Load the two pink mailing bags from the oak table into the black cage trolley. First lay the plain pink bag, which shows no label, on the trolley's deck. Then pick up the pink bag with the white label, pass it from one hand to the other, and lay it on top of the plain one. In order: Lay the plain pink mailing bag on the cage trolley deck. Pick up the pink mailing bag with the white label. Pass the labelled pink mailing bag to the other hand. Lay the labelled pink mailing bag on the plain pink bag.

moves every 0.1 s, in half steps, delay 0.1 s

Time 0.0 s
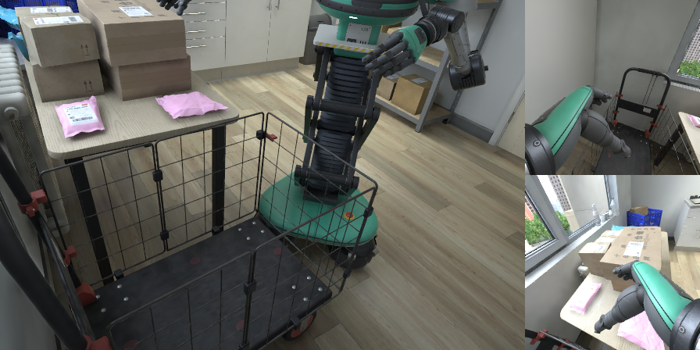C537 R442558511441569459441496580096t515488623i521606624m504606625r487607622l472604602e469493583 L565566453422563503525527593096t515512623i521394624m504394625r487393622l472396602e665590518

hold
R499516510504496493500t500506501i500494501m500494500r500494500l500496502 L502492494
R497544526511492482500t500511501i500489501m500489500r500489500l500492504 L506482485502502499500
R496564538514488477500t500507502i500496501m500496500r500494500l500496502 L510474478502504499500
R497574543517486474500t500517502i500492501m500495500r500494500l500496502 L511470474503506497500
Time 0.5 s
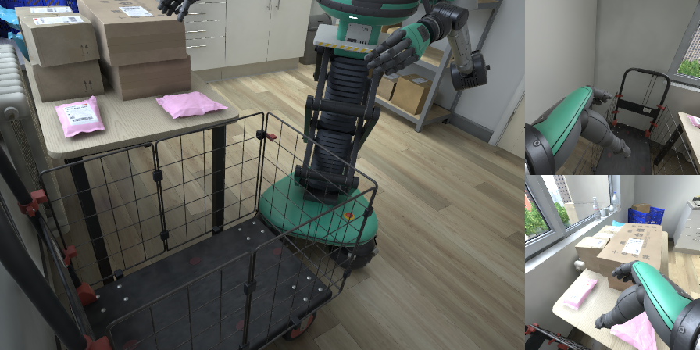C537 R442567515451578461436498577086t515497625i521597626m504598625r488598622l472598605e470493587 L566562450423563505527526593096t515512623i521394624m504394625r487393622l472396602e665588514

R501578544520486472500t500502500i500498500m500497500l500502499 L512468472
R503584542522488473500t500508500i500495500l500498501 L513468468503504497500
R507590537523488477500t501515500i500491501m500494500 L510468470503506497500
R510594534522488479500t500498500i500501500m500499500l500499501 L510470472
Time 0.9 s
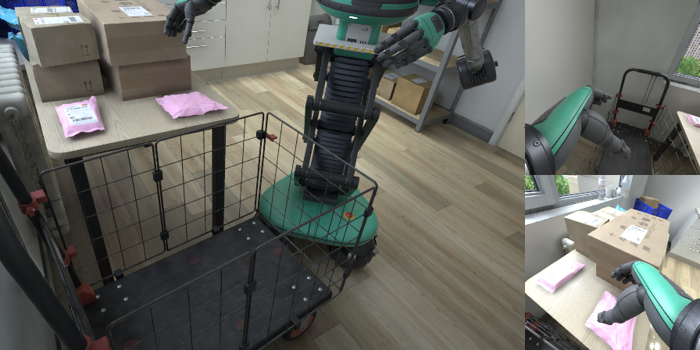C537 R443586524470591470428500570072t515506626i521592626m504595625r488595622l472597606e470494588 L569556444425565509531523592096t515512623i521394624m504394625r487393622l472396602e665583506

R513596528521490483500t500492499i500503499l500499501 L509474473502504499500
R517598523521492489500 L508474477502504499500
R516596517518494494500 L508476479502504499500
R511594511511496497500 L508478479
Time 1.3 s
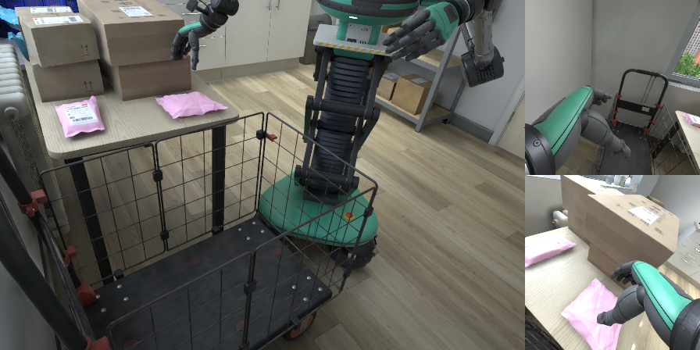C537 R446607530481597483424496564080t515499625i521595625m504594625r488595622l472596606e463507583 L570551439426566513535521591096t515512623i521394624m504394625r487393622l472396602e663579500

R507584506507498498500 L506484485501502498500
R505572503505500497500 L503492495
R501560502504500499500
R500552500
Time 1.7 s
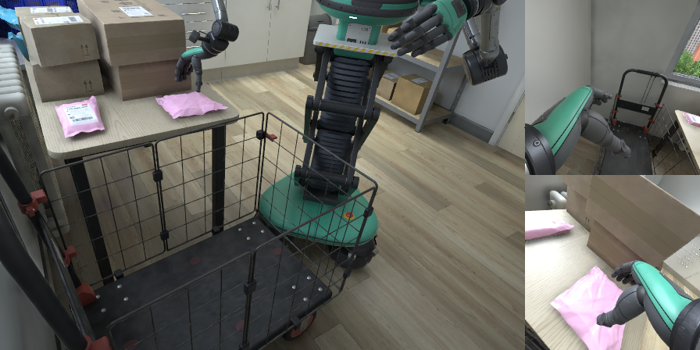C537 R447624531483598488423494564081t515499625i521595625m504595625r488595622l472596606e460526584 L571549437427567514536520591096t515512623i521394624m504394625r487393622l472396602e663577498

R500544500
R500536500
R500524500
R500510500
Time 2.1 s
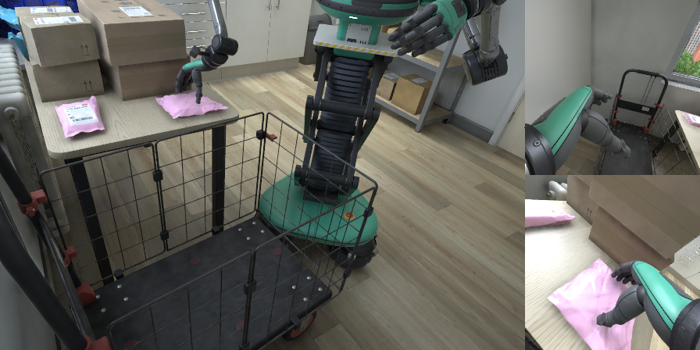C537 R447632531483598488423494564081t515499625i521595625m504595625r488595622l472596606e461536585 L571549437427567514536521591096t515512623i521394624m504394625r487393622l472396602e663577498

hold
hold
hold
R500500500
R500504500
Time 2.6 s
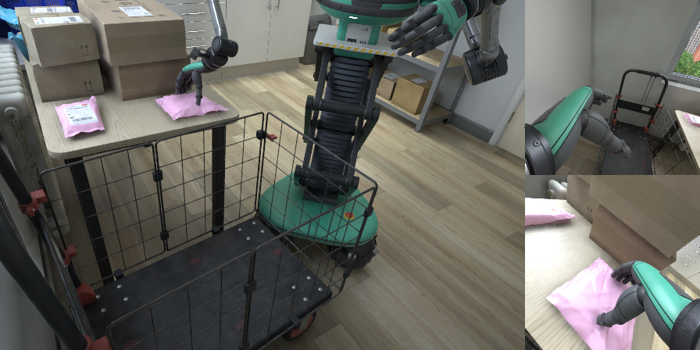C537 R447632531483598488423494564081t515499625i521595625m504595625r488595622l472596606e461536585 L571549437427567514536521591096t515512623i521394624m504394625r487393622l472396602e663577498

R500508500
R500510500
R500510500
R500510500
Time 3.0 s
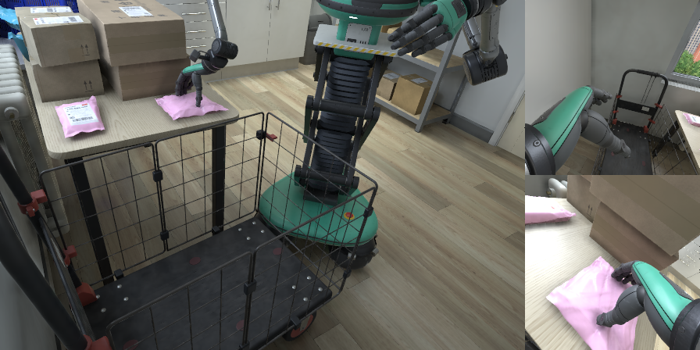C537 R447634531483598488423494564081t515499625i521595625m504595625r488595622l472596606e461538585 L571549437427567514536521591096t515512623i521394624m504394625r487393622l472396602e663577498

R500510500
R500512500
R500512500
R500512500
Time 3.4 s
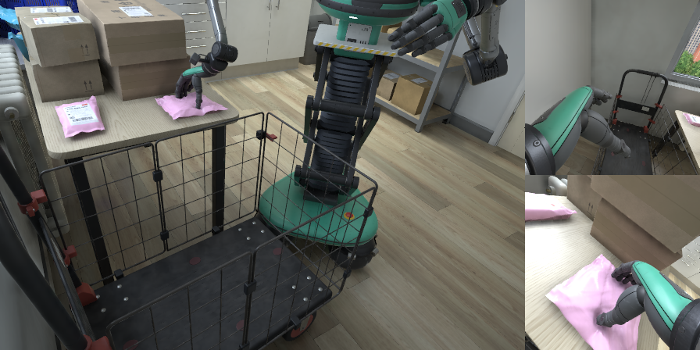C537 R447637531482598488423494564081t515499625i521595625m504595625r488595622l472596606e462541586 L571549437427567514536521591096t515512623i521394624m504394625r487393622l472396602e663577498

R500512500
R500514500t500500499m500501500
R500514500
R500498500r500501500
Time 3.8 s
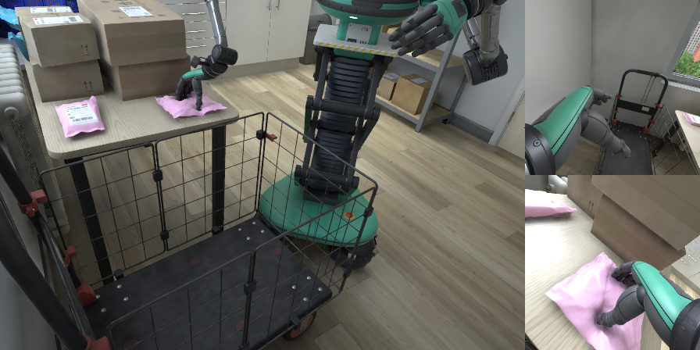C537 R447639531482598488423494564080t515500624i521595625m504595625r488595622l472596606e462543586 L571549437427566514536521591096t515512623i521394624m504394625r487393622l472396602e663577498

hold
Rt499499500
hold
Rt499499500
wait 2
Rt500498501i500499501
hold
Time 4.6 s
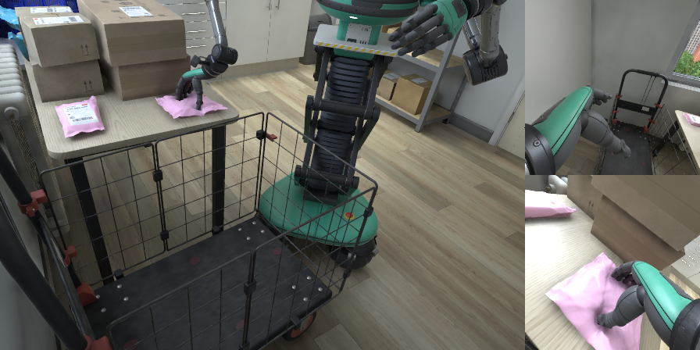C537 R447638531482598488423494564081t515499624i521595625m504595625r488596622l472596606e462542586 L571549437427567514536521591096t515512623i521394624m504394625r487393622l472396602e663577498

Rr499500500
Rt500503500i500497500m500496500r500496500l500498501
Rt500502499m500495500r500495500
Rm500495500r500495500l500497501
Rt500503499i500497499m500495500r500495500l500496502
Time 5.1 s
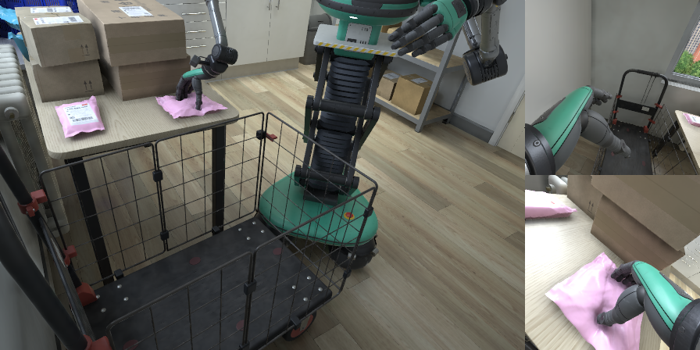C537 R447638531482598488423494564076t515501625i521592626m504591625r488592622l472595607e462542586 L571549437427567514536521591096t515512623i521394624m504394625r487393622l472396602e663577498

Rt500505500m500495500r500495500
Rt500507500i500496500m500495500r500495500l500493501
Rt500507500i500494500m500495500r500495500l501493501
Rt500507500i500494500m500495500r500495500l500494500
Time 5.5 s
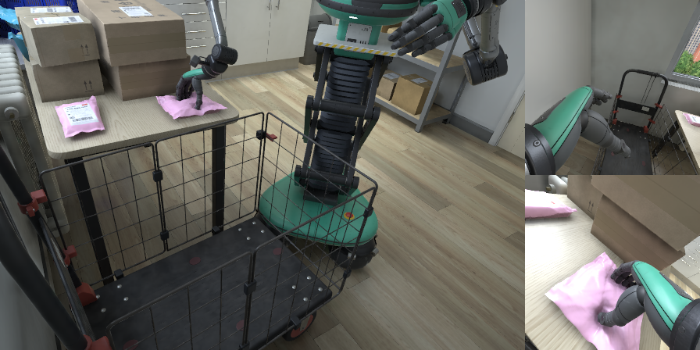C537 R447638531482598488423494564069t515504624i521589625m504587625r488587621l472588609e462542586 L571549437427567514536521591096t515512623i521394624m504394625r487393622l472396602e663577498

Rt500507500i500495500m500495500r500495500l500495500
Ri500494500m500495500r500495500l500495500
Rt500506500i500494500m500495500r500495500l500495500
Rt500506500m500495500r500495500l500495500
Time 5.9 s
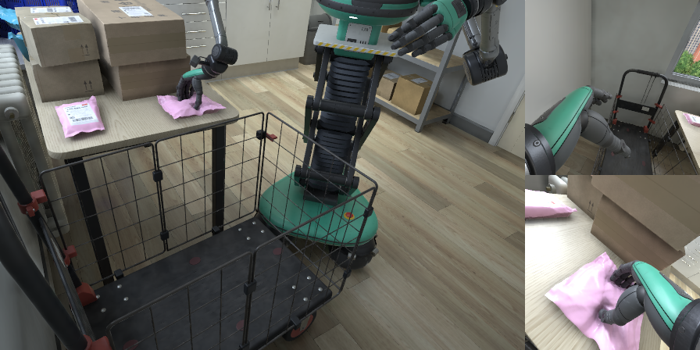C537 R447638531483598488423494564059t515509624i521583625m504582625r488582621l473581609e462542586 L571549437427567514536521591096t515512623i521394624m504394625r487393622l472396602e663577498

Ri500495500m500495500r500495500l500495500
Rt500506500i500495500m500495500r500495500l500495500
Ri500495500m500495500r500495500l500495500
Rt500506500i500495500m500494499r500495500l500495500
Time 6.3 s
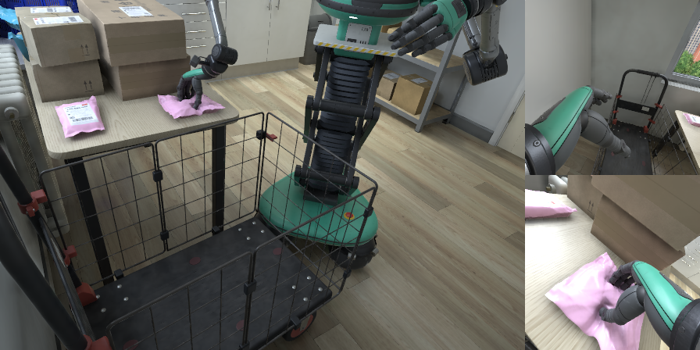C537 R447638531483598488423494564051t515512624i521577625m504578626r488577622l473575609e462542586 L571549437427567514536521591096t515512623i521394624m504394625r487393622l472396602e663577498

Ri500495500r500495500l500495500
Rt499506500i500495500m500494500r500495500l500495500
Ri500495500r500495500l500495500
Rt499506500i500495500m500495500r500495500l500495500
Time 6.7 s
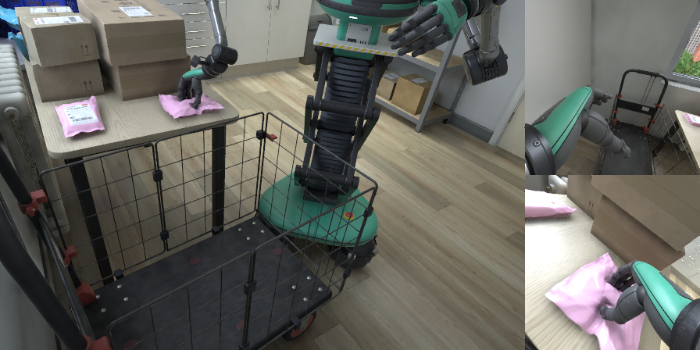C537 R447638531483598488423494564044t515514624i521573625m504574625r488572622l473569609e462542586 L571549437427567514536521591096t515512623i521394624m504394625r487393622l472396602e663577498

Rt500506500i500495500m500494500r500495500l500495500
Rt500506500i500495500m500494500r500494500l500495500
Rt500507500i500494500m500494500r500494500l500495500
Rt500507500i500494500m500493499r500494500l500495500
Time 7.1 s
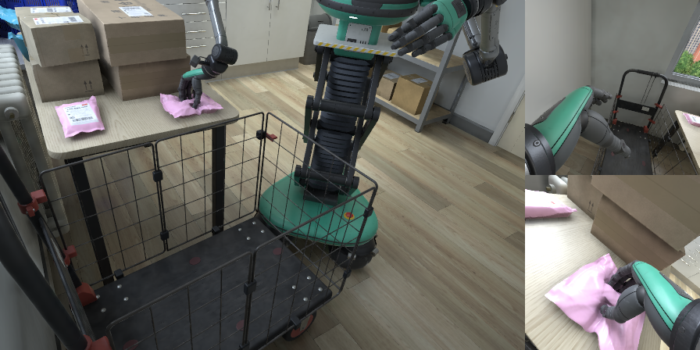C537 R447638531482598488423494564037t515516625i521568626m504569626r488567622l473563609e462542586 L571549437427567514536521591096t515512623i521394624m504394625r487393622l472396602e663577498

Rt500507500i500494500m500493499r500494499l500495500
Rt500508499i500493499m500493499r500494499l500495500
Rt500509499i500493499m500494499r500494499l500495500
Ri500493499m500494499r500495500l500494500
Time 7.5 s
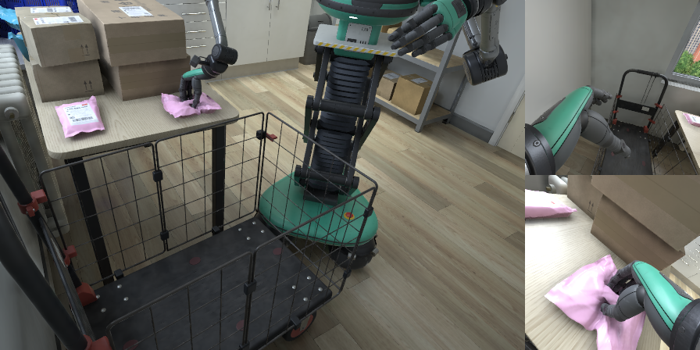C537 R447638531483598488423494564028t516520625i521562626m504563626r488561622l472558609e462542586 L571549437427567514536521591096t515512623i521394624m504394625r487393622l472396602e663577498

Rt499503500m500494500r500495500l500494500
Ri500494500m500494500r500495500l500494500
Ri500494500m500494500r500494500
Ri500494500m500493499r500494500
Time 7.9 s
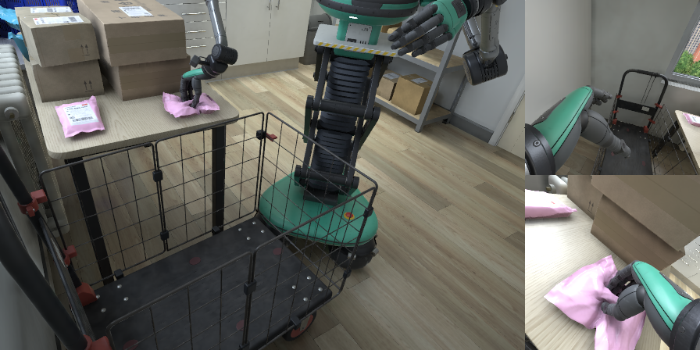C537 R447638531482598488423494564023t515520625i521557626m504559626r488556622l472551610e462542586 L571549437427567514536521591096t515512623i521394624m504394625r487393622l472396602e663577498

Ri500492499m500493499r500494499
Ri500492498m500493499r500493499
Ri500493498m500493499
Rm500493499
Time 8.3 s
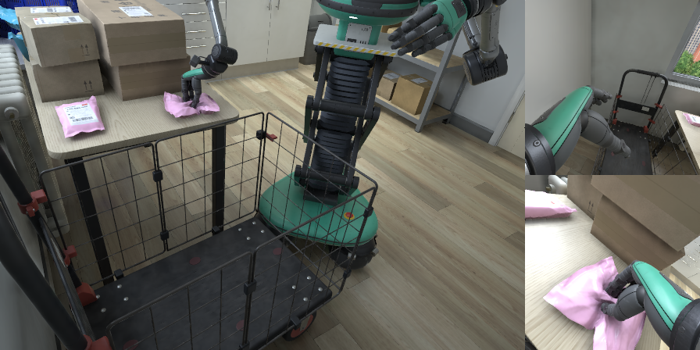C537 R447638531482598488423494564017t515520625i521550626m504553626r487550622l472550610e462542586 L571549437427567514536521591096t515512623i521394624m504394625r487393622l472396602e663577498

Rt500514498m500498498
Rt501519497i500494498m500497498
Rt501523495i499492497m501496497
hold
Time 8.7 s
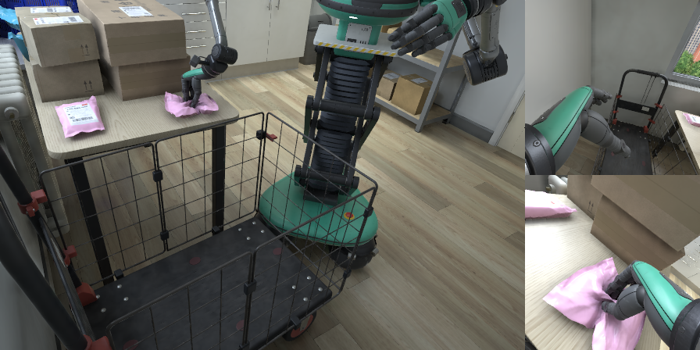C537 R447638531483598488423494563008t516526625i521548625m504551626r487548622l472549610e462542586 L571549437427567514536521591096t515512623i521394624m504394625r487393622l472396602e663577498

Rt501517496i499492497m501495498
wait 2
Rt500516496m500495498
R500502500
hold
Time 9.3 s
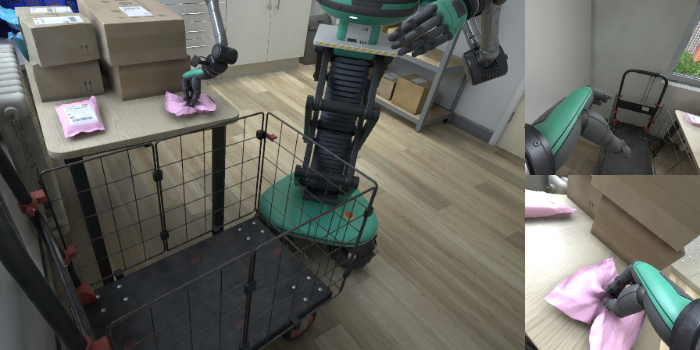C537 R447638531483598488423494564003t516530625i522547625m504548625r487548622l472549610e462542586 L571549437427566514536521591096t515512623i521394624m504394625r487393622l472396602e663577498

hold
Rm500495498
hold
hold
Rt500516495
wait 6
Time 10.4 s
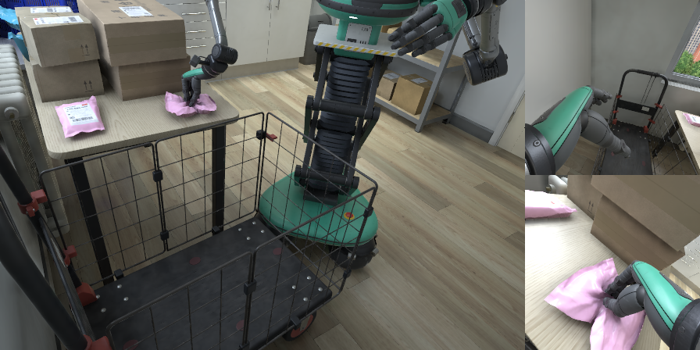C537 R447638531482598488423494564002t516531624i522547625m504548625r487548622l472549610e462542586 L571549437427567514536521591096t515512623i521394624m504394625r487393622l472396602e663577498

hold
hold
hold
hold
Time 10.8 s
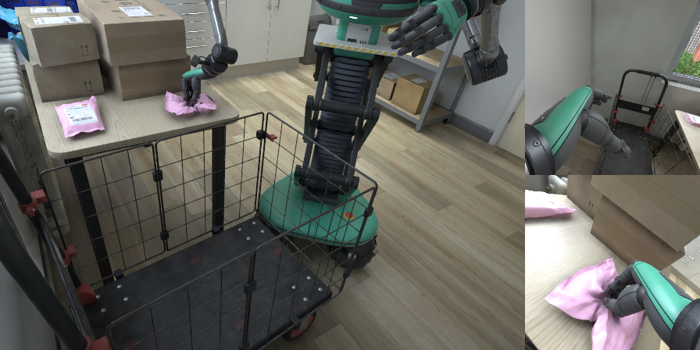C537 R447638531482598488423494564002t516531624i522547625m504548625r487548622l472549610e462542586 L571549437427566514536521591096t515512623i521394624m504394625r487393622l472396602e663577498

hold
hold
hold
hold
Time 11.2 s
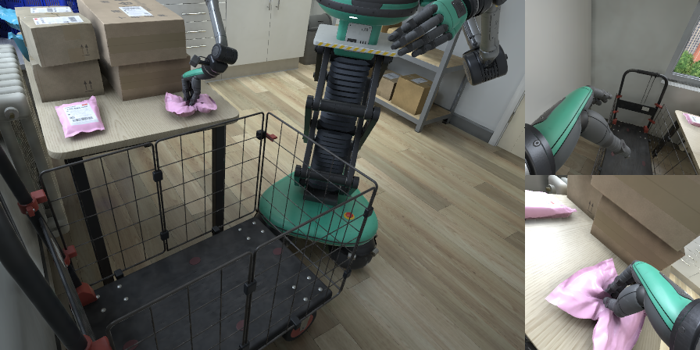C537 R447638531482598488423494564002t516531624i522547625m504548625r487548622l472549610e462542586 L571549437427567514536521591096t515512623i521394624m504394625r487393622l472396602e663577498

hold
hold
hold
hold
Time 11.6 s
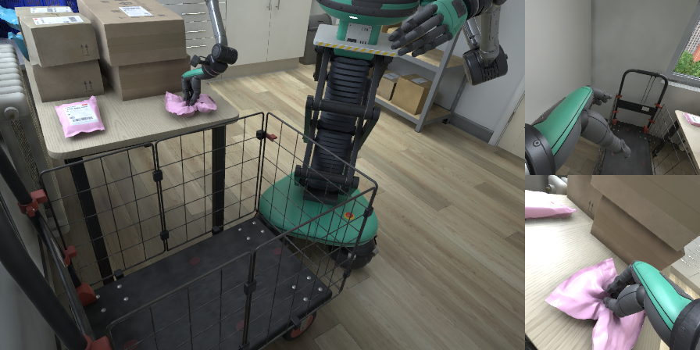C537 R447638531482598488423494564002t516531624i522548625m504548625r487548622l472549610e462542586 L571549437427567514536521591096t515512623i521394624m504394625r487393622l472396602e663577498

hold
R502498499
R502486499
R501472498t501515496
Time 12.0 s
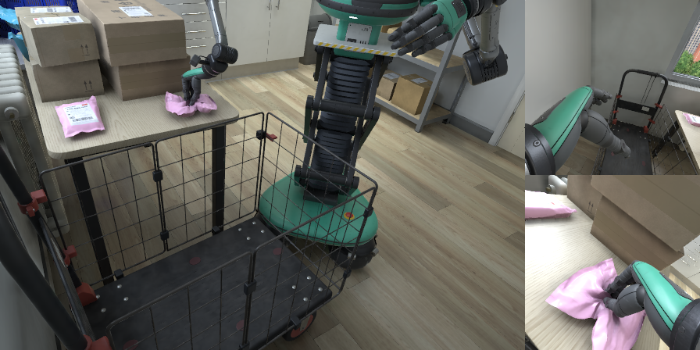C537 R447636531482598488423494564002t516531624i522548625m504548625r487548622l472549610e462540586 L571549437427567514536521591096t515512623i521394624m504394625r487393622l472396602e663577498

R503460497
R503450495
R506440493
R509432490
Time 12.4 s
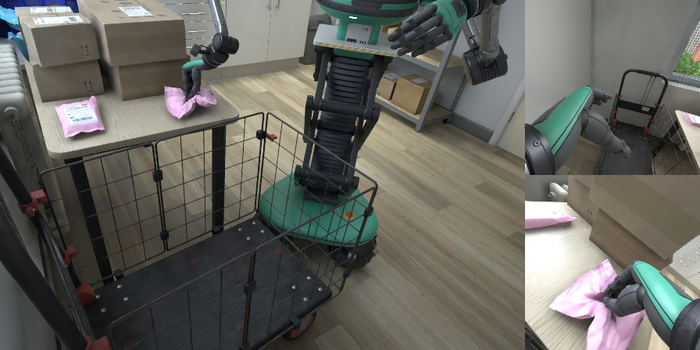C537 R448626530482598488423494564001t517531625i522548625m504548625r487548622l472549610e460530584 L571549437427567514536521591096t515512623i521394624m504394625r487393622l472396602e663577498

R515422483
R518416480
R521412477
R524412473
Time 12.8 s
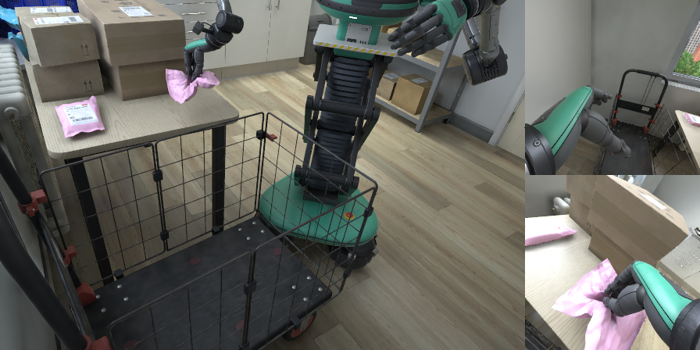C537 R452609526482598488423494564002t517531625i522548625m504548625r487547622l472549610e461518583 L571549437427567514536521591096t515512623i521394624m504394625r487393622l472396602e663577498

R526416472
R526422472
R524430473
R518446478e499504496
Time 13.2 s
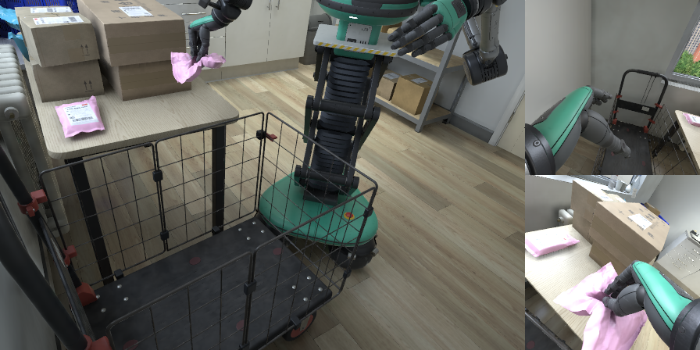C537 R457591520482598488423494564001t518531625i522548625m504547625r488547622l472549610e461516584 L571549437427567514536521591096t515512623i521394624m504394625r487393622l472396602e663577498

R509472488
hold
hold
hold
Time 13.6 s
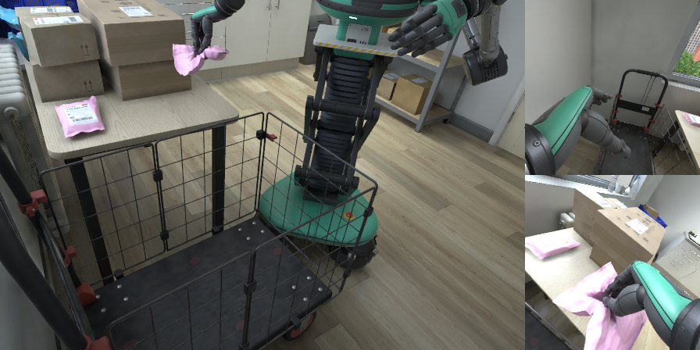C537 R459588518483598488423494564001t518531625i522548625m504547625r488547622l472549610e461516583 L571549437427567514536520591096t515512623i521394624m504394625r487393622l472396602e663577498

hold
hold
hold
hold
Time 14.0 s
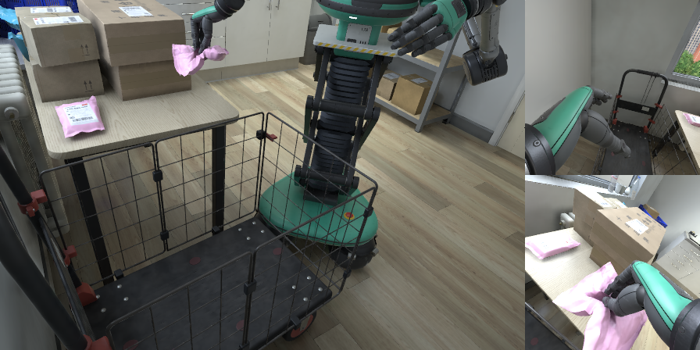C537 R459588518483598488423494564001t518531625i522548625m504547625r488547622l472549610e461516583 L571549437427567514536521591096t515512623i521394624m504394625r487393622l472396602e663577498

hold
hold
hold
hold
hold
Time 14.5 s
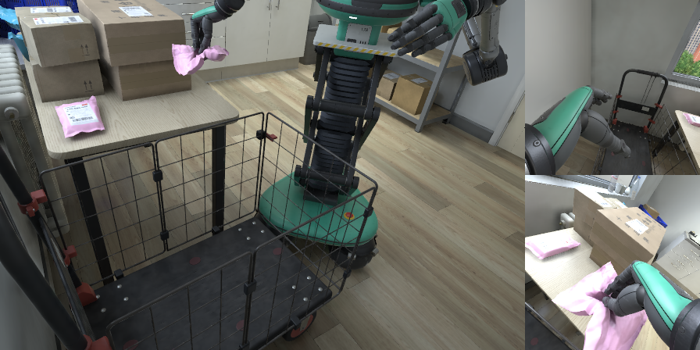C537 R459588518482598488423494564001t518531625i522548625m504547625r488547622l472549610e461516583 L571549437427567514536521591096t515512623i521394624m504394625r487393622l472396602e663577498

hold
hold
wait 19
R502500501
R502504501
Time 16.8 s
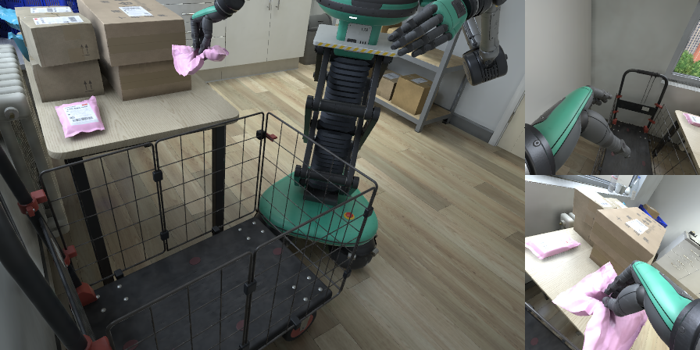C537 R459588518482598488423494564002t518531625i522548625m504547625r488547622l472549610e461516583 L571549437427567514536521591096t515512623i521394624m504394625r487393622l472396602e663577498

R504508499499502498500e498522501
R507510498e495532503
R509514498498502499500e496540499
R509516498498504499500 Le501502498
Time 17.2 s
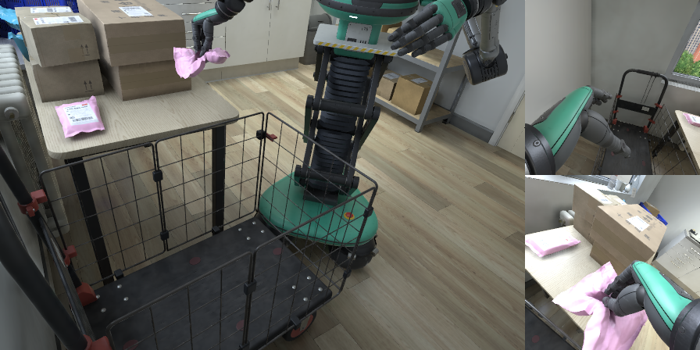C537 R460590518483598487424495565001t518531625i522548625m504547625r488547622l472549610e461522583 L571548437426566514535521591096t515512623i521394624m504394625r487393622l472396602e663576499

R514524493497506497500
R522526487497506497500e501576496
R527528482496504499500e503576488
R532530482496502499500e504556478
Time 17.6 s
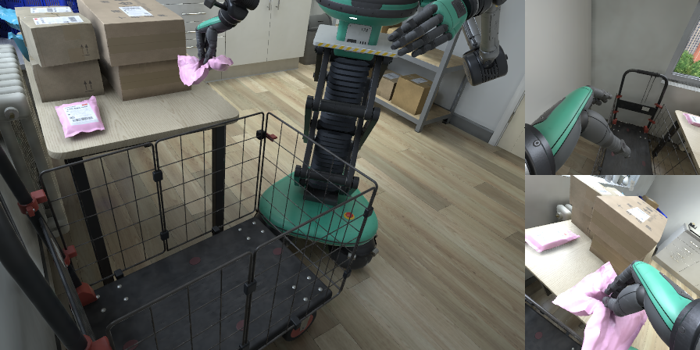C537 R464597515484598486427498568001t518531625i522548625m504547625r488547622l472549610e461537582 L571549437427567514536520591096t515512623i521394624m504394625r487393622l472396602e663577498

R529524483496502499500e504538478
R527522484496500499500e502522478
R528518480496500499500e500514475
R533520476497500497500e502518468
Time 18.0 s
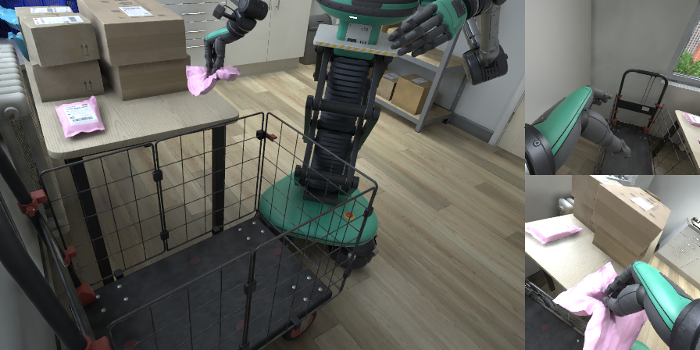C537 R470602511485597483427501568001t518531625i522548625m504547625r488547622l472549610e461543576 L571549437427567514536521591096t515512623i521394624m504394625r487393622l472396602e663577498

R543522470495498497500e504520460
R558526461493494496500e507522448
R578528446493492494500e514526425
R604526428491486494500e524530401
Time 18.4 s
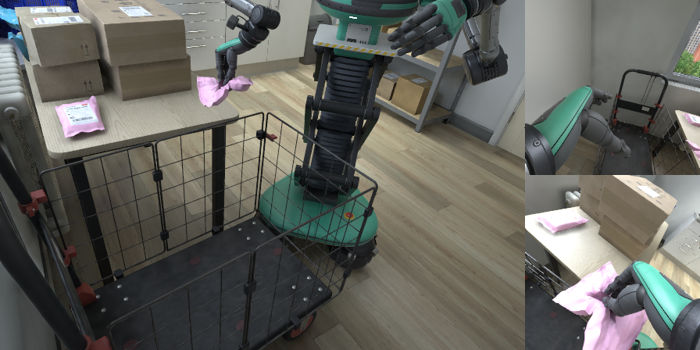C537 R483608502488597478425506566001t518531625i522548625m504547625r488547622l472549610e463548564 L571548437427567514536521591096t515512623i521394624m504394625r487393622l472396602e663577498

R621518416491478494500e535530389
R620508422491474494500e540514395
R604498436491476494500e535486408
R586492448492476492500e530462419
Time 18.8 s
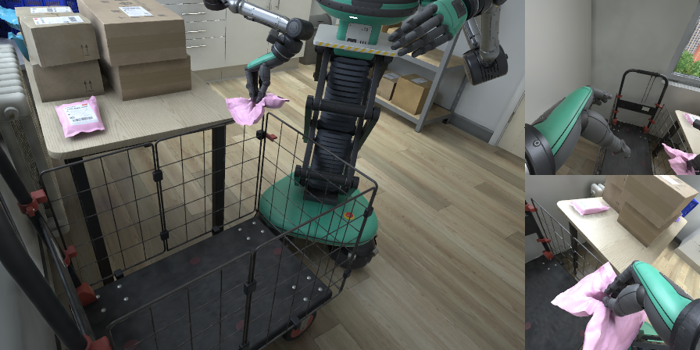C537 R508610485496596471415512551001t518531625i522548625m504547625r488547622l472549610e471551541 L571549437427567514535521591096t515512623i521394624m504394625r487393622l472396602e663577498

R574490453492476492500e525448430
R565488457494478492500e525440438
R553486462494480492500e524434448
R538486465496480493500e521428460
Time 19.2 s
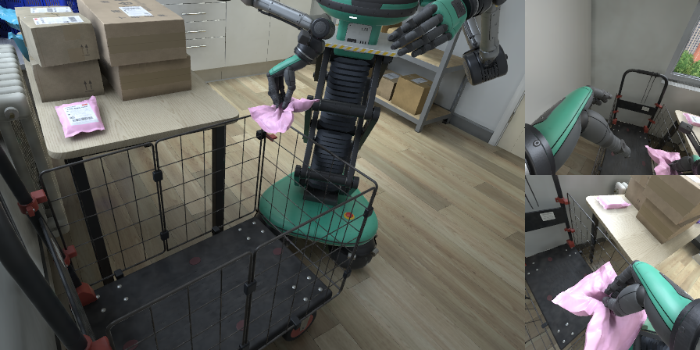C537 R523608475506594466408519536001t518531625i522548625m504547625r488547622l472549610e477538527 L571549437427567514536520591096t515512623i521394624m504394625r487393622l472396602e663577498

R525486469496482493500e517432474
R512484472496486493500e512434485
R499482473496488493500e508436494
R491482473497490495500e507442498
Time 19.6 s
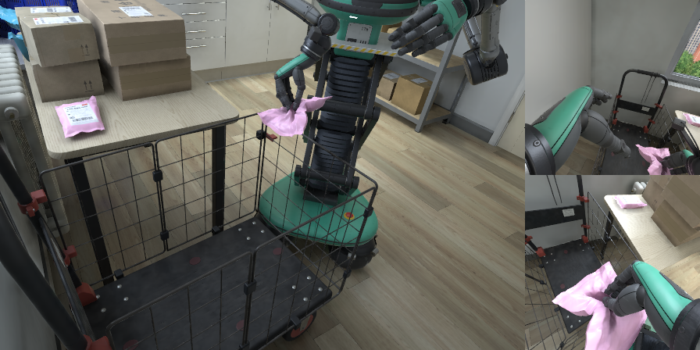C537 R526605469515592465406524524001t518531625i522548625m504547625r488547622l472549610e480524523 L571549437427567514536520591096t515512623i521394624m504394625r487393622l472396602e663577498

R486480476497494495500e503448505
R483480479497496495500e502454507
R480482482497496495500e502460509 Le501500498
R481486487e502470507
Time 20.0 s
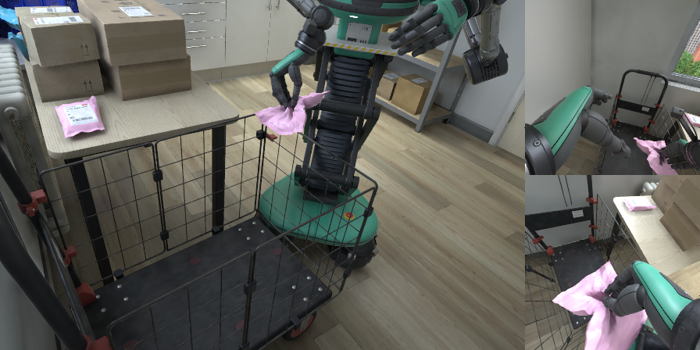C537 R523601464519591464406528520001t518531625i522548625m504547625r488547622l472549610e481514524 L571549437427567514536520591096t515512623i521394624m504394625r487393622l472396602e663577498

R483484487e500474508
R487488493e501486504
R494496498e499496502
Re499494502
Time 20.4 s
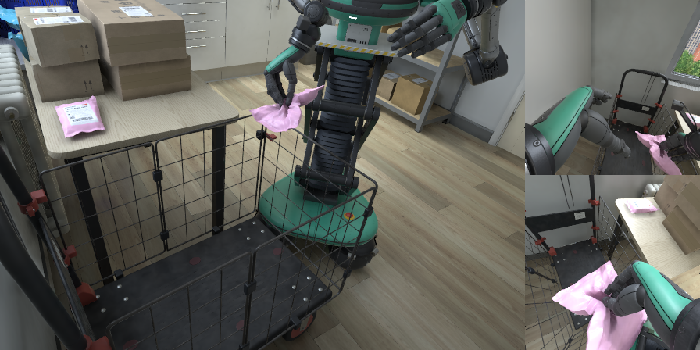C537 R520599462520591464406528520001t518531625i522548625m504547625r488547622l472549610e481510525 L571549437427567514536520591096t515512623i521394624m504394625r487393622l472396602e663577498

R500498500
hold
hold
hold
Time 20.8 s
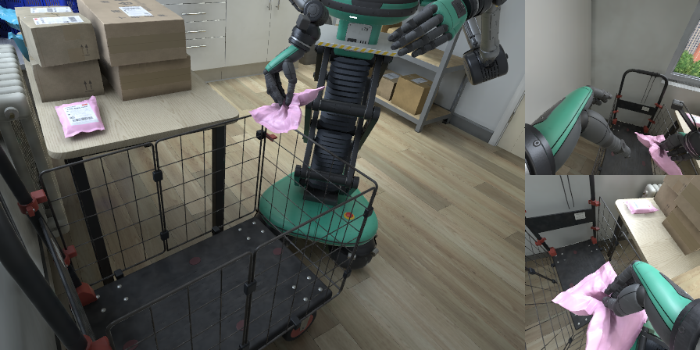C537 R520599462520591464406528520001t518531625i522548625m504547625r488547622l472549610e481510525 L571549437427567514536520591096t515512623i521394624m504394625r487393622l472396602e663577498

Rm500496498
hold
hold
R500500500 L500500500
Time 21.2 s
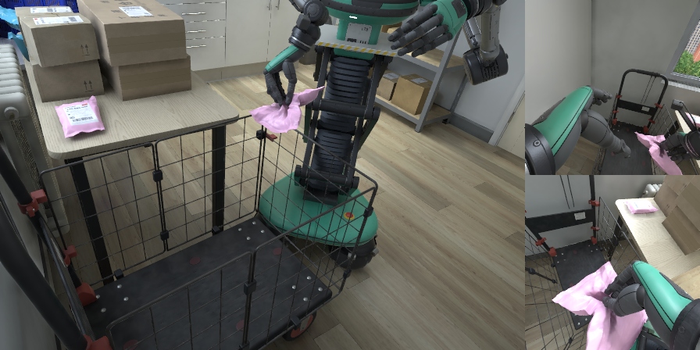C537 R520599462520591464406528520001t518531625i522548625m504547625r488547622l472549610e481510525 L571549437427567514536521591096t515512623i521394624m504394625r487393622l472396602e663577498

R500506500e493514502 L500508500e499510498
R499516502501500498500e487534503 L500518500e501520498
R499528502e485548502 L500528500e502530494
R500534500e485556500 L501534498e502536492
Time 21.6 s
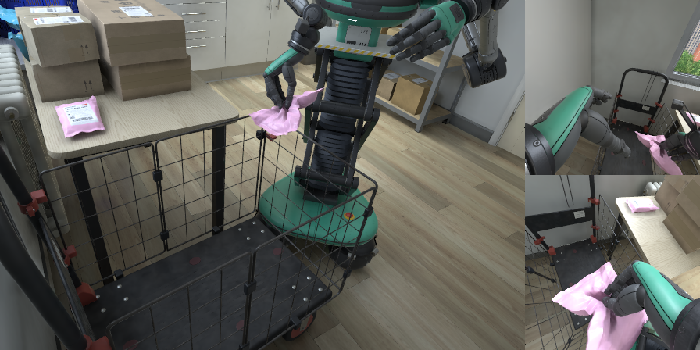C537 R520603462520591464406529520001t518531625i522548625m504547625r488547622l472549610e479516525 L571552437427567514536521591096t515512623i521394624m504394625r487393622l472396602e663581498

R500544500e484566498 L501544498e502546492
R500550500e485570496 L500548500502500501500e502550494
R500552500e487570494 L500554500e503550497
R500546500e487562494 L500548500e503548495
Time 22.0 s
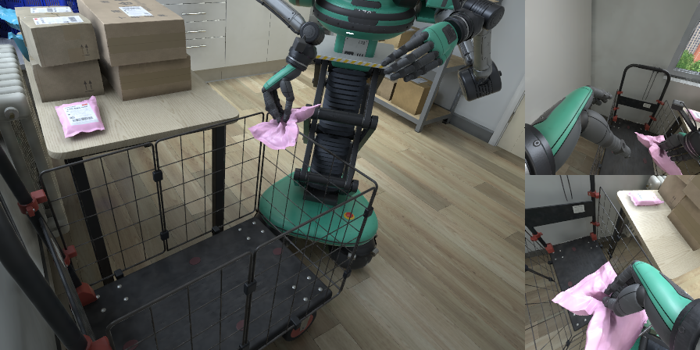C537 R520614462520591464406529520001t518531625i522548625m504547625r488547622l472549610e476531524 L571564437427566514535519591096t515512623i521394624m504394625r487393622l472396602e664591497

R500540500500500500500e489558495 L500542500e503546490
R500538500e489558495 L500540500e501546488
R502542501e487558494 L500540500e501548490
R500542500e487560494 L499542502e501548490
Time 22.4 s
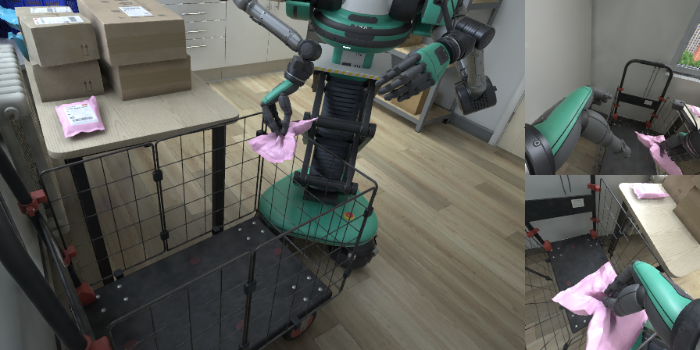C537 R520624462520591464406529520001t518531625i522548625m504547625r488547622l472549610e473544523 L571573437427566514535520591096t515512623i521394624m504394625r487393622l472396602e665602495

R500540500e487558494 L499540502e501548488
R499540502e487560494 L500542500e502548486
R500542500e487562494 L500542500e502550486
R500544500e488564492 L500544500e500550485
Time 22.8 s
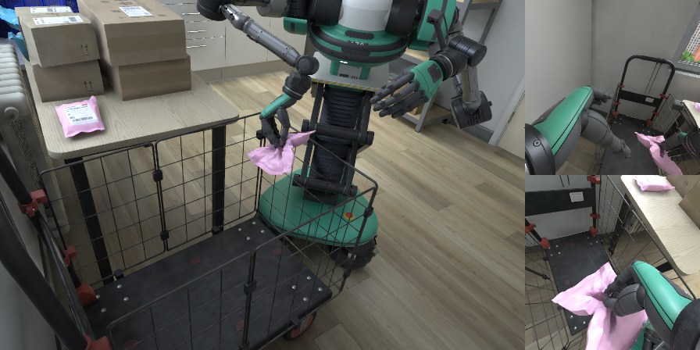C537 R520633462520591464406529520001t518531625i522548625m504547625r488547622l472549610e471557521 L571583437427566514535519591096t515512623i521394624m504394625r487393622l472396602e665613493

R500542500e488564492 L500542500e500550485
R500540500e488564492 L500542500e500550485
R502540501e488564492 L499540502e500550485
R502540501e490564493 L499540502e500550484
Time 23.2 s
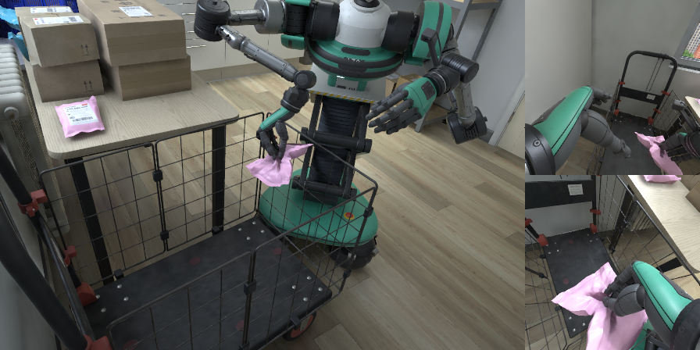C537 R520643462520591464406528520001t518531625i522548625m504547625r488547622l472549610e468571520 L571593436427566514535520592096t515512623i521394624m504394625r487393622l472396602e665624490

R500540500e488566492 L499542502e500550484
R500540500e488566492 L500542500e501550482
R500538500e488566492 L500538500e500550479
R500538500e488568492 L501538502e498550479
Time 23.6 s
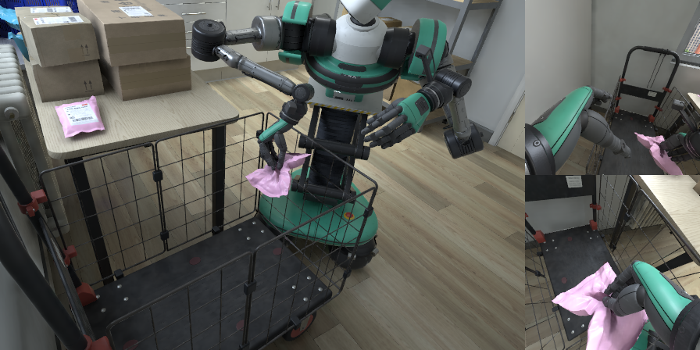C537 R520652462520591464406529520001t518531625i522548625m504547625r488547622l472549610e466586518 L571602436427566514535520592096t515512623i521394624m504394625r487393622l472396602e666635486

R500538500e488572492 L501536502e500550477
R499534502e488572492 L499532502e500548473
R499524502e488568492 L499524502e495544467
R500512500e493552494 L501514502498500499500e497530474
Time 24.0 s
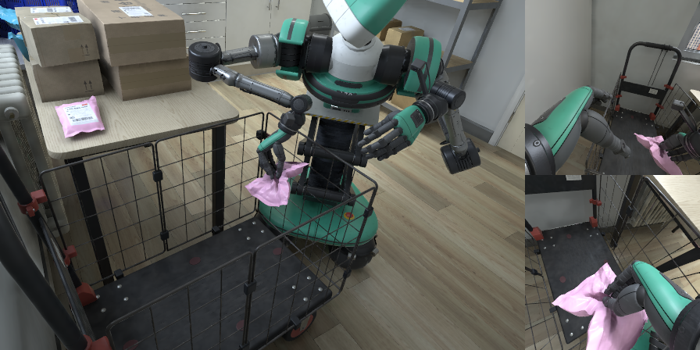C537 R520659462520591464406529520001t518531625i522548625m504547625r488547622l472549610e463601516 L571609437427566514535520592096t515512623i521394624m504394625r487393622l472396602e665646480

R502502501498500499500e497532497 L501502504e502510488
Re499512502 L501494504
hold
R500504500
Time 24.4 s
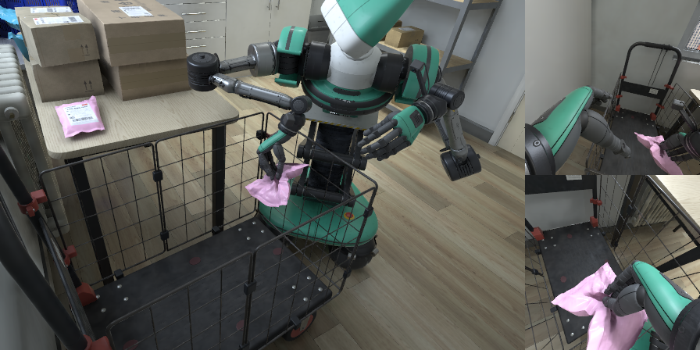C537 R520659462520591463406529520001t517531625i522547625m504547625r488547622l472549610e463605516 L571608437427567513535521591096t515512623i521394624m504394625r487393622l472396602e665647478

hold
R500502500
hold
hold
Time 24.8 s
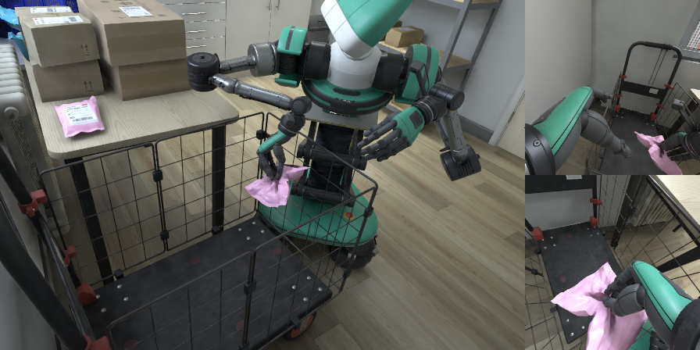C537 R520659462520591463406529520001t517531625i522547625m504547625r488547622l472549610e463605516 L571609437427567513535520591096t515512623i521394624m504394625r487393622l472396602e665647478

hold
hold
hold
hold
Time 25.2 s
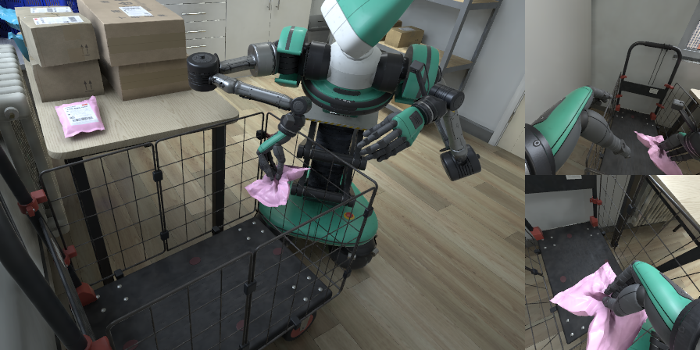C537 R520659462520591463406529520001t518531625i522547625m504547625r488547622l472549610e463605516 L571609437427567513535520591096t515512623i521394624m504394625r487393622l472396602e665647478

hold
hold
hold
hold
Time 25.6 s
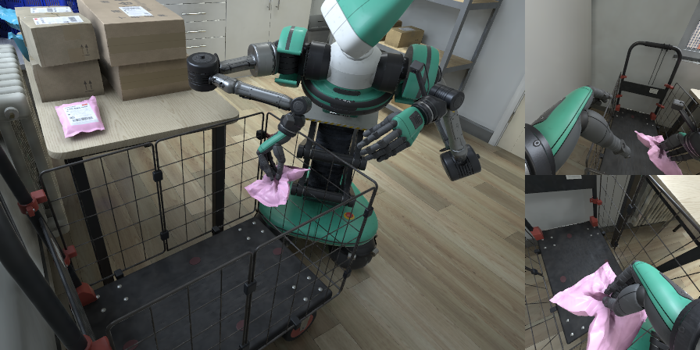C537 R520659462520591463406529520001t518531625i522547625m504547625r488547622l472549610e463605516 L571609437427567513535520591096t515512623i521394624m504394625r487393622l472396602e665647478

hold
hold
hold
hold
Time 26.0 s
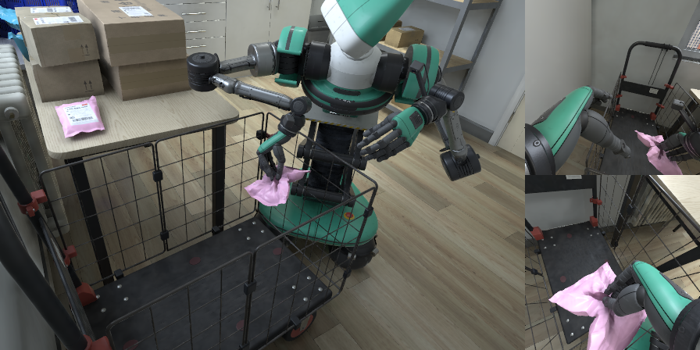C537 R520659462520591463406529520001t518531625i522548625m504547625r488547622l472549610e463605516 L571609437427567513535520591096t515512623i521394624m504394625r487393622l472396602e665647478

hold
hold
hold
hold
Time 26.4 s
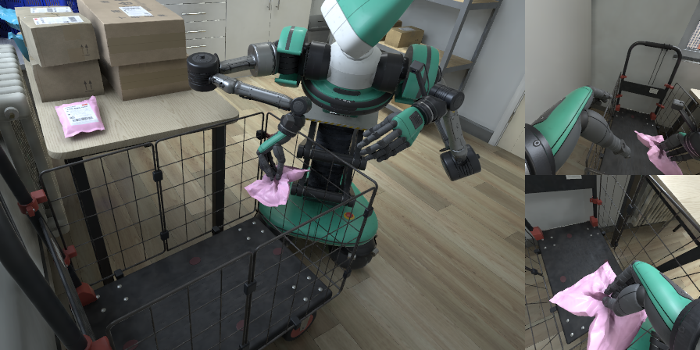C537 R520659462520591463406529520001t518531625i522548625m504547625r488547622l472549610e463605516 L571609437427567514535520591096t515512623i521394624m504394625r487393622l472396602e665647478

hold
hold
hold
hold
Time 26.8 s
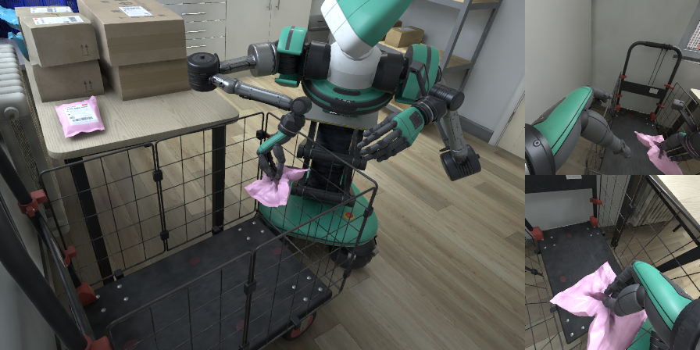C537 R520660462520591463406529520001t518531625i522548625m504547625r488547622l472549610e463605516 L571609437427567514535520591096t515512623i521394624m504394625r487393622l472396602e666647478

hold
hold
hold
hold
hold
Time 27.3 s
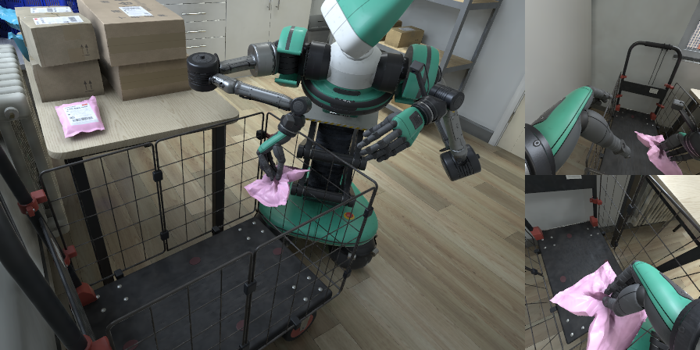C537 R520660462520591463406529520001t518531625i522548625m504547625r488547622l472549610e463605516 L571609437427567514535520591096t515512623i521394624m504394625r487393622l472396602e666647478

hold
hold
hold
hold
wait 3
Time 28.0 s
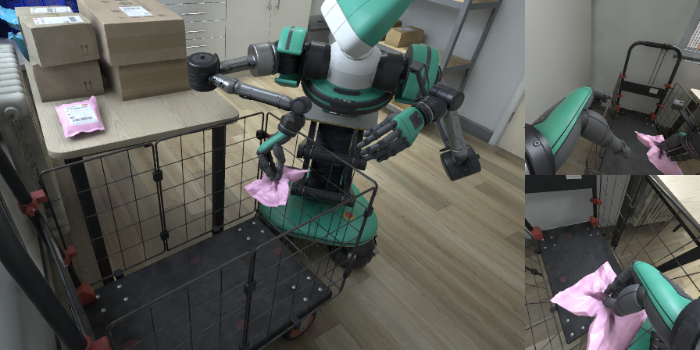C537 R520660462520591463406529520001t518531625i522548625m504547625r488547622l472549610e463605516 L571609437427567514535520591096t515512623i521394624m504394625r487393622l472396602e666647478

hold
hold
hold
hold
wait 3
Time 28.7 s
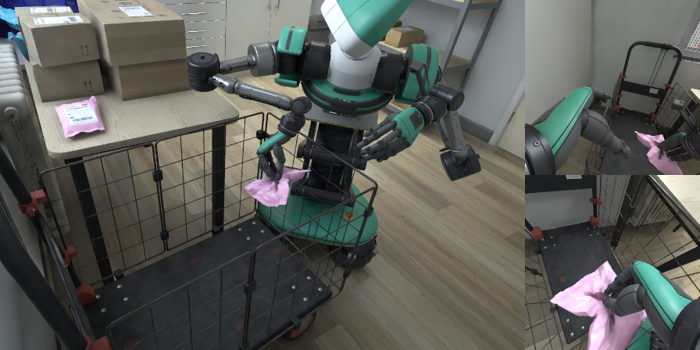C537 R520660462520591463406529520001t517531625i522548625m504547625r488547622l472549610e463605516 L571609437427567514535520591096t515512623i521394624m504394625r487393622l472396602e666647478

hold
hold
hold
hold
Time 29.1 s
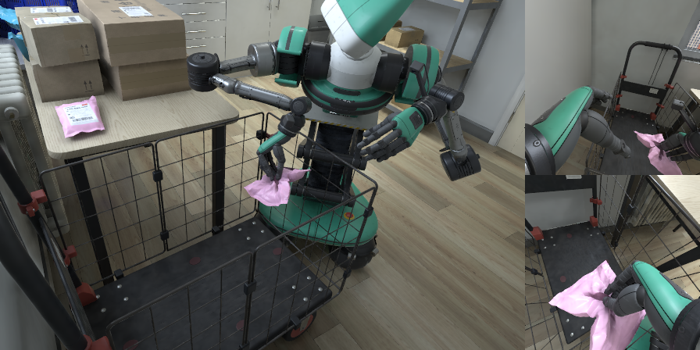C537 R520660462520591463406529520001t517531625i522548625m504547625r488547622l472549610e463605516 L571609437427567514535520591096t515512623i521394624m504394625r487393622l472396602e666647478

hold
hold
hold
hold
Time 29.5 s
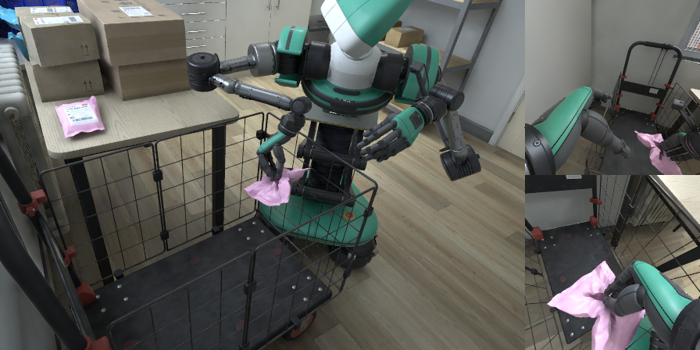C537 R520660462520591463406529520001t517531625i522548625m504547625r488547622l472549610e463605516 L571609437427567514535520591096t515512623i521394624m504394625r487393622l472396602e666647478

hold
hold
hold
hold
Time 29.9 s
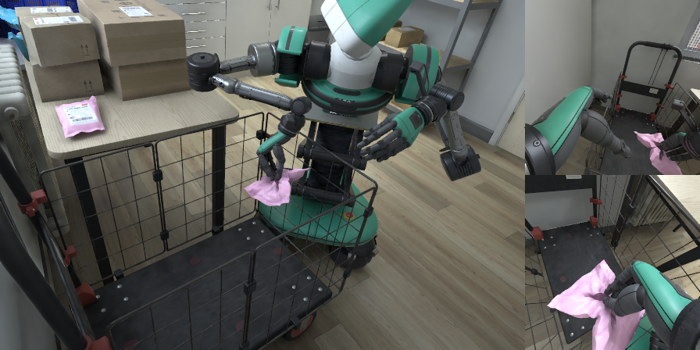C537 R520660462520591463406529520001t517531625i522548625m504547625r488547622l472549610e463605516 L571609437427567514535520591096t515512623i521394624m504394625r487393622l472396602e666647478

hold
hold
hold
hold
hold
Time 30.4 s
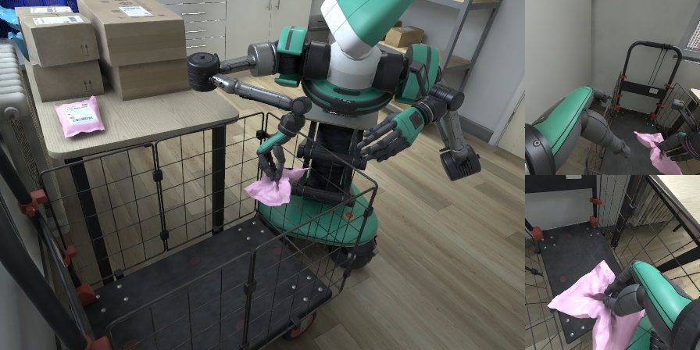C537 R520660462520591463406529520001t517531625i522547625m504547625r488547622l472549610e463605516 L571609437427567514535520591096t515512623i521394624m504394625r487393622l472396602e666647478

hold
hold
hold
hold
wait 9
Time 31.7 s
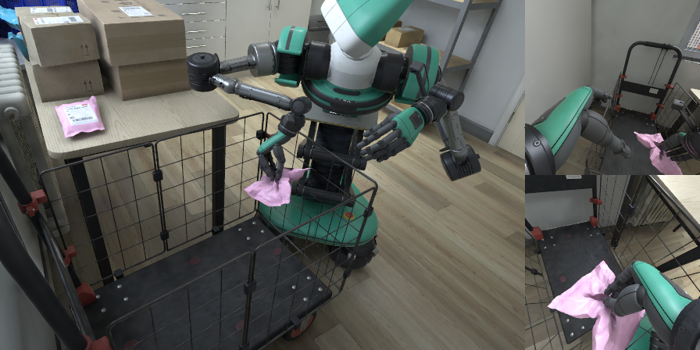C537 R520660462520591463406529520001t517531625i522547625m504547625r488547622l472549610e463605516 L571609437427567514535520591096t515512623i521394624m504394625r487393622l472396602e666647478

Rt499516495
hold
hold
hold
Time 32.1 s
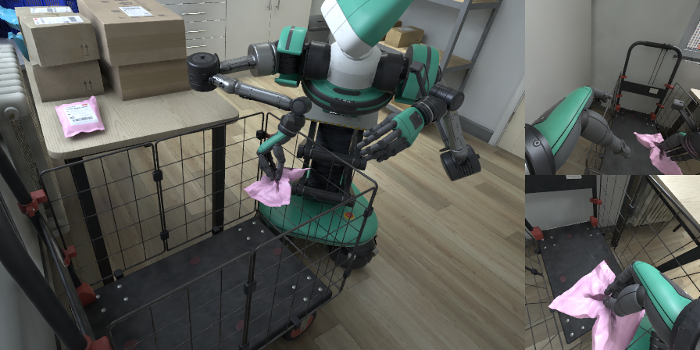C537 R520660462520591463406529520001t517531625i522547625m504547625r488547622l472549610e463605516 L571609437427567514535520591096t515512623i521394624m504394625r487393622l472396602e666647478

hold
hold
hold
hold
hold
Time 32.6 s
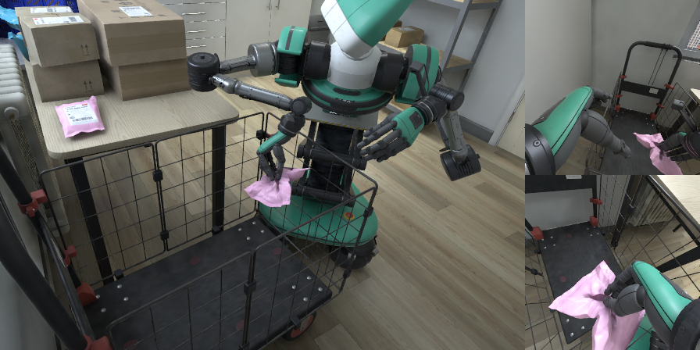C537 R520660462520591463406529520001t516531625i522547625m504547625r488547622l472549610e463605516 L571609437427567514535520591096t515512623i521394624m504394625r487393622l472396602e666647478

hold
hold
hold
hold
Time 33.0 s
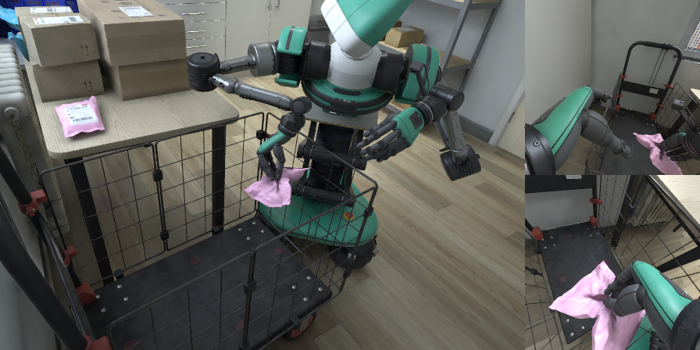C537 R520660462520591463406529520001t516531625i522547625m504547625r488547622l472549610e463605516 L571609437427567514535520591096t515512623i521394624m504394625r487393622l472396602e666647478

hold
Rm501496498
hold
hold
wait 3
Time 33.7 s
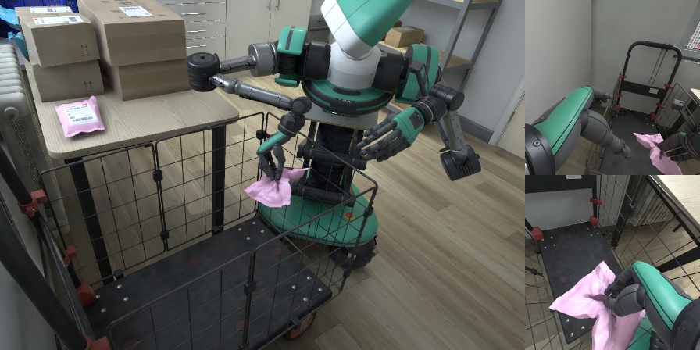C537 R520660462520591463406529520001t516531625i522547625m504547626r488547622l472549610e463605516 L571609437427567514535520591096t515512623i521394624m504394625r487393622l472396602e666647478

hold
hold
hold
hold
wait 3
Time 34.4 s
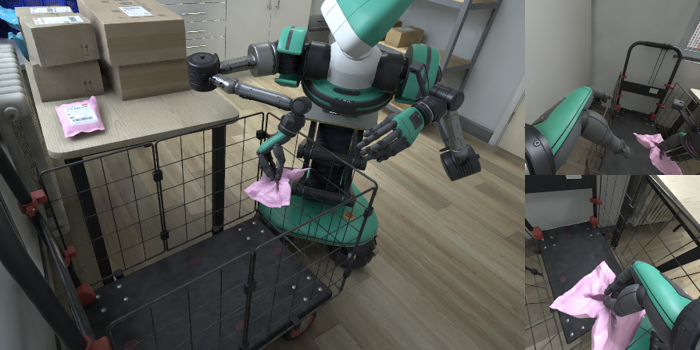C537 R520660462520591463406529520001t516531625i522548625m504547626r488547622l472549610e463605516 L571609437427567514535520591096t515512623i521394624m504394625r487393622l472396602e666647478

hold
R498514479500500506500
R495534455500498513500
R495548440500498515500
R495554434499496516500
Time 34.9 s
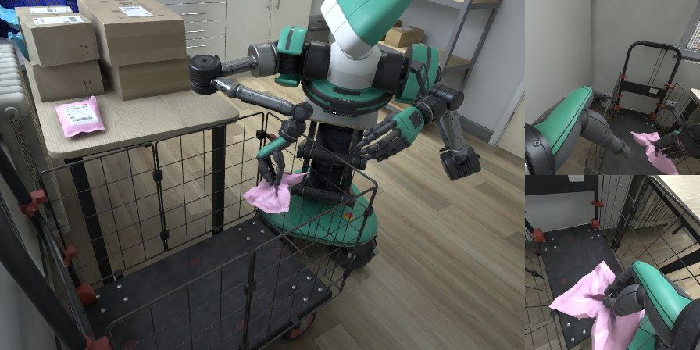C537 R519665455515592464405523519001t516532625i522548625m504547626r488547622l472549610e467608510 L571609437427567513535520591096t515512623i521394624m504394625r487393622l472396602e666647478

R496558432499494518500
R496562432499492518500
R497566436499490518500
R500570439498486520500
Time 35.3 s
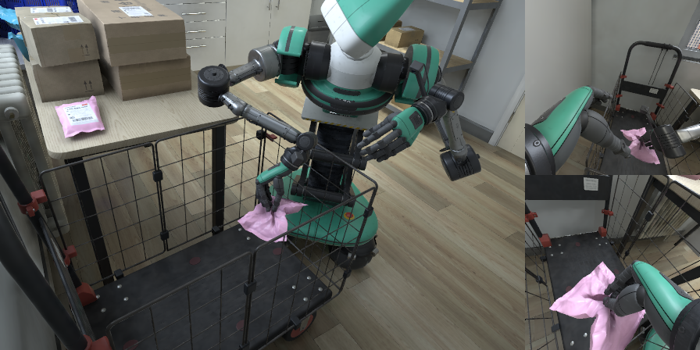C537 R518678440504593464402510515001t516532625i522548625m504547626r488547622l472549610e476613500 L571609437427567513535520591096t515512623i521394624m504394625r487393622l472396602e666647478

R500574446498482520500
R502576453498478520500
R504574466498472520500
R505572476499468518500
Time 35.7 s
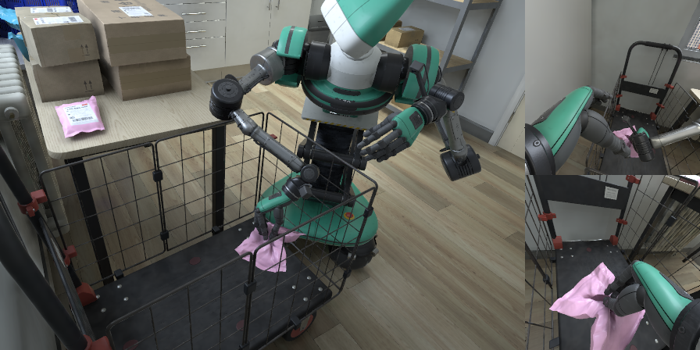C537 R518694429495593464400495501001t516532625i522548625m504547626r488547622l472549610e485619493 L571609437427567513535520591096t515512623i521394624m504394625r487393622l472396602e666647478

R505574485502468515500
R507576490502468513500
R508578494505468510500
R506582500510468509500
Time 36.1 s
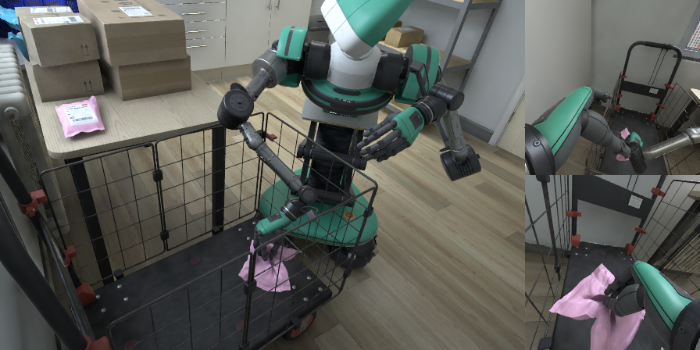C537 R519711425493593464404484477001t516532625i522548625m504547626r488547622l472549610e491626492 L571609437427567513535520591096t515512623i521394624m504394625r487393622l472396602e666647478

R506584506517470505500
R507584511522472503500
R506582514521478498500
R504580516520482498500
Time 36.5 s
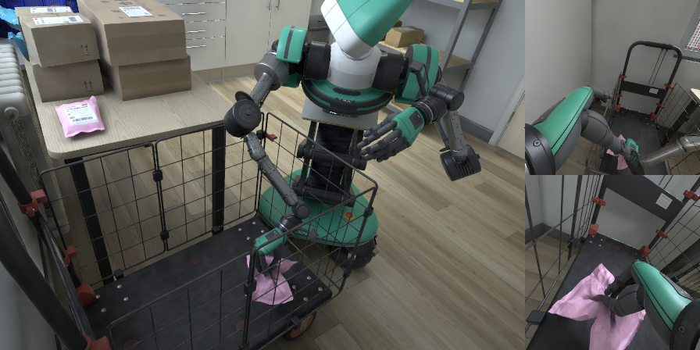C537 R520730427496597476412485455001t516532625i522548625m504547626r488547622l472549610e497633492 L571609437427567513535520591096t515512623i521394624m504394625r487393622l472396602e666647478

R503572511518488497500
R502562507511492497500
R503552505506494500500
R501544504
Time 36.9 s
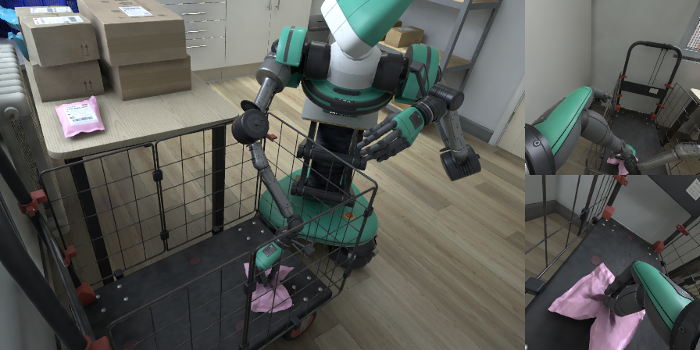C537 R521745429499599487416492446001t516532625i522548625m504547626r488547622l472549610e504640494 L571609437427567513535520591096t515512623i521394624m504394625r487393622l472396602e666647478

R501538504503500499500
R499530502
R502518501500500500500
hold
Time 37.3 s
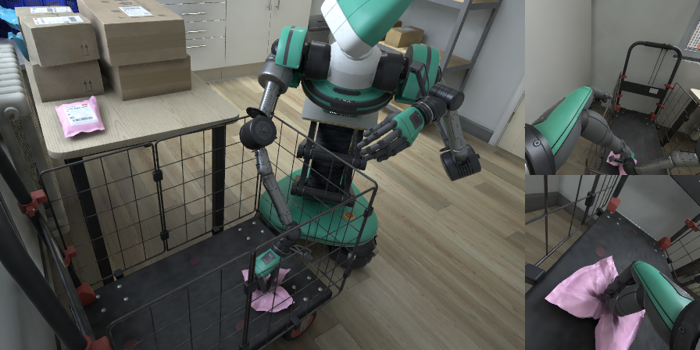C537 R521753429499599488416493446000t515532624i522548625m504547625r488547622l472549610e509644495 L571609437427567513535520591096t515512623i521394624m504394625r487393622l472396602e666647478

hold
hold
hold
hold
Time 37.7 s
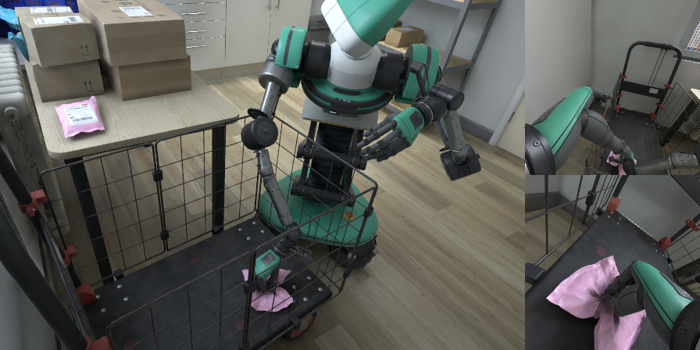C537 R521753429499599488416492446000t515533624i522548625m504547625r488547622l472549610e509644495 L571609437427567514535520591096t515512623i521394624m504394625r487393622l472396602e666647478

hold
hold
hold
hold
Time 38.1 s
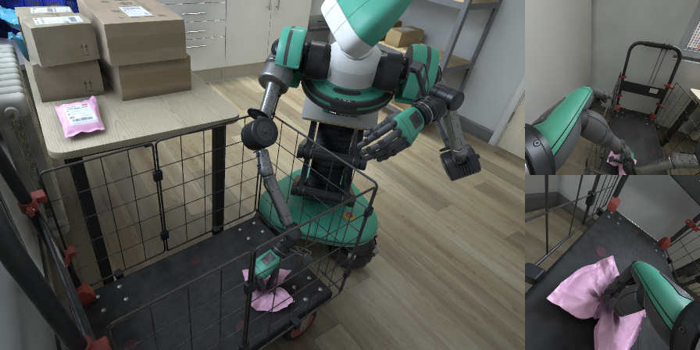C537 R521753429499599488416492446000t515533624i522547625m504547625r488547622l472549610e509644495 L571609437427567513535520591096t515512623i521394624m504394625r487393622l472396602e666647478

hold
hold
hold
hold
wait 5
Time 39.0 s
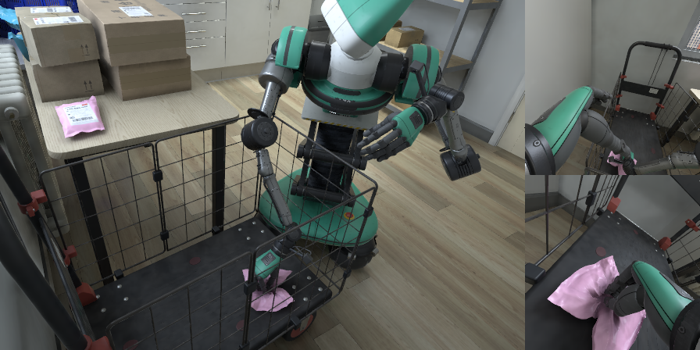C537 R521753429499599488416492446000t515533624i522548625m504547625r488547622l472549610e509644495 L571609437427567513535520591096t515512623i521394624m504394625r487393622l472396602e666647478

hold
hold
hold
hold
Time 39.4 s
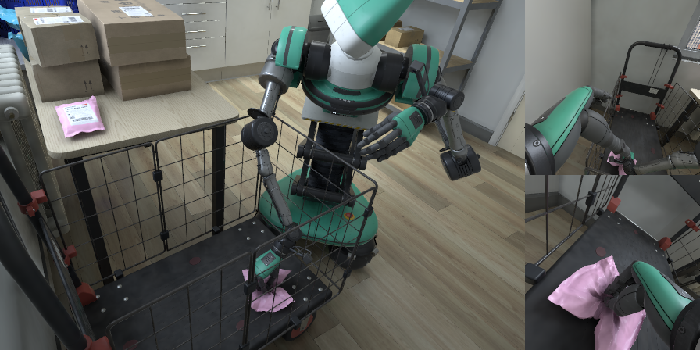C537 R521753429499599488416492446000t514533624i522548625m504547625r488547622l472549610e509644495 L571609437427567513535520591096t515512623i521394624m504394625r487393622l472396602e666647478

hold
hold
hold
hold
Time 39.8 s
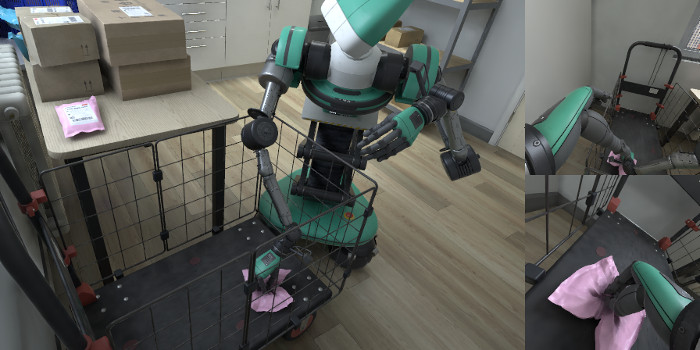C537 R521753429499599488416492446000t515533624i522548625m504547626r488547622l472549610e509644495 L571609437427567513535520591096t515512623i521394624m504394625r487393622l472396602e666647478

hold
hold
hold
hold
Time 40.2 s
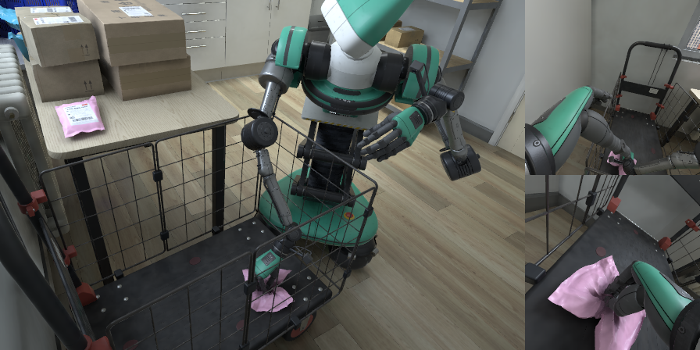C537 R521753429499599488416492446000t515534624i522548625m504548626r488547621l472549610e509644495 L571609437427567513535520591096t515512623i521394624m504394625r487393622l472396602e666647478

hold
hold
hold
hold
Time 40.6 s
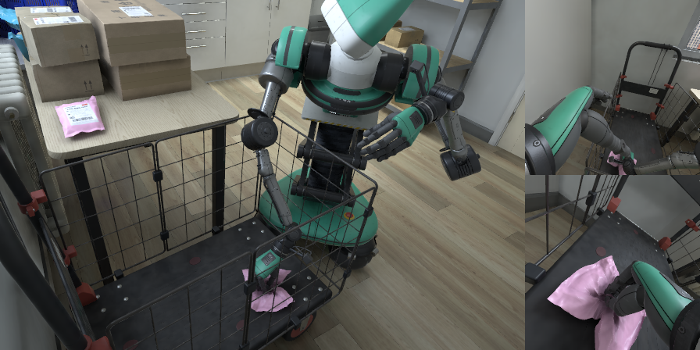C537 R521753429499599488416492446000t515535624i522548625m504548626r488547621l472549610e509644495 L571609437427567513535520591096t515512623i521394624m504394625r487393622l472396602e666647478

hold
hold
hold
hold
hold
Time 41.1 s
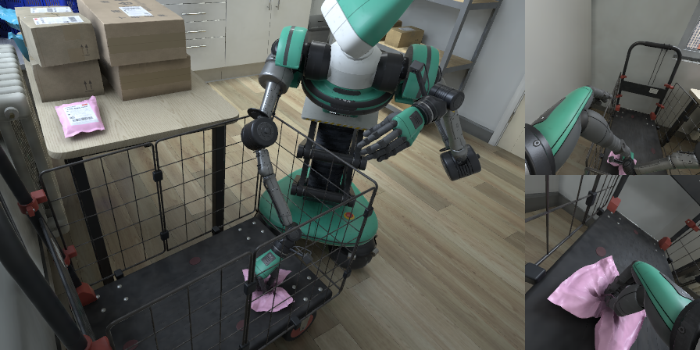C537 R521753429499599488416492446000t515535624i522548625m504548626r488547621l472549610e509644495 L571609437427567513535520591096t515512623i521394624m504394625r487393622l472396602e666647478

hold
hold
hold
hold
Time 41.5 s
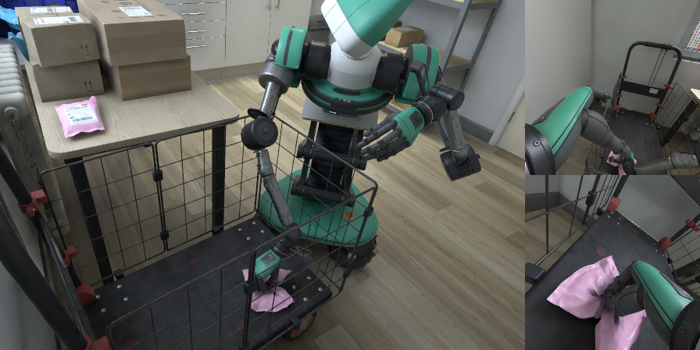C537 R521753429499599488416492446000t515535624i522548625m504548626r488547621l472549610e509644495 L571609437427567513535520591096t515512623i521394624m504394625r487393622l472396602e666647478

hold
hold
hold
hold
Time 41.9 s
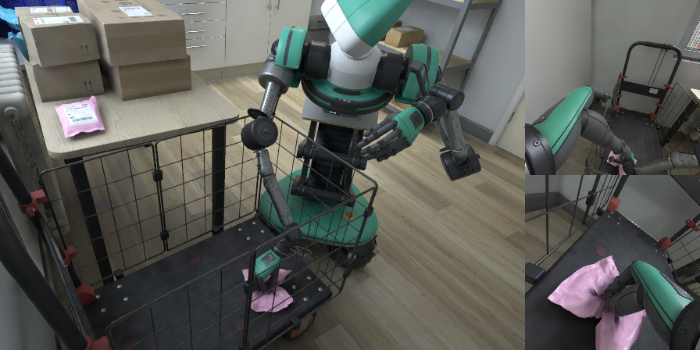C537 R521753429499599488416492446000t515535624i522548625m504548626r488547621l472549610e509644495 L571609437427567513535520591096t515512623i521394624m504394625r487393622l472396602e666647478

hold
hold
hold
hold
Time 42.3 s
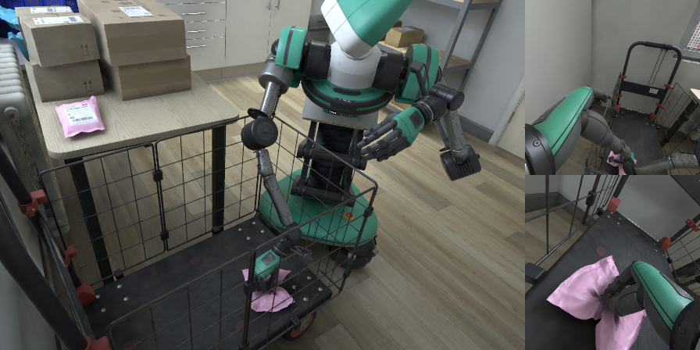C537 R521753429499599488416492446000t515535624i522548625m504548626r488547621l472549610e509644495 L571609437427567513535520591096t515512623i521394624m504394625r487393622l472396602e666647478

hold
hold
hold
hold
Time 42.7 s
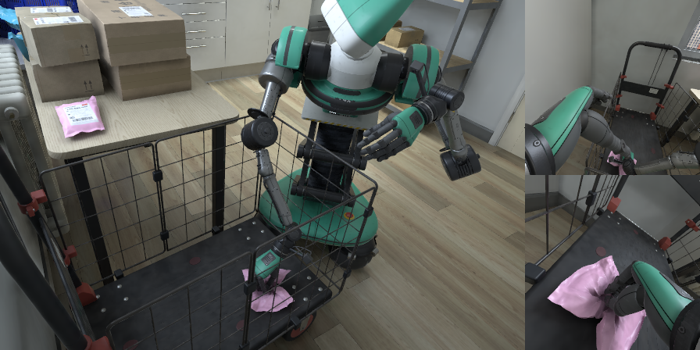C537 R521753429499599488416492446000t515535624i522548625m504548626r488547621l472549610e509644495 L571609437427567513535520591096t515512623i521394624m504394625r487393622l472396602e666647478

hold
hold
hold
hold
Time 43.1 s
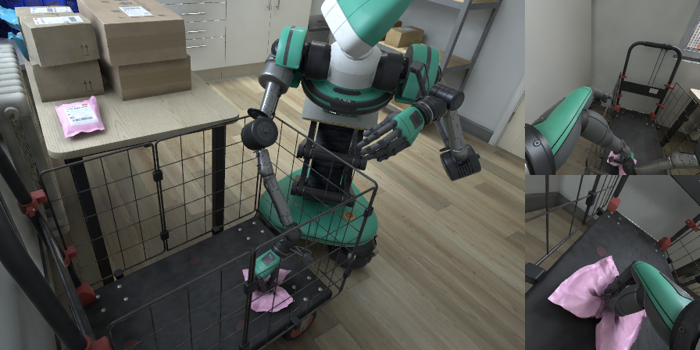C537 R521753429499599488416492446000t515535624i522548625m504548626r488547621l472549610e509644495 L571609437427567513535520591096t515512623i521394624m504394625r487393622l472396602e666647478

hold
hold
hold
hold
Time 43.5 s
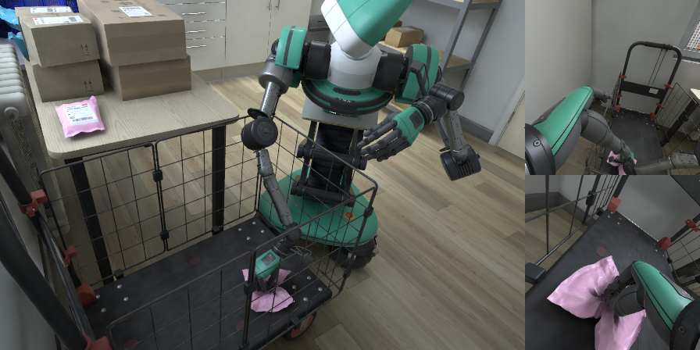C537 R521753429499599488416492446000t515535624i522548625m504548626r488547621l472549610e509644495 L571609437427567513535520591096t515512623i521394624m504394625r487393622l472396602e666647478

hold
hold
Rt502512497
hold
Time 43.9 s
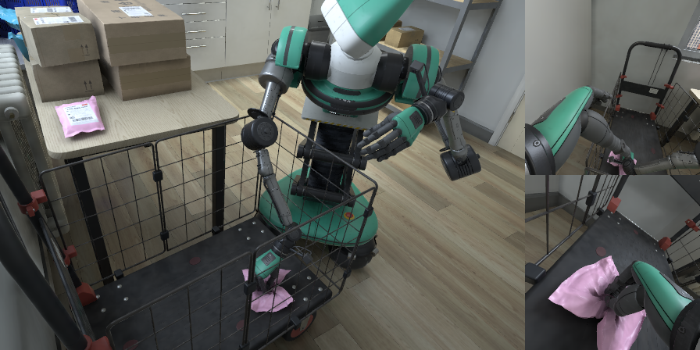C537 R521753429499599488416492446000t514535624i522549625m504548626r488547621l472549610e509644495 L571609437427567513535520591096t515512623i521394624m504394625r487393622l472396602e666647478

hold
hold
hold
hold
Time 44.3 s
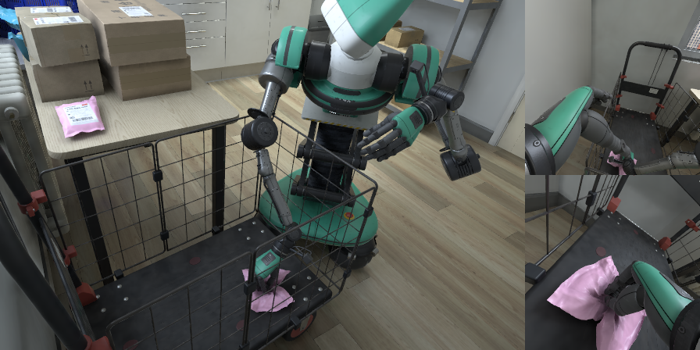C537 R521753429499599488416492446000t515535624i522548625m504548626r488547621l472549610e509644495 L571609437427567513535520591096t515512623i521394624m504394625r487393622l472396602e666647478

hold
hold
hold
hold
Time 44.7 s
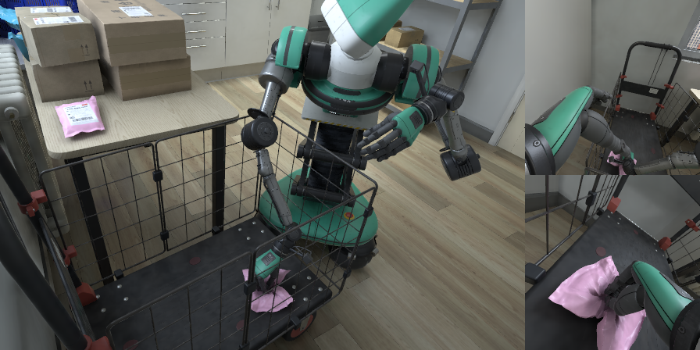C537 R521753429499599488416492446000t515535624i522548625m504548626r488547621l472549610e509644495 L571609437427567513535520591096t515512623i521394624m504394625r487393622l472396602e666647478

hold
hold
hold
hold
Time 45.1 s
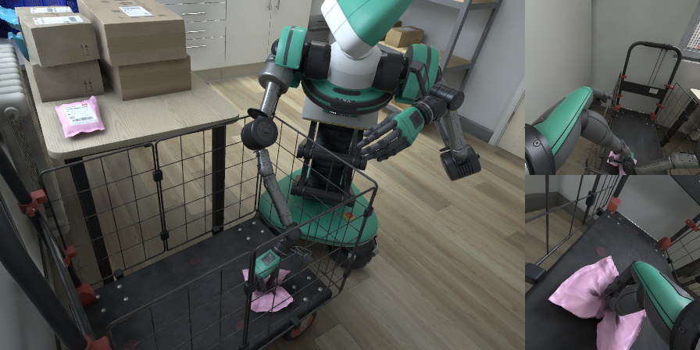C537 R521753429499599488416492446000t514535624i522549625m504548626r488547621l472549610e509644495 L571609437427567513535520591096t515512623i521394624m504394625r487393622l472396602e666647478

hold
hold
hold
hold
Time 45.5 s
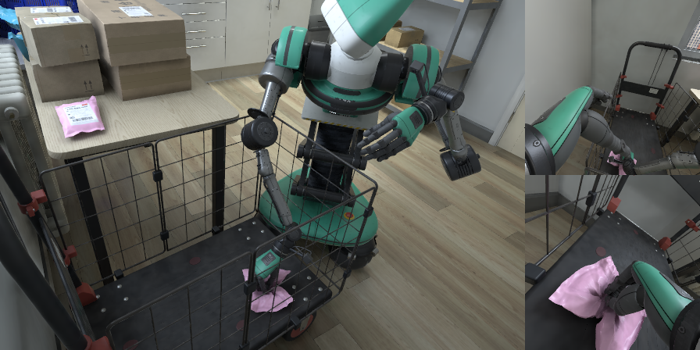C537 R521753429499599488416492446000t514535624i522549625m504548626r488547622l472549610e509644495 L571609437427567513535520591096t515512623i521394624m504394625r487393622l472396602e666647478

hold
hold
hold
hold
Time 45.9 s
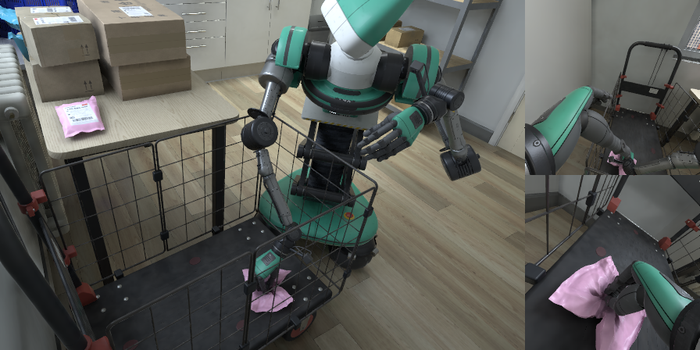C537 R521753429499599488416492446000t514536624i522549625m504548626r488547622l472549610e509644495 L571609437427567513535520591096t515512623i521394624m504394625r487393622l472396602e666647478

hold
hold
hold
hold
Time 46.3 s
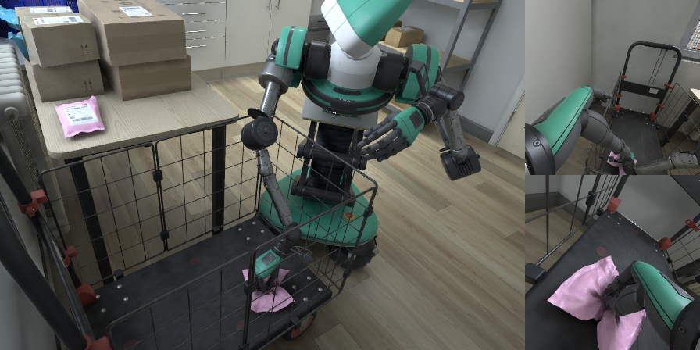C537 R521753429499599488416493446000t514536624i522549625m504548626r488547622l472549610e509644495 L571609437427567513535520591096t515512623i521394624m504394625r487393622l472396602e666647478

hold
hold
hold
hold
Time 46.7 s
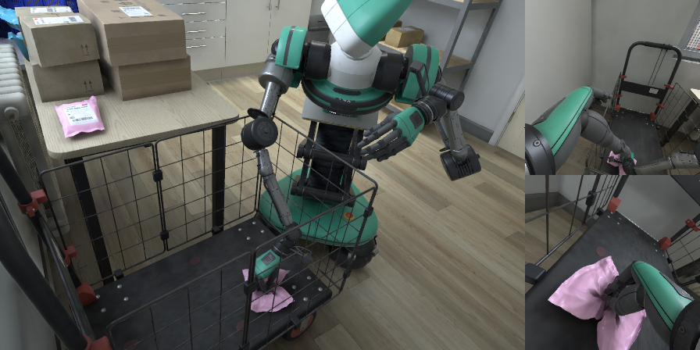C537 R521753429499599488416493446000t514536624i522549625m504548626r488547622l472549610e509644495 L571609437427567513535520591096t515512623i521394624m504394625r487393622l472396602e666647478

hold
hold
hold
hold
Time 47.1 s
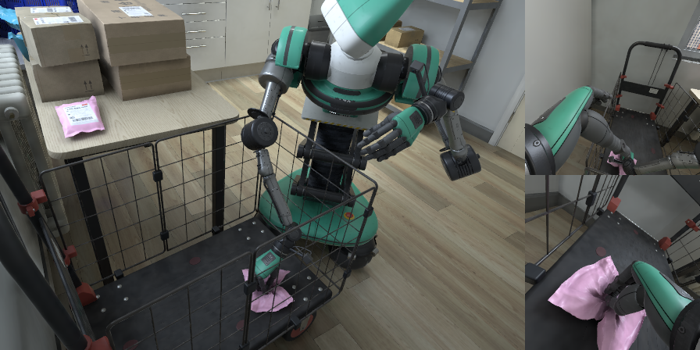C537 R521753429499599488416493446000t514536624i522550625m504549626r488547622l472549610e509644495 L571609437427567513535520591096t515512623i521394624m504394625r487393622l472396602e666647478

hold
hold
hold
hold
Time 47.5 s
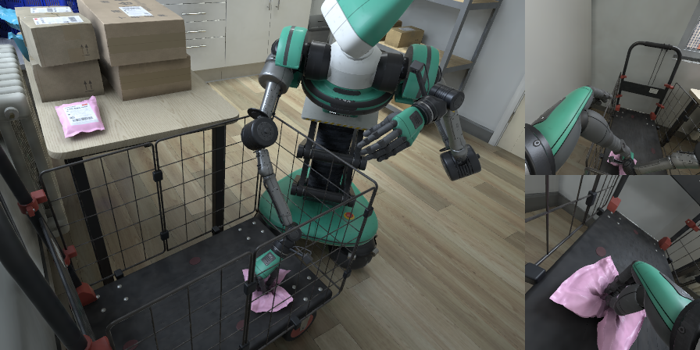C537 R521753429499599488416492446000t514537623i522550626m504549626r487547622l472549610e509644495 L571609437427567513535520591096t515512623i521394624m504394625r487393622l472396602e666647478

hold
hold
hold
hold
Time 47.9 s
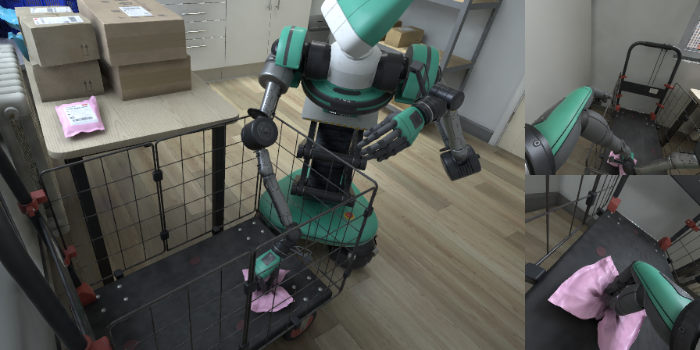C537 R521753429499599488416493446000t514536624i522550626m504548626r487547622l472549610e509644495 L571609437427567513535520591096t515512623i521394624m504394625r487393622l472396602e666647478

hold
hold
hold
hold
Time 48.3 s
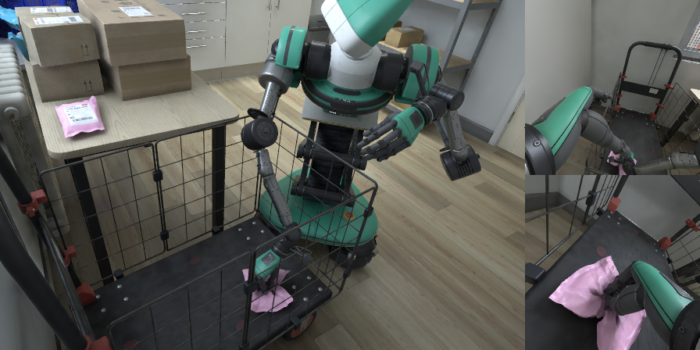C537 R521753429499599488416492446000t515536624i522549625m504548626r488547622l472549610e509644495 L571609437427567513535520591096t515512623i521394624m504394625r487393622l472396602e666647478

hold
hold
hold
hold
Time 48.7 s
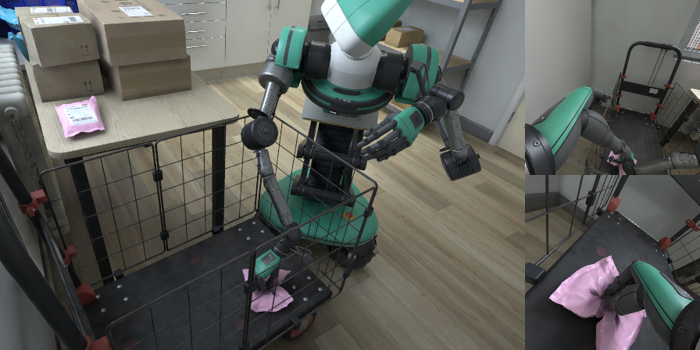C537 R521753429499599488416492446000t515537624i522547625m504547625r488547622l472549610e509644495 L571609437427567513535520591096t515512623i521394624m504394625r487393622l472396602e666647478

hold
hold
hold
hold
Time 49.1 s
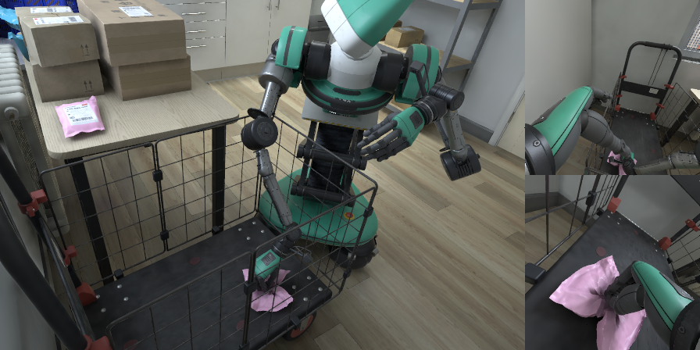C537 R521753429499599488416492446000t515537624i521545624m504547625r488547622l472549610e509644495 L571609437427567513535520591096t515512623i521394624m504394625r487393622l472396602e666647478

hold
hold
hold
hold
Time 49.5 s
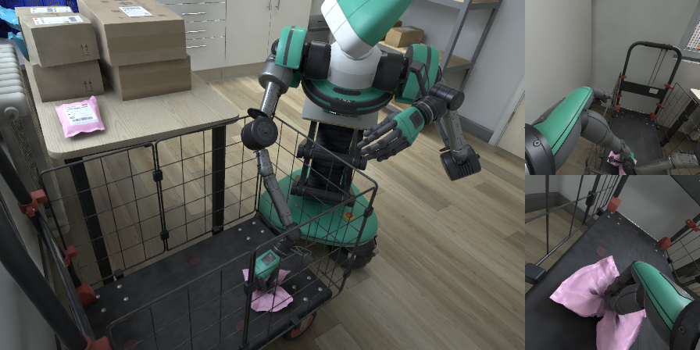C537 R521753429499599488416492446000t515538623i521545624m504546625r488547622l472549610e509644495 L571609437427567513535520591096t515512623i521394624m504394625r487393622l472396602e666647478

hold
hold
hold
hold
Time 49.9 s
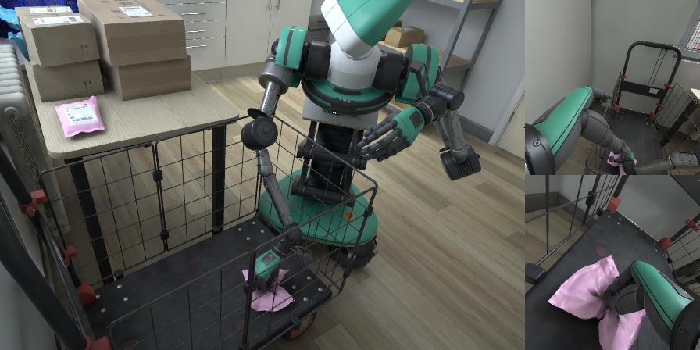C537 R521753429499599488416493446000t514538623i521545624m504545625r488547622l472549610e509644495 L571609437427567513535520591096t515512623i521394624m504394625r487393622l472396602e666647478

hold
hold
hold
hold
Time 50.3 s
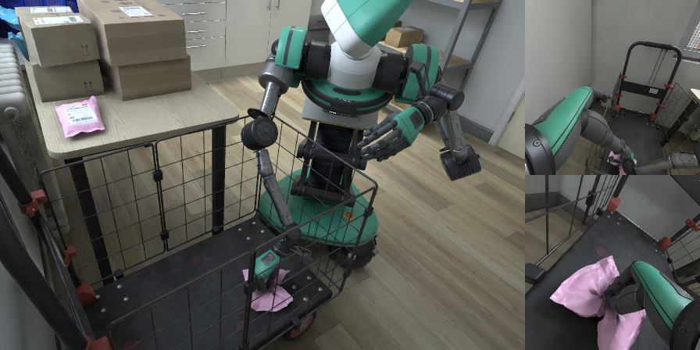C537 R521753429499599488416492446000t514539623i521545624m504545624r488547622l472549610e509644495 L571609437427567513535520591096t515512623i521394624m504394625r487393622l472396602e666647478

hold
hold
hold
hold
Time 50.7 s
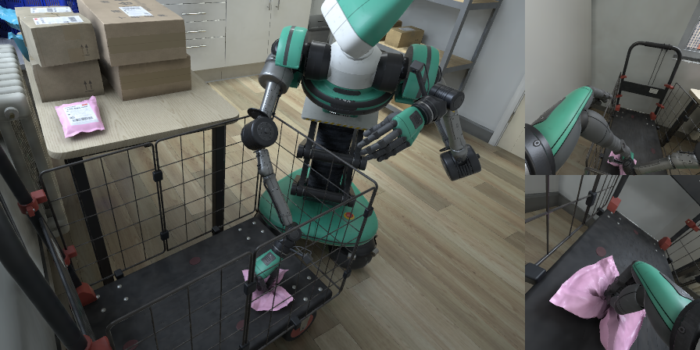C537 R521753429499599488416493446000t514539623i521545624m504545624r488547622l472549610e509644495 L571609437427567513535520591096t515512623i521394624m504394625r487393622l472396602e666647478

hold
hold
hold
hold
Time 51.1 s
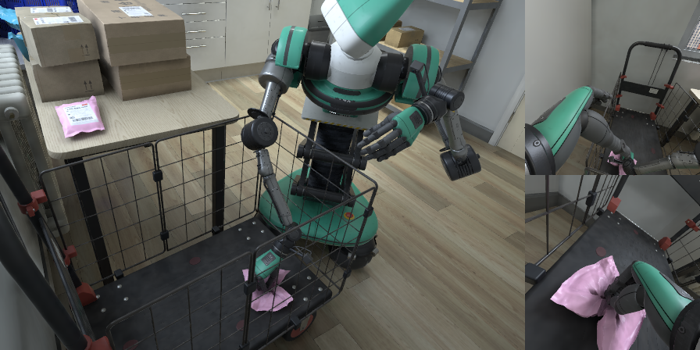C537 R521753429499599488416492446000t514539623i521545624m504545624r488547622l472549610e509644495 L571609437427567513535520591096t515512623i521394624m504394625r487393622l472396602e666647478

hold
hold
hold
hold
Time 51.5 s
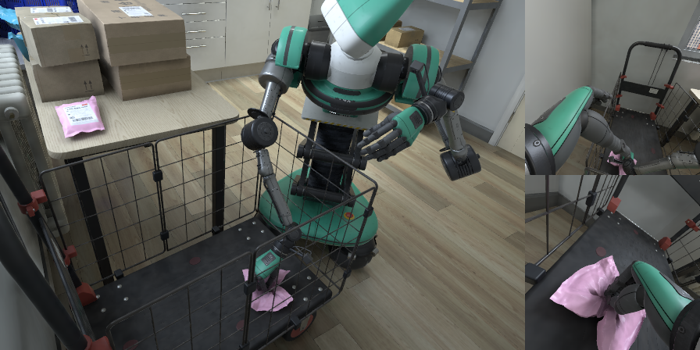C537 R521753429499599488416492446000t514539623i521545624m504545625r488547622l472549610e509644495 L571609437427567513535520591096t515512623i521394624m504394625r487393622l472396602e666647478

hold
hold
hold
hold
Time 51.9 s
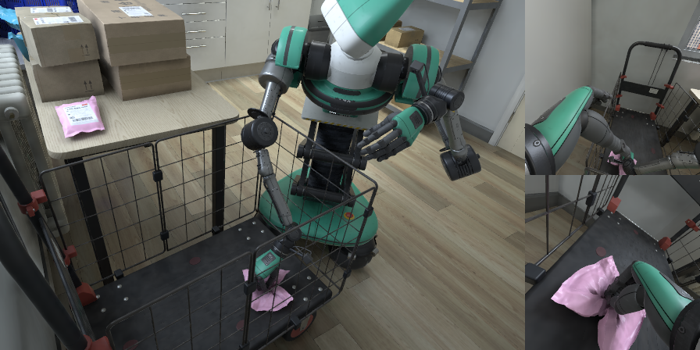C537 R521753429499599488416492446000t514539623i521545624m504545625r488547622l472549610e509644495 L571609437427567513535520591096t515512623i521394624m504394625r487393622l472396602e666647478

hold
hold
hold
hold
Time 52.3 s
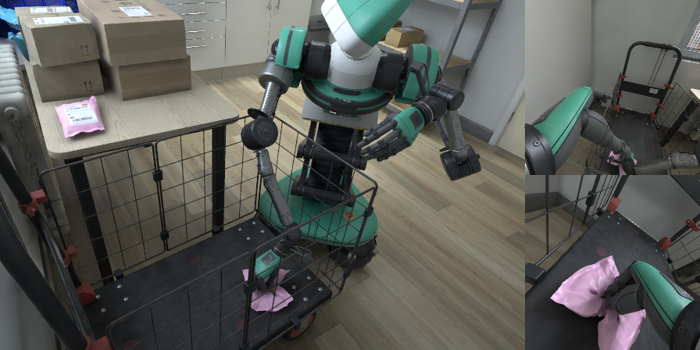C537 R521753429499599488416492446000t514539623i521545624m504545625r488547622l472549610e509644495 L571609437427567513535520591096t515512623i521394624m504394625r487393622l472396602e666647478

hold
hold
hold
hold
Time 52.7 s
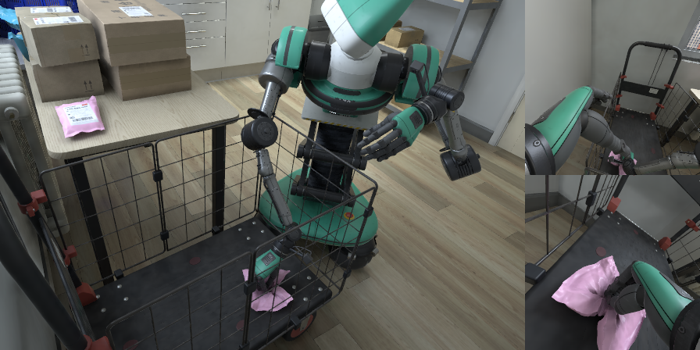C537 R521753429499599488416492446000t514539623i521545624m504545625r488547622l472549610e509644495 L571609437427567513535520591096t515512623i521394624m504394625r487393622l472396602e666647478

hold
hold
hold
hold
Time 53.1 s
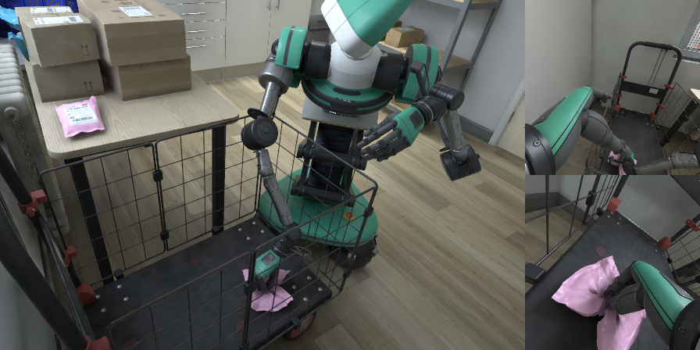C537 R521753429499599488416492446000t514539623i521545624m504545625r488547622l472549610e509644495 L571609437427567513535520591096t515512623i521394624m504394625r487393622l472396602e666647478

hold
hold
hold
hold
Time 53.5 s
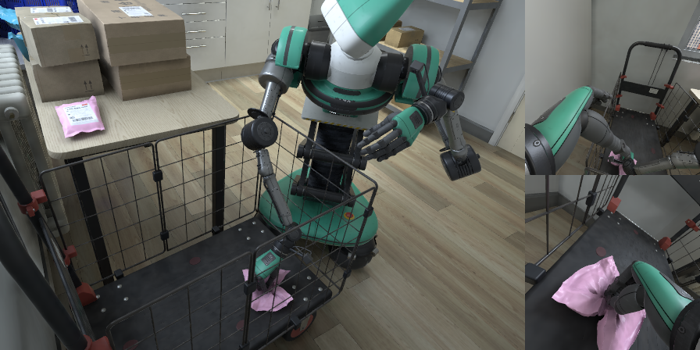C537 R521753429499599488416492446000t514539623i521545624m504545624r488547622l472549610e509644495 L571609437427567513535520591096t515512623i521394624m504394625r487393622l472396602e666647478

hold
hold
hold
hold
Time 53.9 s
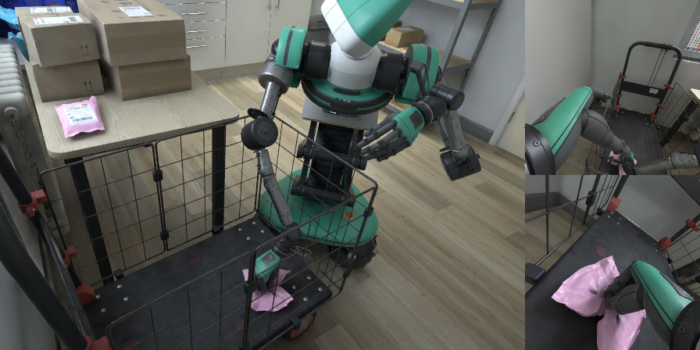C537 R521753429499599488416492446000t514539623i521545624m504545624r488547622l472549610e509644495 L571609437427567513535520591096t515512623i521394624m504394625r487393622l472396602e666647478

hold
hold
hold
hold
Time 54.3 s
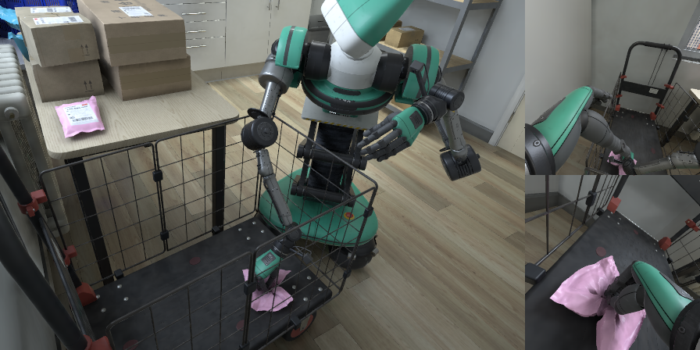C537 R521753429499599488416492446000t514539623i521545624m504545624r488547622l472549610e509644495 L571609437427567513535520591096t515512623i521394624m504394625r487393622l472396602e666647478

hold
hold
hold
hold
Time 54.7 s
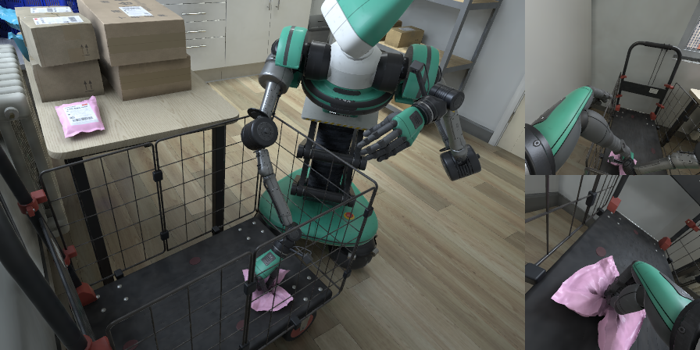C537 R521753429499599488416492446000t514539623i521545624m504545624r488547622l472549610e509644495 L571609437427567513535520591096t515512623i521394624m504394625r487393622l472396602e666647478

hold
hold
hold
hold
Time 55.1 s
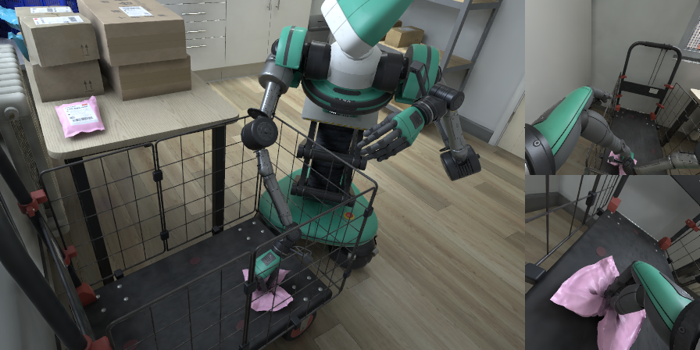C537 R521753429499599488416492446000t514539623i521545624m504545624r488547622l472549610e509644495 L571609437427567513535520591096t515512623i521394624m504394625r487393622l472396602e666647478

hold
hold
hold
hold
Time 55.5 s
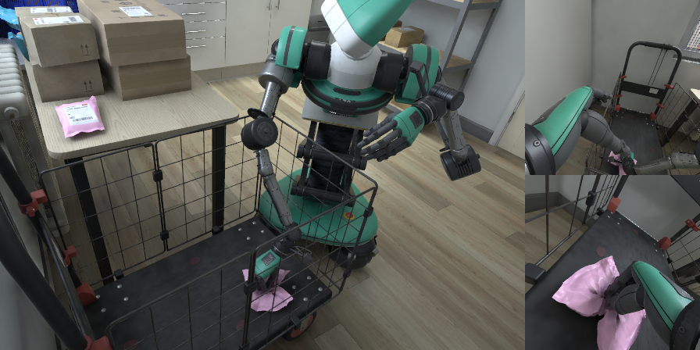C537 R521753429499599488416492446000t514539623i521545624m504545624r488547622l472549610e509644495 L571609437427567513535520591096t515512623i521394624m504394625r487393622l472396602e666647478

hold
hold
hold
hold
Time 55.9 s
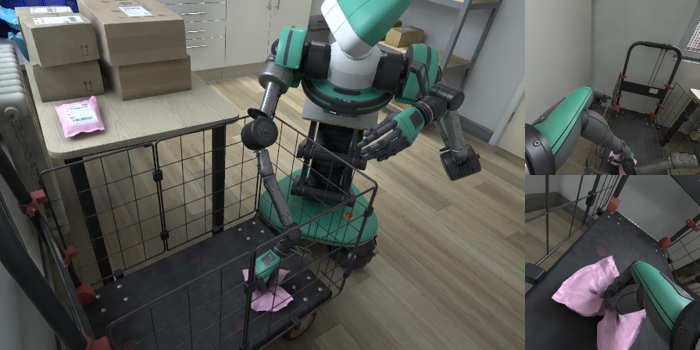C537 R521753429499599488416492446000t514539623i521545624m504545624r488547622l472549610e509644495 L571609437427567513535520591096t515512623i521394624m504394625r487393622l472396602e666647478

hold
hold
hold
hold
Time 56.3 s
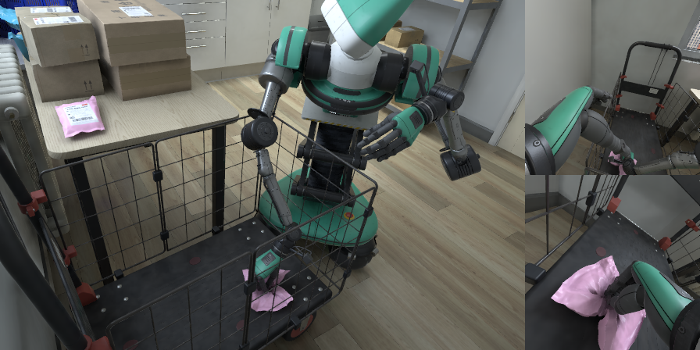C537 R521753429499599488416492446000t514539623i521545624m504545624r488547622l472549610e509644495 L571609437427567513535520591096t515512623i521394624m504394625r487393622l472396602e666647478

hold
hold
hold
hold
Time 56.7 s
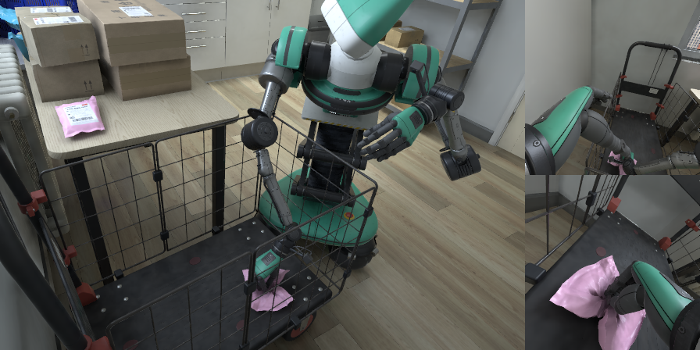C537 R521753429499599488416493446000t514539623i521545624m504545624r488547622l472549610e509644495 L571609437427567513535520591096t515512623i521394624m504394625r487393622l472396602e666647478

hold
hold
R500500500
hold
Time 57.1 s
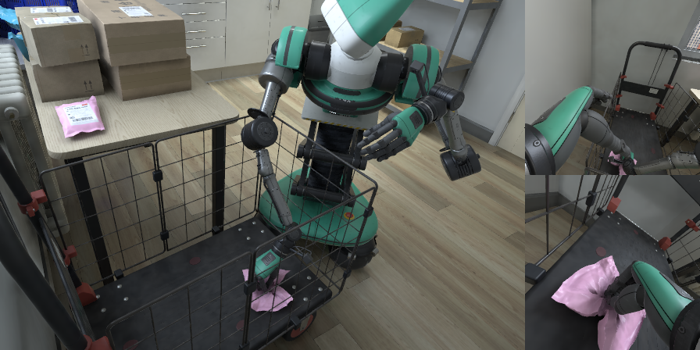C537 R521753429499599488416493446000t514539623i521545624m504545624r488547622l472549610e508644495 L571609437427567513535520591096t515512623i521394624m504394625r487393622l472396602e666647478

hold
hold
hold
hold
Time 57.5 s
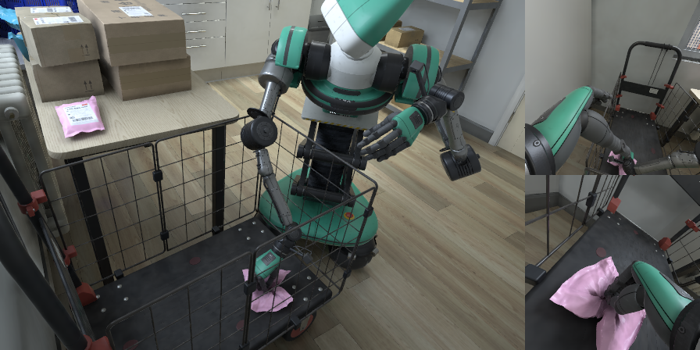C537 R521752429499599488416493446000t514539623i521545624m504545624r488547622l472549610e508644495 L571609437427567513535520591096t515512623i521394624m504394625r487393622l472396602e666647478

Rt502500500i500504501m499507502r499508502l497507502
Rt501479503i501526505m499529504r498529504l495525503
Rt501464502i501546503m500545502r497544501l499541499
Rt500460500i500543500r499540498
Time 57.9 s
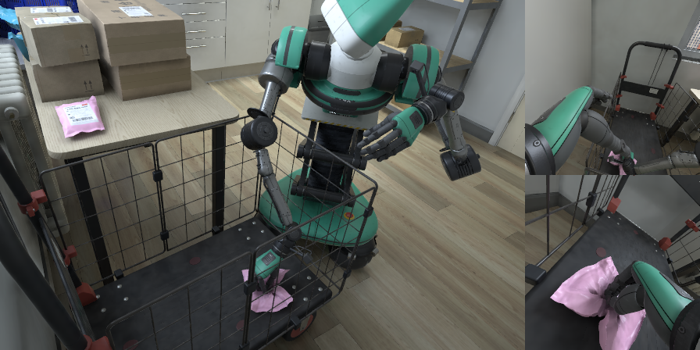C537 R521752429499599488416493446014t515531625i522557627m503561627r486563625l468564613e508644495 L571609437427567513535520591096t515512623i521394624m504394625r487393622l472396602e666647478

Rt500465497i498534496m501527497r503529495l503521495
Rt500470495i498528493m501520494r504519495l503511496
Rt500476495i498519494m501517495r503507498
Rt502481495r500499501
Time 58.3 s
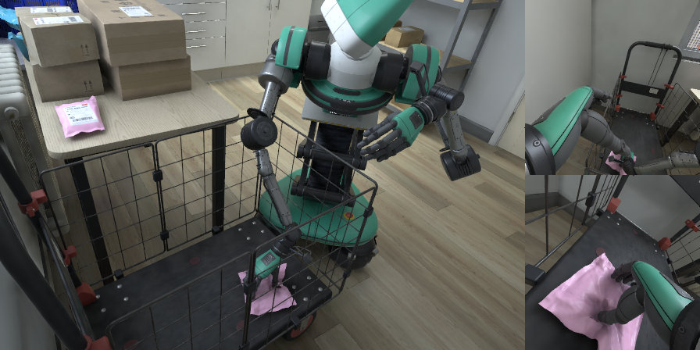C537 R520752429499599488416492446087t516497624i520600623m504598624r488600620l471595607e508644495 L571609437427567514535520591096t515512623i521394624m504394625r487393622l472396602e665647478

Rt501489497i501497502m500498501r499495502
Rt500497499i501490504m499492503
Rt499501501m499491503
Rt498505501i501494502
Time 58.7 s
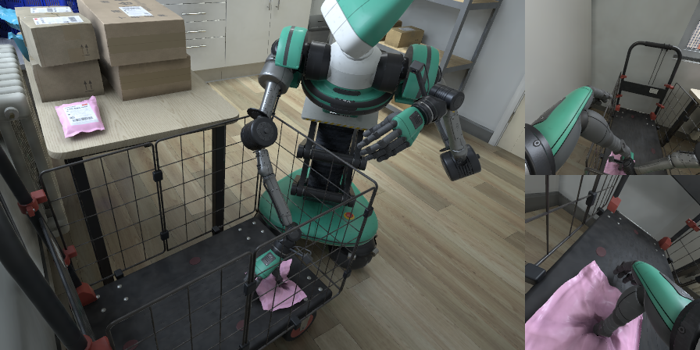C537 R521753429499599488416493446096t516485621i521600624m504599624r488597622l472597606e509644495 L571609437427567513535520591096t515512623i521394624m504394625r487393622l472396602e666647478

Rt499506502
Rt499507501
Rt499507501
Rt499507501
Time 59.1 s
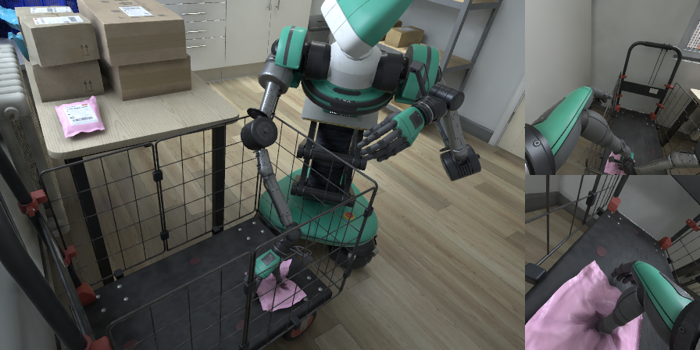C537 R521752429499599488416493446090t515491623i521596625m504596625r488597622l472597606e508644495 L571609437427567513535520591096t515512623i521394624m504394625r487393622l472396602e666647478

R497492501t499506501
R497478501t499505501
R498464499499500504500
R499452496497500503500t499503500
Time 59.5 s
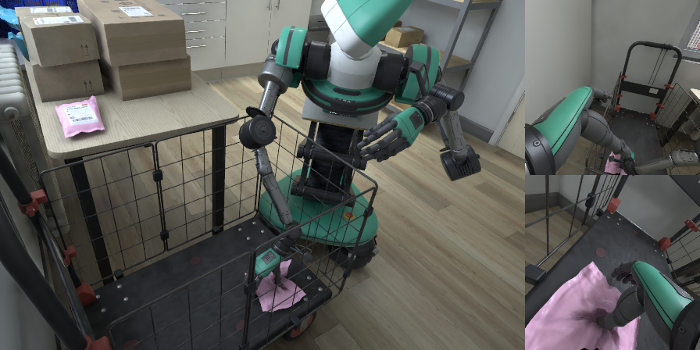C537 R521749430499599488416493446084t515498624i521596625m504596625r488597622l472597606e505641494 L571609437427567514535520591096t515512623i521394624m504394625r487393622l472396602e666647478

R497440491494502506500
R496430484492502512500t500502500
R494420479488504517500t500501501
R488416477484506518500t501498501
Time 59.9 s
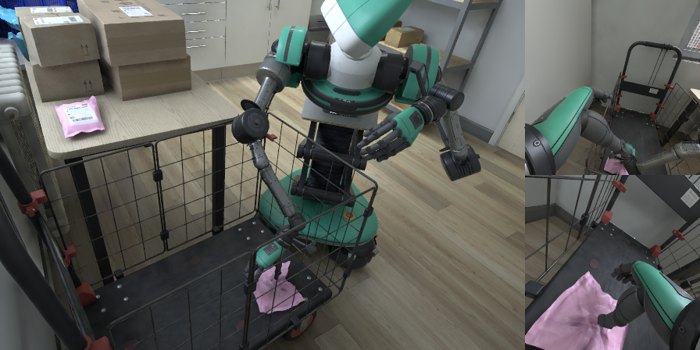C537 R520736427492598483416484447081t514500624i521596625m504596625r488597622l472597606e500634491 L571609437427567514535520591096t515512623i521394624m504394625r487393622l472396602e666647478

R483408486484508512500
R482402499487510502500
R482400509490510493500
R481400515491510489500
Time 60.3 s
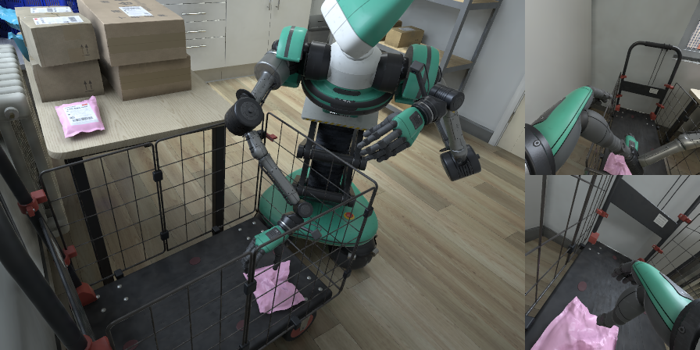C537 R516715425485595473415474455083t515498625i521596625m504596625r488596622l472597606e491623491 L571609437427567514535520591096t515512623i521394624m504394625r487393622l472396602e666647478

R480398517493510487500
R480398517496512486500
R482398509495514488500
R484398504495516490500
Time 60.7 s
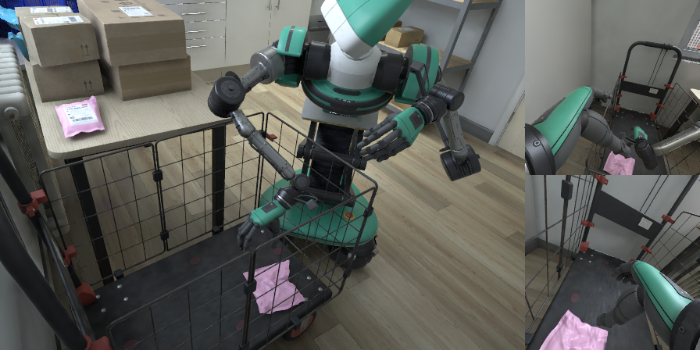C537 R513693428492595469409480464083t515498625i521596625m504596625r488596622l472597606e479611496 L571609437427567514535520591096t515512623i521394624m504394625r487393622l472396602e666647478

R487400496496520492500
R489404488497522497500
R491414482497522501500
R493428481499520502500
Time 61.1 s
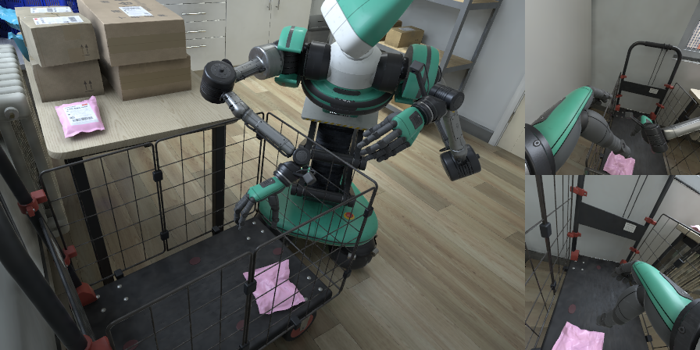C537 R510672427491594467404483478083t515498625i521596625m504596625r488597622l472597606e476603497 L571609437427567514535520591096t515512623i521394624m504394625r487393622l472396602e666647478

R496454486501512503500
hold
R501498498500502500500
hold
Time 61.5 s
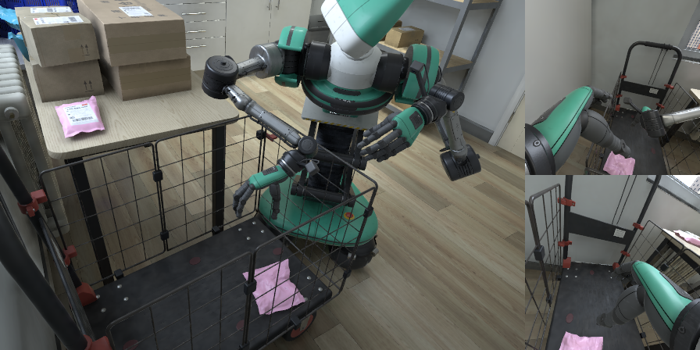C537 R509664425487594468403482486083t515498625i521596625m504596625r488596622l472597606e478601496 L571609437427567514535520591096t515512623i521394624m504394625r487393622l472396602e666647478

hold
R500492500 L501492503e503492503
R500478500497500501500e503478505 L501478503497500501500e506478506
R499464502e507464511 L501464504e507460513
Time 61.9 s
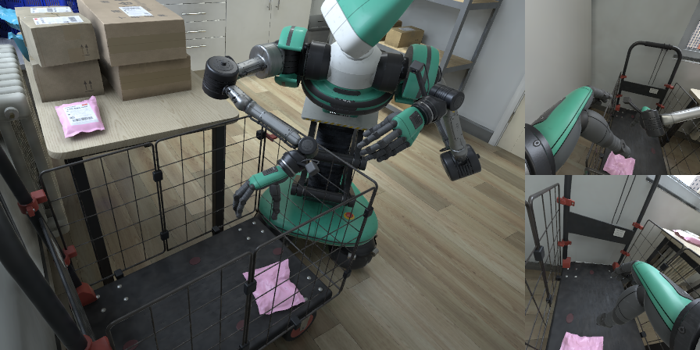C537 R509662424487594468403482486083t515498625i521596625m504596625r488596622l472597606e478599496 L571608437427567513535520591096t515512623i521394624m504394625r487393622l472396602e666645478

R499454502e510456514 L501456504e507448517
R502446501e510448516 L501448502e505440516
R501446502500500500500e510448516 L501448502e504440514
R499454502e511450514 L500454500498500499500e504444516
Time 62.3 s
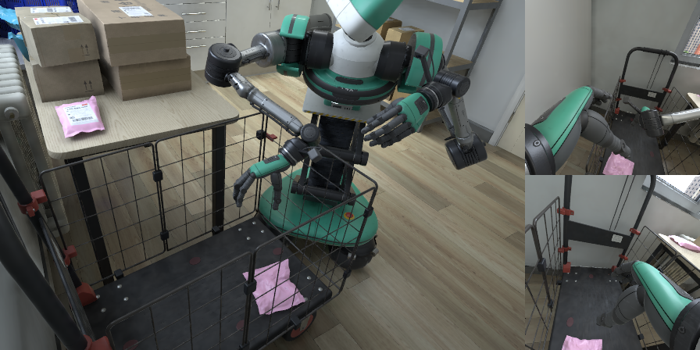C537 R509651425487593467403481487083t515498625i521596625m504596625r488596622l472597606e480588500 L571597438426566513535522591096t515512623i521394624m504394625r487393622l472396602e667633481

R500460500e513452512 L500458500e505448518
R500460500e513452512 L500460500500500500500e505448518
R500458500e513452512 L500460500e503448518
R500460500e513454512 L500460500e503448518
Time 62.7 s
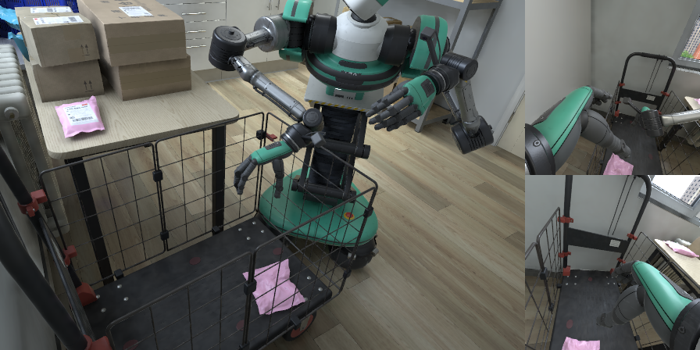C537 R509641425486593467403481487083t515498625i521596625m504596625r488596622l472597606e483578502 L571587438426566513536522591096t515512623i521394624m504394625r487393622l472396602e668621485

R502460501e513454512 L502460501e501448517
R499460502e511452511 L502460501e501450517
R499462502e511454511 L500462500e502450515
R500464500e512456510 L498462499e500452515
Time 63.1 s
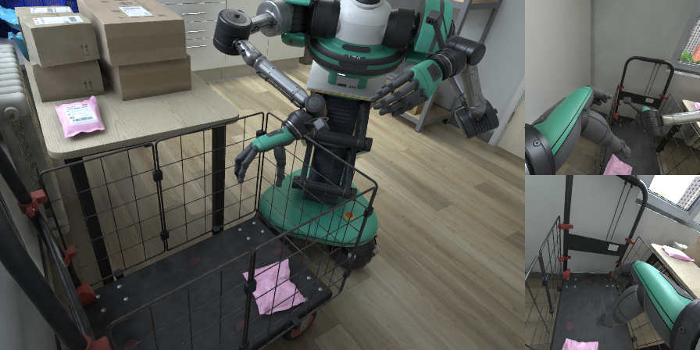C537 R509633425487593467403481486083t515498625i521596625m504596625r488596622l472597606e486567504 L571578438426566513536522591096t515512623i521394624m504394625r487393622l472396602e668610488

R500464500e512456510 L501464498e501452513
R500466500e512460509 L501466498e501454513
R501466502e512462509 L500466500502500501500e501454513
R502464501e512460509 L500464500e499454512
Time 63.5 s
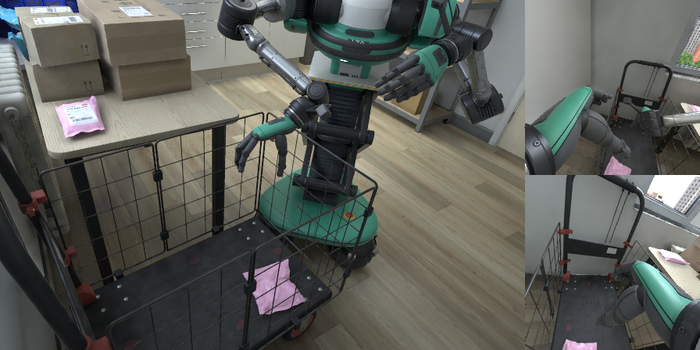C537 R509625425487593467403481487083t515498625i521596625m504596625r488596622l472597606e489559506 L571571438426566513536522591096t515512623i521394624m504394625r487393622l472396602e668600491

R500470500e512462508 L501468498e500456515
R499480502e514468508 L501480498e502462517
R500492500502500499500 Le501478511
R500500500 L500500500502500499500
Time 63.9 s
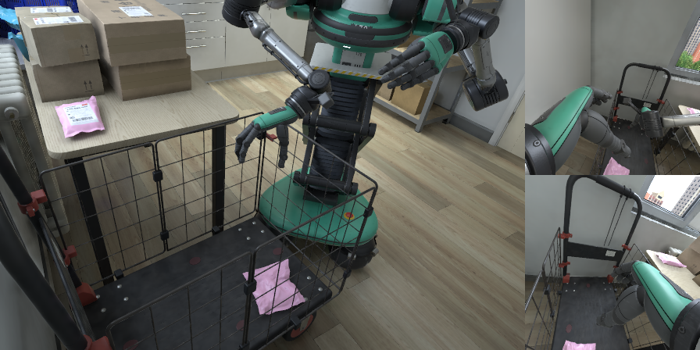C537 R509619425487593467403481486083t515498625i521596625m504596625r488596622l472597606e492552508 L571565437426566513536521591096t515512623i521394624m504394625r487393622l472396602e669592494

hold
hold
hold
R498492501
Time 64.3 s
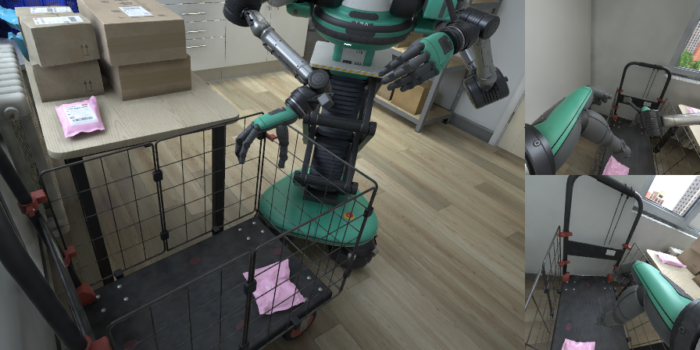C537 R509620424487594468403482486083t515498625i521596625m504596625r488596622l472597606e491552508 L571566437427567514536520591096t515512623i521394624m504394625r487393622l472396602e669592494

R485472508499500502500
R467454516501502502500
R441456528503506505500
R421470539505508505500
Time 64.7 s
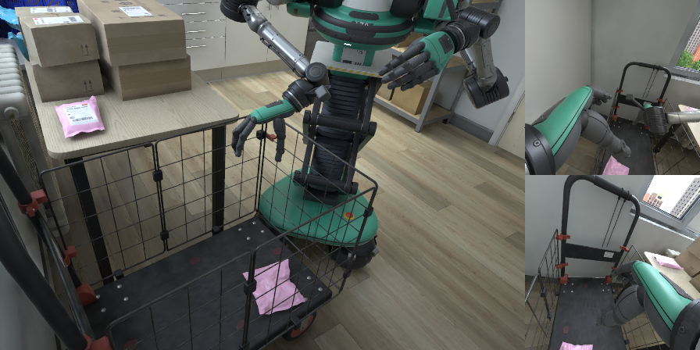C537 R504614427486594469403481487083t515498625i521596625m504596625r488596622l472597606e486548512 L571565437427566514536520591096t515512623i521394624m504394625r487393622l472396602e669592494

R410484542505510505500
R408492544504510507500
R408500544504510507500
R407504545504510507500 L500498500
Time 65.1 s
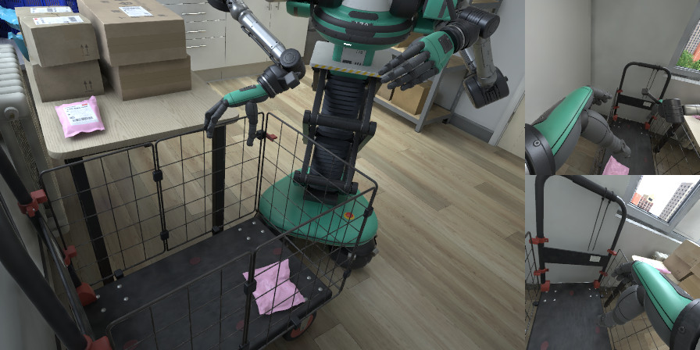C537 R484611437479594473403476494083t515498625i521596625m504596625r488596622l472597606e475546522 L571565437427566514536520591096t515512623i521394624m504394625r487393622l472396602e669592494

R407506545504510507500
R405504545504510507500
R408504544505508505500
R409506546505508505500
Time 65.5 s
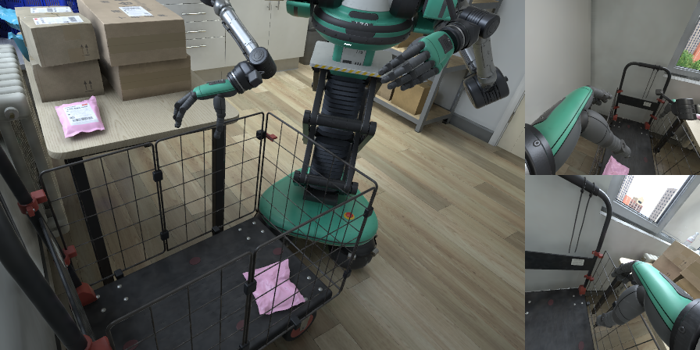C537 R463613446473594478404472500083t515498625i521596625m504596625r488596622l472597606e468546532 L571565437427566514536520591096t515512623i521394624m504394625r487393622l472396602e669592494

R409506546502508507500
R407504545502506507500
R407504547503506505500
R408504548503506505500e484496545
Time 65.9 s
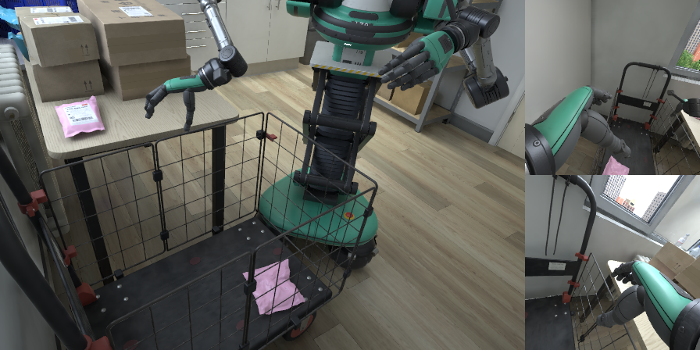C537 R443614457468593482405468504083t515498625i521596625m504596625r488596622l472597606e463547543 L571565437427566514536520591096t515512623i521394624m504394625r487393622l472396602e669592494

R408504548502506507500
R408504548502506507500
R408506548503504505500
R408504548503504505500
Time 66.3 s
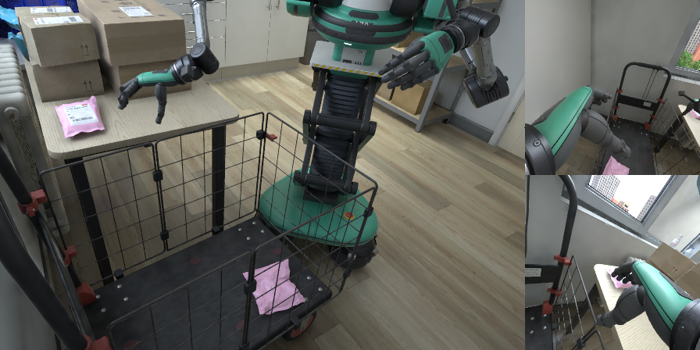C537 R423615467463592485407464507083t515498625i521596625m504596625r488596622l472597606e460547552 L571565437427566514536520591096t515512623i521394624m504394625r487393622l472396602e669592494

R408502548503504505500
R408502548501504504500
R408502548501504504500
R408502548503504505500
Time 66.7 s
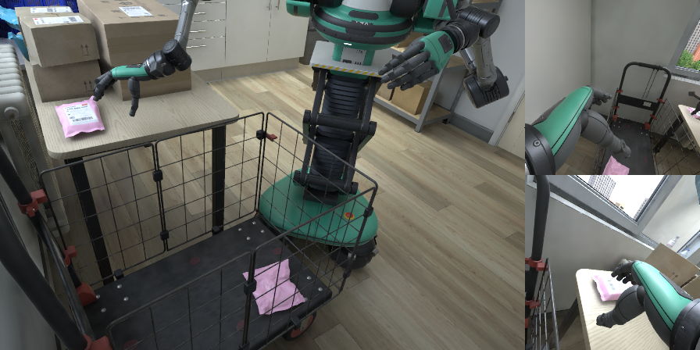C537 R402616478461591488408461509083t515498625i521596625m504596625r488596622l472597606e459548559 L571565437427567514536520591096t515512623i521394624m504394625r487393622l472396602e669592494

R413502545503504505500
R420502543501504504500
R432502538501502504500
R442502532
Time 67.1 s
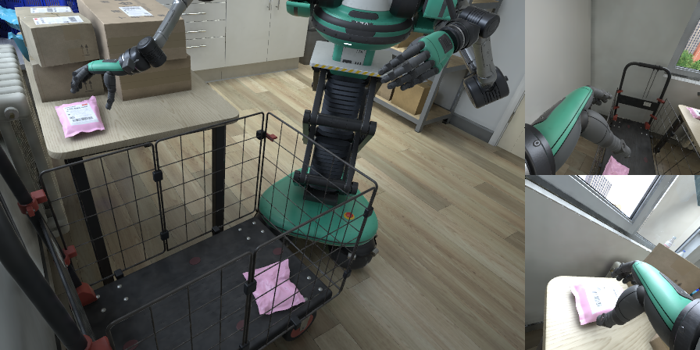C537 R384617487458590491410459511083t515498625i521596625m504596625r488596622l472597606e459550561 L571565437427567514536520591096t515512623i521394624m504394625r487393622l472396602e669592494

R451500528499502502500e500496494
R459498522499502502500e500496492
R477498510
hold
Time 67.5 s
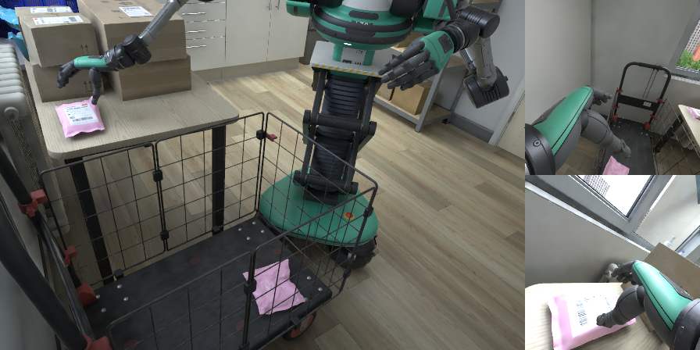C537 R374617493457590491410458511083t515498625i521596625m504596625r488596622l472597606e459549560 L571565437427567514536520591096t515512623i521394624m504394625r487393622l472396602e669592494

hold
hold
R490522506501502502500
R481544509
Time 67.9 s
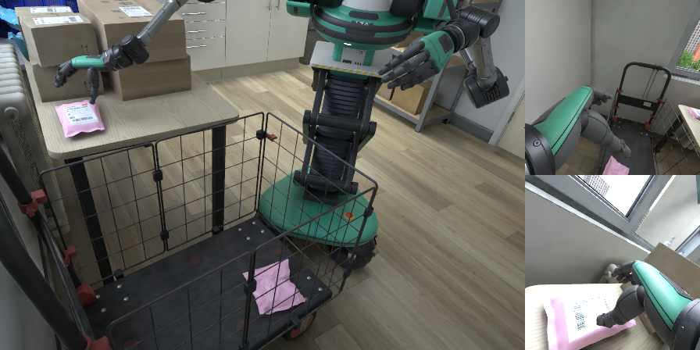C537 R373619493456589492411457512083t515498625i521596625m504596625r488596622l472597606e459550558 L571565437427567514536520591096t515512623i521394624m504394625r487393622l472396602e669592494

R481550507
R486544507
R490536506
R497530503502502501500
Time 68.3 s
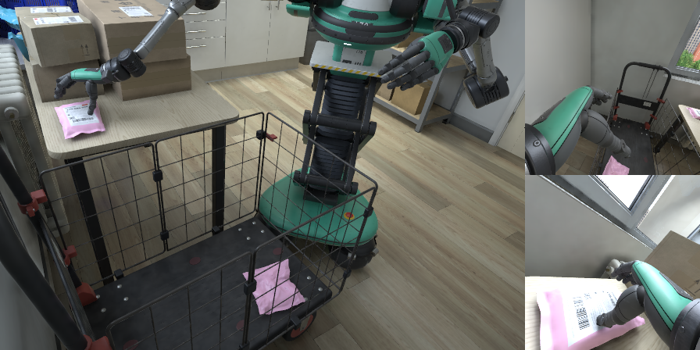C537 R369629495456589492411457512083t515498625i521596625m504596625r488596622l472597606e461555552 L571565437427567514536520591096t515512623i521394624m504394625r487393622l472396602e669592494

R515518504504502499500
R533508507505502497500
R547502510507502496500
R557502513510502494500t499497499
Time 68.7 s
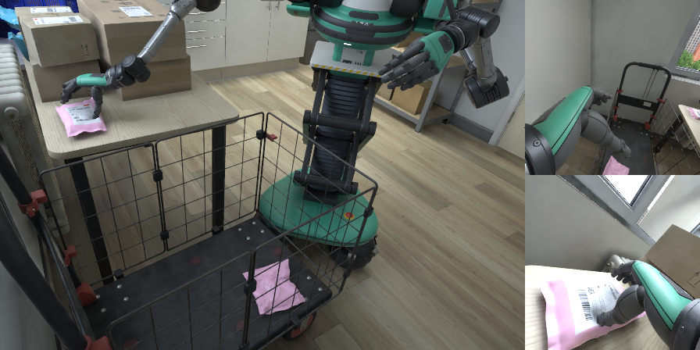C537 R375632496457590496410458512080t516501625i521596625m504596625r488596622l472597606e460554555 L571565437427567514536520591096t515512623i521394624m504394625r487393622l472396602e669592494

R566502518512502493500t499496499
R571500519512502493500t498495499
R572502524510502492500t498494499
R571502529510504494500t498494499
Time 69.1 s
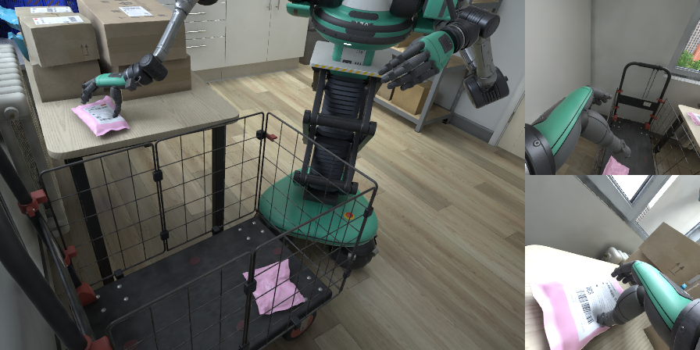C537 R390632501461592504408461510081t515500625i521596625m504596625r488596622l472597606e459551563 L571565437427566514536520591096t515512623i521394624m504394625r487393622l472396602e669592494

R570502533510504494500t498494499
R569502535510504494500
R568502539509504496500
R568502541507504496500t499496499
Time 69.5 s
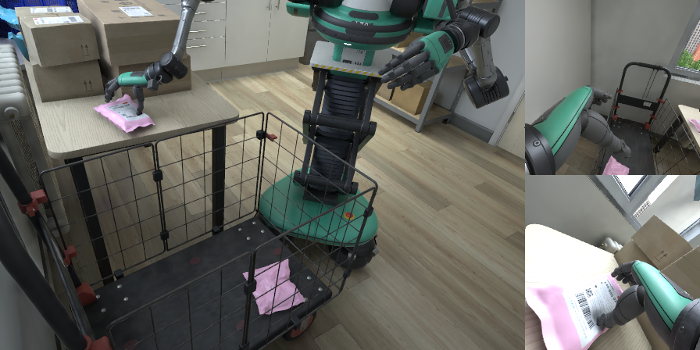C537 R405633508464593511408463510084t515497624i521596625m504596625r488596622l472597606e459551571 L571565437427567514536520591096t515512623i521394624m504394625r487393622l472396602e669592494

R567502543507506496500
R565502544507506496500
R565502542507504496500
R567502543505504495500t499497500
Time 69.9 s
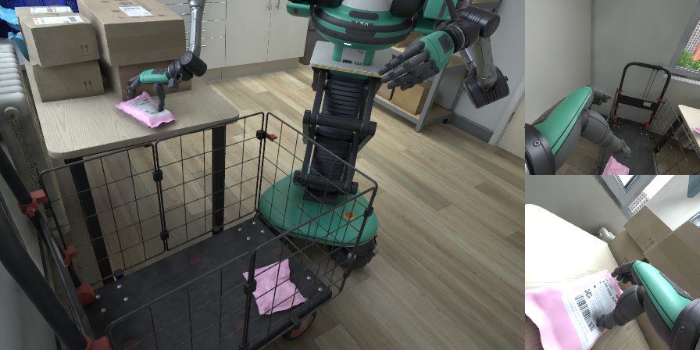C537 R419633517467593516407465512084t515497624i521596625m504596625r488596622l472597606e459551578 L571565437427567514536520591096t515512623i521394624m504394625r487393622l472396602e669592494

R567502543506504493500
R567502543506504493500
R568502541505504495500
R566502540505504495500t499498500
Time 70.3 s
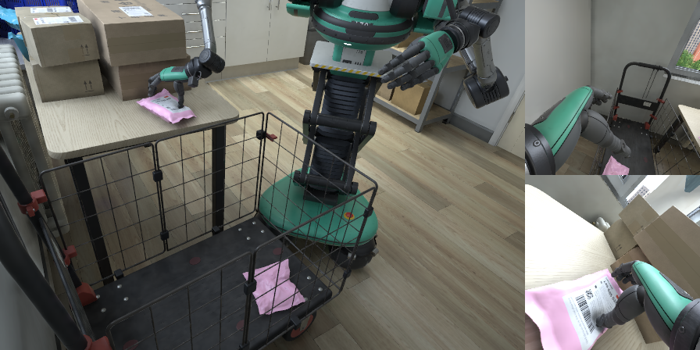C537 R433633526471593520406468514085t515496624i521596625m504596625r488596622l472597606e460551584 L571565437427567514536520591096t515512623i521394624m504394625r487393622l472396602e669592494

R562502537506504493500
R557502536506504493500t499499499
R548502529t499499499
R539502523503502497500t499499499
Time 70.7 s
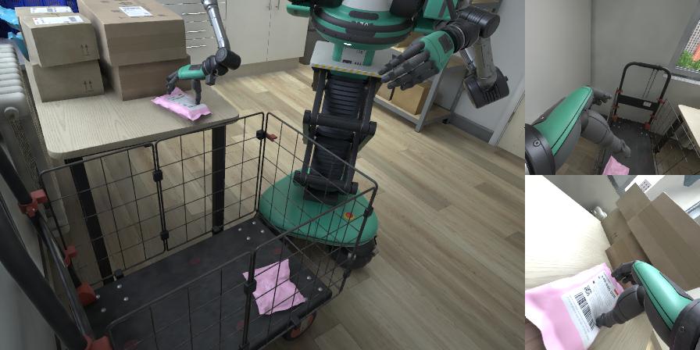C537 R446634534474594523406471515084t515497624i521596625m504596625r488596622l472597606e461550587 L571565437427567514536520591096t515512623i521394624m504394625r487393622l472396602e669592494

R523502514
hold
hold
R500500500
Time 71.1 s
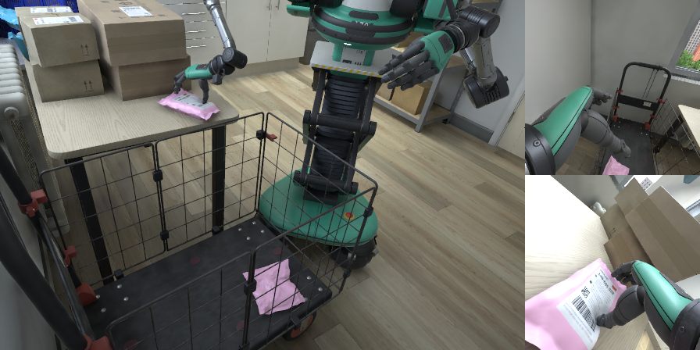C537 R449634535476594525405472515084t515497624i521596625m504596625r488596622l472597606e461550588 L571565437427567514536520591096t515512623i521394624m504394625r487393622l472396602e669592494

hold
hold
hold
hold
hold
hold
hold
hold
Rt500499500
hold
hold
hold
hold
hold
hold
hold
Rt499498500
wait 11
Rt500498499
hold
hold
hold
hold
hold
Rt499498500
hold
hold
hold
hold
hold
hold
hold
Rt499499500
hold
hold
hold
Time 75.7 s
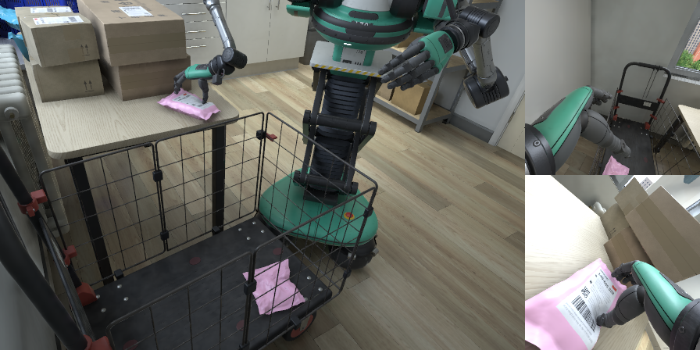C537 R449634535476594525405472515083t515498624i521596625m504596625r488596622l472597606e461550588 L571565437427567514536520591096t515512623i521394624m504394625r487393622l472396602e669592494

hold
hold
hold
hold
Rt500498499
hold
hold
hold
hold
hold
hold
Rt499498500
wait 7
Rt500499500
hold
hold
Rt499499500
R509500505504494499500 Lt500495501i500505501m500506500r500506500l500504502
R522500512511486499500 Lt500489501i500511501m500511500r500511500l500508504
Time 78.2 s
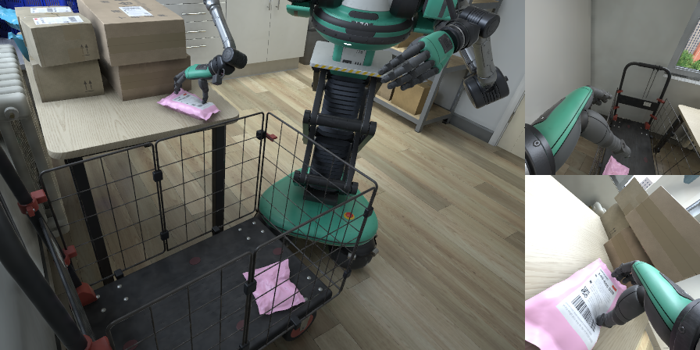C537 R449634536476594525405472513083t515498625i521596625m504596625r488596622l472597606e461550588 L571565437427567514536520591096t515511623i521395625m504395625r487394622l472396603e669592494

R533500517517480498500t499498500 Lt500492501i500507501m500512500r500512500l500508504
R537502518518478496500 Lt500494500i500505500m500505500r500505500
R533502517518478496500 Lt500497500r500503500l500503501
R529502516515482498500t499497499 Lt500489501i500506501m500502500
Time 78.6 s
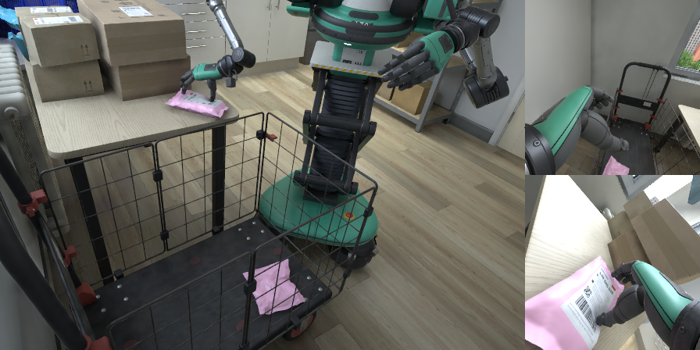C537 R456634540473590533404473495083t515498625i521596625m504596625r488596622l472597606e461550588 L571565437427567514536520591082t515501624i521405626m504405625r488405622l472405607e669592494

R518492509511488499500e497494497 Lt500499500i500499500m500501500
R506476502504494499500 Lt500493500i500503500m500503500
R493462494 L488502513494500498500t500504499i500500499m500501500l501502501
R483454485 L465510538489502493500
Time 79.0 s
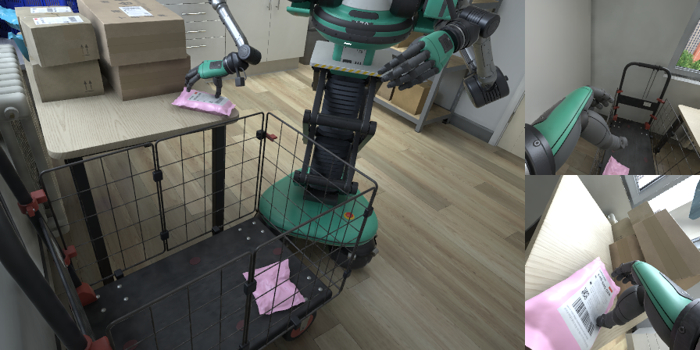C537 R458629540472589535404474488085t515496624i521596625m504596625r488596622l472597606e462548590 L570566438427567513536521591073t515495625i521408626m504407625r488406622l472406607e669592494

R470454471498498499500 L445514558484506490500
R458458456497498497500t500501500 L433516571480508489500t500502500
R457464445490496489500t501502500 L430518576478510488500l500499500
R470470442482490481500 L428520576478512488500
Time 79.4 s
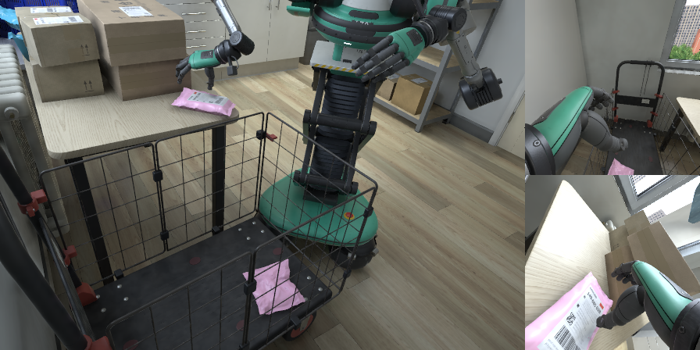C537 R450620531475591532403478488084t515497624i521596625m504596625r488596622l472597606e463547593 L557569452433574507543530585078t515500624i521407625m504407625r488406622l473407608e663594494

R482476445477488477500 L430522576478512488500l500498499
R489480449475488477500 L431522579476512487500
R492482454475486477500 L431526579478514490500
R493484457475486477500 L430528576478514490500
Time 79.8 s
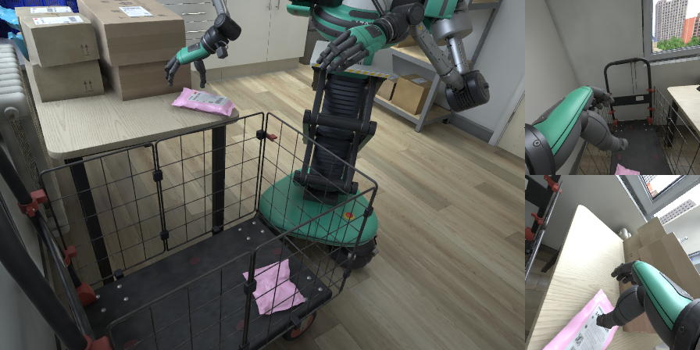C537 R448616520489598514402492481083t515498624i521596625m504596625r488596622l472597606e465546599 L542575469440580500553540575078t515500624i521407625m504407625r488406622l474408608e653597493

R494484459476488475500 L432530577478516490500l499497499
R496486460476488475500e511512520 L434530577479518492500
R498486460475488477500e510510517 L436532576479520494500
R500486461475488477500e508504517 L436536576479522494500
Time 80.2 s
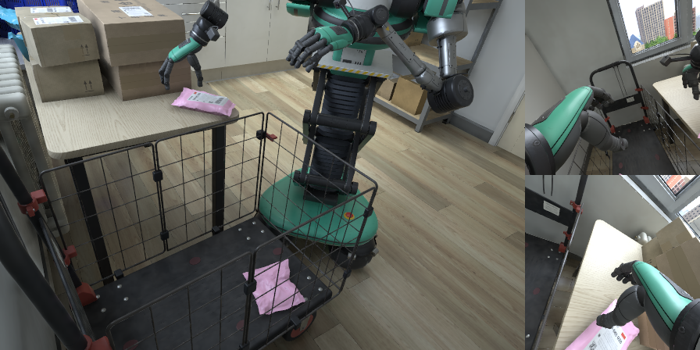C537 R448613510507600496404506471083t515498624i521596625m504596625r488596622l472597606e467547603 L528581486445583493565548559078t515500624i521407625m504407625r488406622l473406607e642600493

R502484461475486477500e507504512 L439538575481524495500
R504482462475486477500e506506510 L443542574482526497500
R508482463475486477500e504508507 L446546570484530500500
R510480461475486479500 L451548566485532500500
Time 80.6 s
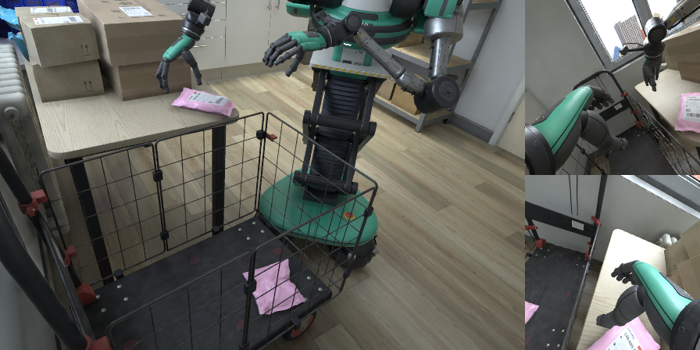C537 R449610501526595480410516459083t515498624i521596625m504596625r488596622l472597606e468548605 L515591502446584492576553538078t515500624i521407625m504407625r488406622l473405607e634602495

R514478462474486481500 L457550561487532501500
R516478463472486480500 L458554557487534501500e487492494
R519476462472486480500 L454556554489534503500e482488491
R521474462472486480500 L451560553491532504500
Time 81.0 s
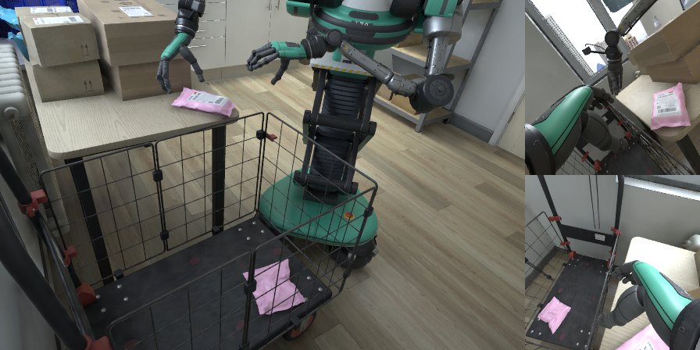C537 R454604492542584466418520446083t515498624i521596625m504596625r488596622l472597606e468549605 L505602515444583496582556512078t515500624i521407625m504407625r488406622l473405607e630600494

R522474463474486481500 L447564550491530502500
R524472463474486483500 L445562543491526502500
R529470462472486482500 L449558534495520503500
R531470463472486482500 L454550525498512501500
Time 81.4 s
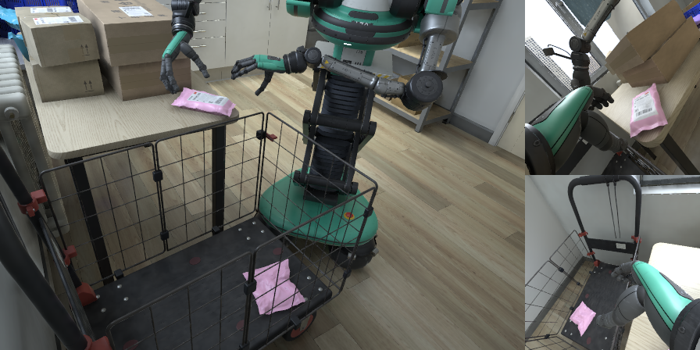C537 R460598483558569456428518433083t515498624i521596625m504596625r488596622l472597606e467551603 L493616525443582502582557492078t515500624i521407625m504407625r488406622l473405607e621599495

R533468461471484484500 L460542516498508499500
R535466462471484484500 L466536512498506499500
R539466463471486484500e496524484 L471532507
R541466463471486484500 L474526505
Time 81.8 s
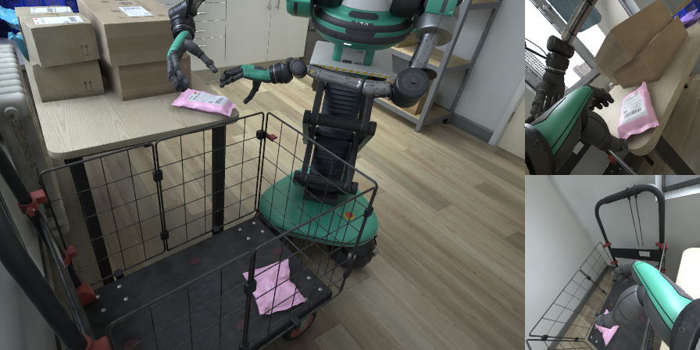C537 R468590474570552451438511422083t515498624i521596625m504596625r488596622l472597606e466554600 L485624528443582503581557488078t515500624i521407625m504407625r488406622l473405607e614599499

R532472473476488487500 L482518504
R514486487
R505496497
L500500500
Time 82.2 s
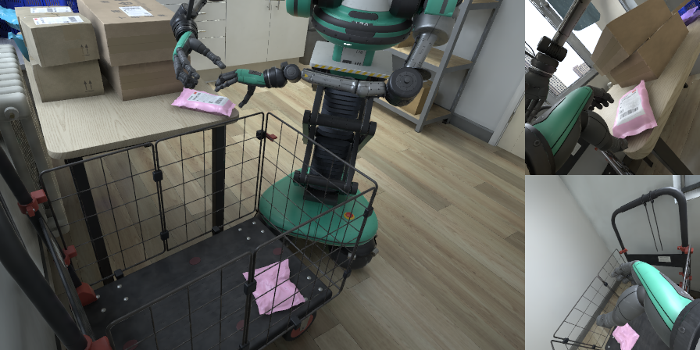C537 R472586471576542450443505418083t515498624i521596625m504596625r488596622l472597606e465557597 L483627529443582503581557488078t515500624i521407625m504407625r488406622l473405607e612599500

L500500500
hold
hold
L498502501
L495506505499502502500
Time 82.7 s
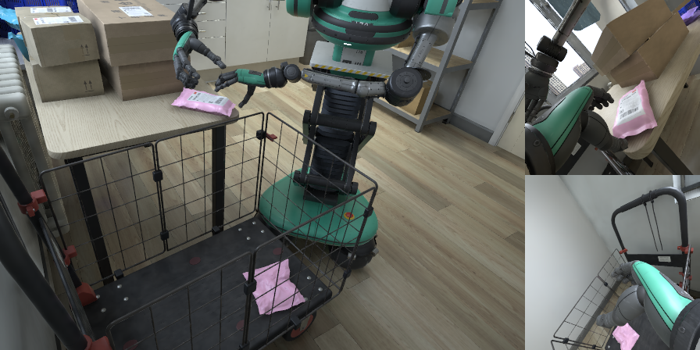C537 R472586471576542450443506418083t515498624i521596625m504596625r488596622l472597606e465557598 L483627529443582503581557488078t515500624i521407625m504407625r488406622l473405607e612599501

L494508507
L495508505
L495508505
L495506505500502500500
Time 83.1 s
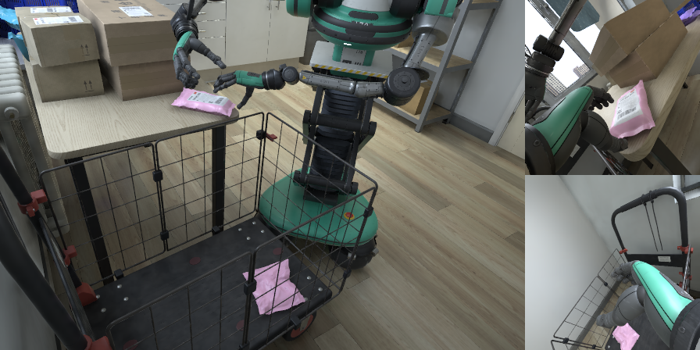C537 R472586471576542450443506418083t515498624i521596625m504596625r488596622l472597606e465557598 L481629530442582504581557487078t515500624i521407625m504407625r488406622l473405607e610600502

L495506505
L493508504
L494508507502500501500
L495506505
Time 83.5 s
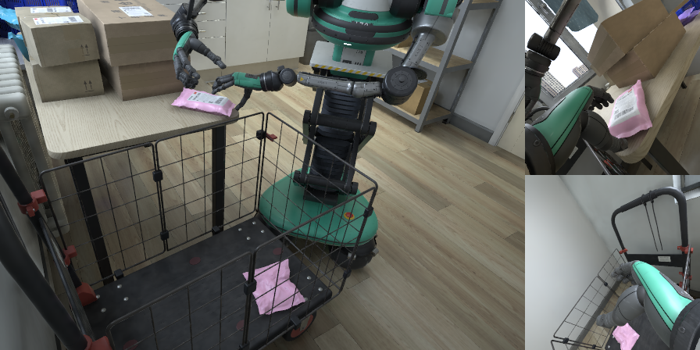C537 R472586471576542450443506418083t515498624i521596625m504596625r488596622l472597606e465557598 L480631531442582505581558487078t515500624i521407625m504407625r488406622l473405607e609600503

L495508503500502500500
L498508501
L500510500500500500500
L502512501
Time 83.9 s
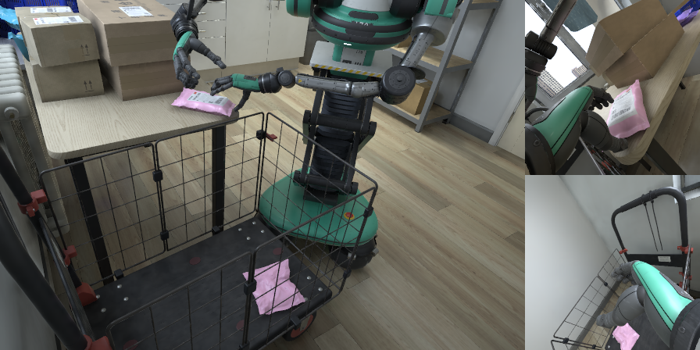C537 R472586471576542450443506418083t515498624i521596625m504596625r488596622l472597606e465557598 L479633532443582505581558486078t515500624i521407625m504407625r488406622l473405607e608600504

L500510500
L500498500
hold
hold
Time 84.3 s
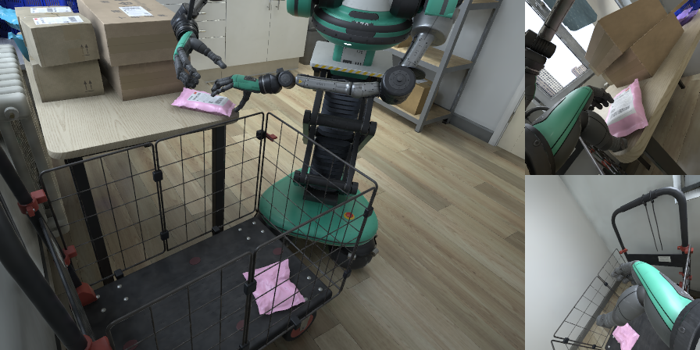C537 R472586471576542450443506418083t515498624i521596625m504596625r488596622l472597606e465557598 L479633532443582505581557486077t515499624i521407625m504407625r488406622l473405607e608600504

L500500500
hold
hold
hold
L498500499t500494500i500506500m500505500r500505500l500504502
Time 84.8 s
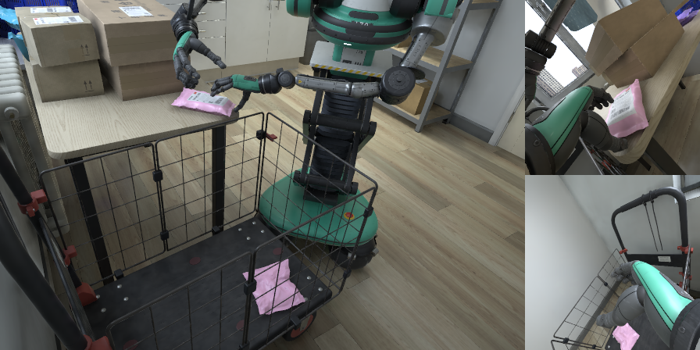C537 R472586471576542450443506418083t515498624i521596625m504596625r488596622l472597606e465557598 L479633532443582505581558486078t515500624i521407625m504407625r488406622l473405607e608600504

L496500499
L496502501i500506500m500505500r500505500
L496502501t500495500i500506500m500505500r500505500l500505501
L496502501t500495500i500506500m500505500r500505500l500506501
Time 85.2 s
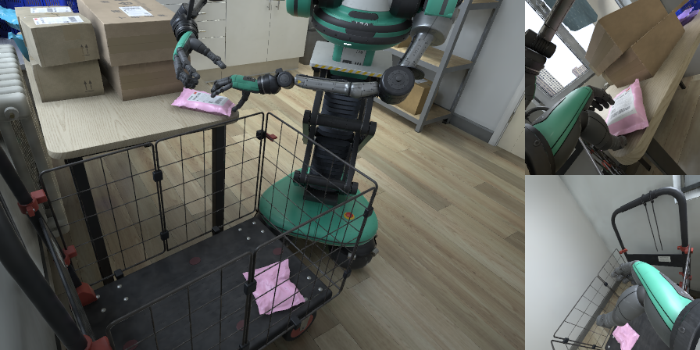C537 R472586471576542450443506418083t515498624i521596625m504596625r488596622l472597606e465557598 L478633532443582505581558486067t515494624i521413625m504412625r488411622l473409609e607599504

L496502501t500495500i500506500m500505500r500505500l500506500
L496504501t500495500i500505500m500505500r500505500l500504500
L496504501t500495500i500505500m500505500r500505500l500504500
Li500505500m500505500r500505500l500505500
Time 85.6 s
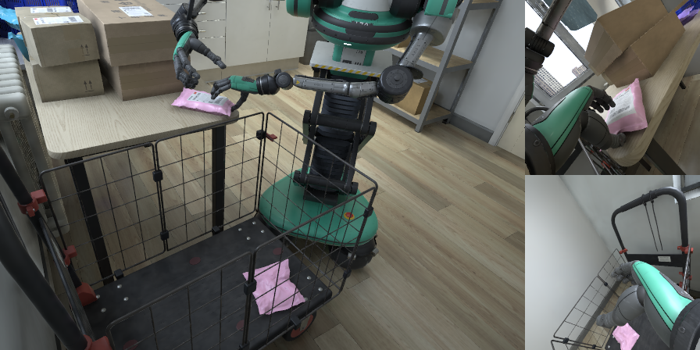C537 R472586471576542450443506418083t515498624i521596625m504596625r488596622l472597606e465557598 L477634532443582505581557486055t515489624i521420625m504418625r488417622l473417609e606599505

L498502501t500496500i500505500m500505500r500505500
L496504501t500496500i500504500m500505500r500505500l500504500
L496504501t500495500i500504500m500505500r500505500l500504500
L496502501i500504500m500505500r500505500l500504500
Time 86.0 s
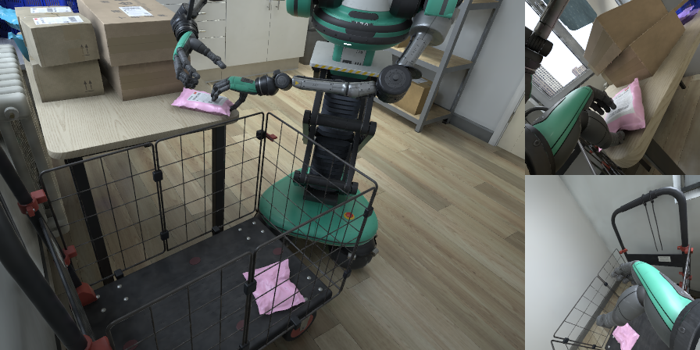C537 R472586471576542450443506418083t515498624i521596625m504596625r488596622l472597606e465557598 L477635532443582505581557486045t515485624i521426625m504425625r488423622l473422609e605599505

L496502501t500495500i500504500m500505500r500505500l500504500
L496502501t500495500i500504500m500505500r500505500l500504500
L496502501t500495500i500504500m500505500r500505500l500504500
L496504501t500495500i500504500m500505500r500505500l500505500
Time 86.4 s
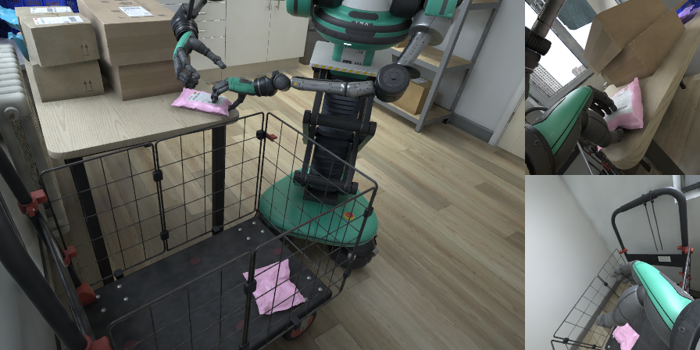C537 R472586471576542450443506418083t515498624i521596625m504596625r488596622l472597606e465557598 L476635532443582505581558486035t515481624i521431625m504431625r488430622l473427609e604599506

Lt500495500i500504500m500505500r500505500l500505500
L498504499t500495500i500504500m500505500r500505500l500505500
L496504499t500495500i500504500m500505500r500505500l500505500
L496504501t500495500i500504500m500506500r500505500l500505500
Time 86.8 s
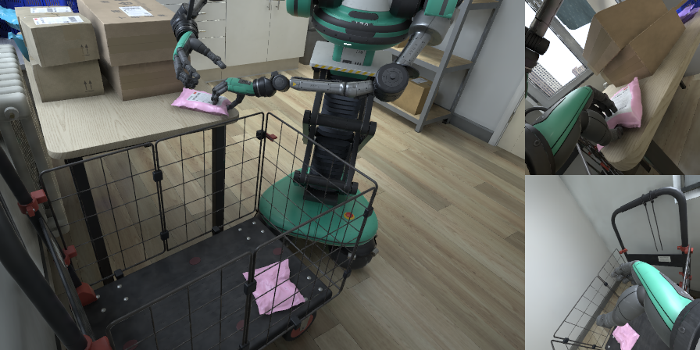C537 R472586471576542450443506418083t515498624i521596625m504596625r488596622l472597606e465557598 L475636532443582505581558486025t515476625i521435625m504436626r488436622l473433609e604599507

L496504501t500495500i500505500m500506500r500505500l500505500
L496504501t500494500i500505500m500506500r500505500l500505500
L494504500t500494500i500505500m500506499r500505500l500505500
L494504500t500494500i500506500m500507499r500505500l500505500
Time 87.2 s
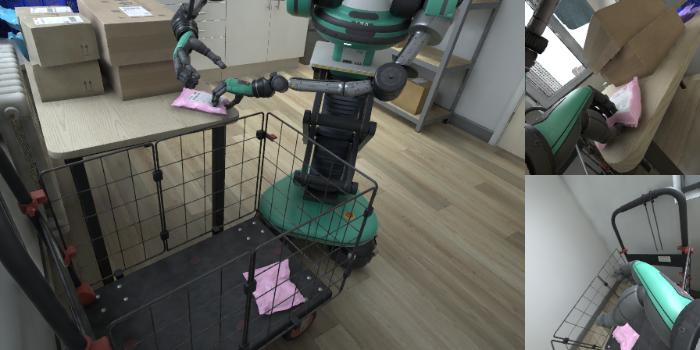C537 R472586471576542450443506418083t515498624i521596625m504596625r488596622l472597606e465557598 L474637532443582505581558486015t515471625i521440626m504442626r488441622l473439609e603599507

L496504501t500494500i500506500r500505500l500505500
L496506499t500493500i500507500m500506500r500506500l500505500
L496506499t500492499i500507499m500506499r500506500l500506500
L498506499501498498500t500498499i500509498m500507499r500506499l500506500
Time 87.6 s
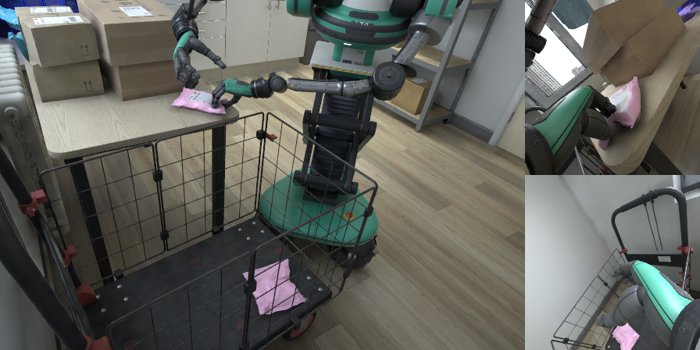C537 R473586471576542450443506418083t515498624i521596625m504596625r488596622l472597606e465557598 L473637532442582505581558486006t515466625i521444627m504447627r487447622l472445609e602598508

L500502500t501493498i500506498m500503498r500505499
L501488496t501489497i499508497m500504498
L502472492500496500500t502483495i499509496m501504497
L503458490502494501500t502482495i499508497l500501500
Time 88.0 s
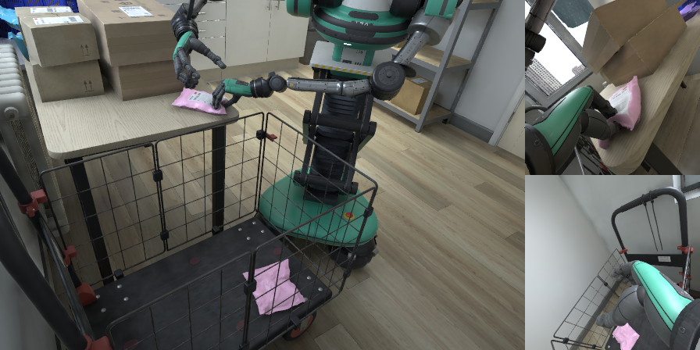C537 R472586471576542450443506418083t515498624i521596625m504596625r488596622l472597606e465557598 L473636532443582505581557487002t514467625i521450625m504449626r487452622l472450609e602598507

L503448488502494499500t502482494m501505497
L504434485502492499500t503482495
L507424483502490499500
L508418477502488499500
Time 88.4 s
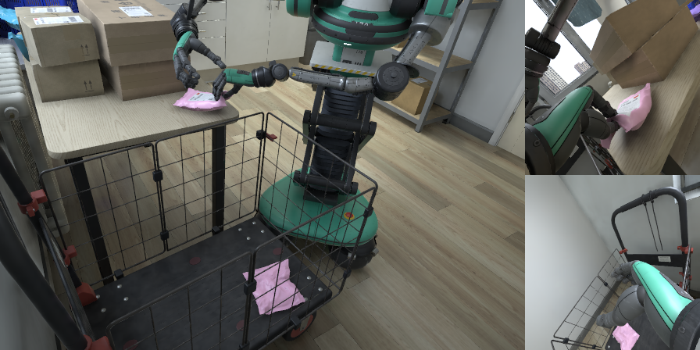C537 R472586471576542450443506418083t515498624i521596625m504596625r488596622l472597606e465557598 L474623529443582503582557493000t512465625i521451625m505448626r487452622l472451609e604597504

L510414470503486497500i499507497m500506497e501472467
L512412464505484497500e497450448
L513414460505484497500e498436439
L514420456505482497500e500428440
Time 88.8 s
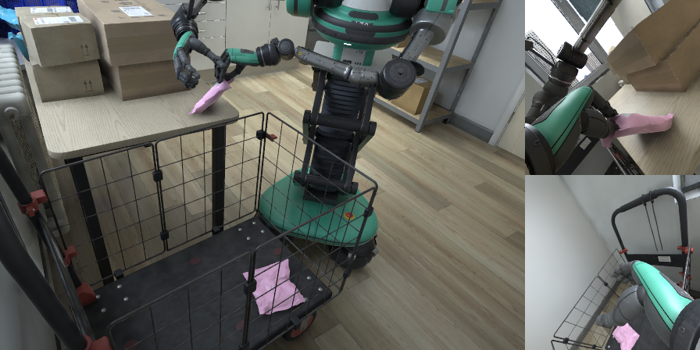C537 R472586471576542450443506418083t515498624i521596625m504596625r488596622l472597606e465557598 L476605522445583499583555504000t512464625i521451625m504449626r487452622l472451609e604588495

L517422453505478497500m500506498e501420442
L521426446507476498500e504412447
L522432440507474496500t506482495e509408453
L524442434507472496500e512416462
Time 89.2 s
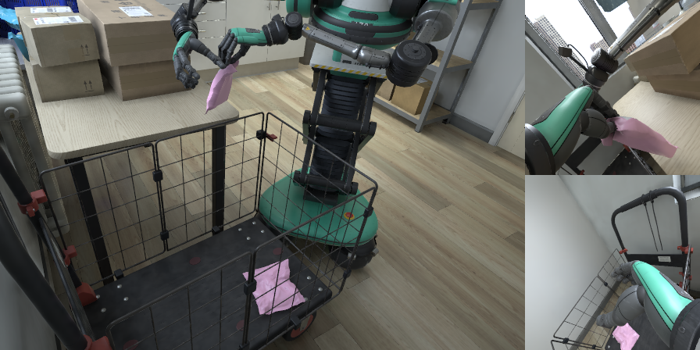C537 R472586471576542450443506418083t515498624i521596625m504596625r488596622l472597606e465557598 L481590510447585494583553520000t510465625i521453624m504449627r487452622l472451609e605570483

L527450429507470496500i500506498m501507497e515426469
L529460423510470494500e519430474
L529468421510468494500t506482494i499506497e520440480
L530476419508466494500e518462486
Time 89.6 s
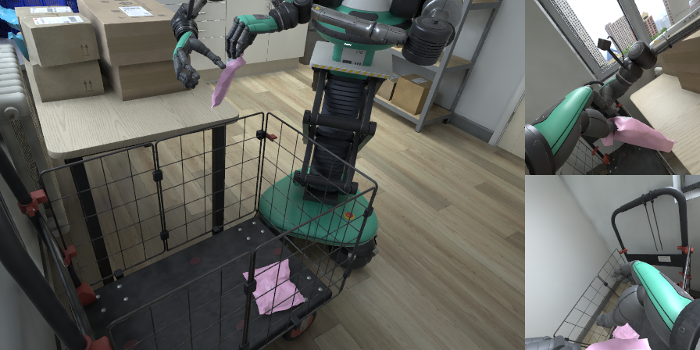C537 R472586471576542450443506418083t515498624i521596625m504596625r488596622l472597606e465557598 L486580494453587489578547541000t510464625i522452625m504449627r487452622l472451609e609555477

L532486418508466494500e518468488
L532496418510468494500e517464490
L531500415508468494500e517476492
L531506417508468494500e512494495
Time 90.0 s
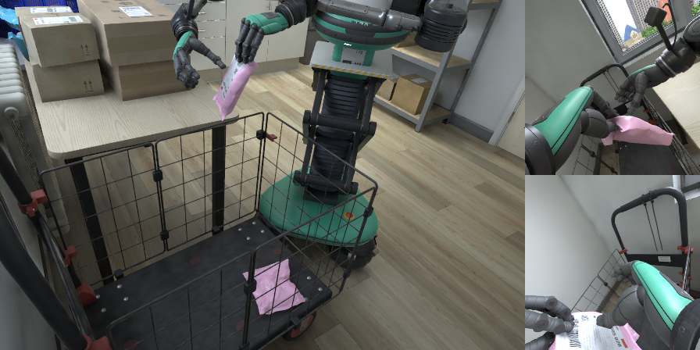C537 R472586471576542450443506418083t515498624i521596625m504596625r488596622l472597606e465557598 L493578476460590484566541563000t509464625i520452625m504449627r487452622l472451609e613549475

L531512421507470496500e509502496
L527514431507474496500t508482495e509502498
L524516440505478495500e504504499
L522516450505482497500e502504499
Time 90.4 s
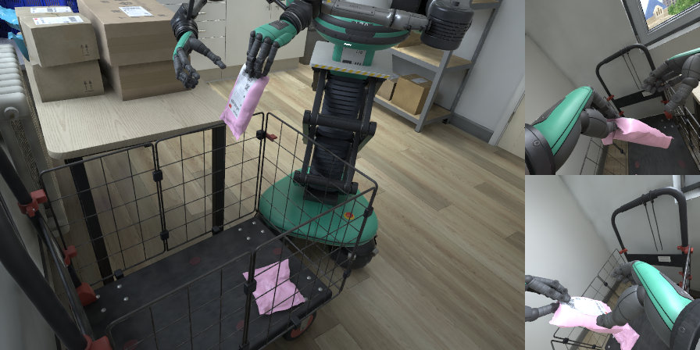C537 R472586471576542450443506418083t515498624i521596625m504596625r488596622l472597606e465557598 L500581459467593481553534578000t508464625i520453624m504448628r487452622l472451609e615550475

L517512461502484499500
L508506477502490499500
hold
L500498500
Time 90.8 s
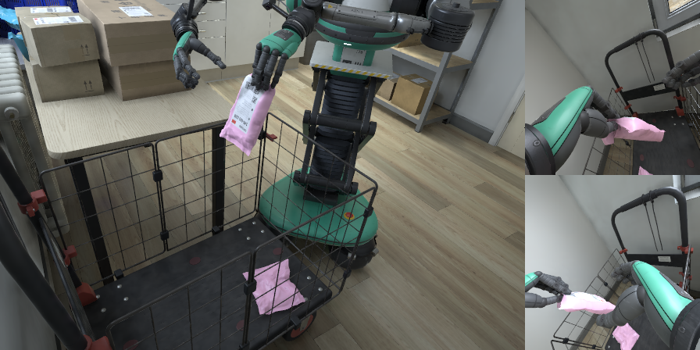C537 R472586471576542450443506418083t515498624i521596625m504596625r488596622l472597606e465557598 L502584452470594481546532583000t508464625i520453624m504448628r487452622l472451609e615550475

hold
hold
hold
hold
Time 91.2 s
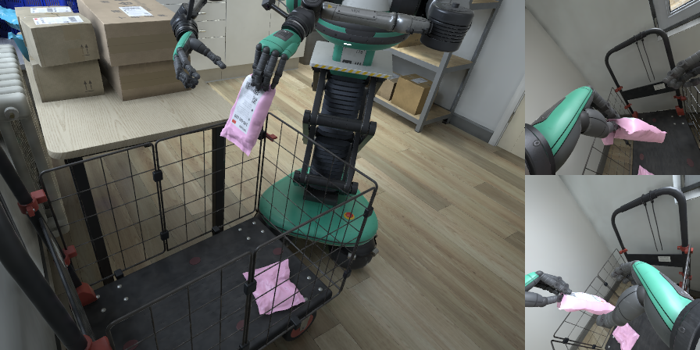C537 R472586471576542450443506418083t515498624i521596625m504596625r488596622l472597606e465557598 L502584452470593481546532583000t508464625i520453624m504448628r487452622l472451609e615550475

hold
hold
hold
hold
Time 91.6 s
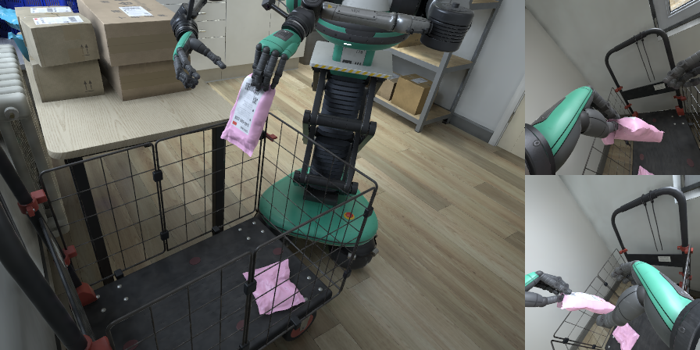C537 R472586471576542450443506418083t515498624i521596625m504596625r488596622l472597606e465557598 L502584452470593481546532583000t509465625i520453624m504448628r487452622l472451609e615550475

hold
hold
hold
hold
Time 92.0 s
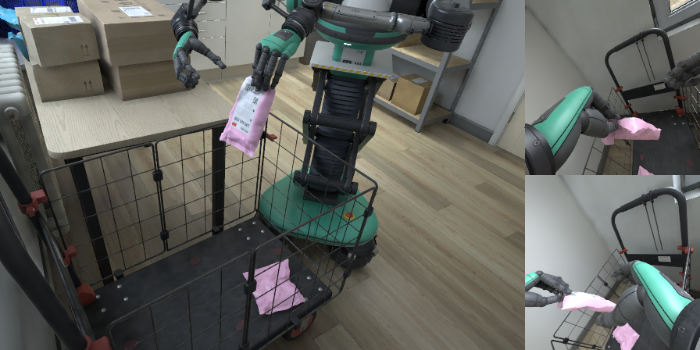C537 R472586471576542450443506418083t515498624i521596625m504596625r488596622l472597606e465557598 L502584452470593481546532583000t509464625i520453624m504448628r487452622l472451609e615550475

hold
hold
hold
hold
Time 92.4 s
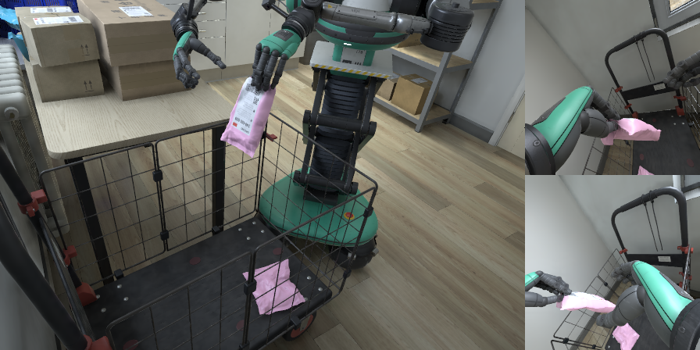C537 R472586471576542450443506418083t515498624i521596625m504596625r488596622l472597606e465557598 L502584452470593481546532583000t509464625i520453624m504448628r487452622l472451609e615550475

hold
hold
hold
hold
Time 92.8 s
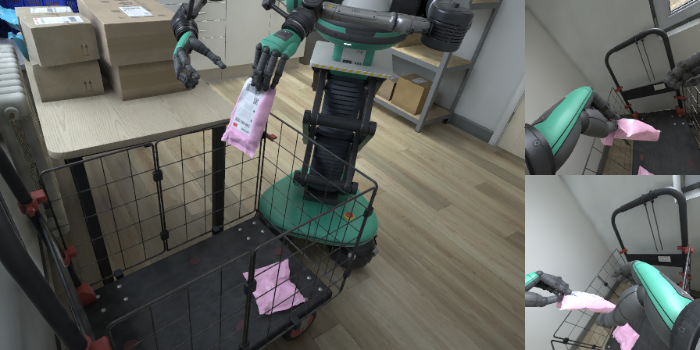C537 R472586471576542450443506418083t515498624i521596625m504596625r488596622l472597606e465557598 L502584452470593481546532583000t509464625i520453624m504448628r487452622l472451609e615550475

hold
hold
hold
hold
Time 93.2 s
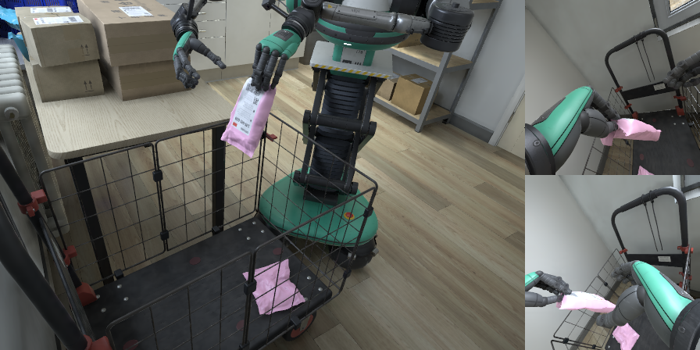C537 R472586471576542450443506418083t515498624i521596625m504596625r488596622l472597606e465557598 L502584452470593481546532583000t509464625i520453624m504448628r487452622l472451609e615550475

hold
hold
hold
hold
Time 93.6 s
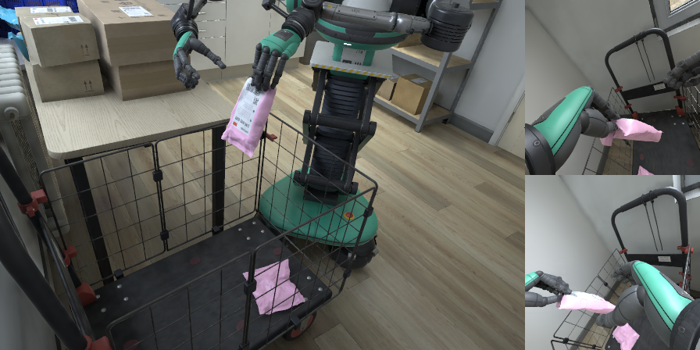C537 R472586471576542450443506418083t515498624i521596625m504596625r488596622l472597606e465557598 L502584452470593481546532583000t509464625i520453624m504448628r487452622l472451609e615550475

hold
R525510484498498506500t500506500i500496500m500495500r500496500l500496502
R550522468494496513500i500495500
R565528459494496515500t500506500i500495500m500495500r500496500 L502498501
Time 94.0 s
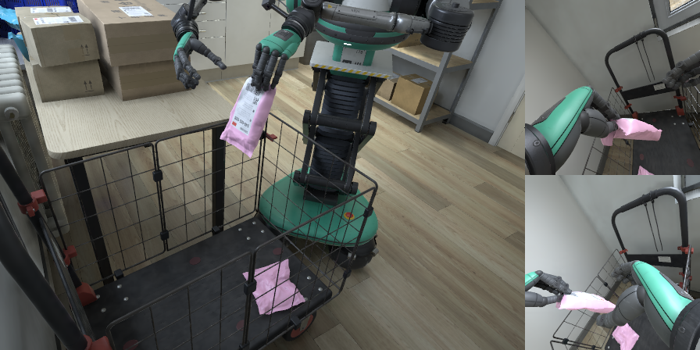C537 R476588468575544451444503417079t515500624i521594625m504594625r488595622l472595607e464555594 L502584452470593481546532583000t509464625i520453624m504448628r487452622l472451609e615550475

R565530459494496513500t500506500i500495500m500495500r500495500l500496501
R560532462497496510500t500506500i500495500m500495500
R552528468498498506500t500506500i500495500m500495500r500495500l500495501
R543526472497500503500t500505500i500495500m500495500r500495500l500493501
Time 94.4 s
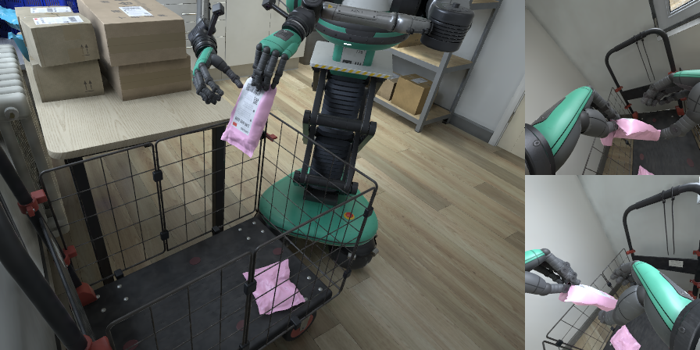C537 R489595460573549452447496416065t515508624i521588625m504587625r488589622l473590609e460551584 L502584452470593481546532583000t509464625i520453624m504448628r487452622l472451609e615550474

R536522474t500505500i500495500m500495500r500495500l500493501
R530520479499500502500t500505500i500495500m500495500r500495500l500495500
R525518484t500504500i500495500m500495500r500495500l500496500
R515510492t500504500i500495500m500495500r500495500l500496500
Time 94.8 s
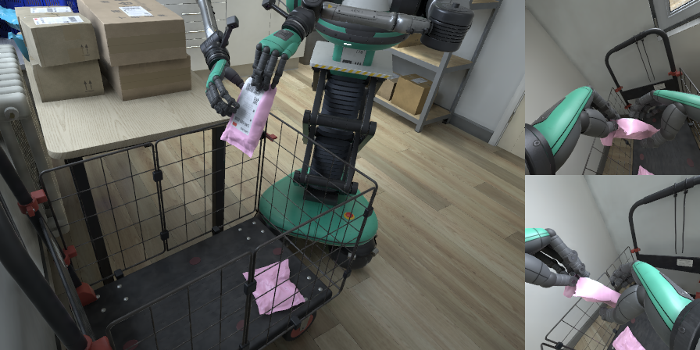C537 R497600454572549451447494416053t515513624i521582625m504582625r488583622l473582609e459548575 L502584452470593481546532583000t509464625i520453624m504448628r487452622l472451609e615550475

Rt500504500i500495500m500495500r500495500l500496500
Ri500495500m500495500r500495500l500496500
Rt500504500i500495500m500495500r500495500l500496500
R500500500i500495500m500495500r500495500l500496500
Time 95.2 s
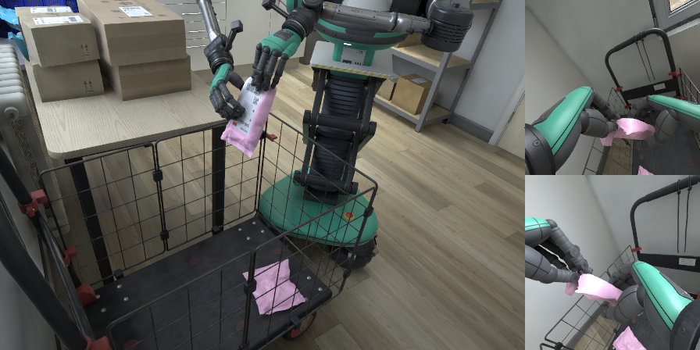C537 R498600454572549451447494416043t515517624i521576625m504575625r488577622l473577609e459548574 L502584452470593481546532583000t509464625i520453624m504448628r487452622l472451609e615550475

Rt500503500i500495500m500495500r500495500l500496500
Rt500503500i500495500m500495500r500495500l500496500
Rt500504500i500495500m500495500r500495500l500496500
Ri500495500m500495500r500495500l500496500
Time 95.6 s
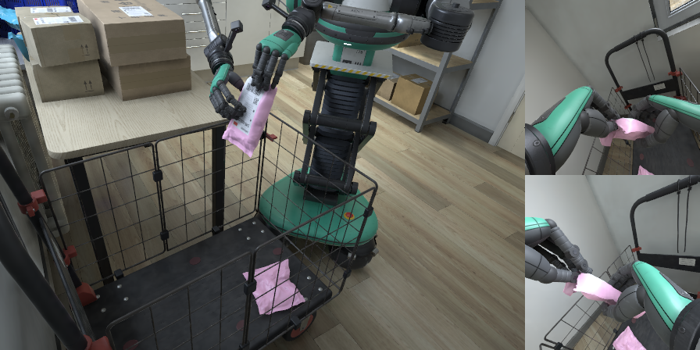C537 R498601454572550451447494416034t515521624i521570625m504569625r488571622l473572609e459548574 L502584452470593481546532583000t509464625i520453625m504448628r487452622l472451609e615550475

Rt500504500i500495500m500495500r500495500l500495500
Rt500504500i500495500m500495500r500495500l500495500
Rt500504500i500494500m500495500r499495500l500495500
Rt500504500i500494500m500495500r499495500l500495500
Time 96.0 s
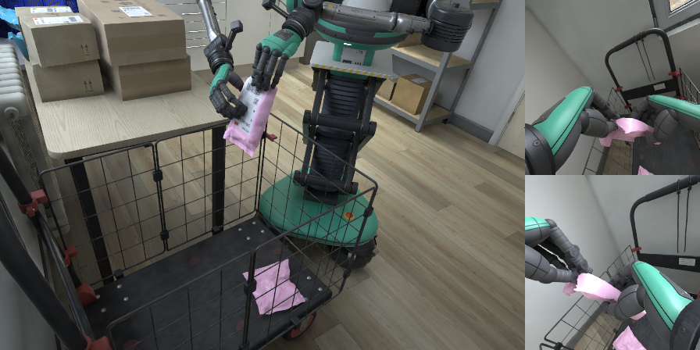C537 R498601454572550451447494416024t515525624i521564626m504564625r488565622l473567609e459548574 L502584452470593481546532583000t509464625i520453625m504448628r487452622l472451609e615550475

Rt500505500i500494500m500495500r500495500l500495500
Ri500493500m500494500r500494500l500495500
Rt500505500i500493500m500494500r500494500l500495500
Rt499505500i500492499m500494499r500494500l500495500
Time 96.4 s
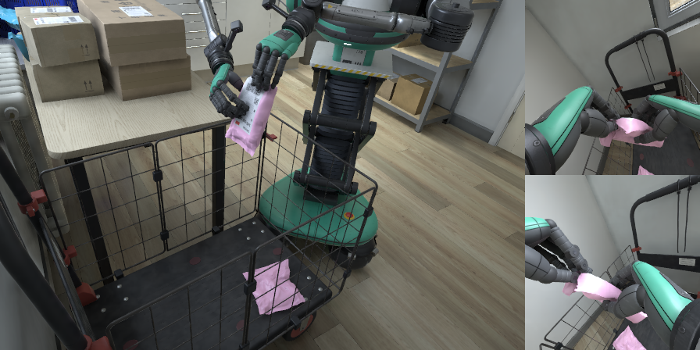C537 R498601454572550451447494416015t516528625i521558626m504558626r487559622l473561609e459548574 L502584452470593481546532583000t509464625i520453625m504448628r487452622l472451609e615550475

Rt499506500i500492499m500494500r500494499l500495500
Rt500507499i500492498m500494499r500494499l500495500
Rt500508499i499493498m500494499r500494500l500494500
Rt500508499m500494499r500495500l500494500
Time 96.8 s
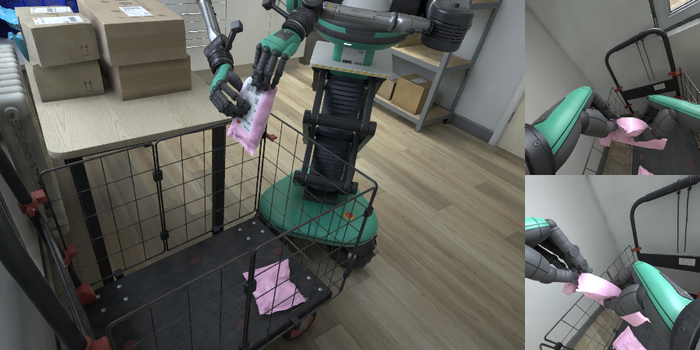C537 R498601454572550451447494416005t515532625i522552626m504552626r487552622l473555610e459548574 L502584452470593481546532583000t509464625i520452625m504448628r487452622l472451609e615550475

Rt500507498m500498499r501495500
Rt501513496i499492497m500497498
Rt501517494i499489496m500496497
Rt501516495r500499499
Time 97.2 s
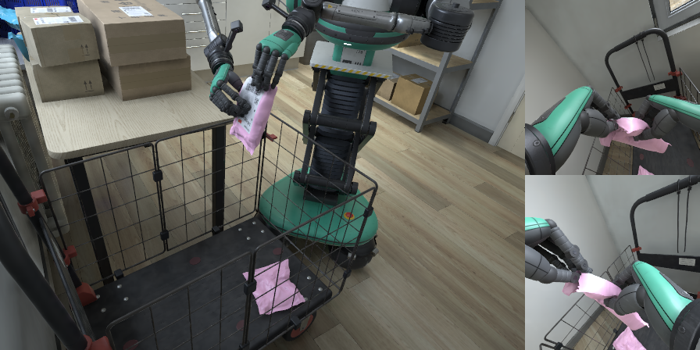C537 R498601454572550451447494416002t515534625i521551626m504550626r488548622l473550610e459548574 L502584452470593481546532583000t509464625i520452625m504448628r487452622l472451609e615550475

hold
hold
hold
hold
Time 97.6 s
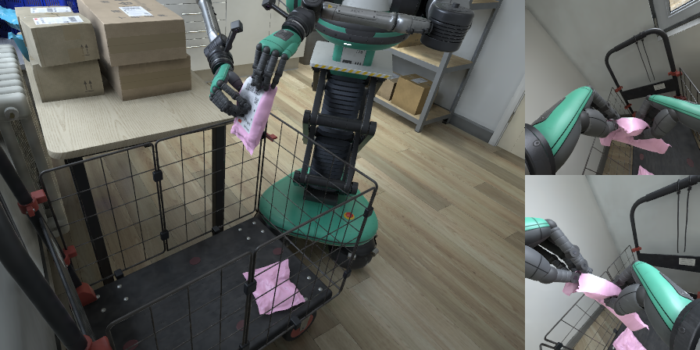C537 R498601454572550451447494416000t515535624i522550626m503550625r487548622l473549610e459548574 L502584452470593481546532583000t509464625i520452625m504448628r487452622l472451609e615550475

hold
hold
hold
hold
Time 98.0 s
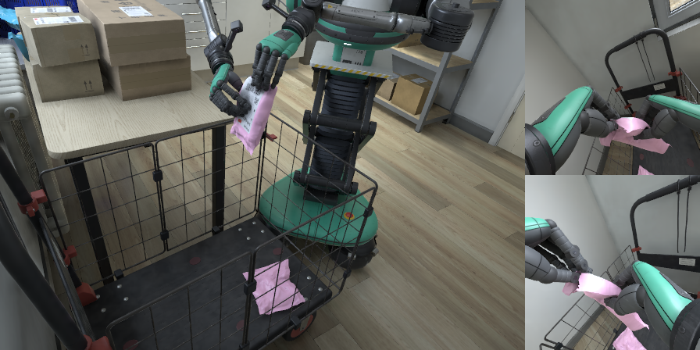C537 R498601454572550451447494416000t515535624i522550626m503550625r487548622l473549610e459548574 L502584452470593481546532583000t509463625i520452625m504448628r487452622l472451609e615550475

hold
hold
hold
hold
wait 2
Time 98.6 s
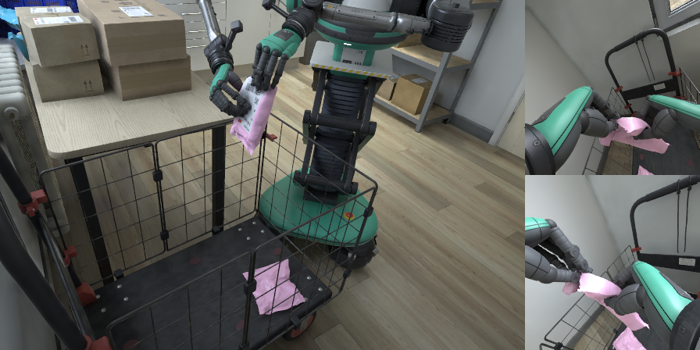C537 R498601454572550451447494416000t515535624i522550626m503550625r487548622l473549610e459548574 L502584452470593481546532583000t509463625i520452625m504448628r487452622l472451609e615550475

hold
hold
hold
hold
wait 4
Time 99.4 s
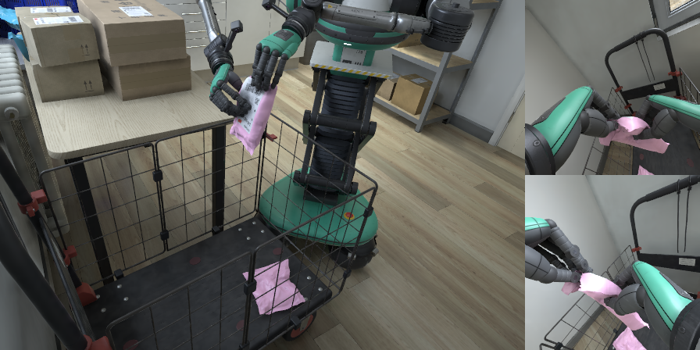C537 R498601454572550451447494416000t515535624i522550626m503550625r487548622l473549610e459548574 L502584452470593481546532583000t509463625i521452625m504448628r487452622l472451609e615550475

hold
hold
hold
hold
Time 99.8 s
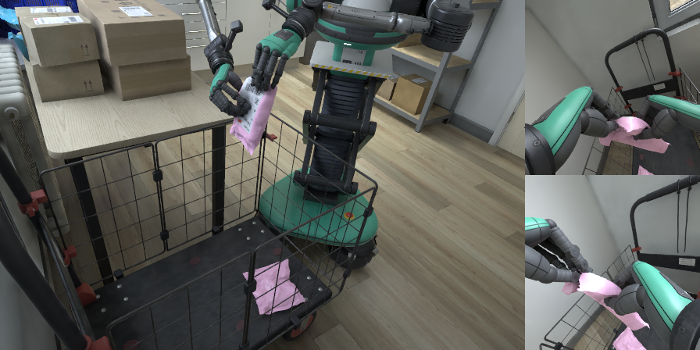C537 R498601454572550451447494416001t515535624i522550626m503550625r487548622l473549610e459548574 L502584452470593481546532583000t510463625i521451625m504448628r487452622l472451609e615550475

hold
hold
hold
hold
hold
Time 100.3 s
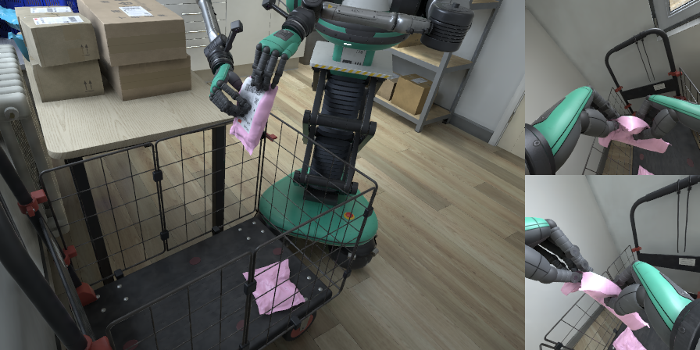C537 R498601454572550451447494416001t515535624i522550626m503550625r487548622l473549610e459548574 L502584452470593481546532583000t510464625i521451625m504449627r487452622l472451609e615550475

hold
hold
hold
hold
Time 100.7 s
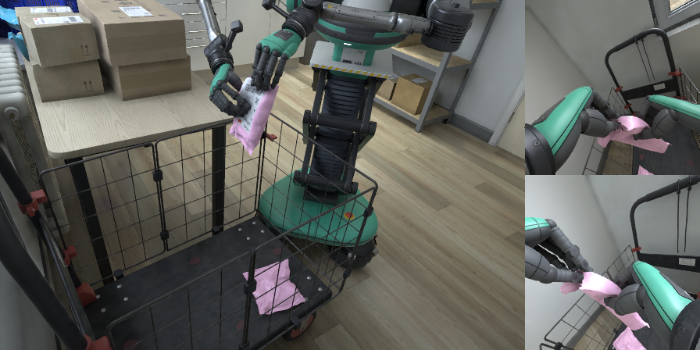C537 R498601454572550451447494416001t515535624i522550626m503550625r487548622l473549610e459548574 L502584452470593481546532583000t510464625i521451625m504449628r487452622l472451609e615550475

hold
hold
hold
hold
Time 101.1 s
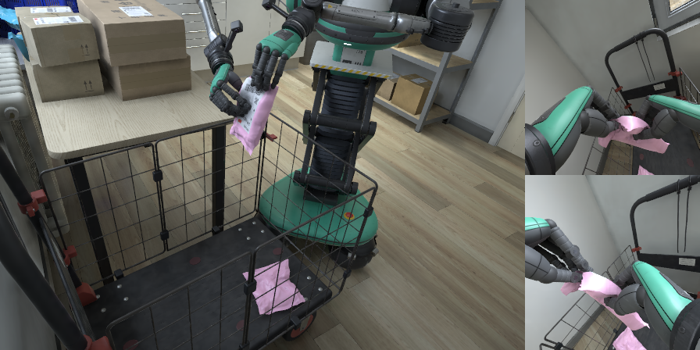C537 R498601454572550451447494416001t515535624i522550626m503550625r487548622l473549610e459548574 L502584452470593481546532583000t510464625i521451625m504448628r487452622l472451609e615550475

hold
hold
hold
hold
hold
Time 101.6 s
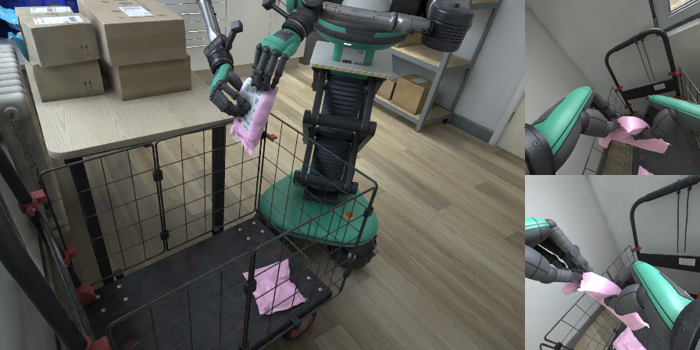C537 R498601454572550451447494416001t515535624i522550626m503550625r487548622l473549610e459548574 L502584452470593481546532583000t510464625i521451625m504448628r487452622l472451609e615550475

hold
hold
hold
hold
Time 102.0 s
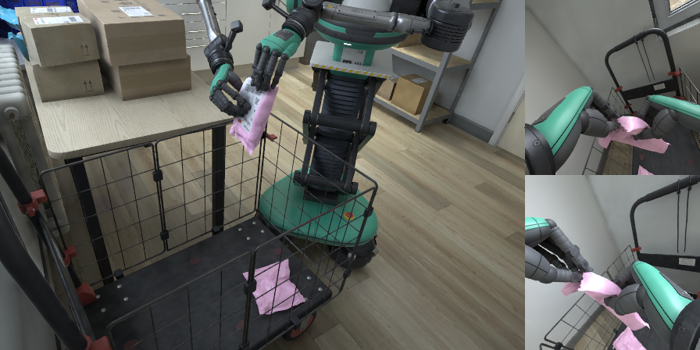C537 R498601454572550451447494416001t515535624i522550626m503550625r487548622l473549610e459548574 L502584452470593481546532583000t510464625i521451625m504449627r487453622l472451609e615550474

hold
hold
hold
hold
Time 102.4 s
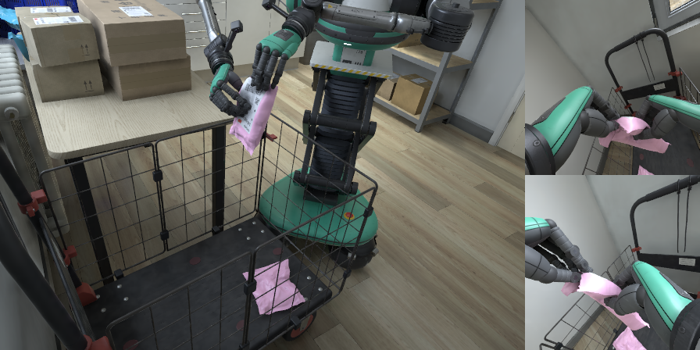C537 R498601454572550451447494416001t515535624i522550626m503550625r487548622l473549610e459548574 L502584452470593481546532583000t510464625i521451625m504449627r487453622l472451609e615550474

hold
hold
hold
hold
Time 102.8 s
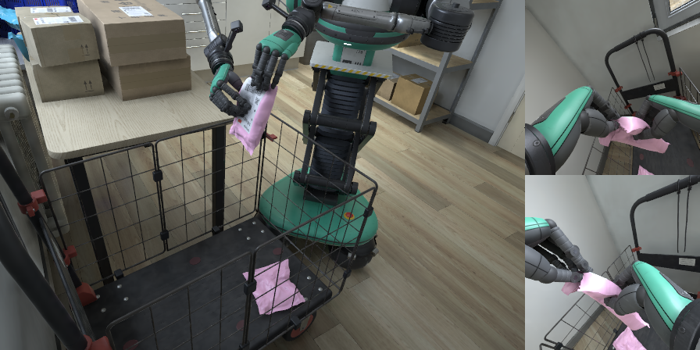C537 R498601454572550451447494416000t515535624i522550626m503550625r487548622l473549610e459548574 L502584452470593481546532583000t510463625i521451625m504449627r487452622l472451609e615550474

hold
hold
hold
hold
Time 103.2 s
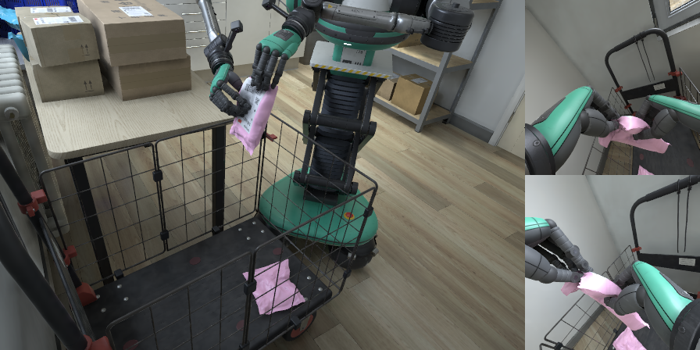C537 R498601454572550451447494416000t515535624i522550626m503550625r487548622l473549610e459548574 L502584452470593481546532583000t511463625i521451625m504449627r487452622l472451609e615550475

hold
hold
hold
hold
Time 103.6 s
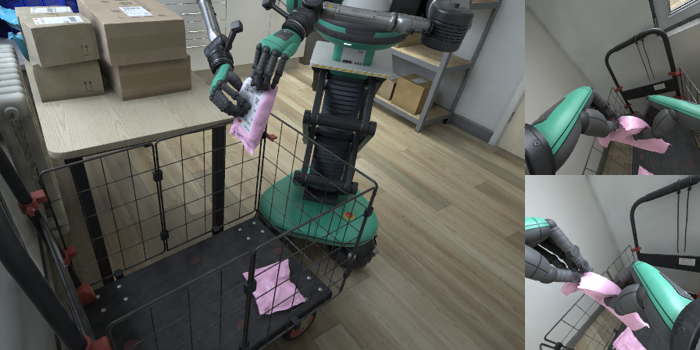C537 R498601454572550451447494416000t515535624i522550626m503550625r487548622l473549610e459548574 L502584452470593481546532583000t511463625i521451625m504449627r487452622l472451609e615550475

hold
Lt506483494l500499500
Lt505493498i501498501m500497499r499491502l497492502
Lt504513500i501477503m499481500r498476502l498479503
Lt504528500i500466501m500468499r498469501l499469501
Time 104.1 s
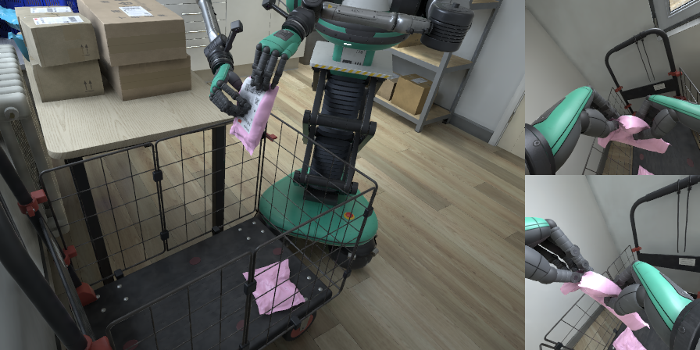C537 R498601454572550451447494416000t515535624i522550626m503550625r487548622l473549610e459548574 L502584452470593481546532583005t513464625i522445627m504444627r486444623l470443612e615550475

Lt502530499i499467498m500471498r500472499l502470498
Lt501522498i499480496m501484498r502484498
Lt500508499m500493499r502491498l502490498
Lt500501500i500499500
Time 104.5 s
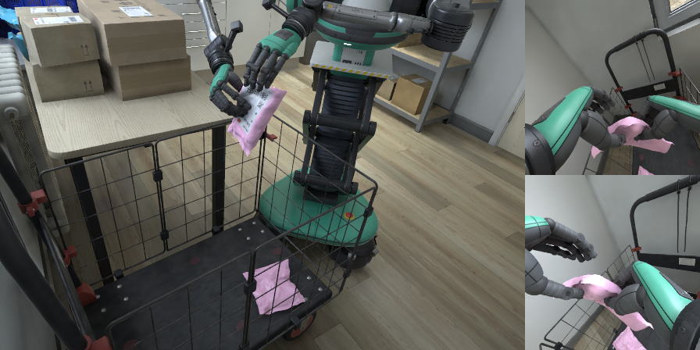C537 R498601454572550451447494416000t515535624i522550626m503550625r487548622l473549610e459548574 L502583452470593481546532583064t515494624i521414625m504416625r487416622l472413610e615550474

Lm500498500
L500500500r500499500
Lt500499500
hold
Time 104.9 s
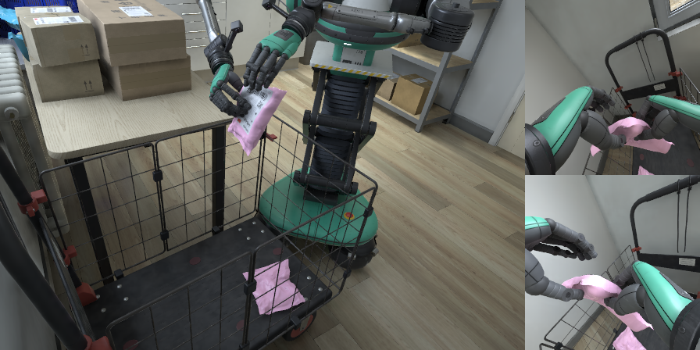C537 R498601454572550451447494416000t515534624i522550626m503550625r487548622l473549610e459548574 L502584452470593481546532583063t515492624i521415626m504414625r487414621l472412610e615550474

L502496501
L510484503
R498496501 L518472503501500502500
R485488510 L529466500503500505500
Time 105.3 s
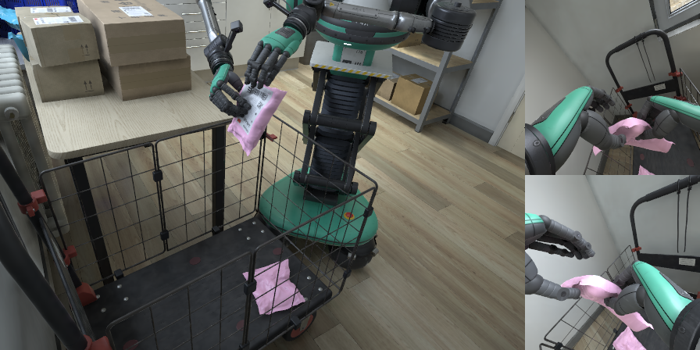C537 R498601454572550451447494416000t515534624i522550626m503550625r487548622l473549610e459548574 L504580452469593481545532583063t515492624i521415626m504414625r487414621l472412610e617549474

R473476517 L538468498505502505500
R459466520505500497500 L551468495506502508500
R445458518511502497500 L567466491510502511500e576496485
R442458501520506495500 L583468485512502516500e596500489
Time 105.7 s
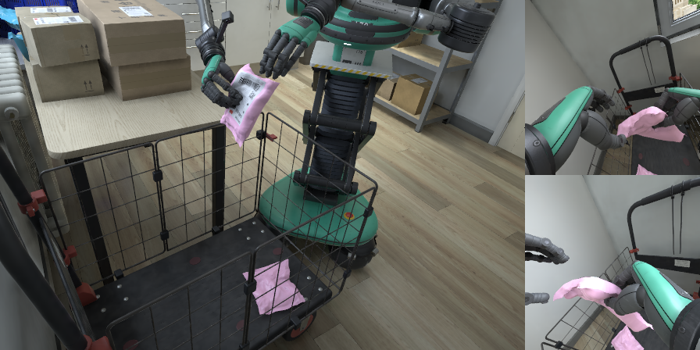C537 R489594458572550453446498416000t515534624i522550626m503550625r487548622l473549610e460550582 L515574451464592486544531584063t515492624i521415626m504414625r487414621l472412610e629548471

R449462474527508491500 L592470481514502518500e607510496
R475476456531512494500 L597476476516502519500e612516505
R500492452530518504500 L600480475516502519500e614516514
R518502455527522515500 L599482477516502519500e612516524
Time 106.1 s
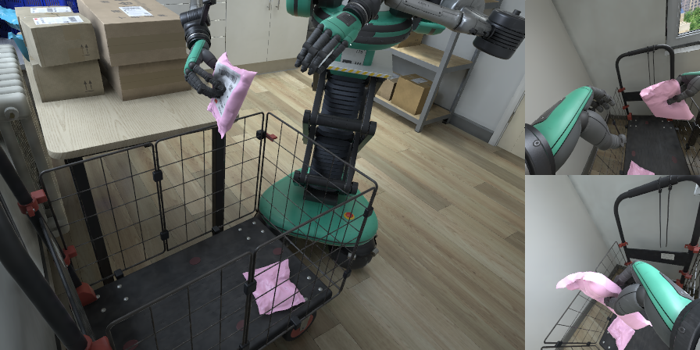C537 R482590450569558458439517423000t515535624i522550626m503550625r487548622l473549610e459546574 L535568447451587496542528587063t515492624i521415626m504414625r487414621l472412610e654551472

R527504460521524520500 L599482477516502519500e607514533
R532506465519524522500 L599482477516502519500e605510543
R535510468519522524500 L599486477516502519500e599508549
R537512471516522525500 L597490476516502519500e593504556
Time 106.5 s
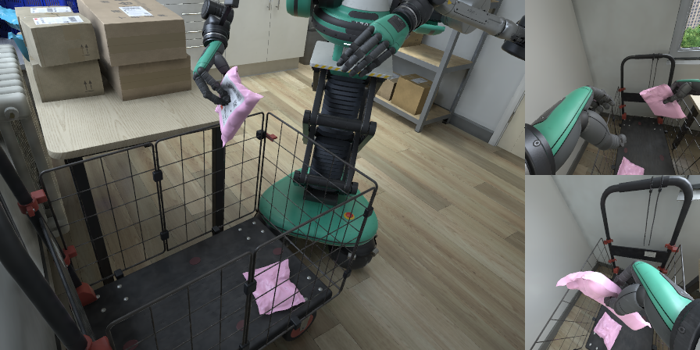C537 R488592442551575457424516438000t515535624i522550626m503550625r487548622l473549610e459540560 L556564442439579506539523589063t515492624i521415626m504414625r487414621l472412610e676554480

R537512471516522527500 L595492476516502519500
R537512471514522526500 L586490480514502518500
R537514471514522526500 L574492480510502515500
R538514473515522529500 L547496488508500510500
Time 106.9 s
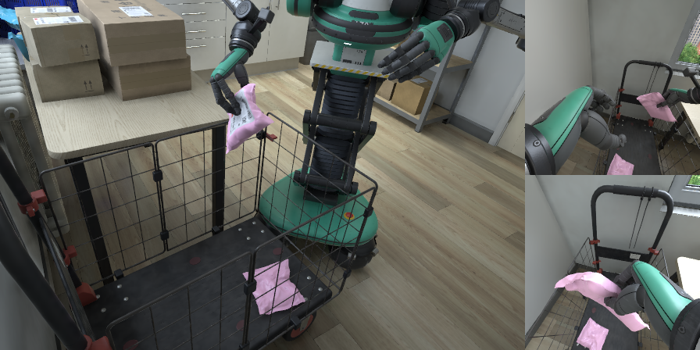C537 R495595436528587459412506453000t515535624i522550626m503550625r487548622l473549610e465534541 L574562438430569515538519591063t515492624i521415626m504414625r487414621l472412610e691554492

R538516473515522529500 L520498495
R538518473514522526500
R538518473514520526500
R530510481509514519500
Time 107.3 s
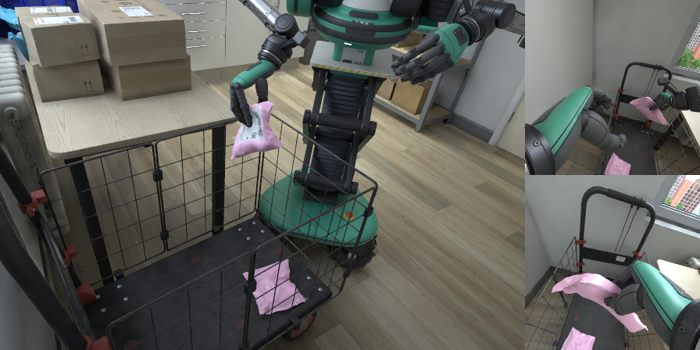C537 R502600430503594467406491467000t515535624i522550626m503550625r487548622l473549610e478532521 L577562437428568516537518591063t515492624i521415626m504414625r487414621l472412610e693554494

R514502493504506509500
hold
hold
hold
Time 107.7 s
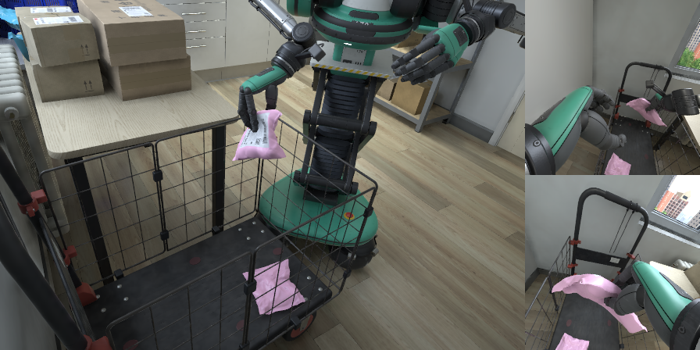C537 R504600429498595468405488470000t515535624i522550626m503550625r487548622l473549610e481532518 L576562437428568516537518591063t515492624i521415626m504414625r487414621l472412610e693554494

hold
hold
hold
hold
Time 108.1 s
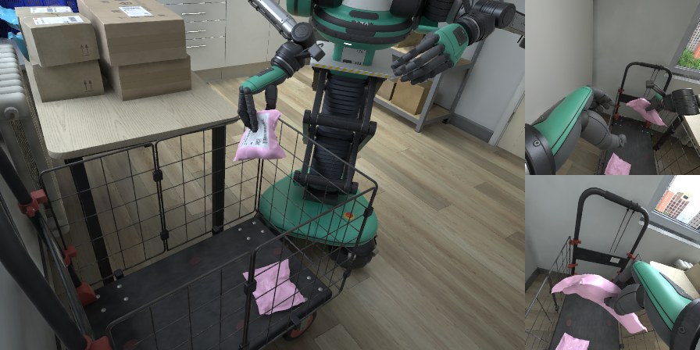C537 R504600429498595468405488470000t515535624i522550626m503550625r487548622l473549610e481532518 L577562437428568516537518591063t515492624i521415626m504414625r487414621l472412610e693554494

hold
hold
hold
hold
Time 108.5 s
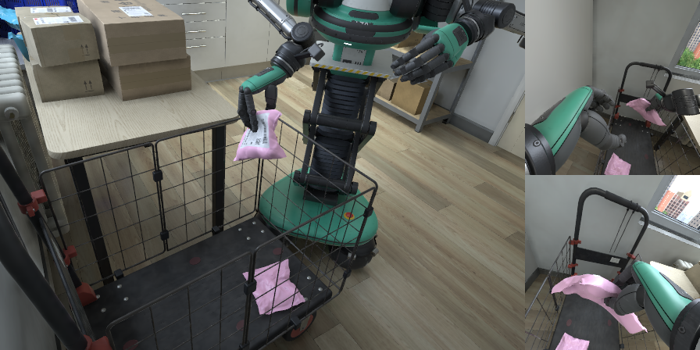C537 R504600429498595468405488470000t515535624i522550626m503550625r487548622l473549610e481532518 L577562437428568516537518591063t515492624i521415626m504414625r487414621l472412610e693554494

hold
hold
hold
hold
hold
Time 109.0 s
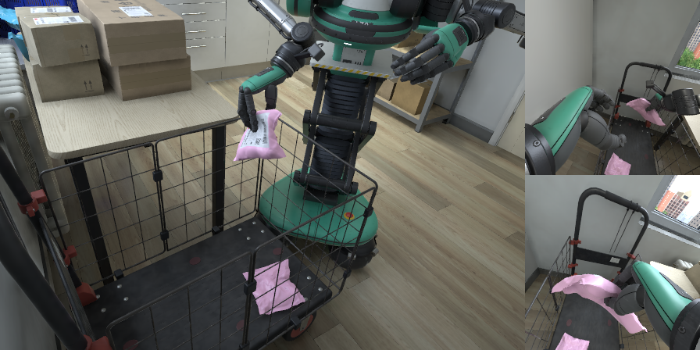C537 R504600429498595468405488470000t515535624i522550626m503550625r487548622l473549610e481532518 L577562437428568516537518591063t515492624i521415626m504414625r487414621l472412610e693554494

hold
hold
hold
hold
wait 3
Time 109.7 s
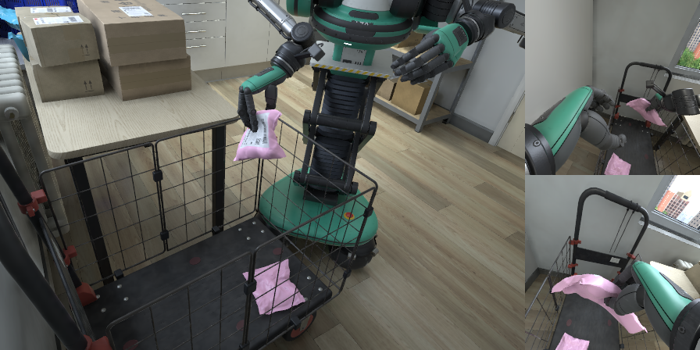C537 R504600429498595468405488470000t515535624i522550626m503550625r487548622l473549610e481532518 L577562437428568516537518591063t515492624i521415626m504414625r487414621l472412610e693554494

hold
hold
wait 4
R500504500e501504498 L500506500e499508498
R500516500e497522497 L500518500e497528495
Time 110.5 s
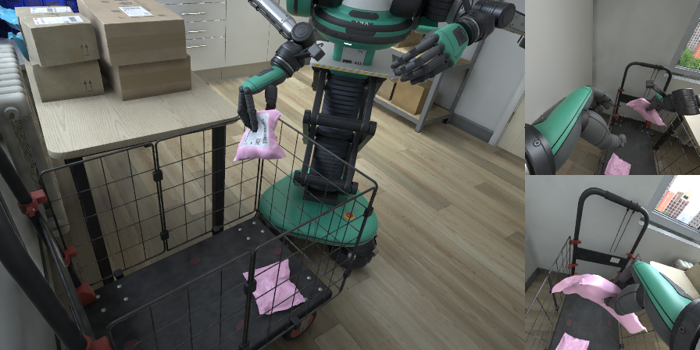C537 R504600429498595468405488470000t515535624i522550626m503550625r487548622l473549610e481532518 L577562437428568516537518591063t515492624i521415626m504414625r487414621l472412610e693554493

R500530500502500501500e489544495 L498530499e496548493
R500540500e485558494 L499540498502502499500e494562490
R498548499e485564494 L499548498e496566491
R500550500e486562492 L500552500e498564493
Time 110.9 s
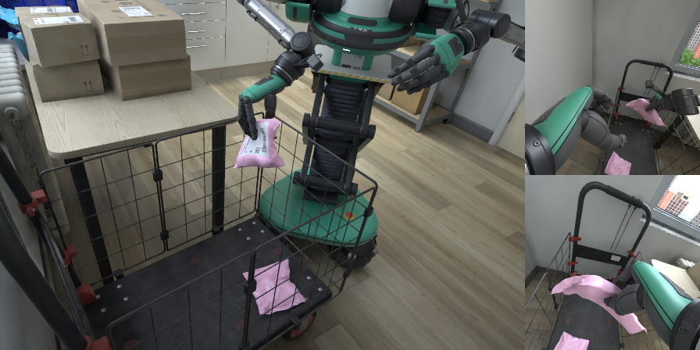C537 R504608429498595469405488470000t515535624i522550626m503550625r487548622l473549610e479543516 L576570437429568517538517591063t515492624i521415626m504414625r487414621l472412610e692567492

R502544501501500498500e488556492 L499544502e500558492
R500538500e485556494 L499540502e501558490
R500542500e486560492 L500542500e499562489
R500544500e486562492 L500544500e499562489
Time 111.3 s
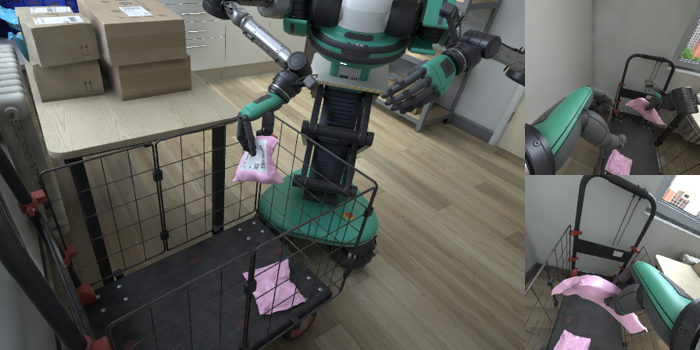C537 R504619429498595469405489470000t515534624i522550626m503550625r487548622l473549610e475556515 L576580437429568517538517591063t515492624i521415626m504414625r487414621l472412610e692580490

R500540500e486562492 L500542500e499558489
R500538500e486560492 L500542500e499558489
R500538500e488558492 L499540502500500500500e499558487
R500538500e486562490 L499540502e497558487
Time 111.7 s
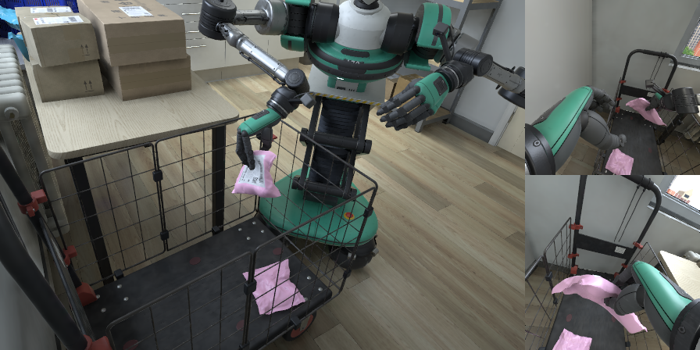C537 R504628429498595469405489470000t515534624i522550626m503550625r487548622l473549610e472570513 L576590436429568517538517591063t515492624i521415626m504414625r487414621l472412610e692593487

R499540502e486564492 L499540502e497560487
R500538500e486562492 L500538500e498560487
R500536500e488562490 L499538502e498560485
R501536502e486566490 L499536502e496562484
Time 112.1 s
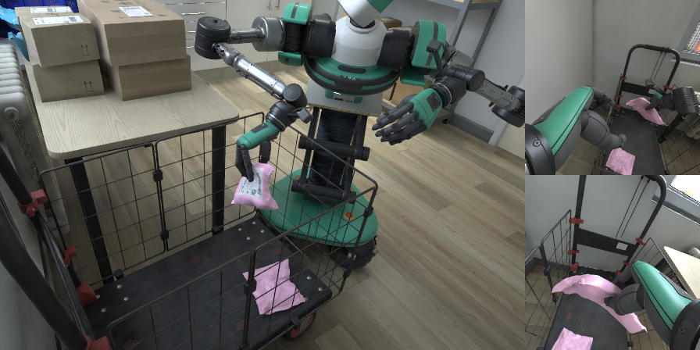C537 R504637429498595469405489470000t515534624i522550626m503550625r487548622l473549610e469583511 L576599436429568517537517591063t515492624i521415626m504414625r487414621l472412610e691606485

R501534502e486570492 L499534504e494564484
R500524500499500502500e488564492 L501526504e493560481
R500512500e488554492 L501514504498500499500e491554481
R501500502498500501500e492534498 L501502504e492534485
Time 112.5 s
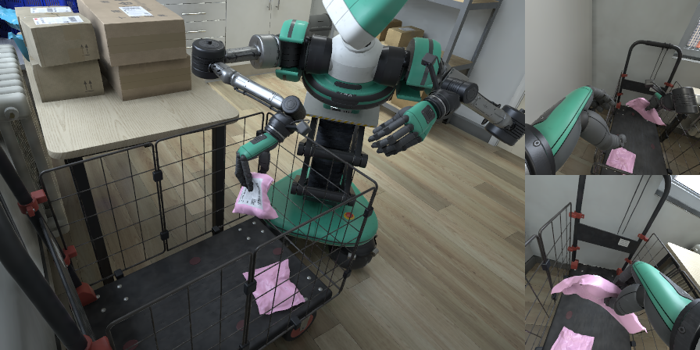C537 R503644429498595469405488470000t515535624i522550626m503550625r487548622l473549610e466597509 L577606437429568516537517591063t515492624i521415626m504414625r487414621l472412610e690619481

R499494502498500499500 L499496504497502501500e495512496
Le499500502
R501502503
hold
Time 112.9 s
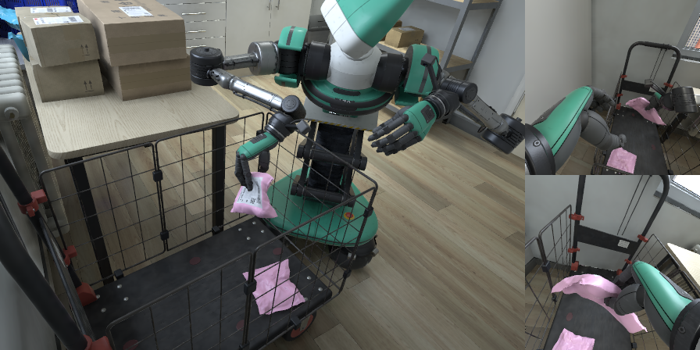C537 R504643429498595468405488470000t515535624i522550626m503550625r487548622l473549610e466599510 L576605438428568516538519591063t515492624i521415626m504414625r487414621l472412610e689620480

L501502498
hold
hold
hold
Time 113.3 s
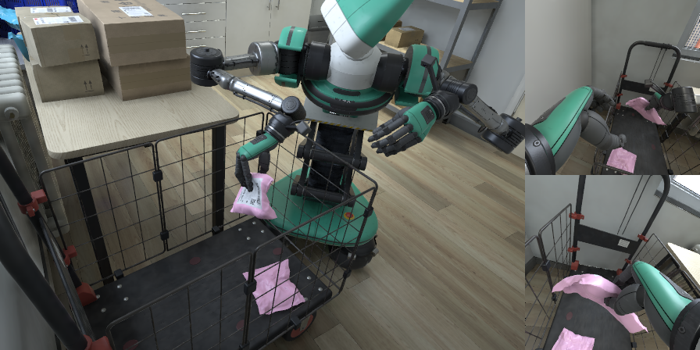C537 R504644429498595468405488470000t515535624i522550626m503550625r487548622l473549610e466599510 L576606437428568516538519591063t515492624i521415626m504414625r487414621l472412610e690620480

hold
hold
hold
hold
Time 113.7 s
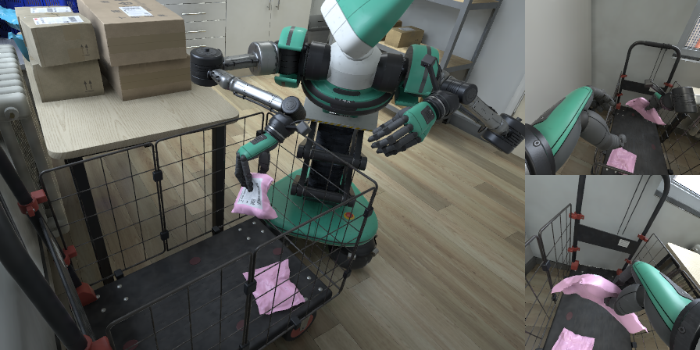C537 R504644429498595468405488470000t515534624i522550626m503550625r487548622l473549610e466599510 L576606437428568516538518591063t515492624i521415626m504414625r487414621l472412610e690620480

hold
hold
hold
hold
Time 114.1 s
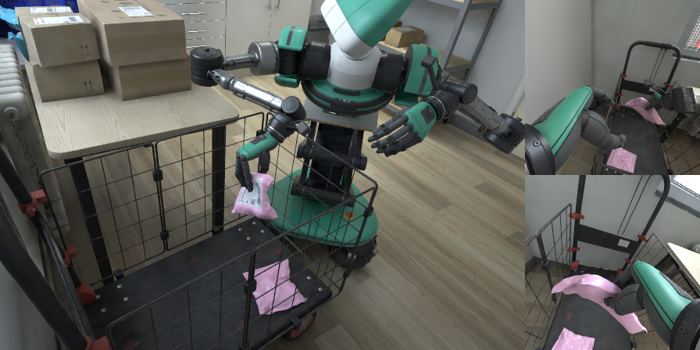C537 R504644429498595468405488470000t515534624i522550626m503550625r487548622l473549610e466599510 L576606437428568516538518591063t515492624i521415626m504414625r487414621l472412610e690620480

hold
hold
hold
hold
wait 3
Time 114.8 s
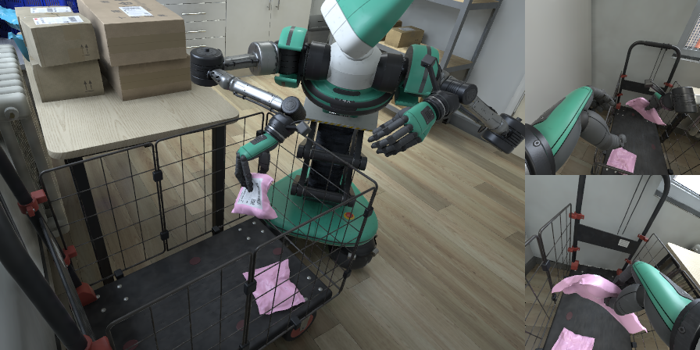C537 R504644429498595468405488470000t515535624i522550626m503550625r487548622l473549610e466599510 L576606437428568516538518591063t515492624i521415626m504414625r487414621l472412610e690621480

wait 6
R511524499499514496500
R522550496499530489500
R527566494500536487500
R529572494500536487500
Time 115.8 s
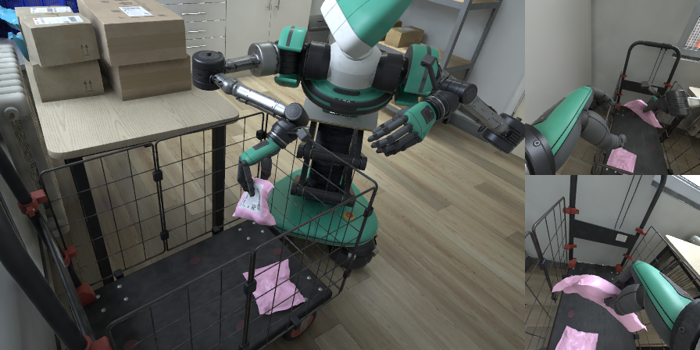C537 R507651428498595468402493484000t515535624i522550626m503550625r487548622l473549610e471603503 L576606437429568516538518591063t515492624i521415626m504414625r487414621l472412610e690621480

R530584497499532491500e540526458
R532594499499528497500e547528458
R529596501500514508500e548526458
R524594503502498520500e549520463
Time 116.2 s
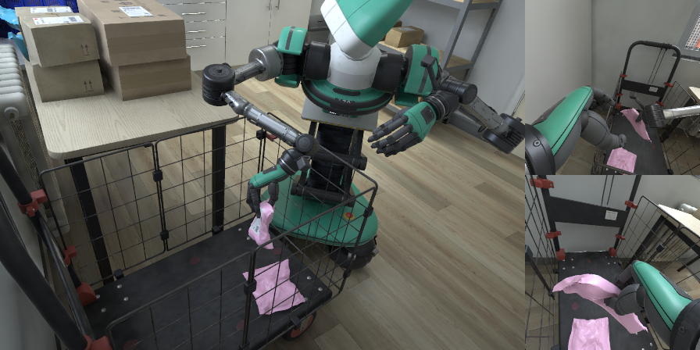C537 R513670427495595468400497506000t515535624i522550626m503550625r487548622l473549610e480610494 L576606437429568516538518591063t515492624i521415626m504414625r487414621l472412610e690620480

R513574504503484524500e539522474
R507558504503476524500e527526487
R505558506505472525500e521528492
R504562501507472523500
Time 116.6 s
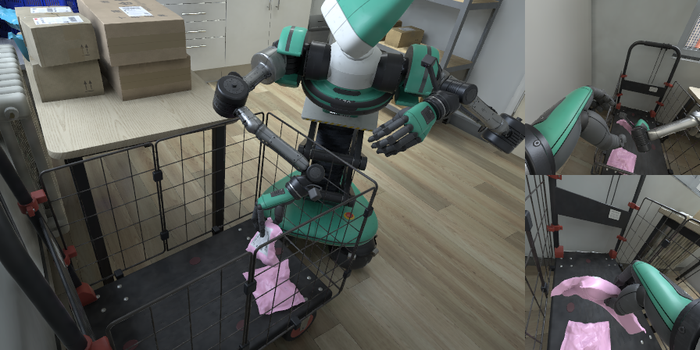C537 R515687428482593469402479493000t515534624i522550626m503550625r487548622l473549610e487615490 L576606437429568516538518591063t515492624i521415626m504414625r487414621l472412610e690620480

R501568498511470520500
R499574496512470516500
R498582493515470513500
R497588491517470512500
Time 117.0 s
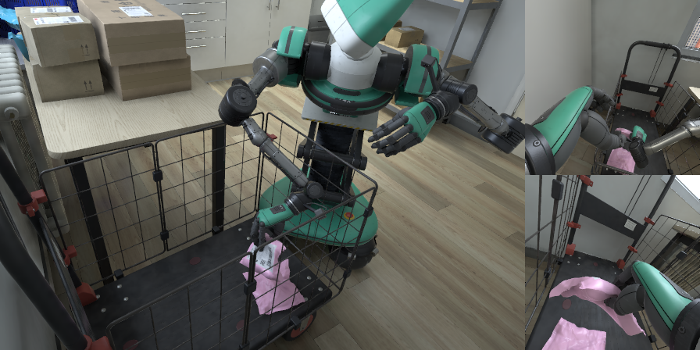C537 R515702427475593472410467470000t515535624i522550626m503550625r487548622l473549610e493621489 L576606437429568516538518591063t515492624i521415626m504414625r487414621l472412610e690620480

R497594489520470508500
R499598489522470503500
R506598495521474500500
R513592504517480499500
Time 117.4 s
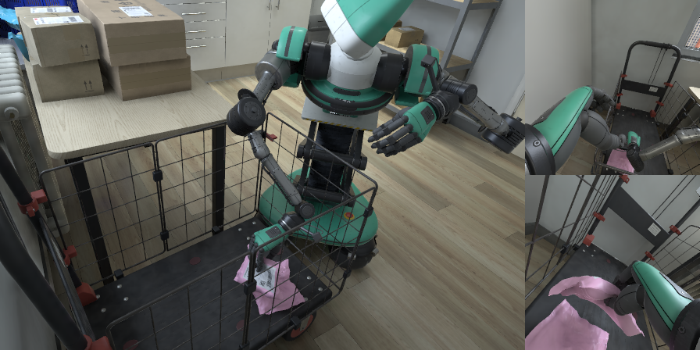C537 R514724425475595482422469446000t515535624i522550626m503550625r487548622l473549610e501630489 L576606437429568516538518591063t515492624i521415626m504414625r487414621l472412610e690620480

R520580510513486498500
R521566515510490495500
R522552517506494494500
R521542519504496495500
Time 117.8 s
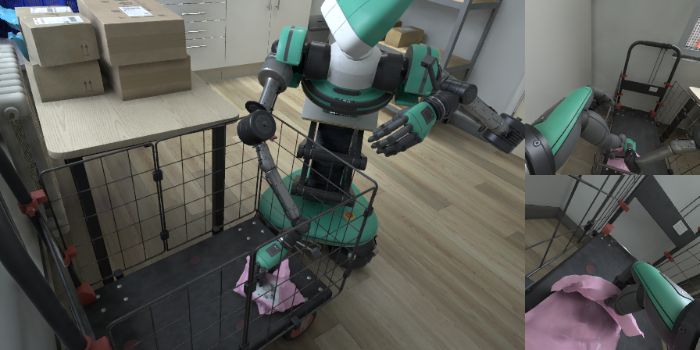C537 R519741427478597489427476436000t515534624i522550626m503550625r487548622l473549610e508639491 L577606437429568516538518591063t515492624i521415626m504414625r487414621l472412610e690620480

R519534519503498497500
R516526515503500497500
R510516509
hold
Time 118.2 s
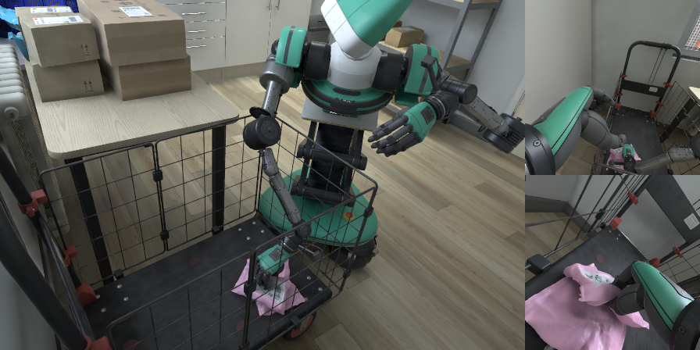C537 R523748430481598491427479435000t516534624i522550626m503550625r487548622l473549610e512642493 L576606437428568516538518591063t515492624i521415626m504414625r487414621l472412610e690620480

hold
hold
hold
hold
hold
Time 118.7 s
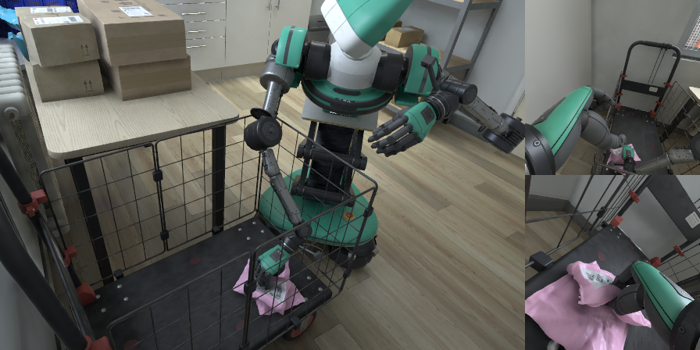C537 R523748431481598491427480435000t515534624i522550625m503550625r487548622l473549610e512643493 L576606437428568516538518591063t515492624i521415626m504414625r487414621l472412610e690620480

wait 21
R502500501501500498500
R501500503t501509497i499498499m500502500r499505501l497505501
R503500503503500497500t500490501i500518503m500515502r498522503l495519503
R505500504504500495500t500473501i500533502m500533502r499538501l498536500
R505498504504500495500t500469500i500538499m501535500r499536499l501534498
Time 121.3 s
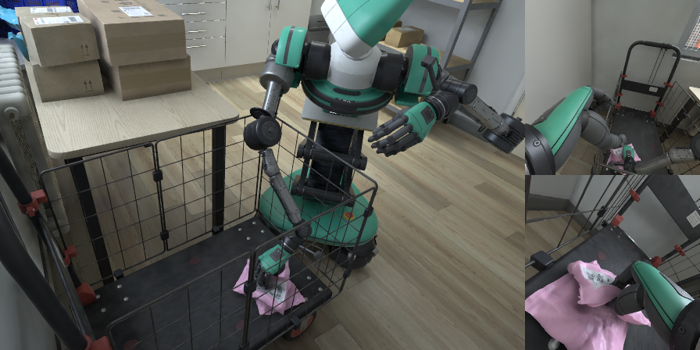C537 R523748431483598492427482434011t515531625i521556627m503558626r486560624l469561612e511642492 L576606437428568516538518591063t515492624i521415626m504414625r487414621l472412610e690620480

R503500505504500495500t500470498i499532495m501528497r503527496l505519498
R505500504504500495500t500477496i499523493m501517497l502511497
R505500504505500497500t500482496i499515495m500506499r502504499l501506498
R505500506505500497500t500488497i500509497r500500501
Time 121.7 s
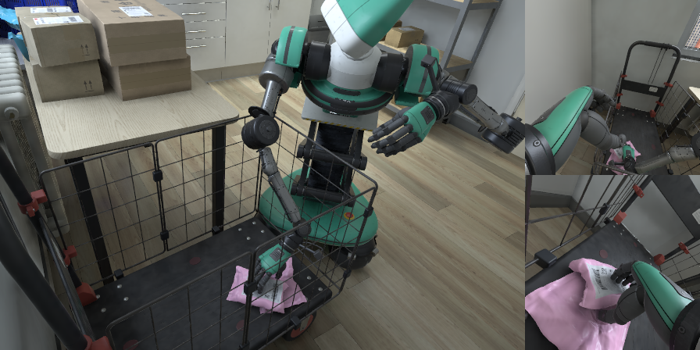C537 R525748432486599495426486434078t515501624i520594623m504592624r488592621l472589609e509641492 L576606437428568516538518591063t515492624i521415626m504414625r487414621l472412610e690620480

R505498506504500495500m500498501l501502500
R506490506504500493500t500497500i501496503
R510480507507500492500t500502501i501491504
R510468509507500492500t500509502
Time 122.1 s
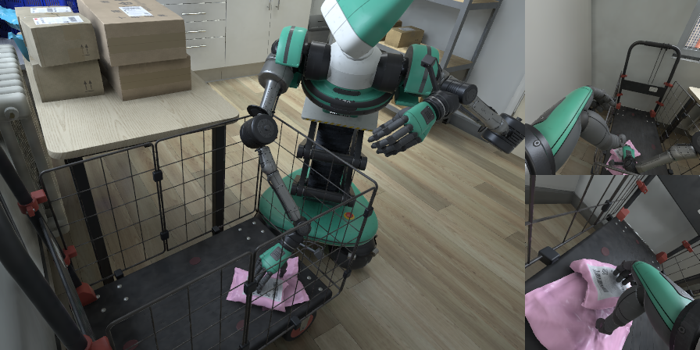C537 R526747433490600498426492433088t515492622i521598623m504591625r488592622l473591608e506639492 L576606437428568516538518591063t515492624i521415626m504414625r487414621l472412610e690620480

R508460509506500494500t500509502i500494502
R505452504t500507502l499502499
R501442498501500498500
R494430492494504498500
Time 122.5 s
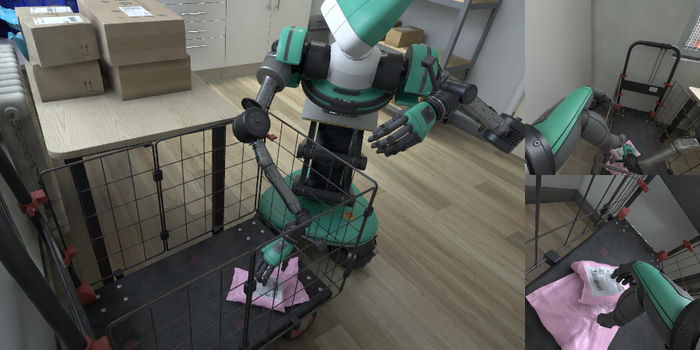C537 R528738435494600502426497433074t515502624i521591626m504591625r488592622l473590609e499632490 L576606437428568516538518591063t515492624i521415626m504414625r487414621l472412610e690620480

R488420484488506498500
R482412476480508498500
R480408471473512498500
R477406472471514497500
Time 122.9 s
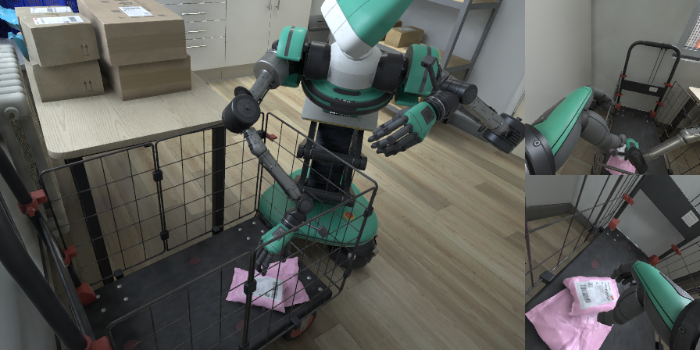C537 R525720431495599490422490438073t515503625i521591626m504591625r488592622l473589609e490622491 L576606437428568516538518591063t515492624i521415626m504414625r487414621l472412610e690620480

R478406476472518496500
R477404487475522492500
R476402497480526492500
R476404509486528490500
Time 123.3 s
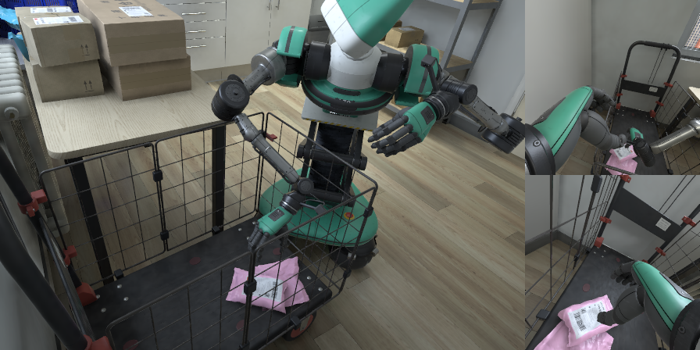C537 R520698426497596471414483453073t515503625i521591626m504591625r488592622l473589609e482614494 L576606437428568516538518591063t515492624i521415626m504414625r487414621l472412610e690620480

R478404518493530489500
R478404523497526491500
R479402521495518494500
R478402516497510497500
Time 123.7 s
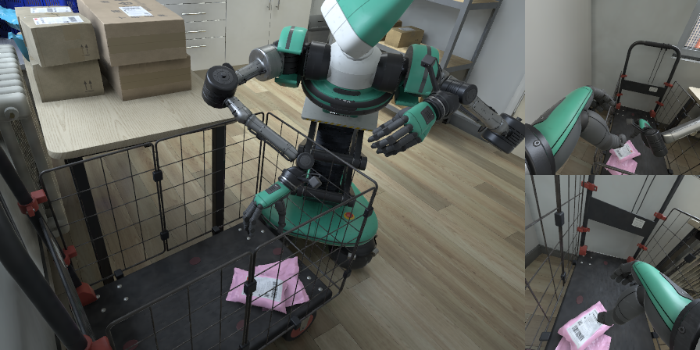C537 R515677430498594465405487472073t515503625i521591626m504591625r488592622l473589609e475605499 L576606437428568516538518591063t515492624i521415626m504414625r487414621l472412610e690620480

R479402512499506497500
R479400508500502500500e477450526
R479400508501498504500
R479402506501496504500
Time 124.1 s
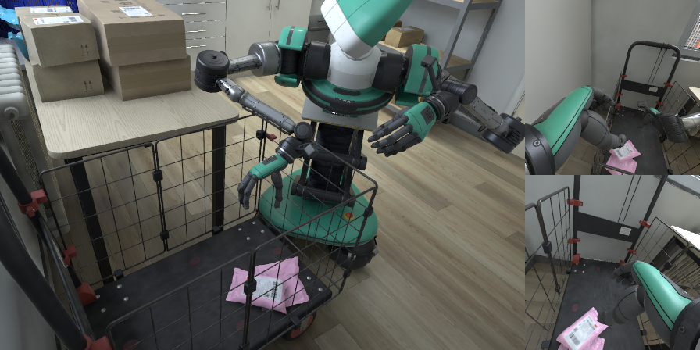C537 R511655433497593464404488475073t515503625i521591626m504591625r488592622l473589609e469595506 L576606437428568516538518591063t515492624i521415626m504414625r487414621l472412610e690620480

R480408504501494504500
R482418503501494504500
R485430502499494504500
R491458501
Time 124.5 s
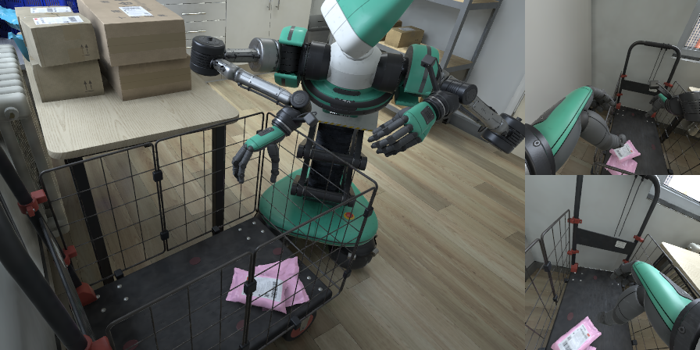C537 R507637434496593464406484471073t515503625i521590626m504591625r488592622l473589609e466589511 L576606437428568516538518591063t515492624i521415626m504414625r487414621l472412610e690620480

R497486501499498502500
hold
hold
hold
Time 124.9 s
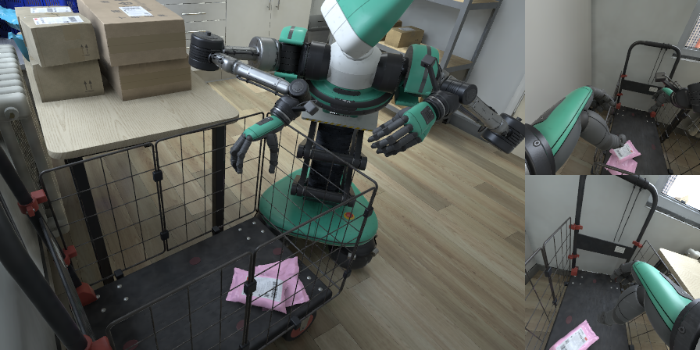C537 R506633434495593464406483470073t515503625i521591626m504591625r488592622l473589609e466588512 L576606437428568516538518591063t515492624i521415626m504414625r487414621l472412610e690620480

Re504476501
Re508458502
Re510456503
Re511456504 Le503496503
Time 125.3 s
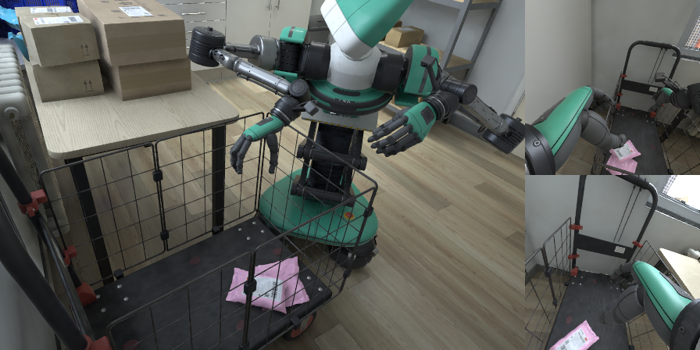C537 R506633434495593463406483470073t515503625i521591626m504591625r488592622l473589609e467582512 L576606437428568516538518591063t515492624i521415626m504414625r487414621l472412610e690620480

Re513454504
hold
hold
hold
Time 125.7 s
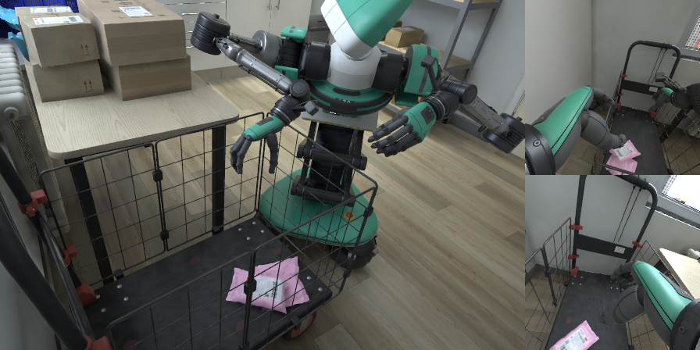C537 R506633434495593463406483470073t515503625i521591626m504591625r488592622l473589609e469576513 L577606437428568516538518591063t515492624i521415626m504414625r487414621l472412610e690620480

hold
R503530499501498503500t500494500i500506500m500506500r500506500l499509497
R506562495503494505500t500489500i500512500m500512500r500510500l500509497e508510480
R509584492504490508500t500489499r500510500
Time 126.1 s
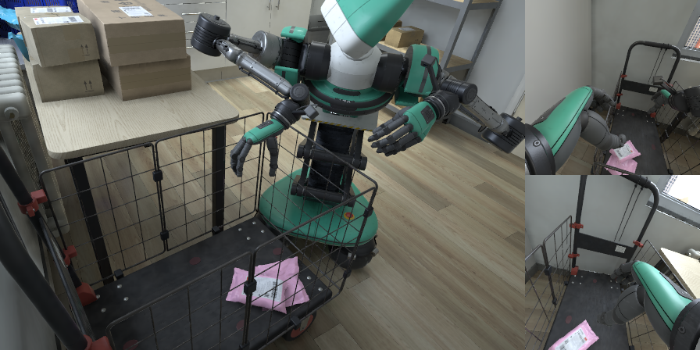C537 R506640433494593464407482468084t515497625i521597626m504596626r488597622l473594607e470577510 L576606437428568516538518591063t515492624i521415626m504414625r487414621l472412610e690620480

R511592491506490508500i500506499r500507500l499507496
R511600493506488508500l499506497
R511602491506488508500m500501500l499504498
R511604491506486508500l500500501
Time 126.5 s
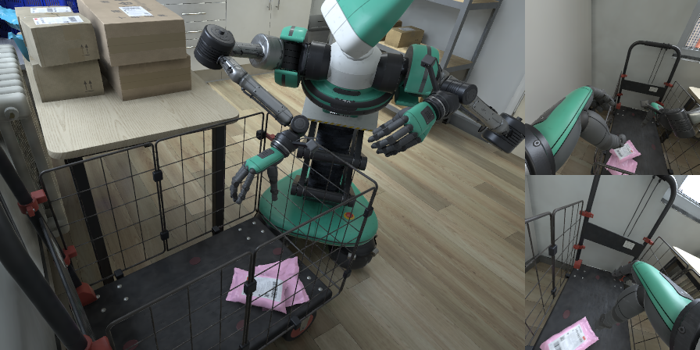C537 R509661431491594468412478459096t515491624i521600626m504603625r488604622l472602603e474585502 L576606437429568516538518591063t515492624i521415626m504414625r487414621l472412610e690620480

R513604493506486508500l500501500
R512604495508486509500
R513604493508484509500l500501499e535546463
R513604493510484507500e535546467
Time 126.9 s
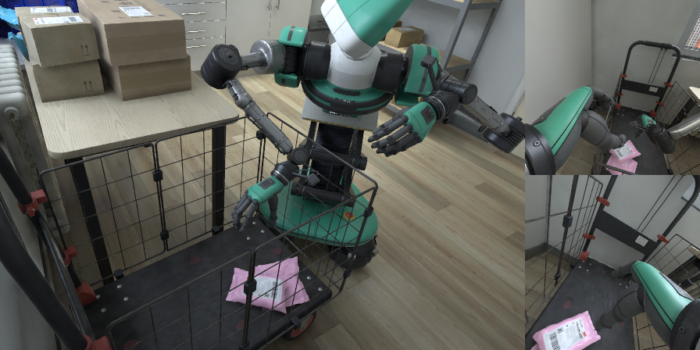C537 R511684429488595473418475448096t515491624i521600626m504603626r488604622l472603603e480595493 L576606437429568516538518591063t515492624i521415626m504414625r487414621l472412610e690620480

R512602495513482506500e535550473
R508602496517482505500
R503604499520480504500
R500602500522478503500e518560495
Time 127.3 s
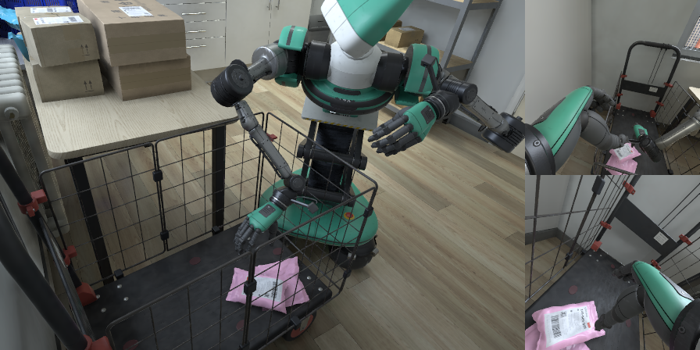C537 R513707429487598483428479434096t515491624i521600626m504603626r488604622l472602603e488607489 L576606437429568516538518591063t515492624i521415626m504414625r487414621l472412610e690620480

R493596502525478501500e510562503
R488590505528480498500e509554505
R488582505528484498500e509556511
R491574503521486498500e514552510
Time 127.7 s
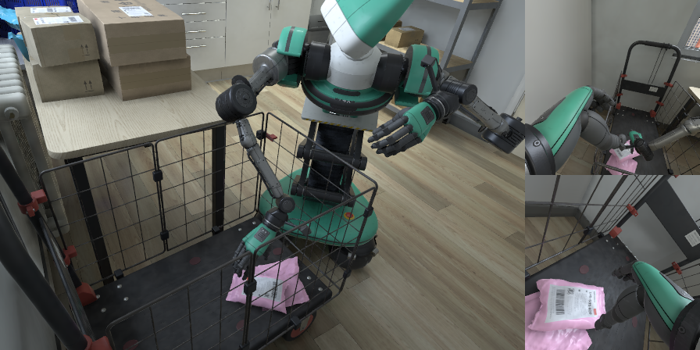C537 R511728430488599502438494422096t515491624i521600626m504603626r488604622l472602603e490620490 L576606437429568516538518591063t515492624i521415626m504414625r487414621l472412610e690620480

R491568503515490498500
R495558503509494499500
R497548503506496500500
R499540502
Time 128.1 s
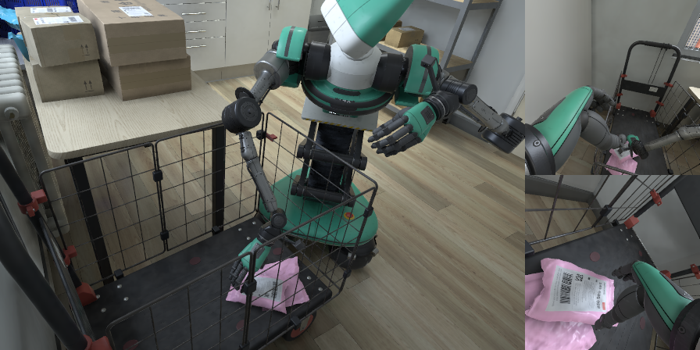C537 R510741431488599511443502418096t515491624i521600626m504603626r488604622l472602603e496629490 L576606437429568516538518591063t515492624i521415626m504414625r487414621l472412610e690620480

R497532501
R500518500500500500500
hold
hold
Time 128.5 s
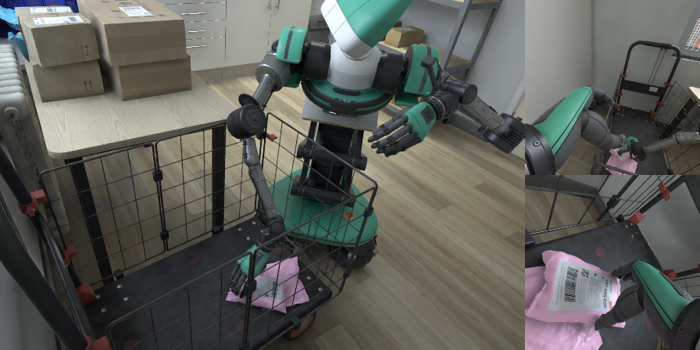C537 R509746431488599511443503418096t515491624i521600626m504603626r488604622l472602603e498632491 L576606437429568516538518591063t515492624i521415626m504414625r487414621l472412610e690620480

hold
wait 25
R498502499
R497504497501504498500
R497506495501508496500
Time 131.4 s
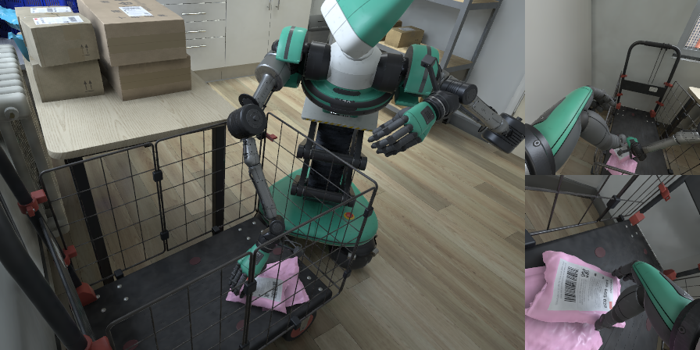C537 R509746430489599511443503418096t515491624i521600626m504603626r488604622l472602603e499633491 L576606437428568516538518591063t515492624i521415626m504414625r487414621l472412610e690620480

R498508493503510497500
R498508493503508499500
R496508492503508499500e510518507
R496508492501510498500e510520509
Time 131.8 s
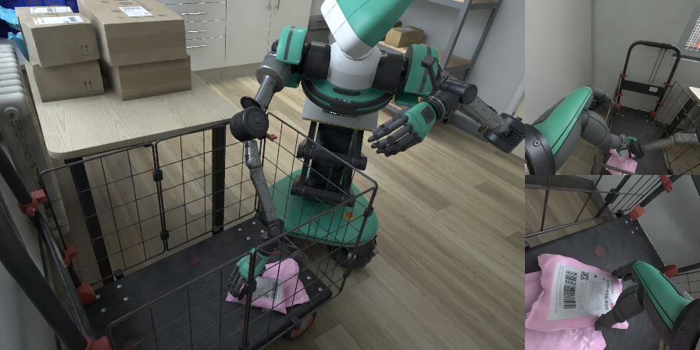C537 R509748429491599514438505422096t515490624i521600626m504603626r488604622l472602603e501636492 L577606437428568516538518591063t515492624i521415626m504414625r487414621l472412610e690620480

R495508494501508498500e511518505
R499510497
R498510499500502500500
R500510500i500504499
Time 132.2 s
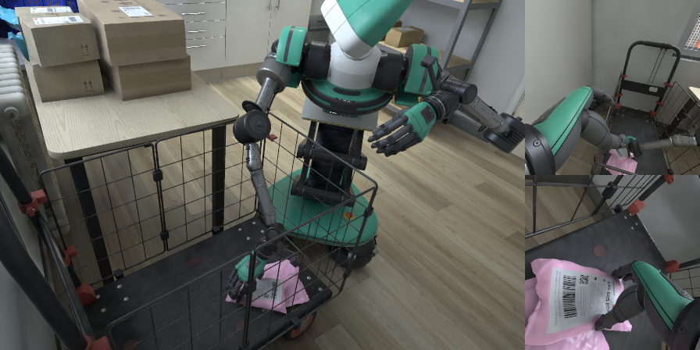C537 R508750428493599515434507425096t515490624i521600626m504603626r488604622l472602603e503639493 L576606437428568516538518591063t515492624i521415626m504414625r487414621l472412610e690620480

R500512500
R502512501i500504499e508518509
R502512501t500501500i500503499e507518511
R497512501i500501500e508516507
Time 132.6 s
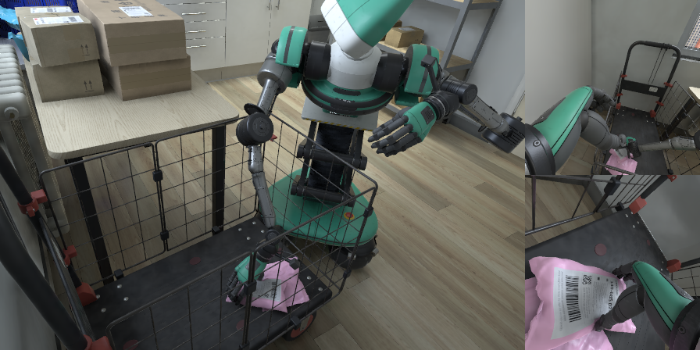C537 R508752428493599515434507425096t515490624i521604625m504603625r488604622l472602603e505642494 L577606437428568516538518591063t515492624i521415626m504414625r487414621l472412610e690620480

R500512500i500499501
R500500500t501502501
hold
Rt502503501
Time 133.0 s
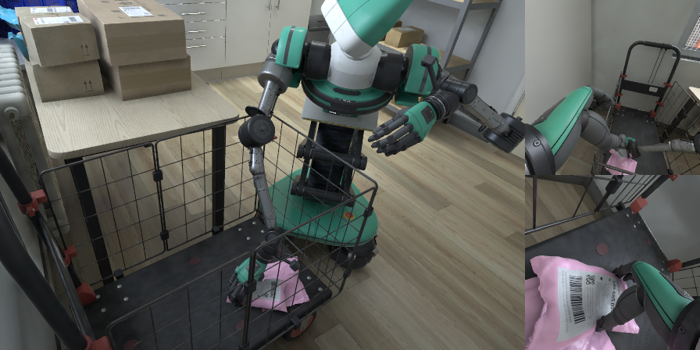C537 R508753428493599515434507425096t514489623i521602625m504604625r488604622l472602603e506642494 L577606437428568516538518591063t515492624i521415626m504414625r487414621l472412610e690620480

hold
hold
Rt502502500
Ri500502499
hold
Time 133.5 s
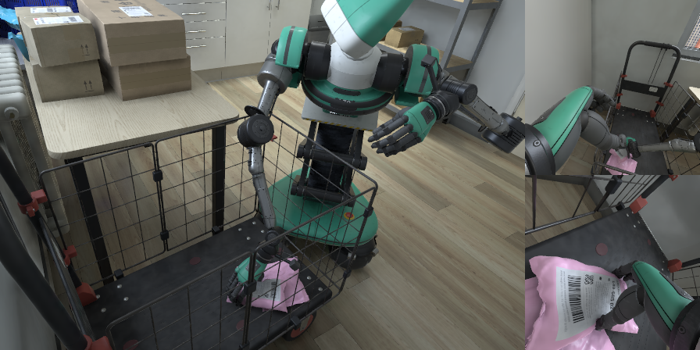C537 R508753428493599515434507425096t515491624i521602626m504603625r488604622l472602603e506642494 L577606437428568516538518591063t515492624i521415626m504414625r487414621l472412610e690620480

Rt502501500
Rt502502500i500503499
Rt502503501
hold
Ri500503499
Ri500503499
Ri500502499
Ri500501500m500499500
Ri500499500
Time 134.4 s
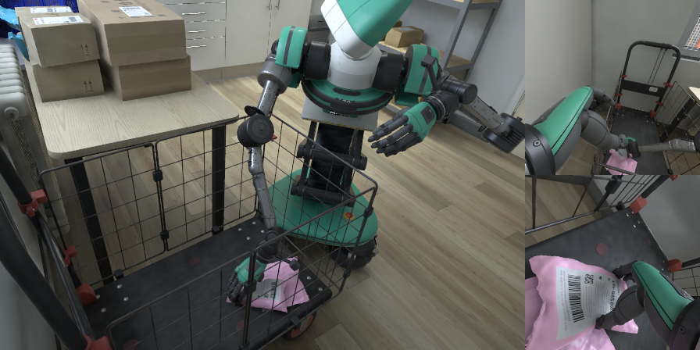C537 R508753428493599515434507425096t516492624i521602625m504603625r488604622l472602603e506642494 L577606437428568516538518591063t515492624i521415626m504414625r487414621l472412610e690620480

Ri500501500
hold
hold
Rt501502500
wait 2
Rm499500500
hold
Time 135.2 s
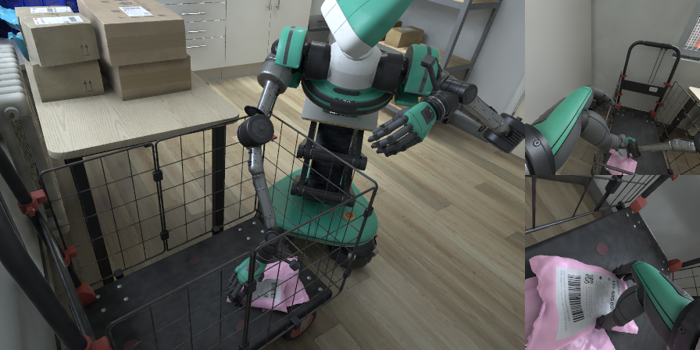C537 R508753428493599515434507425095t516493624i521603625m503603625r488604622l472602603e506642494 L577606437428568516538518591063t515492624i521415626m504414625r487414621l472412610e690620480

hold
R498502499t500503502i500498501m500499500l500501500
R497506497t500509501i500494500m501495500r500496500l500499501
R495508496t500507501i500495500
R497508497t500504500i500496500m501494500
R496510499t500503500i500495500m500494501r500496500l500497502
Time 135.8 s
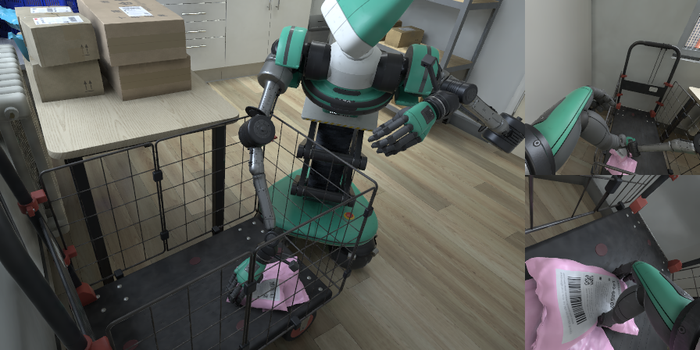C537 R507754427493599515434506425087t515498625i521599625m504600625r488600622l472602604e507643494 L577606437428568516538519591063t515492624i521415626m504414625r487414621l472412610e690620480

R496512499t501504500i501494500m500494501l500496502
Rt501505500i501495500m500494500r500496500
R501512504t501505500i501494500m500495500r500496500
R502512507t501506500i501493500m501495500r500496500l500498501
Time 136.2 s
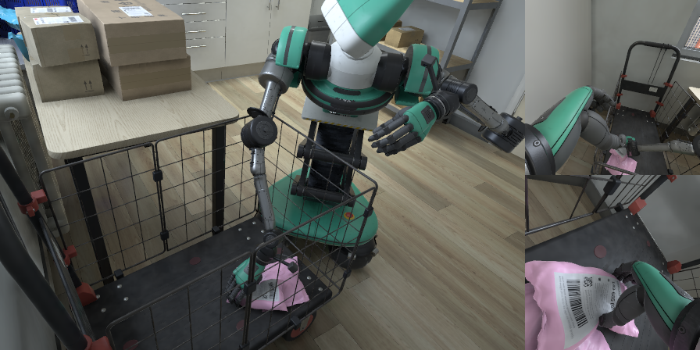C537 R506754426492599514434505425081t514498624i520594625m504594625r488596622l472598606e508644494 L577606437428568516538519591063t515492624i521415626m504414625r487414621l472412610e690620480

Rt501507500m500494500r500496500
R504512508t501507501i501492501r500496500l500498501
Rt501507500i500491501m500495500r500496500l500497501
R505512510t501507500m500495500r500496500l500496502
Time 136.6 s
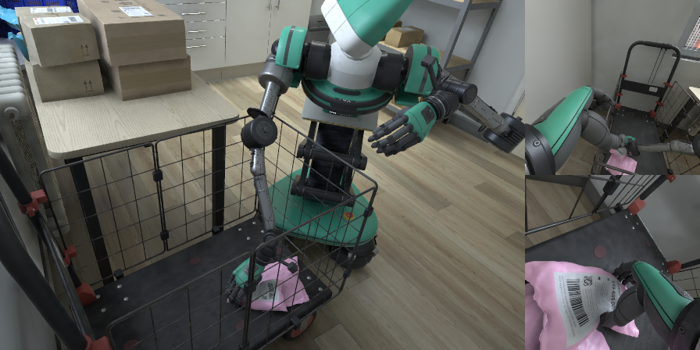C537 R506754426492599513434504425074t514502624i520593624m504590625r488591622l472596607e509644494 L577606437428568516538518591063t515492624i521415626m504414625r487414621l472412610e690620480

Rm500495500r500496500
Rt501506501m500495501r500496500l500496502
Rt500507501m501495501r500496500l500492501
R505514510m501495500r500496500l500494501
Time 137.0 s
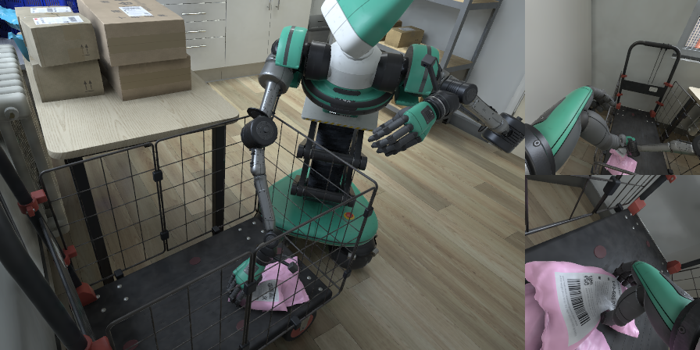C537 R506754426492599513434504425069t515506624i520593624m503587625r488587622l472591608e508644494 L577606437428568516538519591063t515492624i521415626m504414625r487414621l472412610e690620480

Rt501504500i501497501r500495500l500496500
Rt501503500m500495500l500496500
Rm500495500r500495500l500495500
R505512510t501504500i501497501r500495500l500495500
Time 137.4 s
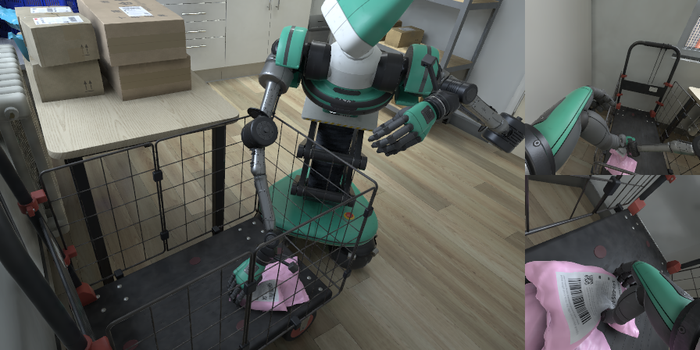C537 R507754426492599513434504425066t514508625i520594625m504584625r488582622l473584609e509644495 L577606438428568516538519591063t515492624i521415626m504414625r487414621l472412610e690620480

Rm500495500r500495500l500496500
Rt501504500i501497501m500495500r500495500l500495500
R503512509t501504500i501497501m500495500r500494500l500495500
Rt501505500m500495500l500495500
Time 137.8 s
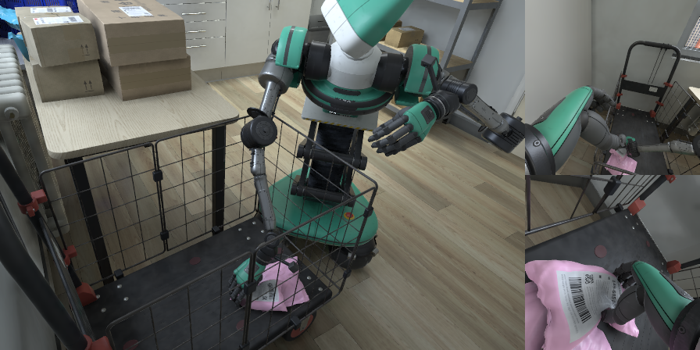C537 R507754426492599513434504425064t514509624i520595625m504581625r488577622l473577609e508644494 L577606437428568516538519591063t515492624i521415626m504414625r487414621l472412610e690620480

R503514509i501498501m500495500r500494499l500495500
Rm500495500r500494499l500495500
R505512512t501505500m501495500r500494500l500495500
Ri501499500m501494500r500495500l500495500
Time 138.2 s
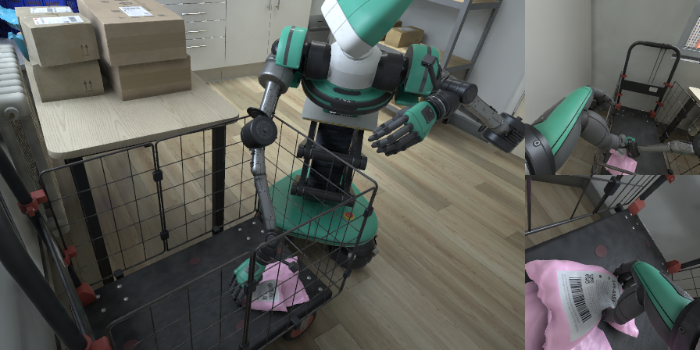C537 R507754426492599513434504425061t514510624i520595625m503578626r488571622l473571609e508644494 L577606438428568516538519591063t515492624i521415626m504414625r487414621l472412610e690620480

Rt501505500r500495500l500495500
Rt500505500m500494500r500494499l500495500
R505512510t500506500m500499500r500494500l500495500
Rr500494500l500495500
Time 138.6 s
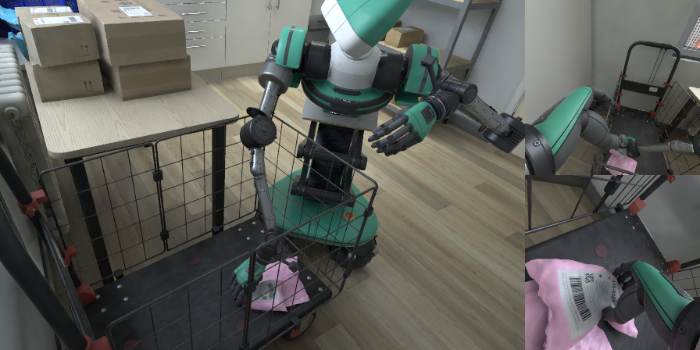C537 R507754427492599513434504425059t514512625i520596624m504575626r488567622l473565609e508643494 L577606437428568516538519591063t515492624i521415626m504414625r487414621l472412610e690620480

Ri501498501r500494500l500495500
Rt501506500r500493499l500495500
R505514510r500492499l500495500
Rt501506500r500492499l500495500
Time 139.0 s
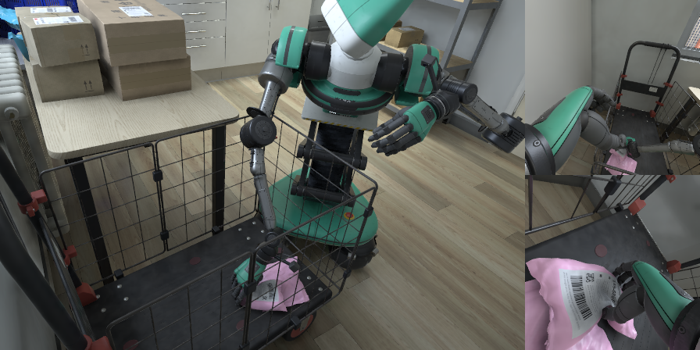C537 R507754427492599513434504425058t514514625i520597624m504576626r488563623l473559609e508643494 L577606438428568516538519591063t515492624i521415626m504414625r487414621l472412610e690620480

Rt500507500r500492499l500495500
R505514512r500492499l500495500
R505512512t500507500r500492499l500495500
R505502510506502495500t500508499r500497498l500495500
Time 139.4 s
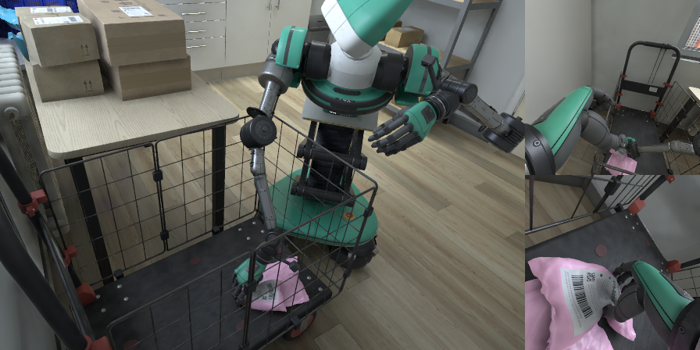C537 R508754427491599513434504425056t514517625i520599624m504576626r487557623l473553609e507643494 L577606437428568516538519591063t515492624i521415626m504414625r487414621l472412610e690620480

R506492508506504495500t500508499
R506480506505510497500t500508499
R505468504503518499500
R507466504502524501500t500506500
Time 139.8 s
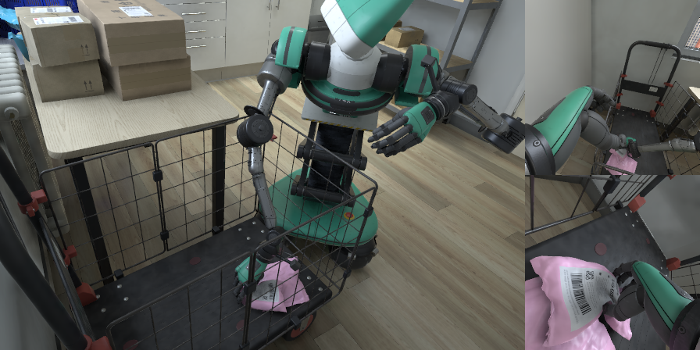C537 R509751428494599515430507429048t515522625i521595625m504576626r487557622l473549609e504640493 L576606437428568516538518591063t515492624i521415626m504414625r487414621l472412610e690620480

R510472503502526501500t500506500
R506484502502516501500t500506500
R504496501t500506500
Rt500505500
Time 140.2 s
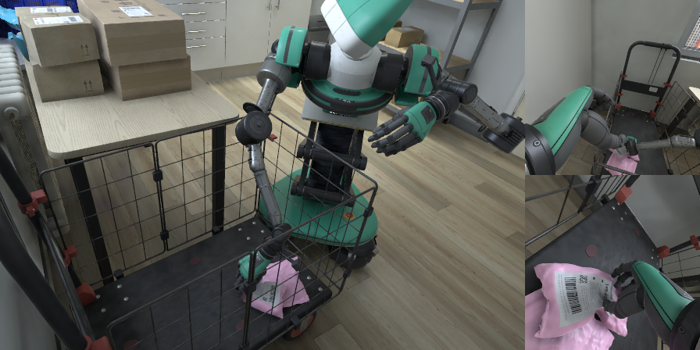C537 R510746429496598517421507440042t515529625i521595625m504575626r487556622l473549609e504639492 L577606437428568516538518591063t515492624i521415626m504414625r487414621l472412610e690620480

Rt500505500
Rt500505500
Rt500505500
Rt500505500
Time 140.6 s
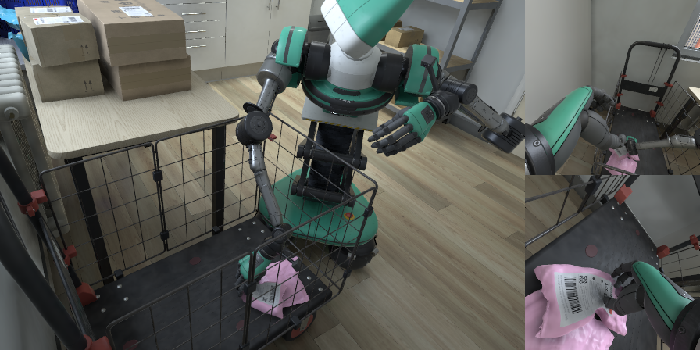C537 R510746429496598517421507440036t515535625i521595625m504575626r487556622l473549609e504639492 L576606437428568516538518591063t515492624i521415626m504414625r487414621l472412610e690620480

Rt500505499
Rt500505499
Rt500504500
hold
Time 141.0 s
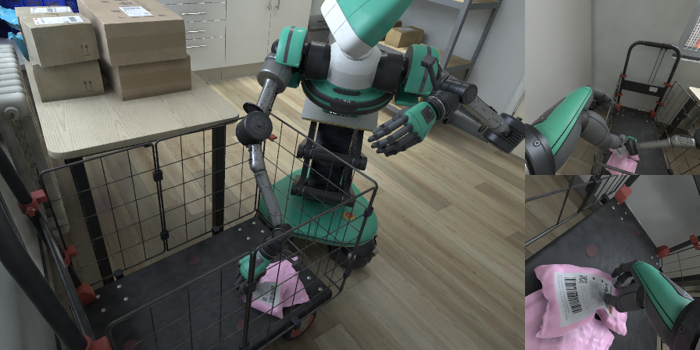C537 R510746429496598517421507440030t515540624i521595625m504575626r487556622l473549609e504639492 L576606437428568516538518591063t515492624i521415626m504414625r487414621l472412610e690620480

Rt500502500
Rt500505500
hold
hold
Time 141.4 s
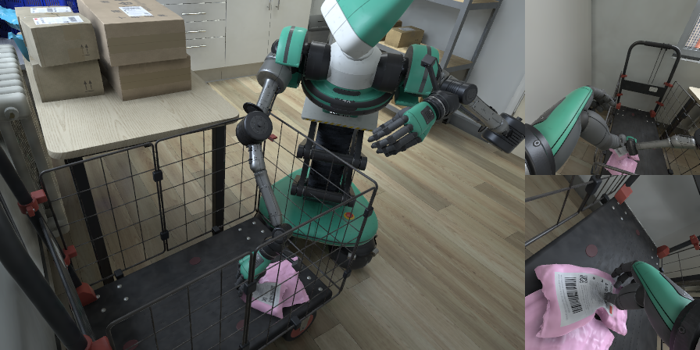C537 R510746429496598517421507440027t515544625i521595625m504575626r487556622l473549609e504639492 L576606437428568516538518591063t515492624i521415626m504414625r487414621l472412610e690620480

Ri500499500m500499499r500505501l498504501
Rt500505498i500494500m500495499r501520500l498524501
Rt501510497i500491501m500494499l500529500
Rt501512495i500491500m500494499
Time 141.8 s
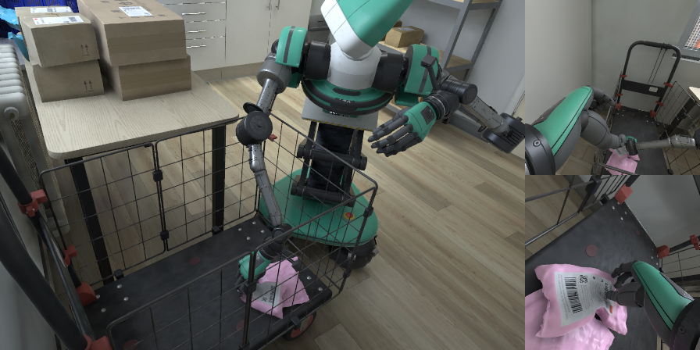C537 R510746429496598517421507440019t515548624i521592625m504573625r487567622l470561611e504639492 L576606437428568516538518591063t515492624i521415626m504414625r487414621l472412610e690620480

Ri500494500l502510498
Rt499493502i500501499m500500501r500499500l501503499
Ri500498500m500496501r500495500l500497500
Ri500495500l500495500
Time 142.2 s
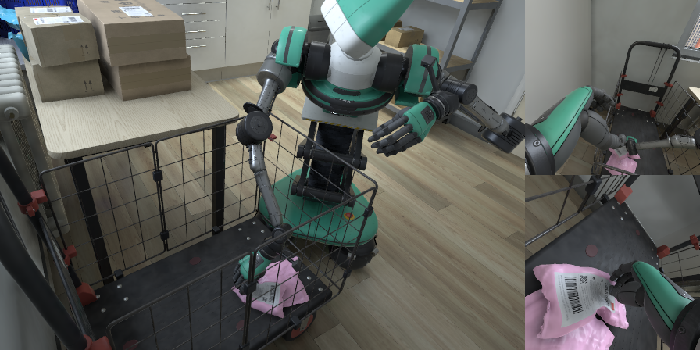C537 R510746429496598517421507440009t516554622i521586625m504570625r488575622l473578609e504639492 L576606437428568516538518591063t515492624i521415626m504414625r487414621l472412610e690620480

Rm500494499r500495500
Rt500499501i500495500m500493499r500495500l500496500
Ri500495500r500495500l500495500
Ri500495500m500494500r500495500l500495500
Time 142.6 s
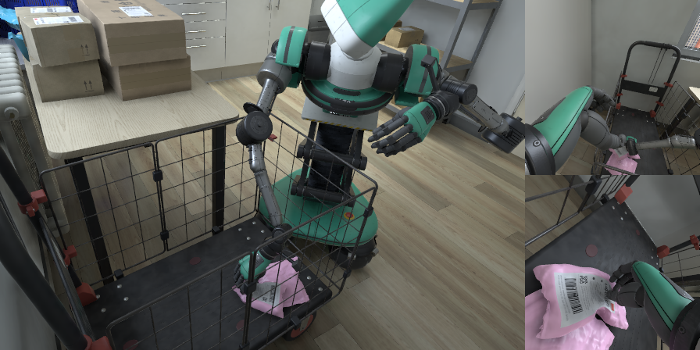C537 R510746429496598517421507440010t515547624i521580625m504564626r488569622l473572609e504639492 L576606437428568516538518591063t515492624i521415626m504414625r487414621l472412610e690620480

Ri500495500m500494500r500495500l500495500
Ri500495500m500494500r500495500l500495500
Ri500495500m500493499r500495500l500495500
Ri500495500m500493499r500495500l500495500
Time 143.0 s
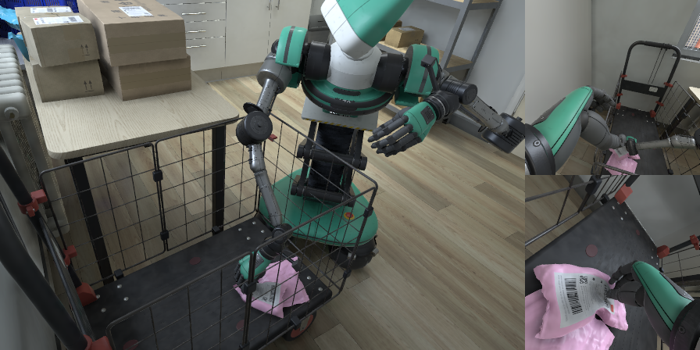C537 R510746429496598517421507440004t515547625i521574625m504559626r488562622l473566609e504639492 L576606437428568516538518591063t515492624i521415626m504414625r487414621l472412610e690620480

Ri500495500m500493499r500495500l500495500
Ri500495500m500493499r500495500l500495500
Ri500495500m501493499r500495500l500495500
Ri500495500m501493499r500495500l500495500
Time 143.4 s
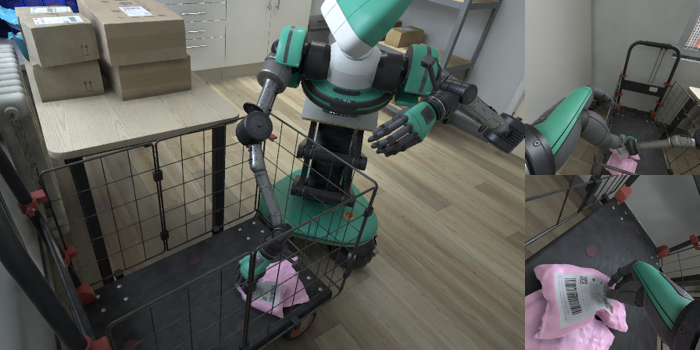C537 R510746429496598517421507440000t515547625i521568625m503553626r488556622l473560609e504639492 L576606437428568516538518591063t515492624i521415626m504414625r487414621l472412610e690620480

Ri500495500r500495500l500495500
Ri500495500r500495500l500495500
Ri500494500r500495500l500495500
Ri500494500r500496500l500495500
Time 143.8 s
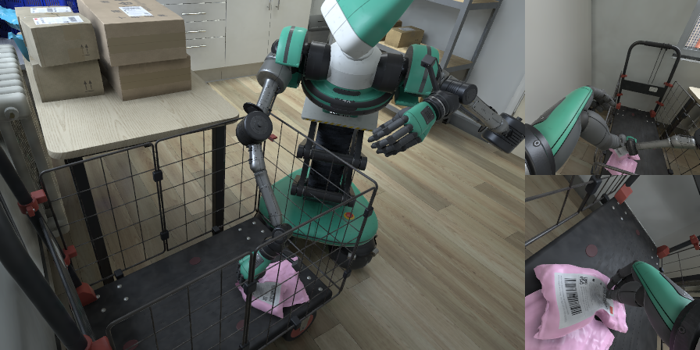C537 R510746429496598517421507440000t515546625i521562626m504550627r488550622l473554609e504639492 L576606437428568516538518591063t515492624i521415626m504414625r487414621l472412610e690620480

Ri500494499
Ri500493499
hold
Ri500494500
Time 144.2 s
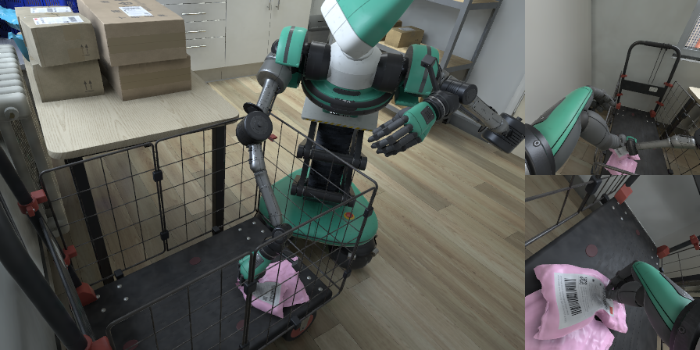C537 R510746429496598517421507440000t515545625i521557626m504550627r488547622l473549609e504639492 L576606437428568516538518591063t515492624i521415626m504414625r487414621l472412610e690620480

Ri500494499
Ri500493499
Ri500492498
Ri500492498
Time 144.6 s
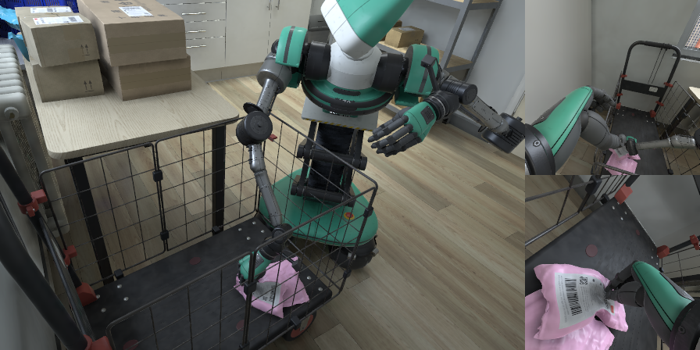C537 R510746429496598517421507440000t515544625i521554627m504549627r488547622l473549609e504639492 L576606437428568516538518591063t515492624i521415626m504414625r487414621l472412610e690620480

Rt500508497i499495498m500496498
Rt501514495i499493497m500495497
Rt501518494i498491496m500494497
hold
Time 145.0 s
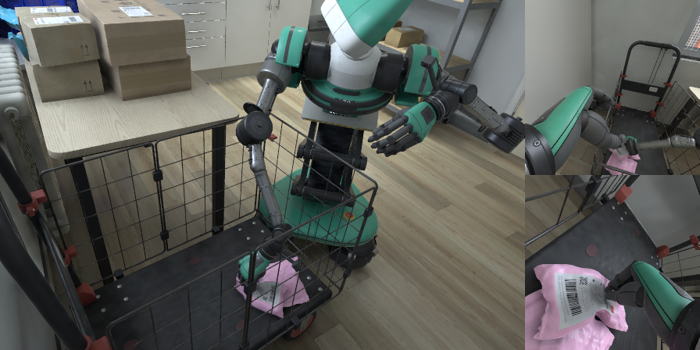C537 R510746429496598517421507440000t515545625i522554626m504548626r488547622l473549609e504639492 L576606437428568516538518591063t515492624i521415626m504414625r487414621l472412610e690620480

hold
hold
hold
hold
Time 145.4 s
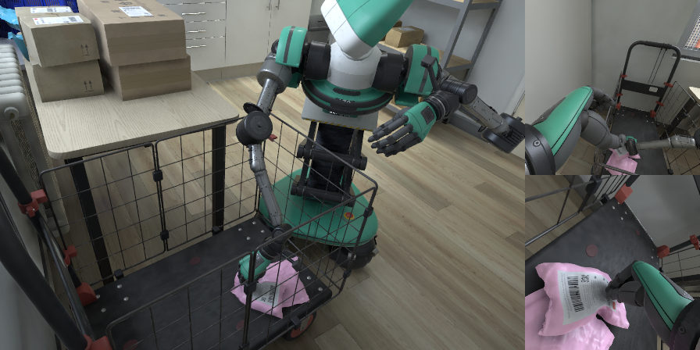C537 R510746429496598517421507440000t515546625i521554626m503547626r488547622l473549609e504639492 L576606437428568516538518591063t515492624i521415626m504414625r487414621l472412610e690620480

hold
hold
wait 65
R505486504502502501500
R510474509504502501500
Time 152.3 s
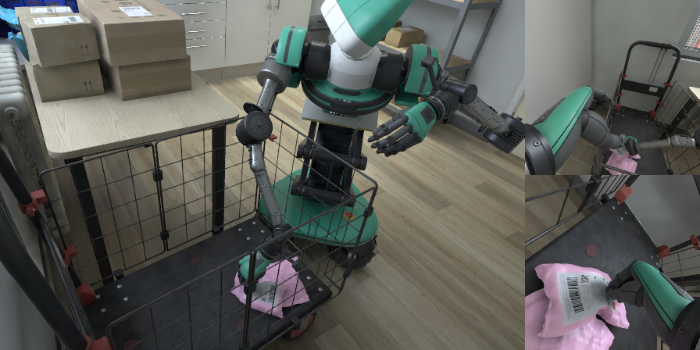C537 R511745429496598518420507440000t515546625i521554626m503547626r488547622l473549609e504638492 L576606437428568516538518591063t515492624i521415626m504414625r487414621l472412610e690620480

R519470514504504501500
R527474521502506501500
R538482526499510497500
R541490531497512497500t500497499i500497499m501503499r500504500l500503500
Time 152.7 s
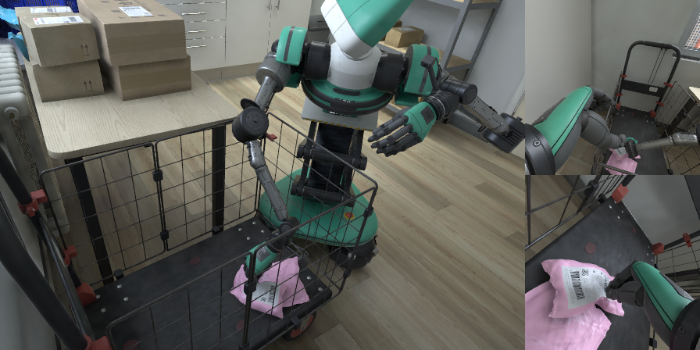C537 R516740433497598518418508444000t515546625i521554626m503547626r488547622l473549609e501635491 L576606437428568516538518591063t515492624i521415626m504414625r487414621l472412610e690620480

R541502531497512495500t500496499
R537510528497510495500i501497499l500503500
R529520522497508497500t500502498i500496499m501500500
R519524514496506499500t500505498i500496499m500499500
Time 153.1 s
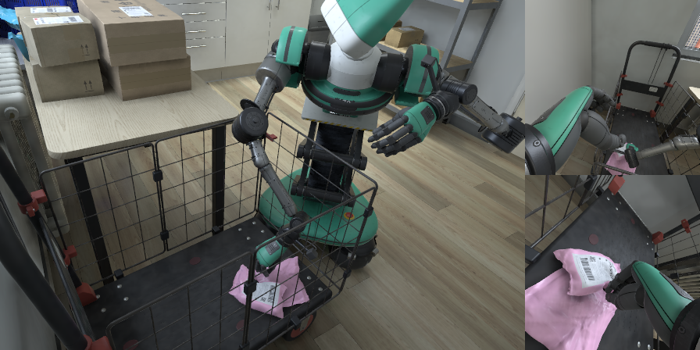C537 R524742439501599516414509450000t515542624i522552626m504550625r488551622l473553609e502637492 L576606437428568516538518591063t515492624i521415626m504414625r487414621l472412610e690620480

R512526508
R505524504
R501514503
R501504503501500498500
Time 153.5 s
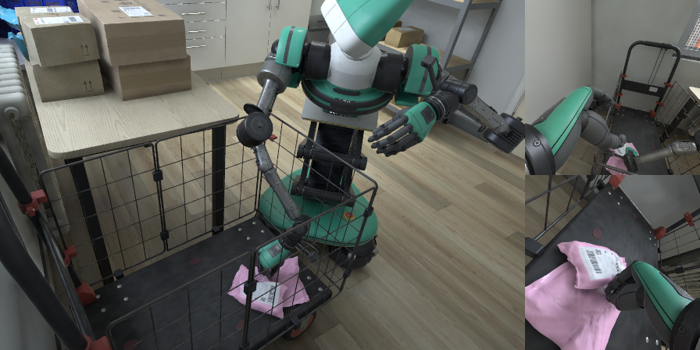C537 R526747440501599515413508451000t515542624i522552626m504550625r488551622l473553609e505640493 L576606437429568516538518591063t515492624i521415626m504414625r487414621l472412610e690620480

hold
hold
hold
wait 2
R499494497t501504499i500498499m500500499l499501500
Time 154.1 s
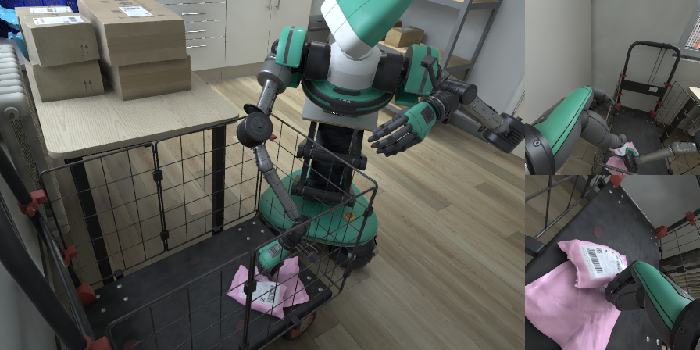C537 R526747440502599515413509451000t515542624i522552626m504550625r488551622l473553609e505640493 L576606437428568516538518591063t515492624i521415626m504414625r487414621l472412610e690620480

R499490497t500490502i500511502m500513503r498512503l497511502
R499486496501498498500t500464503i503535503m499534505r498536504l496535500
R499486496t500451501i500550499m500552501r499549500l499546494
R495486494501498498500t501457498i499540497r501539498l501534493
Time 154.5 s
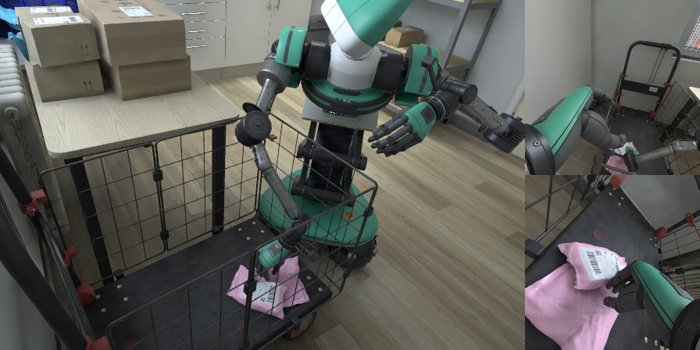C537 R526744440503599516414510450053t514514628i523582629m503580630r486582626l469583610e503638492 L576606437428568516538518591063t515492624i521415626m504414625r487414621l472412610e690620480

R494486494t501474496i497527494m501524496l502516495
R492486491501498498500m501510497r501510497l503506497
R493488489i500504499l502504498
R490490486501498498500m500502499l501505497
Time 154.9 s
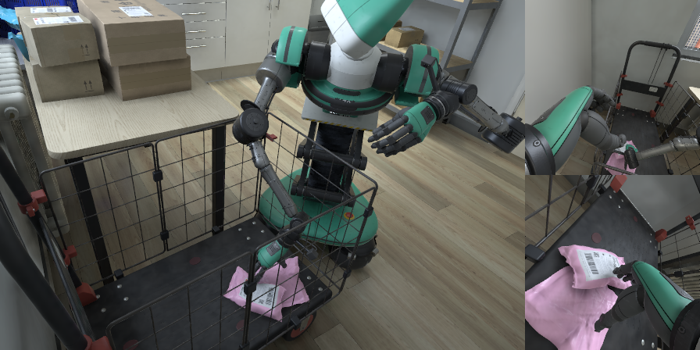C537 R524742438504599516415511449096t516489623i521607624m504606625r487605622l472601604e501636492 L576606437428568516538518591063t515492624i521415626m504414625r487414621l472412610e690620480

R486490485i500499501
R486490485
R486492485
R484494485l500499501
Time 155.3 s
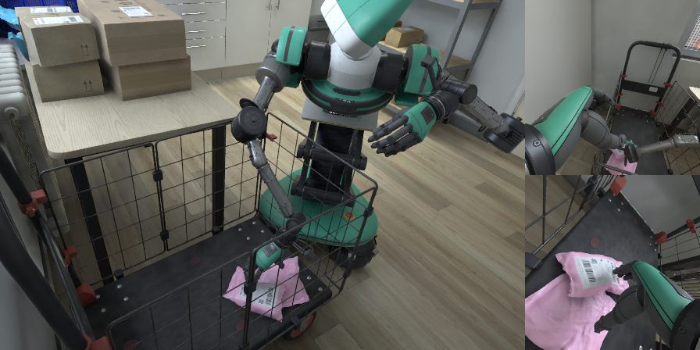C537 R521740435504599516415512449096t515488623i521604625m504606625r487606621l472605602e500635492 L576606437428568516538518591063t515492624i521415626m504414625r487414621l472412610e690620480

R484496485499498497500
R484498485l500500501
R484498485498500499500
R486498485498500499500
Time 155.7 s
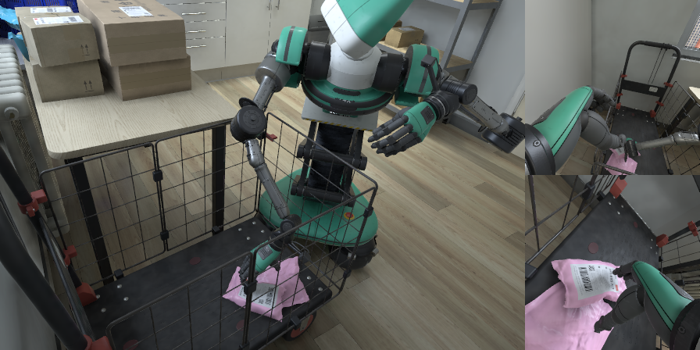C537 R518739431505599516415513448096t515488623i521604625m504606625r487606621l472603603e500635492 L576606437428568516538518591063t515492624i521415626m504414625r487414621l472412610e690620480

R486500485
R484502485499498497500
R485504487
R485504489499500497500
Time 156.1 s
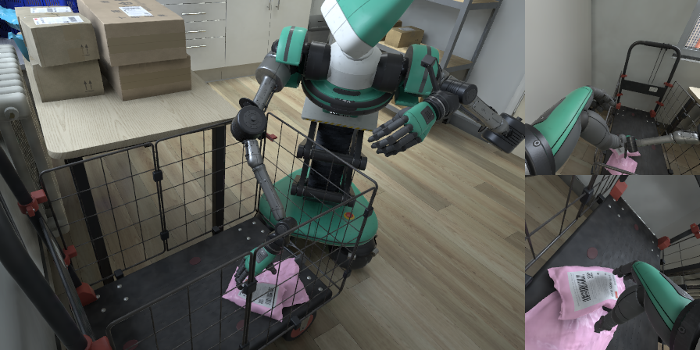C537 R514740428506599515416513447096t515488623i521604625m504606625r487606621l472603603e500635492 L576606437428568516538518591063t515492624i521415626m504414625r487414621l472412610e690620480

R489504488497500495500
R487504488
R488504490499498497500
R490504493499498497500
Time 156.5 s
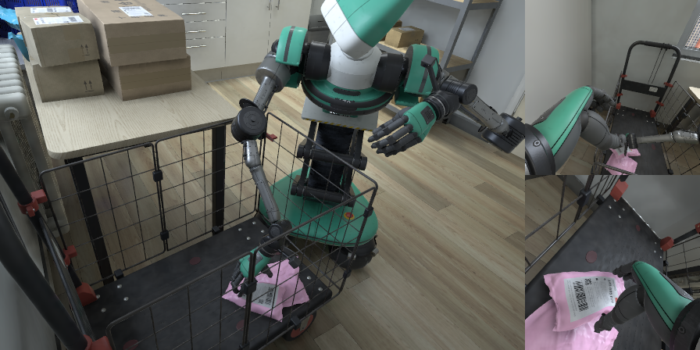C537 R512741425509599514417515447096t515488623i521604625m504606625r487606621l472603603e500636492 L576606437428568516538518591063t515492624i521415626m504414625r487414621l472412610e690620480

R490506493499498496500
R490506493
R492506493499498497500
R492506493499498497500
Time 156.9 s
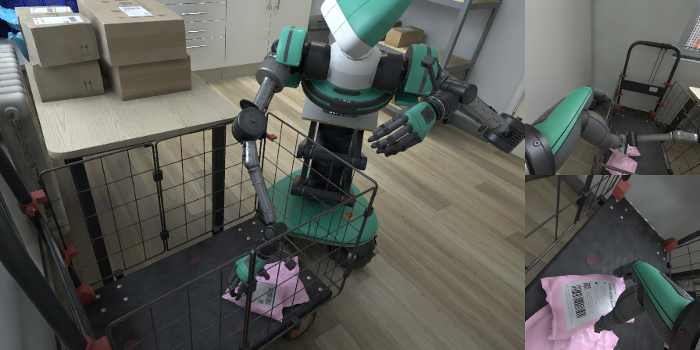C537 R510742424511598514418517445096t515488623i521604625m504606625r487606621l472603603e501637493 L576606437428568516538518591063t515492624i521415626m504414625r487414621l472412610e690620480

R493506496499500496500
R493506496499500496500
R493506496
R493504496499498497500
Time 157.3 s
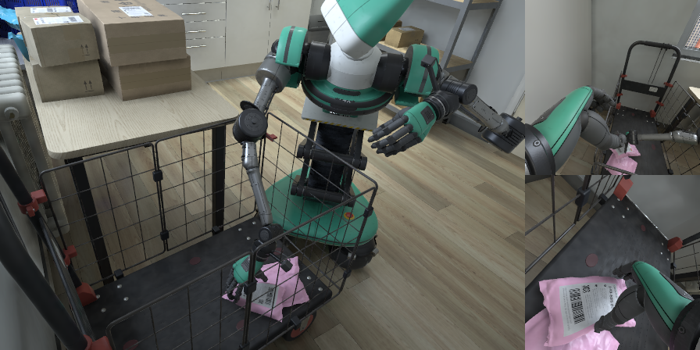C537 R508744423514598514419519445096t515488623i521604625m504606625r487606621l472603603e501638493 L576606437428568516538518591063t515492624i521415626m504414625r487414621l472412610e690620480

R495504496
hold
hold
hold
hold
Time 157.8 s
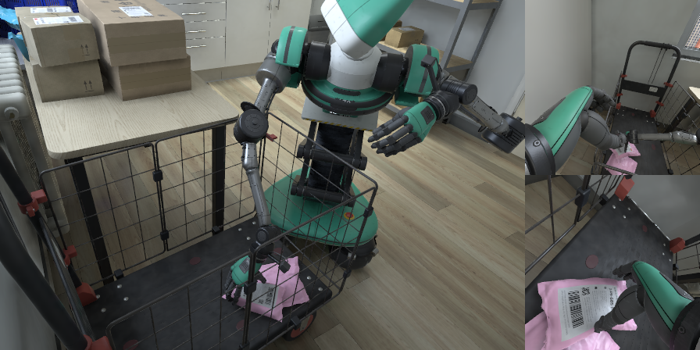C537 R508745422514598513419519444096t515488623i521604625m504606625r487606621l472603603e502638493 L576606437428568516538518591063t515492624i521415626m504414625r487414621l472412610e690620480

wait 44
R500502500
R499506497501498498500
R499508497499496497500
R499508497498496499500
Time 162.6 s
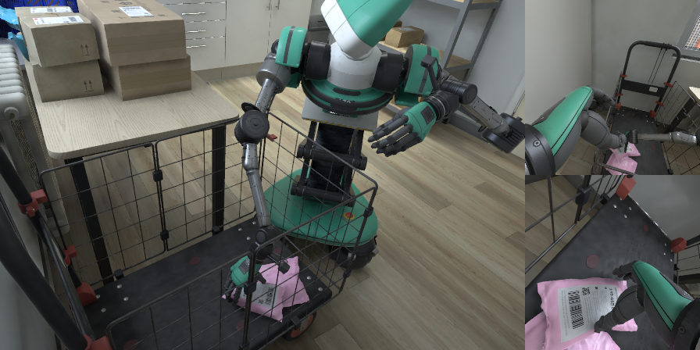C537 R508746422515598514420520443096t515488623i521604625m504606625r487607621l472603603e503639493 L576606437428568516538518591063t515492624i521415626m504414625r487414621l472412610e690620480

R497508497500496500500
R497508497501496498500
R499508497501496498500
R499508497500496500500
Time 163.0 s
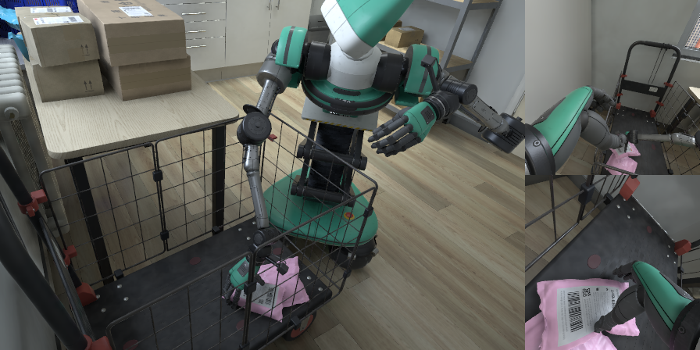C537 R507748421516598514422521441096t515488623i521604625m504606625r487607621l472603603e505641493 L576606437428568516538518591063t515492624i521415626m504414625r487414621l472412610e690620480

R499508497498496499500
R499506497
R498504499
R500504500
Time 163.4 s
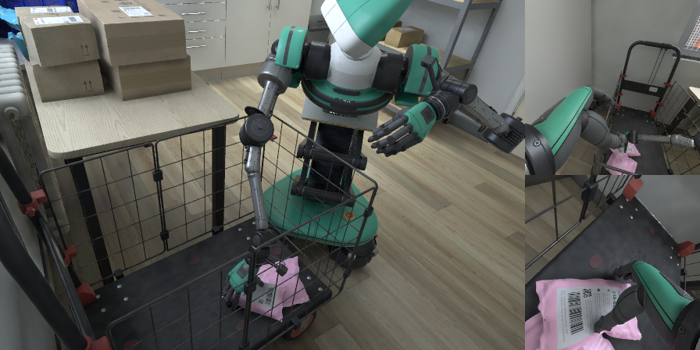C537 R507749421516598514423521439096t515488623i521604625m504606625r487607621l472603603e507642494 L576606437428568516538518591063t515492624i521415626m504414625r487414621l472412610e690620480

R499506502
R502506501
R502506501t499500500
R500504500
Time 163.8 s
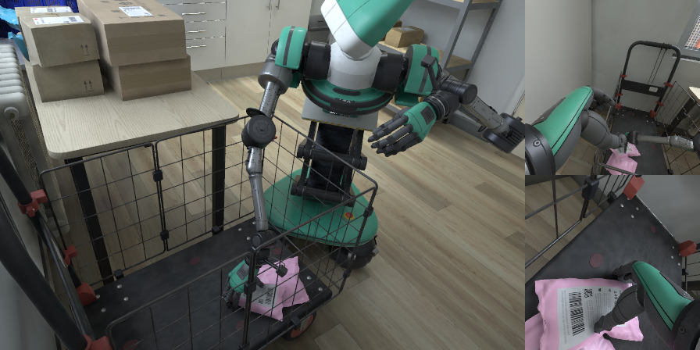C537 R507751421516598514423521439096t515487623i521604625m504606625r487607621l472603603e509643494 L576606437428568516538518591063t515492624i521415626m504414625r487414621l472412610e690620480

R500504500
R500504500t500501500
R499506502
R499506502
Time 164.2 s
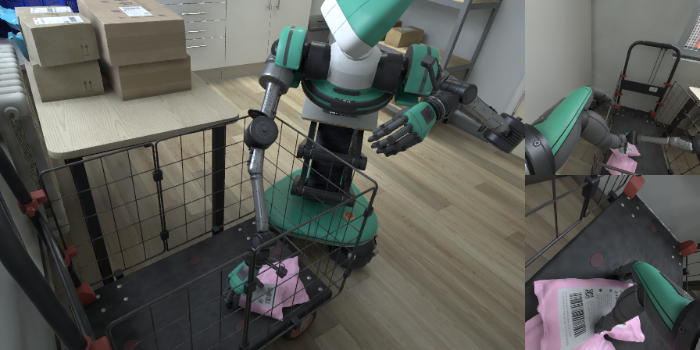C537 R507752421516598514423521439096t515487623i521604625m504606625r487607621l472603603e510644494 L577606437428568516538518591063t515492624i521415626m504414625r487414621l472412610e690620480

R499508502
R501510503
R501500503m500502501
Rt500502500m500503501
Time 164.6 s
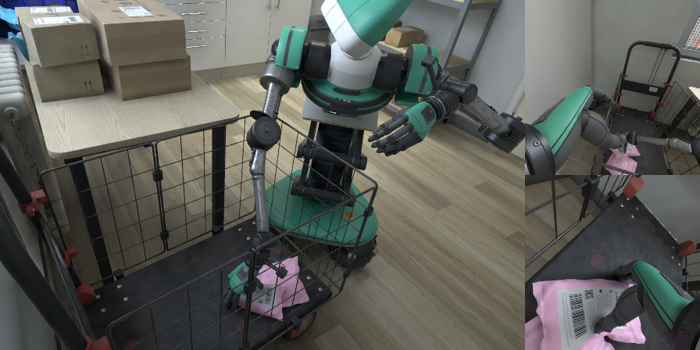C537 R507752421515598514423520439096t515487622i521604625m504605625r487607621l472603603e511644494 L577606437428568516538518591063t515492624i521415626m504414625r487414621l472412610e690620480

Rm500502501
Rt501503500
Rt501503500m501503500
R499502502t501504501
Rt500502501
hold
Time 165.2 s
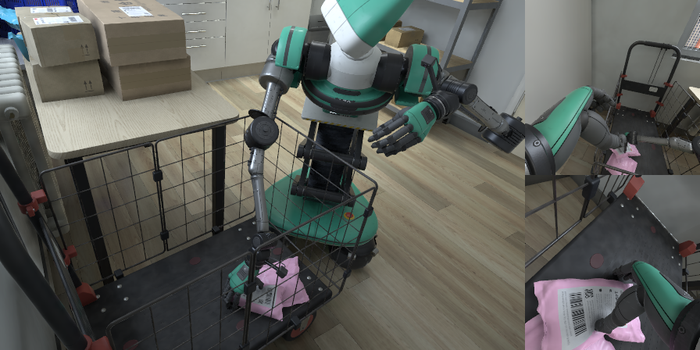C537 R507751421515598514423520439096t516491623i521604625m504606626r487607621l472603603e510644494 L577606437428568516538518591063t515492624i521415626m504414625r487414621l472412610e690620480

hold
Rm500503499
Rt500502500
Rt500501500
Rm500503500
Rt500501500
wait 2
Rt500502501
Rm500502500
hold
Rt500501500
hold
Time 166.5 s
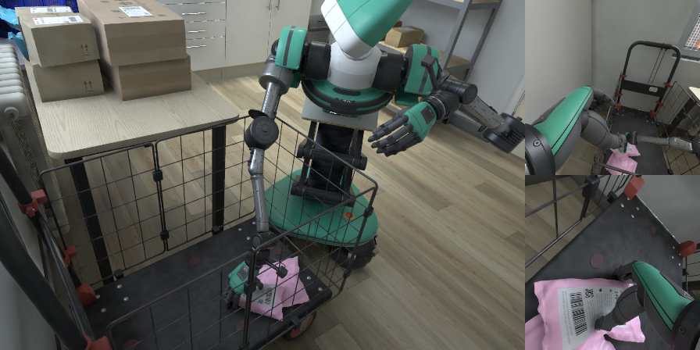C537 R507751421515598514423520439096t516492623i521604625m504607625r487607621l472603603e510644494 L577606437428568516538518591063t515492624i521415626m504414625r487414621l472412610e690620480

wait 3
Rm500501500
hold
Rt499511503i500496501m500496500r500495500l500496502
R501500504t499511502i500495501m500495500
R503500505t499509501r500495500l500496502
R503500503499500502500t500503500i501501499m500495500r500495500l500495502
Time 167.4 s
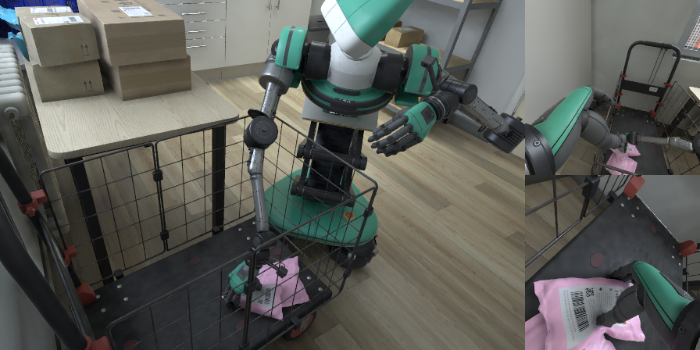C537 R507752421515598514423521439084t515500625i520596627m504603625r487602621l473597606e509644494 L576606437428568516538518591063t515492624i521415626m504414625r487414621l472412610e690620480

Rt500502499m500495500r500494500l500495502
R501502503499500504500t500503500m500495500r500494500l500495502
R503502503t500504500i500509498m500495500r500494500l499494501
R505504504497500503500t500505500m500495500r500494500l499496500
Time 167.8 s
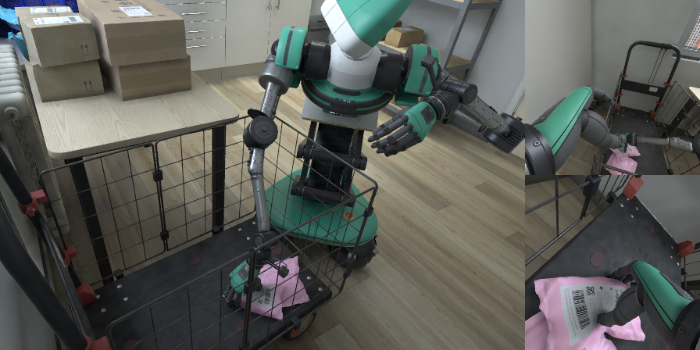C537 R508752422513598513423519439080t515502624i521596627m504597625r487595621l473589609e509644494 L576606437428568516538518591063t515492624i521415626m504414625r487414621l472412610e690620480

Rt500505500m500495500r500494500l499497500
R501502503499500504500t500505500m500495500r500494500l499501499
R503502503499500504500t500505500m500495500r500494500l499503498
Rt500505500m500495500r500494500l499503498
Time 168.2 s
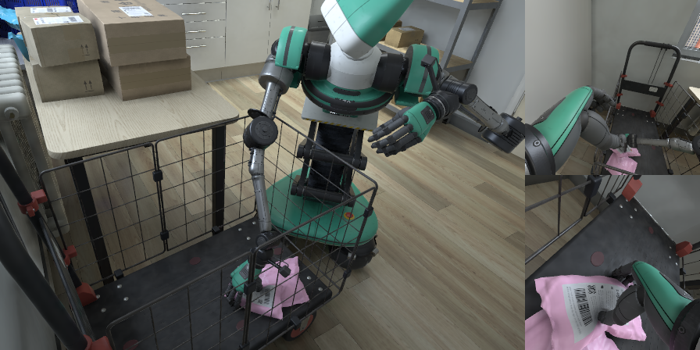C537 R508752422511599512422516439076t515505624i521602626m504591625r487589621l473582611e510644494 L576606437428568516538518591063t515492624i521415626m504414625r487414621l472412610e690620480

R503502503497498503500t500505500m500495500r500494500l499508498
Rt500505500m500495500r500495500
R503502503499500504500t500505500m500495500r500495500
R501502503t500505500m500495500r500495500
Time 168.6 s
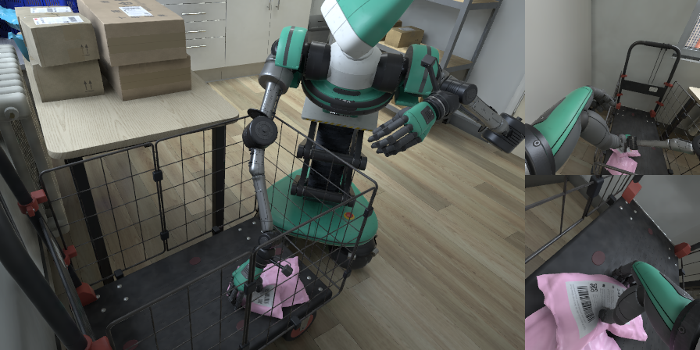C537 R509753422509599510423513438070t515509624i521602625m504586625r487584621l472590609e509644494 L576606437428568516538518591063t515492624i521415626m504414625r487414621l472412610e690620480

R503504503497500503500t500505500m500495500r500495500
Rm500495500r500495500
R503502503500500500500t500504500m500495500r500495500
Rt500504500m500495500r500495500
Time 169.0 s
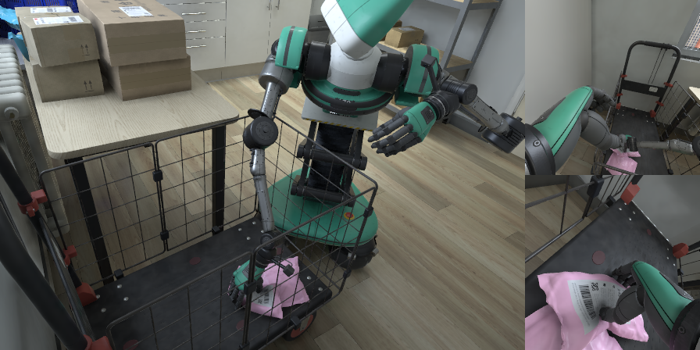C537 R509753423508599509422512438065t515511624i521602625m504580625r487579621l472590609e509644494 L576606437428568516538518591063t515492624i521415626m504414625r487414621l472412610e690620480

Rm500495500r500495500
R501502503t500504500m500495500r500495500
Rm500495500r500495500
Rt500499500m500495500r500495500
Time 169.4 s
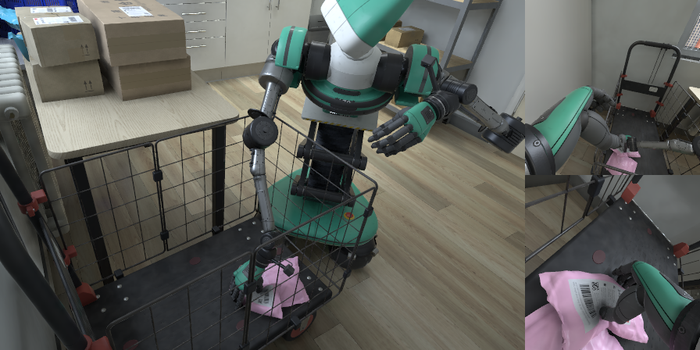C537 R509753423508599510422512438061t515513624i521603625m504575626r487575622l472590609e509644494 L576606437428568516538518591063t515492624i521415626m504414625r487414621l472412610e690620480

Rm500494500r500495500
Rm500494500r500495500
Rm500494500r500495500
Rm500494499r500494500
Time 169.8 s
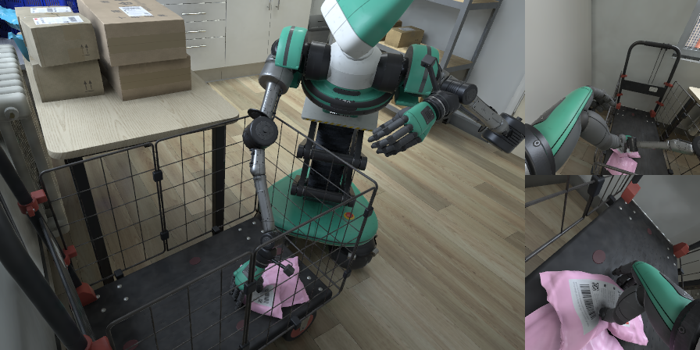C537 R509753423508599510422512438061t515510624i521603625m504570626r487570622l472590609e509644494 L576606437428568516538518591063t515492624i521415626m504414625r487414621l472412610e690620480

Rm500493499r500494500
Rm500493499r500494500
Rt500501500r500494499
Rm500494500r500493499
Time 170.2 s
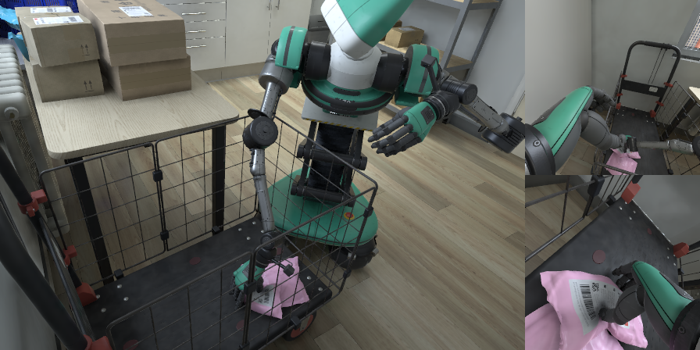C537 R509753423508599510422512438058t515510624i521603625m504564626r487565622l472590609e509644494 L576606437428568516538518591063t515492624i521415626m504414625r487414621l472412610e690620480

Rt500501500m500494500r500494499
Rm500494500r500494500
Rm500493499r500495500
Rm500493499r500494500
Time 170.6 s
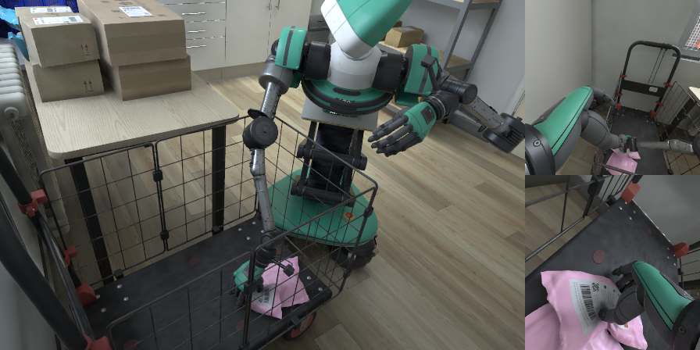C537 R509753423508599510422512438056t515510624i521603625m504559626r487559622l472590609e509644494 L576606437428568516538518591063t515492624i521415626m504414625r487414621l472412610e690620480

Rm500493499r500493499
Rm500493499r500493499
Rm501493499r500493499
Rm501493499r500494500
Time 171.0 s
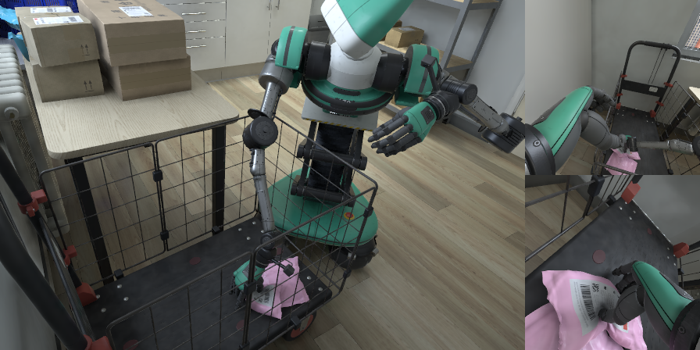C537 R509753423508599510422512438054t515509624i521603625m504552626r487553622l472590609e509644494 L576606437428568516538518591063t515492624i521415626m504414625r487414621l472412610e690620480

Rt500505500i500499500m501498499r500510501
Rt500510500i500497501m500498498r500520499
Rt500516499i500494502m500497498
Rt501515498i500495501m500495497r500511499
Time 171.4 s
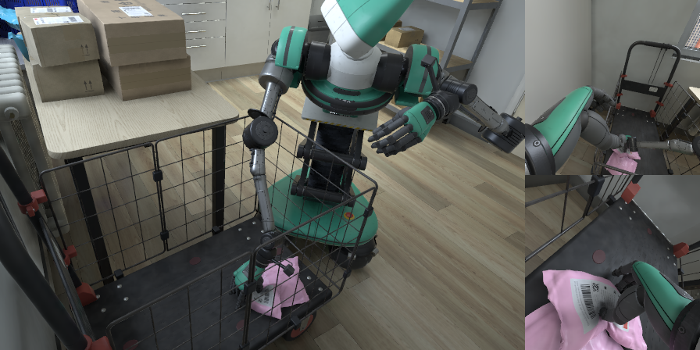C537 R509753423508599510422512438047t515514624i521600626m504552626r487568622l472590609e509644494 L577606437428568516538518591063t515492624i521415626m504414625r487414621l472412610e690620480

Rt501513498i500494501m500494497r500502500
Rt501511499i500494501m500493498r500498500
Rt500509499i500494501m501493498r500497500
Rt500509499i500494500m501493498r500497500
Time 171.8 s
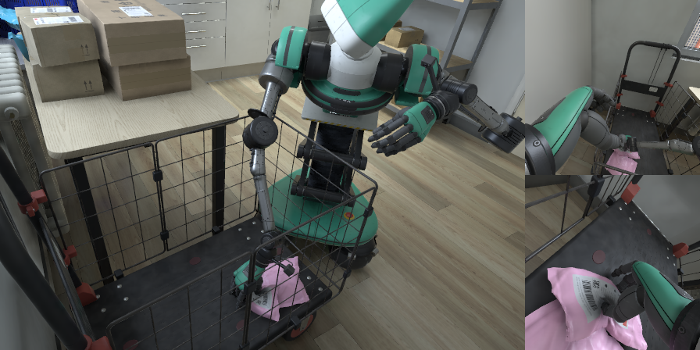C537 R509753423507599509422512438036t516522624i521597626m503549626r487569621l472590609e509644494 L577606437428568516538518591063t515492624i521415626m504414625r487414621l472412610e690620480

Rt500509498i500493500r500497500
hold
Rt500509498i500495500r500498500
Rr500498500
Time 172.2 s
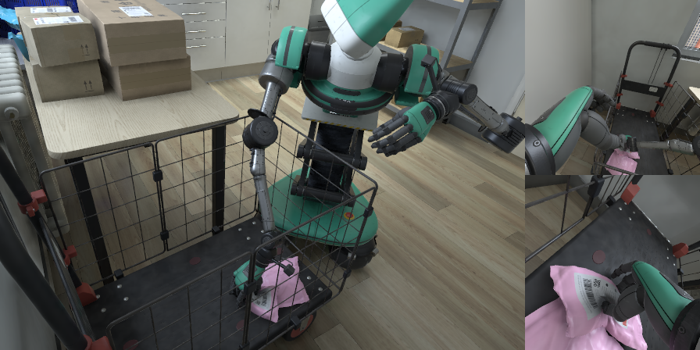C537 R509753423507599509422512438032t516524623i521593626m504548626r487566621l472590609e509644494 L577606437428568516538518591063t515492624i521415626m504414625r487414621l472412610e690620480

Ri500496500
Rt500509498i500496500r500498500
hold
hold
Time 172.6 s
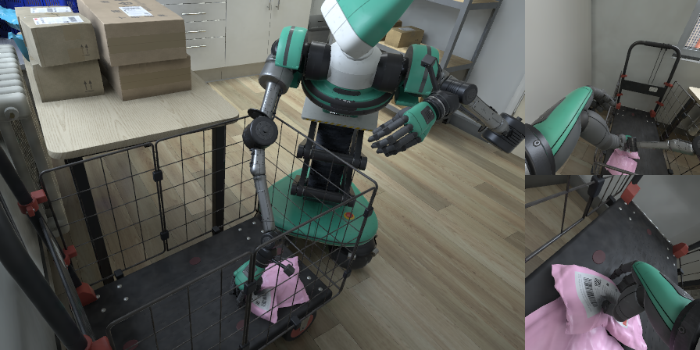C537 R509753423507599509422512438029t516525623i521590626m504549626r487564622l472590609e509644494 L577606437428568516538518591063t515492624i521415626m504414625r487414621l472412610e690620480

Rr500499500
Rt500508499i500497500
hold
hold
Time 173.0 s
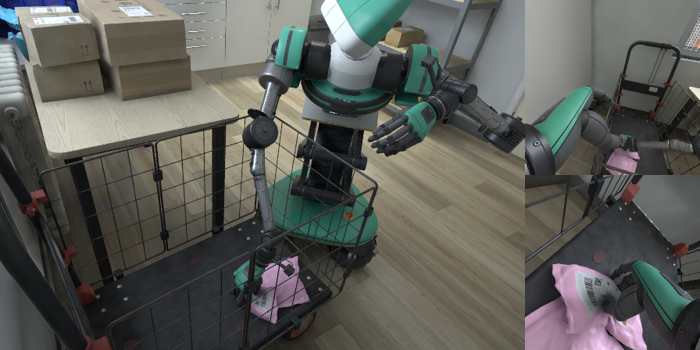C537 R509753423507599509422512438028t516526623i521589626m504549626r487564622l472590609e509644494 L577606437428568516538518591063t515492624i521415626m504414625r487414621l472412610e690620480

Rt500509498i500497500r500499500
Rr500498500
hold
Ri500497500
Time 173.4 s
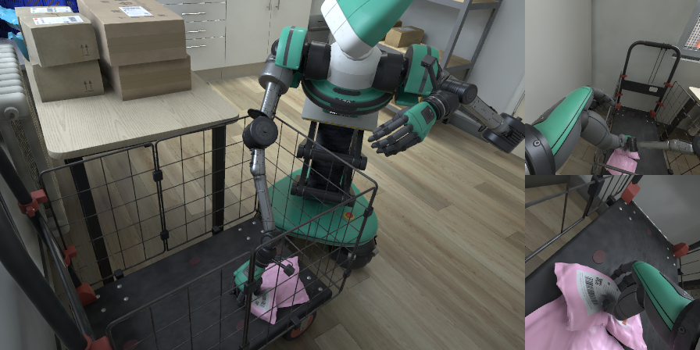C537 R509753423508599509422512438027t516527623i521588626m504549626r487562622l472590609e509644494 L577606437428568516538518591063t515492624i521415626m504414625r487414621l472412610e690620480

Rt500509498
hold
Rr500499500
hold
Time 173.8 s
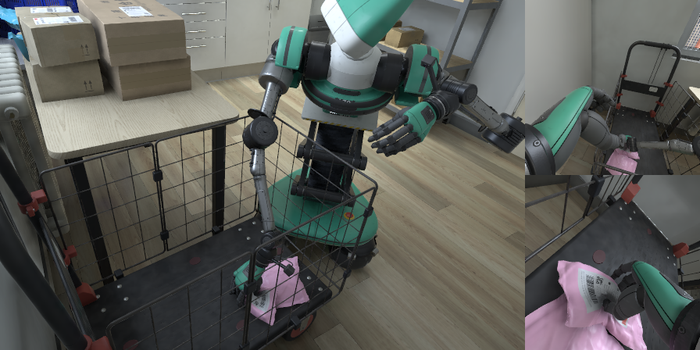C537 R509753423508599509422512438025t516528623i520587625m504549626r487562622l472590609e509644494 L577606437428568516538518591063t515492624i521415626m504414625r487414621l472412610e690620480

hold
hold
hold
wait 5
R500498500
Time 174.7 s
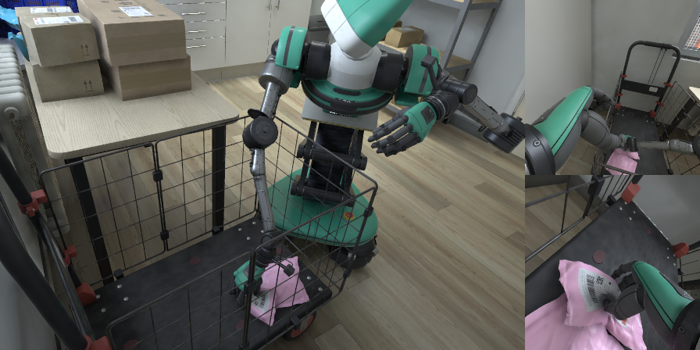C537 R509753423508599509422512438025t516528623i520587625m504549626r487562622l472590609e509644494 L577606437428568516538518591063t515492624i521415626m504414625r487414621l472412610e690620480

R500496500
Rr500499500
R498496499i500499500
hold
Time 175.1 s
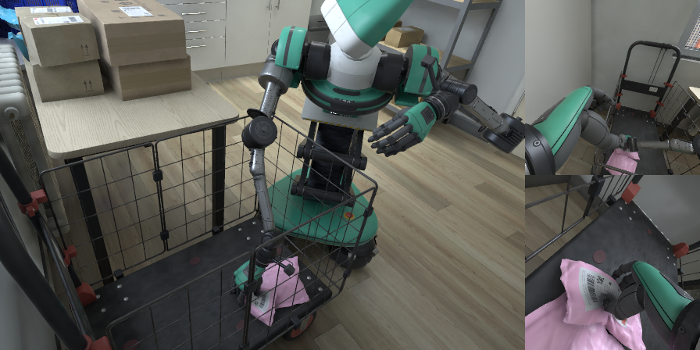C537 R509753423508599510423512438024t516528623i520586626m504549626r487562622l472590609e508644494 L576606437428568516538518591063t515492624i521415626m504414625r487414621l472412610e690620480

Rt500508498
hold
Rr500499500
hold
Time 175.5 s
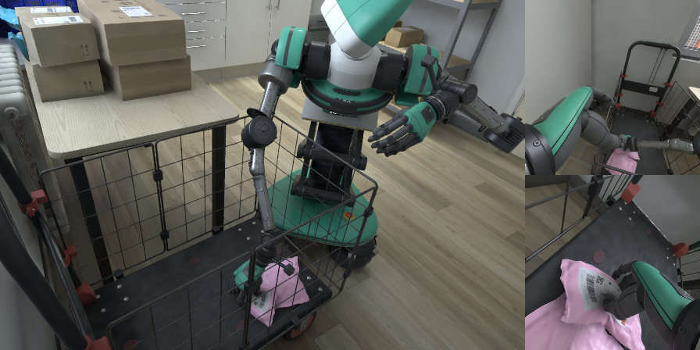C537 R509753423508599510422512438023t516529623i520585626m504549626r487562622l472590609e508644494 L576606437428568516538518591063t515492624i521415626m504414625r487414621l472412610e690620480

hold
hold
hold
hold
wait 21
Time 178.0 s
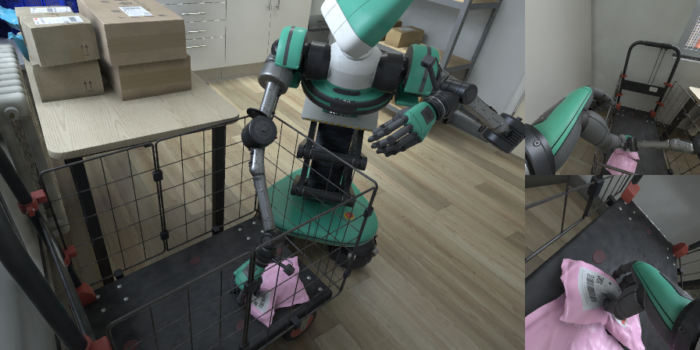C537 R509753423508599510422512438023t516529623i520585626m504549626r487561622l472590609e508644494 L576606437428568516538518591063t515492624i521415626m504414625r487414621l472412610e690620480

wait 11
Rr500499499
hold
hold
Rr500499500
hold
hold
hold
hold
R500490500
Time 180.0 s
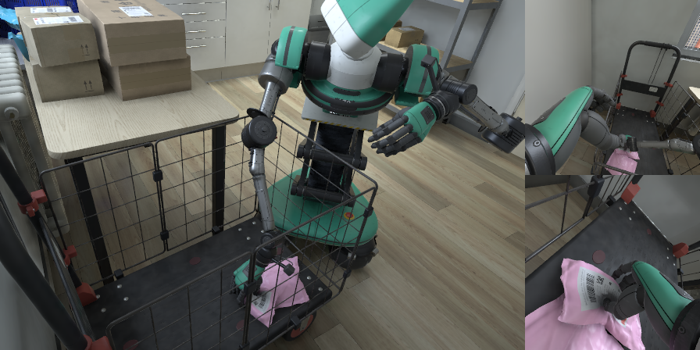C537 R509753423508599510422512438023t516529623i520585626m504549626r488561622l472590609e508644494 L576606437428568516538518591063t515492624i521415626m504414625r487414621l472412610e690620480

R500480500499502502500
R501474503501504503500
R503470505501506503500
R501466504501508504500i500499500
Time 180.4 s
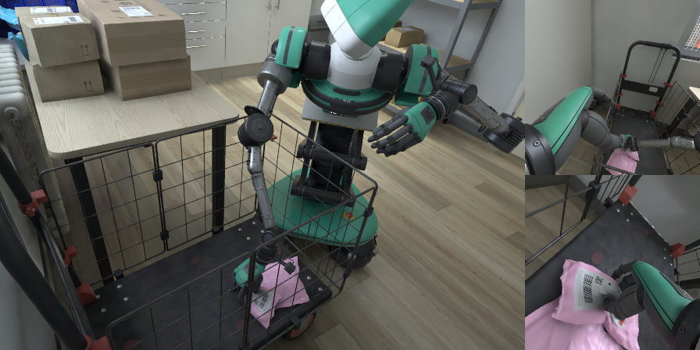C537 R509749423507599510421511440023t516529623i520585626m504549626r488561622l472590609e504640493 L576606437428568516538518591063t515492624i521415626m504414625r487414621l472412610e690620480

R502464507502510507500
R503466509503512509500
R502470507503512509500
R501482504503508505500
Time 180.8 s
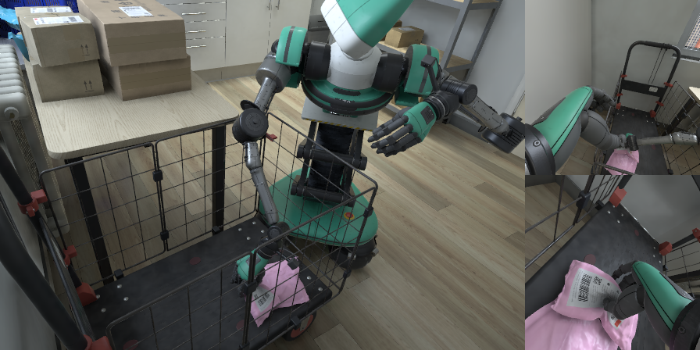C537 R510741425502599510416507446022t517530623i520584626m504549626r488560622l472590609e501636492 L576606437428568516538518591063t515492624i521415626m504414625r487414621l472412610e690620480

Rt499507498r500499500
hold
hold
hold
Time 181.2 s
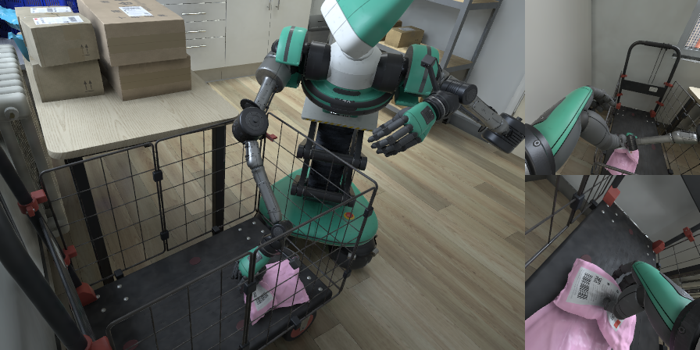C537 R510740425501599511415507448022t517530623i520584626m504549626r488560622l472590609e501636492 L576606437428568516538518591063t515492624i521415626m504414625r487414621l472412610e690620480

hold
hold
hold
hold
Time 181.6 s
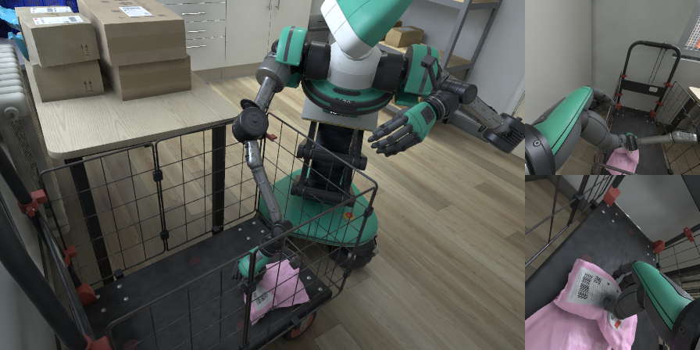C537 R510740425501599511415507448021t517530623i520584626m504549626r488560622l472590609e501636492 L576606437428568516538518591063t515492624i521415626m504414625r487414621l472412610e690620480

hold
hold
hold
hold
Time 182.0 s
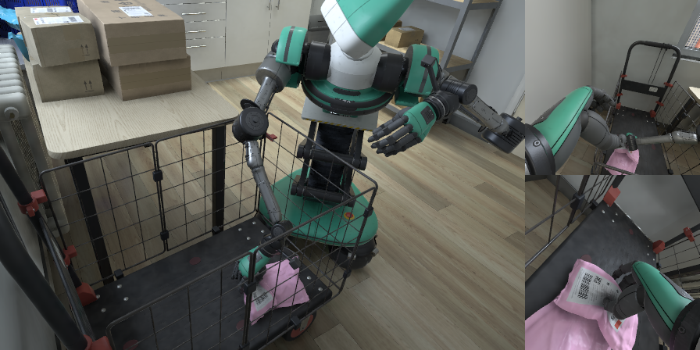C537 R510740425501599511415507448021t517530623i520584626m504549626r488560622l472590609e501636492 L576606437428568516538518591063t515492624i521415626m504414625r487414621l472412610e690620480

Rt499507499
hold
hold
Rt499507498i500499500r500499500
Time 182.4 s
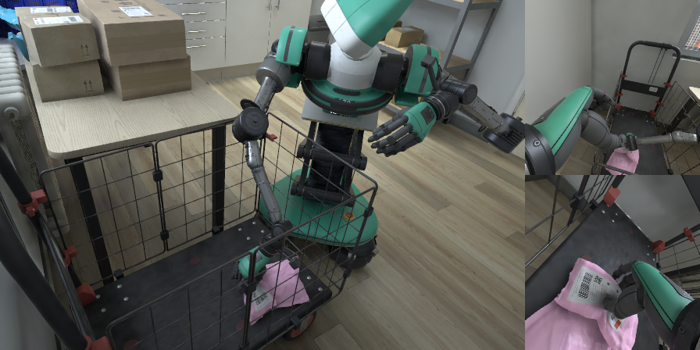C537 R510740425501599511415507448021t517531623i520584626m504549626r488560622l472590609e501636492 L576606437428568516538518591063t515492624i521415626m504414625r487414621l472412610e690620480

Rt499507498
hold
Rt499507498
hold
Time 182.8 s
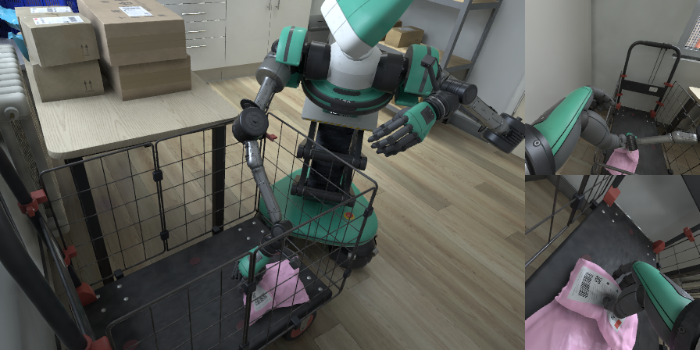C537 R510740425501599511415507448020t517531623i520584626m504549626r488559622l472590609e501636492 L576606437428568516538518591063t515492624i521415626m504414625r487414621l472412610e690620480

hold
hold
hold
hold
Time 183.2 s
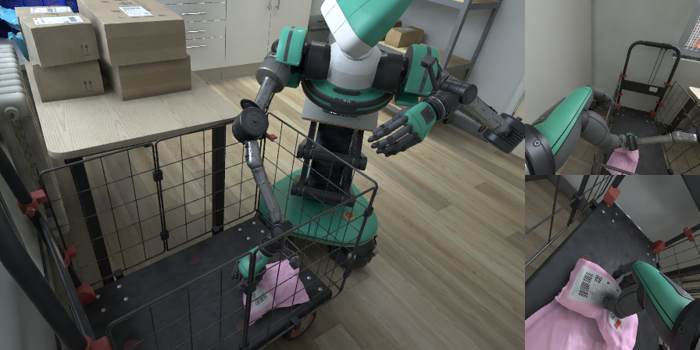C537 R510740425501599511415507448020t517531623i520584626m504549626r488559622l472590609e501636492 L576606437428568516538518591063t515492624i521415626m504414625r487414621l472412610e690620480

hold
hold
hold
hold
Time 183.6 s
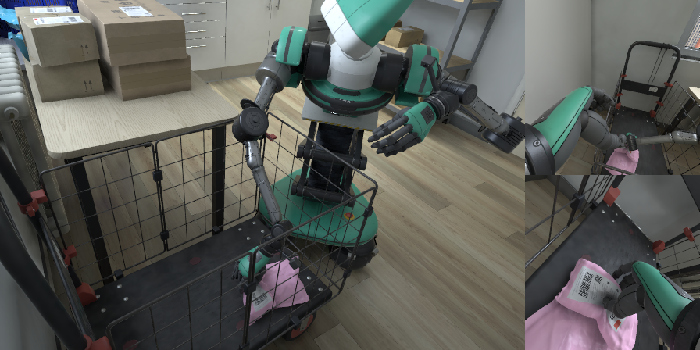C537 R510740425501599511415507448020t517531623i520584626m504549626r488559622l472590609e501636492 L576606437428568516538518591063t515492624i521415626m504414625r487414621l472412610e690620480

R503480503498504499500
R506462506499510497500
R514452510501512498500
R524452516501510498500
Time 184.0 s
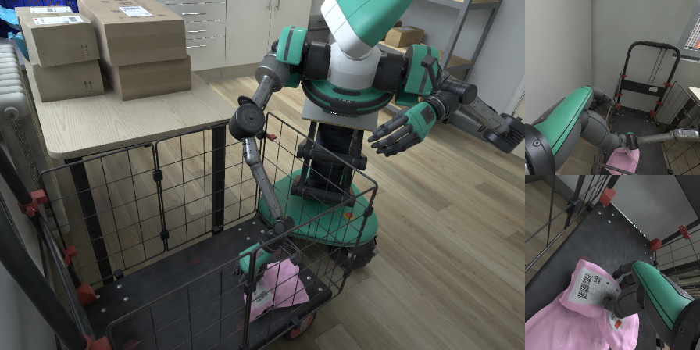C537 R511734426503599510412507453020t517531623i520584626m504549626r488559622l472590609e497632491 L576606437428568516538518591063t515492624i521415626m504414625r487414621l472412610e690620480

R538460524501506496500
R546474533502502494500
R553490539504498495500
R555498540503498497500
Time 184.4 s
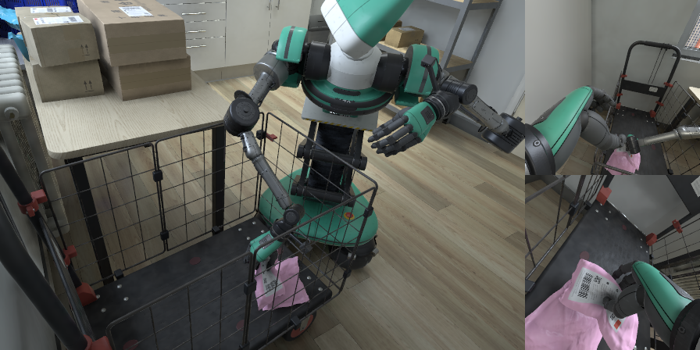C537 R521728433506599511411510455020t517531623i520584626m504549626r488559622l472590609e494629491 L576606437428568516538518591063t515492624i521415626m504414625r487414621l472412610e690620480

R553504537501498496500
R549508532501498496500
R542510528504498495500
R532508525
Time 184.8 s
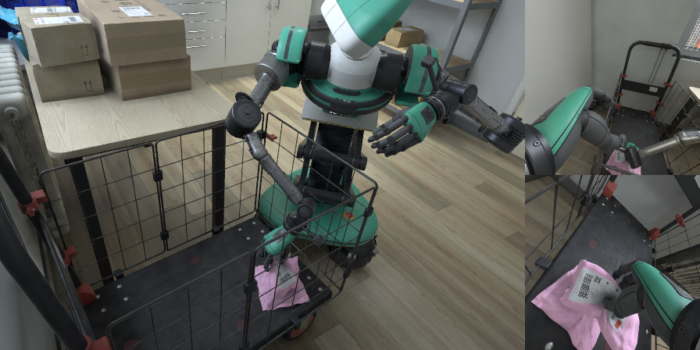C537 R532730440508599512412513454020t517531623i520584626m504549626r488559622l472590609e496631491 L576606437428568516538518591063t515492624i521415626m504414625r487414621l472412610e690620480

R519504514501498498500
hold
hold
hold
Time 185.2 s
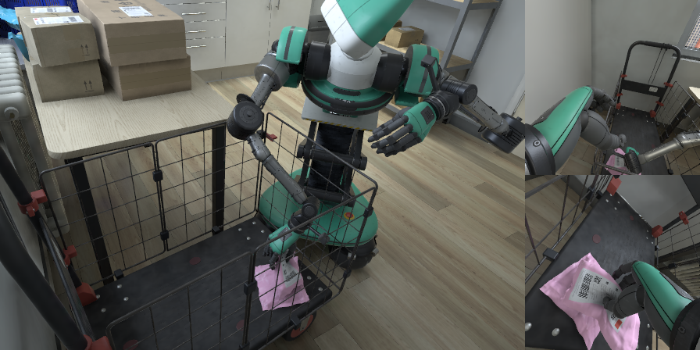C537 R534731442509599513413514453020t517531623i520584626m504549626r488559622l472590609e497632491 L576606437428568516538518591063t515492624i521415626m504414625r487414621l472412610e690620480

hold
hold
hold
hold
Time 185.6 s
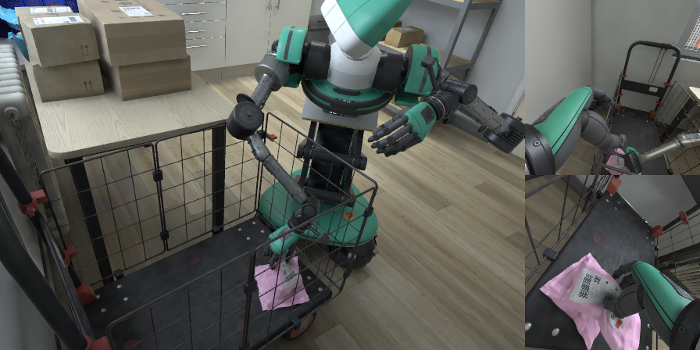C537 R534731442509599513413514453020t517531623i520584626m504549626r488559622l472590609e497632491 L576606437428568516538518591063t515492624i521415626m504414625r487414621l472412610e690620480

hold
hold
hold
hold
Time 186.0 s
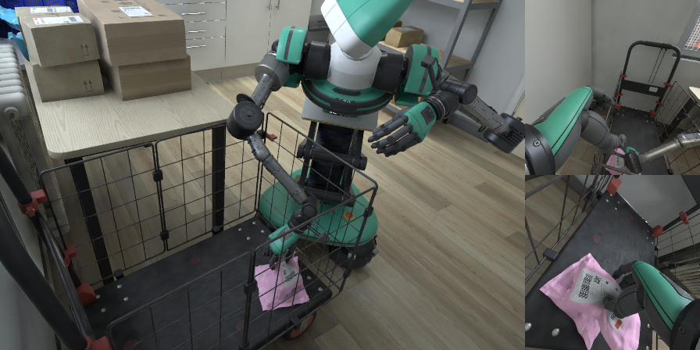C537 R534731442509599513413514453020t517531623i520584626m504549626r488559622l472590609e497632491 L576606437428568516538518591063t515492624i521415626m504414625r487414621l472412610e690620480

hold
hold
hold
hold
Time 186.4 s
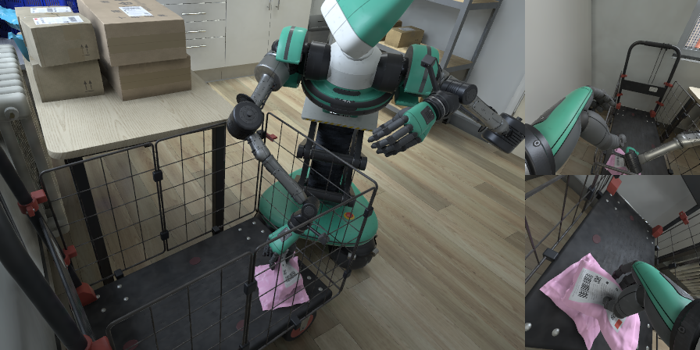C537 R534731442509599513413514453020t517531623i520584626m504549626r488559622l472590609e497632491 L576606437428568516538518591063t515492624i521415626m504414625r487414621l472412610e690620480

hold
hold
hold
hold
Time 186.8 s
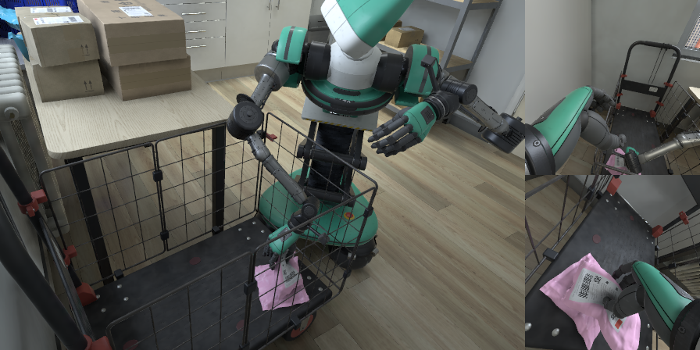C537 R534731442509599513413514453020t517531623i520584626m504549626r488559622l472590609e497632491 L576606437428568516538518591063t515492624i521415626m504414625r487414621l472412610e690620480

hold
hold
hold
hold
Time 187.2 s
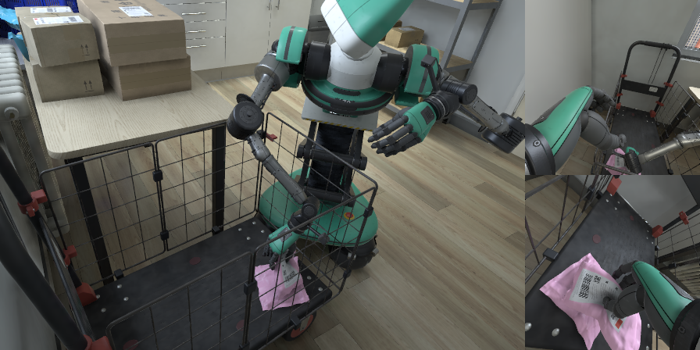C537 R534731442509599513413514453020t517531623i520584626m504549626r488559622l472590609e497632491 L576606437428568516538518591063t515492624i521415626m504414625r487414621l472412610e690620480

hold
hold
hold
hold
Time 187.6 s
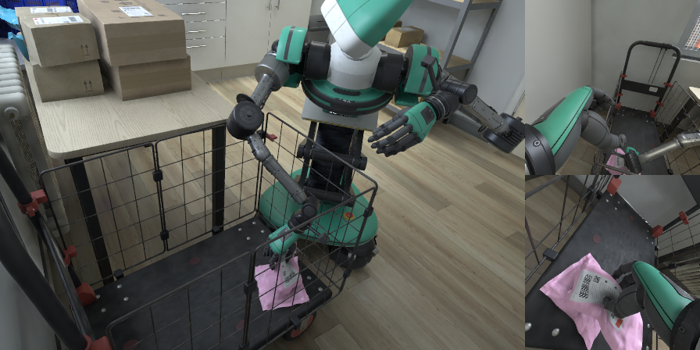C537 R534731442509599513413514453020t517531623i520584626m504549626r488559622l472590609e497632491 L576606437428568516538518591063t515492624i521415626m504414625r487414621l472412610e690620480

hold
R503510499496498499500
R505522497494496498500
R505528497
R503530499496500499500
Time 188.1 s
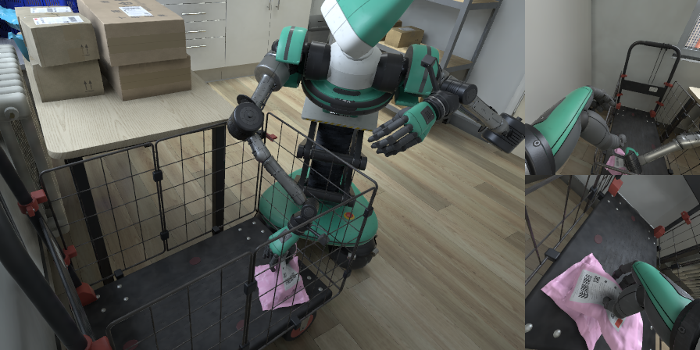C537 R535734441510599511414514451020t517531623i520584626m504549626r488559622l472590609e498634492 L576606437429568516538518591063t515492624i521415626m504414625r487414621l472412610e690620480

R498530499
R496530501498502499500
R494528500500506500500
R491526501500506500500
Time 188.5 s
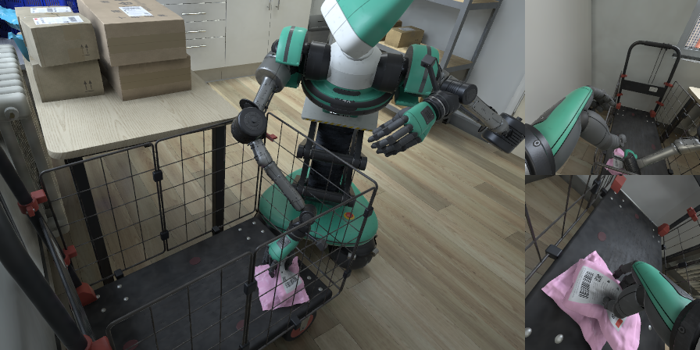C537 R534741441510599509413513452020t517531623i520584626m504549626r488559622l472590609e501638493 L576606437429568516538518591063t515492624i521415626m504414625r487414621l472412610e690620480

R489522501499506502500
R491518501501506503500
R496510501
Ri500499500
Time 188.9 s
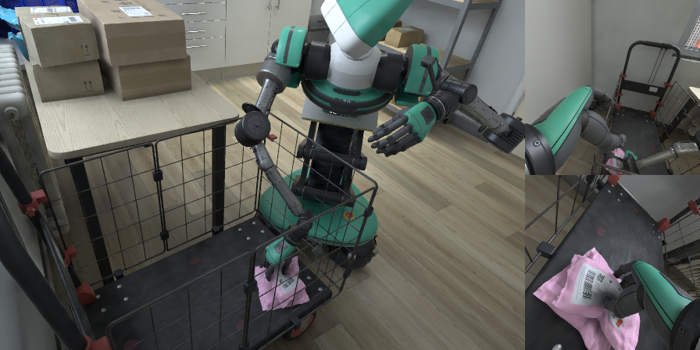C537 R532746441509599510411513456019t517532623i520584626m504548626r488559622l472590609e504640493 L576606437429568516538518591063t515492624i521415626m504414625r487414621l472412610e690620480

hold
hold
Rr500499500
hold
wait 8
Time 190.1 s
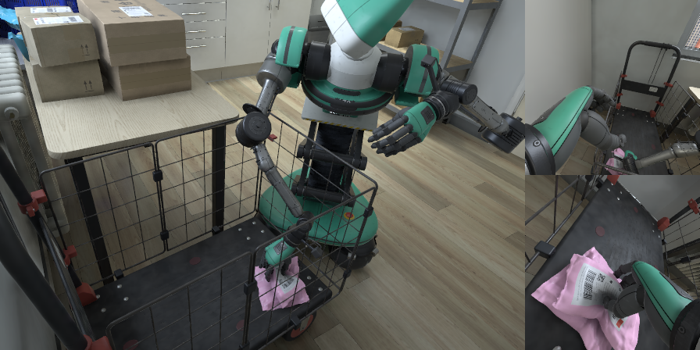C537 R532746441509599509411513456019t517532623i520583626m504548626r488558622l472590609e504640493 L576606437428568516538518591063t515492624i521415626m504414625r487414621l472412610e690620480

hold
hold
hold
hold
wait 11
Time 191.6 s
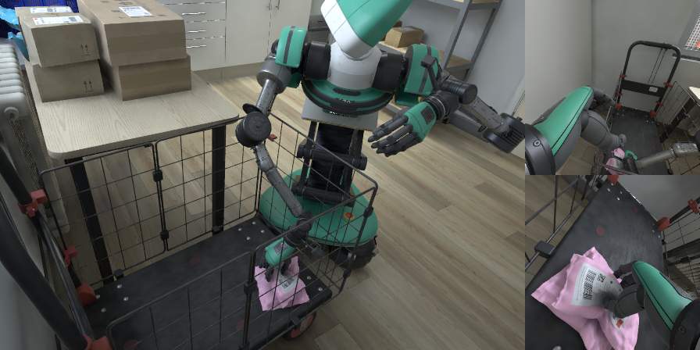C537 R532746441509599509411513456019t517532623i520583626m504548626r488558622l472590609e504640493 L576606437428568516538518591063t515492624i521415626m504414625r487414621l472412610e690620480

Rt498501500i500502500m500502500r499505501l500501499
R496498499499500502500t498481504i500509501m499526504r499520504l500506497
R495498496t498463502i501519500m500549502r499541502l499512495
R495500496499500502500t499460499i501519499m501548498r498540499l499512495
R497500497t500471496m502534495r500527496l500508496
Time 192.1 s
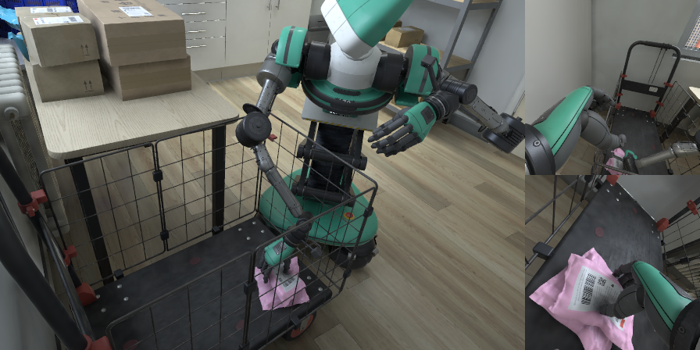C537 R531746441508599509411511456080t515501626i521601626m503591629r486594625l472598606e504640493 L576606437428568516538518591063t515492624i521415626m504414625r487414621l472412610e690620480

R498500499t500483496i500505499r501513496l500506497
R498498499t500490497m500506498
R497498497499500502500t500492497
R495498496t500499500
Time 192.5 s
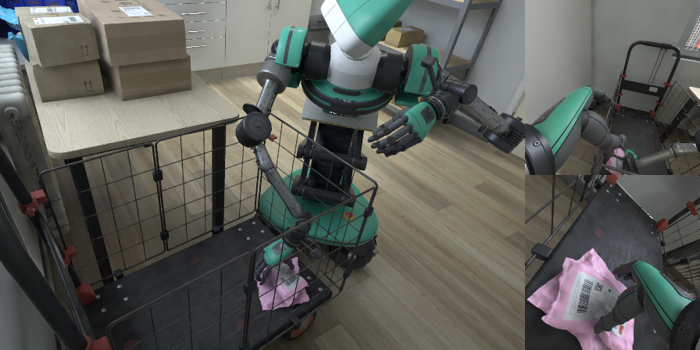C537 R530746440507599509411511456096t515484622i521605624m504606625r487607621l471604602e504640493 L576606437428568516538518591063t515492624i521415626m504414625r487414621l472412610e690620480

R494498498t500503501
R494498498t500505502
R497498497499500502500
R497500497
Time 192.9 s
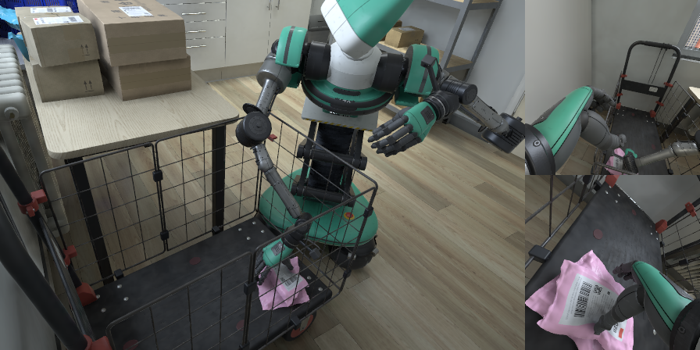C537 R529746439507599509411510456096t515487623i521605624m504606625r487607621l471604602e504640493 L576606437429568516538518591063t515492624i521415626m504414625r487414621l472412610e690620480

R497500497
R494498498
R495498496
R495500496499500502500
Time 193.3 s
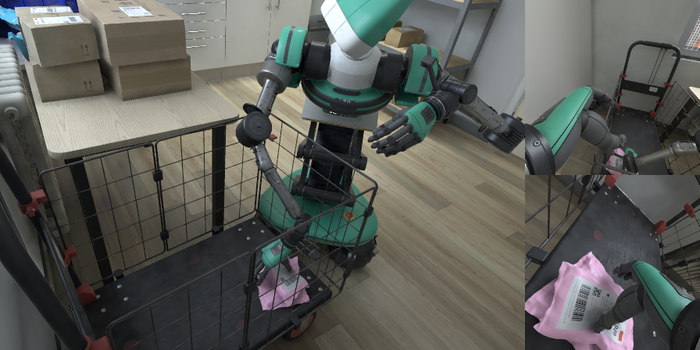C537 R528746439506599509411509456096t515488623i521605624m504606625r487607621l471604602e504640493 L576606437428568516538518591063t515492624i521415626m504414625r487414621l472412610e690620480

R496500499
R496498499
R497496497
R497496497501500503500
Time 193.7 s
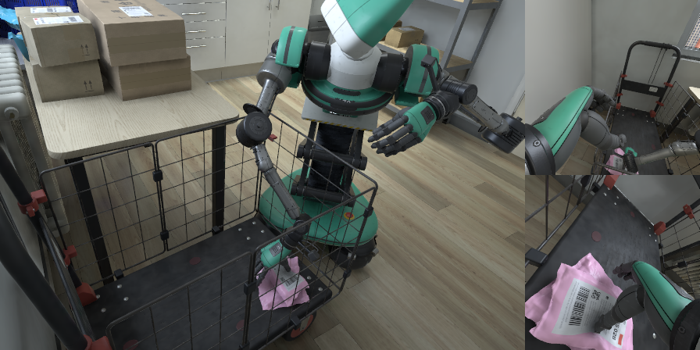C537 R528745438505599509411509456096t515488623i521605624m504606625r487607621l471604602e504640493 L576606437428568516538518591063t515492624i521415626m504414625r487414621l472412610e690620480

R495496496
R495496496
R494496498
R496496499
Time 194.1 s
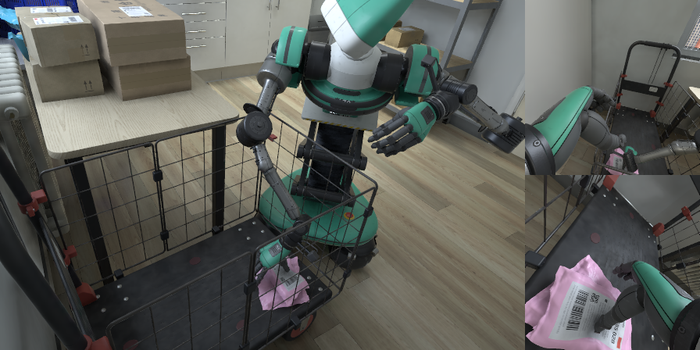C537 R526745438504599509410508456096t515488623i521605624m504606625r487607621l471604602e504639493 L576606437428568516538518591063t515492624i521415626m504414625r487414621l472412610e690620480

R497496497499500502500
hold
R500496500
hold
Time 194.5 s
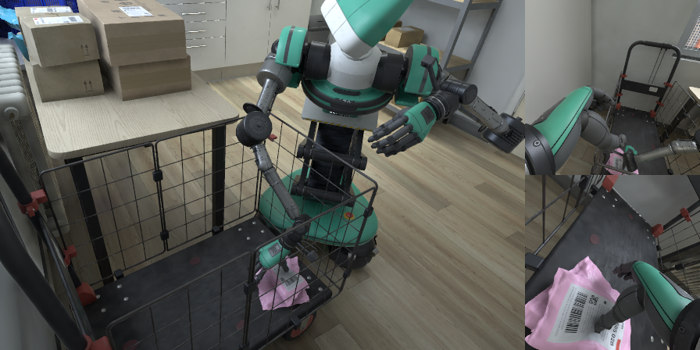C537 R526744437503600509410507456096t515488623i521605624m504606625r487607621l471604602e504639493 L576606437428568516538518591063t515492624i521415626m504414625r487414621l472412610e690620480

R499496502
R499488502
R500480500
R498472499
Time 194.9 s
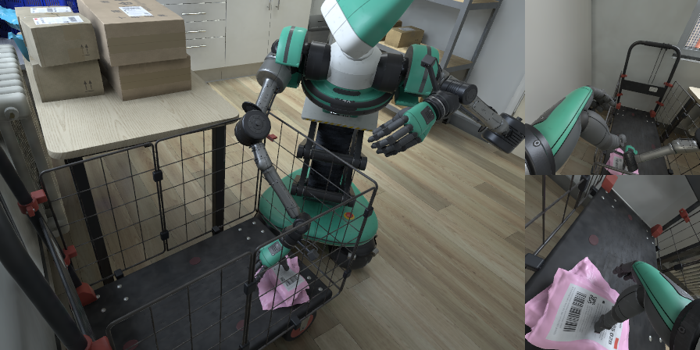C537 R526742437503600509410507456096t515488623i521605624m504606625r487607621l471604602e502638492 L576606437428568516538518591063t515492624i521415626m504414625r487414621l472412610e690620480

R500468500
R500460500499498502500
R498454499499498504500
R498450499498496506500
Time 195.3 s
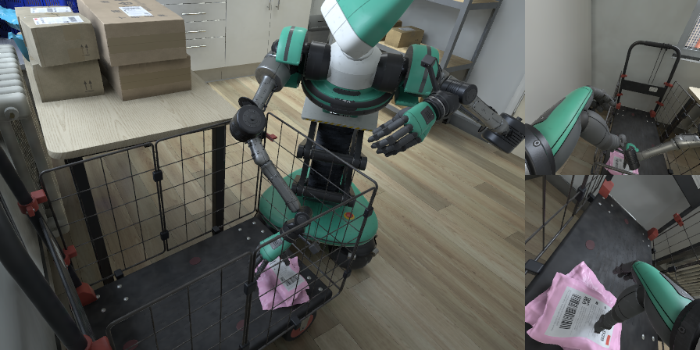C537 R526733437502600508411505455096t515488623i521605624m504606625r487607621l471604602e498633491 L576606437428568516538518591063t515492624i521415626m504414625r487414621l472412610e690620480

R496452499500494508500
R498470499
R500490500
R500498500
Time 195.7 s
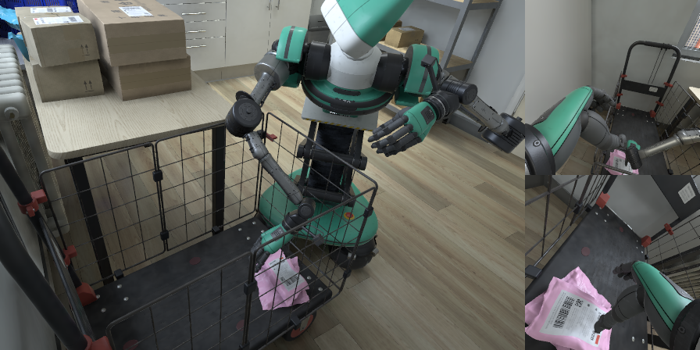C537 R525727437498600508412502453096t515488623i521605624m504606625r487607621l471604602e496629491 L576606437428568516538518591063t515492624i521415626m504414625r487414621l472412610e690620480

hold
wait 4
R496474499495494503500
R493446496490488505500
R489426488486490506500
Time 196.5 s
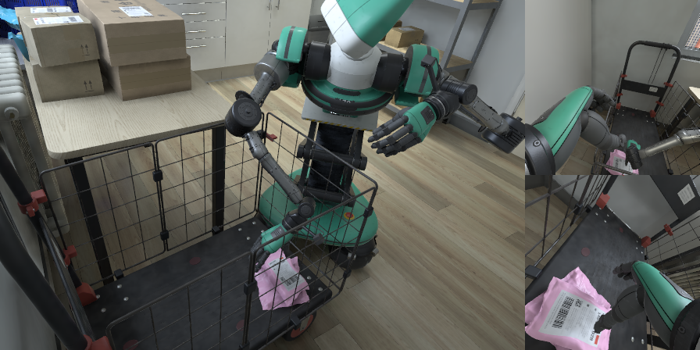C537 R525723437497600505413500450096t515488623i521605624m504606625r487607621l471604602e492626491 L576606437428568516538518591063t515492624i521415626m504414625r487414621l472412610e690620480

R484420485482496505500
R480416477475504501500
R479412473470510495500
R479408475471514493500
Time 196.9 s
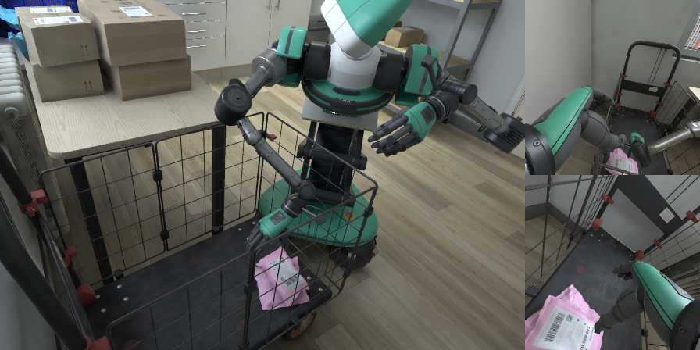C537 R521705432495599489414490451096t515488623i521605624m504606625r487607621l471604602e484617493 L576606437428568516538518591063t515492624i521415626m504414625r487414621l472412610e690620480

R479406479473518492500
R485402489478518491500
R487398500484516491500
R489398509490512493500
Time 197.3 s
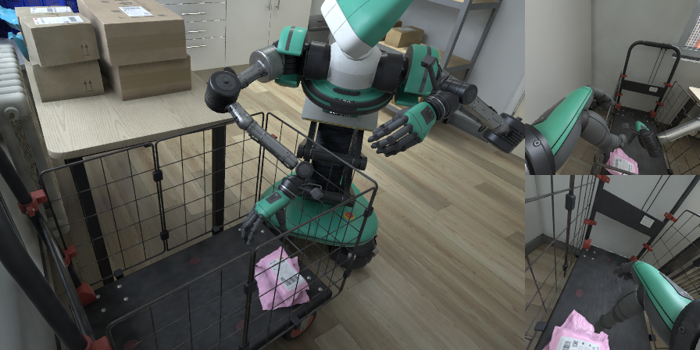C537 R517684428499596471408488464096t515488623i521605624m504606625r487607621l471604602e477609498 L576606437428568516538518591063t515492624i521415626m504414625r487414621l472412610e690620480

R486398512493508496500
R481400513496502501500e473450527
R475402513497496503500
R469402513498492506500
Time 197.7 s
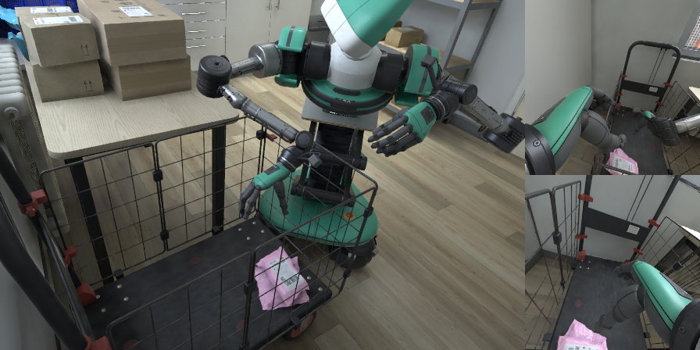C537 R514662431499594466406488468096t515488623i521605624m504606625r487607621l471604602e470598504 L576606437428568516538518591063t515492624i521415626m504414625r487414621l472412610e690620480

R464404514500490508500
R463406512499488510500
R465412512499488510500
R467422511500488508500
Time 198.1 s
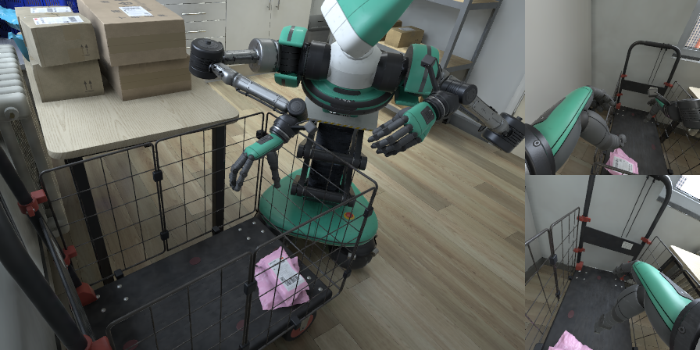C537 R506641434496593465410482461096t515488623i521605624m504606625r487607621l471604602e464591515 L576606437428568516538518591063t515492624i521415626m504414625r487414621l472412610e690620480

R472436508502490507500
R484462504501494504500
R495486503
hold
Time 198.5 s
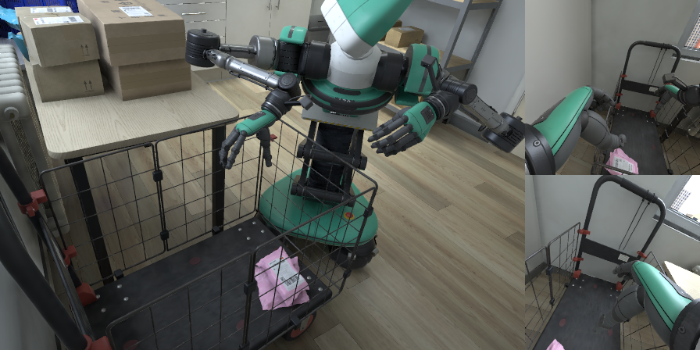C537 R501630435494593465413478456096t515488623i521606624m504607625r487607621l471604602e461589520 L576606437428568516538518591063t515492624i521415626m504414625r487414621l472412610e690620480

R500500500
hold
hold
R500500500
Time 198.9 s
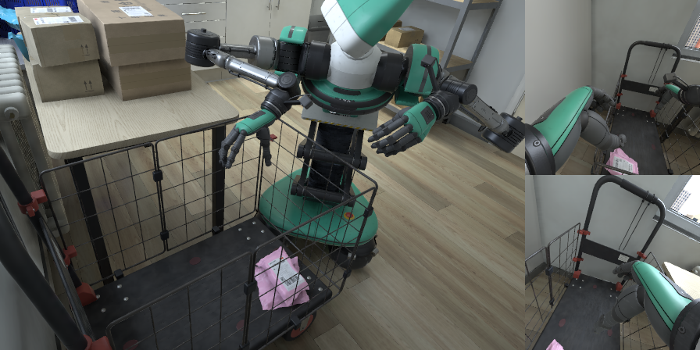C537 R501630435494593465413478456096t515488623i521606624m504607625r487607621l471604602e461589520 L576606437428568516538518591063t515492624i521415626m504414625r487414621l472412610e690620480

hold
hold
hold
hold
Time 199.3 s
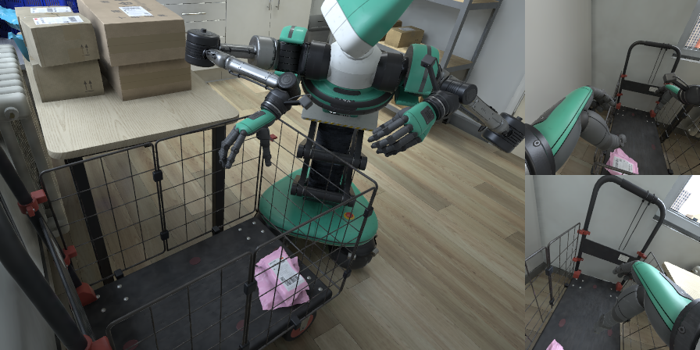C537 R501630435494593465413478456096t515488623i521606624m504607625r487607621l471604602e461589520 L576606437428568516538518591063t515492624i521415626m504414625r487414621l472412610e690620480

done
